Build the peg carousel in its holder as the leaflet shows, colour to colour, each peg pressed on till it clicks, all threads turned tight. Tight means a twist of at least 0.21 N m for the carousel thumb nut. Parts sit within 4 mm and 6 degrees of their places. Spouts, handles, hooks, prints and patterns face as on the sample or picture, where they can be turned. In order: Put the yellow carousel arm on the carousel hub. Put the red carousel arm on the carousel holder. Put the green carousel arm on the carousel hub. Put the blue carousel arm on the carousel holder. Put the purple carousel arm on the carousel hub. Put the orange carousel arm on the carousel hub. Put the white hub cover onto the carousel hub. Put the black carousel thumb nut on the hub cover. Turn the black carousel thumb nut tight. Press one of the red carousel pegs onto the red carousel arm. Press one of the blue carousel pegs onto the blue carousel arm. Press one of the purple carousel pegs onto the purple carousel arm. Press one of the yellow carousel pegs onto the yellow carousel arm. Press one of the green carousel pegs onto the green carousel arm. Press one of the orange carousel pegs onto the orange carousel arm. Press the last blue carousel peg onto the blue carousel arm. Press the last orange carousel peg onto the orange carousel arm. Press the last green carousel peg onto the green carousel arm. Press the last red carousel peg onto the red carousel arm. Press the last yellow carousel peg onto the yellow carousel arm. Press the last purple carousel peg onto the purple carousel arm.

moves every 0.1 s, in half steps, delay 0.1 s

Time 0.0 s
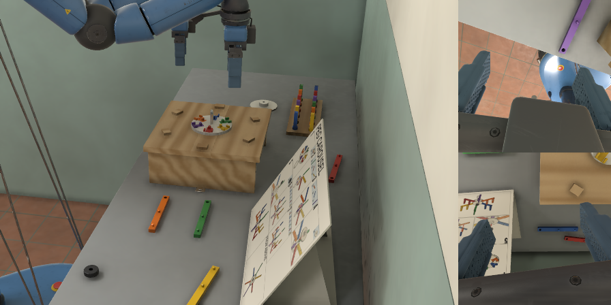C528 R506634595500600500498500600094e431600577 L466667716500600500501500400094e395621683

hold
R498502490500496500500
R497508474500490500500
R494518448500482500500
R493530418500470500500
R488538394500462500500
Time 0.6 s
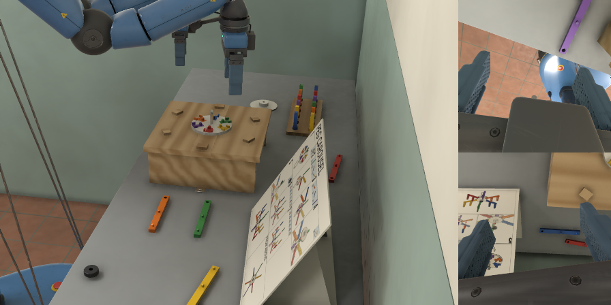C528 R505637587500600500488500599094e430601574 L466667716500600500501500400094e395621683

R485540385500460500500
R485542383500458500500
R483542383500456500460
R483540383500456498460
R483540383498456500460
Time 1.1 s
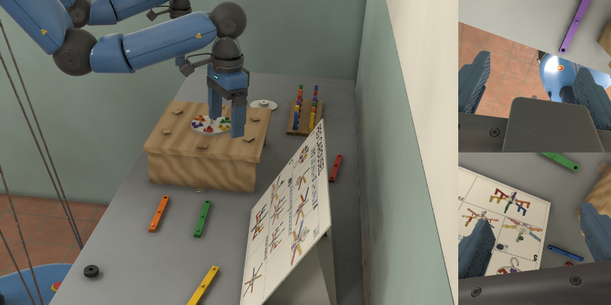C528 R501649555500600501450499587094e424608561 L467667716500600500501500400094e395621683

R483540383498458500500
R483540383498458500500
R483540383498456500466
R483540383500456498500
R486536395500462498500
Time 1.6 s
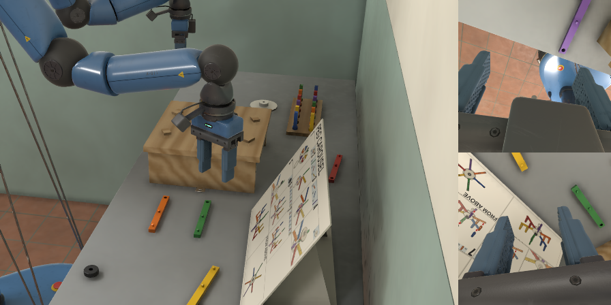C528 R496660522500600500420500559045e421608548 L467667716500600500502500400094e395621683

R488528412498468500500
R491520436498476500500
R494512460498484500500
R497504480
R500500494500498498500
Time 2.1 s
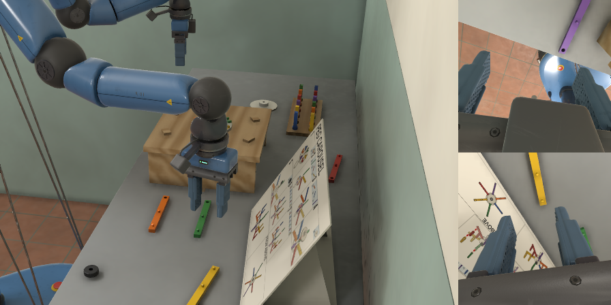C528 R494667503500600500408500539045e421605538 L467667716500600500501500400094e395621683

hold
R498500500500500500500
hold
R500504500 L500502500
R500514502e500514500 L500512500e500514500
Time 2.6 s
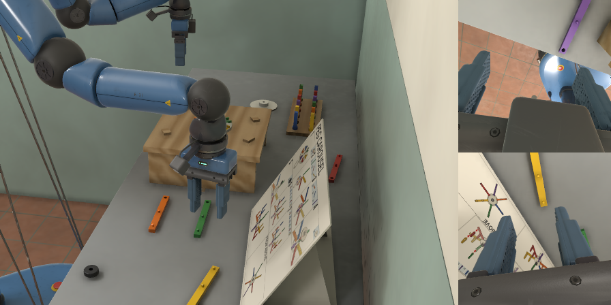C528 R493667503500600500408500539045e421605537 L466667716500600500501500400094e395621683

R500526502e500530502 L498526500e500530500
R500538500e500540500 L498540500e500540500
R500548500e500540500 L500548500e500542500
R500552500e500540500 L500550500e498542500
R500544500e500540500 L500544500e500540500
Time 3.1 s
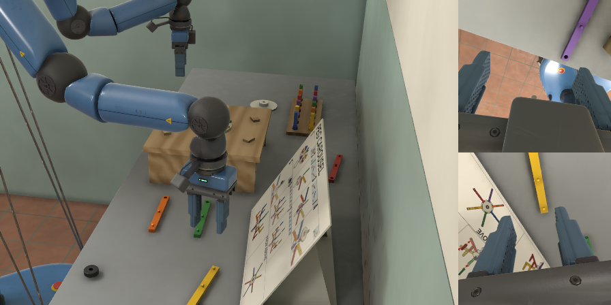C528 R493677503500600500408500539045e421613537 L466677716500600500502500400094e395629683

R500538500e500540500 L500540500e500540500
R500538500e500540500 L500538500e500540500
R500538500e500540500 L500540500e500540500
R500538500e500540500 L500538500e500540500
R498538500e500542500 L500538500e500540500
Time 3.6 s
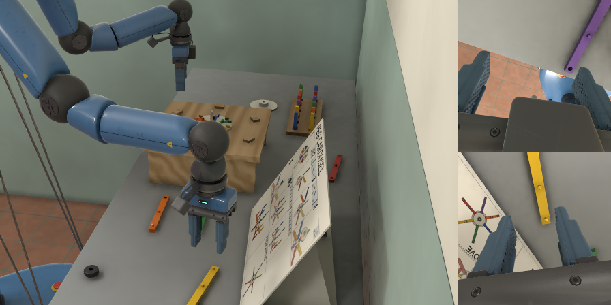C528 R494688503500600500408500539045e422624537 L466689716500600500501500400094e395640683

R498538500e500542500 L500538500e500540500
R500540500e500540500 L500540500e500540500
R500538500e500540500 L500538500e500540500
R500534500e500540500 L500534500e500540500
R500528500e500540500 L500526500e502540500
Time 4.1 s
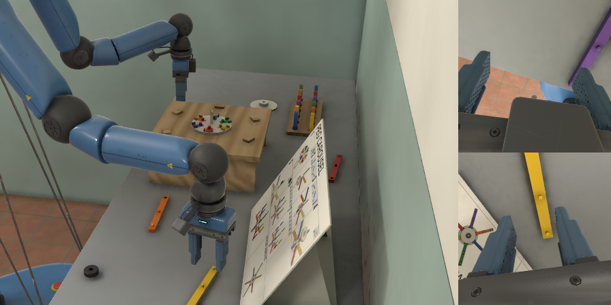C528 R494699503500600500408500539045e421635537 L467700716500600500501500400094e395651683

R500516500e500528500 L498516500e500526500
L498504500
hold
hold
hold
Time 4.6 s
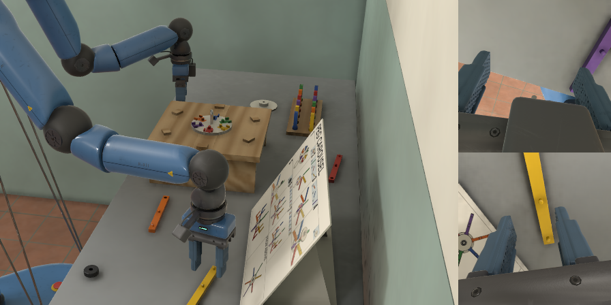C528 R494702503500600500408500539045e421641538 L466702716500600500501500400094e395657683

hold
R494510494
R488522489500498500500
R481532483
R479534479500496500500
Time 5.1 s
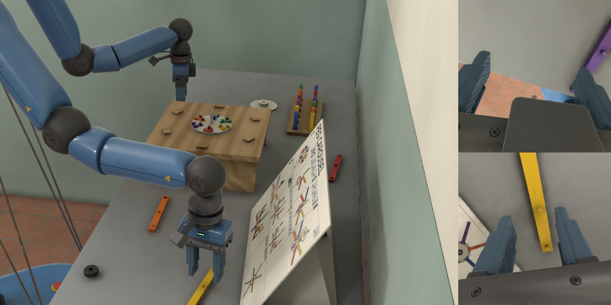C528 R492706502500600500407500538045e421641537 L466702716500600500501500400094e395657683

R487534487
R496530494
R500522500
R500514500498500500460
R500506500498500500460 L500500500
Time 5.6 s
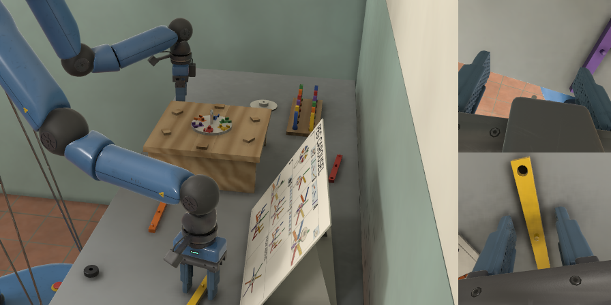C528 R489714499500600500407500537045e420641536 L466702716500600500501500400094e395657683

R500502500500500500460
hold
R500500500500500500467
hold
hold
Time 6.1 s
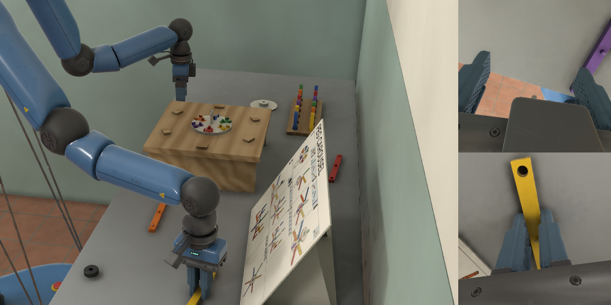C528 R490714499500600500407500536015e420641536 L466702716500600500501500400094e395657683

hold
R500498500
R498486500
R498472504500502500500
R501464526500512500500
R504460552500522500500
R503460582500534500500
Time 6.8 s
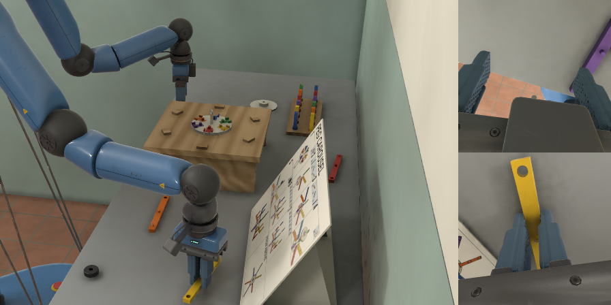C528 R490708503500600500409500542015e419643537 L466702716500600500502500400094e395657683

R506462604502546500500
R507466614502550500500
R505468618502550500500
R505468618502552502500
R507466616502552502500
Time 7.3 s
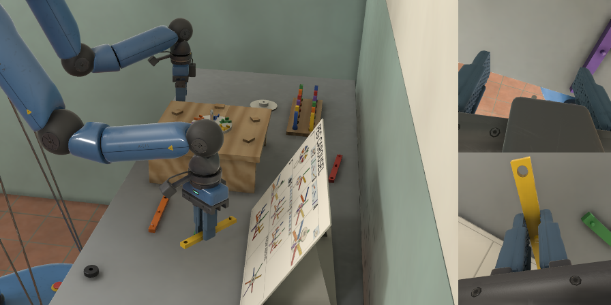C528 R491698532500600500436500577015e414649550 L466703716500600500502500400094e395657683

R507466616502550500500
R507468618500550500500
R507468616500552500500
R507466616502552500500
R505466616502552500500
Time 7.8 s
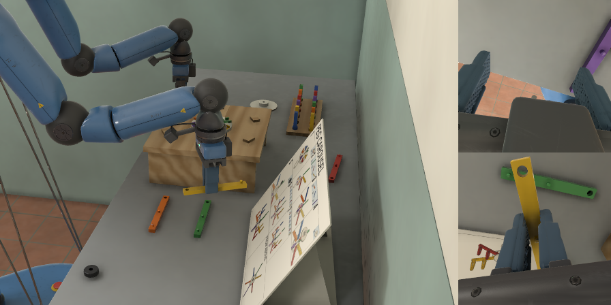C528 R493689564500600499479501598015e415649562 L466703716500600500501500400094e395657683

R505468616502552500500
R507468616502550500500
R505468616502550500500
R505468614502552500500
R503470610500550500500
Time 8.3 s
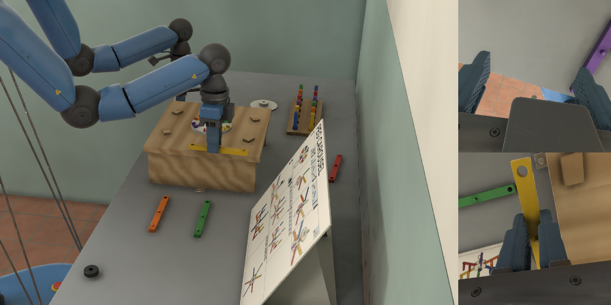C528 R495680596500600500527500596015e420645575 L466703716500600500501500400094e395657683

R502474596500544500500
R503478578502536500500
R502484552502524500500
R501490530502514500500
R499496512
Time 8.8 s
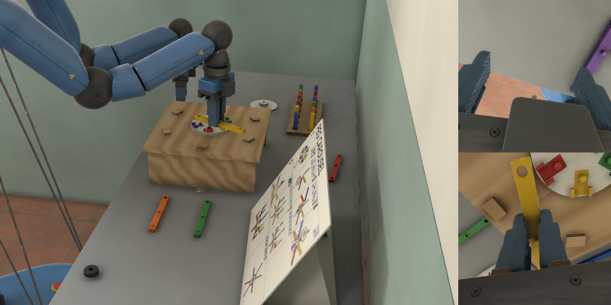C528 R495674617500600500557500582015e425638587 L466703716500600500501500400094e395657683

R500498502500502500500
hold
hold
R514504507500502500500
R531508515500504500500
R549514522500506500500
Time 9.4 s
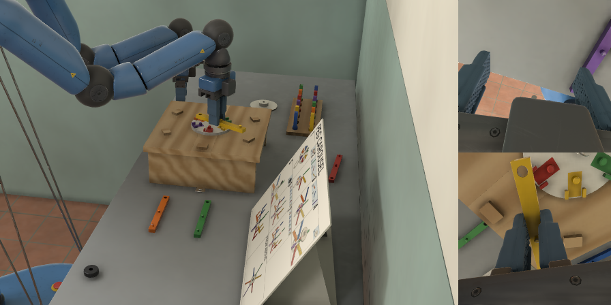C528 R497675619500600500559500581015e426637588 L466702716500600500501500400094e395657683

R559518526500508500500
R547516522500506498500
R529512513
R510506506
R502500500
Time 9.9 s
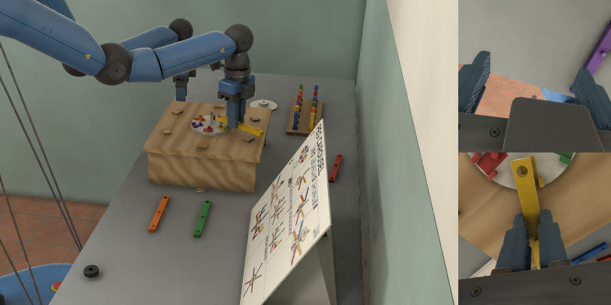C528 R509679624500600500563500578015e436625592 L467703716500600500501500400094e395657683

hold
hold
R500508500
R500514502
R498514500
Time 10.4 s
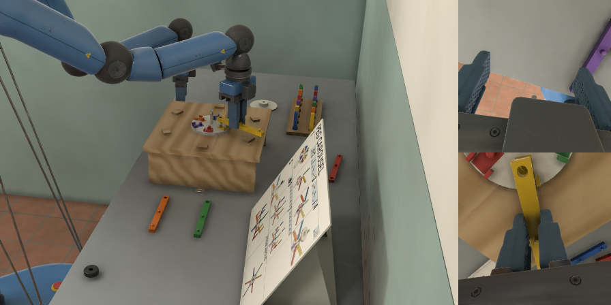C528 R509680624500600500563500578015e436625592 L466703716500600500501500400094e395657683

R498510500
R500508500
R500508500
R500510500
R500510500
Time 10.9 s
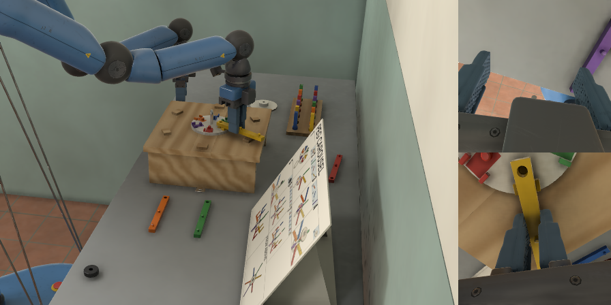C528 R509683624500600500563500578015e436625592 L466702716500600500501500400094e395657683

R500504500
hold
hold
R500502500500500500529
hold
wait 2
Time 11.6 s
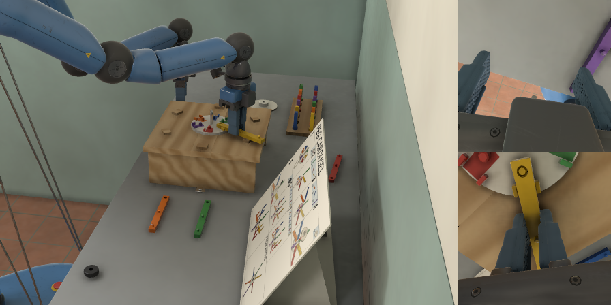C528 R509684624500600500563500578015e436625592 L466702716500600500501500400094e395657683

hold
hold
hold
hold
R498494500
R498484500
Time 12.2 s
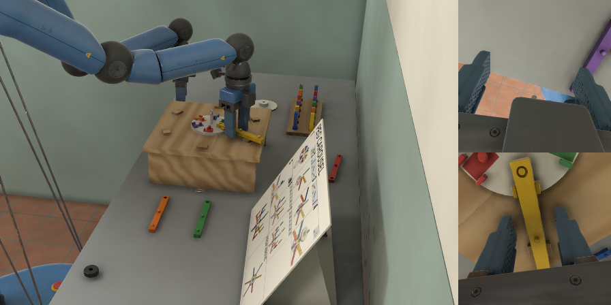C528 R509684624500600500563500578044e436625592 L466702716500600500501500400094e395657683

R500472500
R500462500
R500462500
R500472500
R500484500
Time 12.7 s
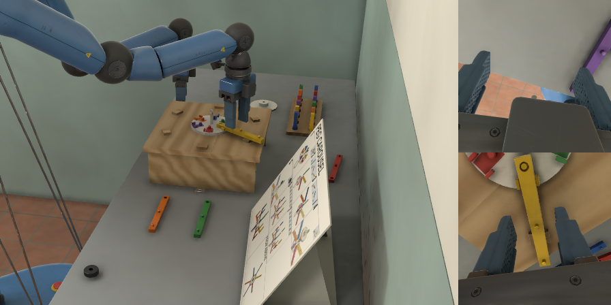C528 R509677624500600500563500578044e436625592 L466703716500600500501500400094e395657683

hold
hold
hold
B501501500
B503503501
B507506502
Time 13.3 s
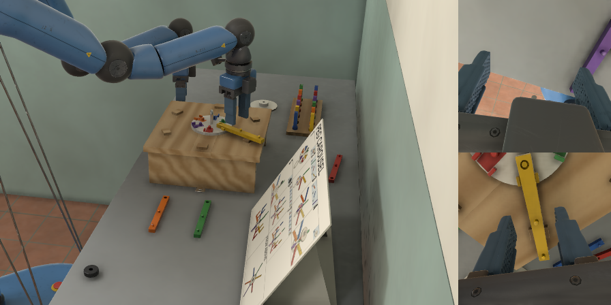C528 R509675625500600500563500578044e436624593 L466702716500600500501500400094e395657683

B511509503
R502500502 B515512504
B519515505
B522518506
B524520507
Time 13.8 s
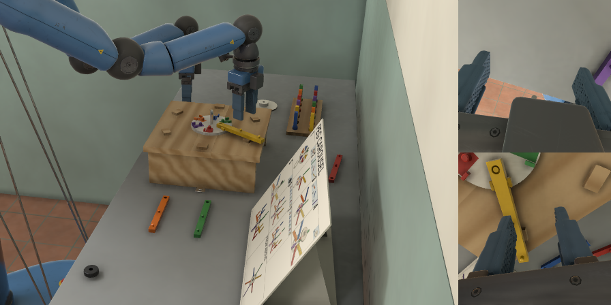C528 R515675632500600500562500578044e443624599 L472702723500600500503500400094e400657689

B526522508
B528523508
B530525508
B532526509
B534527509
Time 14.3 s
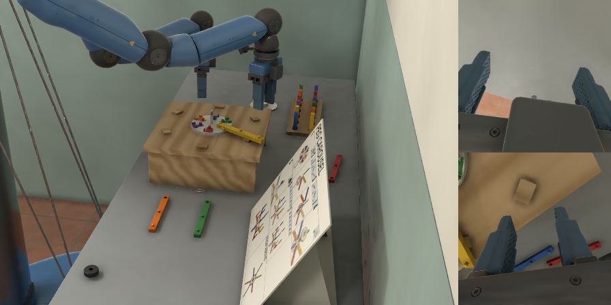C528 R529675650500600500560500580044e458624615 L483702739500600500506500400094e413657704

B534528509
B534528510
B533528510
B533527509
B532526509
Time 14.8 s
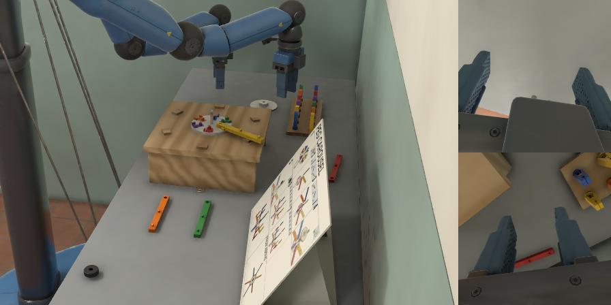C528 R547675672500600500557500582044e476624634 L497703760500600500509500400094e428657722

B530525509
B528523508
B526521507
B524519506
B521517506
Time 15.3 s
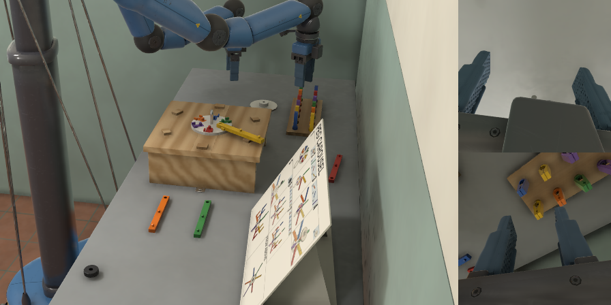C528 R561675692500600500554500584044e492624652 L508703779500600500513500401094e441657738

B517515505
B514512504
B510509503
B507505502
hold
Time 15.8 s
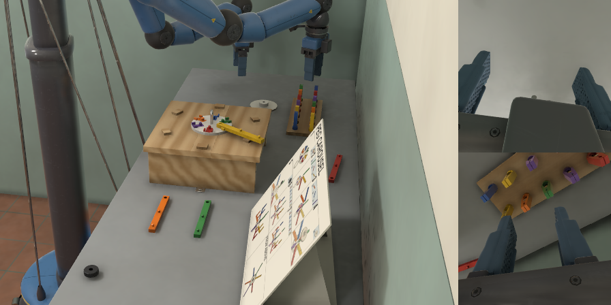C528 R568675704500600500553500585044e500624663 L514703789500600500514500401094e447657747

hold
hold
hold
hold
hold
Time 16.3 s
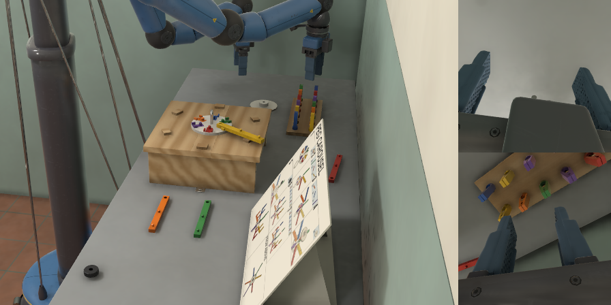C528 R568675704500600500553500585044e501624663 L515702789500600500514500401094e448657748

hold
hold
hold
R501498490500494500500
R502498476500484500500
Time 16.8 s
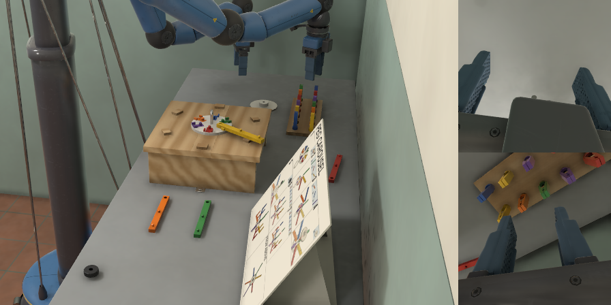C528 R569675704500600500553500585044e501624663 L515703790500600500514500401094e448657748

R504508454500470500500
R508520432500456500500
R509528416500446500500
R510530411500440500500
R510532409500438500500
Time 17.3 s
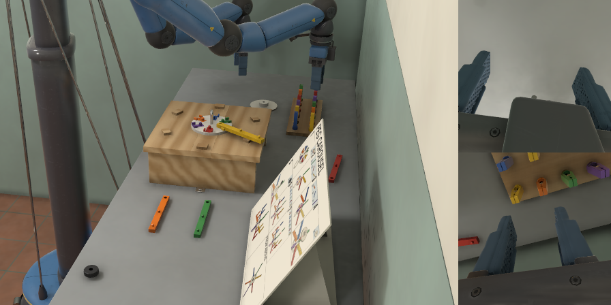C528 R570678690500600500522500597044e499631655 L515703790500600500514500401094e448657748

R512532411500438500500
R512532411498438500500
R510534409498438500500
R510532409500440500500
R510534409500440500500
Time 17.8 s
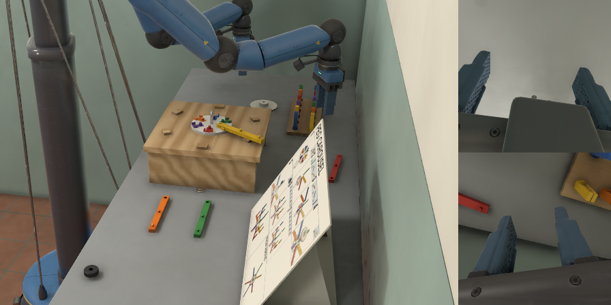C528 R573688665500600500464500593044e497637643 L515703790500600500514500401094e448657748

R510534411500438498500
R510534411500438498500
R510532411498440500500
R509530416498442500500
R508530430500452500500
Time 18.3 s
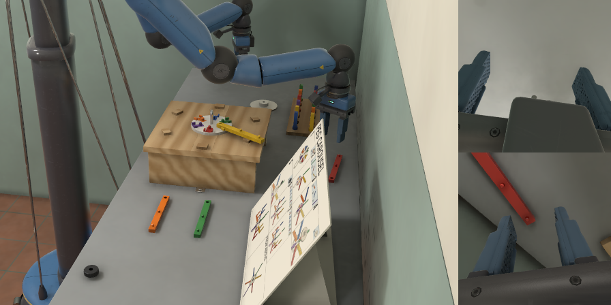C528 R576697640500600501419499559044e497640631 L515702790500600500514500401094e448657748

R507530444500462500500
R505526466498476498500
R501522484498488498500
R498512496
R500502500
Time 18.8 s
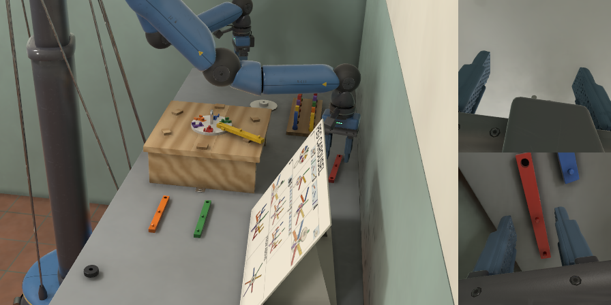C528 R578705627500600500405500532044e498639626 L515702790500600500514500401094e448657748

hold
hold
R500514500
R498528500
R498532502
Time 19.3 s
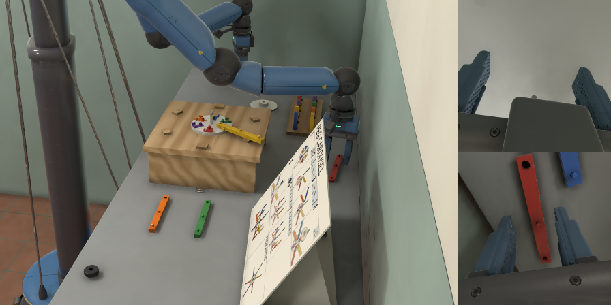C528 R578708627500600500405500531044e498639626 L515702790500600500514500401094e448657748

R500530502
R500524502
R500514500
R500506500
hold
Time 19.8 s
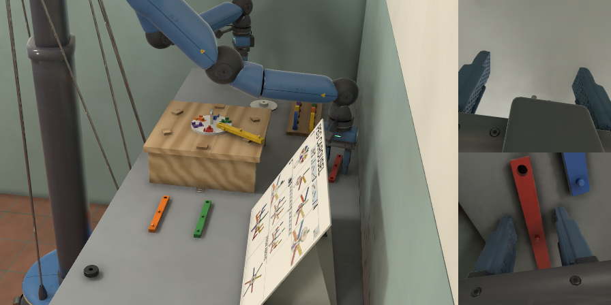C528 R578714628500600500405500531044e500637626 L515703790500600500514500401094e448657748

hold
R500498500500498500460
R500500500500498500460
R500500500500500500460
hold
R498500500500500500460
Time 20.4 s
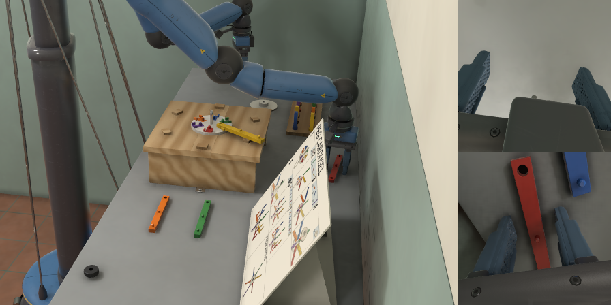C528 R578714628500600500405500531042e500637626 L515703790500600500514500401094e448657748

hold
hold
R500500500
R500498500
R500492500
R500486500
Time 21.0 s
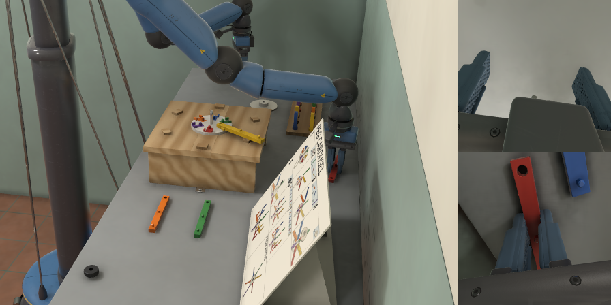C528 R577714628500600500405500531015e499638626 L515703790500600500514500401094e448657748

R500486500
R500488500
R500492500
hold
hold
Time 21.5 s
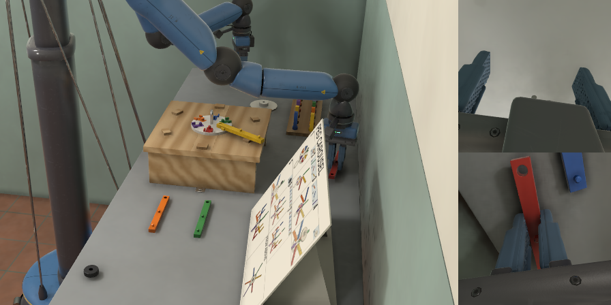C528 R578711628500600500405500531015e499638626 L515702790500600500514500401094e448657748

R500498500
R500490500e500492500 L500492500e500492500
R500478500e500478500 L500478500e500478500
R498464500e500464500 L500462500e500464500
R498452500e500458500 L498452500e500458500
R498446500e498458500 L498446500e502456500
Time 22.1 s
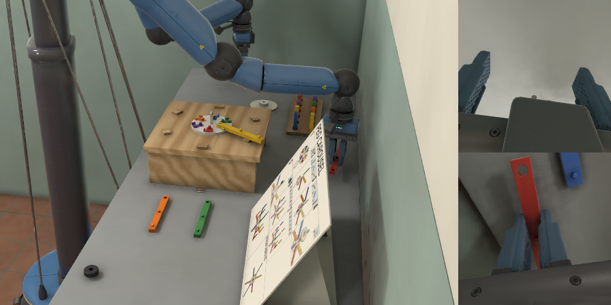C528 R578706628500600500405500531015e499634626 L515698790500600500514500401094e448652748

R500450500e500458500 L498450500e502458500
R500458500e502458500 L500458500e500460500
R500462500e502458500 L500462500e500460500
R500460500e500458500 L500462500e500460500
R498458500e500460500 L500458500e500460500
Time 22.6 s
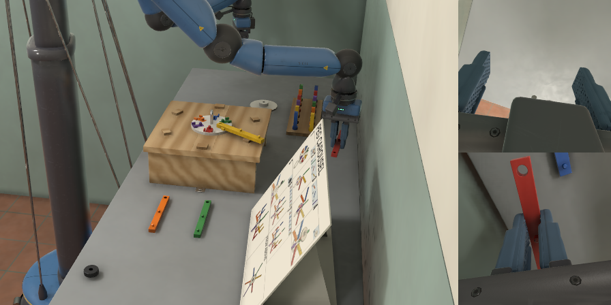C528 R578694628500600500405500531015e499622626 L515685790500600500514500401094e448641748

R498458500e500460500 L498458500e500460500
R498462500e502458500 L498462500e500460500
R500472500e504456500 L500474500e498460498
L500488500
hold
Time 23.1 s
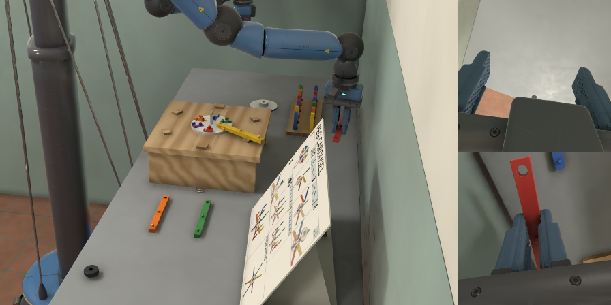C528 R577683628500600500405500531015e499611626 L515675790500600500514500401094e448629748

hold
hold
hold
R490496499500510500500
R478494498500522500500
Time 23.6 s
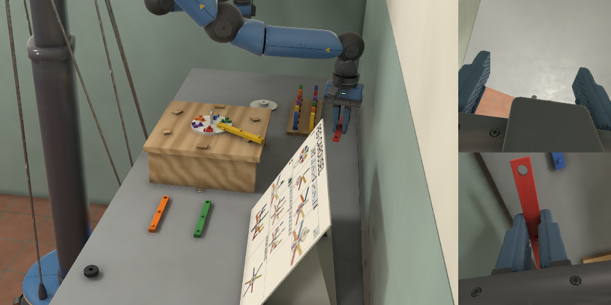C528 R578683628500600500405500531015e499610626 L515675790500600500514500401094e448629748

R458494494500538500500
R443492491500554500500
R430492492500564500500
R426490492502570500500
R427492490502572500500
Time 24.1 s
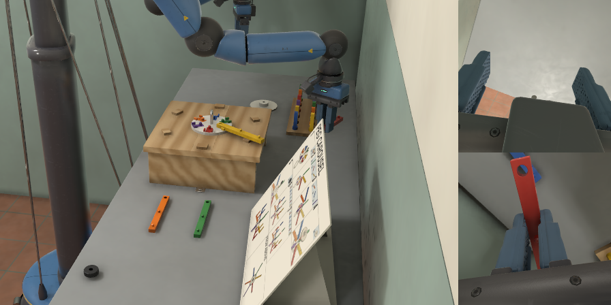C528 R565682626501600500425501566015e485621625 L515675790500600500514500401094e448629748

R429492490500572502500
R426492492500572502500
R426490492500572500500
R426490492500572500500
R426492492500570502500
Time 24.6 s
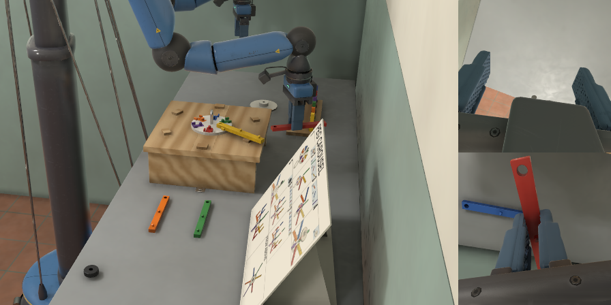C528 R545679624501600500484500599015e465630625 L515675790500600500514500401094e448629748

R427494490502570502500
R429494490502572500500
R426494492500572500500
R426494492500572500500
R426496492500572502500
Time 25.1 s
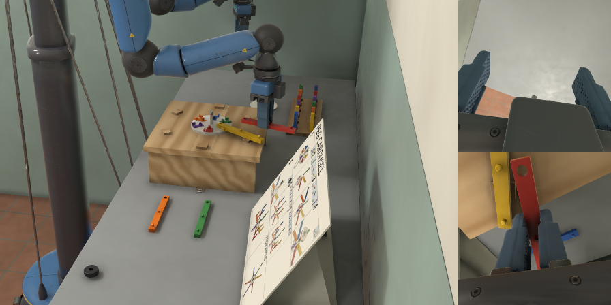C528 R525677621501600500550500587015e446634625 L515675790500600500514500401094e448629748

R426496492500570502500
R427498490500570500500
R425498489500572500500
R427498490500570500500
R428500492500568500500
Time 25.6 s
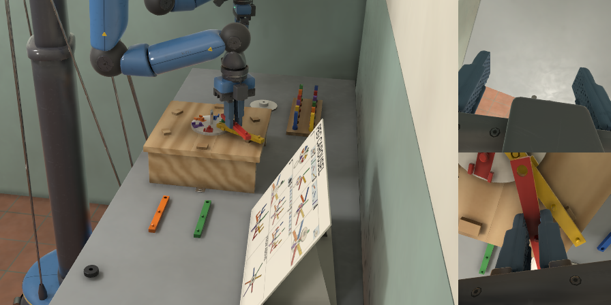C528 R505676619501600500593500536015e426633626 L515675790500600500514500401094e448629748

R438504493500560500500
R450508494500548500500
R466510495500532502500
R482512498500516502500
R494508499500506500500
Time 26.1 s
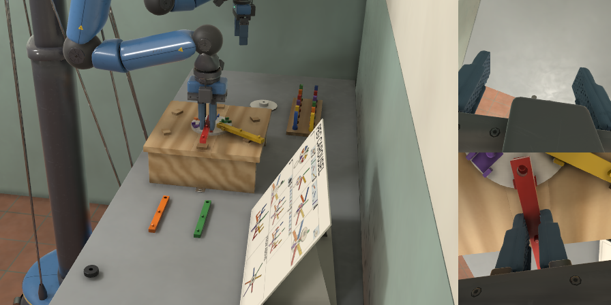C528 R489678617500600500599500487015e411630629 L514675790500600500514500401094e448629748

hold
hold
hold
R500508500
R500516500
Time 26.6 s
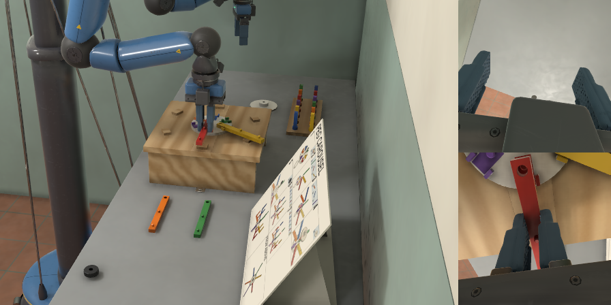C528 R489679617500600500599500484015e410630629 L515675790500600500514500401094e448629748

R500514500
R500510500
R500510500
R500510500
R500510500
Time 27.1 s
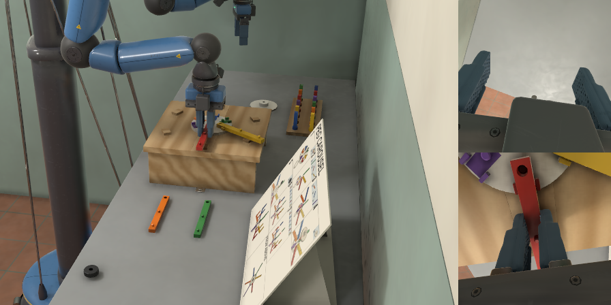C528 R489683617500600500599500484015e410630629 L515675790500600500514500401094e448629748

R498508500
R498506500
R500502500
hold
hold
R500502500500500500529
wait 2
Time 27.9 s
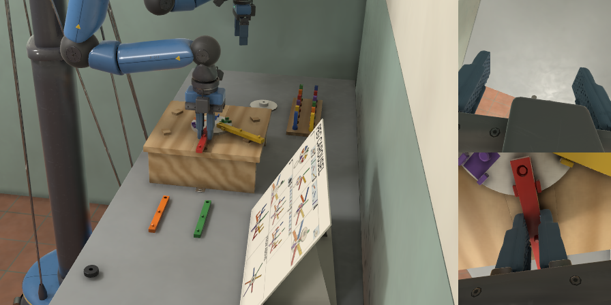C528 R488684617500600500599500484015e410630629 L515675790500600500514500401094e448629748

hold
hold
hold
hold
hold
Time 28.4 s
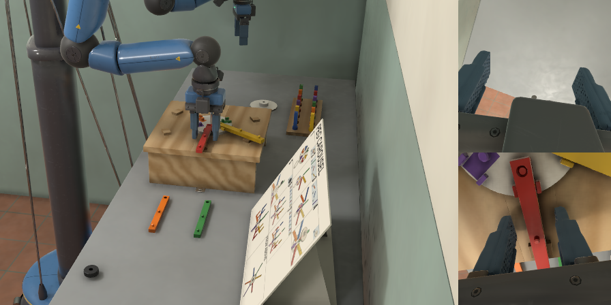C528 R489684617500600500599500484044e410630629 L515675790500600500514500401094e448629748

R500492500
R500482498
R505474490
R510472477500500502500
R516476449500500504500
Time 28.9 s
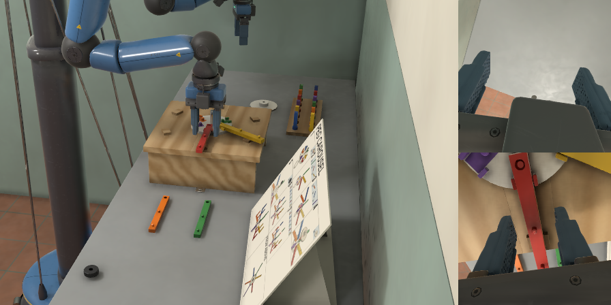C528 R489680615500600500599500484044e410630630 L515675790500600500514500401094e448629748

R525482418499498506500
R523490404
R514502407500498504500
R504520414
R495538421498500500500
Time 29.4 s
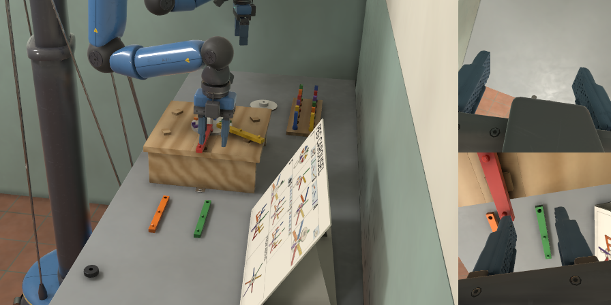C528 R494678593496600501599504485044e426633631 L515675790500600500514500401094e448629748

R488558427498500496500
R481578424498500496500
R480586428498502496500
R483582442
R489566461498500498500
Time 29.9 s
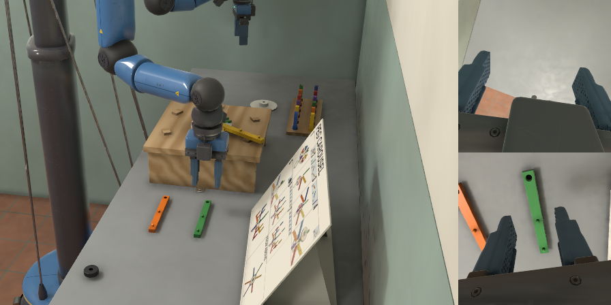C528 R490697573499600501599501484044e433634629 L515675790500600500514500401094e448629748

R494544481
R498524496
R500510500
hold
hold
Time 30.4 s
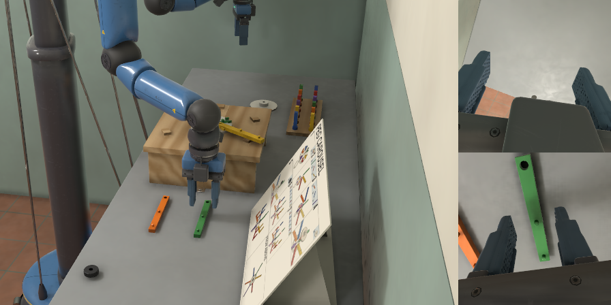C528 R489705569500600500599500485044e436634627 L515675790500600500514500401094e448629748

hold
R498514500
R498526500
R500532498
R500532498
R500524498
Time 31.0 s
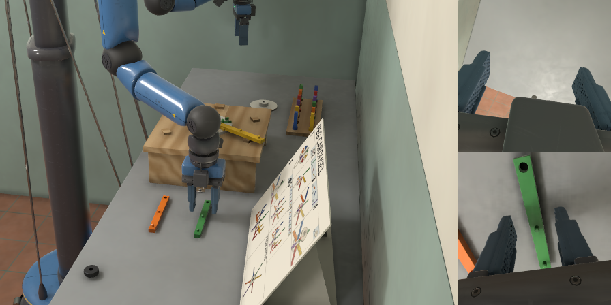C528 R489710569500600500599500485044e436634626 L515675790500600500514500401094e448629748

R500514500500500500460
R500508500500500500460
R500502500500500500460
R500500500500500500460
hold
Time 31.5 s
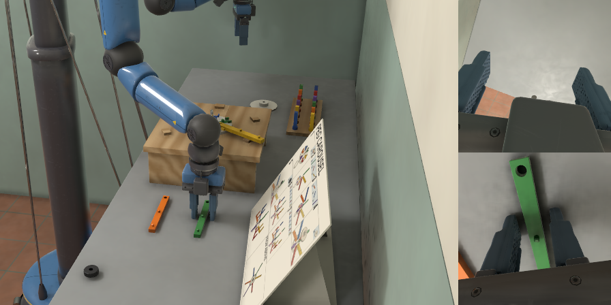C528 R489714569500600500599500485027e437634625 L515675790500600500514500401094e448629748

hold
R500498500
R500484500
R502466502500496500500
R509442509500482500500
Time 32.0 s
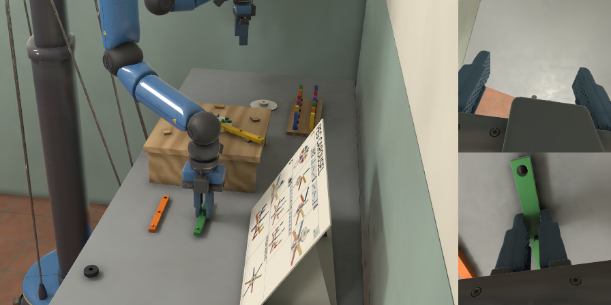C528 R489712569500600500599500485015e437634626 L515675790500600500514500401094e448629748

R517422516500464500500
R526416526500448500500
R533420537502438500500
R536428547502432500500
R537436555502430500500
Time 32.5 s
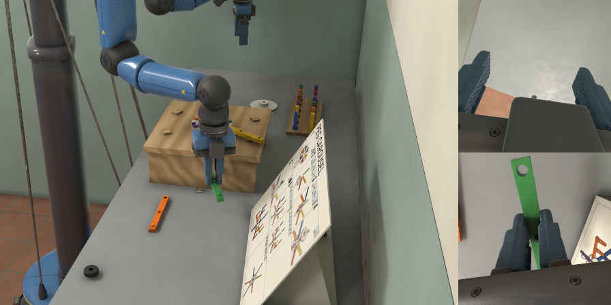C528 R496691576500600500596500528015e435634627 L515675790500600500514500401094e448629748

R534446567502432502500
R533454577502432500500
R531464587502432500500
R528474595502434500500
R523486602502436498500
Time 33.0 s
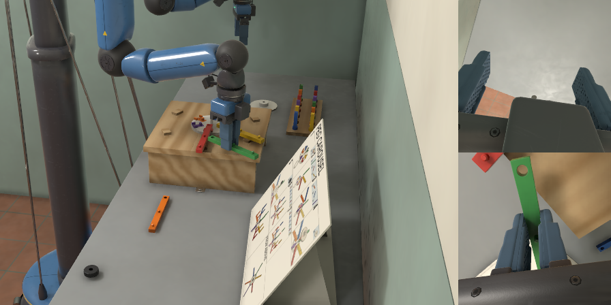C528 R505678596499600500560501580015e433634627 L515675790500600500514500401094e448629748

R521494606502436498500
R519498608500438498500
R517500608500438500500
R514502610502438500500
R515500606502442500500
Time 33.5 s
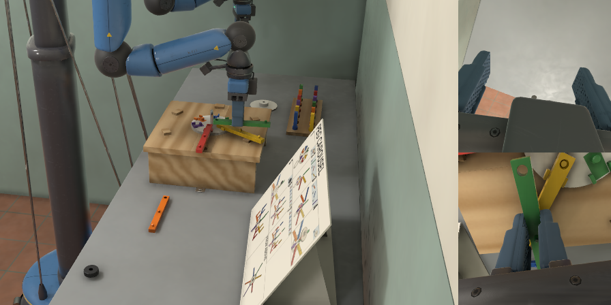C528 R510677625500600499504501600015e431634625 L515675790500600500514500401094e448629748

R512502591502448500500
R509506575502458500500
R506510551502472500500
R502512526502484500500
R501508510
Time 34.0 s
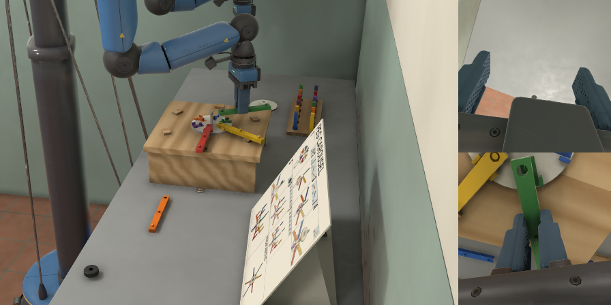C528 R512678645500600500466500594015e436634625 L515675790500600500514500401094e448629748

hold
R500500500
hold
R500502500
R500508500
R500514500
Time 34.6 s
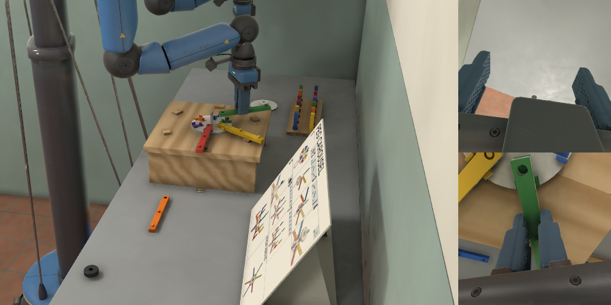C528 R512679646500600500465500593015e437634625 L515675790500600500514500401094e448629748

R498514500
R498510500
R500508500
R500508500
R500510500
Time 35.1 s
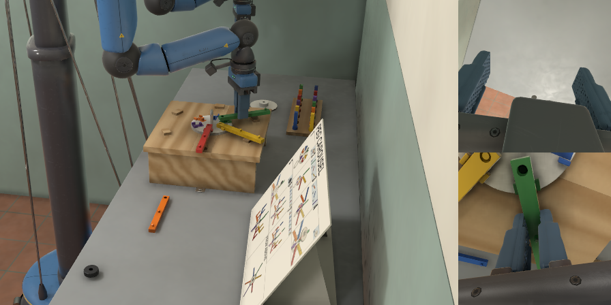C528 R512682646500600500465500593015e436634625 L515675790500600500514500401094e448629748

R500510500
R500506500
hold
hold
R500502500500500498529
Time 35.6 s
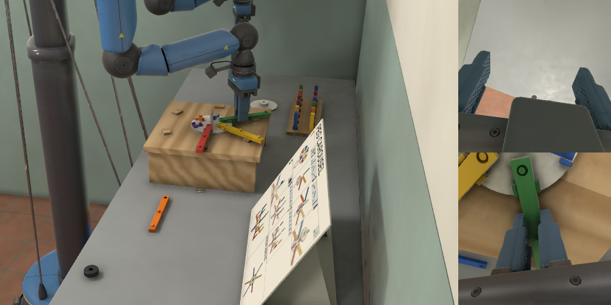C528 R512684646500600500465500594015e436634625 L515675790500600500514500401094e448629748

hold
hold
hold
hold
R500500498500500500500
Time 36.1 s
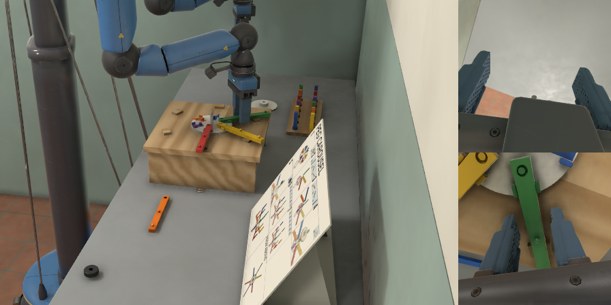C528 R512684646500600500465500593043e436634624 L515675790500600500514500401094e448629748

hold
hold
R500492500
R500476500500498500500
R515468491500492500500
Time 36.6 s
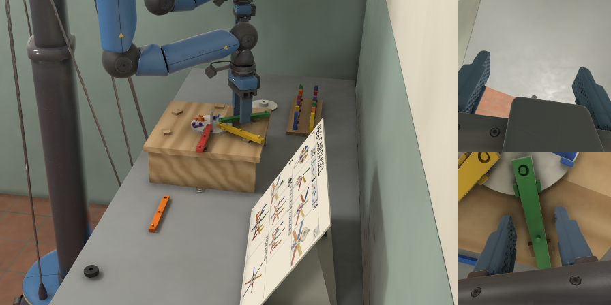C528 R512683646500600500464500593044e436634624 L515675790500600500514500401094e448629748

R536468477500480500500
R562480459500466500500
R583498443500456500500
R592516434500450500500
R593530428500450500500
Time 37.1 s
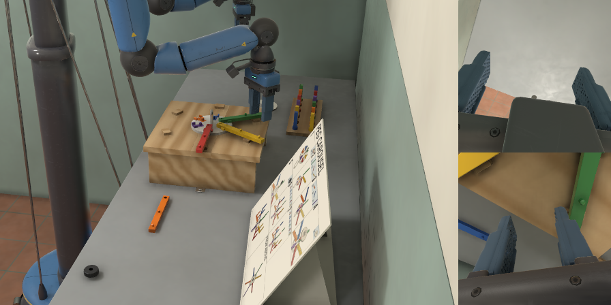C528 R528679636500600501439499579044e447633626 L515675790500600500514500401094e448629748

R587542427498450500500
R583552429498448498500
R579558429498448498500
R574560430498450498500
R566560438498454498500
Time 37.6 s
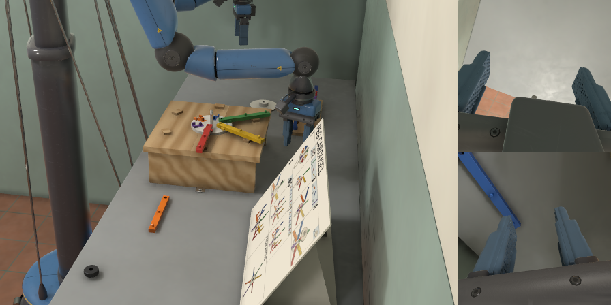C528 R551692616499600500409499542044e469628623 L515675790500600500514500401094e448629748

R553556450500462498500
R537548465500474498500
R520536482498486498500
R505522494
hold
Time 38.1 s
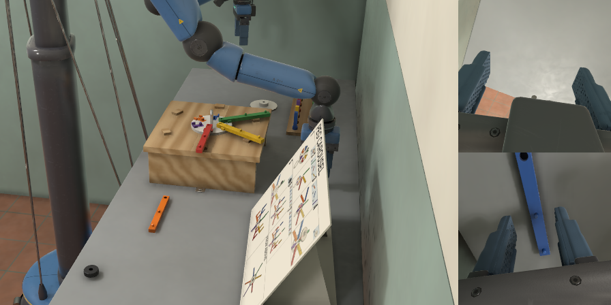C528 R561705606500600500401500517044e486619617 L515675790500600500514500401094e448629748

R500500502500500500500
hold
R500500500
R498508498
R498520496
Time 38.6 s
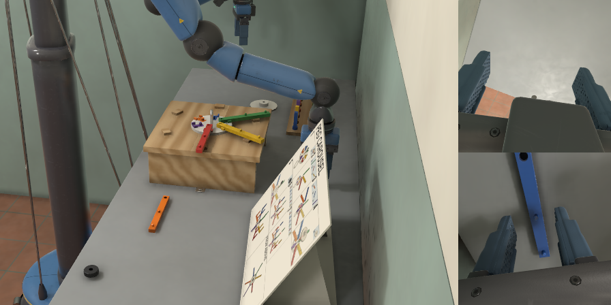C528 R561706606500600500401500517044e487619617 L515675790500600500514500401094e448629748

R499528494
R499530492
R497528494
R498520498
R500512500500498500460
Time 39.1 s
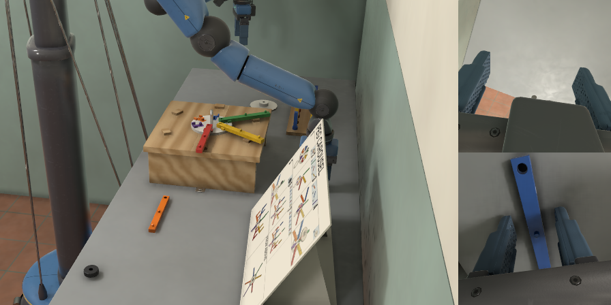C528 R561713604500600500401500517044e491616616 L515675790500600500514500401094e448629748

R502504500500498500460
R500500500500500500460
R498500500500502500460
hold
hold
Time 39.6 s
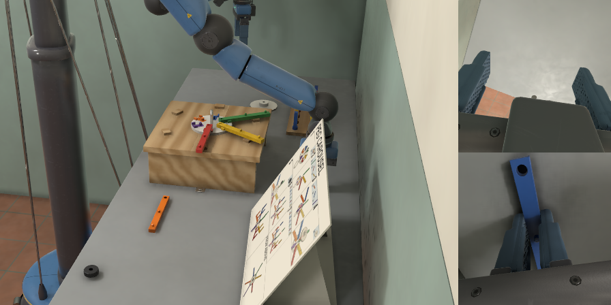C528 R561714604500600500401500517015e493614616 L515675790500600500514500401094e448629748

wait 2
R498492500
R498480500
R493462507
R482446521
R467438533
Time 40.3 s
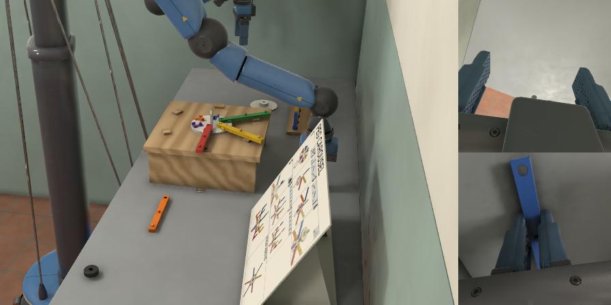C528 R560710605500600500401500517015e488618617 L515675790500600500514500401094e448629748

R452432548500502500500
R440430561502502500500
R434430566502504500500
R432430568
R428432570502502502500
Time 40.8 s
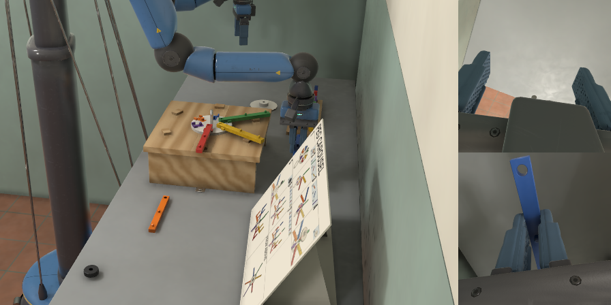C528 R547691618501600500402501519015e467629623 L515675790500600500514500401094e448629748

R423438572
R415454573
R409468572
R405482574500498500500
R403492574
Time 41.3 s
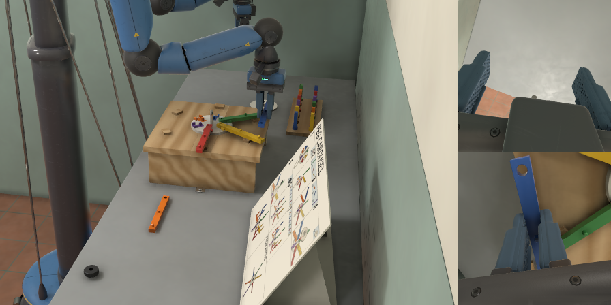C528 R525677638501600501402501520015e447633626 L515675790500600500514500401094e448629748

R404498570500496502500
R410504566
R425508556502496502500
R440512543
R461514529
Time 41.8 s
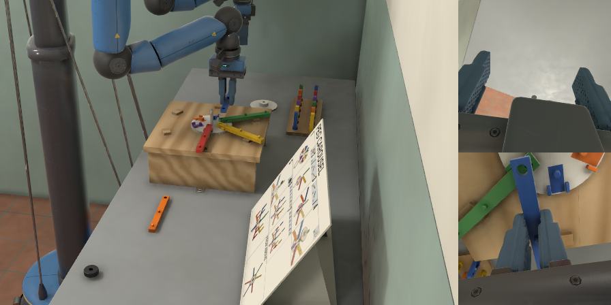C528 R501676655500600500401501516015e430634621 L515675790500600500514500401094e448629748

R480514516
hold
hold
R500502500
R500508500
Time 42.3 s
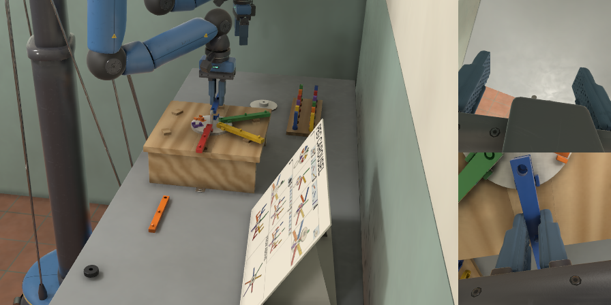C528 R495679660500600501401500516015e428633619 L515675790500600500514500401094e448629748

R500514500
R500514500
R500510500
R500508500
R500508500
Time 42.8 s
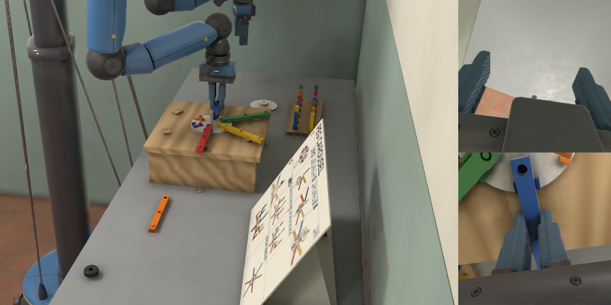C528 R496682660500600501401500516015e427633619 L515675790500600500514500401094e448629748

R500510500
R500510500
hold
hold
R498502500500498500529
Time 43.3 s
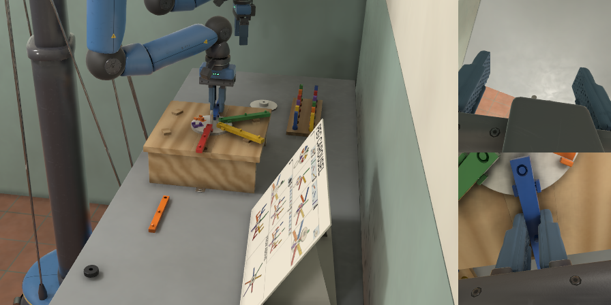C528 R496684660500600500401500516015e427633619 L515675790500600500514500401094e448629748

hold
R500502500500500500500
hold
hold
hold
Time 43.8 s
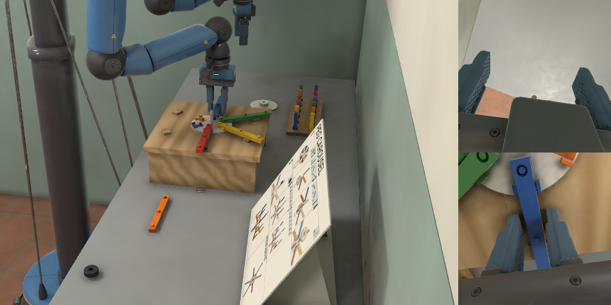C528 R496685660500600500401500515035e427633619 L515675790500600500514500401094e448629748

R498496500
R498486500
R498476504500504500500
R492472519500518500500
R483472539500532500500
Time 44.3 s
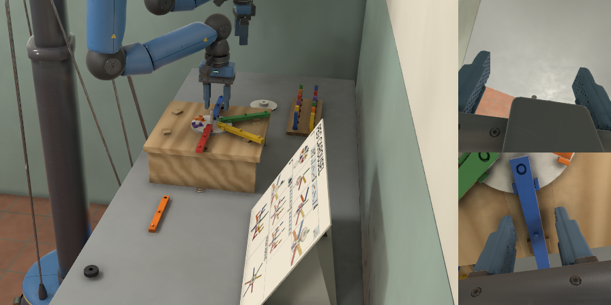C528 R495682660500600500401500517044e427633619 L515675790500600500514500401094e448629748

R475480558500546500500
R470492572500558500500
R467504577500564500500
R467514575502564500500
R466526569502564500500
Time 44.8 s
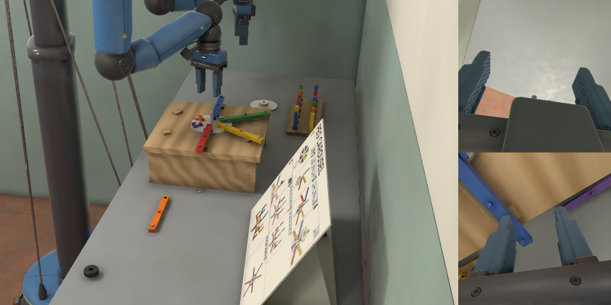C528 R488678676501600499419501558044e433634620 L515675790500600500514500401094e448629748

R466536563502566502500
R465546551502566502500
R464556539502566500500
R463560529502566500500
R466560521502562500500
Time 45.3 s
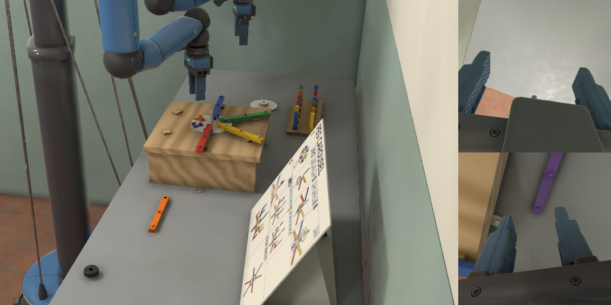C528 R479689692500600499468501595044e437634624 L515675790500600500514500401094e448629748

R473558514502550500500
R479554508500538502500
R486542503500522502500
R494526501502510500500
R498512500
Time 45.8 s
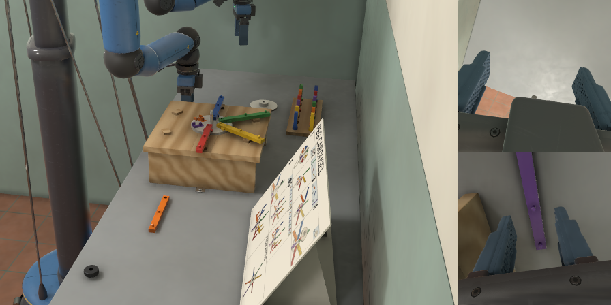C528 R472704695500600499509501600044e437634625 L515675790500600500514500401094e448629748

hold
hold
R500512500
R498526500
R498532498
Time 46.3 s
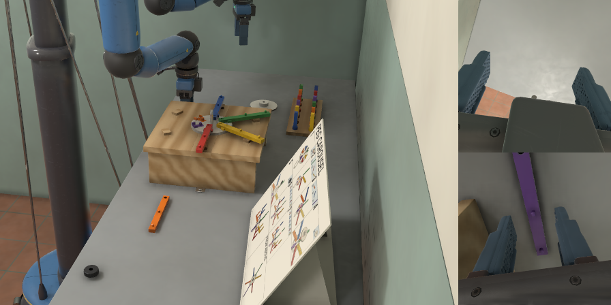C528 R472706695500600500511500599044e437634624 L515675790500600500514500401094e448629748

R498532498
R498524498
R500516500500500500460
R500508500500500500460
R500502500500500500460
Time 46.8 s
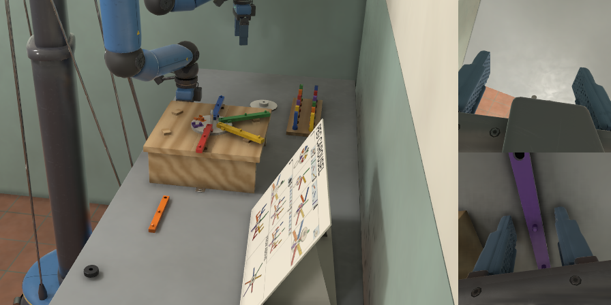C528 R472714695500600500511500599044e438634626 L515675790500600500514500401094e448629748

hold
R500500500500500500470
hold
R500496500
R500484500
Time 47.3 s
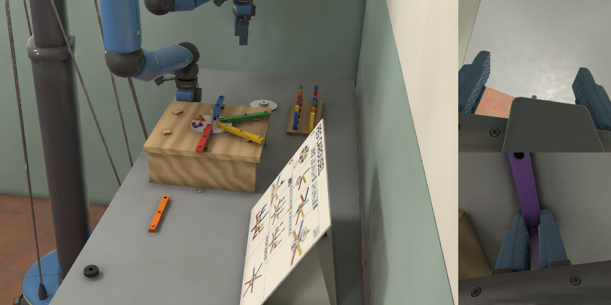C528 R472714695500600500511500599015e438634626 L515675790500600500514500401094e448629748

R500466500
R498438498
R498410500
R500390500
R500384500
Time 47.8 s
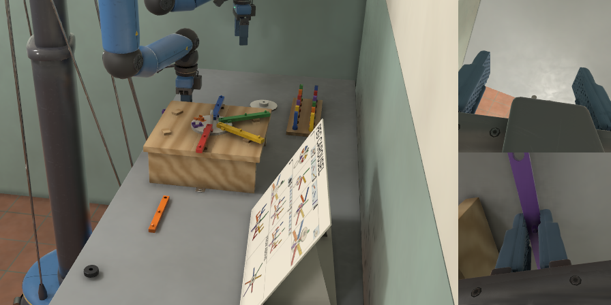C528 R472701695500600501511499599015e437634623 L515675790500600500514500401094e448629748

R500394500
R500414500
R500442500
R500464500
R500484500
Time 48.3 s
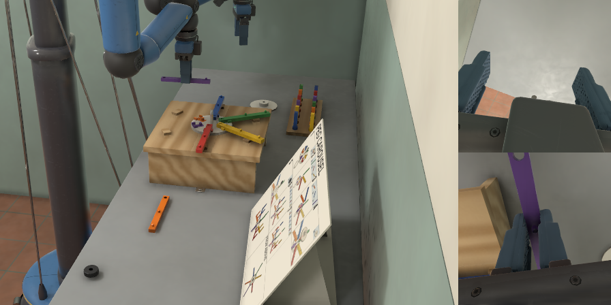C528 R472676695500600500511500599015e437634625 L515675790500600500514500401094e448629748

hold
hold
B500501495
B500502481
B499504464
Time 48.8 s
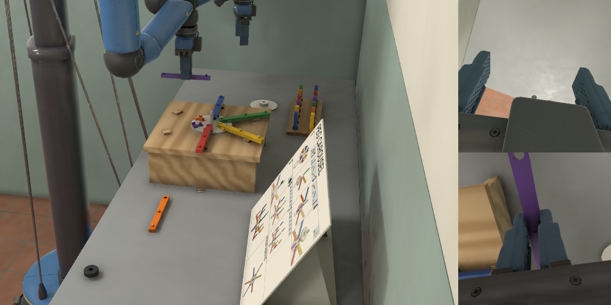C528 R472674694500600500512500599015e437634625 L516675789500600500513500401094e448629748

B499505454
B500504456
B500503469
B500501485
B499501486
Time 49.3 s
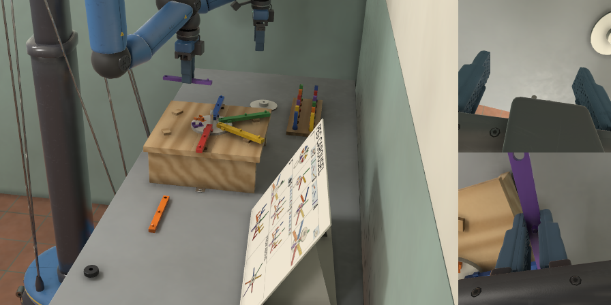C528 R474674687500600500526500597015e429634624 L530675775500600500499500400094e458629744

B499503472
R498498500 B499505457
B499505453
B499503462
B500502479
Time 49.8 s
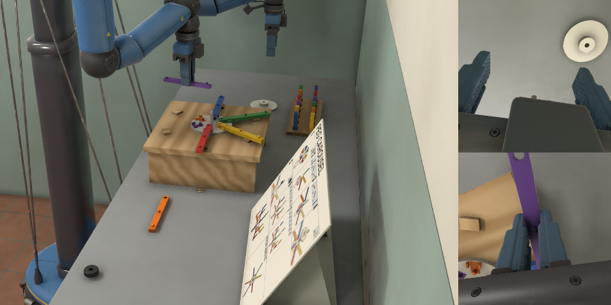C528 R474674681500600500538500593015e423634624 L541675760500600500486500401094e465629739

B500501487
B499502478
B498503462
B498505454
B498504458
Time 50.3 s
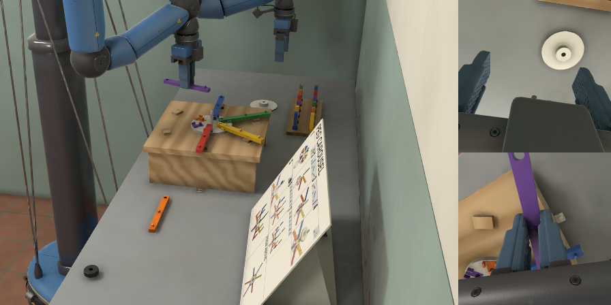C528 R473674676500600500547500588015e417634624 L549675748500600500476500403094e470629735

B499503473
B500501487
B499501484
B498503468
B498504454
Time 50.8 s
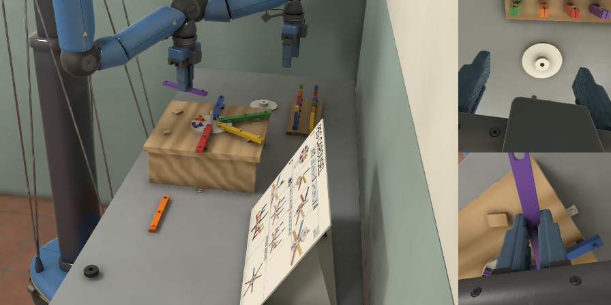C528 R472674671500600500556500583015e410634625 L554675735500600500467500406094e475629730

B498504454
B498503465
B499502483
B499501487
B498502475
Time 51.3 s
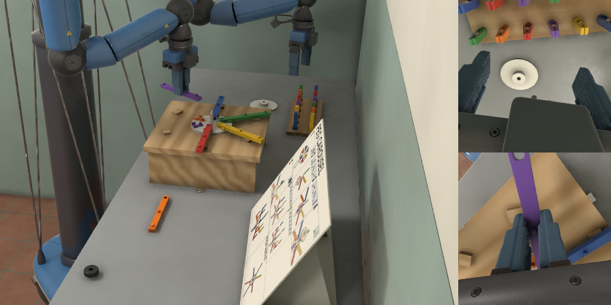C528 R470674665500600500566500575015e402634627 L559674718500600500455500411094e481629722

B497503459
B497504454
B497503461
B499501478
B499500488
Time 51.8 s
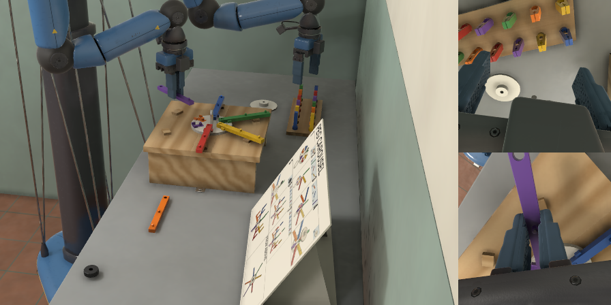C528 R466674658500600500576500566015e394634630 L562674699500600500443500418094e485629714

B499502480
B497503463
B496503454
B496503457
B498502470
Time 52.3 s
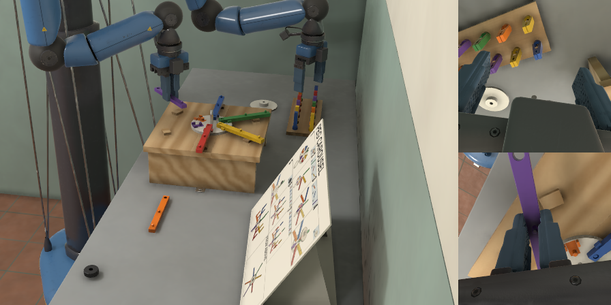C528 R462674654500600500583500556015e388634634 L562675682500600500434500425094e487629707

hold
hold
hold
hold
hold
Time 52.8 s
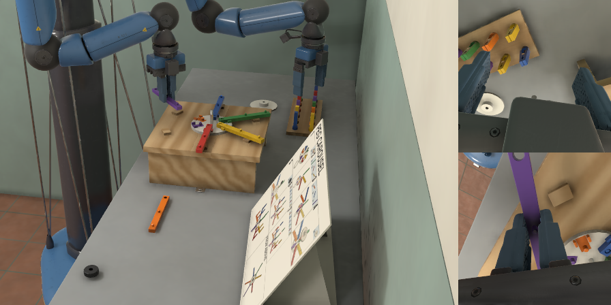C528 R461674652500600500585500553015e385634635 L562675677500600500431500427094e488629704

hold
R500490497500506500500
R501482493500516500500
R505484486500532500500
R509490479499548501500
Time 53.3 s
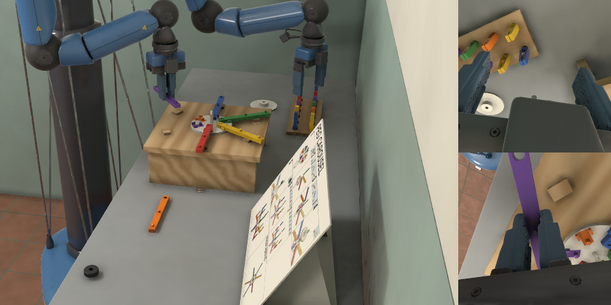C528 R461671651500600500589500546015e386634635 L562674677500600500431500427094e488629704

R509496473499560501500
R509502470500566500500
R510504469500568500500
R510506469499568499500
R510510469499568499500
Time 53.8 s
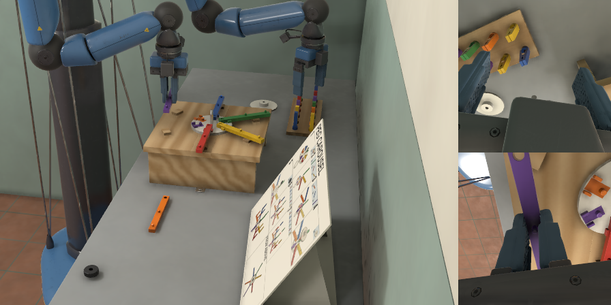C528 R464671643499600500599501488015e388634636 L562675677500600500431500427094e488629704

R512512470499568499500
R512510470499570499500
R510510469500570500500
R510510469500566500500
R511510471499564499500
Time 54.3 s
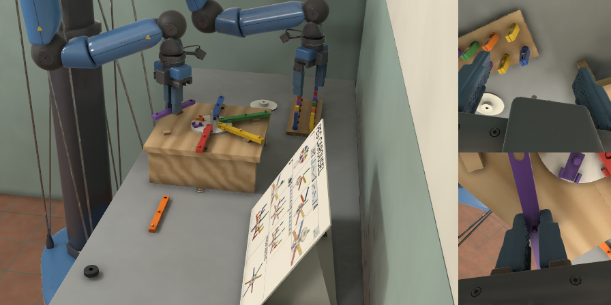C528 R467674634500600500571500430015e389634635 L562675677500600500431500427094e488629704

R509510476499554499500
R507512481500542500500
R504516490500528500500
R503516494500516500500
R500510497
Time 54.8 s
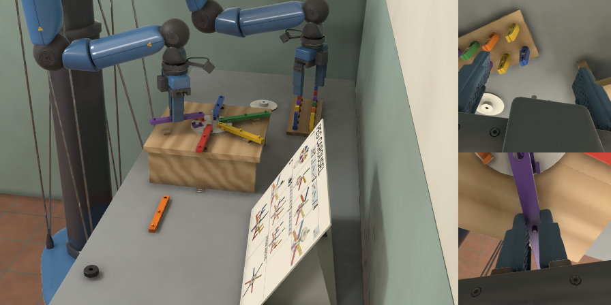C528 R469678629500600500537500407015e391634635 L562675677500600500431500427094e488629704

hold
hold
hold
R499506501
R499514501
R500514500
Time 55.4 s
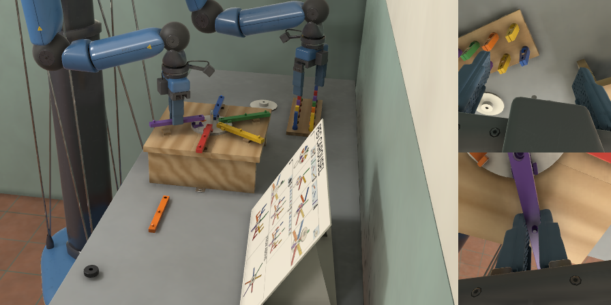C528 R469680629500600500536500407015e390634635 L562675677500600500431500427094e488629704

R500510500
R500508500
R500508500
R500510500
R500510500
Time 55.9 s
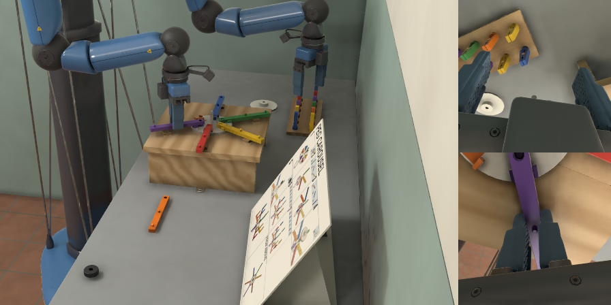C528 R469683629500600500536500407015e390634635 L562675677500600500431500427094e488629704

R500506500
hold
hold
R499500501500500500529
hold
hold
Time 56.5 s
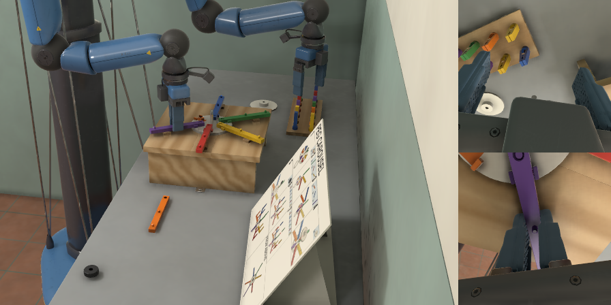C528 R469684629500600500536500407015e390634635 L562675677500600500431500427094e488629704

hold
hold
R500500500
hold
hold
R499492499
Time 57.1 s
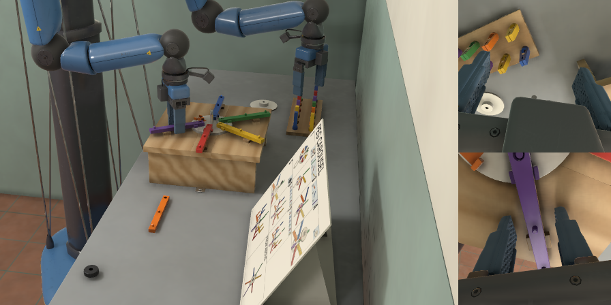C528 R469684629500600500536500407044e389634635 L562675677500600500431500427094e488629704

R500478497
R498470484500492500500
R493468463500478500500
R488476437500466500500
R486492410500454500500
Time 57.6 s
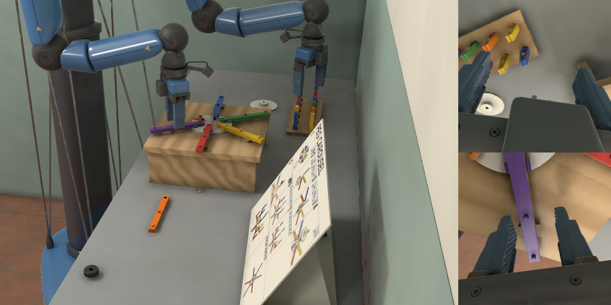C528 R468679625500600500543500410044e390634635 L562675677500600500431500427094e488629704

R484508394500448500500
R486522390499446501500
R487538394499446501500
R490552400497446500500
R490562405499446499500
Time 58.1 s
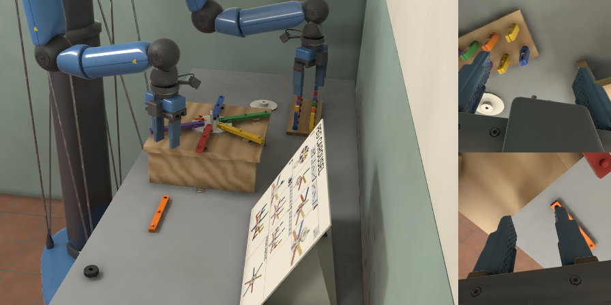C528 R465682598500600501580501440044e393634631 L562675677500600500431500427094e488629704

R489568413499448499500
R489568424497454500500
R494564439497464500500
R496552460497476500500
R498536482499488499500
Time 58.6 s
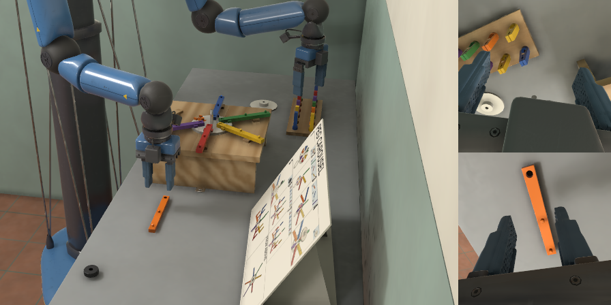C528 R462700576500600501598500480044e399632624 L562675677500600500431500427094e488629704

R500520494499494499500
R499508499
hold
hold
hold
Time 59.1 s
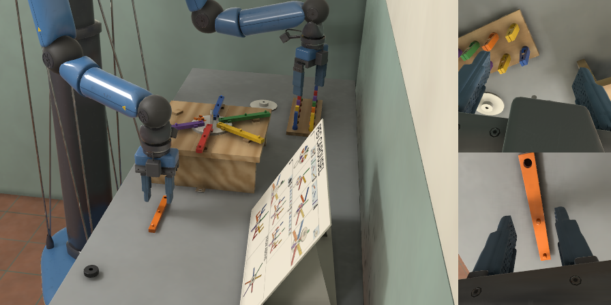C528 R462705573501600500599499486044e400632623 L562675677500600500431500427094e488629704

R503514500
R503526500501502501500
R503532500
R503532500
R503524500
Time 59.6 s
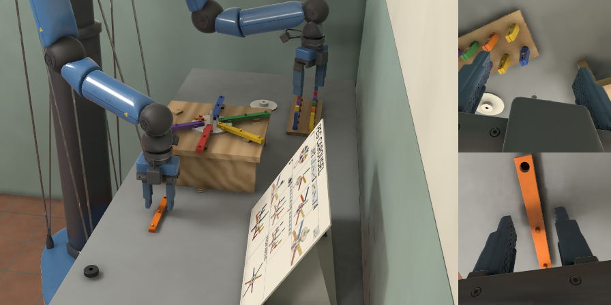C528 R462711573500600501599500485044e402631622 L562675677500600500431500427094e488629704

R500514500499500499460
R499508501499500499460
R500502500500500500460
R500500500
R500500500500500500463
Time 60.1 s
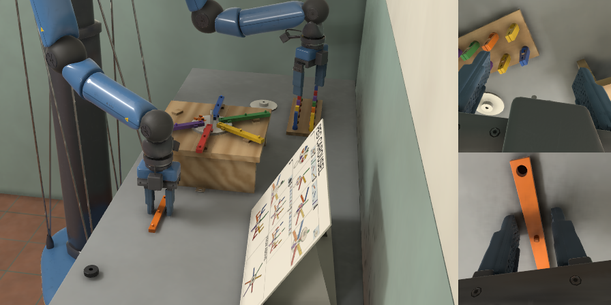C528 R463714573500600500599500485030e403631621 L562675677500600500431500427094e488629704

hold
hold
hold
R499496501
R499484501
R499468501500496500500
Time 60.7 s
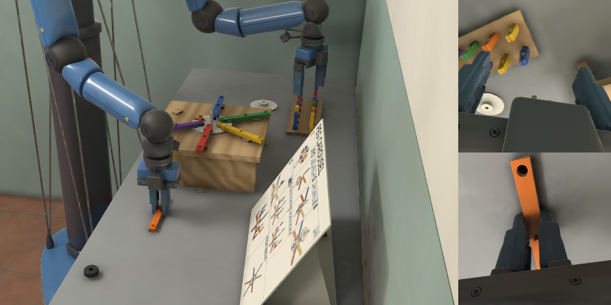C528 R462713573500600500599500485015e403631621 L562675677500600500431500427094e488629704

R497452511500476500500
R495442523500454500500
R491444533500438500500
R491450538500428500500
R491456538500426500500
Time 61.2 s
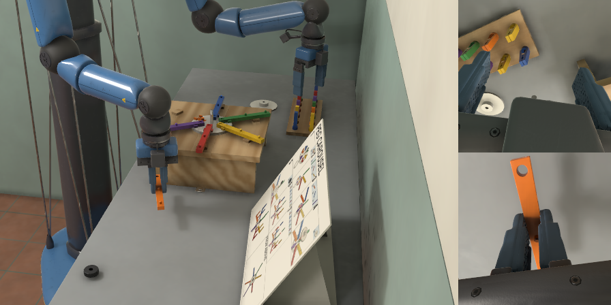C528 R461700579501600500597499523015e398633626 L562675677500600500431500427094e488629704

R493458540501426501500
R495462540501424501500
R495464540500424500500
R495464540500426500500
R497466544500426500500
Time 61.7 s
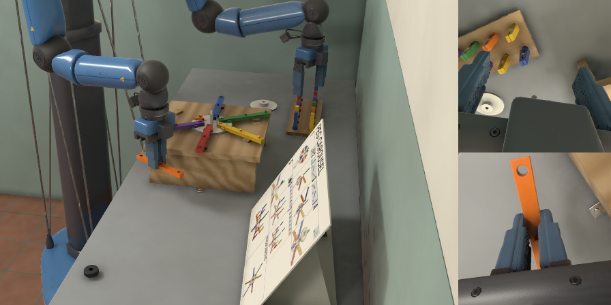C528 R459689590501600500558500581015e392634631 L562675677500600500431500427094e488629704

R500468544500424500500
R501472545500424500500
R506474547500426500500
R507478548500426500500
R508480549501424499500
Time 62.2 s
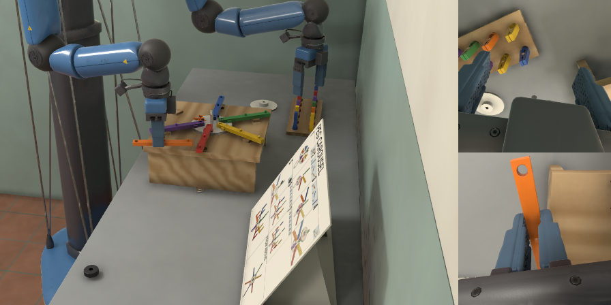C528 R460681602501600500491500600015e388634634 L562675677500600500431500427094e488629704

R510484551501424499500
R513488551500426500500
R514490552500426500500
R517492555500426500500
R519496556500426500500
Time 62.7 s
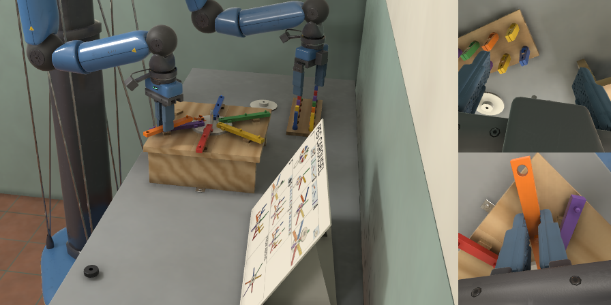C528 R463677616501600500427500569015e387634635 L562675677500600500431500427094e488629704

R519498556500424500500
R519498556500424500500
R519498556500426500500
R519498556500426500500
R519500556500426500500
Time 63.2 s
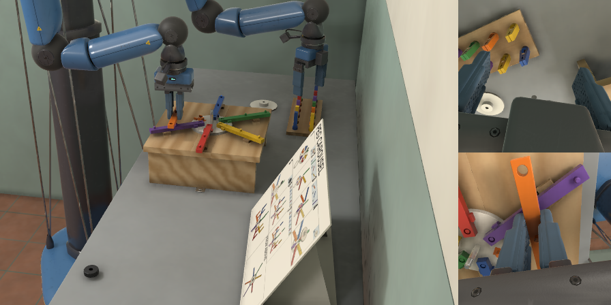C528 R468677632500600500400500504015e390634635 L562675677500600500431500427094e488629704

R519500556500426500500
R518500553500426500500
R517500552500428500500
R514502546501438501500
R511506538503450500500
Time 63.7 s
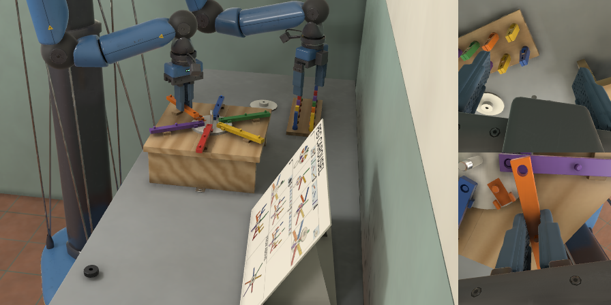C528 R473677647500600499421499439015e395633637 L562675677500600500431500427094e488629704

R509508525501466499500
R503510514500480500500
R502506507
R501502501500498500500
R500500500
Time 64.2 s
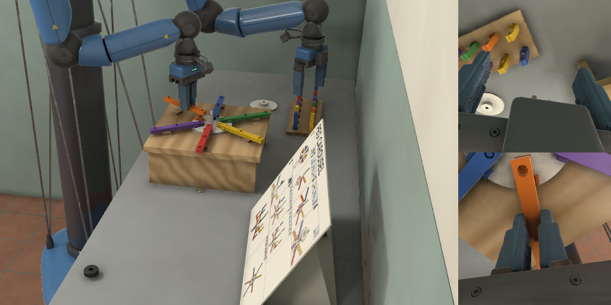C528 R475679652500600500437500422015e398633638 L562675677500600500431500427094e488629704

hold
hold
R500506500
R500514500
R499514499
R500510500
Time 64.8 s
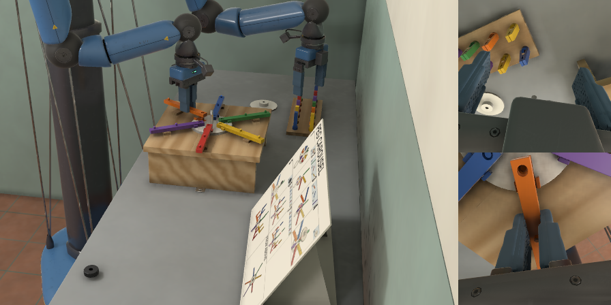C528 R475681652500600500437500422015e398633638 L562675677500600500431500427094e488629704

R500510500
R500510500
R500510500
R500508500
hold
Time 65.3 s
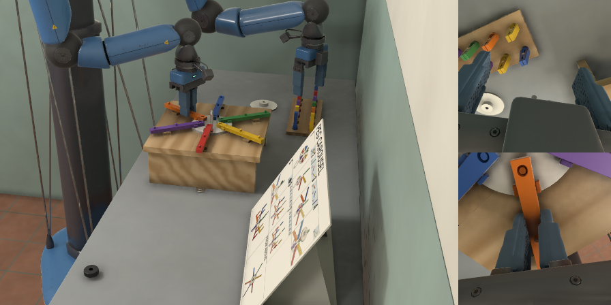C528 R475684652500600500437500422015e397633638 L562675677500600500431500427094e488629704

R500502500
hold
hold
R500502500500500500529
hold
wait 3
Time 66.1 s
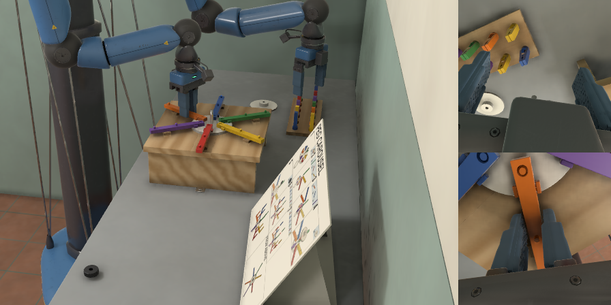C528 R475684652500600500437500422028e397633638 L562675677500600500431500427094e488629704

hold
R497492500
R497478500
R486470495
R466468487
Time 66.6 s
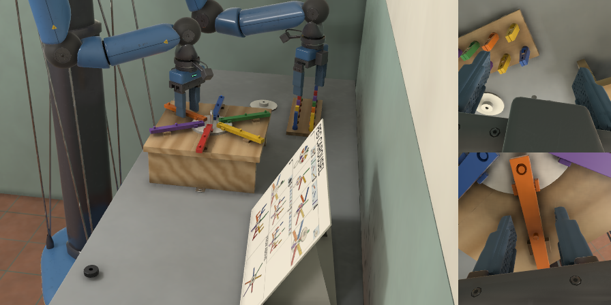C528 R475682652500600500437500422044e397633638 L562675677500600500431500427094e488629704

R437480476
R411498466
R396516456
R393526453
R405530457
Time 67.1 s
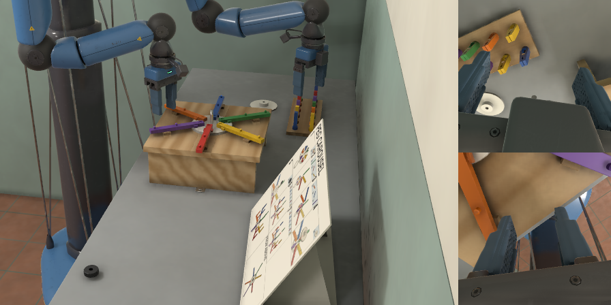C528 R456680644500600500437500422044e378634634 L562675677500600500431500427094e488629704

R425534465
R450530475
R470520482
R484512491
hold
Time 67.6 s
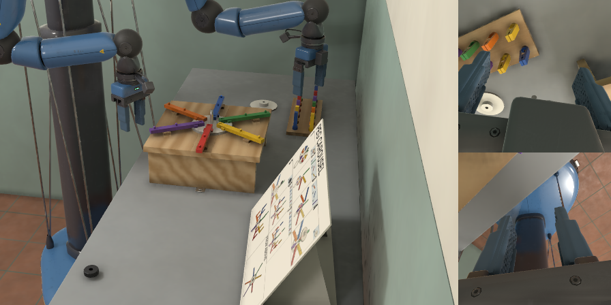C528 R438687636500600500437500422044e358630635 L562675677500600500431500427094e488629704

R497500500
hold
hold
R500496500 L500494500
R500484500e500484500 L500484500e500484500
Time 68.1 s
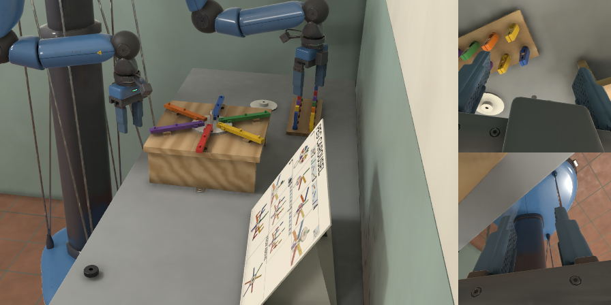C528 R437688635500600500437500422044e357630635 L562675677500600500431500427094e488629704

R500470500e500470500 L500472500e500470500
R500470500e500466500 L500470500e500466500
R500482500e500478500 L499480501e500478500
hold
L500500500
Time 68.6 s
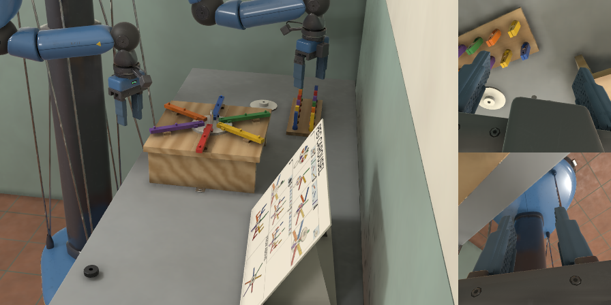C528 R437682635500600500437500422044e357624635 L562669677500600500431500427094e488623704

hold
hold
hold
L492506514
L483516533
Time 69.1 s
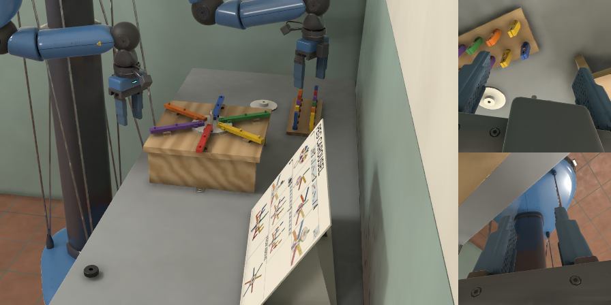C528 R437682635500600500437500422044e357624635 L562669677500600500431500427094e488623704

L469532562
L457544586
L450550602
L448552608500500500462
L445554608
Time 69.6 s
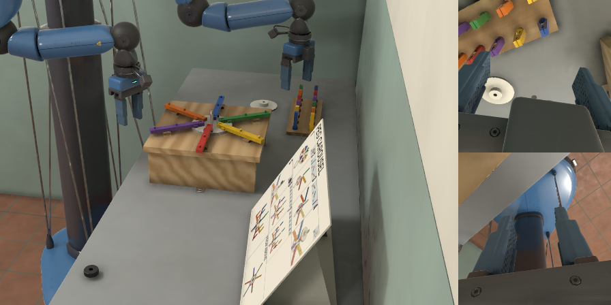C528 R437682635500600500437500422044e357624635 L553678696500600500431500427094e475626711

L446554606
L446556606
L448558605
L457554589
L467546570
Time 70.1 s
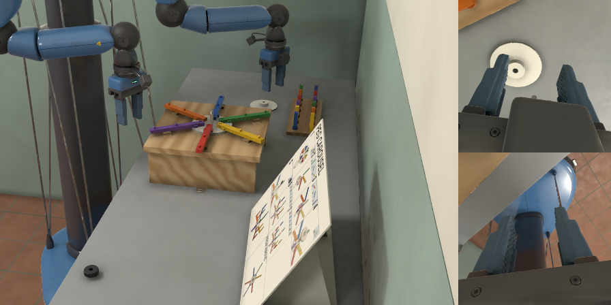C528 R437682635500600500437500422044e357624635 L538693725500600499431499427056e460628714

L479538543
L491528519
L499514507
hold
hold
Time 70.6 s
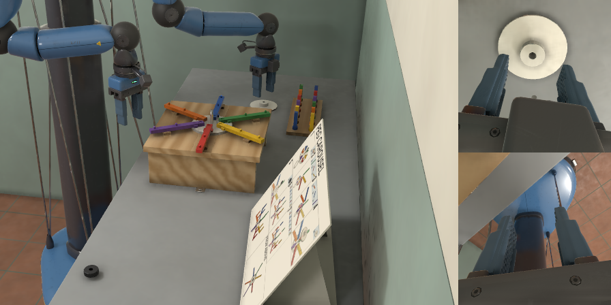C528 R437682635500600500437500422044e357624635 L533703735500600500431500427056e458628714

hold
L501514499
L501530499
L503538500
L503538500
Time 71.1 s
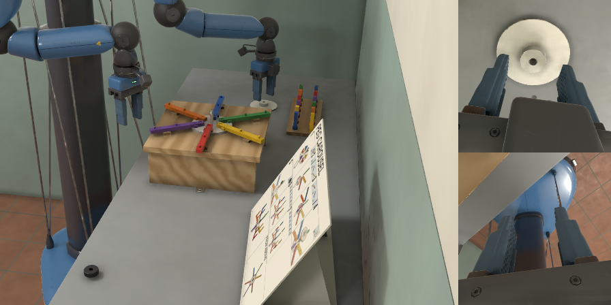C528 R437682635500600500437500422044e357624635 L533707735500600500431500427056e459628714

L500528500
L500518500500500500460
L501508501501500499460
L500502500500500500460
L500500500500500500500
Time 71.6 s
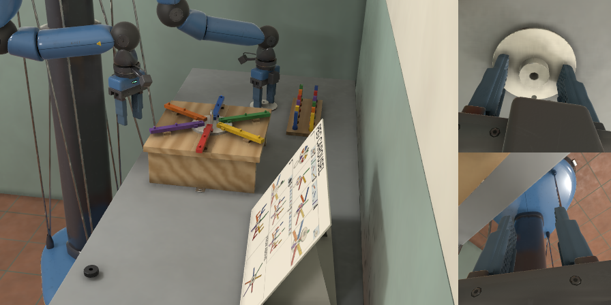C528 R437682635500600500437500422044e357624635 L534713735500600500431500427051e461628714

L500498500500500500460
L500498500500500500471
L500498500
L500486500
L498470496
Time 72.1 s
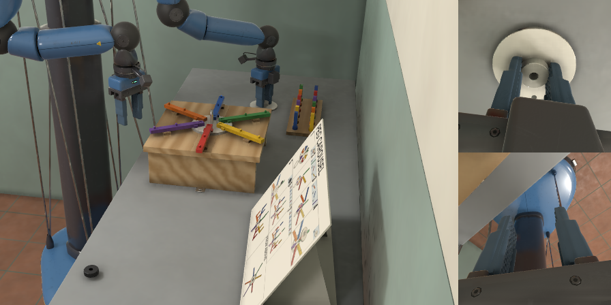C528 R437682635500600500437500422044e357624635 L534712735500600500431500427029e461628714

L492456476
L487448452
L481444424500498500500
L475444402500498503500
L467446392500498503500
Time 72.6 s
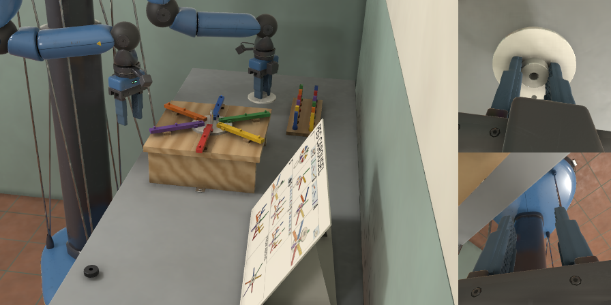C528 R437682635500600500437500422044e357624635 L531699723500600501432501427029e454628713

L466446391499498501500
L463446394497498500500
L459446395497498500500
L456448395499496501500
L455452394
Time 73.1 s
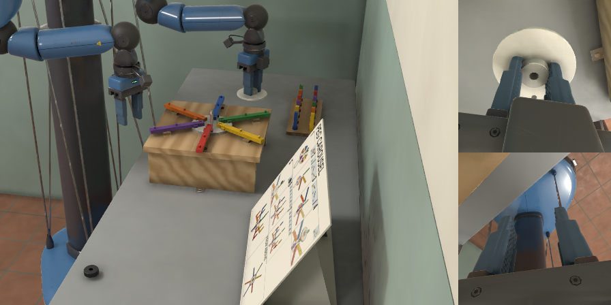C528 R437682635500600500437500422044e357624635 L521684693500600501433501425029e445627718

L452458391497498500500
L449462391497498500500
L446466391
L445470390499496501500
L443474391
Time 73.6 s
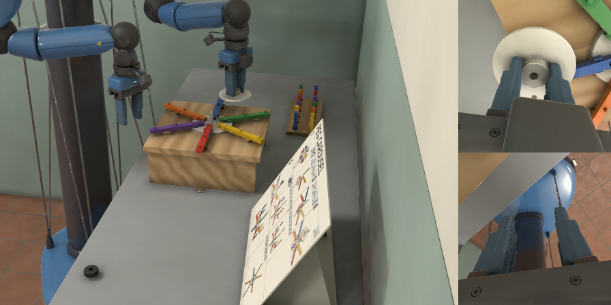C528 R437682635500600500437500422044e357624635 L507673664500600501435501424029e451627721

L442478396499498501500
L449484408497498500500
L460490426
L472498451499498501500
L485506472
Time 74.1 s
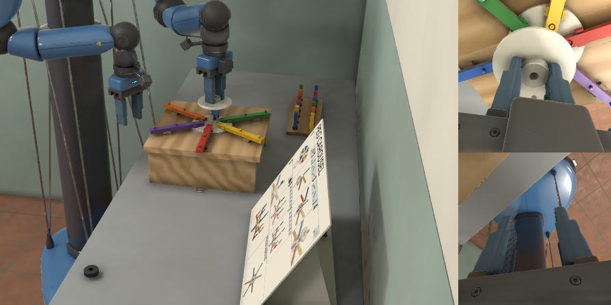C528 R437682635500600500437500422044e357624635 L493669640500600500437500422029e460628712

L494504489
L497500497
hold
hold
L501508499
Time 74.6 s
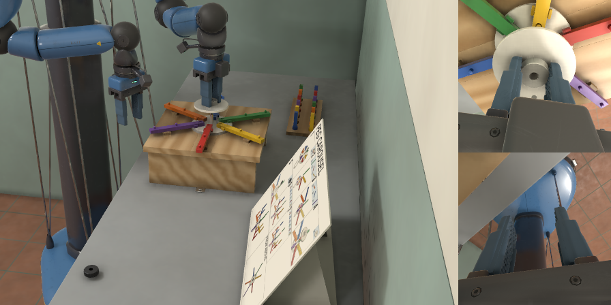C528 R437682635500600500437500422044e357624635 L492670638500600500437500422029e461628710

L503516500
L503516500
L501514501
L500514500
L500518500
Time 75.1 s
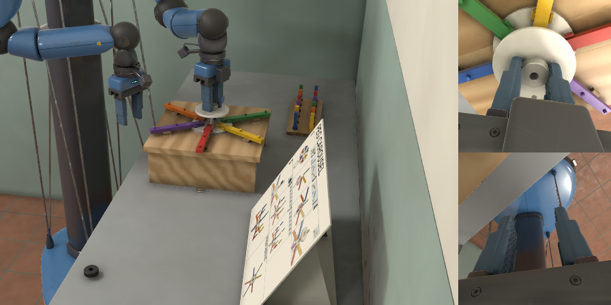C528 R437682635500600500437500422044e357624635 L492673638500600500437500422029e460628710

L500524500
L500528500
L500524500
L499518501
hold
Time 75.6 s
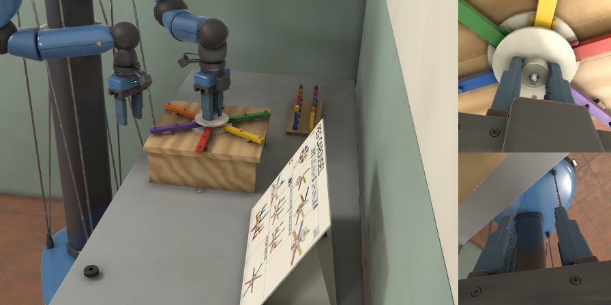C528 R437682635500600500437500422044e357624635 L492680638500600500437500422029e460628711

hold
L500504500500500500527
hold
hold
hold
hold
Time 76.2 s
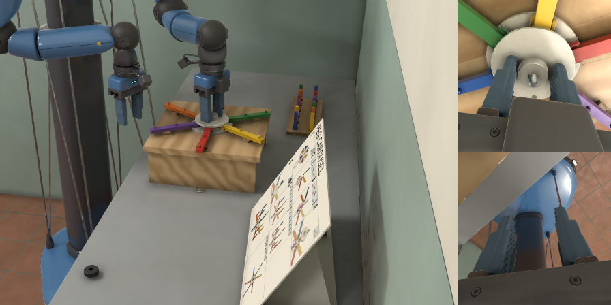C528 R437682635500600500437500422044e357624635 L492680638500600500437500422047e460628711

hold
R501498499 L501500501
R500494489500502500500 L503490503
R499490472500508500500 L502476504
R498494438500516500500 L506468511
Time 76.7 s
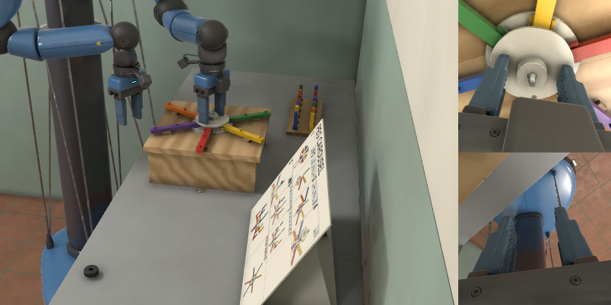C528 R437682634500600500437500423044e357624636 L492680638500600500437500422056e460628711

R497502407500522500500 L515466519
R494508387500528500500 L525470535
R494510379500530500500 L535478550500502500500
R495512377499530501500 L547494564
R495512374497532500500 L557508576
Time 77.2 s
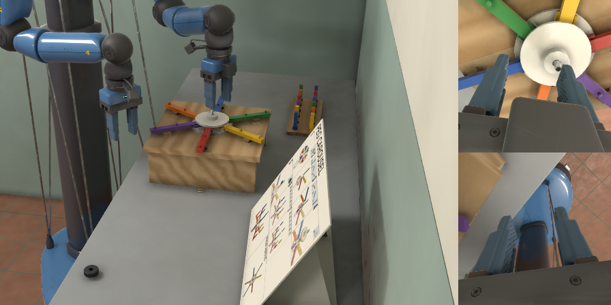C528 R436682609500600501421501438044e365625646 L498672646500600499437499423056e459628714

R496510373497532500500 L565520586
R494510373499530501512 L566526593
R494510373499530501500 L568530594
R495512374497532500500 L568532592
R495512374497532500500 L566538584
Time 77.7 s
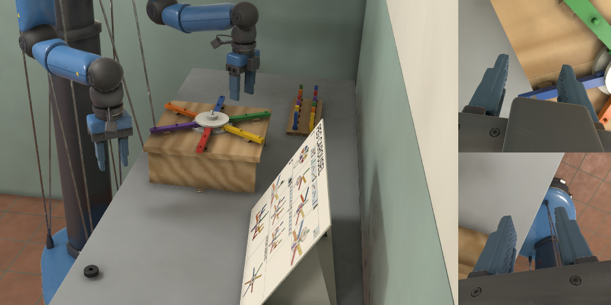C528 R435685575501600501407501463044e384628636 L515677669499600499437499423056e453628718

R496510373499530501500 L563544576
R496510373499530501500 L556546564
R496510373499532501500 L544542547
R497510376499532501500 L531530532
R497510381497528500500 L519518518
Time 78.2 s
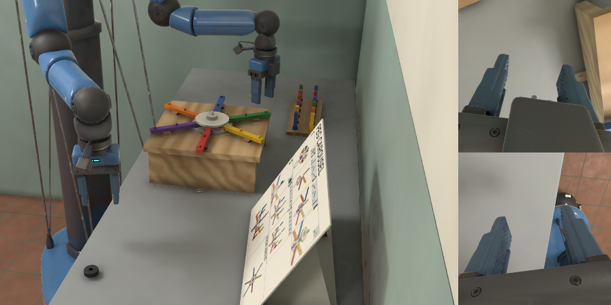C528 R433689541500600501400500492056e397624611 L530688688499600499437499423056e455628715

R494508398497524500500 L509508508
R496504417499520501500
R498502443499514501500
R499502466499510499500
R501500484
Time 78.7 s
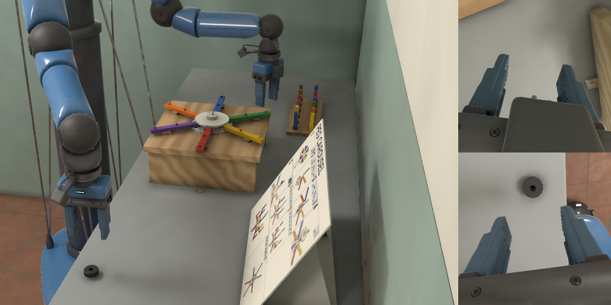C528 R432691516500600501401500513056e404612587 L533691690500600500437500423056e457628714

hold
hold
hold
R500502500 L500502500
R500510500e500510500 L500510500e500512500
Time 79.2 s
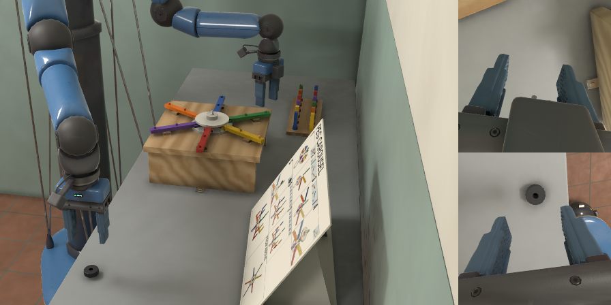C528 R432691514501600500401501515056e404611585 L533691690500600500437500423056e456628714

R500526500e501528501 L500526500e500528500
R501540501e500540500 L500540500e500540500
R501546501e501542499 L500546500e500542500
R500544500e501540499 L500544500e500542500
R500534500e499542501 L500534500e500540500
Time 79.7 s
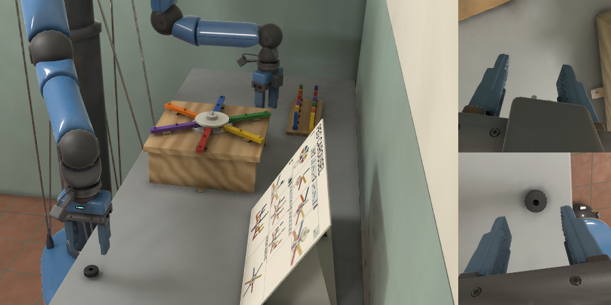C528 R432699514501600500401500515056e404618585 L533699690500600500437500423056e457635714

R500518500e500528503 L500518500e500526500
R499504501
hold
hold
hold
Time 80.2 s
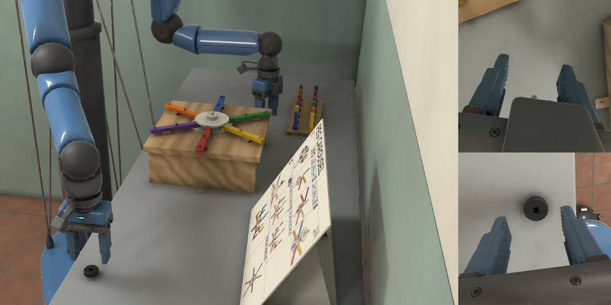C528 R432704514501600500401500515056e404624586 L533704690500600500437500423056e457641714

R500516500
R499530499
R499538499500500503500
R499538499
R499528499
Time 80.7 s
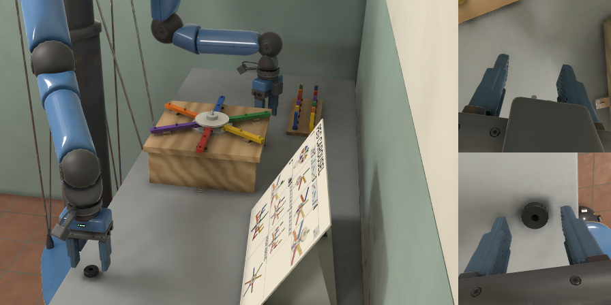C528 R432710514500600500401500515056e405621583 L533704690500600500437500423056e457641714

R499516499
R500508500
hold
hold
R499500501500500500460
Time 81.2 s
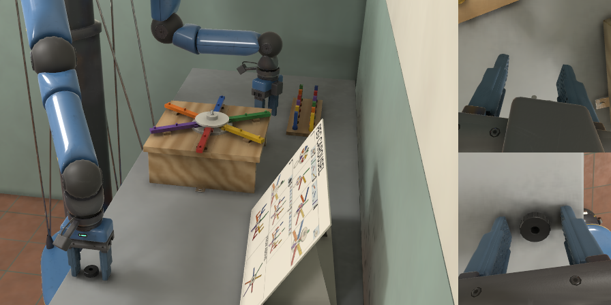C528 R432714513499600500401499515056e407618579 L533704690500600500437500423056e457641714

R499500501500500500460
R500500500500500500460
hold
hold
R500500500500500500460
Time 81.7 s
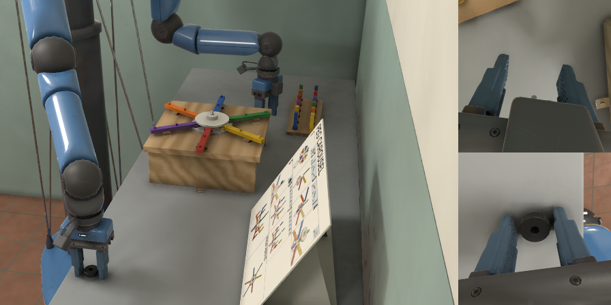C528 R432714513499600500401499515035e407618579 L533704690500600500437500423056e457641714

R500500500500500500471
hold
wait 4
R499492501
R499486501
R500486500
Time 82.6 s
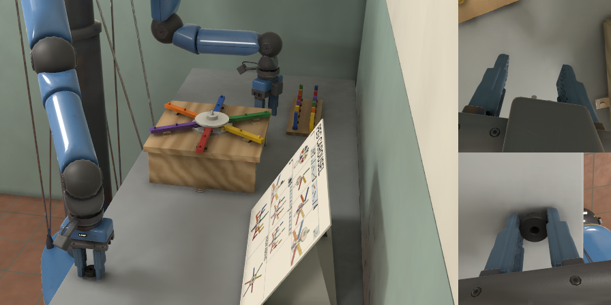C528 R432714514499600500401499515029e406619580 L533704690500600500437500423056e457641714

R500488500
R500492500
hold
hold
R500498500 L500498500
R500488500e499492501 L499488501e499490501
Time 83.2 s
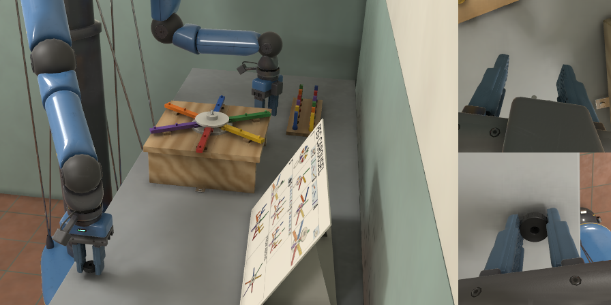C528 R432711514499600500401499515029e406620582 L533704690500600500437500423056e457641714

R500472500e499474501 L499472501e499474501
R500458500e499464501 L500460500e500462500
R499454501e499464504 L500454500e500460500
R500456503e499464504 L500454500e500460500
R500464500e501458499 L499464501e500460500
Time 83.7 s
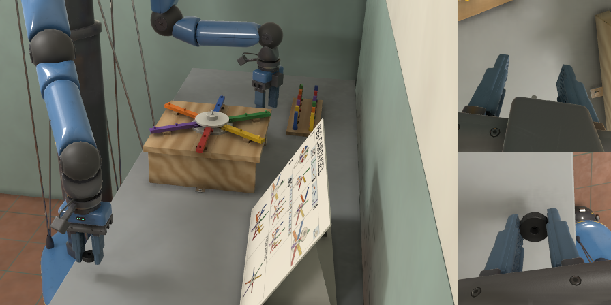C528 R432703513499600500401499515029e405614582 L533695690500600500437500423056e456634714

R500482500e503464494 L500482500e500470500
hold
hold
hold
hold
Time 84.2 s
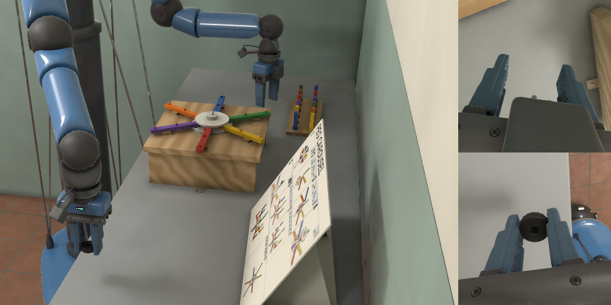C528 R432699514499600500401499515029e406608582 L533691690500600500437500423056e457628714

R508494515500496500500
R517490535500488500500
R530486564500480500500
R542480589500472500500
R551476606501466499500
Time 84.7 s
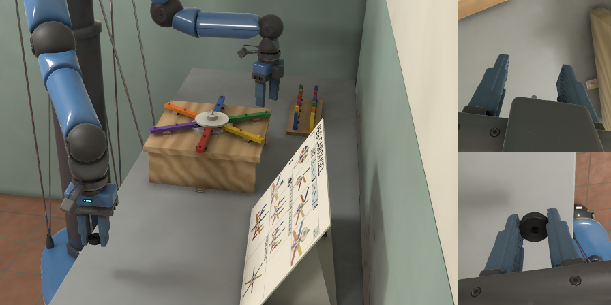C528 R436697521499600500400499507029e405614591 L533691690500600500437500423056e457628714

R553474613501464499500
R554472615501464499500
R555474613501464499500
R555474613503464500500
R556474616503464500500
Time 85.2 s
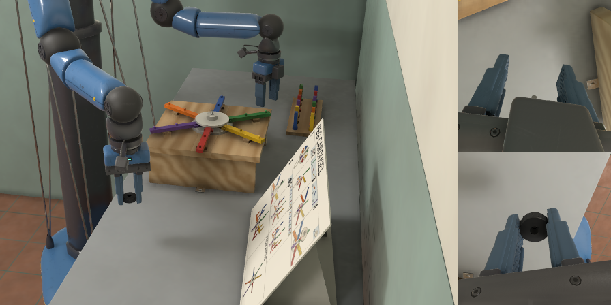C528 R450689551500600499403500474029e401624614 L533691690500600500437500423056e457628714

R556472616501462499500
R557472614501462499500
R557474614500464500500
R557474614501464501500
R557474614503462500500
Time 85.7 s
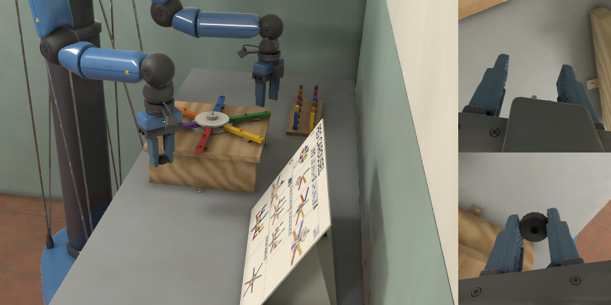C528 R465682582500600499418499443029e398627626 L533691690500600500437500423056e457628714

R557474614501462499500
R557476614501464499500
R557476614503464500500
R557474614503464500500
R554476612503464500500
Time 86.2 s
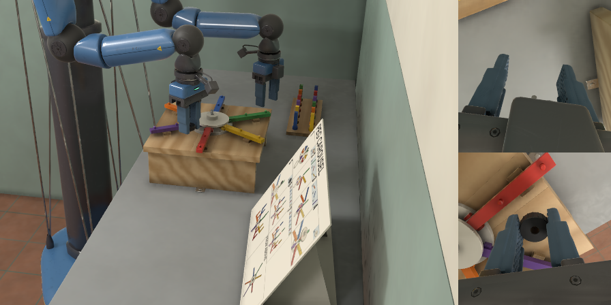C528 R480675613500600500442500418029e403626631 L533691690500600500437500423056e457628714

R548480598501468499500
R540486580500474500500
R527496553500484500500
R515502531503490500500
R507502513
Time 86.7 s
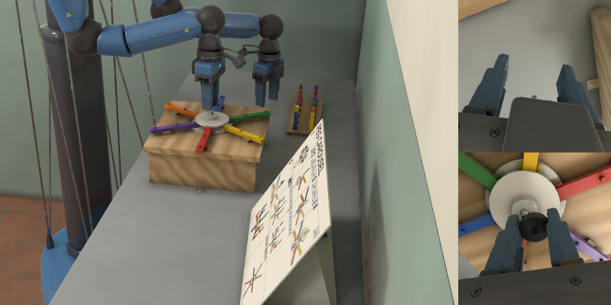C528 R491671636500600499465499406029e412624636 L533691690500600500437500423056e457628714

hold
R500500500
hold
hold
R501506501
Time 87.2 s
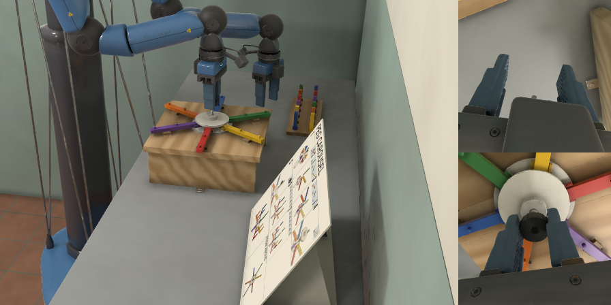C528 R492671638500600501467501405029e413624636 L533691690500600500437500423056e457628714

R501514501
R500514500499500499500
R499512499
R500510500
R500510500
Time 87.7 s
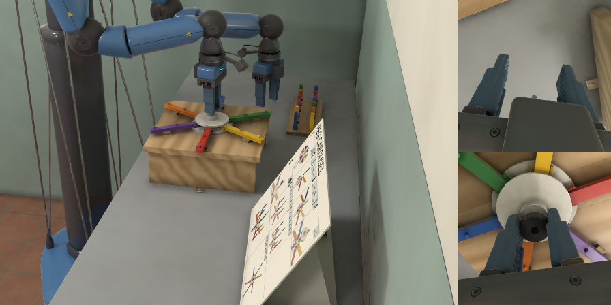C528 R492674638500600500467500405029e413624636 L533691690500600500437500423056e457628714

R500508500
R499508501
hold
hold
R500502500
hold
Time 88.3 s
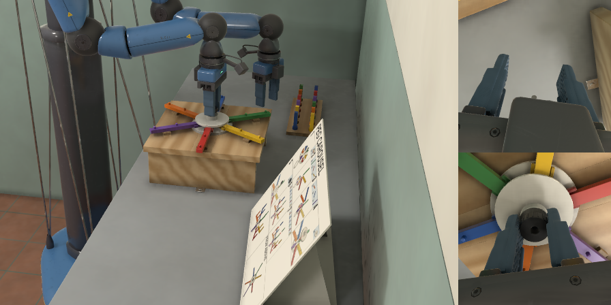C528 R492676638500600500467500405029e413624636 L533691690500600500437500423056e457628714

R500502500500504500500
R500502500500516500500
R499502501501532499500
R499502501501554499500
R499502501501574501500
R499502501501588501500
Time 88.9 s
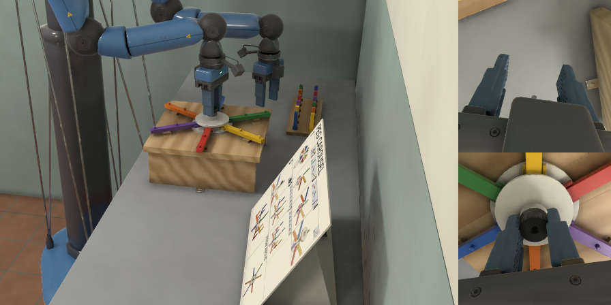C528 R492676638500600500446500416029e412624636 L533691690500600500437500423056e457628714

R499502501501598499500
R499502501501602499500
R499502501501604499500
R499502501501604499500
R500502503501604499500
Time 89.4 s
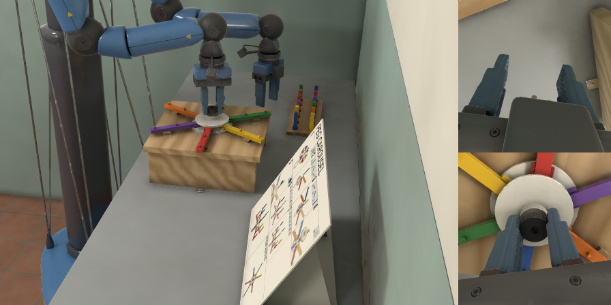C528 R492676638500600500400500491029e413624636 L533691690500600500437500423056e457628714

R501502501501604499500
R501502501501604499500
R500502500500604500500
R500502500500604500500
R500502500500604500500
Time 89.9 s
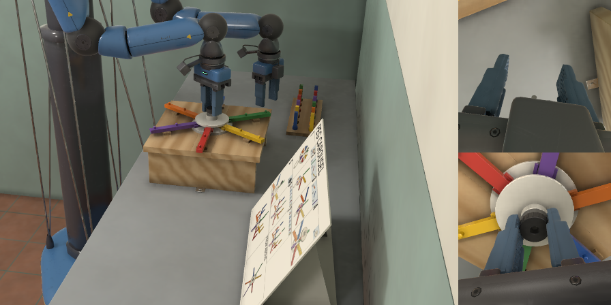C528 R492676638500600500437500578029e413624636 L533691690500600500437500423056e457628714

R500502500500604500500
R500502500500604500500
R500500500500604500500
R500500500500604500500
R500500500500604500500
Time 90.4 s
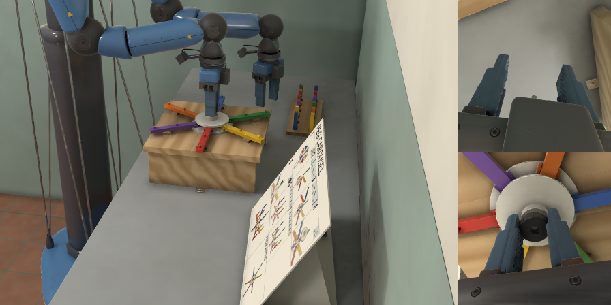C528 R492676638500600500529500596029e413624636 L533691690500600500437500423056e457628714

R500500500500602500500
R500500500500602500500
R500500500500604500500
R500500500500604500500
R500500500500602500500
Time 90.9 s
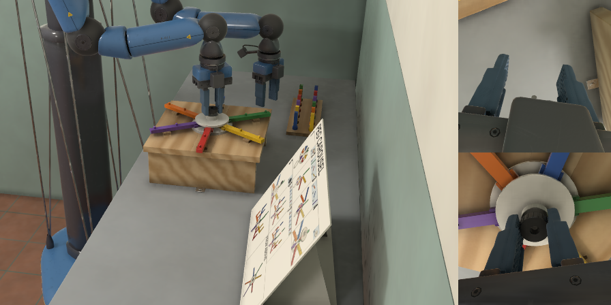C528 R492676638500600500596500529029e413624636 L533691690500600500437500423056e457628714

R500500500500602500500
R500500500500604500500
R500500500500604500500
R500500500500602500500
R500500500500600500500
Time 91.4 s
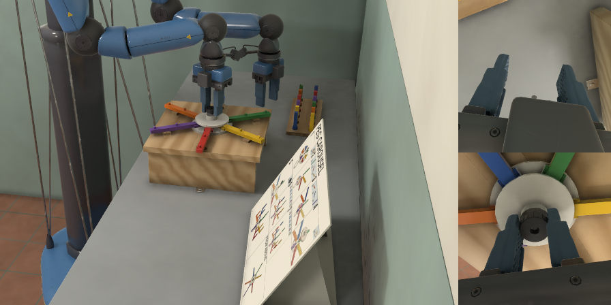C528 R492676638500600500578500437029e413624636 L533691690500600500437500423056e457628714

R500500500500584500500
R499500501500562500500
R499500501500536500500
hold
hold
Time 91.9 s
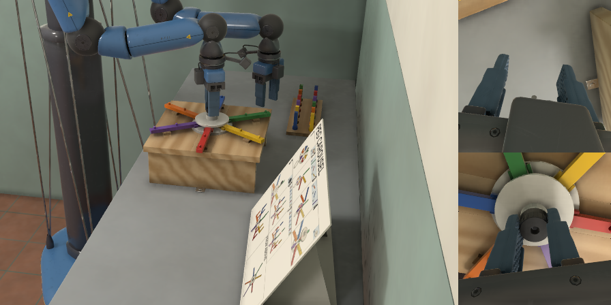C528 R492676638500600500521500402029e413624636 L533691690500600500437500423056e457628714

hold
R499500501500500500510
R499500501500500500509
hold
hold
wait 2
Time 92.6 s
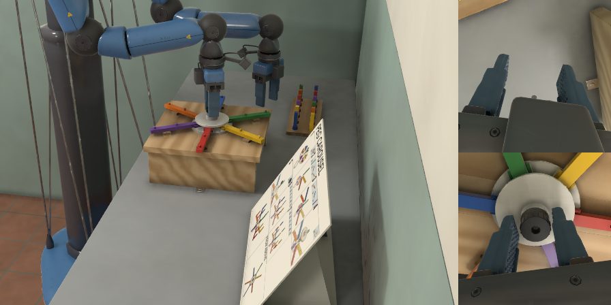C528 R492676638500600500520500402038e412624636 L533691690500600500437500423056e457628714

R501498499500492500500
R501498499500476500500
R500498500500452500500
R500500500500422500500
R500500500500404500500
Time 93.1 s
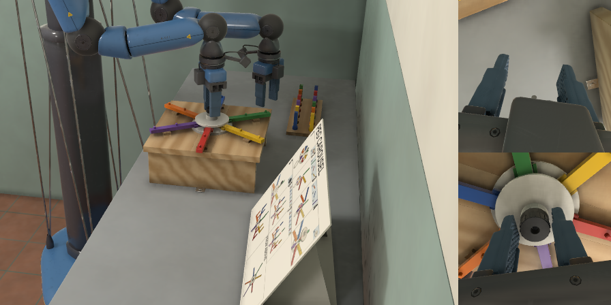C528 R492676638500600500539500408038e413624636 L533691690500600500437500423056e457628714

R500500500500398500500
R500498500500396500500
R500500500500396500500
R500500500500398500500
R497500500500398500500
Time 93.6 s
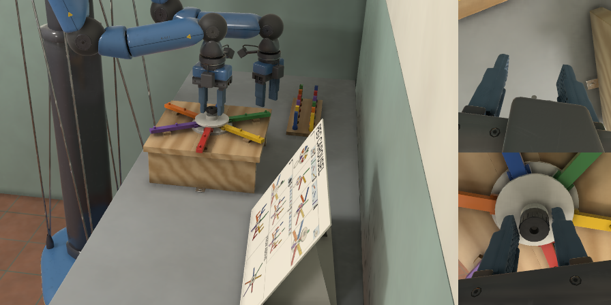C528 R492676638500600500598500479038e413624636 L533691690500600500437500423056e457628714

R497498500500396500500
R500500500500398500500
R500500500499398501500
R500500500499396501500
R500500500500396500500
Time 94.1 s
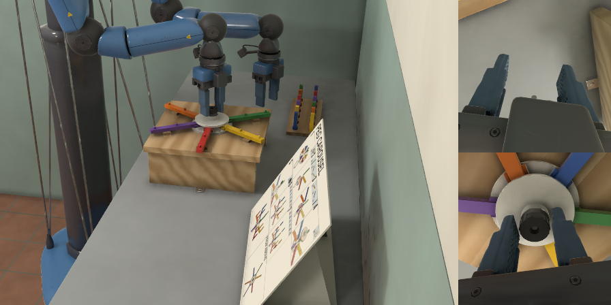C528 R492676638500600500573500569038e413624636 L533691690500600500437500423056e457628714

R500498500500398500500
R500498500500398500500
R500500500500396500500
R500500500500396500500
R500500500500398500500
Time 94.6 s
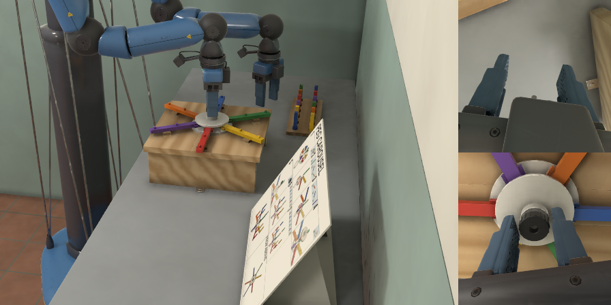C528 R492676638500600500484500599038e413624636 L533691690500600500437500423056e457628714

R500500500500398500500
R500500500500398500500
R500500500500396500500
R500498500500396500500
R500498500500398500500
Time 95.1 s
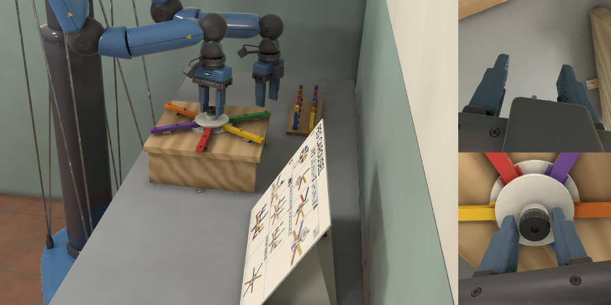C528 R492676638500600500409500542038e413624636 L533691690500600500437500423056e457628714

R500500500499398499500
R499500501499396499500
R499500501500396500500
R500500500500398500500
R500500500500398500500
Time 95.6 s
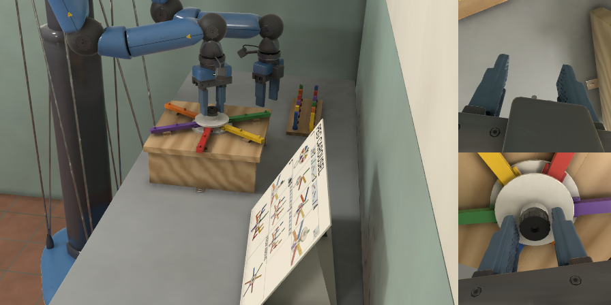C528 R492676638500600500415500448038e412624636 L533691690500600500437500423056e457628714

R500498500500402500500
R500498500500412500500
R500500500500436500500
R500500500500470500500
hold
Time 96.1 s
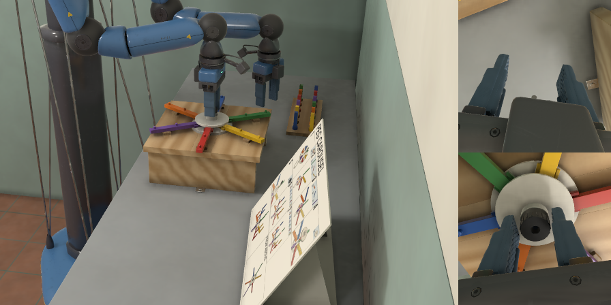C528 R492676638500600500481500402038e413624636 L533691690500600500437500423056e457628714

hold
R500500500500502500462
hold
R500500500500500500500
hold
R499500501
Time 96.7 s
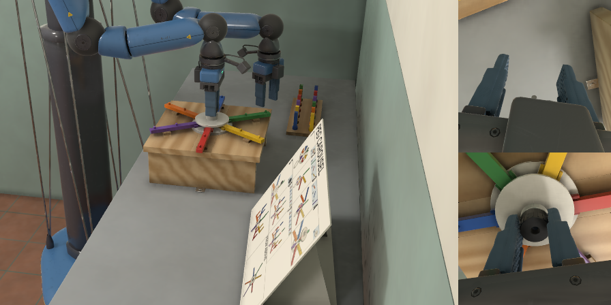C528 R492676638500600500484500401028e413624636 L533691690500600500437500423056e457628714

hold
R499500501500508500500
R499502501500522500500
R499502501500544500500
R499502501500564500500
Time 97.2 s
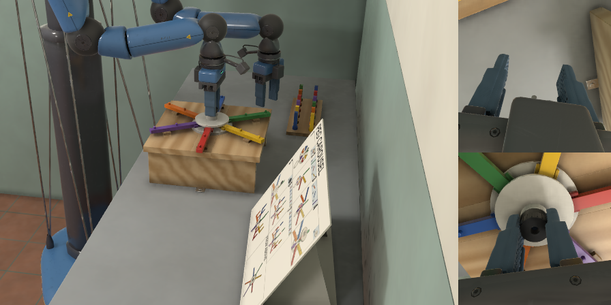C528 R492676638500600500472500404027e413624636 L533691690500600500437500423056e457628714

R499502501500582500500
R499502501500596500500
R499502501500604500500
R499502501500606500500
R499502501500608500500
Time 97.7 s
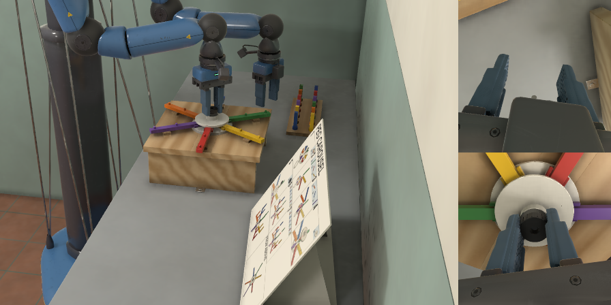C528 R492676638500600500410500457027e412624636 L533691690500600500437500423056e457628714

R499502501500608500500
R500502503500606500500
R500502503500606500500
R500502503501608499500
R500502503501608499500
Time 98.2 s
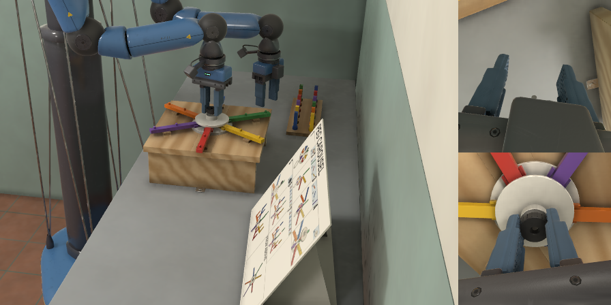C528 R492676638500600499415500553027e413624636 L533691690500600500437500423056e457628714

R501502501500606500500
R501502501500606500500
R501502501501608499500
R501502501501608499500 L500500500
R501502501500608500500
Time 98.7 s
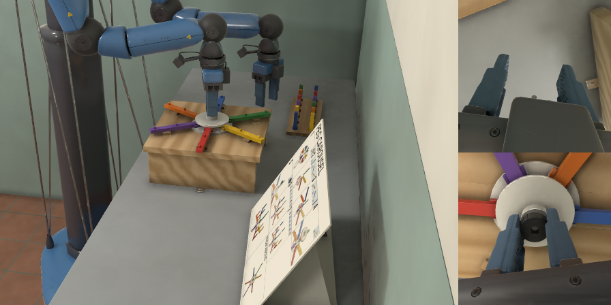C528 R492676638500600500500500600027e413624636 L533691690500600500437500423056e457628714

R501502501500608500500
R500502500500608500500
R500502500500606500500
R500502500500606500500
R500502500500608500500
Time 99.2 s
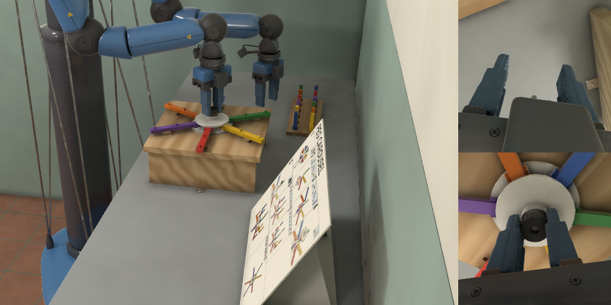C528 R492677638499600500584500554027e413624636 L533691690500600500437500423056e457628714

R500500500500608500500
R500500500500606500500
R500500500500606500500
R500500500500606500500
R500500500500606500500
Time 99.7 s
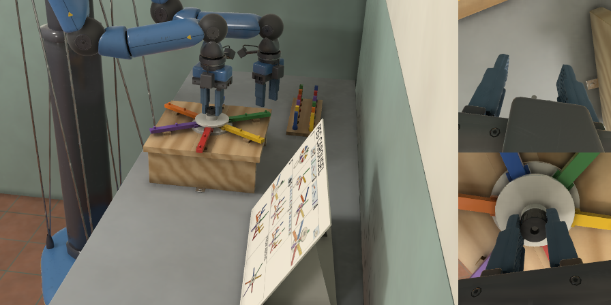C528 R492677638500600500590500457027e413624636 L533691690500600500437500423056e457628714

R500500500500608500500
R500500500500596500500
R500500500500576500500
R499500501500550500500
R499500501500522500500
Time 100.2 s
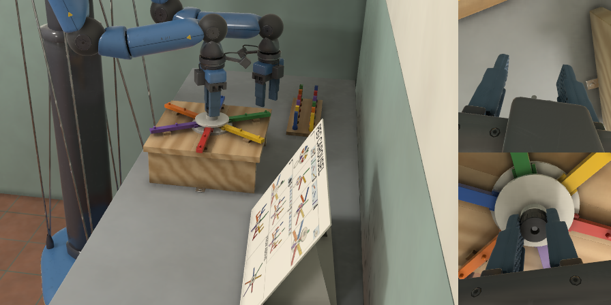C528 R492677638500600500527500404027e413624636 L533691690500600500437500423056e457628714

hold
hold
R499500501500500500511
hold
hold
R500500500
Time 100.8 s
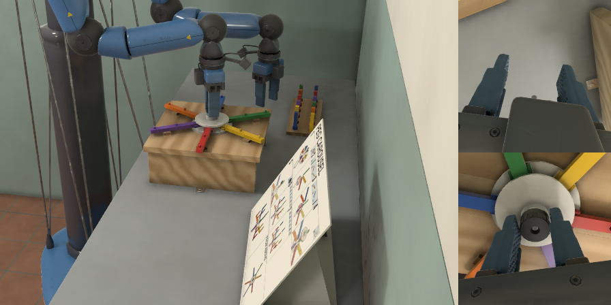C528 R492677638500600500522500402038e413624636 L533691690500600500437500423056e457628714

R500500500500496500500
R500498500500484500500
R500498500500466500500
R500498500500436500500
R500500500500410500500
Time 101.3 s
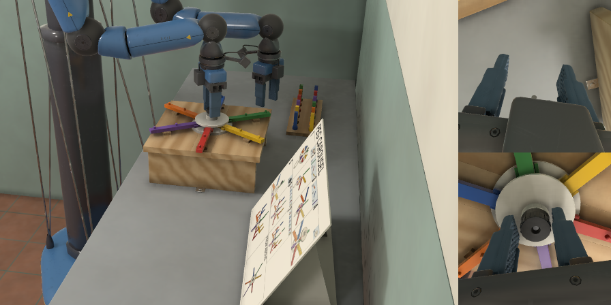C528 R492677638500600500541500409038e413624636 L533691690500600500437500423056e457628714

R500500500500400500500
R500500500500398500500
R500498500500396500500
R500498500500396500500
R500500500500398500500
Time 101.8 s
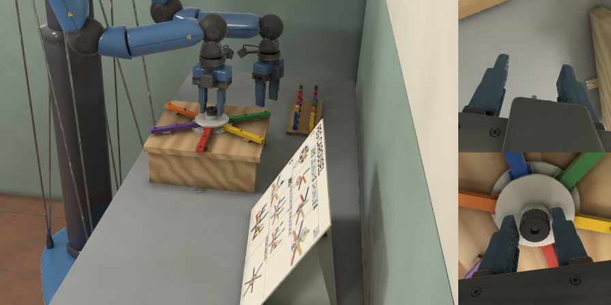C528 R492677638500600500598500481038e413624636 L533691690500600500437500423056e457628714

R499500499500398500500
R499500499500396500500
R500500500500398500500
R500500500500398500500
R500498500500396500500
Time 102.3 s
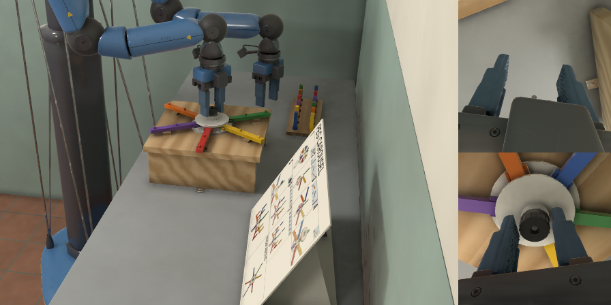C528 R492677638500600500571500570038e413624636 L533691690500600500437500423056e457628714

R500500500500396500500
R500500500500398500500
R500500500500398500500
R500498500500398500500
R500498500500396500500
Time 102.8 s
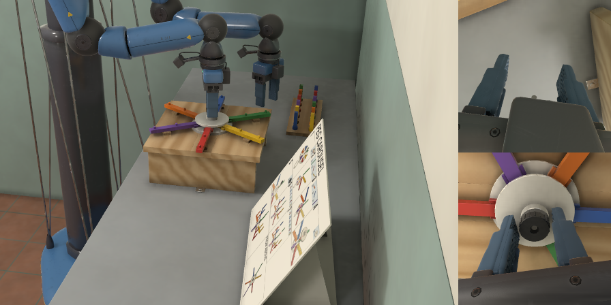C528 R492677638500600500482500598038e413624636 L533691690500600500437500423056e457628714

R500500500500396500500
R500500500499398499500
R500500500499398499500
R499500501500396500500
R499500501500396500500
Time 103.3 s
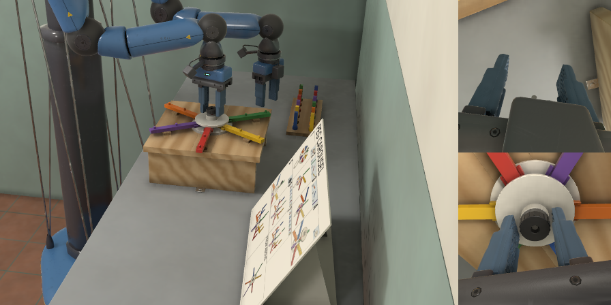C528 R492677638500600500408500540038e412624636 L533691690500600500437500423056e457628714

R500500500500398500500
R500500500500398500500
R500498500500398500500
R500498500500396500500
R500500500499396499500
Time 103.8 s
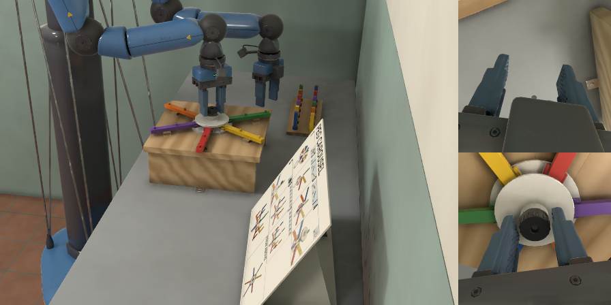C528 R492677638500600500416500446038e412624636 L533691690500600500437500423056e457628714

R500500500499400499500
R500500500500408500500
R500498500500422500500
R500500500500452500500
hold
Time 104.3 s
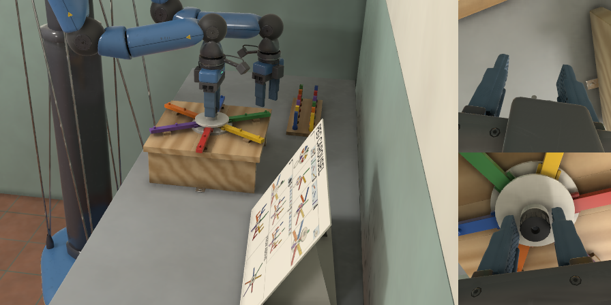C528 R492676638500600500483500401038e413624636 L533691690500600500437500423056e457628714

hold
R500498500500500500462
hold
hold
hold
R499500501
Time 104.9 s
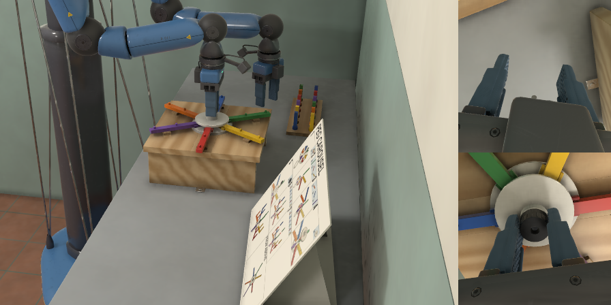C528 R492677638500600500486500401029e413624636 L533691690500600500437500423056e457628714

hold
R499500501500504500500
R499502501500516500500
R499504501500532500500
R499504501500554500500
R499504501500572500500
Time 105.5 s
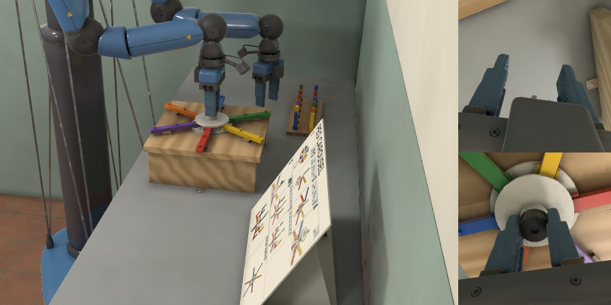C528 R492677638500600500474500403029e413624636 L533691690500600500437500423056e457628714

R499504501500590500500
R499504501500602500500
R499504501500606500500
R499504501500606500500
R499504501500608500500
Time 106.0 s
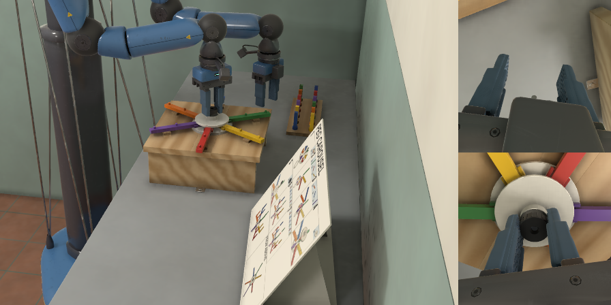C528 R492677638500600500411500455029e412624636 L533691690500600500437500423056e457628714

R500504503500608500500
R500504503500606500500
R500502503500606500500
R500502503500608500500
R501502501501608499500
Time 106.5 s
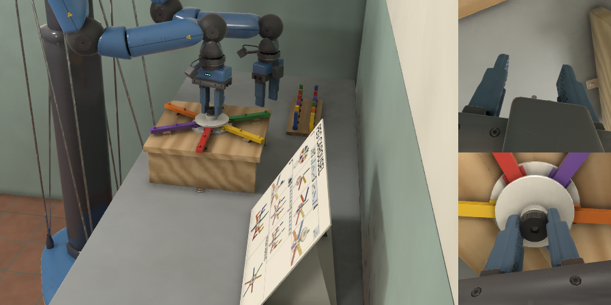C528 R492677638500600499414500551029e413624636 L533691690500600500437500423056e457628714

R501502501501608499500
R501502501500608500500
R501502501500606500500
R501502501500606500500
R501502501500608500500
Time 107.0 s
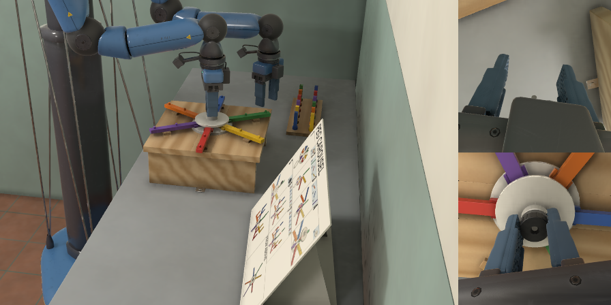C528 R492677638500600500498500600029e413624636 L533691690500600500437500423056e457628714

R501502501500608500500
R501502501500608500500
R500502500500608500500
R500502500500606500500
R500502500500606500500
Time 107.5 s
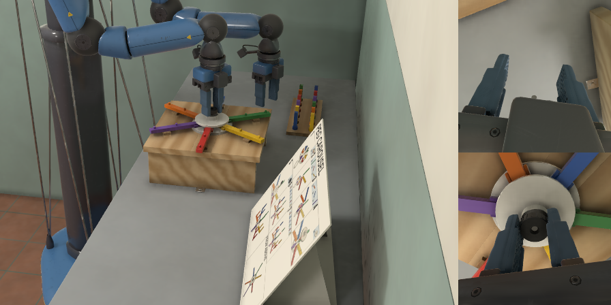C528 R492677638499600500583500555029e413624636 L533691690500600500437500423056e457628714

R500502500500608500500
R500502500500608500500
R500502500500608500500
R500502500500608500500
R500502500500606500500
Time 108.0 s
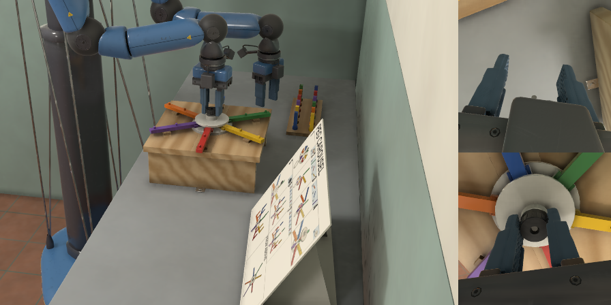C528 R492677638500600500591500459029e413624636 L533691690500600500437500423056e457628714

R500502500500602500500
R500502500500588500500
R500502500500566500500
R499502501500536500500
hold
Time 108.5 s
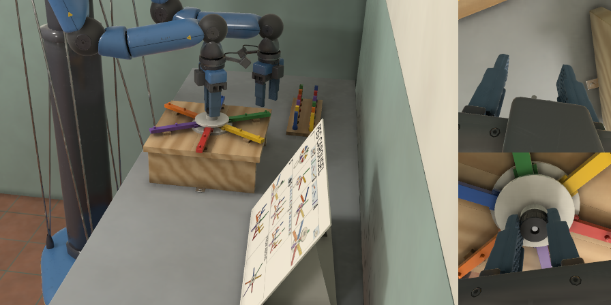C528 R492677638500600500530500404029e413624636 L533691690500600500437500423056e457628714

hold
R499502501500500500510
R499502501500500500509
hold
hold
R500500500500498500500
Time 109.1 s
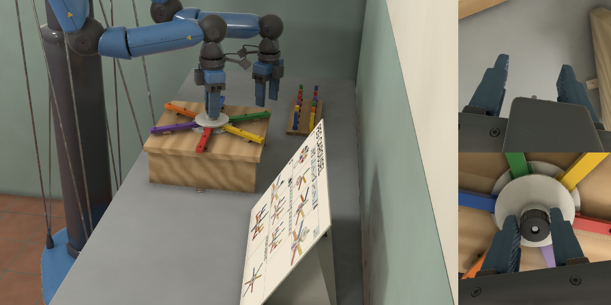C528 R492677638500600500524500403039e413624636 L533691690500600500437500423056e457628714

R499498499500484500500
R499498499500466500500
R500498500500436500500
R500498500500410500500
R500498500500400500500
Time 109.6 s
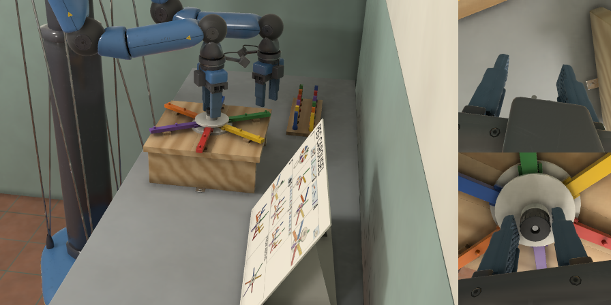C528 R492677638500600500550500413038e413624636 L533691690500600500437500423056e457628714

R500500500500398500500
R500500500500396500500
R500500500500398500500
R500500500500398500500
R500500500500396500500
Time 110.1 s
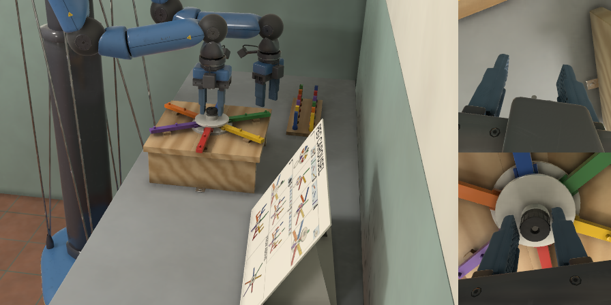C528 R492677638499600500600501492038e413624636 L533691690500600500437500423056e457628714

R500500500500396500500
R500500500500398500500
R500498500500398500500
R500498500500398500500
R500500500500396500500
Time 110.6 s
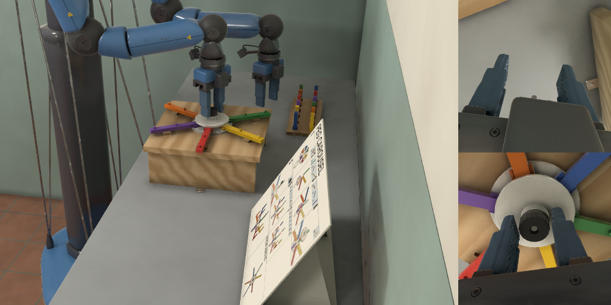C528 R492677638500600500563500578038e413624636 L533691690500600500437500423056e457628714

R500500500500396500500
R500500500500398500500
R500500500500398500500
R500500500500398500500
R500500500500396500500
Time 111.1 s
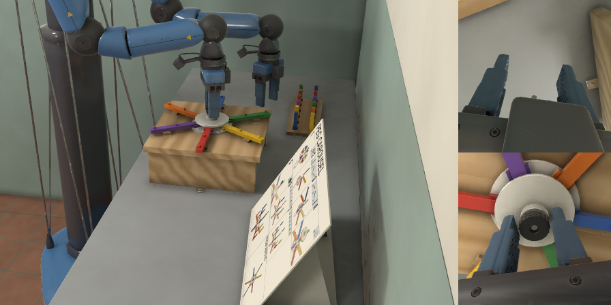C528 R492677638500600500470500596038e413624636 L533691690500600500437500423056e457628714

R500500500500396500500
R500498500500398500500
R500498500500398500500
R499500501499396499500
R499500501499396499500
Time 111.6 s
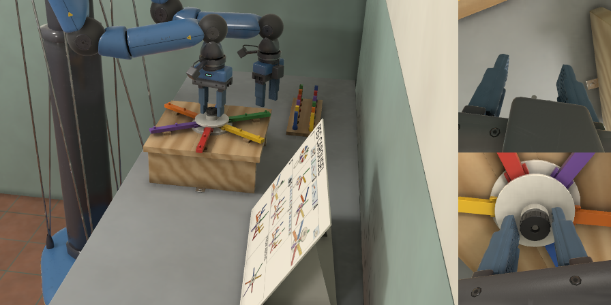C528 R492677638500600500404500529038e413624636 L533691690500600500437500423056e457628714

R499500499500398500500
R500498500500398500500
R500500500500398500500
R500500500500396500500
R500500500500398500500
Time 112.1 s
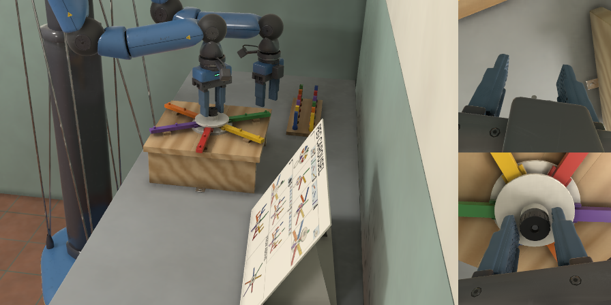C528 R492677638500600500423500437038e412624636 L533691690500600500437500423056e457628714

R500498500500408500500
R500498500500422500500
R500500500500454500500
hold
hold
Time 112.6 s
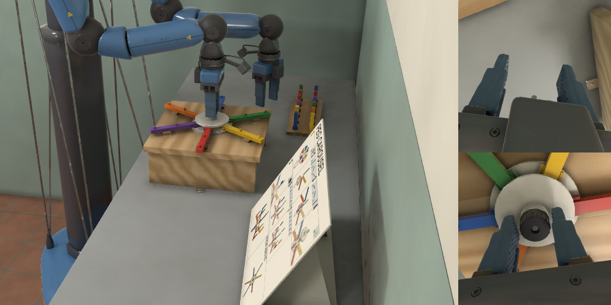C528 R492677638500600500487500401038e413624636 L533691690500600500437500423056e457628714

R500498500500500500462
hold
hold
hold
hold
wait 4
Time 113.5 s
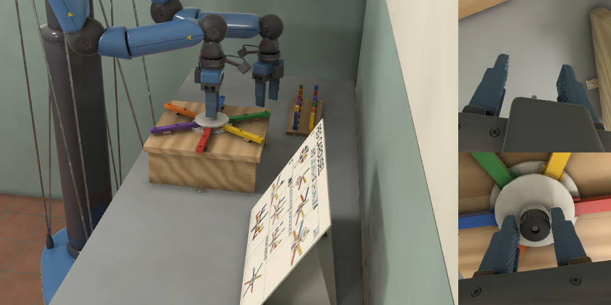C528 R492677638500600500488500401030e413624636 L533691690500600500437500423056e457628714

R499500501
R499500501500502500500
R499502501500516500500
R499504501500532500500
R499504501500554500500
R499504501500572500500
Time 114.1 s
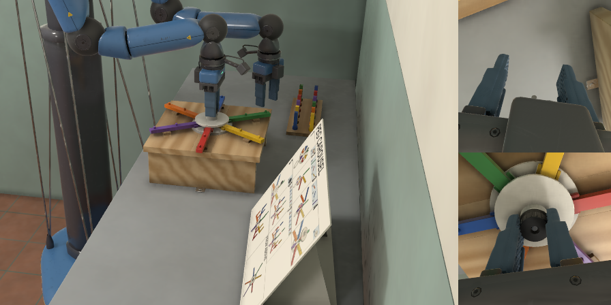C528 R492677638500600500476500403028e413624636 L533691690500600500437500423056e457628714

R499504501500590500500
R499504501500602500500
R499504501500606500500
R499504501500606500500
R499504501500606500500
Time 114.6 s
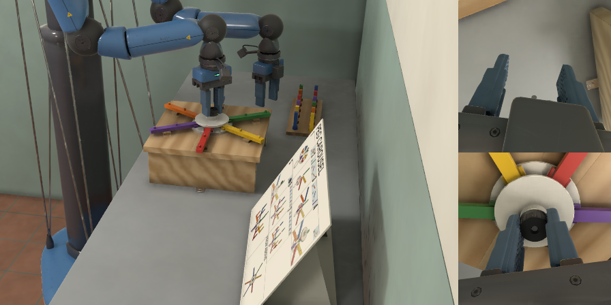C528 R492677638500600500411500454028e412624636 L533691690500600500437500423056e457628714

R499504501500608500500
R500504503500608500500
R500504503501608501500
R500504503503606500500
R500504500500606500500
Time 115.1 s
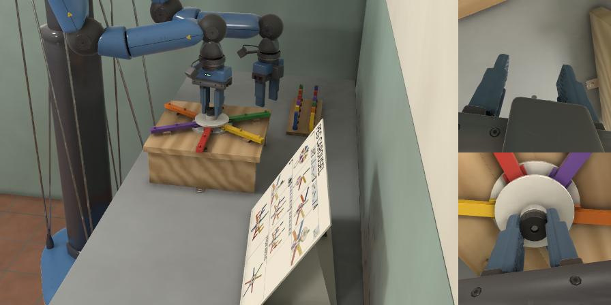C528 R492677638500600499414500550027e413624636 L533691690500600500437500423056e457628714

R500504500500608500500
R500504500500608500500
R500502500500608500500
R500502500500608500500
R500502500500606500500
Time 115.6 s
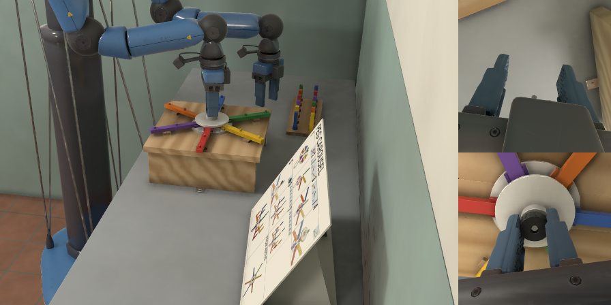C528 R492677638500600499496500600027e413624636 L533691690500600500437500423056e457628714

R500502500501606499500
R500502500500608500500
R500502500500608500500
R500502500500608500500
R500502500500606500500
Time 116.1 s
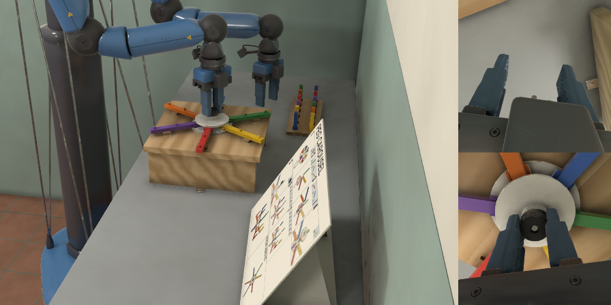C528 R492677638499600500582500557027e413624636 L533691690500600500437500423056e457628714

R500502500500606500500
R500502500500608500500
R500502500500608500500
R500502500500606500500
R500502500500606500500
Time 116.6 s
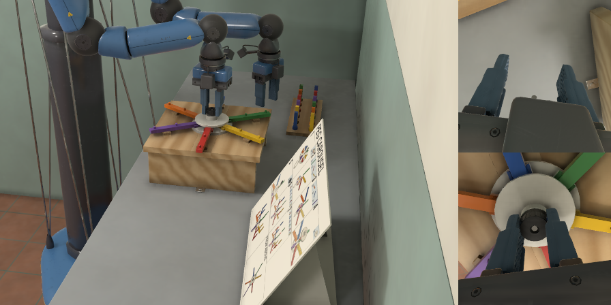C528 R492677638500600500592501460027e413624636 L533691690500600500437500423056e457628714

R500502500500604500500
R500502500500588500500
R500502500500564500500
R500502500500536500500
hold
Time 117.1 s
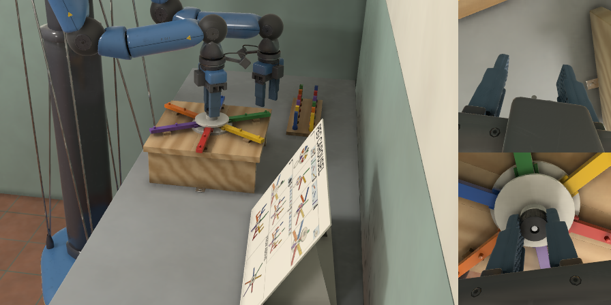C528 R492677638500600500531500405027e413624636 L533691690500600500437500423056e457628714

hold
R500502500500500500511
hold
hold
hold
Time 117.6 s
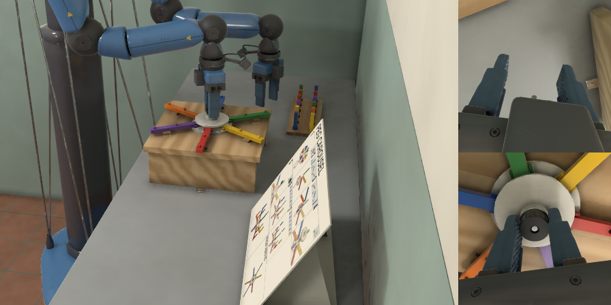C528 R492677638500600500526500403038e413624636 L533691690500600500437500423056e457628714

R500500500500496500500
R500498500500484500500
R500498500500466500500
R500498500500436500500
R500498500500410500500
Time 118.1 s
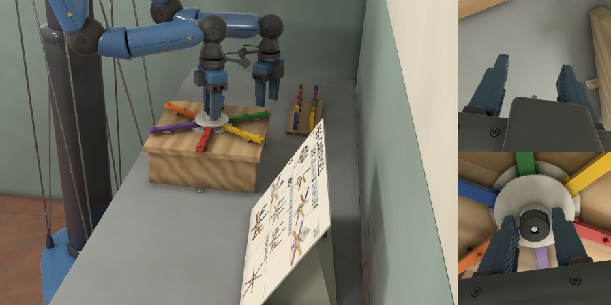C528 R492677638500600500544501410038e413624636 L533691690500600500437500423056e457628714

R500500500500400500500
R500500500500398500500
R499500501500398500500
R499498501500398500500
R500500500500396500500
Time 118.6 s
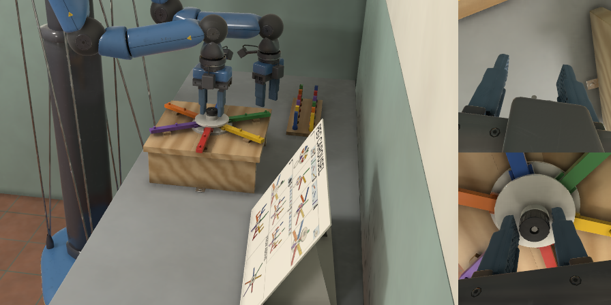C528 R492677638499600500599501484038e413624636 L533691690500600500437500423056e457628714

R500500500500396500500
R500500500500398500500
R500500500500398500500
R500500500500398500500
R500500500500398500500
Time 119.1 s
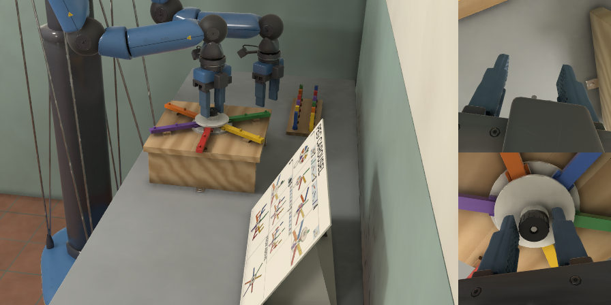C528 R492677638500600500569500573038e413624636 L533691690500600500437500423056e457628714

R500498500500396500500
R499498499500396500500
R499500499500398500500
R500500500500400500500
R500500500500408500500
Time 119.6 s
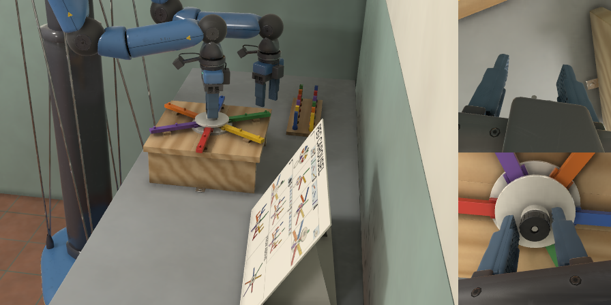C528 R492677638500600500478500598038e412624636 L533691690500600500437500423056e457628714

R500500500500422500500
R499500501500452500500
hold
R500498500
R500498500500502500462
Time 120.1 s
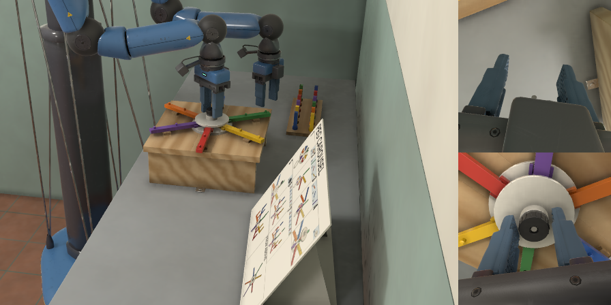C528 R492677638500600500436500577038e412624636 L533691690500600500437500423056e457628714

hold
R500500500
hold
hold
hold
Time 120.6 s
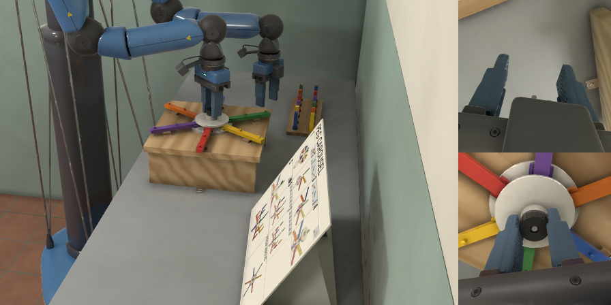C528 R492677638500600500437500577029e412624636 L533691690500600500437500423056e457628714

R500500500500502500500
R500500500500514500500
R500502500500532500500
R500502500500554500500
R500502500500572500500
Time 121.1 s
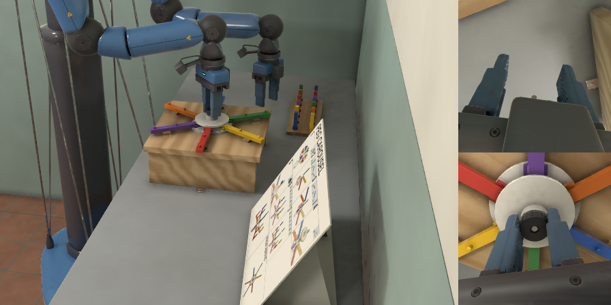C528 R492677638500600500451500587029e412624636 L533691690500600500437500423056e457628714

R500502500500586500500
R500502500500596500500
R500502500500600500500
R500502500500602500500
R500502500500600500500
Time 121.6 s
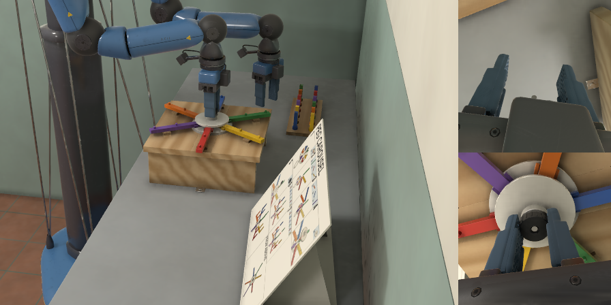C528 R492677638500600500533500594029e413624636 L533691690500600500437500423056e457628714

R500502500500600500500
R499500501500600500500
R499500501500602500500
R501500501500602500500
R501500501500600500500
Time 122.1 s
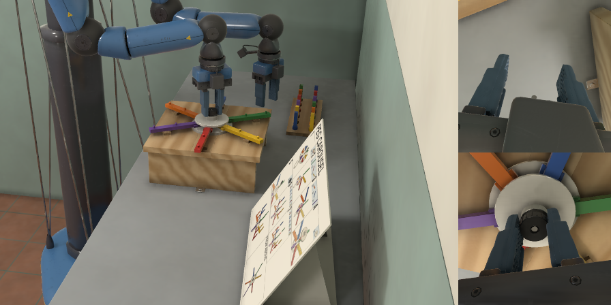C528 R492677638500600500596500528029e412624636 L533691690500600500437500423056e457628714

R501500501500600500500
R501500501501600499500
R501500501501586499500
R500500500500566500500
R500500500500536500500
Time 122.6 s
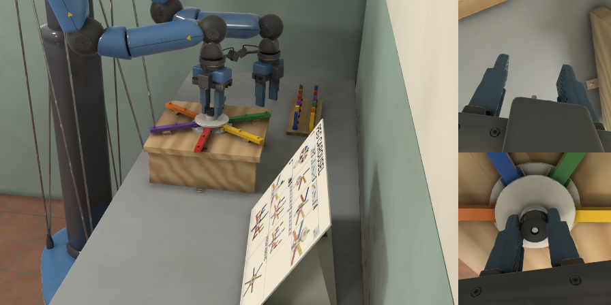C528 R492677638500600500584500446028e413624636 L533691690500600500437500423056e457628714

R500500500500512500500
hold
hold
R500500500500518500500
R500500500500536500500
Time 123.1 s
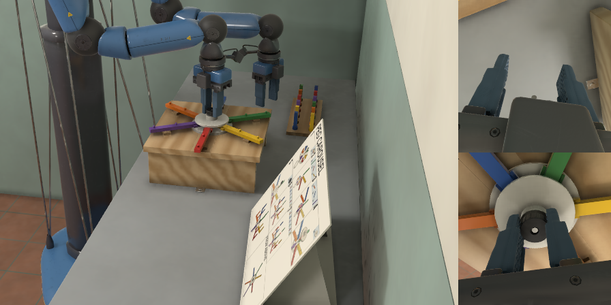C528 R492677638500600500578500437027e413624636 L533691690500600500437500423056e457628714

R500500500500542500500
R500500500500540500500
R499500499500526500500
R497500500500512500500
hold
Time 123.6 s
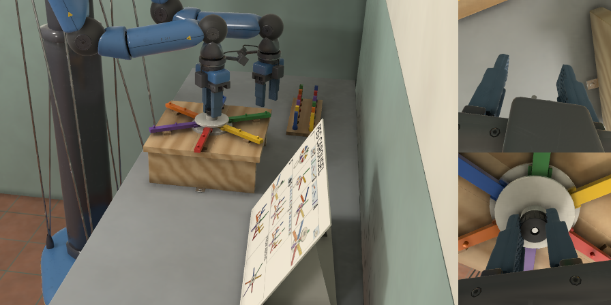C528 R492677638500600500558500419027e413624636 L533691690500600500437500423056e457628714

hold
R497500500500504500529
hold
hold
hold
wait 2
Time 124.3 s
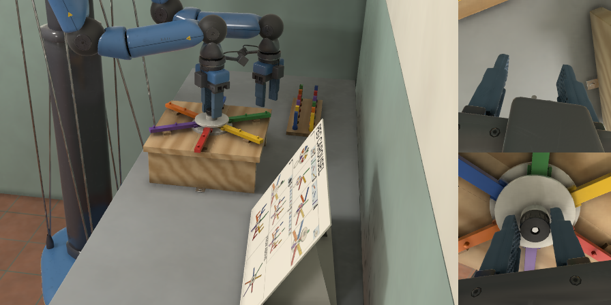C528 R492677638500600500557500418043e412624636 L533691690500600500437500423056e457628714

R501500501500502500500
hold
R501494499 L503496503500502500500
R500482500 L504488507500506500500
R493478496 L516486518500518500500
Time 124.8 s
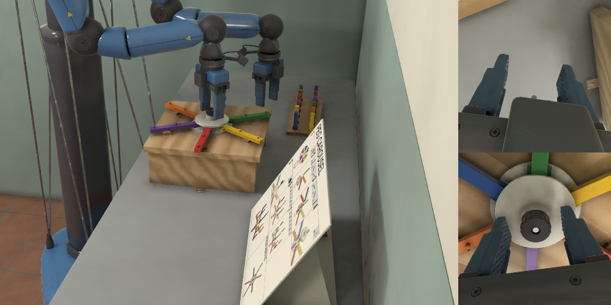C528 R492677638500600500556500417056e412624636 L533690691500600500436500423056e457628714

R481482485 L529494533500532500500
R461492469 L542500548501546499500
R439504451 L551502557501556499500
R420512439 L554504559500560500474
R409516430501498501500 L555504561500560500500
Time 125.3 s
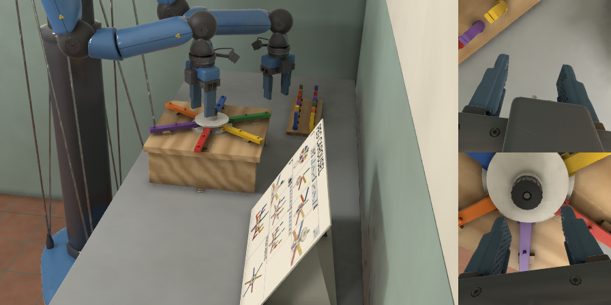C528 R484674632500600500556500417056e405626635 L542689701500600500414500449056e463628713

R406518428 L555506561501560499500
R406520428 L554506559501560499500
R407526429 L547506552501552499500
R407532429 L538508544503542500500
R410538429 L526512530503530500500
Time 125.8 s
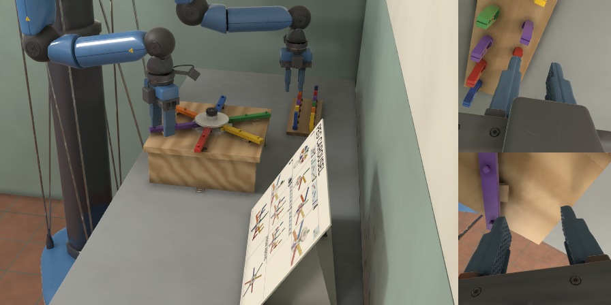C528 R459679612500600502557501418056e383628636 L557691717500600499400500501030e477626714

R413544429 L516514515501518499500
R417550430497500500500 L506512505500508500500
R419554432
R429550438 L500500500
R443544449
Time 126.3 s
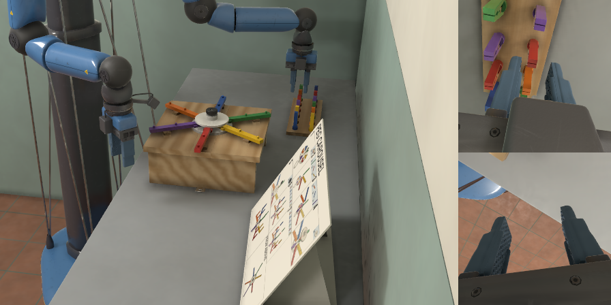C528 R435692594501600501557501418056e374627644 L561694721500600500401500517030e482625715

R459534462499502501500
R474522475
R485510486 L500500500
R494504495
hold
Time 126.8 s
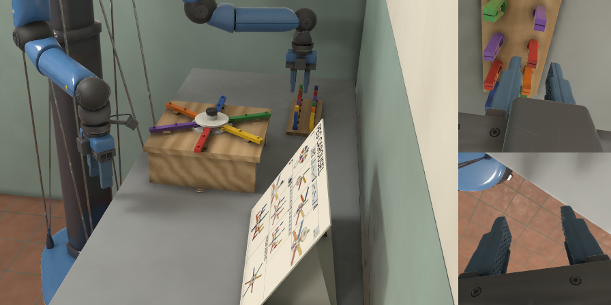C528 R425699585500600501556501417056e376627646 L561694721500600500401500517030e482625715

hold
L500516500
L501536499500502500500
L503546497
L504546498
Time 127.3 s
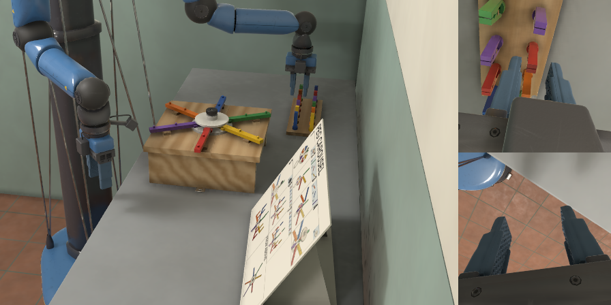C528 R425700584500600501556501417056e376627646 L561698721500600500402500517030e482625715

L503534500
L500520500500502497470
L500508500
L497502500500500500500
L500500500
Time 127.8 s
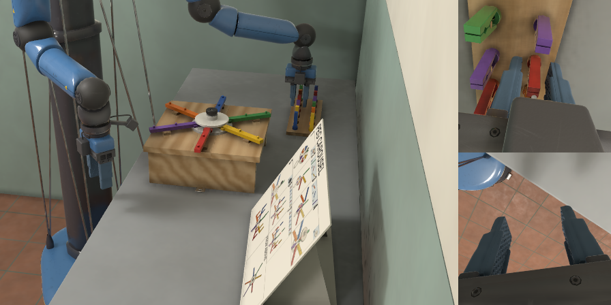C528 R425700584500600501556501417056e376627646 L561706721501600500402501519022e484624716

hold
hold
L500498500
L500484500
L496468496
L480450481
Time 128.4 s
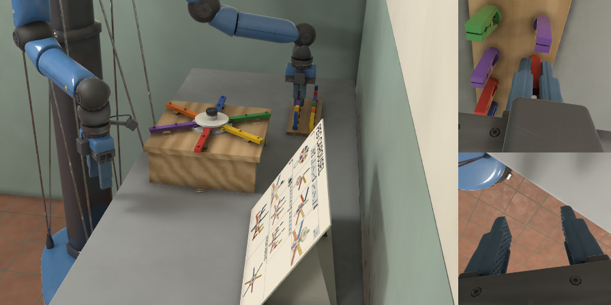C528 R425700584500600501556501417056e376627646 L561705721500600500402500518010e484625715

L458440463
L435440441
L421442420
L418448409
L422454405
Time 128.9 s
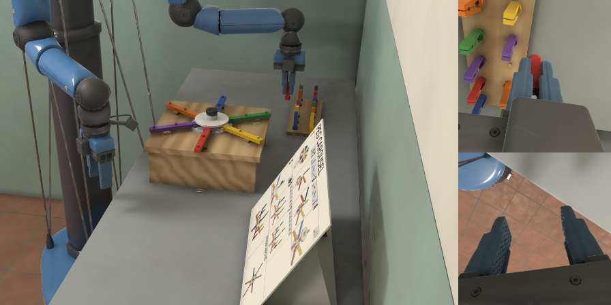C528 R425700584500600501556501417056e376627646 L548690708501600500402501518010e468628713

L426460400
L431462396
L433464390
L435468389
L433474387
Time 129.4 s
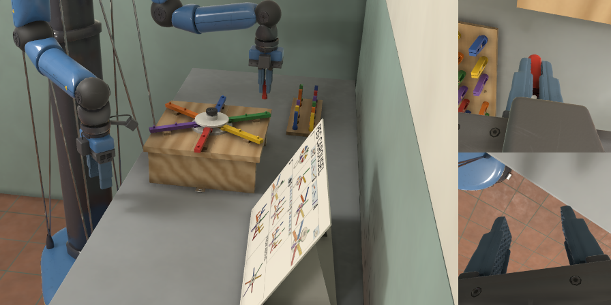C528 R425699585500600501556501417056e376627646 L529678680501600501402501518010e457628715

L432476389
L430478387
L430480387
L429482389
L429484389
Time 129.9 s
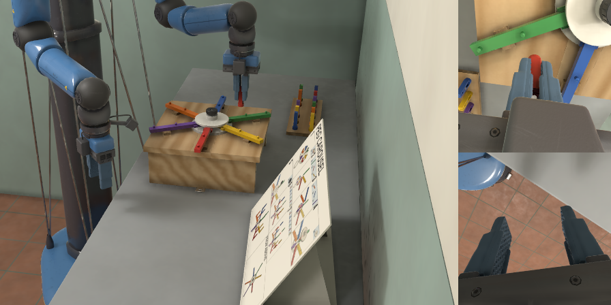C528 R425699584500600501556501417056e376627646 L510672650501600501402501518010e461628711

L430484387
L433484390499502501500
L441488405
L451492421
L466500446
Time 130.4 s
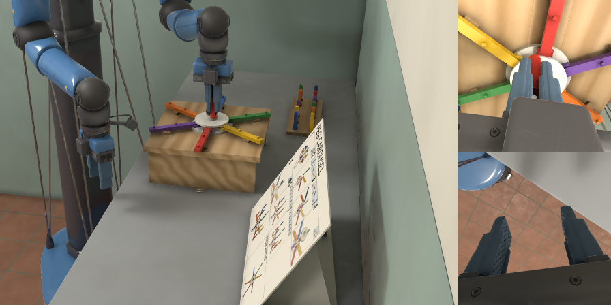C528 R425700584500600501556501417056e376627646 L492668622501600501402501519010e465626695

L482504469
L493504487
hold
hold
hold
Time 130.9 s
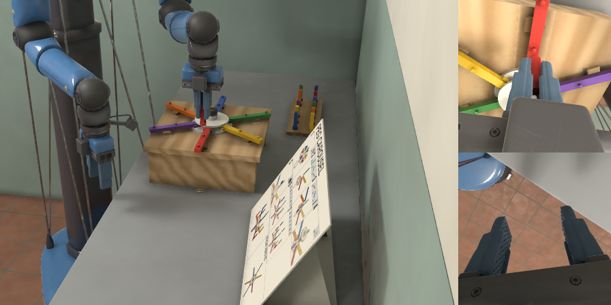C528 R425700584500600501556501417056e376627646 L487668614500600500402500519010e466624689

L500512500
L500526500503498500500
L501530501
L503524500
L501520501
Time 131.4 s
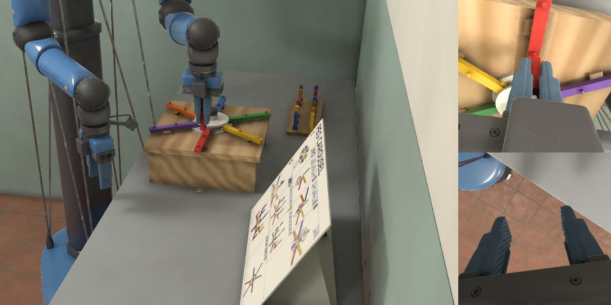C528 R425700584500600501556501417056e376627646 L487672614500600501402500518010e466624689

L500516500
L499516501
L500520500
L500522500
L499528501
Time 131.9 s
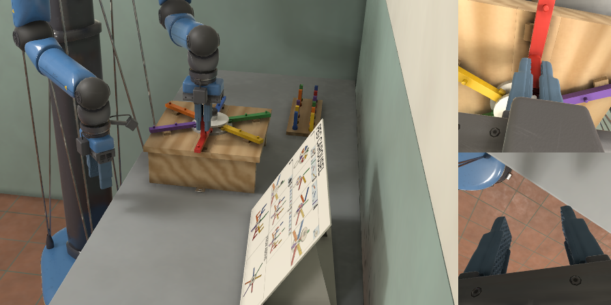C528 R425699585500600501556501417056e376627646 L487677614501600501402500518010e466624689

L499528501
L499526501
L499512501
L499500501
L499496501
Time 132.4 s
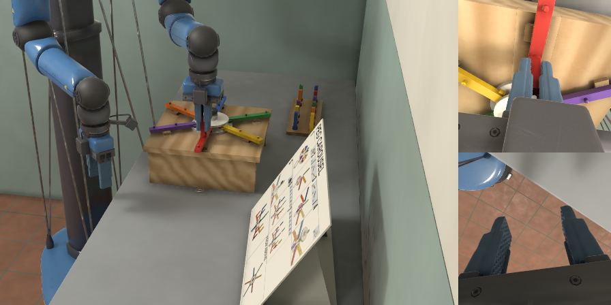C528 R425700585500600501556500417056e376627646 L487677614501600501402500519010e466624689

hold
hold
L499496501500500500520
hold
hold
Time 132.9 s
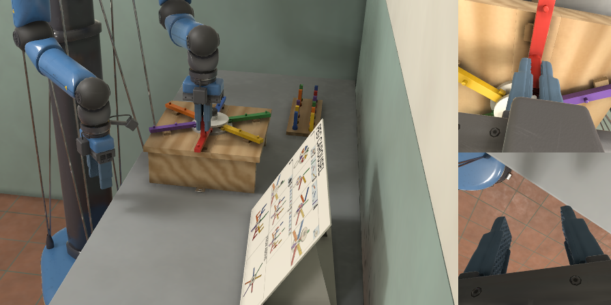C528 R425699584500600501556501417056e376627646 L487676614501600501402501519010e465625690

hold
L500498500
L500484500
L500470500
L501460501
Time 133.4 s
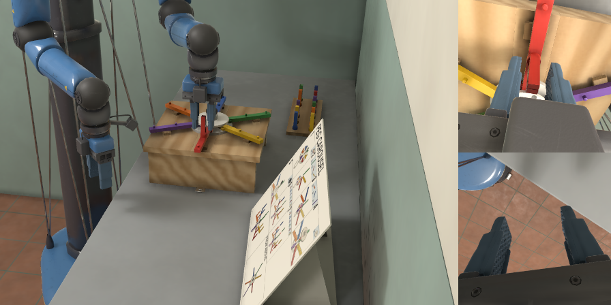C528 R425700584500600501556501417056e376627646 L487675614500600501402500519030e465625690

L506458505
L519468524
L534482546
L556496572
L575510590
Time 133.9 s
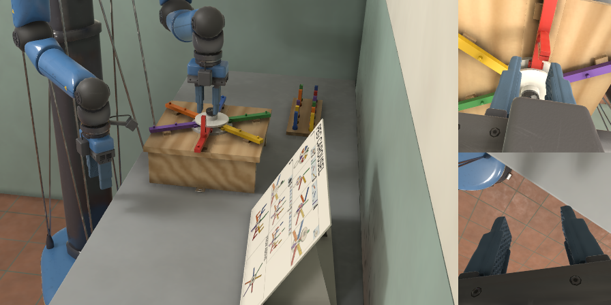C528 R425700584500600501556501417056e376627646 L491666619500600501402500519030e466625692

L583520598
L586526595
L587532594500498500500
L589534592
L587536591
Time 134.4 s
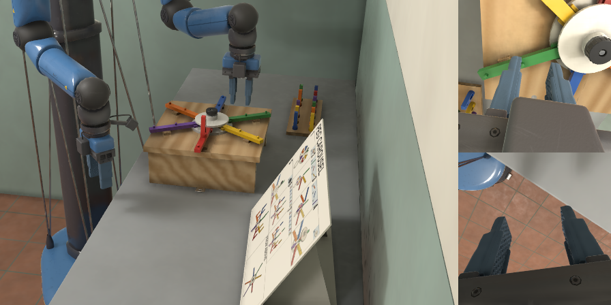C528 R425699585500600501556501417056e376627646 L514671644499600500402499518030e465628705

L587536591
L589536592
L589538592
L587542591
L586542587500500497500
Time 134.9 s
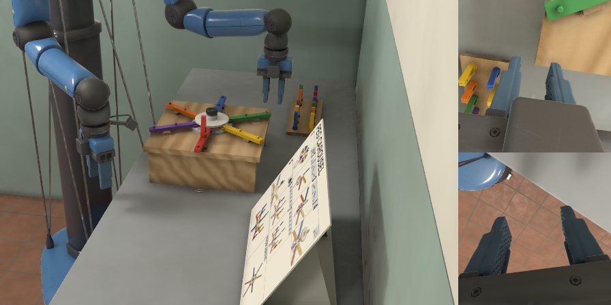C528 R425699584500600501556501417056e376627646 L538681669499600500402499518030e469627708

L571544573
L557542556
L535536533
L516526515
L506514505
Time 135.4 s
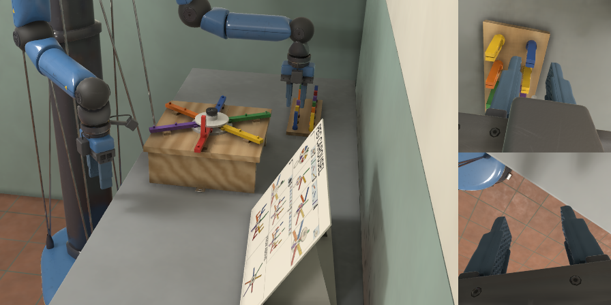C528 R425699585500600501556501417056e376627646 L555692687500600500402500517030e478626708

hold
L500500500500498500500
hold
hold
L500518500
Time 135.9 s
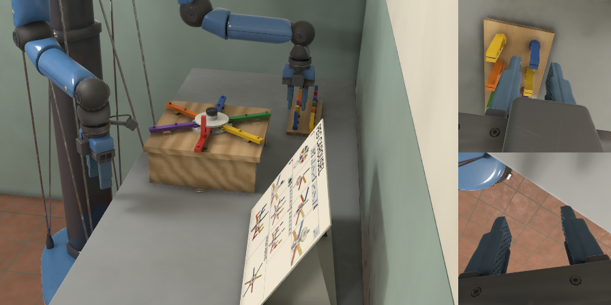C528 R425700584500600501556501417056e376627646 L555694688500600500401500517030e479626708

L500536500500502500500
L500544500
L500544500500502500500
L500534500
L500520500500500500470
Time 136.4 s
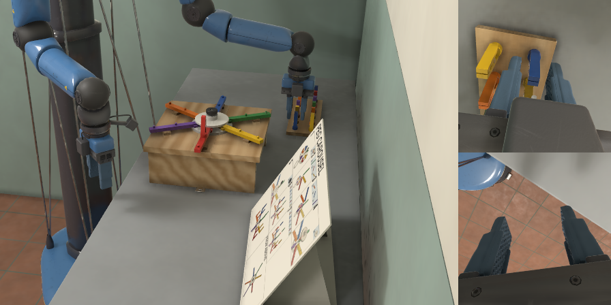C528 R425700584500600501556501417056e376627646 L555703688500600500402500518030e481625708

L500508500
L500502500
hold
hold
hold
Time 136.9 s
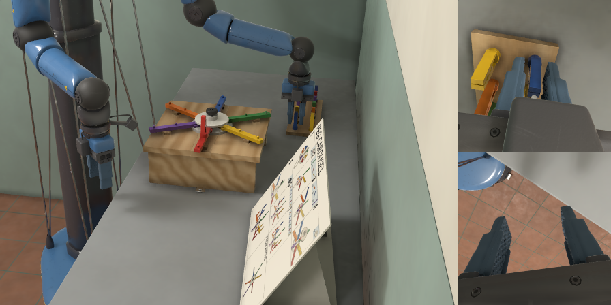C528 R425700584500600501556501417056e376627646 L556706688500600500402500518016e482625708

hold
hold
L500498500
L500486500
L496470499
L477454492
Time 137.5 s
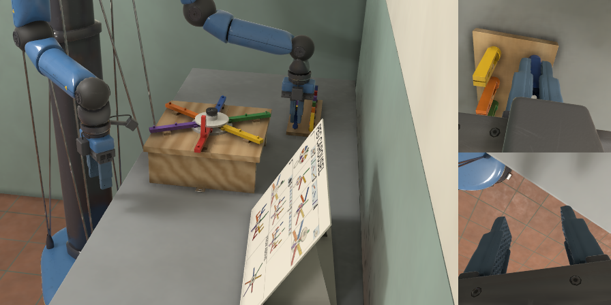C528 R425700584500600501556501417056e376627646 L556704687500600500402500518010e481625708

L454442484
L429436477
L409434469500502500500
L400432463
L400434463
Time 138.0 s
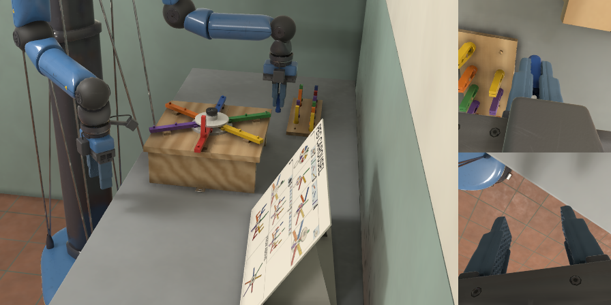C528 R425700584500600501556501417056e376627646 L538687681501600500402501519010e466628711

L397440460
L397446458
L398450453
L401456450
L414466457
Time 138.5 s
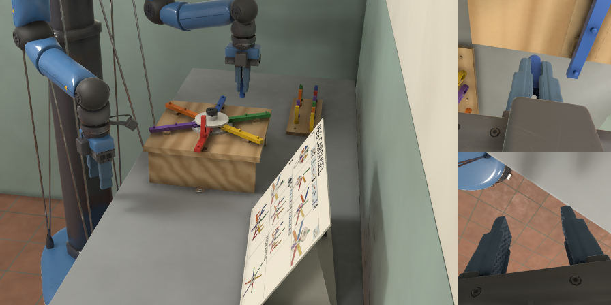C528 R425700584500600501556501417056e376627646 L511672670501600500402501519010e451628720

L431476465
L454490476
L473500485
L488502492
hold
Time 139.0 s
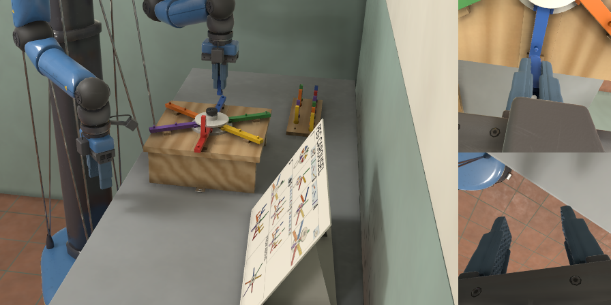C528 R425700584500600501556501417056e376627646 L497668663500600500402500519010e450627725

hold
hold
L500512500
L499526501500498500500
L499530501
L500526500
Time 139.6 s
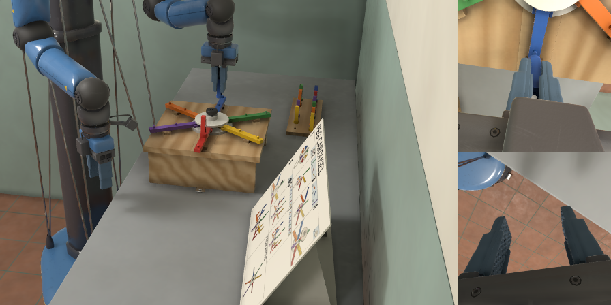C528 R425700584500600501556501417056e376627646 L497671663500600500402500518010e450627726

L500522500
L500516500
L500516500
L499520501
L499522501
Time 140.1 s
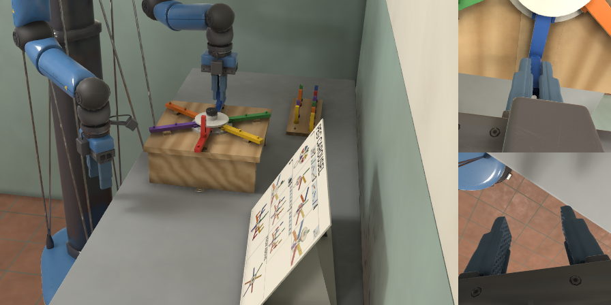C528 R425699584500600501556501417056e376627646 L497676663500600500402500518010e449627726

L500528500
L500530500
L500526500
L500514500
L499500501
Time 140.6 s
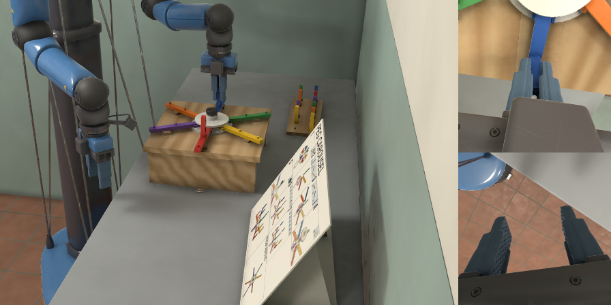C528 R425700585500600501556500417056e376627646 L497677663500600499402500518010e449627726

L499498501
hold
hold
hold
L500498500
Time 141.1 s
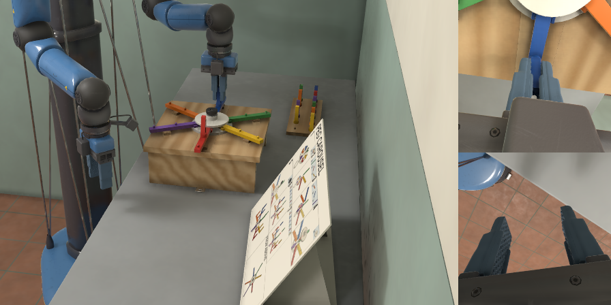C528 R425699584500600501556501417056e376627646 L497677663500600500402500518010e449627727

L500498500500500500520
hold
L500498500
hold
hold
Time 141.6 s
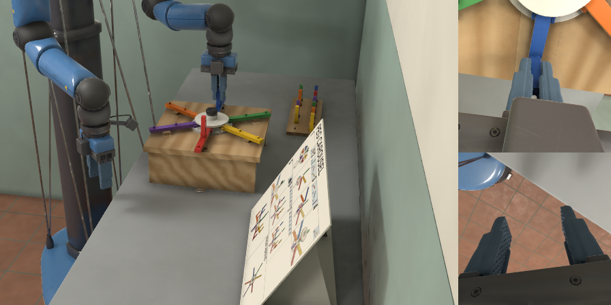C528 R425700584500600501556501417056e376627646 L497676663500600500402500518010e449627727

hold
hold
hold
L500494500
L500480500
L500466500
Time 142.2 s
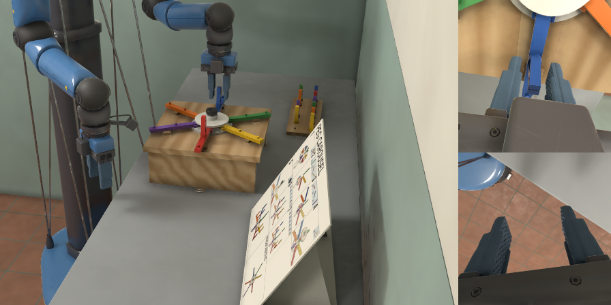C528 R425700584500600501556501417056e376627646 L497675663500600500402500518030e449627727

L501458501
L509460508
L523468519
L543484536
L568504556
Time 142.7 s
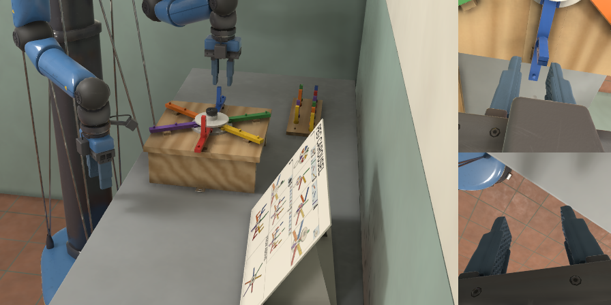C528 R425700584500600501556501417056e376627646 L500666666500600499402500518030e450627725

L587520568
L593534571
L595542571
L597546569
L597548569
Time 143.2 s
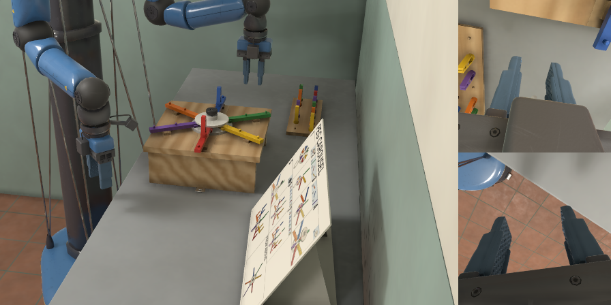C528 R425699584500600501556501417056e376627646 L524673684499600499402500518030e451628717

L597548569
L597546569
L594546570
L585544564
L572542552
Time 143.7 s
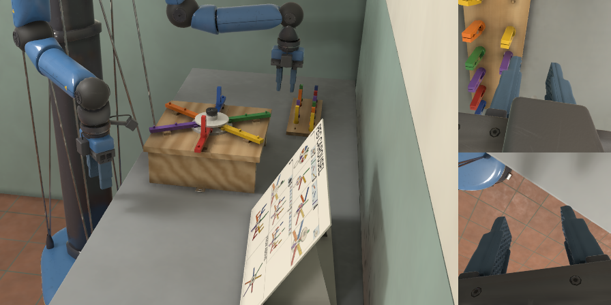C528 R425699584500600501556501417056e376627646 L550686703499600499402500518030e469628712

L551536537
L527530520
L510520507
hold
L500502500
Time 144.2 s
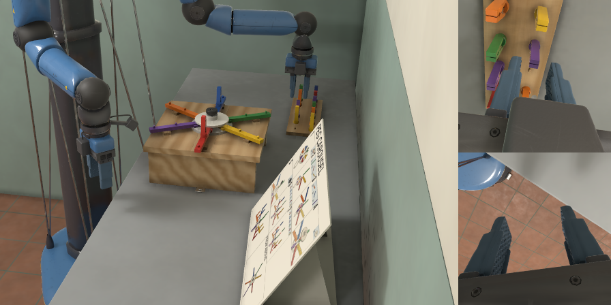C528 R425700585500600501556501417056e376627646 L559694710500600500402500518030e480626713

hold
hold
L501518499
L500536500
L500544500
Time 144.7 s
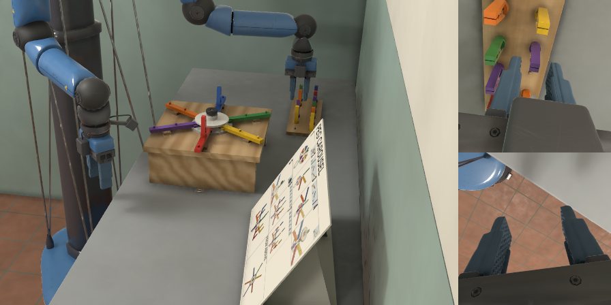C528 R425700584500600501556501417056e376627646 L559697710500600500402500518030e480626713

L500544500500502500500
L500534500
L500520500501500499470
L500510500
L499504499500500500500
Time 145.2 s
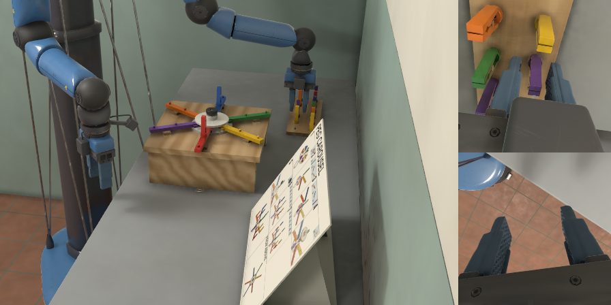C528 R425700584500600501556501417056e376627646 L560706710500600500402500518030e483625713

hold
hold
hold
hold
hold
L499496501
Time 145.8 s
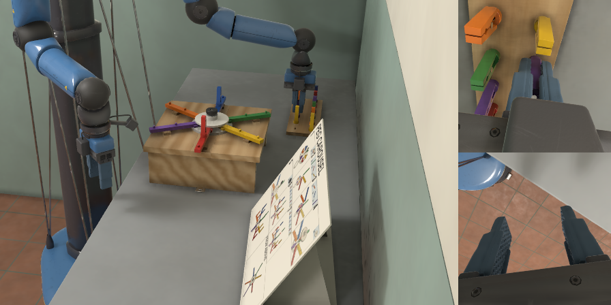C528 R425700584500600501556501417056e376627646 L559706710500600500402500518010e483625713

L499484501
L497470497500502500500
L481454485500506500500
L461442469500512500500
L439440448500520500500
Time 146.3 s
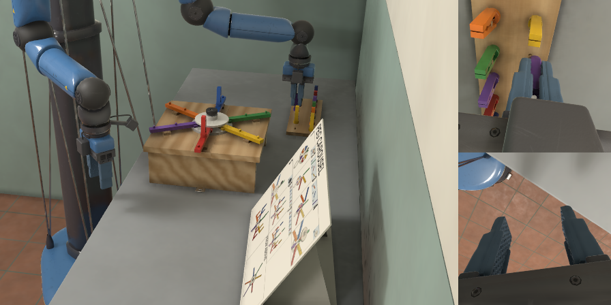C528 R425700585500600501556501417056e376627646 L557698707500600500402500521010e479626713

L423442433500526500500
L416446426499530501500
L416450420499530501500
L417456416500530503500
L418460415500530503500
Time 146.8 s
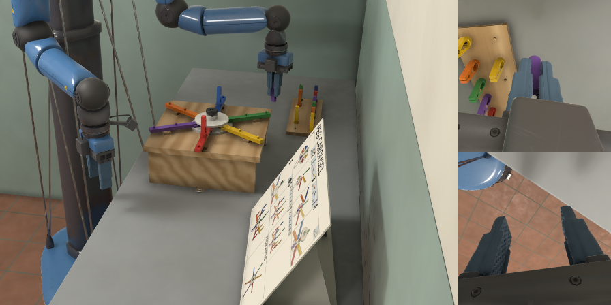C528 R425700584500600501556501417056e376627646 L536683688501600500411501545010e461628713

L418462415499530501500
L416464415499530501500
L413466415499530501500
L410470415499528501500
L409474416499528501500
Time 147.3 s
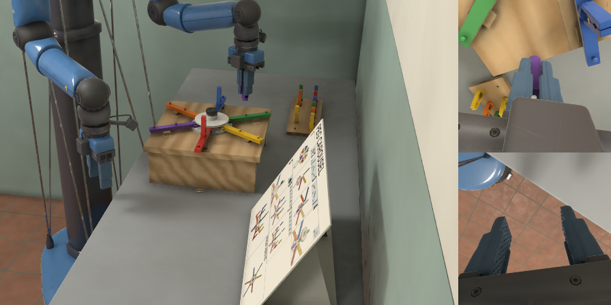C528 R425700584500600501556501417056e376627646 L513673665501600501427500568010e454628718

L406478419499530501500
L404482421499532501500
L402484421499532501500
L402486424500530503500
L405490426500528503500
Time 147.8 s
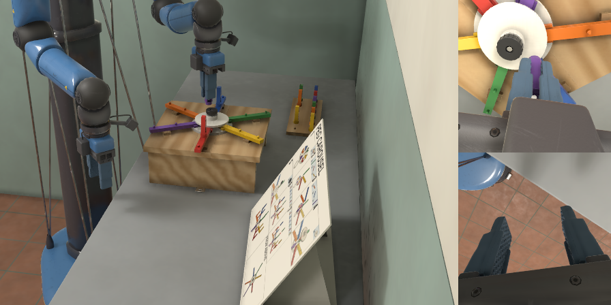C528 R425699585500600501556501417056e376627646 L487668644501600500449500586010e457628717

L416494437499526501500
L432500450499522501500
L455506466499514501500
L474508481499506501500
L488506492
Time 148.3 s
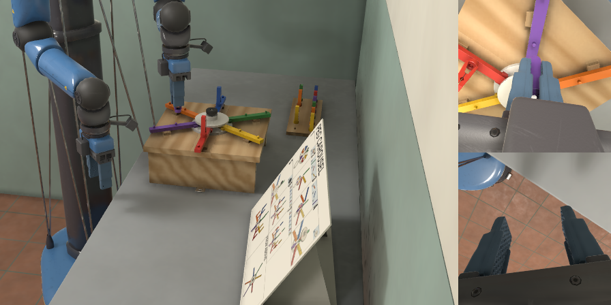C528 R425700584500600501556501417056e376627646 L469668630501600500466500594010e460628708

L497502497500502500500
hold
hold
L500514500
L501526501499498501500
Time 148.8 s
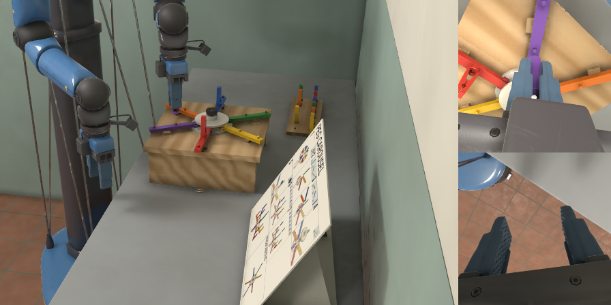C528 R425700584500600501556501417056e376627646 L468668630500600500467500594010e459628707

L501528501
L500526500
L500520500
L500516500
L500516500
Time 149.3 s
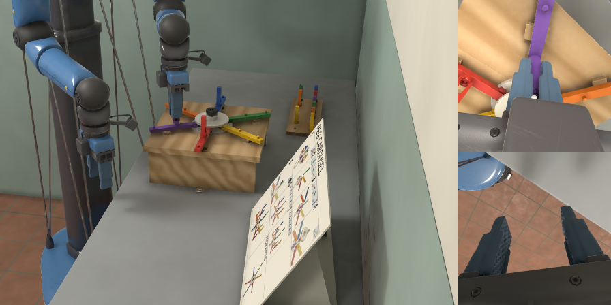C528 R425699584500600501556501417056e376627646 L469675630500600499466500594010e459628709

L500520500
L500522500
L500528500
L500528500501500501500
L501526501
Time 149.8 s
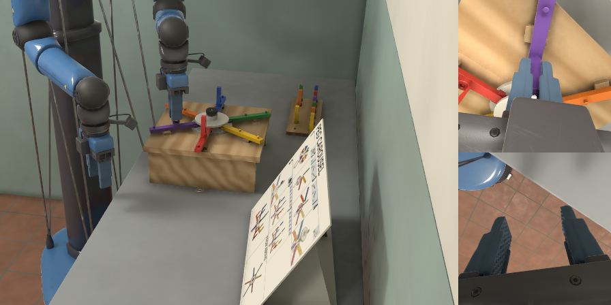C528 R425699585500600500556500417056e376627646 L468677630501600499466501594010e459628708

L501512501
L501498501
L500496500
L500496500
hold
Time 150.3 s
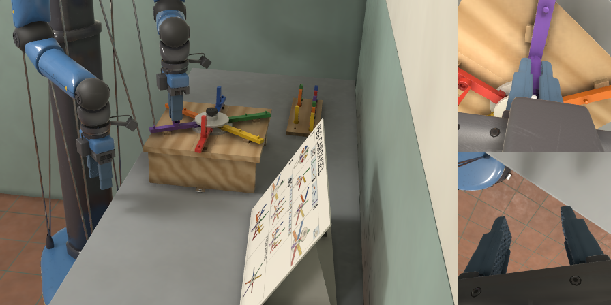C528 R425700584500600501556501417056e376627646 L469677630500600500466500594010e459628709

hold
hold
hold
L500498500500500500520
hold
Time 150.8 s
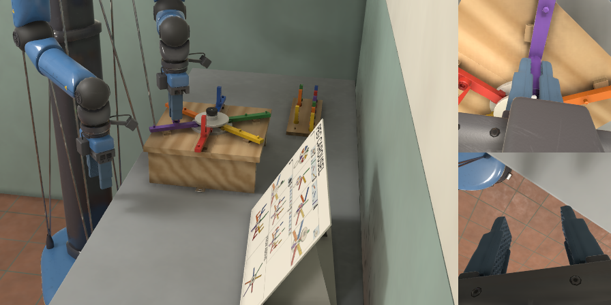C528 R425699584500600501556501417056e376627646 L469676630500600500466500594010e459628709

hold
hold
hold
hold
L500498500
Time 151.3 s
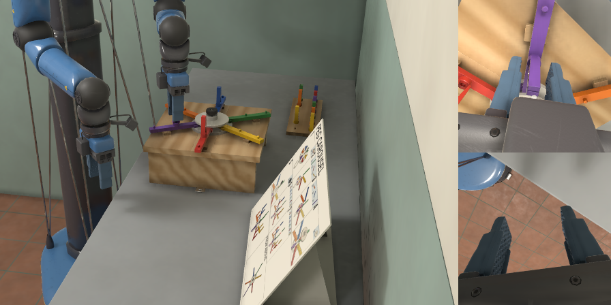C528 R425699585500600501556501417056e376627646 L469676630500600499466500594030e459628709

L500486500
L500472500
L501462501
L507460504500498500500
L529470516500490500500
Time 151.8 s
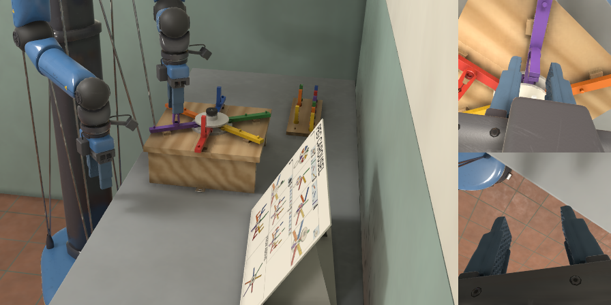C528 R425700584500600501556501417056e376627646 L469670630500600499466501594030e459628708

L553486531501482501500
L579500550501476501500
L597510564501470499500
L604516571501466499500
L601520574501466499500
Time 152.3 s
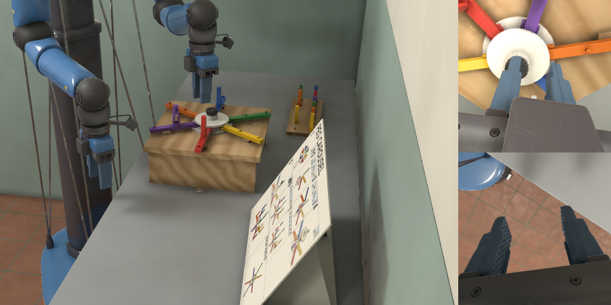C528 R425700584500600501556501417056e376627646 L488668642499600500447500585030e459628713

L600524575501466499500
L600528578501466499500
L598530579500466497500
L596532579500466497500
L596532579501468499500
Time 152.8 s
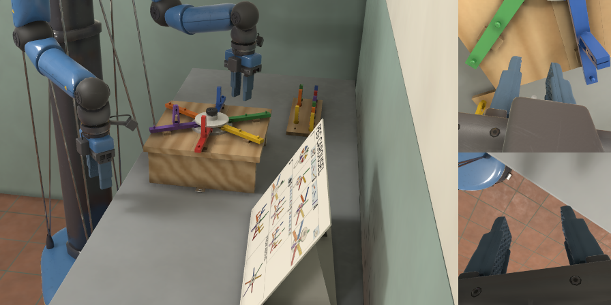C528 R425700584500600501556501417056e376627646 L515675663499600499423500563030e456628716

L596534579503468497500
L596536579503466497500
L596534579501466499500
L594534578501468499500
L590534577501470499500
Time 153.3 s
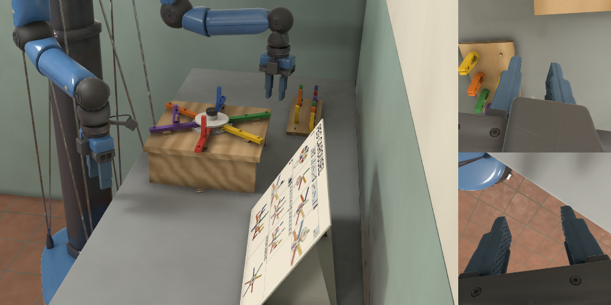C528 R425700584500600501556501417056e376627646 L541684685499600499407499536030e464628712

L578534566501474499500
L561532549501478499500
L538528530503486497500
L519522515501494499500
L506512505
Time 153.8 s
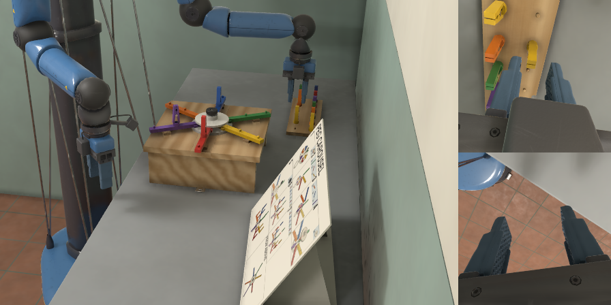C528 R425699585500600501556501417056e376627646 L557693698500600500402500518030e478626711

hold
L500500500501500499500
hold
L500502500
L500518500
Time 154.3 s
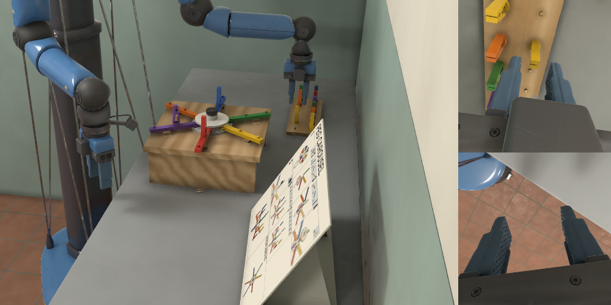C528 R425700584500600501556501417056e376627646 L558694699500600500402500517030e479626711

L499534499
L500544500500502500500
L500546500
L500534500500502500500
L501520499499502499470
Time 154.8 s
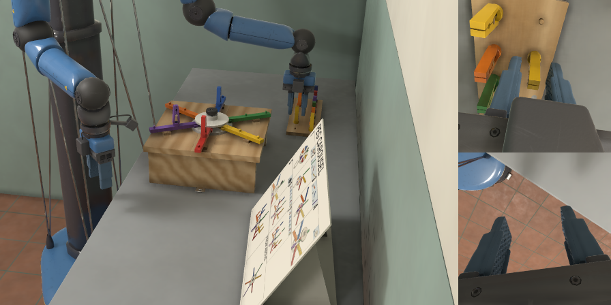C528 R425700584500600501556501417056e376627646 L557704699500600500402500518030e481625710

hold
L500502500
hold
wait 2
L500498500
L499486501
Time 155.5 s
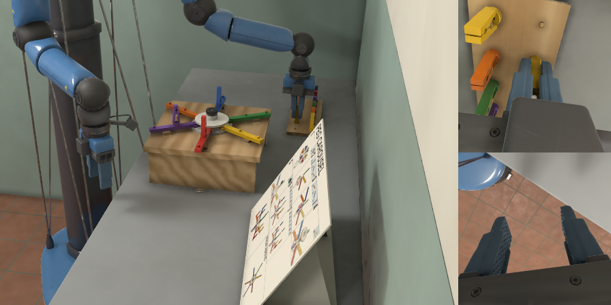C528 R425700584500600501556501417056e376627646 L558706698500600500402500519010e481625710

L497470497500498500500
L490454479500492500500
L478442460500484500500
L463438435501474501500
L454438415501466501500
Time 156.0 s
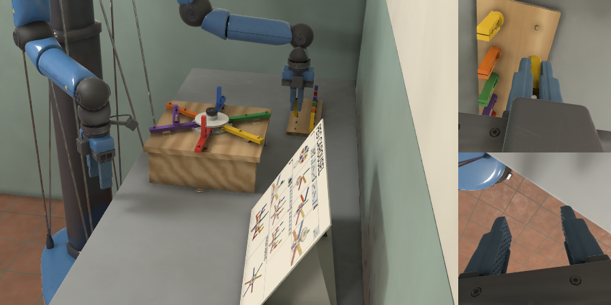C528 R425699585500600501556501417056e376627646 L555697694501600500401501513010e477626710

L449438408500464500500
L447438408499462501500
L444442408499462501500
L445444407499462501500
L444450405499462501500
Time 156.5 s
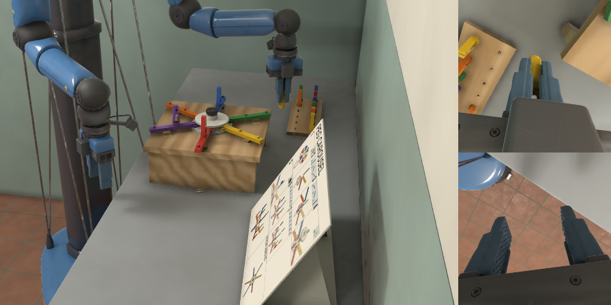C528 R425700584500600501556501417056e376627646 L541680670501600501402501479010e471627707

L441458403499462501500
L438468400499462501500
L436474398499460501500
L436480398499460501500
L439484401500462500500
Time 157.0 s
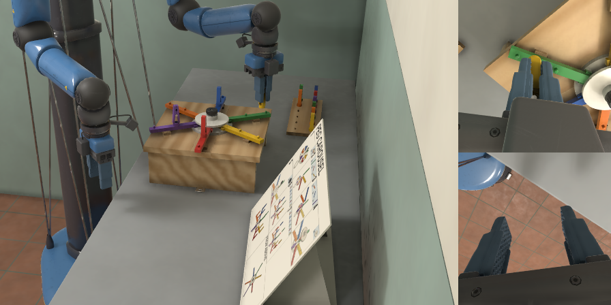C528 R425700584500600501556501417056e376627646 L525669643500600501416501446010e471626700

L448490415500468500500
L459496433499474501500
L472504454497484500500
L485508475497492500500
L493506490499496501500
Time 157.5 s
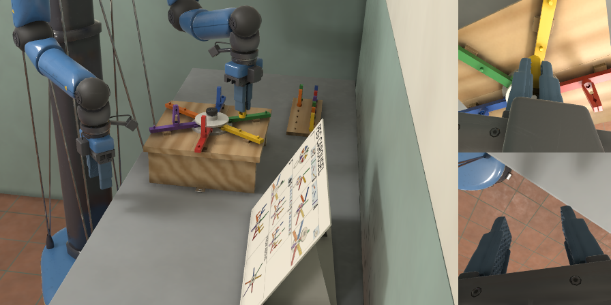C528 R425700584500600501556501417056e376627646 L512667623500600501433501425010e472624691

hold
hold
hold
L501512501
L501526501500498500500
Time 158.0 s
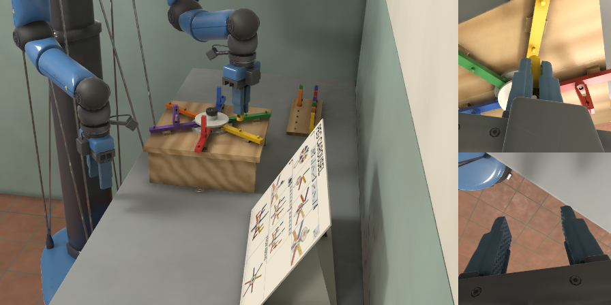C528 R425700584500600501556501417056e376627646 L511668622500600500435500424010e472624690

L501530501
L501526501
L501520501
L500516500
L500516500
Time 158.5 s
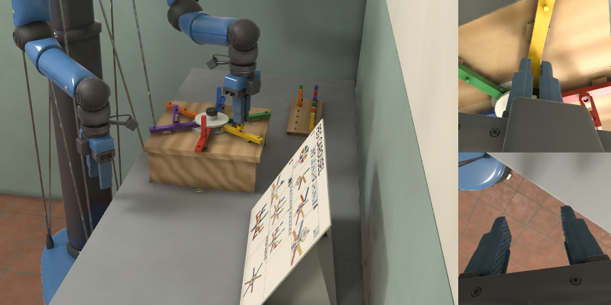C528 R425700584500600501556501417056e376627646 L511675622500600500435500424010e472624691

L499520501
L499522501
L499530501
hold
L500526500501500501500
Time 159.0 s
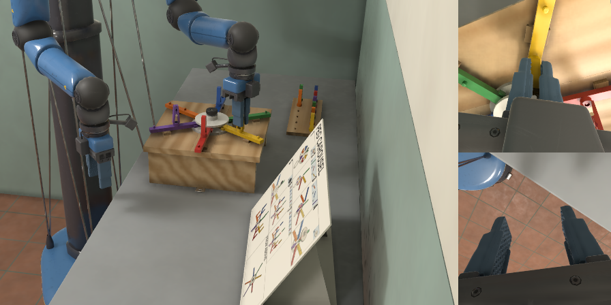C528 R425699585500600501556500417056e376627646 L511677622501600499435500424010e472624691

L500512500
L500500500
L500496500
hold
hold
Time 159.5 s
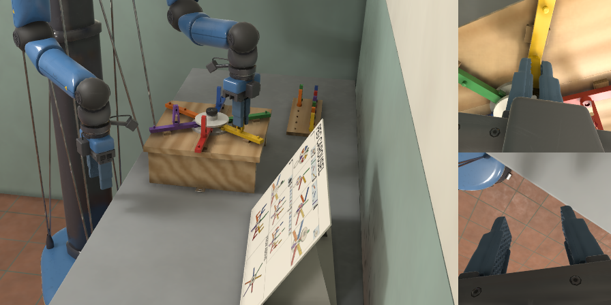C528 R425700584500600501556501417056e376627646 L511677622500600500436500424010e472625691

L500496500500500500520
hold
hold
hold
hold
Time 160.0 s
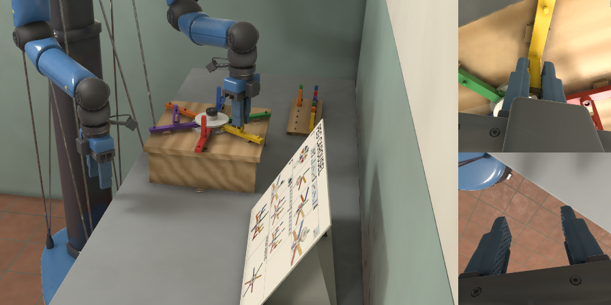C528 R425699584500600501556501417056e376627646 L511676622500600500436500424023e472624691

hold
L499498501
L499486501
L499472501
L500462500
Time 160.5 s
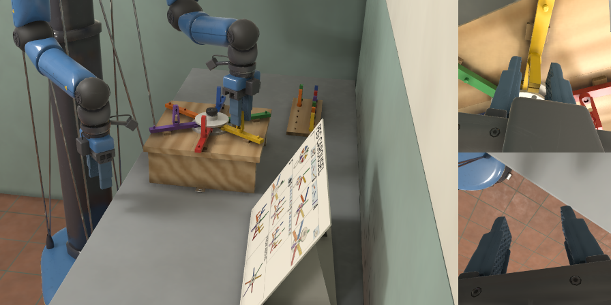C528 R425700584500600501556501417056e376627646 L511674622500600500436500424030e472624691

L501460501
L506466508500502500500
L510476515500506500500
L519486529500512500500
L530492544501516501500
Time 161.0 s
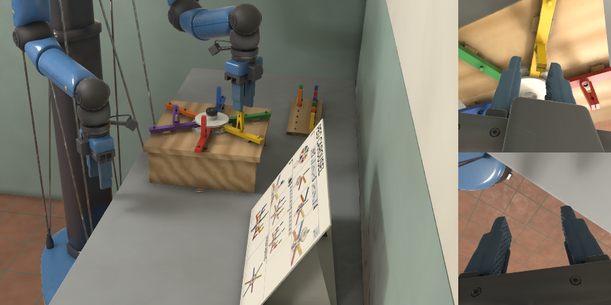C528 R425700584500600501556501417056e376627646 L513665624500600499433500426030e472624691

L547504567501524501500
L560512585500530500500
L566522596500532500500
L569528599500534497500
L569532599501536499500
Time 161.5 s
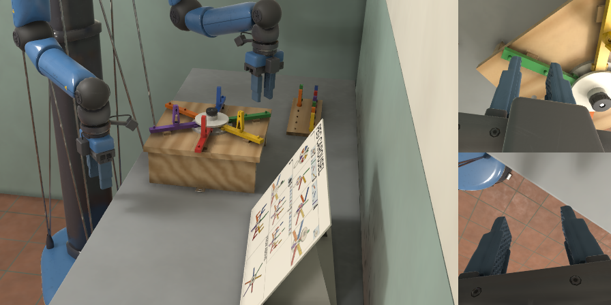C528 R425699584500600501556501417056e376627646 L528668645499600499416499445030e472626699

L569534596501534499500
L569536596501534499500
L571536597501534499500
L572536598501534499500
L571536600501534499500
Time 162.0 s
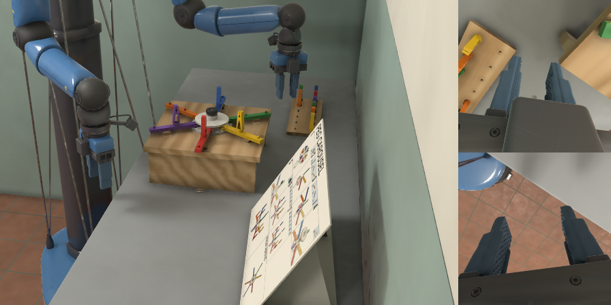C528 R425700584500600501556501417056e376627646 L547678672499600500403499475030e474626706

L569534599501534499500
L571532597501534499500
L565532592501532499500
L560532585501528499500
L549532565501522499500
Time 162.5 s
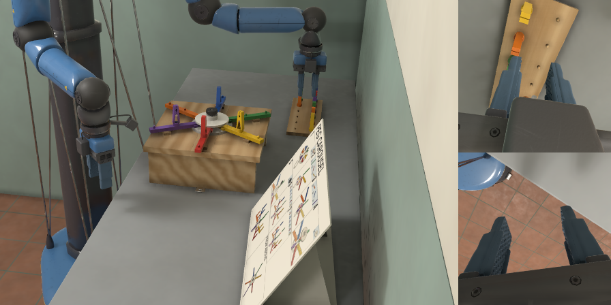C528 R425700584500600501556501417056e376627646 L565687698499600500400499506030e485624709

L535528544501516499500
L520524525501510499500
L510518512
hold
L500502500
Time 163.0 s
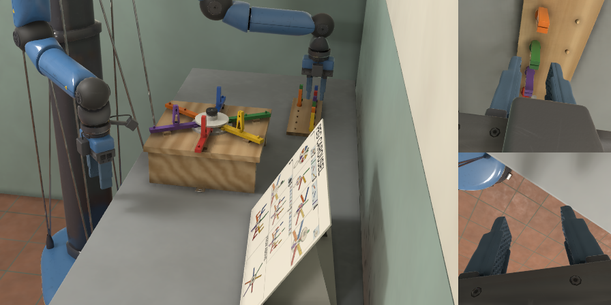C528 R425700584500600501556501417056e376627646 L572694707500600500401500517030e493621712

hold
hold
L500516500500502500500
L500534500
L499546501500502500500
L500546500499502499500
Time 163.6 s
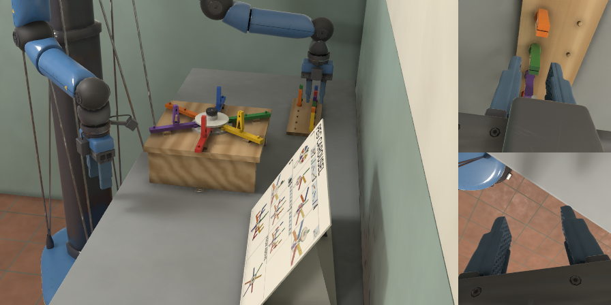C528 R425700584500600501556501417056e376627646 L572698707500600500402500518030e494621712

L500534500
L500520500500500500470
L500508500
L500502500
hold
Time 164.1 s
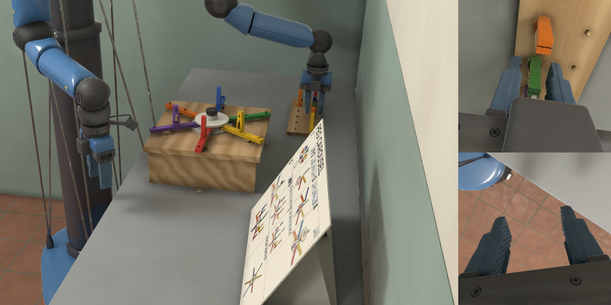C528 R425700584500600501556501417056e376627646 L572706707500600500402500519030e497620712

hold
hold
L500496500
L500484500
L494468497500502500500
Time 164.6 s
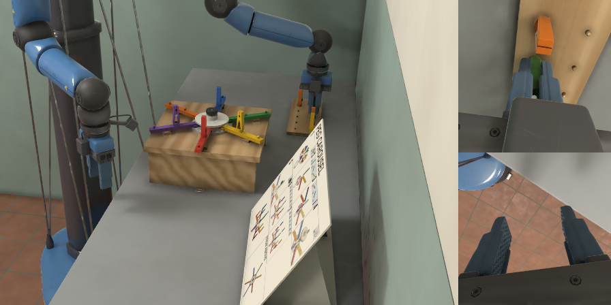C528 R425700584500600501556501417056e376627646 L572706707500600500402500519010e497620712

L478450482500512500500
L458440466500522500500
L438438447500532500500
L422440429500538500500
L418446417500542503500
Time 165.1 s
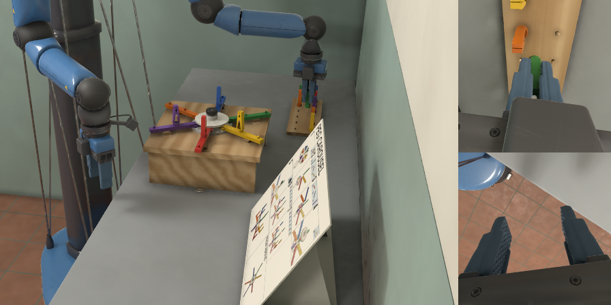C528 R425700585500600501556501417056e376627646 L564693700501600500406501533010e484624710

L420450413500544503500
L423454410499542501500
L424456409499542501500
L422458407499544501500
L420460407499544501500
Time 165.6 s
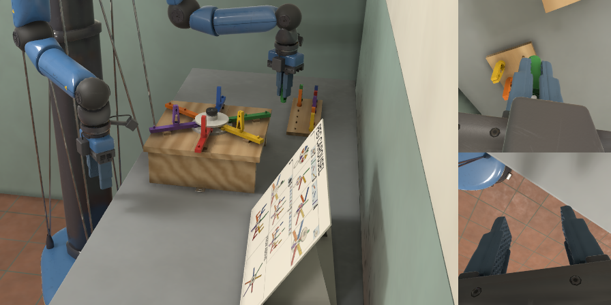C528 R425700584500600501556501417056e376627646 L542679677501600500426500567010e469627709

L420462410499542501500
L421464412499540501500
L431472421499536501500
L446480435499530501500
L462492456500520503500
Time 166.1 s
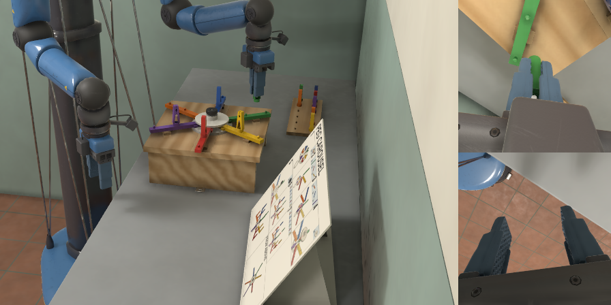C528 R425700584500600501556501417056e376627646 L521669653501600500456500590010e465628708

L478500474500512500500
L490502488500506500500
hold
L500500500
hold
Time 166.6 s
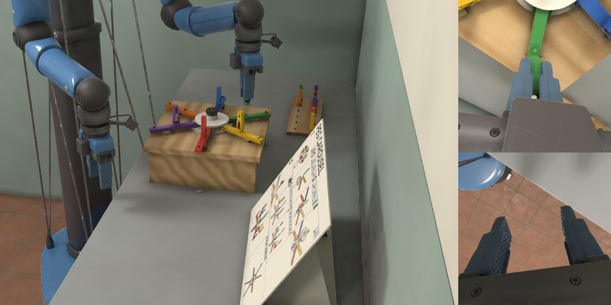C528 R425700584500600501556501417056e376627646 L516668647500600500466500594010e465628706

L500502500
L500512500499500501500
L500524500
L500528500
L500528500
L500522500
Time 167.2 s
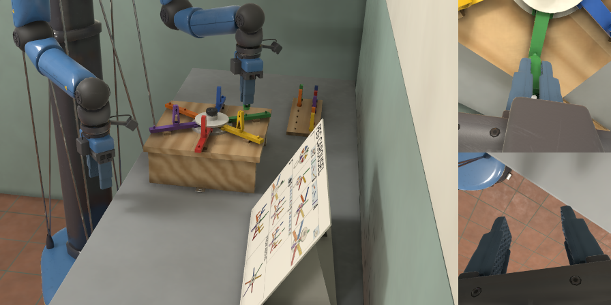C528 R425700584500600501556501417056e376627646 L516673646499600500466500594010e465628706

L499516501
L499516501
L500524500
L501522499
L500528500
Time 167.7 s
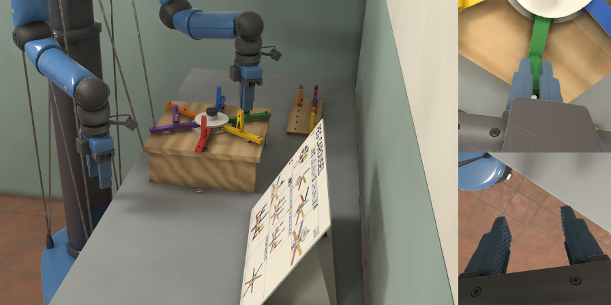C528 R425699585500600501556501417056e376627646 L516677647500600500466500594010e465628707

hold
L500526500
L500514500
L500500500
L500496500
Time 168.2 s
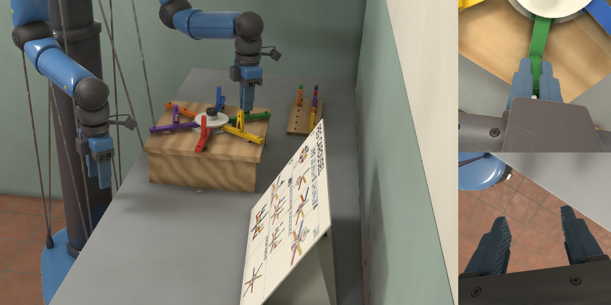C528 R425700585500600501556500417056e376627646 L516677647500600499466500594010e465628707

hold
hold
L500496500500500500520
hold
hold
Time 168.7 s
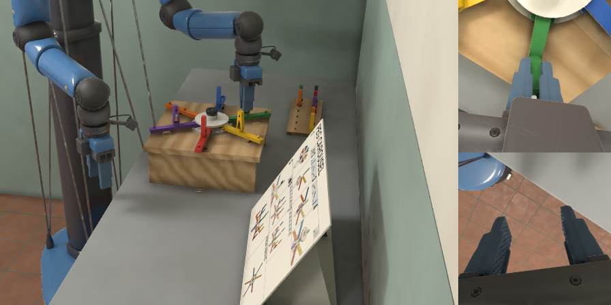C528 R425699584500600501556501417056e376627646 L516677647500600500466500594010e464628707

hold
hold
hold
L500498500
L500486500
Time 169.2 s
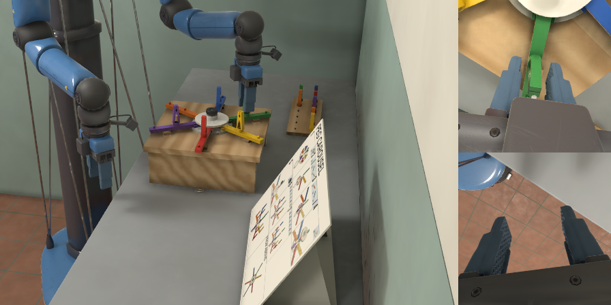C528 R425700584500600501556501417056e376627646 L516676646500600500466500594030e465628707

L500472500
L501462501
L504460504500498500500
L520472514500488500500
L540488524500478500500
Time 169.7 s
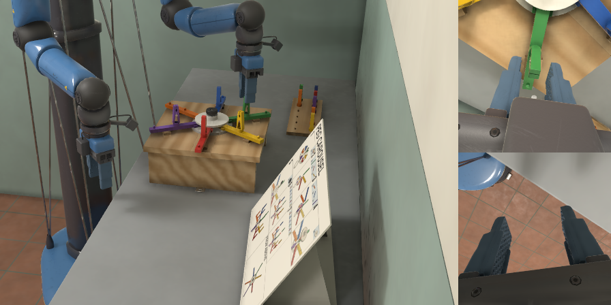C528 R425700584500600501556501417056e376627646 L516669647500600500466500594030e465628706

L563506541500468500500
L579520559500460500500
L583532570500454500500
L580538578500454500500
L577540581501456499500
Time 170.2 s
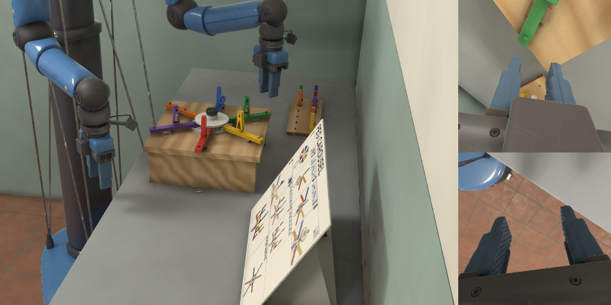C528 R425700584500600501556501417056e376627646 L533671659499600499438500578030e470627706

L576540580501456499500
L577542578501456499500
L579542577501456499500
L579540577501456499500
L574538573501458499500
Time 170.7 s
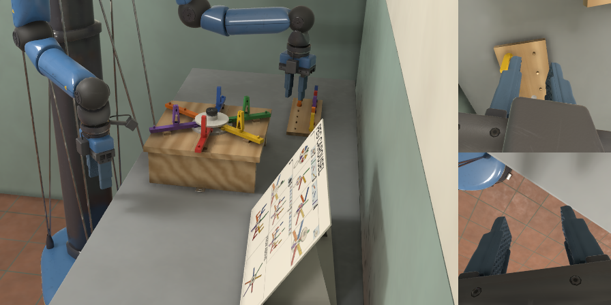C528 R425699584500600501556501417056e376627646 L555683681499600499411500546030e479626707

L561538563501464499500
L547536550501472499500
L528530529501484499500
L513522512501492499500
L503512503
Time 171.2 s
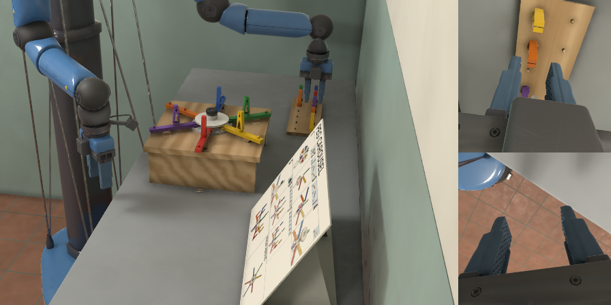C528 R425699585500600501556501417056e376627646 L569693696500600499402500518030e491622709

hold
hold
hold
L500518500
L500536500500502500500
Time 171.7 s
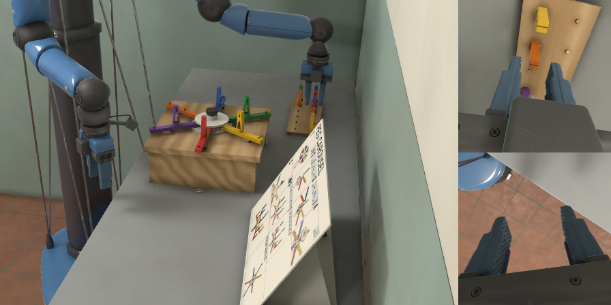C528 R425700584500600501556501417056e376627646 L570694696500600500401500517030e492622709

L500544500
L500546500500502500500
L500534500
L500520500501502499470
L500508500
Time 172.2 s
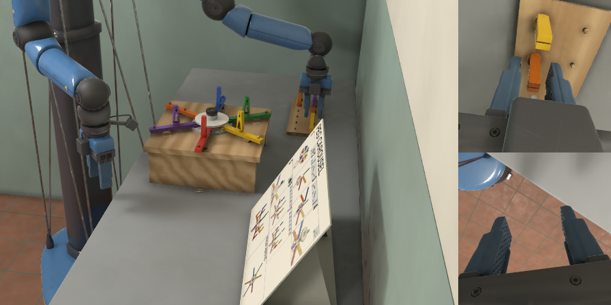C528 R425700584500600501556501417056e376627646 L570705696500600500402500518030e495620708

L500502500
hold
hold
hold
hold
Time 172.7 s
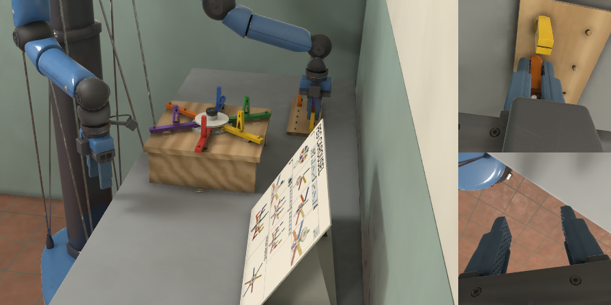C528 R425700584500600501556501417056e376627646 L570706696500600500402500519011e496620708

hold
L500498500
L500486500
L496472499500498500500
L476460494500492500500
L453452486500486500500
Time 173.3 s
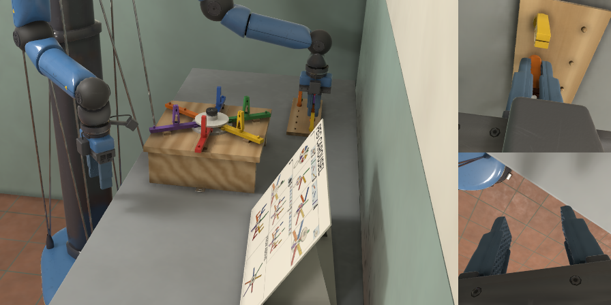C528 R425700584500600501556501417056e376627646 L569702696500600500402500518010e494621708

L423450477500478500500
L399452470499470501500
L389454466499466501500
L387454465500466500500
L389454466500468500500
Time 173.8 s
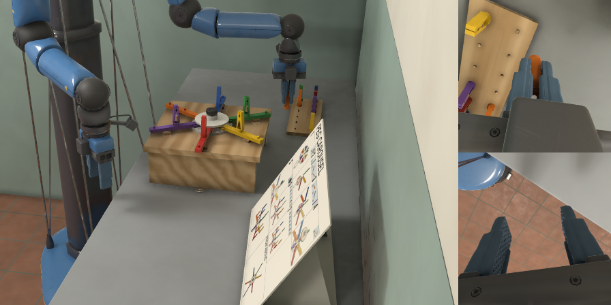C528 R425700584500600501556501417056e376627646 L545689689501600500400501493010e471627711

L389454466500466503500
L389456466500466503500
L387458465499466501500
L386460464499466501500
L387464462499466501500
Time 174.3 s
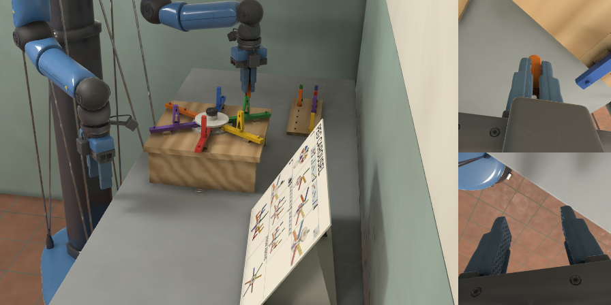C528 R425700584500600501556501417056e376627646 L515676679501600501408501462010e448627720

L388468455499466501500
L390472448499466501500
L396476438499466501500
L405482432497468503500
L420488436499472504500
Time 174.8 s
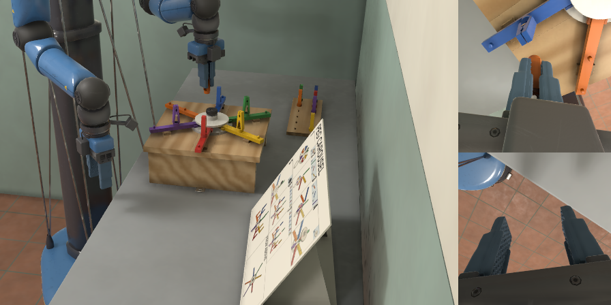C528 R425699585500600501556501417056e376627646 L485668665502600501424502435010e447625734

L438494444500476503500
L459502459499484501500
L478506477499490501500
L490504490
L497502497
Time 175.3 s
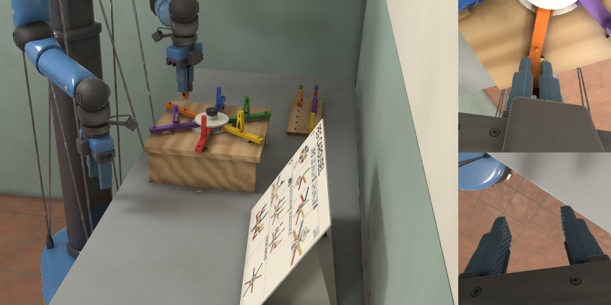C528 R425700584500600501556501417056e376627646 L473668654500600500436500424010e455627730

hold
hold
L501512499
L501526499
L500530500
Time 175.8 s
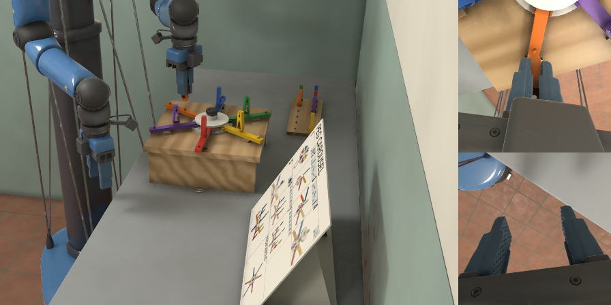C528 R425700584500600501556501417056e376627646 L473670654500600500436500424010e455627730

L500526500
L500520500
L500516500
L500516500
L500520500
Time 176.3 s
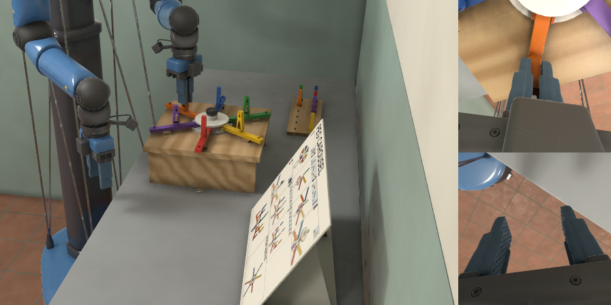C528 R425699585500600501556501417056e376627646 L473676654500600500436500424010e455626731

L500524500
L500530500
hold
L500528500
L500514500
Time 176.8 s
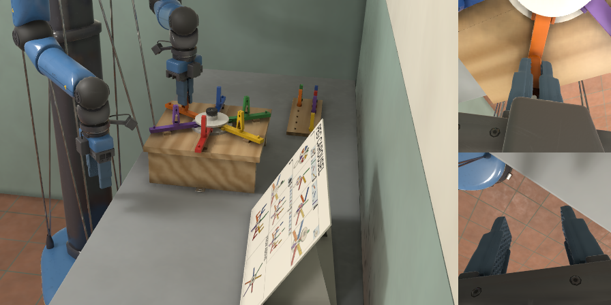C528 R425699585500600501556500417056e376627646 L473677654500600500436500423010e455626731

L500500500500502500500
L500498500
L500498500
hold
hold
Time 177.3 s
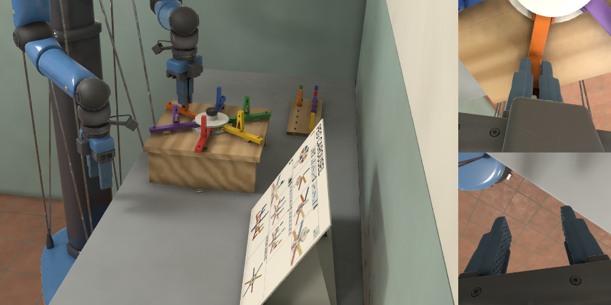C528 R425699584500600501556501417056e376627646 L473677654500600500435500424010e454626731

L500498500500500500520
hold
hold
L500498500
L500496500
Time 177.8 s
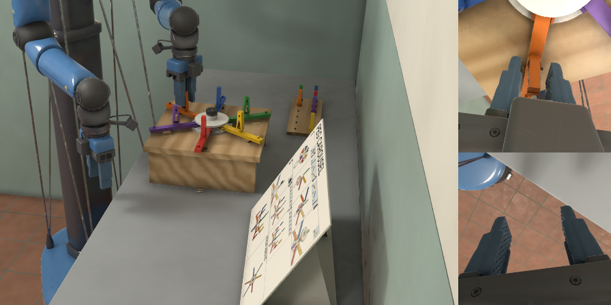C528 R425700584500600501556501417056e376627646 L473676654500600500435500424030e454626731

L500486500
L500472500
L500462500
L501462501
L506468505500502500500
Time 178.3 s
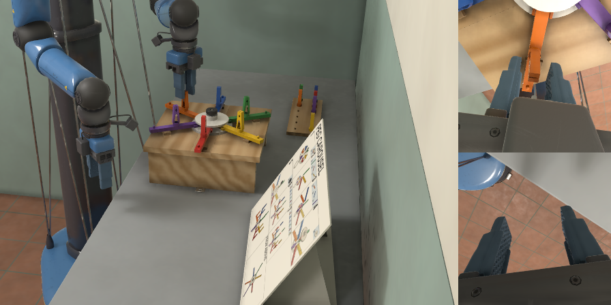C528 R425699584500600501556501417056e376627646 L473670654500600500435500424030e455626731

L514476511500504500500
L529484525500508500500
L546490538500514500500
L567500555501520499500
L584508568501524499500
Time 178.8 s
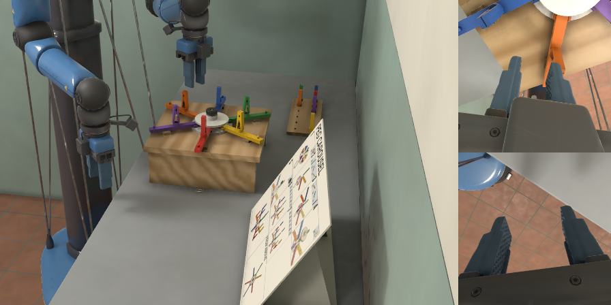C528 R425700584500600501556501417056e376627646 L482665661500600500429499430030e452626732

L593514577500528500500
L596520579501528499500
L596524579501528499500
L596526579501528499500
L596528579501526499500
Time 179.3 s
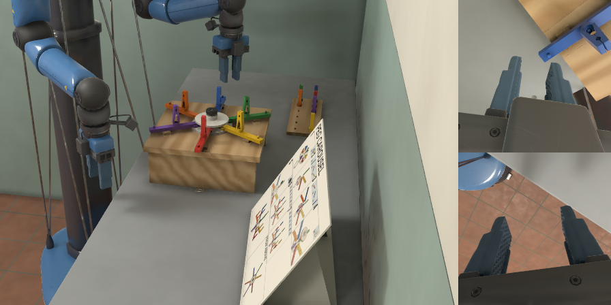C528 R425699584500600501556501417056e376627646 L507670682499600499413499450030e442626726

L597528581503526497500
L597528581503528497500
L596528579501528499500
L596528579501526499500
L598528579501526499500
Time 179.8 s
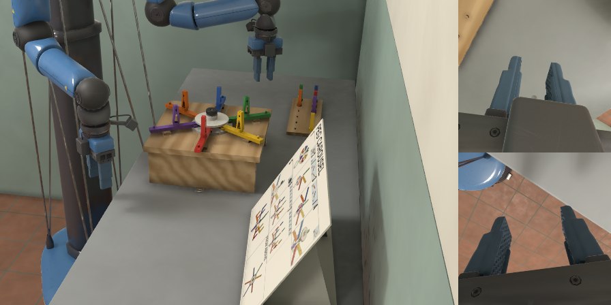C528 R425700584500600501556501417056e376627646 L533677703499600499404499473030e452628715

L597528578501528499500
L597528578501528499500
L596528579501528499500
L596526579501526499500
L591526575501526499500
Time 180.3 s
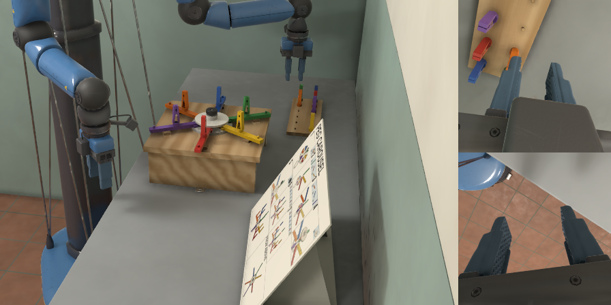C528 R425700584500600501556501417056e376627646 L558685725499600499400499499030e477626716

L584526568500524497500
L568526553500518497500
L549524538501514499500
L529520522
L513516510501504499500
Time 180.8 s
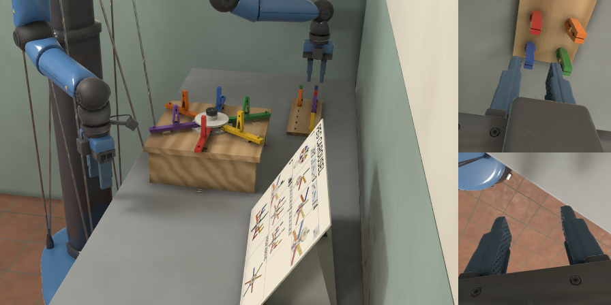C528 R425699585500600501556501417056e376627646 L577692740499600499401500516030e499618723

hold
L500502500
L500500500
hold
L501502499
L501518499
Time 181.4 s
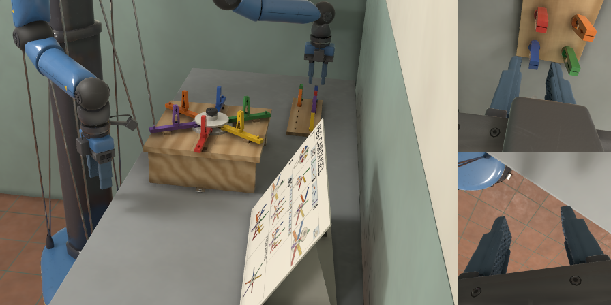C528 R425700584500600501556501417056e376627646 L577694741500600500402500517030e502617724

L500534500
L499544501500502500500
L501546501
L500534500
L499520499500502500470
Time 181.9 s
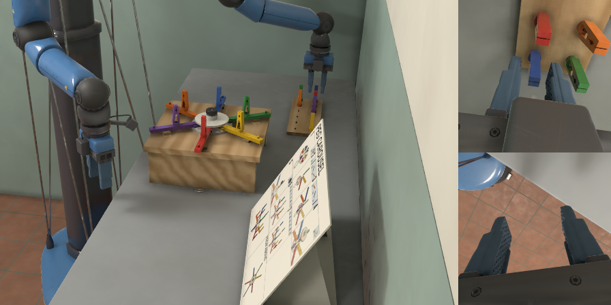C528 R425700584500600501556501417056e376627646 L578703741500600500402500518030e506614724

L500508500
hold
hold
hold
hold
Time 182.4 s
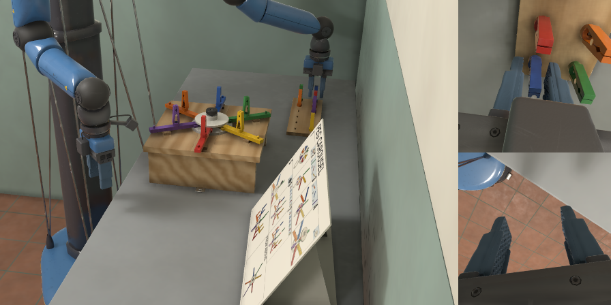C528 R425700584500600501556501417056e376627646 L578706741500600500402500519019e507613725

hold
hold
L500498500
L500484500
L496466496
L480448484
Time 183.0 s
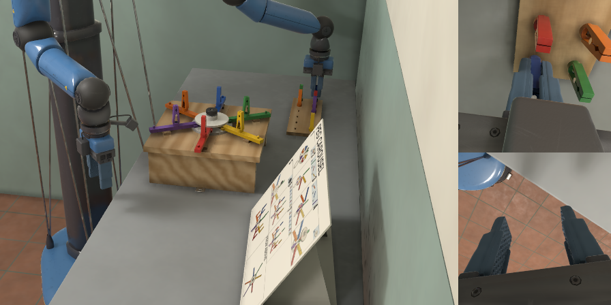C528 R425700584500600501556501417056e376627646 L578705741500600500402500519010e506614725

L459434467
L436432448500498500500
L419436434
L409446425
L404456421
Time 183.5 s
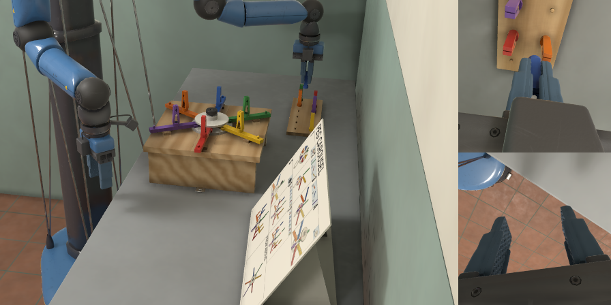C528 R425700584500600501556501417056e376627646 L565688730501600500402501518010e486624718

L402464421
L399468421
L399472421
L399472421499498501500
L400472419
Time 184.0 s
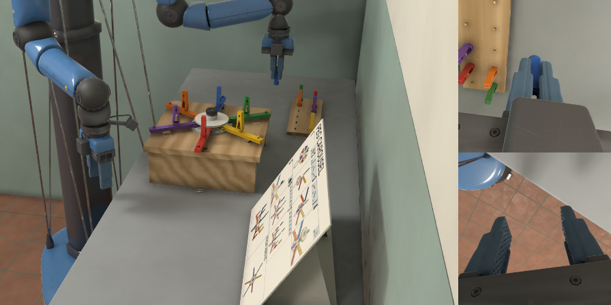C528 R425700584500600501556501417056e376627646 L538678709501600500402501518010e459628714

L400470419
L400470422
L402472424
L413478432
L429484444
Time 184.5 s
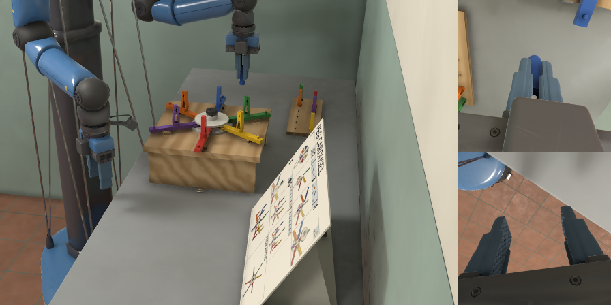C528 R425700584500600501556501417056e376627646 L511670687501600501402501517010e441626723

L451494462
L471502475
L487504488
L496502496
hold
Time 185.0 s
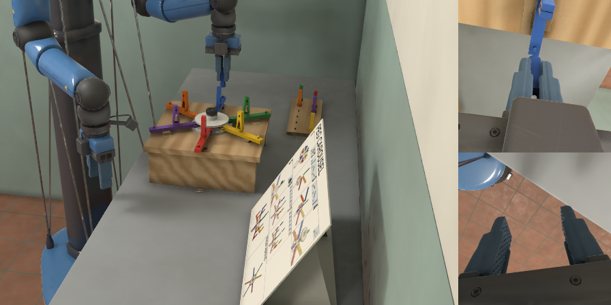C528 R425700584500600501556501417056e376627646 L499668678500600500402500517010e441625730

hold
L501514499
L501526499
L500528500500502500500
L500526500
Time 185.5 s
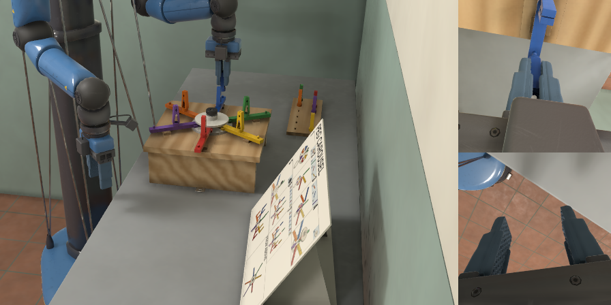C528 R425700584500600501556501417056e376627646 L499672677500600500402500518010e440625730

L500522500
L500518500
L500518500
L500520500
L500526500
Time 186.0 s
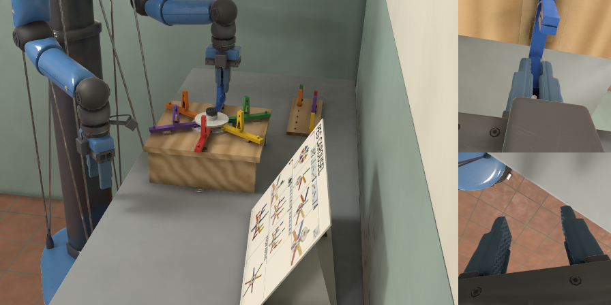C528 R425699585500600501556501417056e376627646 L499677677500600500402500518010e440625731

L500532500
L500532500
L500528500
L500514500
L500500500
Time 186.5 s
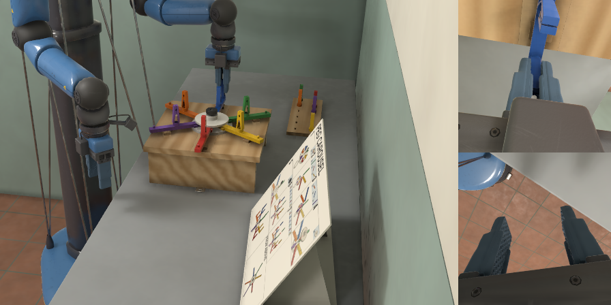C528 R425700585500600501556500417056e376627646 L499677677500600499402500518010e440625730

L500496500
hold
hold
hold
hold
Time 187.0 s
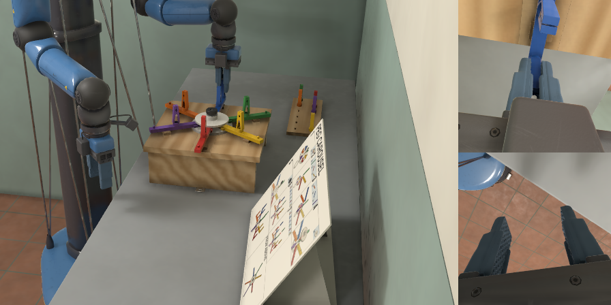C528 R425699584500600501556501417056e376627646 L499676677500600500402500518010e440625731

hold
L500506500
L500512500
L500518500
L500526500
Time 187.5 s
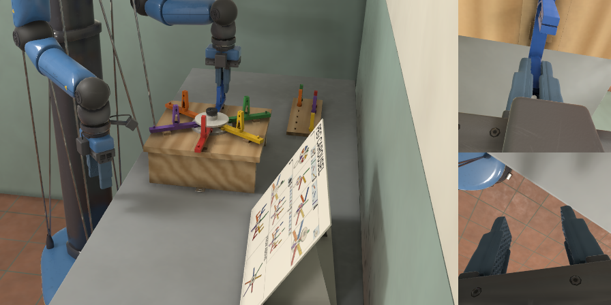C528 R425699585500600501556501417056e376627646 L499677677500600499402500518010e440624731

L500532500
L500536500
L500538500
L500534500
L500518500
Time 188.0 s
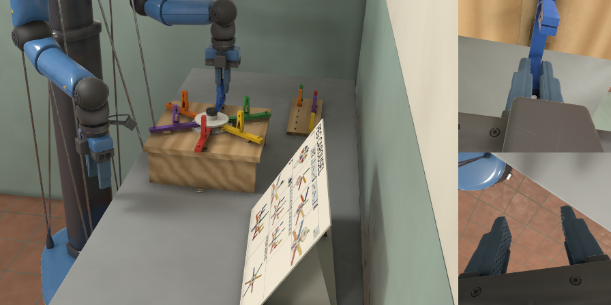C528 R424700585500600501556500417056e376627646 L499677677500600499402501518011e440625730

L500504500
L500500500
hold
hold
hold
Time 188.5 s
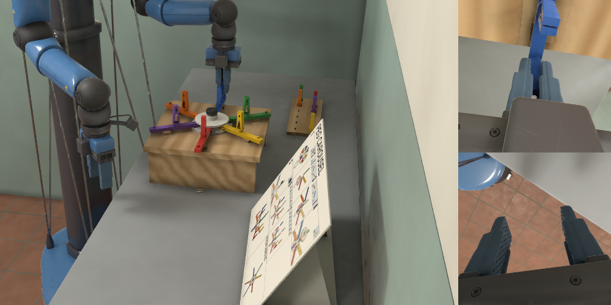C528 R425699584500600501556501417056e376627646 L499677677500600500402500518010e440625731

L500500500500500500520
L500500500
hold
hold
hold
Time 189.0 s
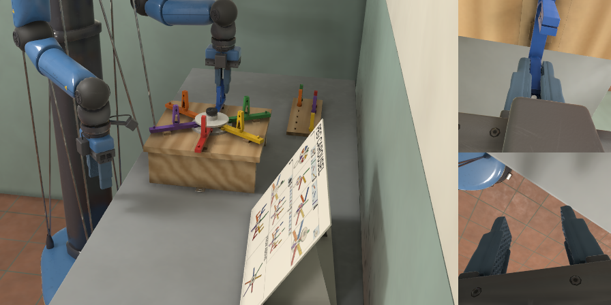C528 R425699584500600501556501417056e376627646 L499677677500600500402500518020e440625731

hold
L500498500
L500486500
L500472500
L500462500
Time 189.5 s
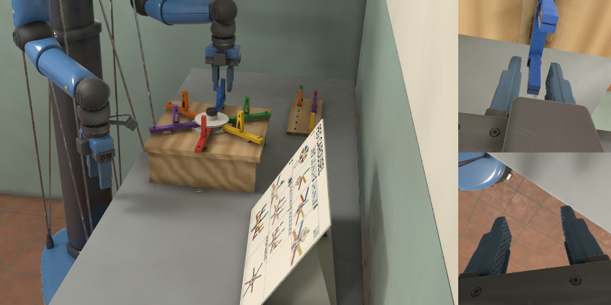C528 R425699584500600501556501417056e376627646 L499675677500600500402500518030e440625731

L503458503
L509464511
L518474519
L535486536
L552498552
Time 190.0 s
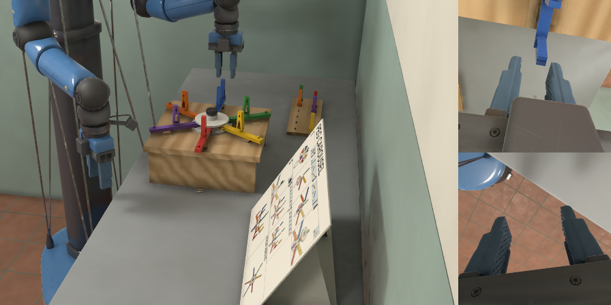C528 R425699584500600501556501417056e376627646 L502666681500600499402500518030e440625728

L571514567
L584528577
L591536578
L593542574
L594544572501498499500
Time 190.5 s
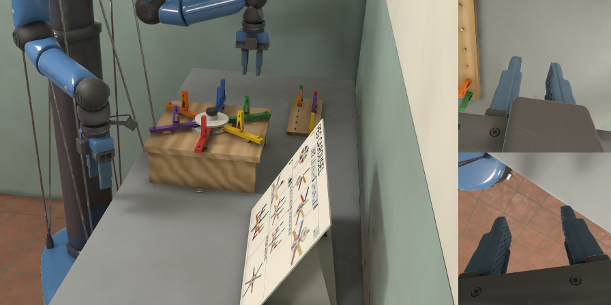C528 R425699584500600501556501417056e376627646 L523672700500600499402500518030e445627717

L593544574
L593544577
L593542577
L591540572
L585540567
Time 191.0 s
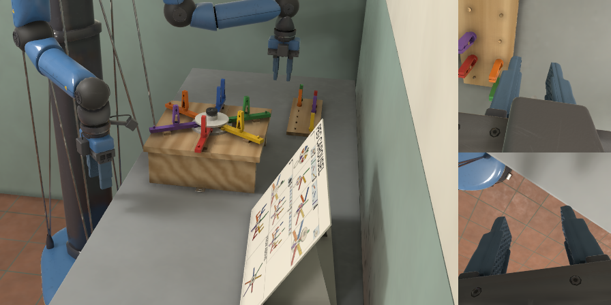C528 R425699584500600501556501417056e376627646 L548684720500600499402500517030e467628714

L571538556
L554536542
L532530525
L514522511
L504512504
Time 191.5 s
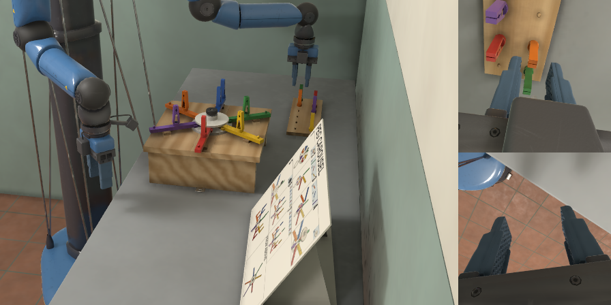C528 R425699585500600501556501417056e376627646 L563693732500600499402500517030e485624718

hold
hold
L500518500
L500536500
L500544500500502500500
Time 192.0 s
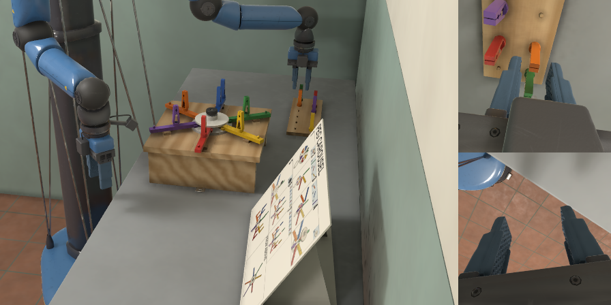C528 R425700584500600501556501417056e376627646 L563697732500600499402500517030e486624719

L501544499
L500534500
L499520499501500499470
L500508500
L500504500
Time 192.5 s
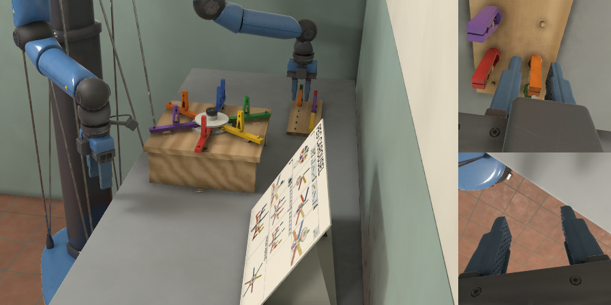C528 R425699584500600501556501417056e376627646 L563706732500600500402500518030e488623719

hold
hold
L500498500
L500496500
L500486500
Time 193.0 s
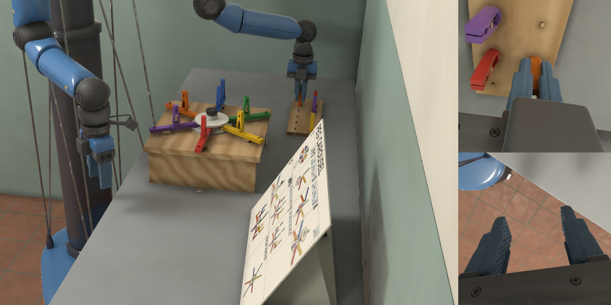C528 R425700584500600501556501417056e376627646 L563706732501600500402500518010e488623719

L496474499
L480464486500494500500
L460462470501488501500
L434462451501482501500
L413462437501474501500
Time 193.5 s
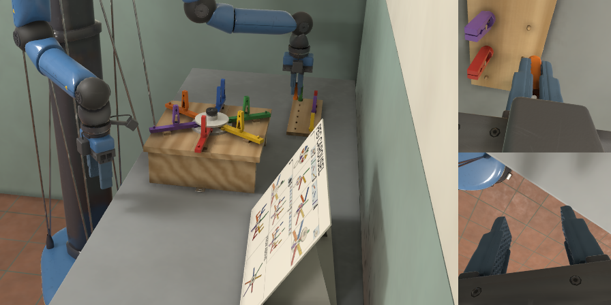C528 R425699585500600501556501417056e376627646 L558698727500600501401500512010e481625717

L405464429501470501500
L402468426500470503500
L400470428499470501500
L400468431500470500500
L399468432501470501500
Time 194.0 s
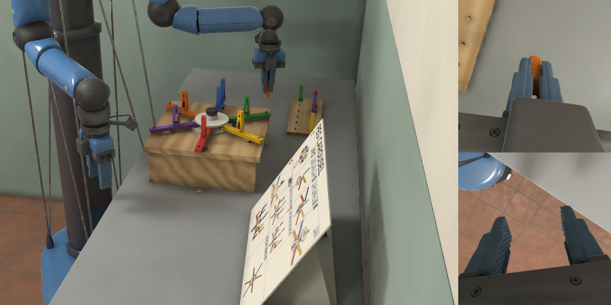C528 R425700584500600501556501417056e376627646 L531688708500600502401500485010e455628714

L399468432500470503500
L396468435499470501500
L395468436497470500500
L395470439497470500500
L394470441497470500500
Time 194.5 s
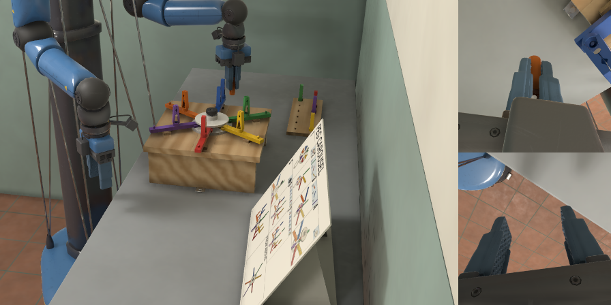C528 R425700584500600501556501417056e376627646 L504679690500600503409501458010e435624725

L396470441497470500500
L404472442499472501500
L408474440499472501500
L411474440497472500500
L416476443496476502500
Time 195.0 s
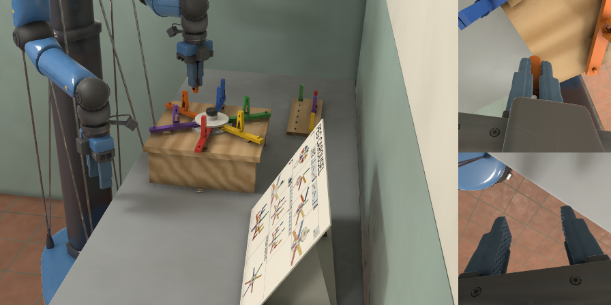C528 R425699585500600501556501417056e376627646 L477671674501600502424502435010e442621745

L426482450497478503500
L445488462499484501500
L465496475500490500500
L481500485499494501500
hold
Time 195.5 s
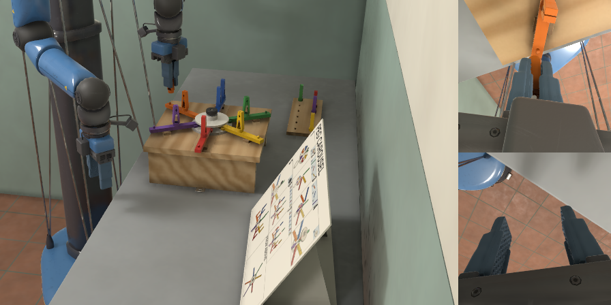C528 R425700584500600501556501417056e376627646 L462668664501600500435501424010e457623743

hold
L500502500
L500514500
L500526500
L500530500
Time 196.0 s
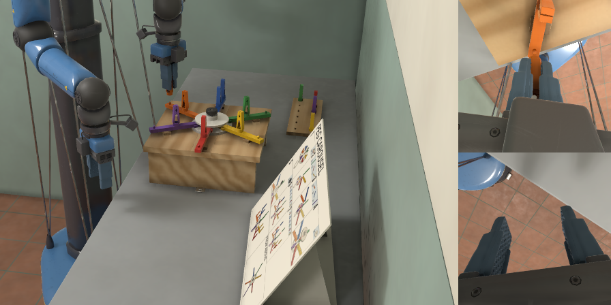C528 R425700584500600501556501417056e376627646 L462670664500600500435500424010e457623743

L500528500
L499522501
L499516501
L500516500
L500520500
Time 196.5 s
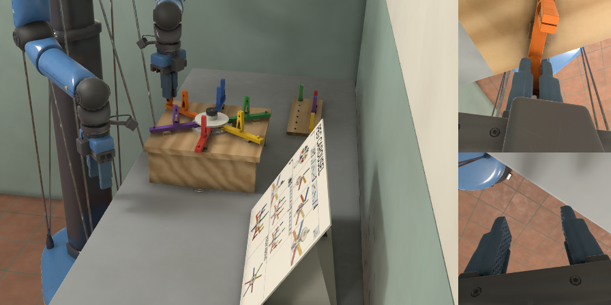C528 R425700584500600501556501417056e376627646 L462677664500600500435500424010e457623744

L500524500
L501530501
L500530500501500501500
L500528500
L501514501
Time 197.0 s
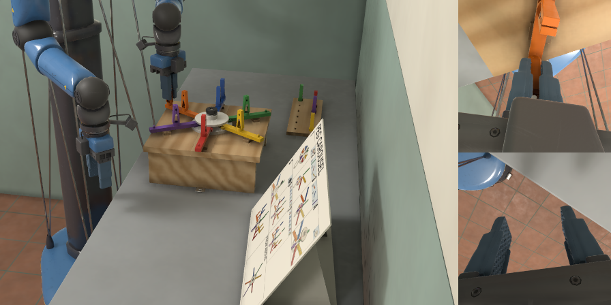C528 R425699585500600501556500417056e376627646 L462677664501600499435500424010e457623744

L501498501
L500496500
hold
hold
hold
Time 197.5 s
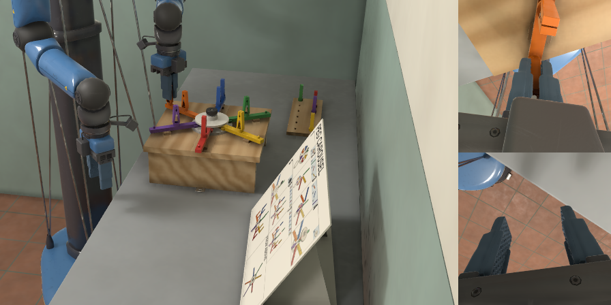C528 R425700584500600501556501417056e376627646 L462677664500600500435500424010e457623743

L500498500500500500520
hold
hold
hold
hold
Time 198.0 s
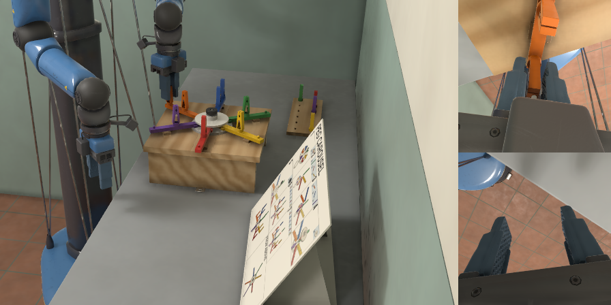C528 R425700584500600501556501417056e376627646 L462677664499600500435500424028e457623743

hold
hold
L500488500
L500472500
L501464501
L501460501
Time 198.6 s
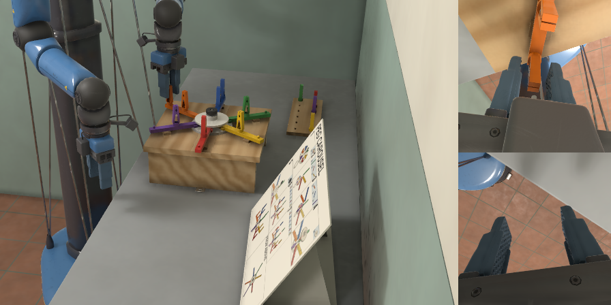C528 R425700584500600501556501417056e376627646 L462674664500600500435500424030e457623743

L507464504501502499500
L516472509501504499500
L533482520500508500500
L552490533501514501500
L569498546501520501500
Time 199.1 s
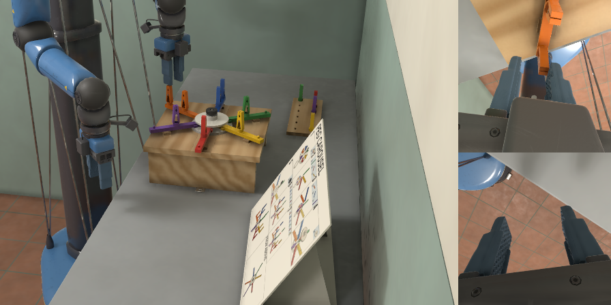C528 R425700584500600501556501417056e376627646 L466665666500600500433500426030e454623744

L584506554500524500500
L589512557500526500500
L592518557503526500500
L595520557503526500500
L602522561501526499500
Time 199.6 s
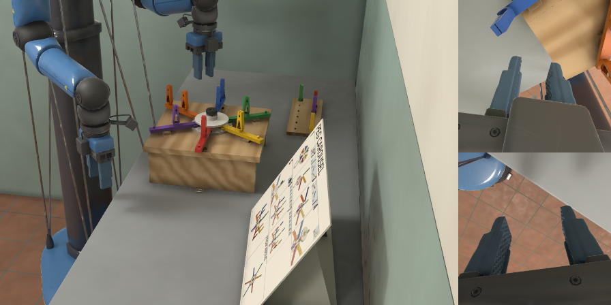C528 R425699585500600501556501417056e376627646 L488667680498600501418499442030e437622739

L608526566501528499500
L608530572503530500500
L608530575503530500500
L607530579501530499500
L604532582500530497500
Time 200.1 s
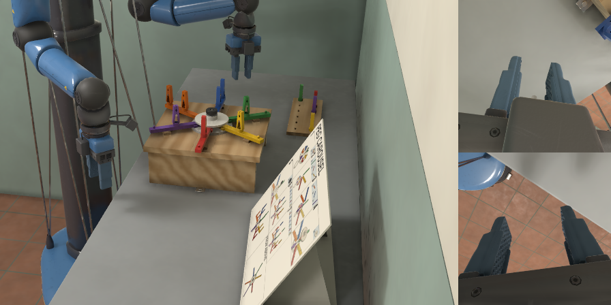C528 R425700584500600501556501417056e376627646 L516674699497600502406498466030e441626719

L600532584500528497500
L597530586500528497500
L596530588500530497500
L596532588501530499500
L593532585501528499500
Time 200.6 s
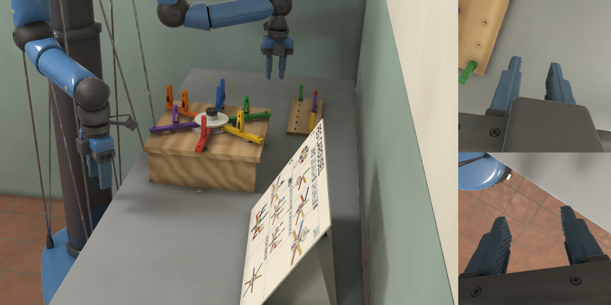C528 R425700584500600501556501417056e376627646 L543683722499600500400499493030e464628714

L589530581500526497500
L571530567500522497500
L551528548500516497500
L531524529501510499500
L516518512501506499500
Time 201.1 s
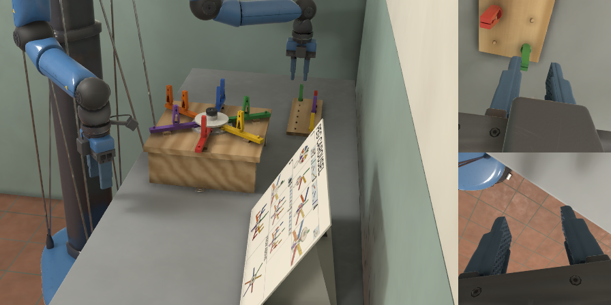C528 R425699585500600501556501417056e376627646 L563692741500600500401500515030e487624721

L506510503
hold
hold
L500518500
L500536500
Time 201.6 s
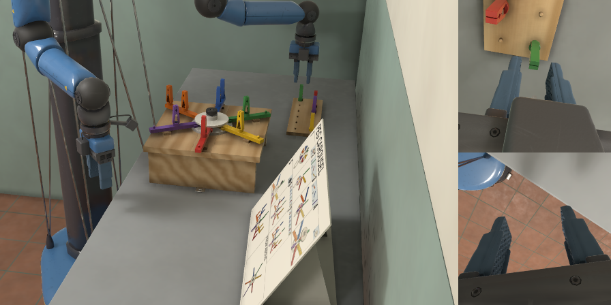C528 R425700584500600501556501417056e376627646 L565694743500600500402500517030e489623722

L501544501
L501546501500502500500
L500534500
L500520500500500500470
L500508500
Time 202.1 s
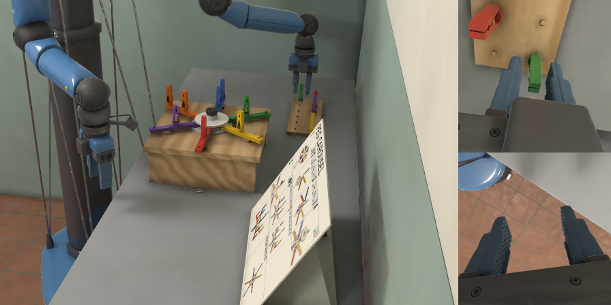C528 R425700584500600501556501417056e376627646 L565705743500600500402500518030e492621723

hold
L500500500
hold
hold
L500498500
L500486500
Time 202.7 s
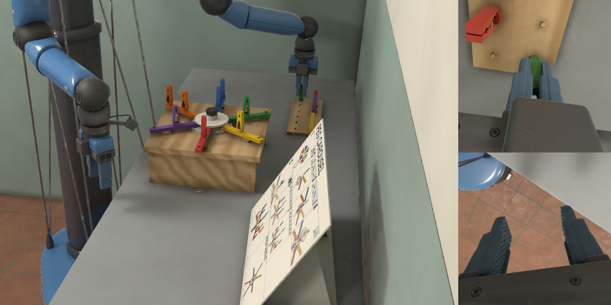C528 R425700584500600501556501417056e376627646 L566706743500600500402500518010e493621723

L497470494500502500500
L488460475500508500500
L479456450500516500500
L469456419500526500500
L460458396500534500500
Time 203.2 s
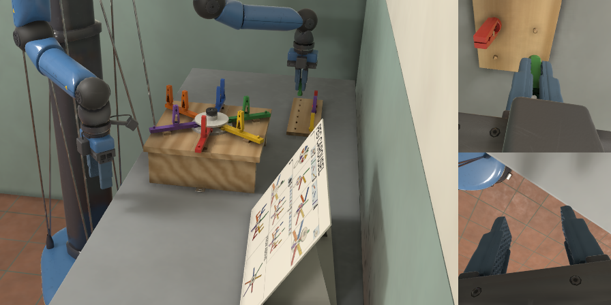C528 R425699585500600501556501417056e376627646 L563698737500600500403500524010e487624720

L456458387500538500500
L454458385499538501500
L454460385499538501500
L456460387499538501500
L456460387499538501500
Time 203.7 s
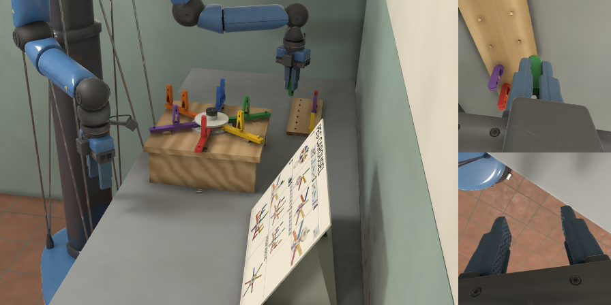C528 R425700584500600501556501417056e376627646 L552687707501600501417500555010e472627713

L456460384497538500500
L456460384497538500500
L454462385499538501500
L456462387499536501500
L459462389499536501500
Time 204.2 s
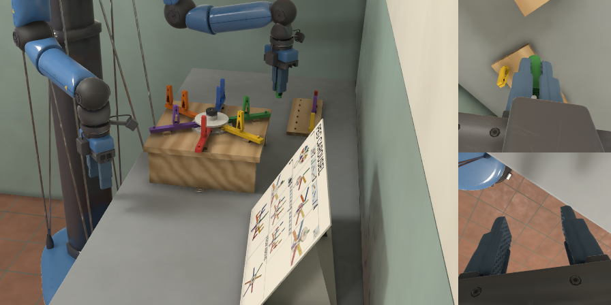C528 R425700584500600501556501417056e376627646 L540675677501600500441500581010e467628710

L463468402499532501500
L471476420499526501500
L479488444499518501500
L488496466499510501500
L494500486500504500500
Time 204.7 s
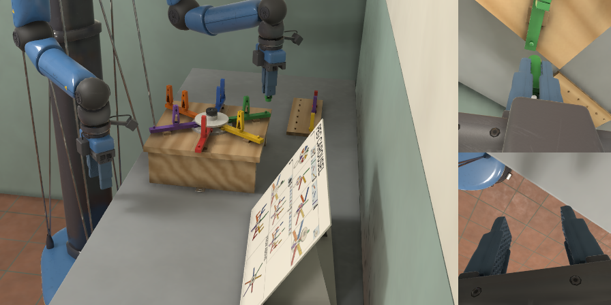C528 R425700584500600501556501417056e376627646 L531668653500600500464500593010e471627704

L498498496500502500500
hold
hold
L500514503
L499526504500498500500
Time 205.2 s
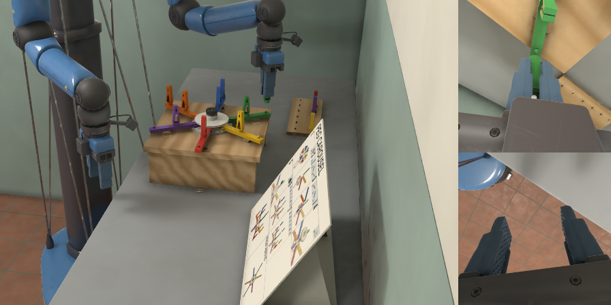C528 R425700585500600501556501417056e376627646 L530668651500600500466500594010e471627703

L499530504
L500528503
L500522500
L500516500
L500518500
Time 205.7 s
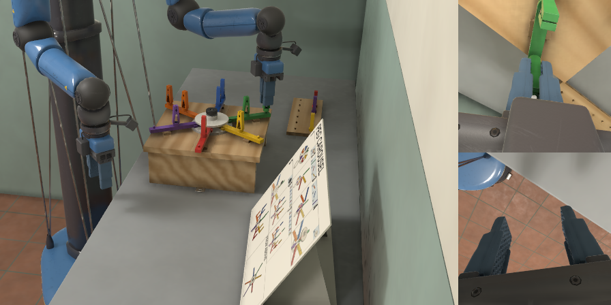C528 R425700584500600501556501417056e376627646 L530675652500600500466500594010e470627704

L500522500
L499526501
L500530500
L500532500
L499530501
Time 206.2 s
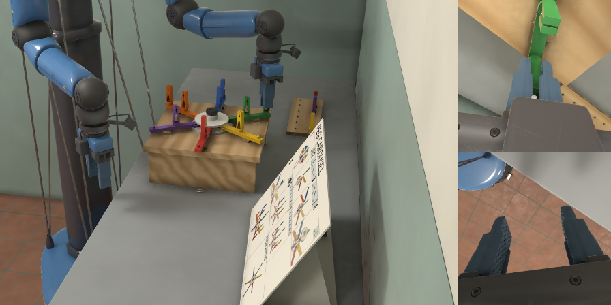C528 R424699585500600501556500417056e376627646 L530677652500600499465501594010e470627704

L499514501
L499500501
L499498501
hold
L499498501
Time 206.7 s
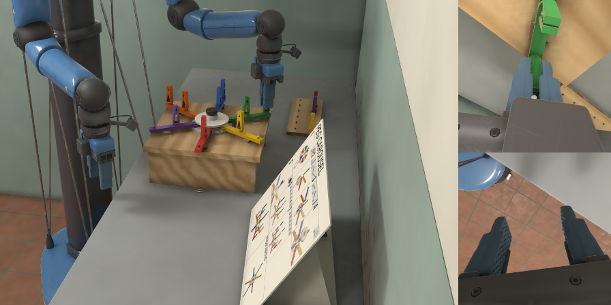C528 R425700584500600501556501417056e376627646 L530677652500600500466500594010e470627704

hold
L500498500
hold
hold
L501496499
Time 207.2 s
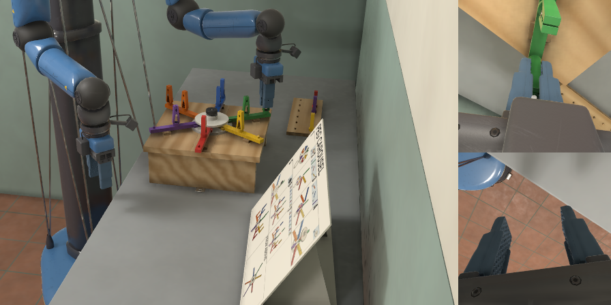C528 R425699584500600501556501417056e376627646 L530677652500600500465500594010e470627704

L500496500
hold
hold
hold
L500506500
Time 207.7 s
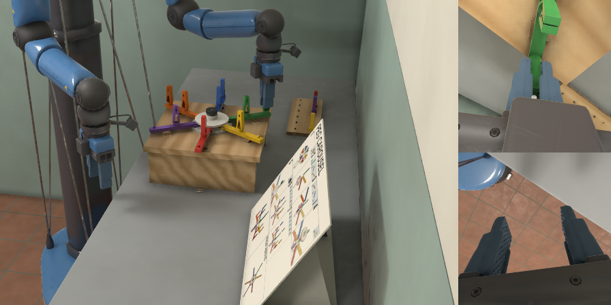C528 R425699584500600501556501417056e376627646 L530676652500600500465500594010e470627704

L500512500
L500516500
L499524501
L499530501
L500536500
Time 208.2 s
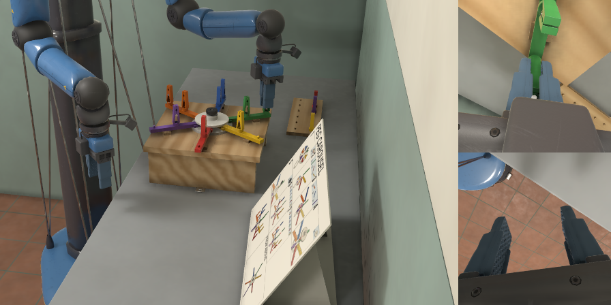C528 R425699585500600501556500417056e376627646 L530677652500600499466501594010e470627704

hold
L499534501
L499520501
L499504501
L499502501
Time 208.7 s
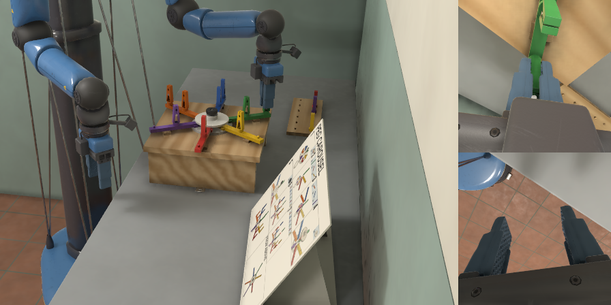C528 R425700585500600501556500417056e376627646 L530677652500600500465500594010e470627704

hold
hold
L499498501
L500496500
L500496500
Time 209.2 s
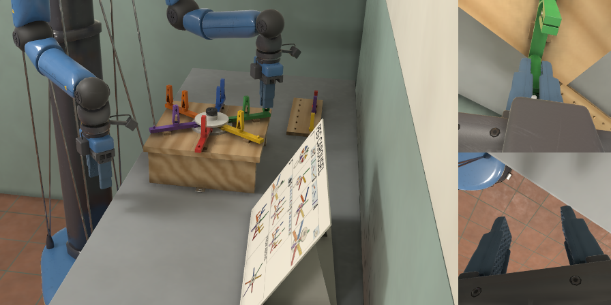C528 R425699584500600501556501417056e376627646 L530677652501600500465500594010e470627704

hold
hold
hold
L500498500499500501520
L500498500
hold
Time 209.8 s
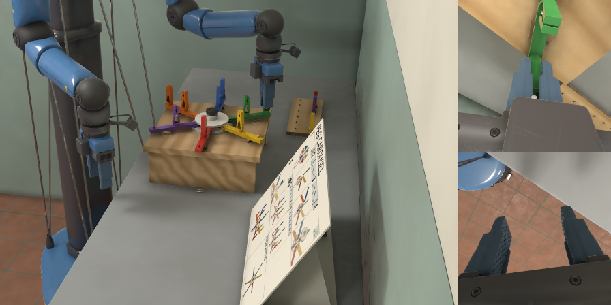C528 R425699584500600501556501417056e376627646 L530676652501600500465501594010e470627704

hold
hold
hold
L499492501
L499478501
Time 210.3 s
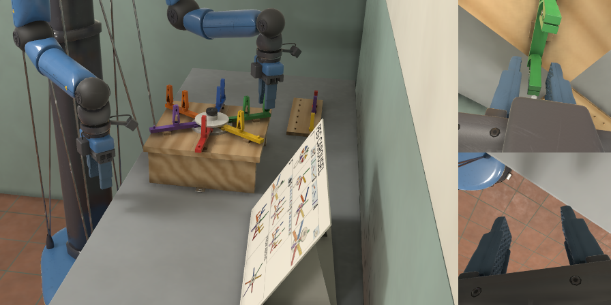C528 R425699584500600501556501417056e376627646 L530676652500600499465501594030e470627704

L500466500
L501458501
L509460514500494500500
L522470532500486500500
L538486556501476501500
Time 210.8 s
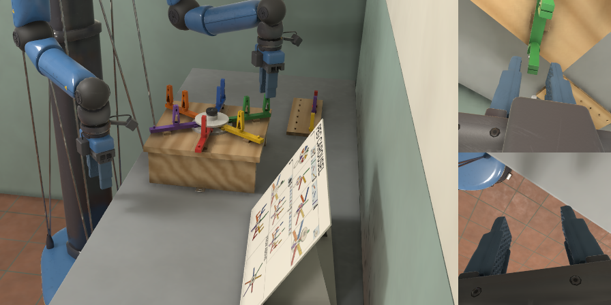C528 R425700584500600501556501417056e376627646 L531667653500600499464501593030e471627704

L555504579501468501500
L561518593500462500500
L559528600501462499500
L558534602501462499500
L557538600501462499500
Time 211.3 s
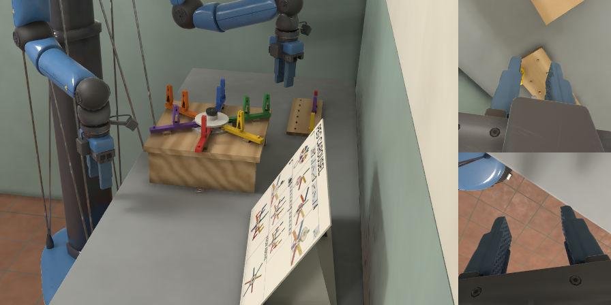C528 R425699584500600501556501417056e376627646 L545669674500600499438500578030e473627707

L557540600501462499500
L555540599501462499500
L557540600501462499500
L559538600501462499500
L558538599500464500500
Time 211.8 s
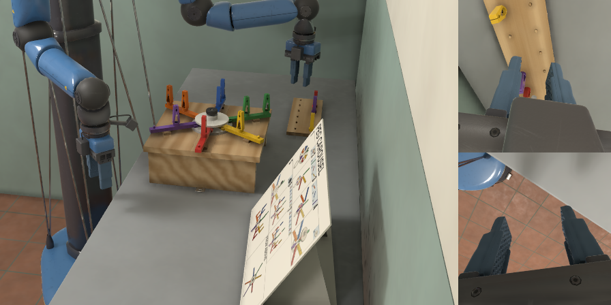C528 R425700584500600501556501417056e376627646 L560680702500600500414500551030e481625711

L555538596500464500500
L551536586501466499500
L542536570503474500500
L528532549501482499500
L515526525501490499500
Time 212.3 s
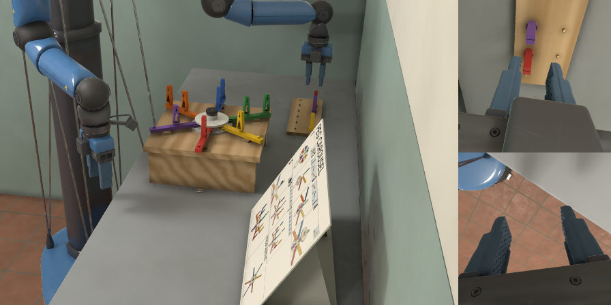C528 R425699585500600501556501417056e376627646 L574690726499600499402499522030e495620718

L505516510
L501506501
hold
hold
L500500500
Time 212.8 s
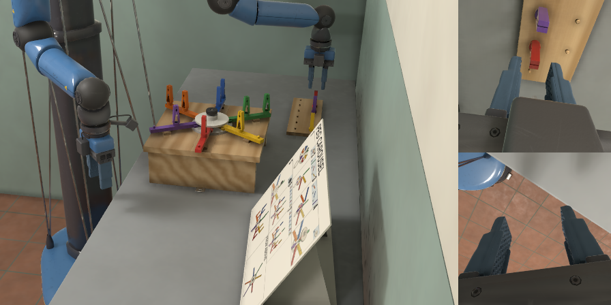C528 R425700584500600501556501417056e376627646 L576694730500600500402500518030e498619719

hold
hold
L500502500
hold
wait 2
L499516501
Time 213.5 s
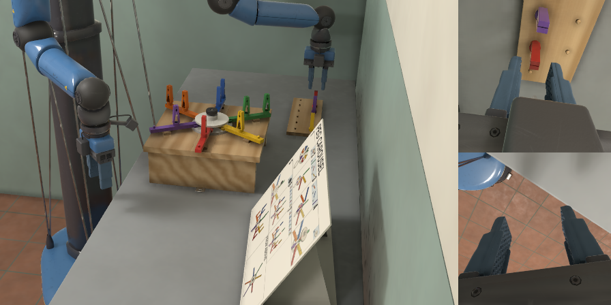C528 R425700584500600501556501417056e376627646 L576694730500600500402500518030e499619719

L499534501
L500544500500502500500
L501546499
L500534500500502500500
L500520500500502500470
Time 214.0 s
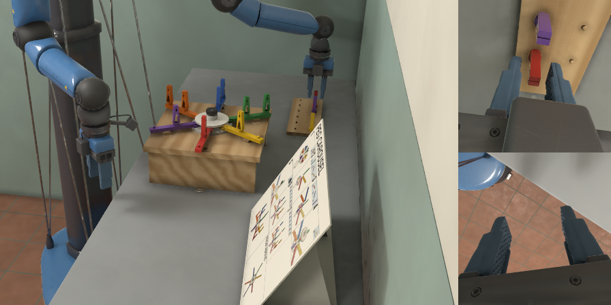C528 R425699584500600501556501417056e376627646 L576703730500600500402500519030e502617720

L501508501
hold
hold
hold
hold
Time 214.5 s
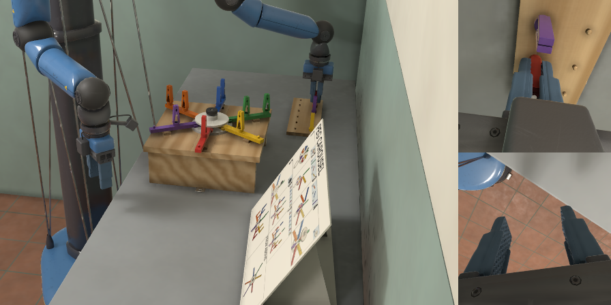C528 R425700584500600501556501417056e376627646 L576706730500600500402500519010e503616720

L499498499
L499486499
L497470497
L483452484
L465438467
L445436445
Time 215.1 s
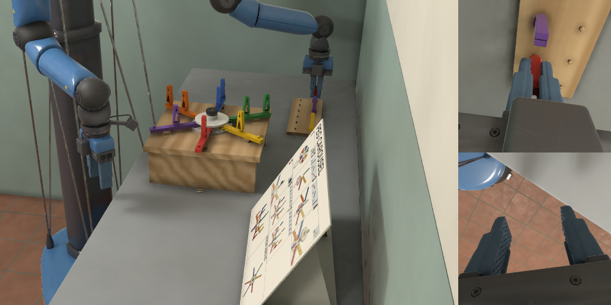C528 R425699585500600501556501417056e376627646 L575700728500600500402500519010e498619719

L430438426499498499500
L424442417
L425446413
L430450409
L432452406497500500500
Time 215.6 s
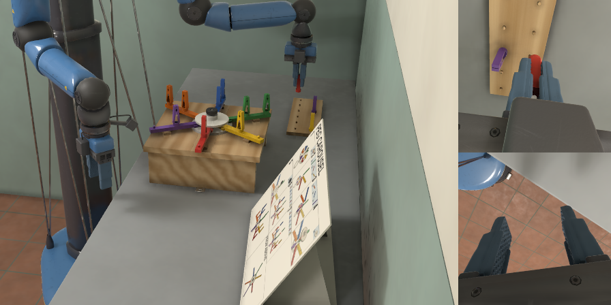C528 R425700584500600501556501417056e376627646 L557683709502600500402501519010e476626713

L438452403
L439452401
L441454397497500500500
L442458393
L442462393
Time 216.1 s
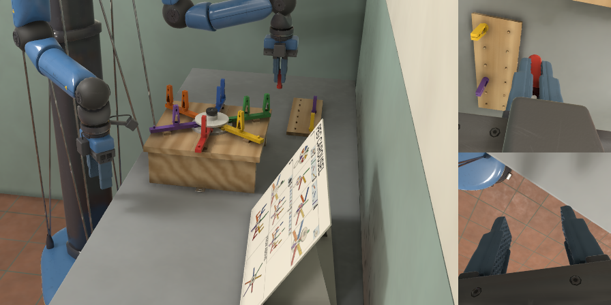C528 R425700584500600501556501417056e376627646 L540670682503600499402503519010e465628711

L442466393497498500500
L442472393
L438476391
L435484391
L433490393
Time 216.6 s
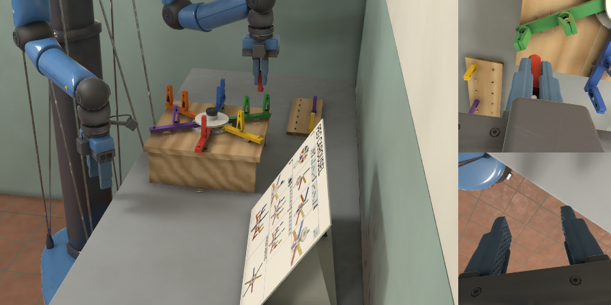C528 R425700584500600501556501417056e376627646 L524661653503600498402504518010e466628707

L432494392
L431500393
L428506396500498503500
L425510396
L426514397500500503500
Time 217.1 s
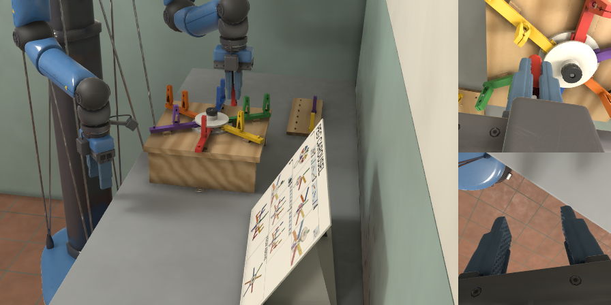C528 R425700584500600501556501417056e376627646 L505661625503600499402503517010e469625694

L429518403500500503500
L438520420500500503500
L450522436500500503500
L468522458
L484518479
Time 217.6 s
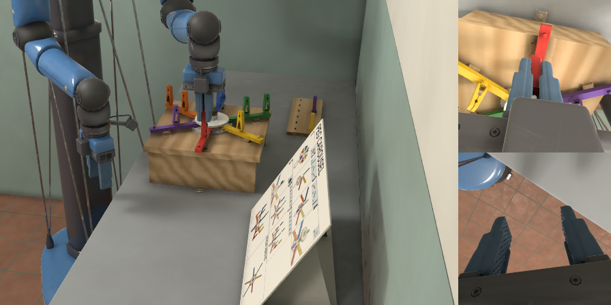C528 R425700584500600501556501417056e376627646 L487666602501600500401501517010e468620678

L494510492
L498502496500500500500
L500498500
hold
L500502500
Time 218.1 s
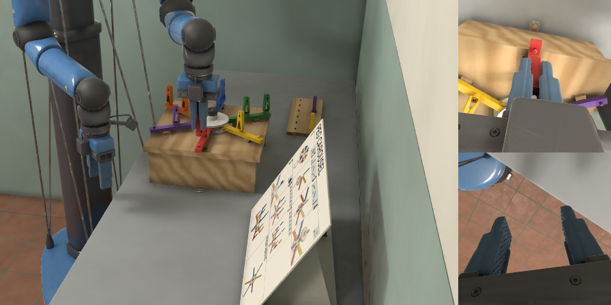C528 R425700585500600501556501417056e376627646 L485668599500600500401500517010e467619676

L500514500
L499524501
L500528503
L500526503500502500500
L500522500
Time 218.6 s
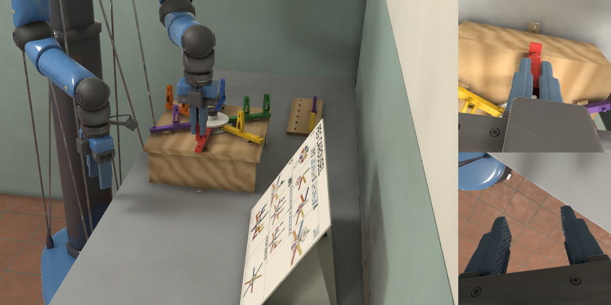C528 R425700584500600501556501417056e376627646 L485673599500600500401500517010e467620677

L500518500
L500518500
L500520500
L499526501
L499532501
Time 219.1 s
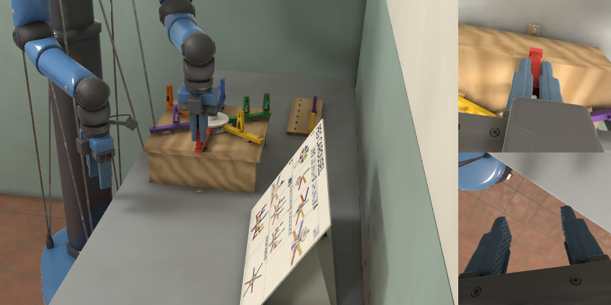C528 R425699585500600501556500417056e376627646 L485677599500600500402500518010e467620676

L500532500
R503502494500500500500 L501530501
L500516503
L500500503
L499498501
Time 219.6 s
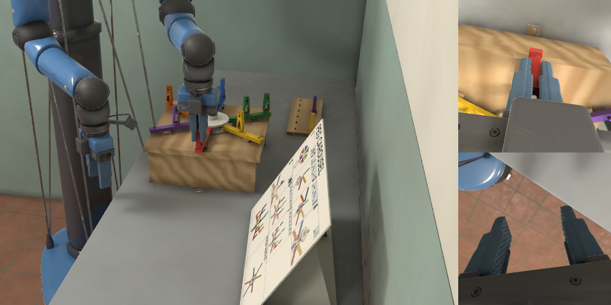C528 R425700585500600500556500417056e376627646 L485677599500600500402501518010e467620676

hold
L499498501
hold
hold
hold
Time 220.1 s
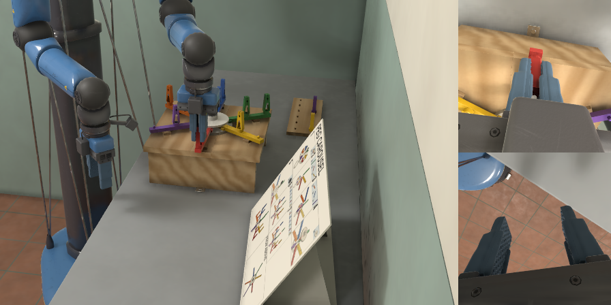C528 R425699584500600500556500417056e376627646 L485677599500600499402500518010e467620677

L501498501500498500520
hold
L500498500503500500500
hold
hold
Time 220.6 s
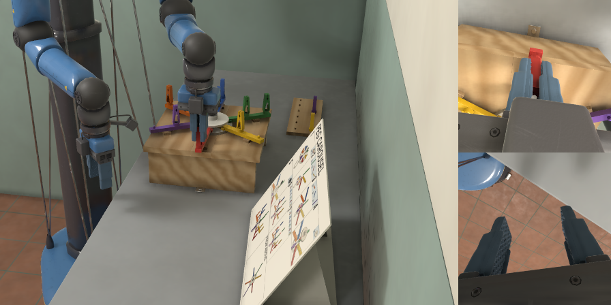C528 R425700584500600500556500417056e376627646 L485677599500600500402500517010e467620677

L499500501500500500500
hold
L500500500
L500492500
L500478500
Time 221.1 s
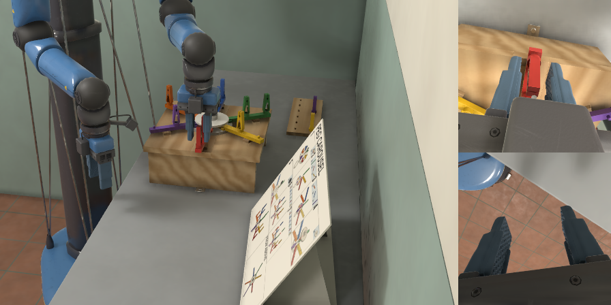C528 R425700584500600500556500417056e376627646 L485676599500600500402500517030e467620677

L501464501
L501458501
L510460515
L528466537
L547476564
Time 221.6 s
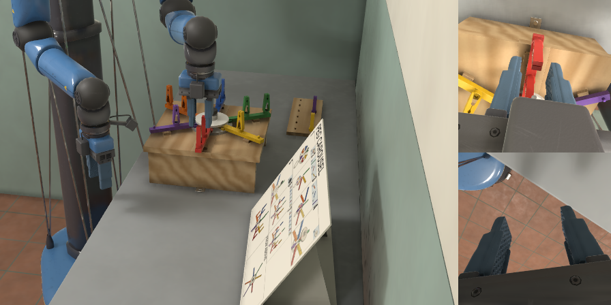C528 R425700584500600500556500417056e376627646 L487667601500600500402500518030e468620677

L565484586
L572490598
L575494601
L576496600
L578498598
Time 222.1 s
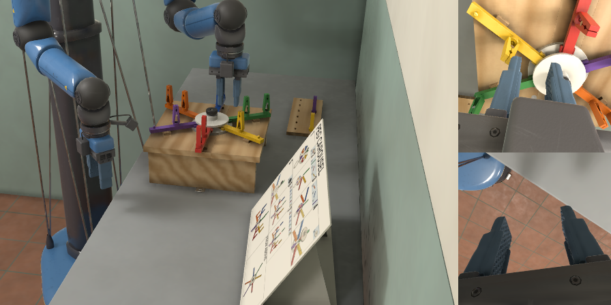C528 R425699584500600500556500417056e376627646 L505663626500600499402500517030e469625693

L579502597501502499500
L580508595
L583518592
L586526590
L587534585
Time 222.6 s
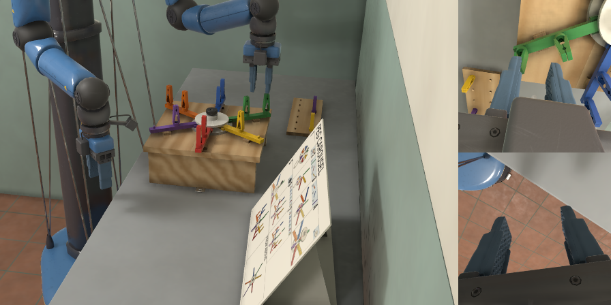C528 R425700584500600500556500417056e376627646 L527665652500600499402500518030e470627703

L587542580
L590548574
L591552572
L590556568
L590560565501498499500
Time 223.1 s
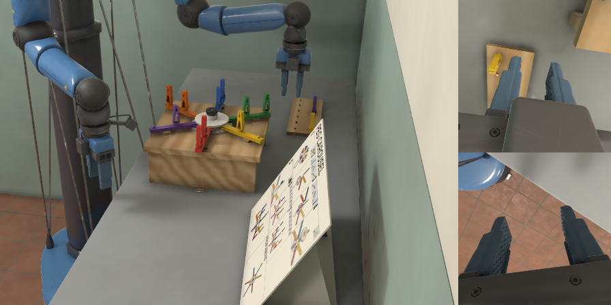C528 R425700584500600500556500417056e376627646 L551678673499600500402500518030e477626705

L578560557
L561556544
L542548529
L523534514
L509520505
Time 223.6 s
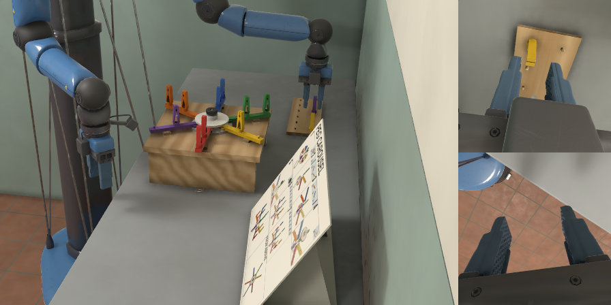C528 R425700584500600500556500417056e376627646 L567692685499600500402499517030e491622705

hold
L500502500
hold
hold
L500516500
L500534500500502500500
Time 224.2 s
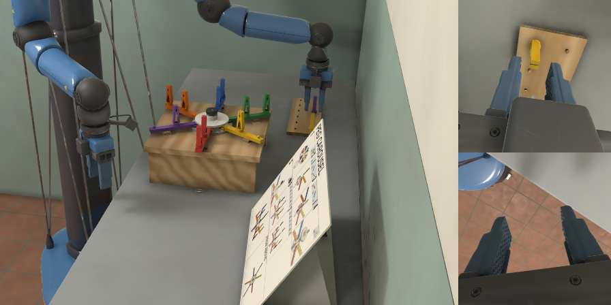C528 R425700584500600500556500417056e376627646 L568694685500600500402500517030e492621705

L499546499
L500546500500502500500
L500534500
L500520500499500499470
L500508500
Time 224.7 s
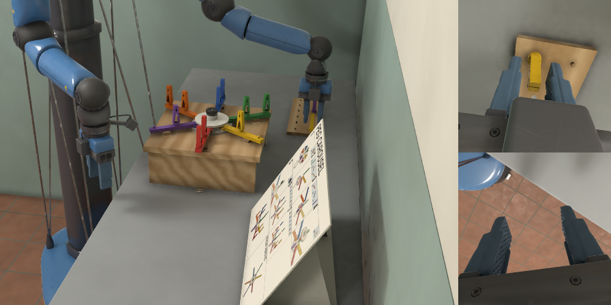C528 R425700584500600500556500417056e376627646 L568705685500600500402500519030e495620704

L500502500500500500500
hold
hold
hold
hold
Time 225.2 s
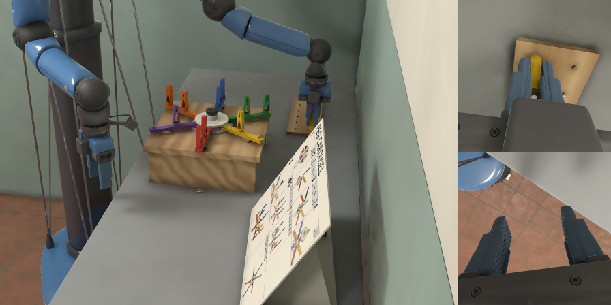C528 R425700584500600500556500417056e376627646 L568706685500600500402500519011e495620704

hold
L499498501
L499486501
L497474497
L490464482500494500500
L476458464500484500500
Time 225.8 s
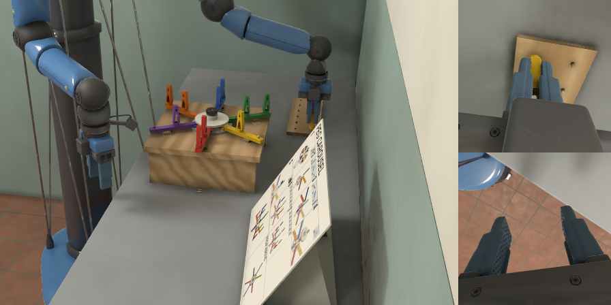C528 R425700584500600500556500417056e376627646 L568703685500600500402500519010e494621705

L463454440500474500500
L450456419500466500500
L444458408500462500500
L442458407499462501500
L441458408499462501500
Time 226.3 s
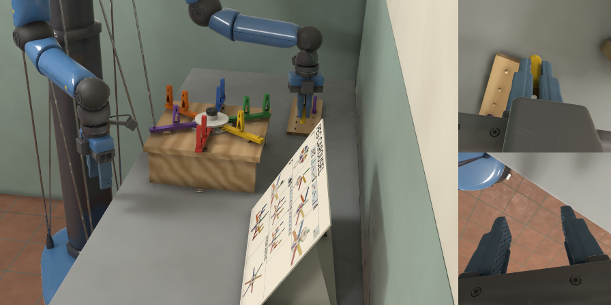C528 R425700584500600500556500417056e376627646 L557691668501600500400501493010e485623701

L442458407499462501500
L442458407499462501500
L442458407499460501500
L442460407499460501500
L444460405500462503500
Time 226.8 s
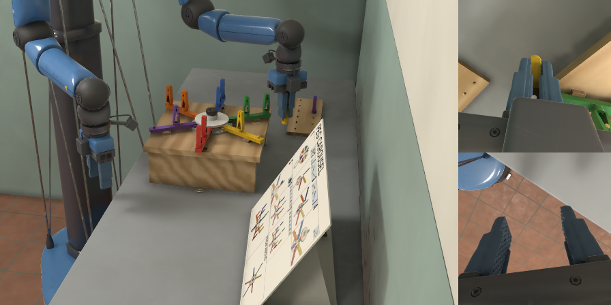C528 R425700584500600500556500417056e376627646 L541680642501600500409501458010e480623695

L444460408500462500500
L447462414500464500500
L454468426499468501500
L463476440499474501500
L476488461499482501500
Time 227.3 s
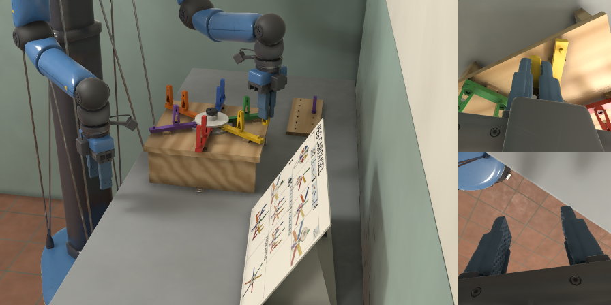C528 R425700584500600500556500417056e376627646 L526670618500600500429501430010e480620683

L487496476500490500500
L493500490
hold
hold
hold
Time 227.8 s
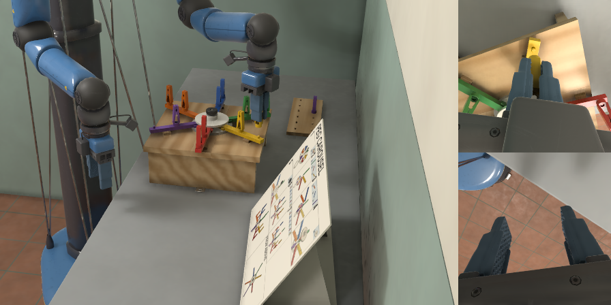C528 R425700584500600500556500417056e376627646 L523668612500600501436501424010e480619679

L501514501
L501526501
L501530501
L501526501
L501522501
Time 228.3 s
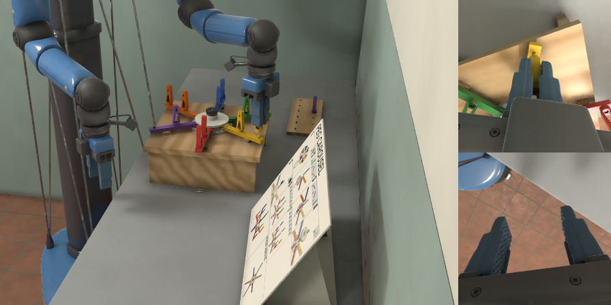C528 R425700584500600500556500417056e376627646 L523673612500600501435501424010e480619680

L500518500
L500518500
L500524500
L500526500
L500532500
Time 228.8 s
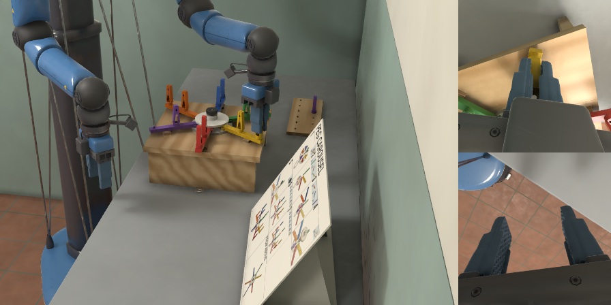C528 R425699585500600500556500417056e376627646 L523677612500600500435501424010e480619680

hold
hold
L500514500
L499500501500498500500
L499496501
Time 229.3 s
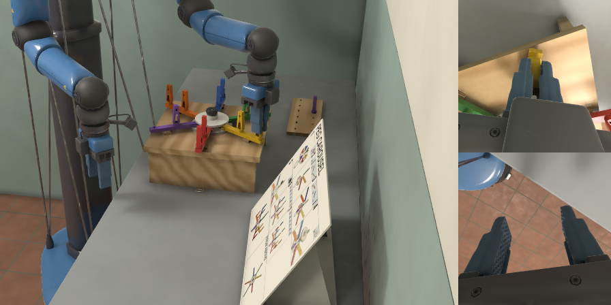C528 R425700585500600500556500417056e376627646 L523677612501600500436500424010e480619680

hold
hold
hold
L500498500501500501520
hold
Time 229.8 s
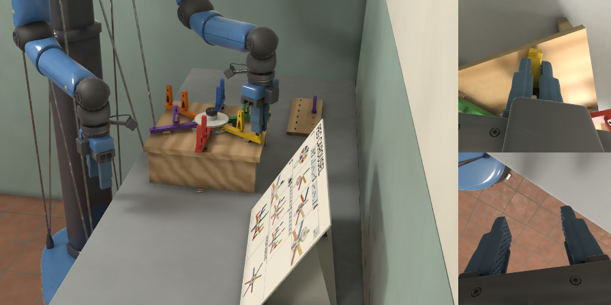C528 R425699584500600500556500417056e376627646 L523677613501600499436500423010e480619680

hold
hold
hold
hold
L499496501
L500484500
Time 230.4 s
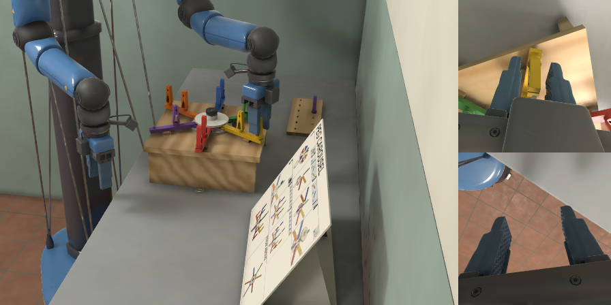C528 R425700584500600500556500417056e376627646 L523676613500600500436500423030e480619680

L500472500
L500462500
L502458504500502500500
L506464514500504500500
L514476529500508500500
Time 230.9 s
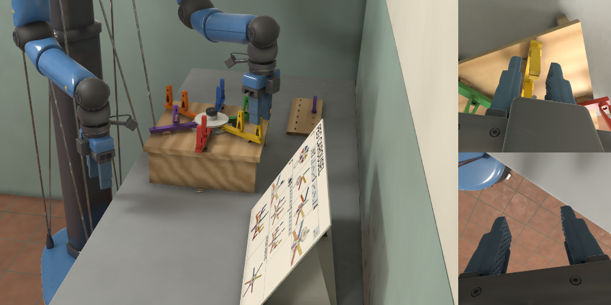C528 R425700584500600500556500417056e376627646 L523668613500600500435500424030e480619680

L527488556500516500500
L539498581501524501500
L547510599500528500500
L551520609500530500500
L554526612500532500500
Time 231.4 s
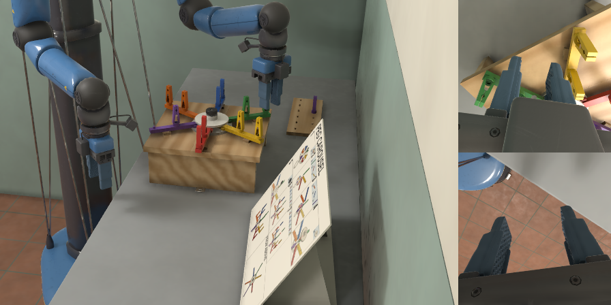C528 R425700584500600500556500417056e376627646 L531666630500600500423500436030e480622689

L554528609500532500500
L554530609501532499500
L554530609501532499500
L553532610501530499500
L554534612501530499500
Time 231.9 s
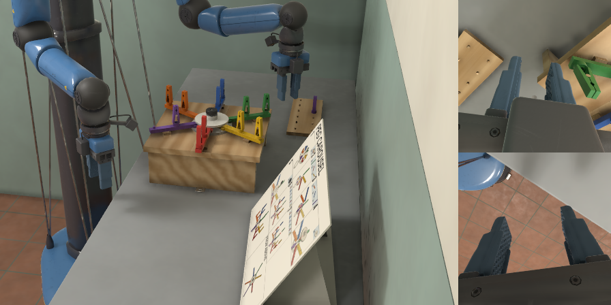C528 R425700584500600500556500417056e376627646 L546674660500600499408499462030e479625702

L554532612501532499500
L555530610501532499500
L554532609501532499500
L554532609501530499500
L554530609501530499500
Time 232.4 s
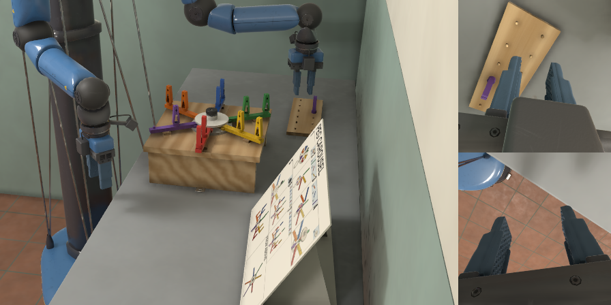C528 R425699584500600500556500417056e376627646 L561683691500600499400500490030e483625708

L552530605501530499500
L543530588501524499500
L532530566503518500500
L520526540503512500500
L510520518501506499500
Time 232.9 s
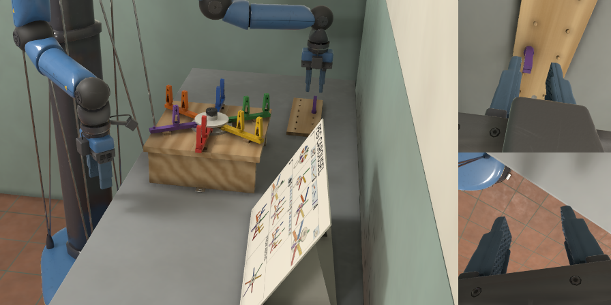C528 R425699584500600500556500417056e376627646 L573691716500600500401500515030e494621715

L504510507
L501502501
hold
hold
L500518500
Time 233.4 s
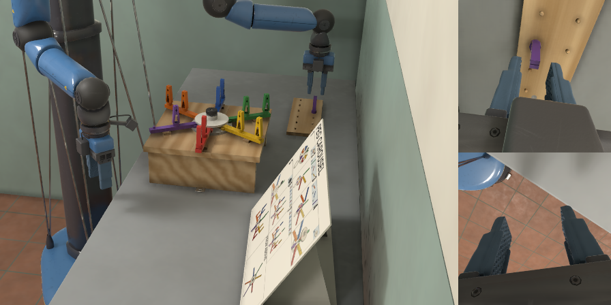C528 R425700584500600500556500417056e376627646 L574694719500600500402500517030e495620715

L500536500500502500500
L500544500
L501544499500502500500
L501534499
L500520500500502500470
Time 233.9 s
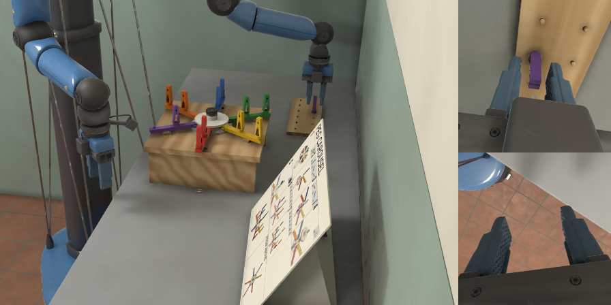C528 R425700584500600500556500417056e376627646 L574704719500600500402500519030e498619715

L500508500
L500502500
hold
hold
hold
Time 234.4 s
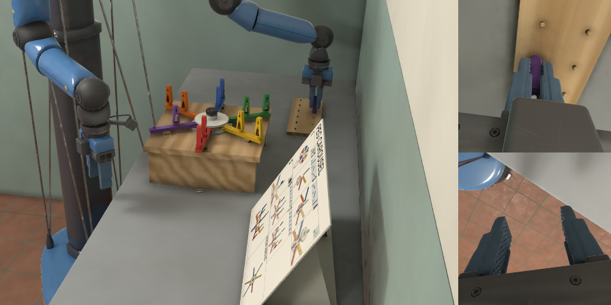C528 R425700584500600500556500417056e376627646 L574706719500600500402500519011e500618715

L500498500
L500486500
L496470496
L478458482500504500500
L457454464500510500500
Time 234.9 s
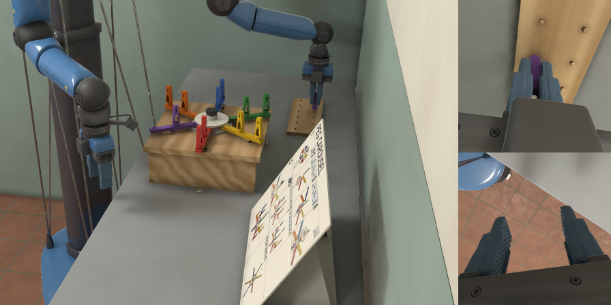C528 R425700584500600500556500417056e376627646 L573702718500600500402500520010e498619715

L436452442500516500500
L420452424499522501500
L414456416499524501500
L414458413499524501500
L414458410499522501500
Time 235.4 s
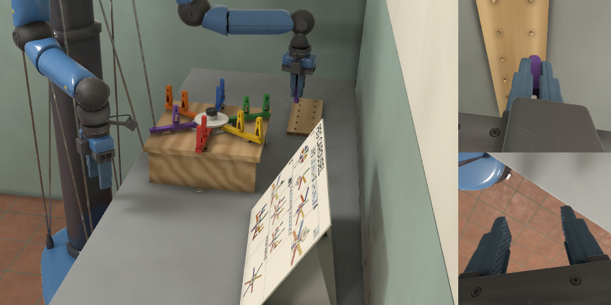C528 R425700584500600500556500417056e376627646 L554689700501600500407500537010e477626712

L415458409499522501500
L417460410500524503500
L417460410500524503500
L413460412499524501500
L407462415499524501500
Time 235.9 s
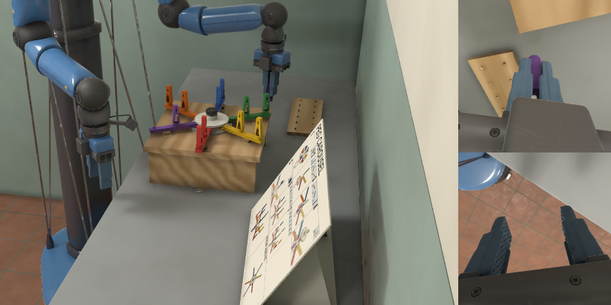C528 R425700584500600500556500417056e376627646 L532677675500600501417500556010e462628712

L402464424499524501500
L395468431499524501500
L388472441500524503500
L384476445500524503500
L383480447500524503500
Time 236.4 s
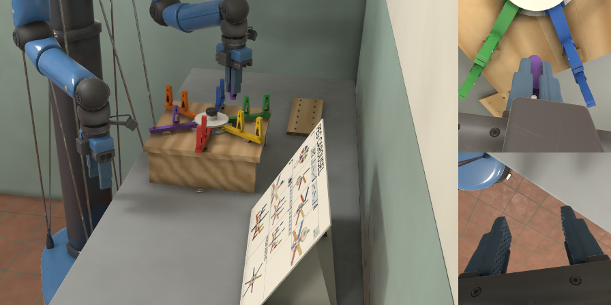C528 R425700584500600500556500417056e376627646 L504668656500600501432500573010e456628717

L381484448500524503500
L384488442499524501500
L386492437499524501500
L393498429500524503500
L402502424500524503500
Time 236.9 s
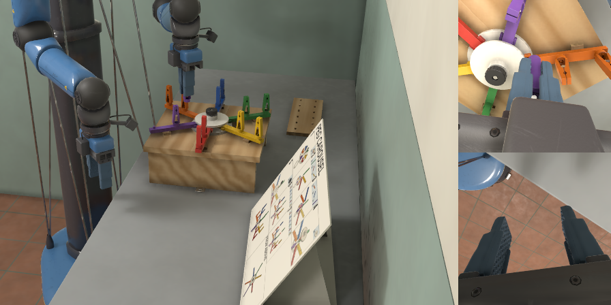C528 R425699584500600500556500417056e376627646 L472665641501600501450500587010e458628717

L419506429499522501500
L437510438499518501500
L461514457499512501500
L478514477
L491510492
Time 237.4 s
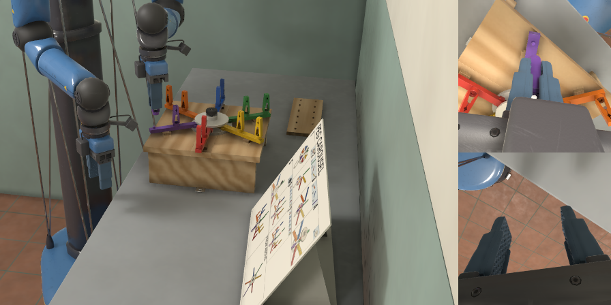C528 R425700584500600500556500417056e376627646 L455667625500600500465500594010e458627703

hold
L500500500
hold
hold
hold
L500512500
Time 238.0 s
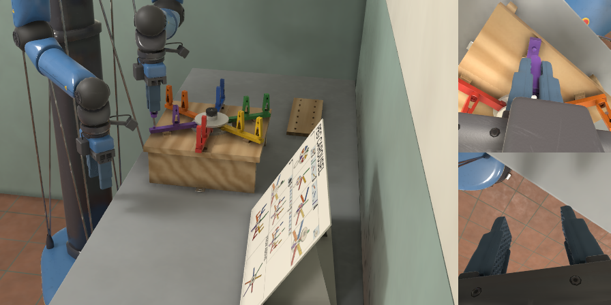C528 R425700584500600500556500417056e376627646 L455668624500600500465500594010e458627702

L499526499
L500530500500502500500
L500526500
L500522500
L500516500
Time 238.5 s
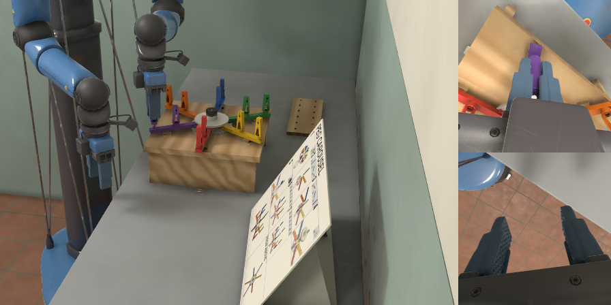C528 R425700584500600500556500417056e376627646 L455674624500600500465500594010e458628703

L500518500
L500520500
L500524500
L500530500
hold
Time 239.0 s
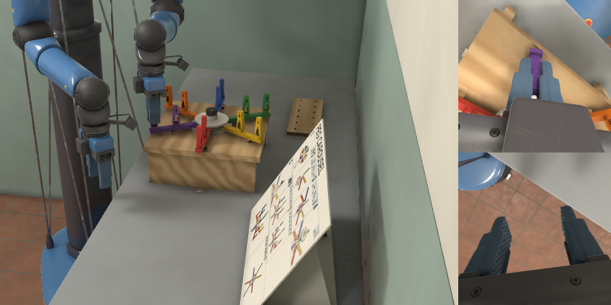C528 R425699585500600500556500417056e376627646 L455677624501600500465500594010e458627703

L501528501
L501512501
L501498501
L501496501
L501496501
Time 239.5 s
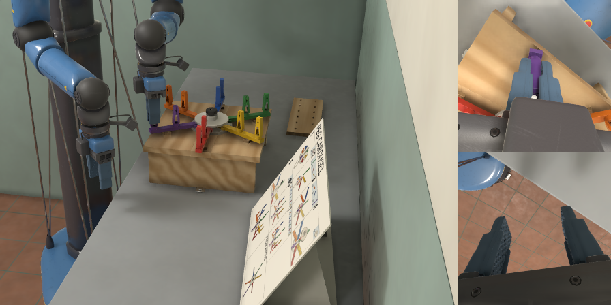C528 R425700584500600500556500417056e376627646 L455677624499600500465500594010e458628703

hold
hold
hold
hold
L500498500501500499520
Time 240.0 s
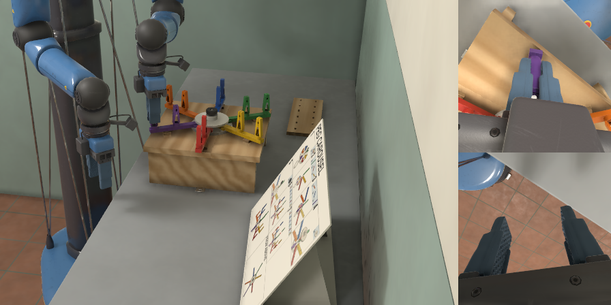C528 R425699584500600500556500417056e376627646 L455677624499600500466500594010e458628704

hold
hold
hold
hold
hold
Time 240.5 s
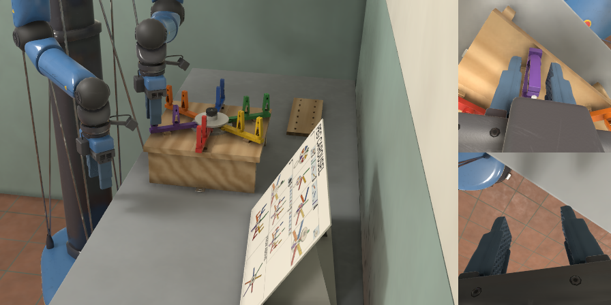C528 R425699584500600500556500417056e376627646 L455676624499600500466500594030e458628703

L500498500
L500484500
L500468500
L501460501500498500500
L509458505500494500500
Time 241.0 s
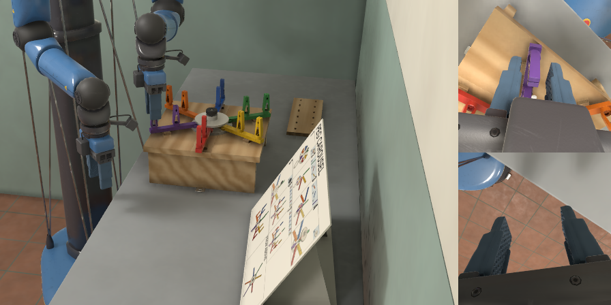C528 R425700584500600500556500417056e376627646 L455672624500600500465500594030e458627703

L532466525500484500500
L559476545500474500500
L581486563500464500500
L594494575500456500500
L598498582501454499500
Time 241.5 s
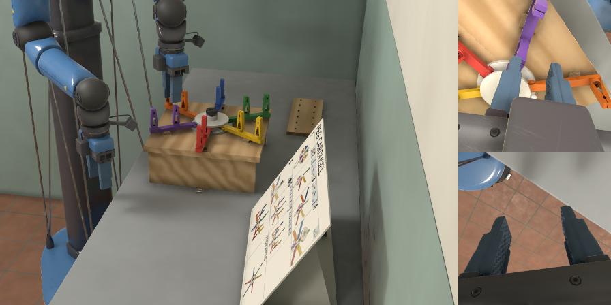C528 R425700584500600500556500417056e376627646 L469665635499600499445500583030e459628710

L599498585501454499540
L597500584501454499540
L598502582501454499540
L598502582501452499540
L598502582501452499540
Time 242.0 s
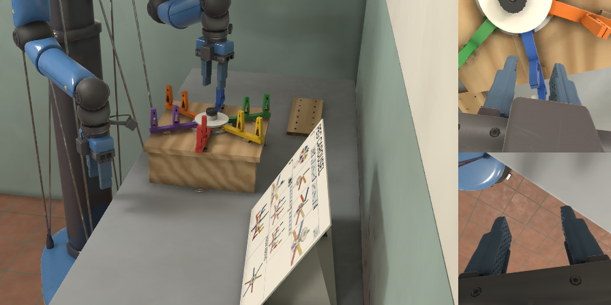C528 R425700584500600500556500417056e376627646 L496664658499600499414499552046e454628722

L598504582501454499540
L600508584503454497527
L600512584503454497500
L596514579501456499500
L584514571501460499500
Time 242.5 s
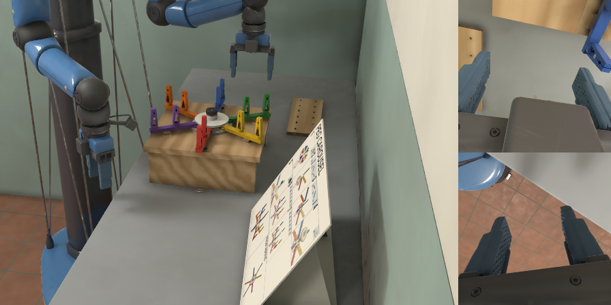C528 R425700584500600500556500417056e376627646 L522666680499600499400499510094e453628717

L568512559501466499500
L548510540501478499500
L529506525501488499500
L512502511501494499500
L504500501
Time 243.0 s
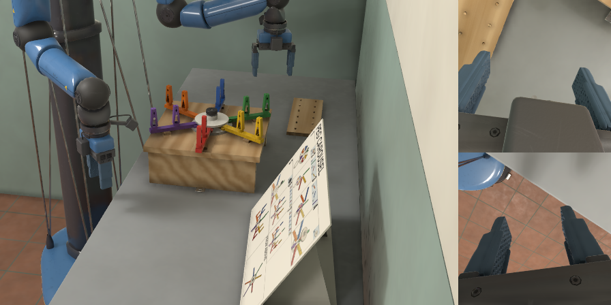C528 R425700584500600500556500417056e376627646 L536669692499600499401499487094e461628713

L501498499501500499500
hold
L500500500
hold
hold
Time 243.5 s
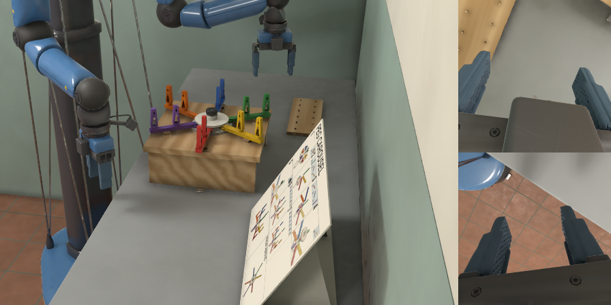C528 R425700584500600500556500417056e376627646 L536669692500600500401500487094e461628713

hold
hold
hold
hold
hold
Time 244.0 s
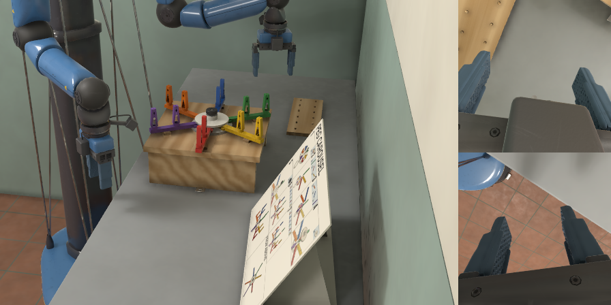C528 R425700584500600500556500417056e376627646 L536669692500600500401500487094e461628713

done
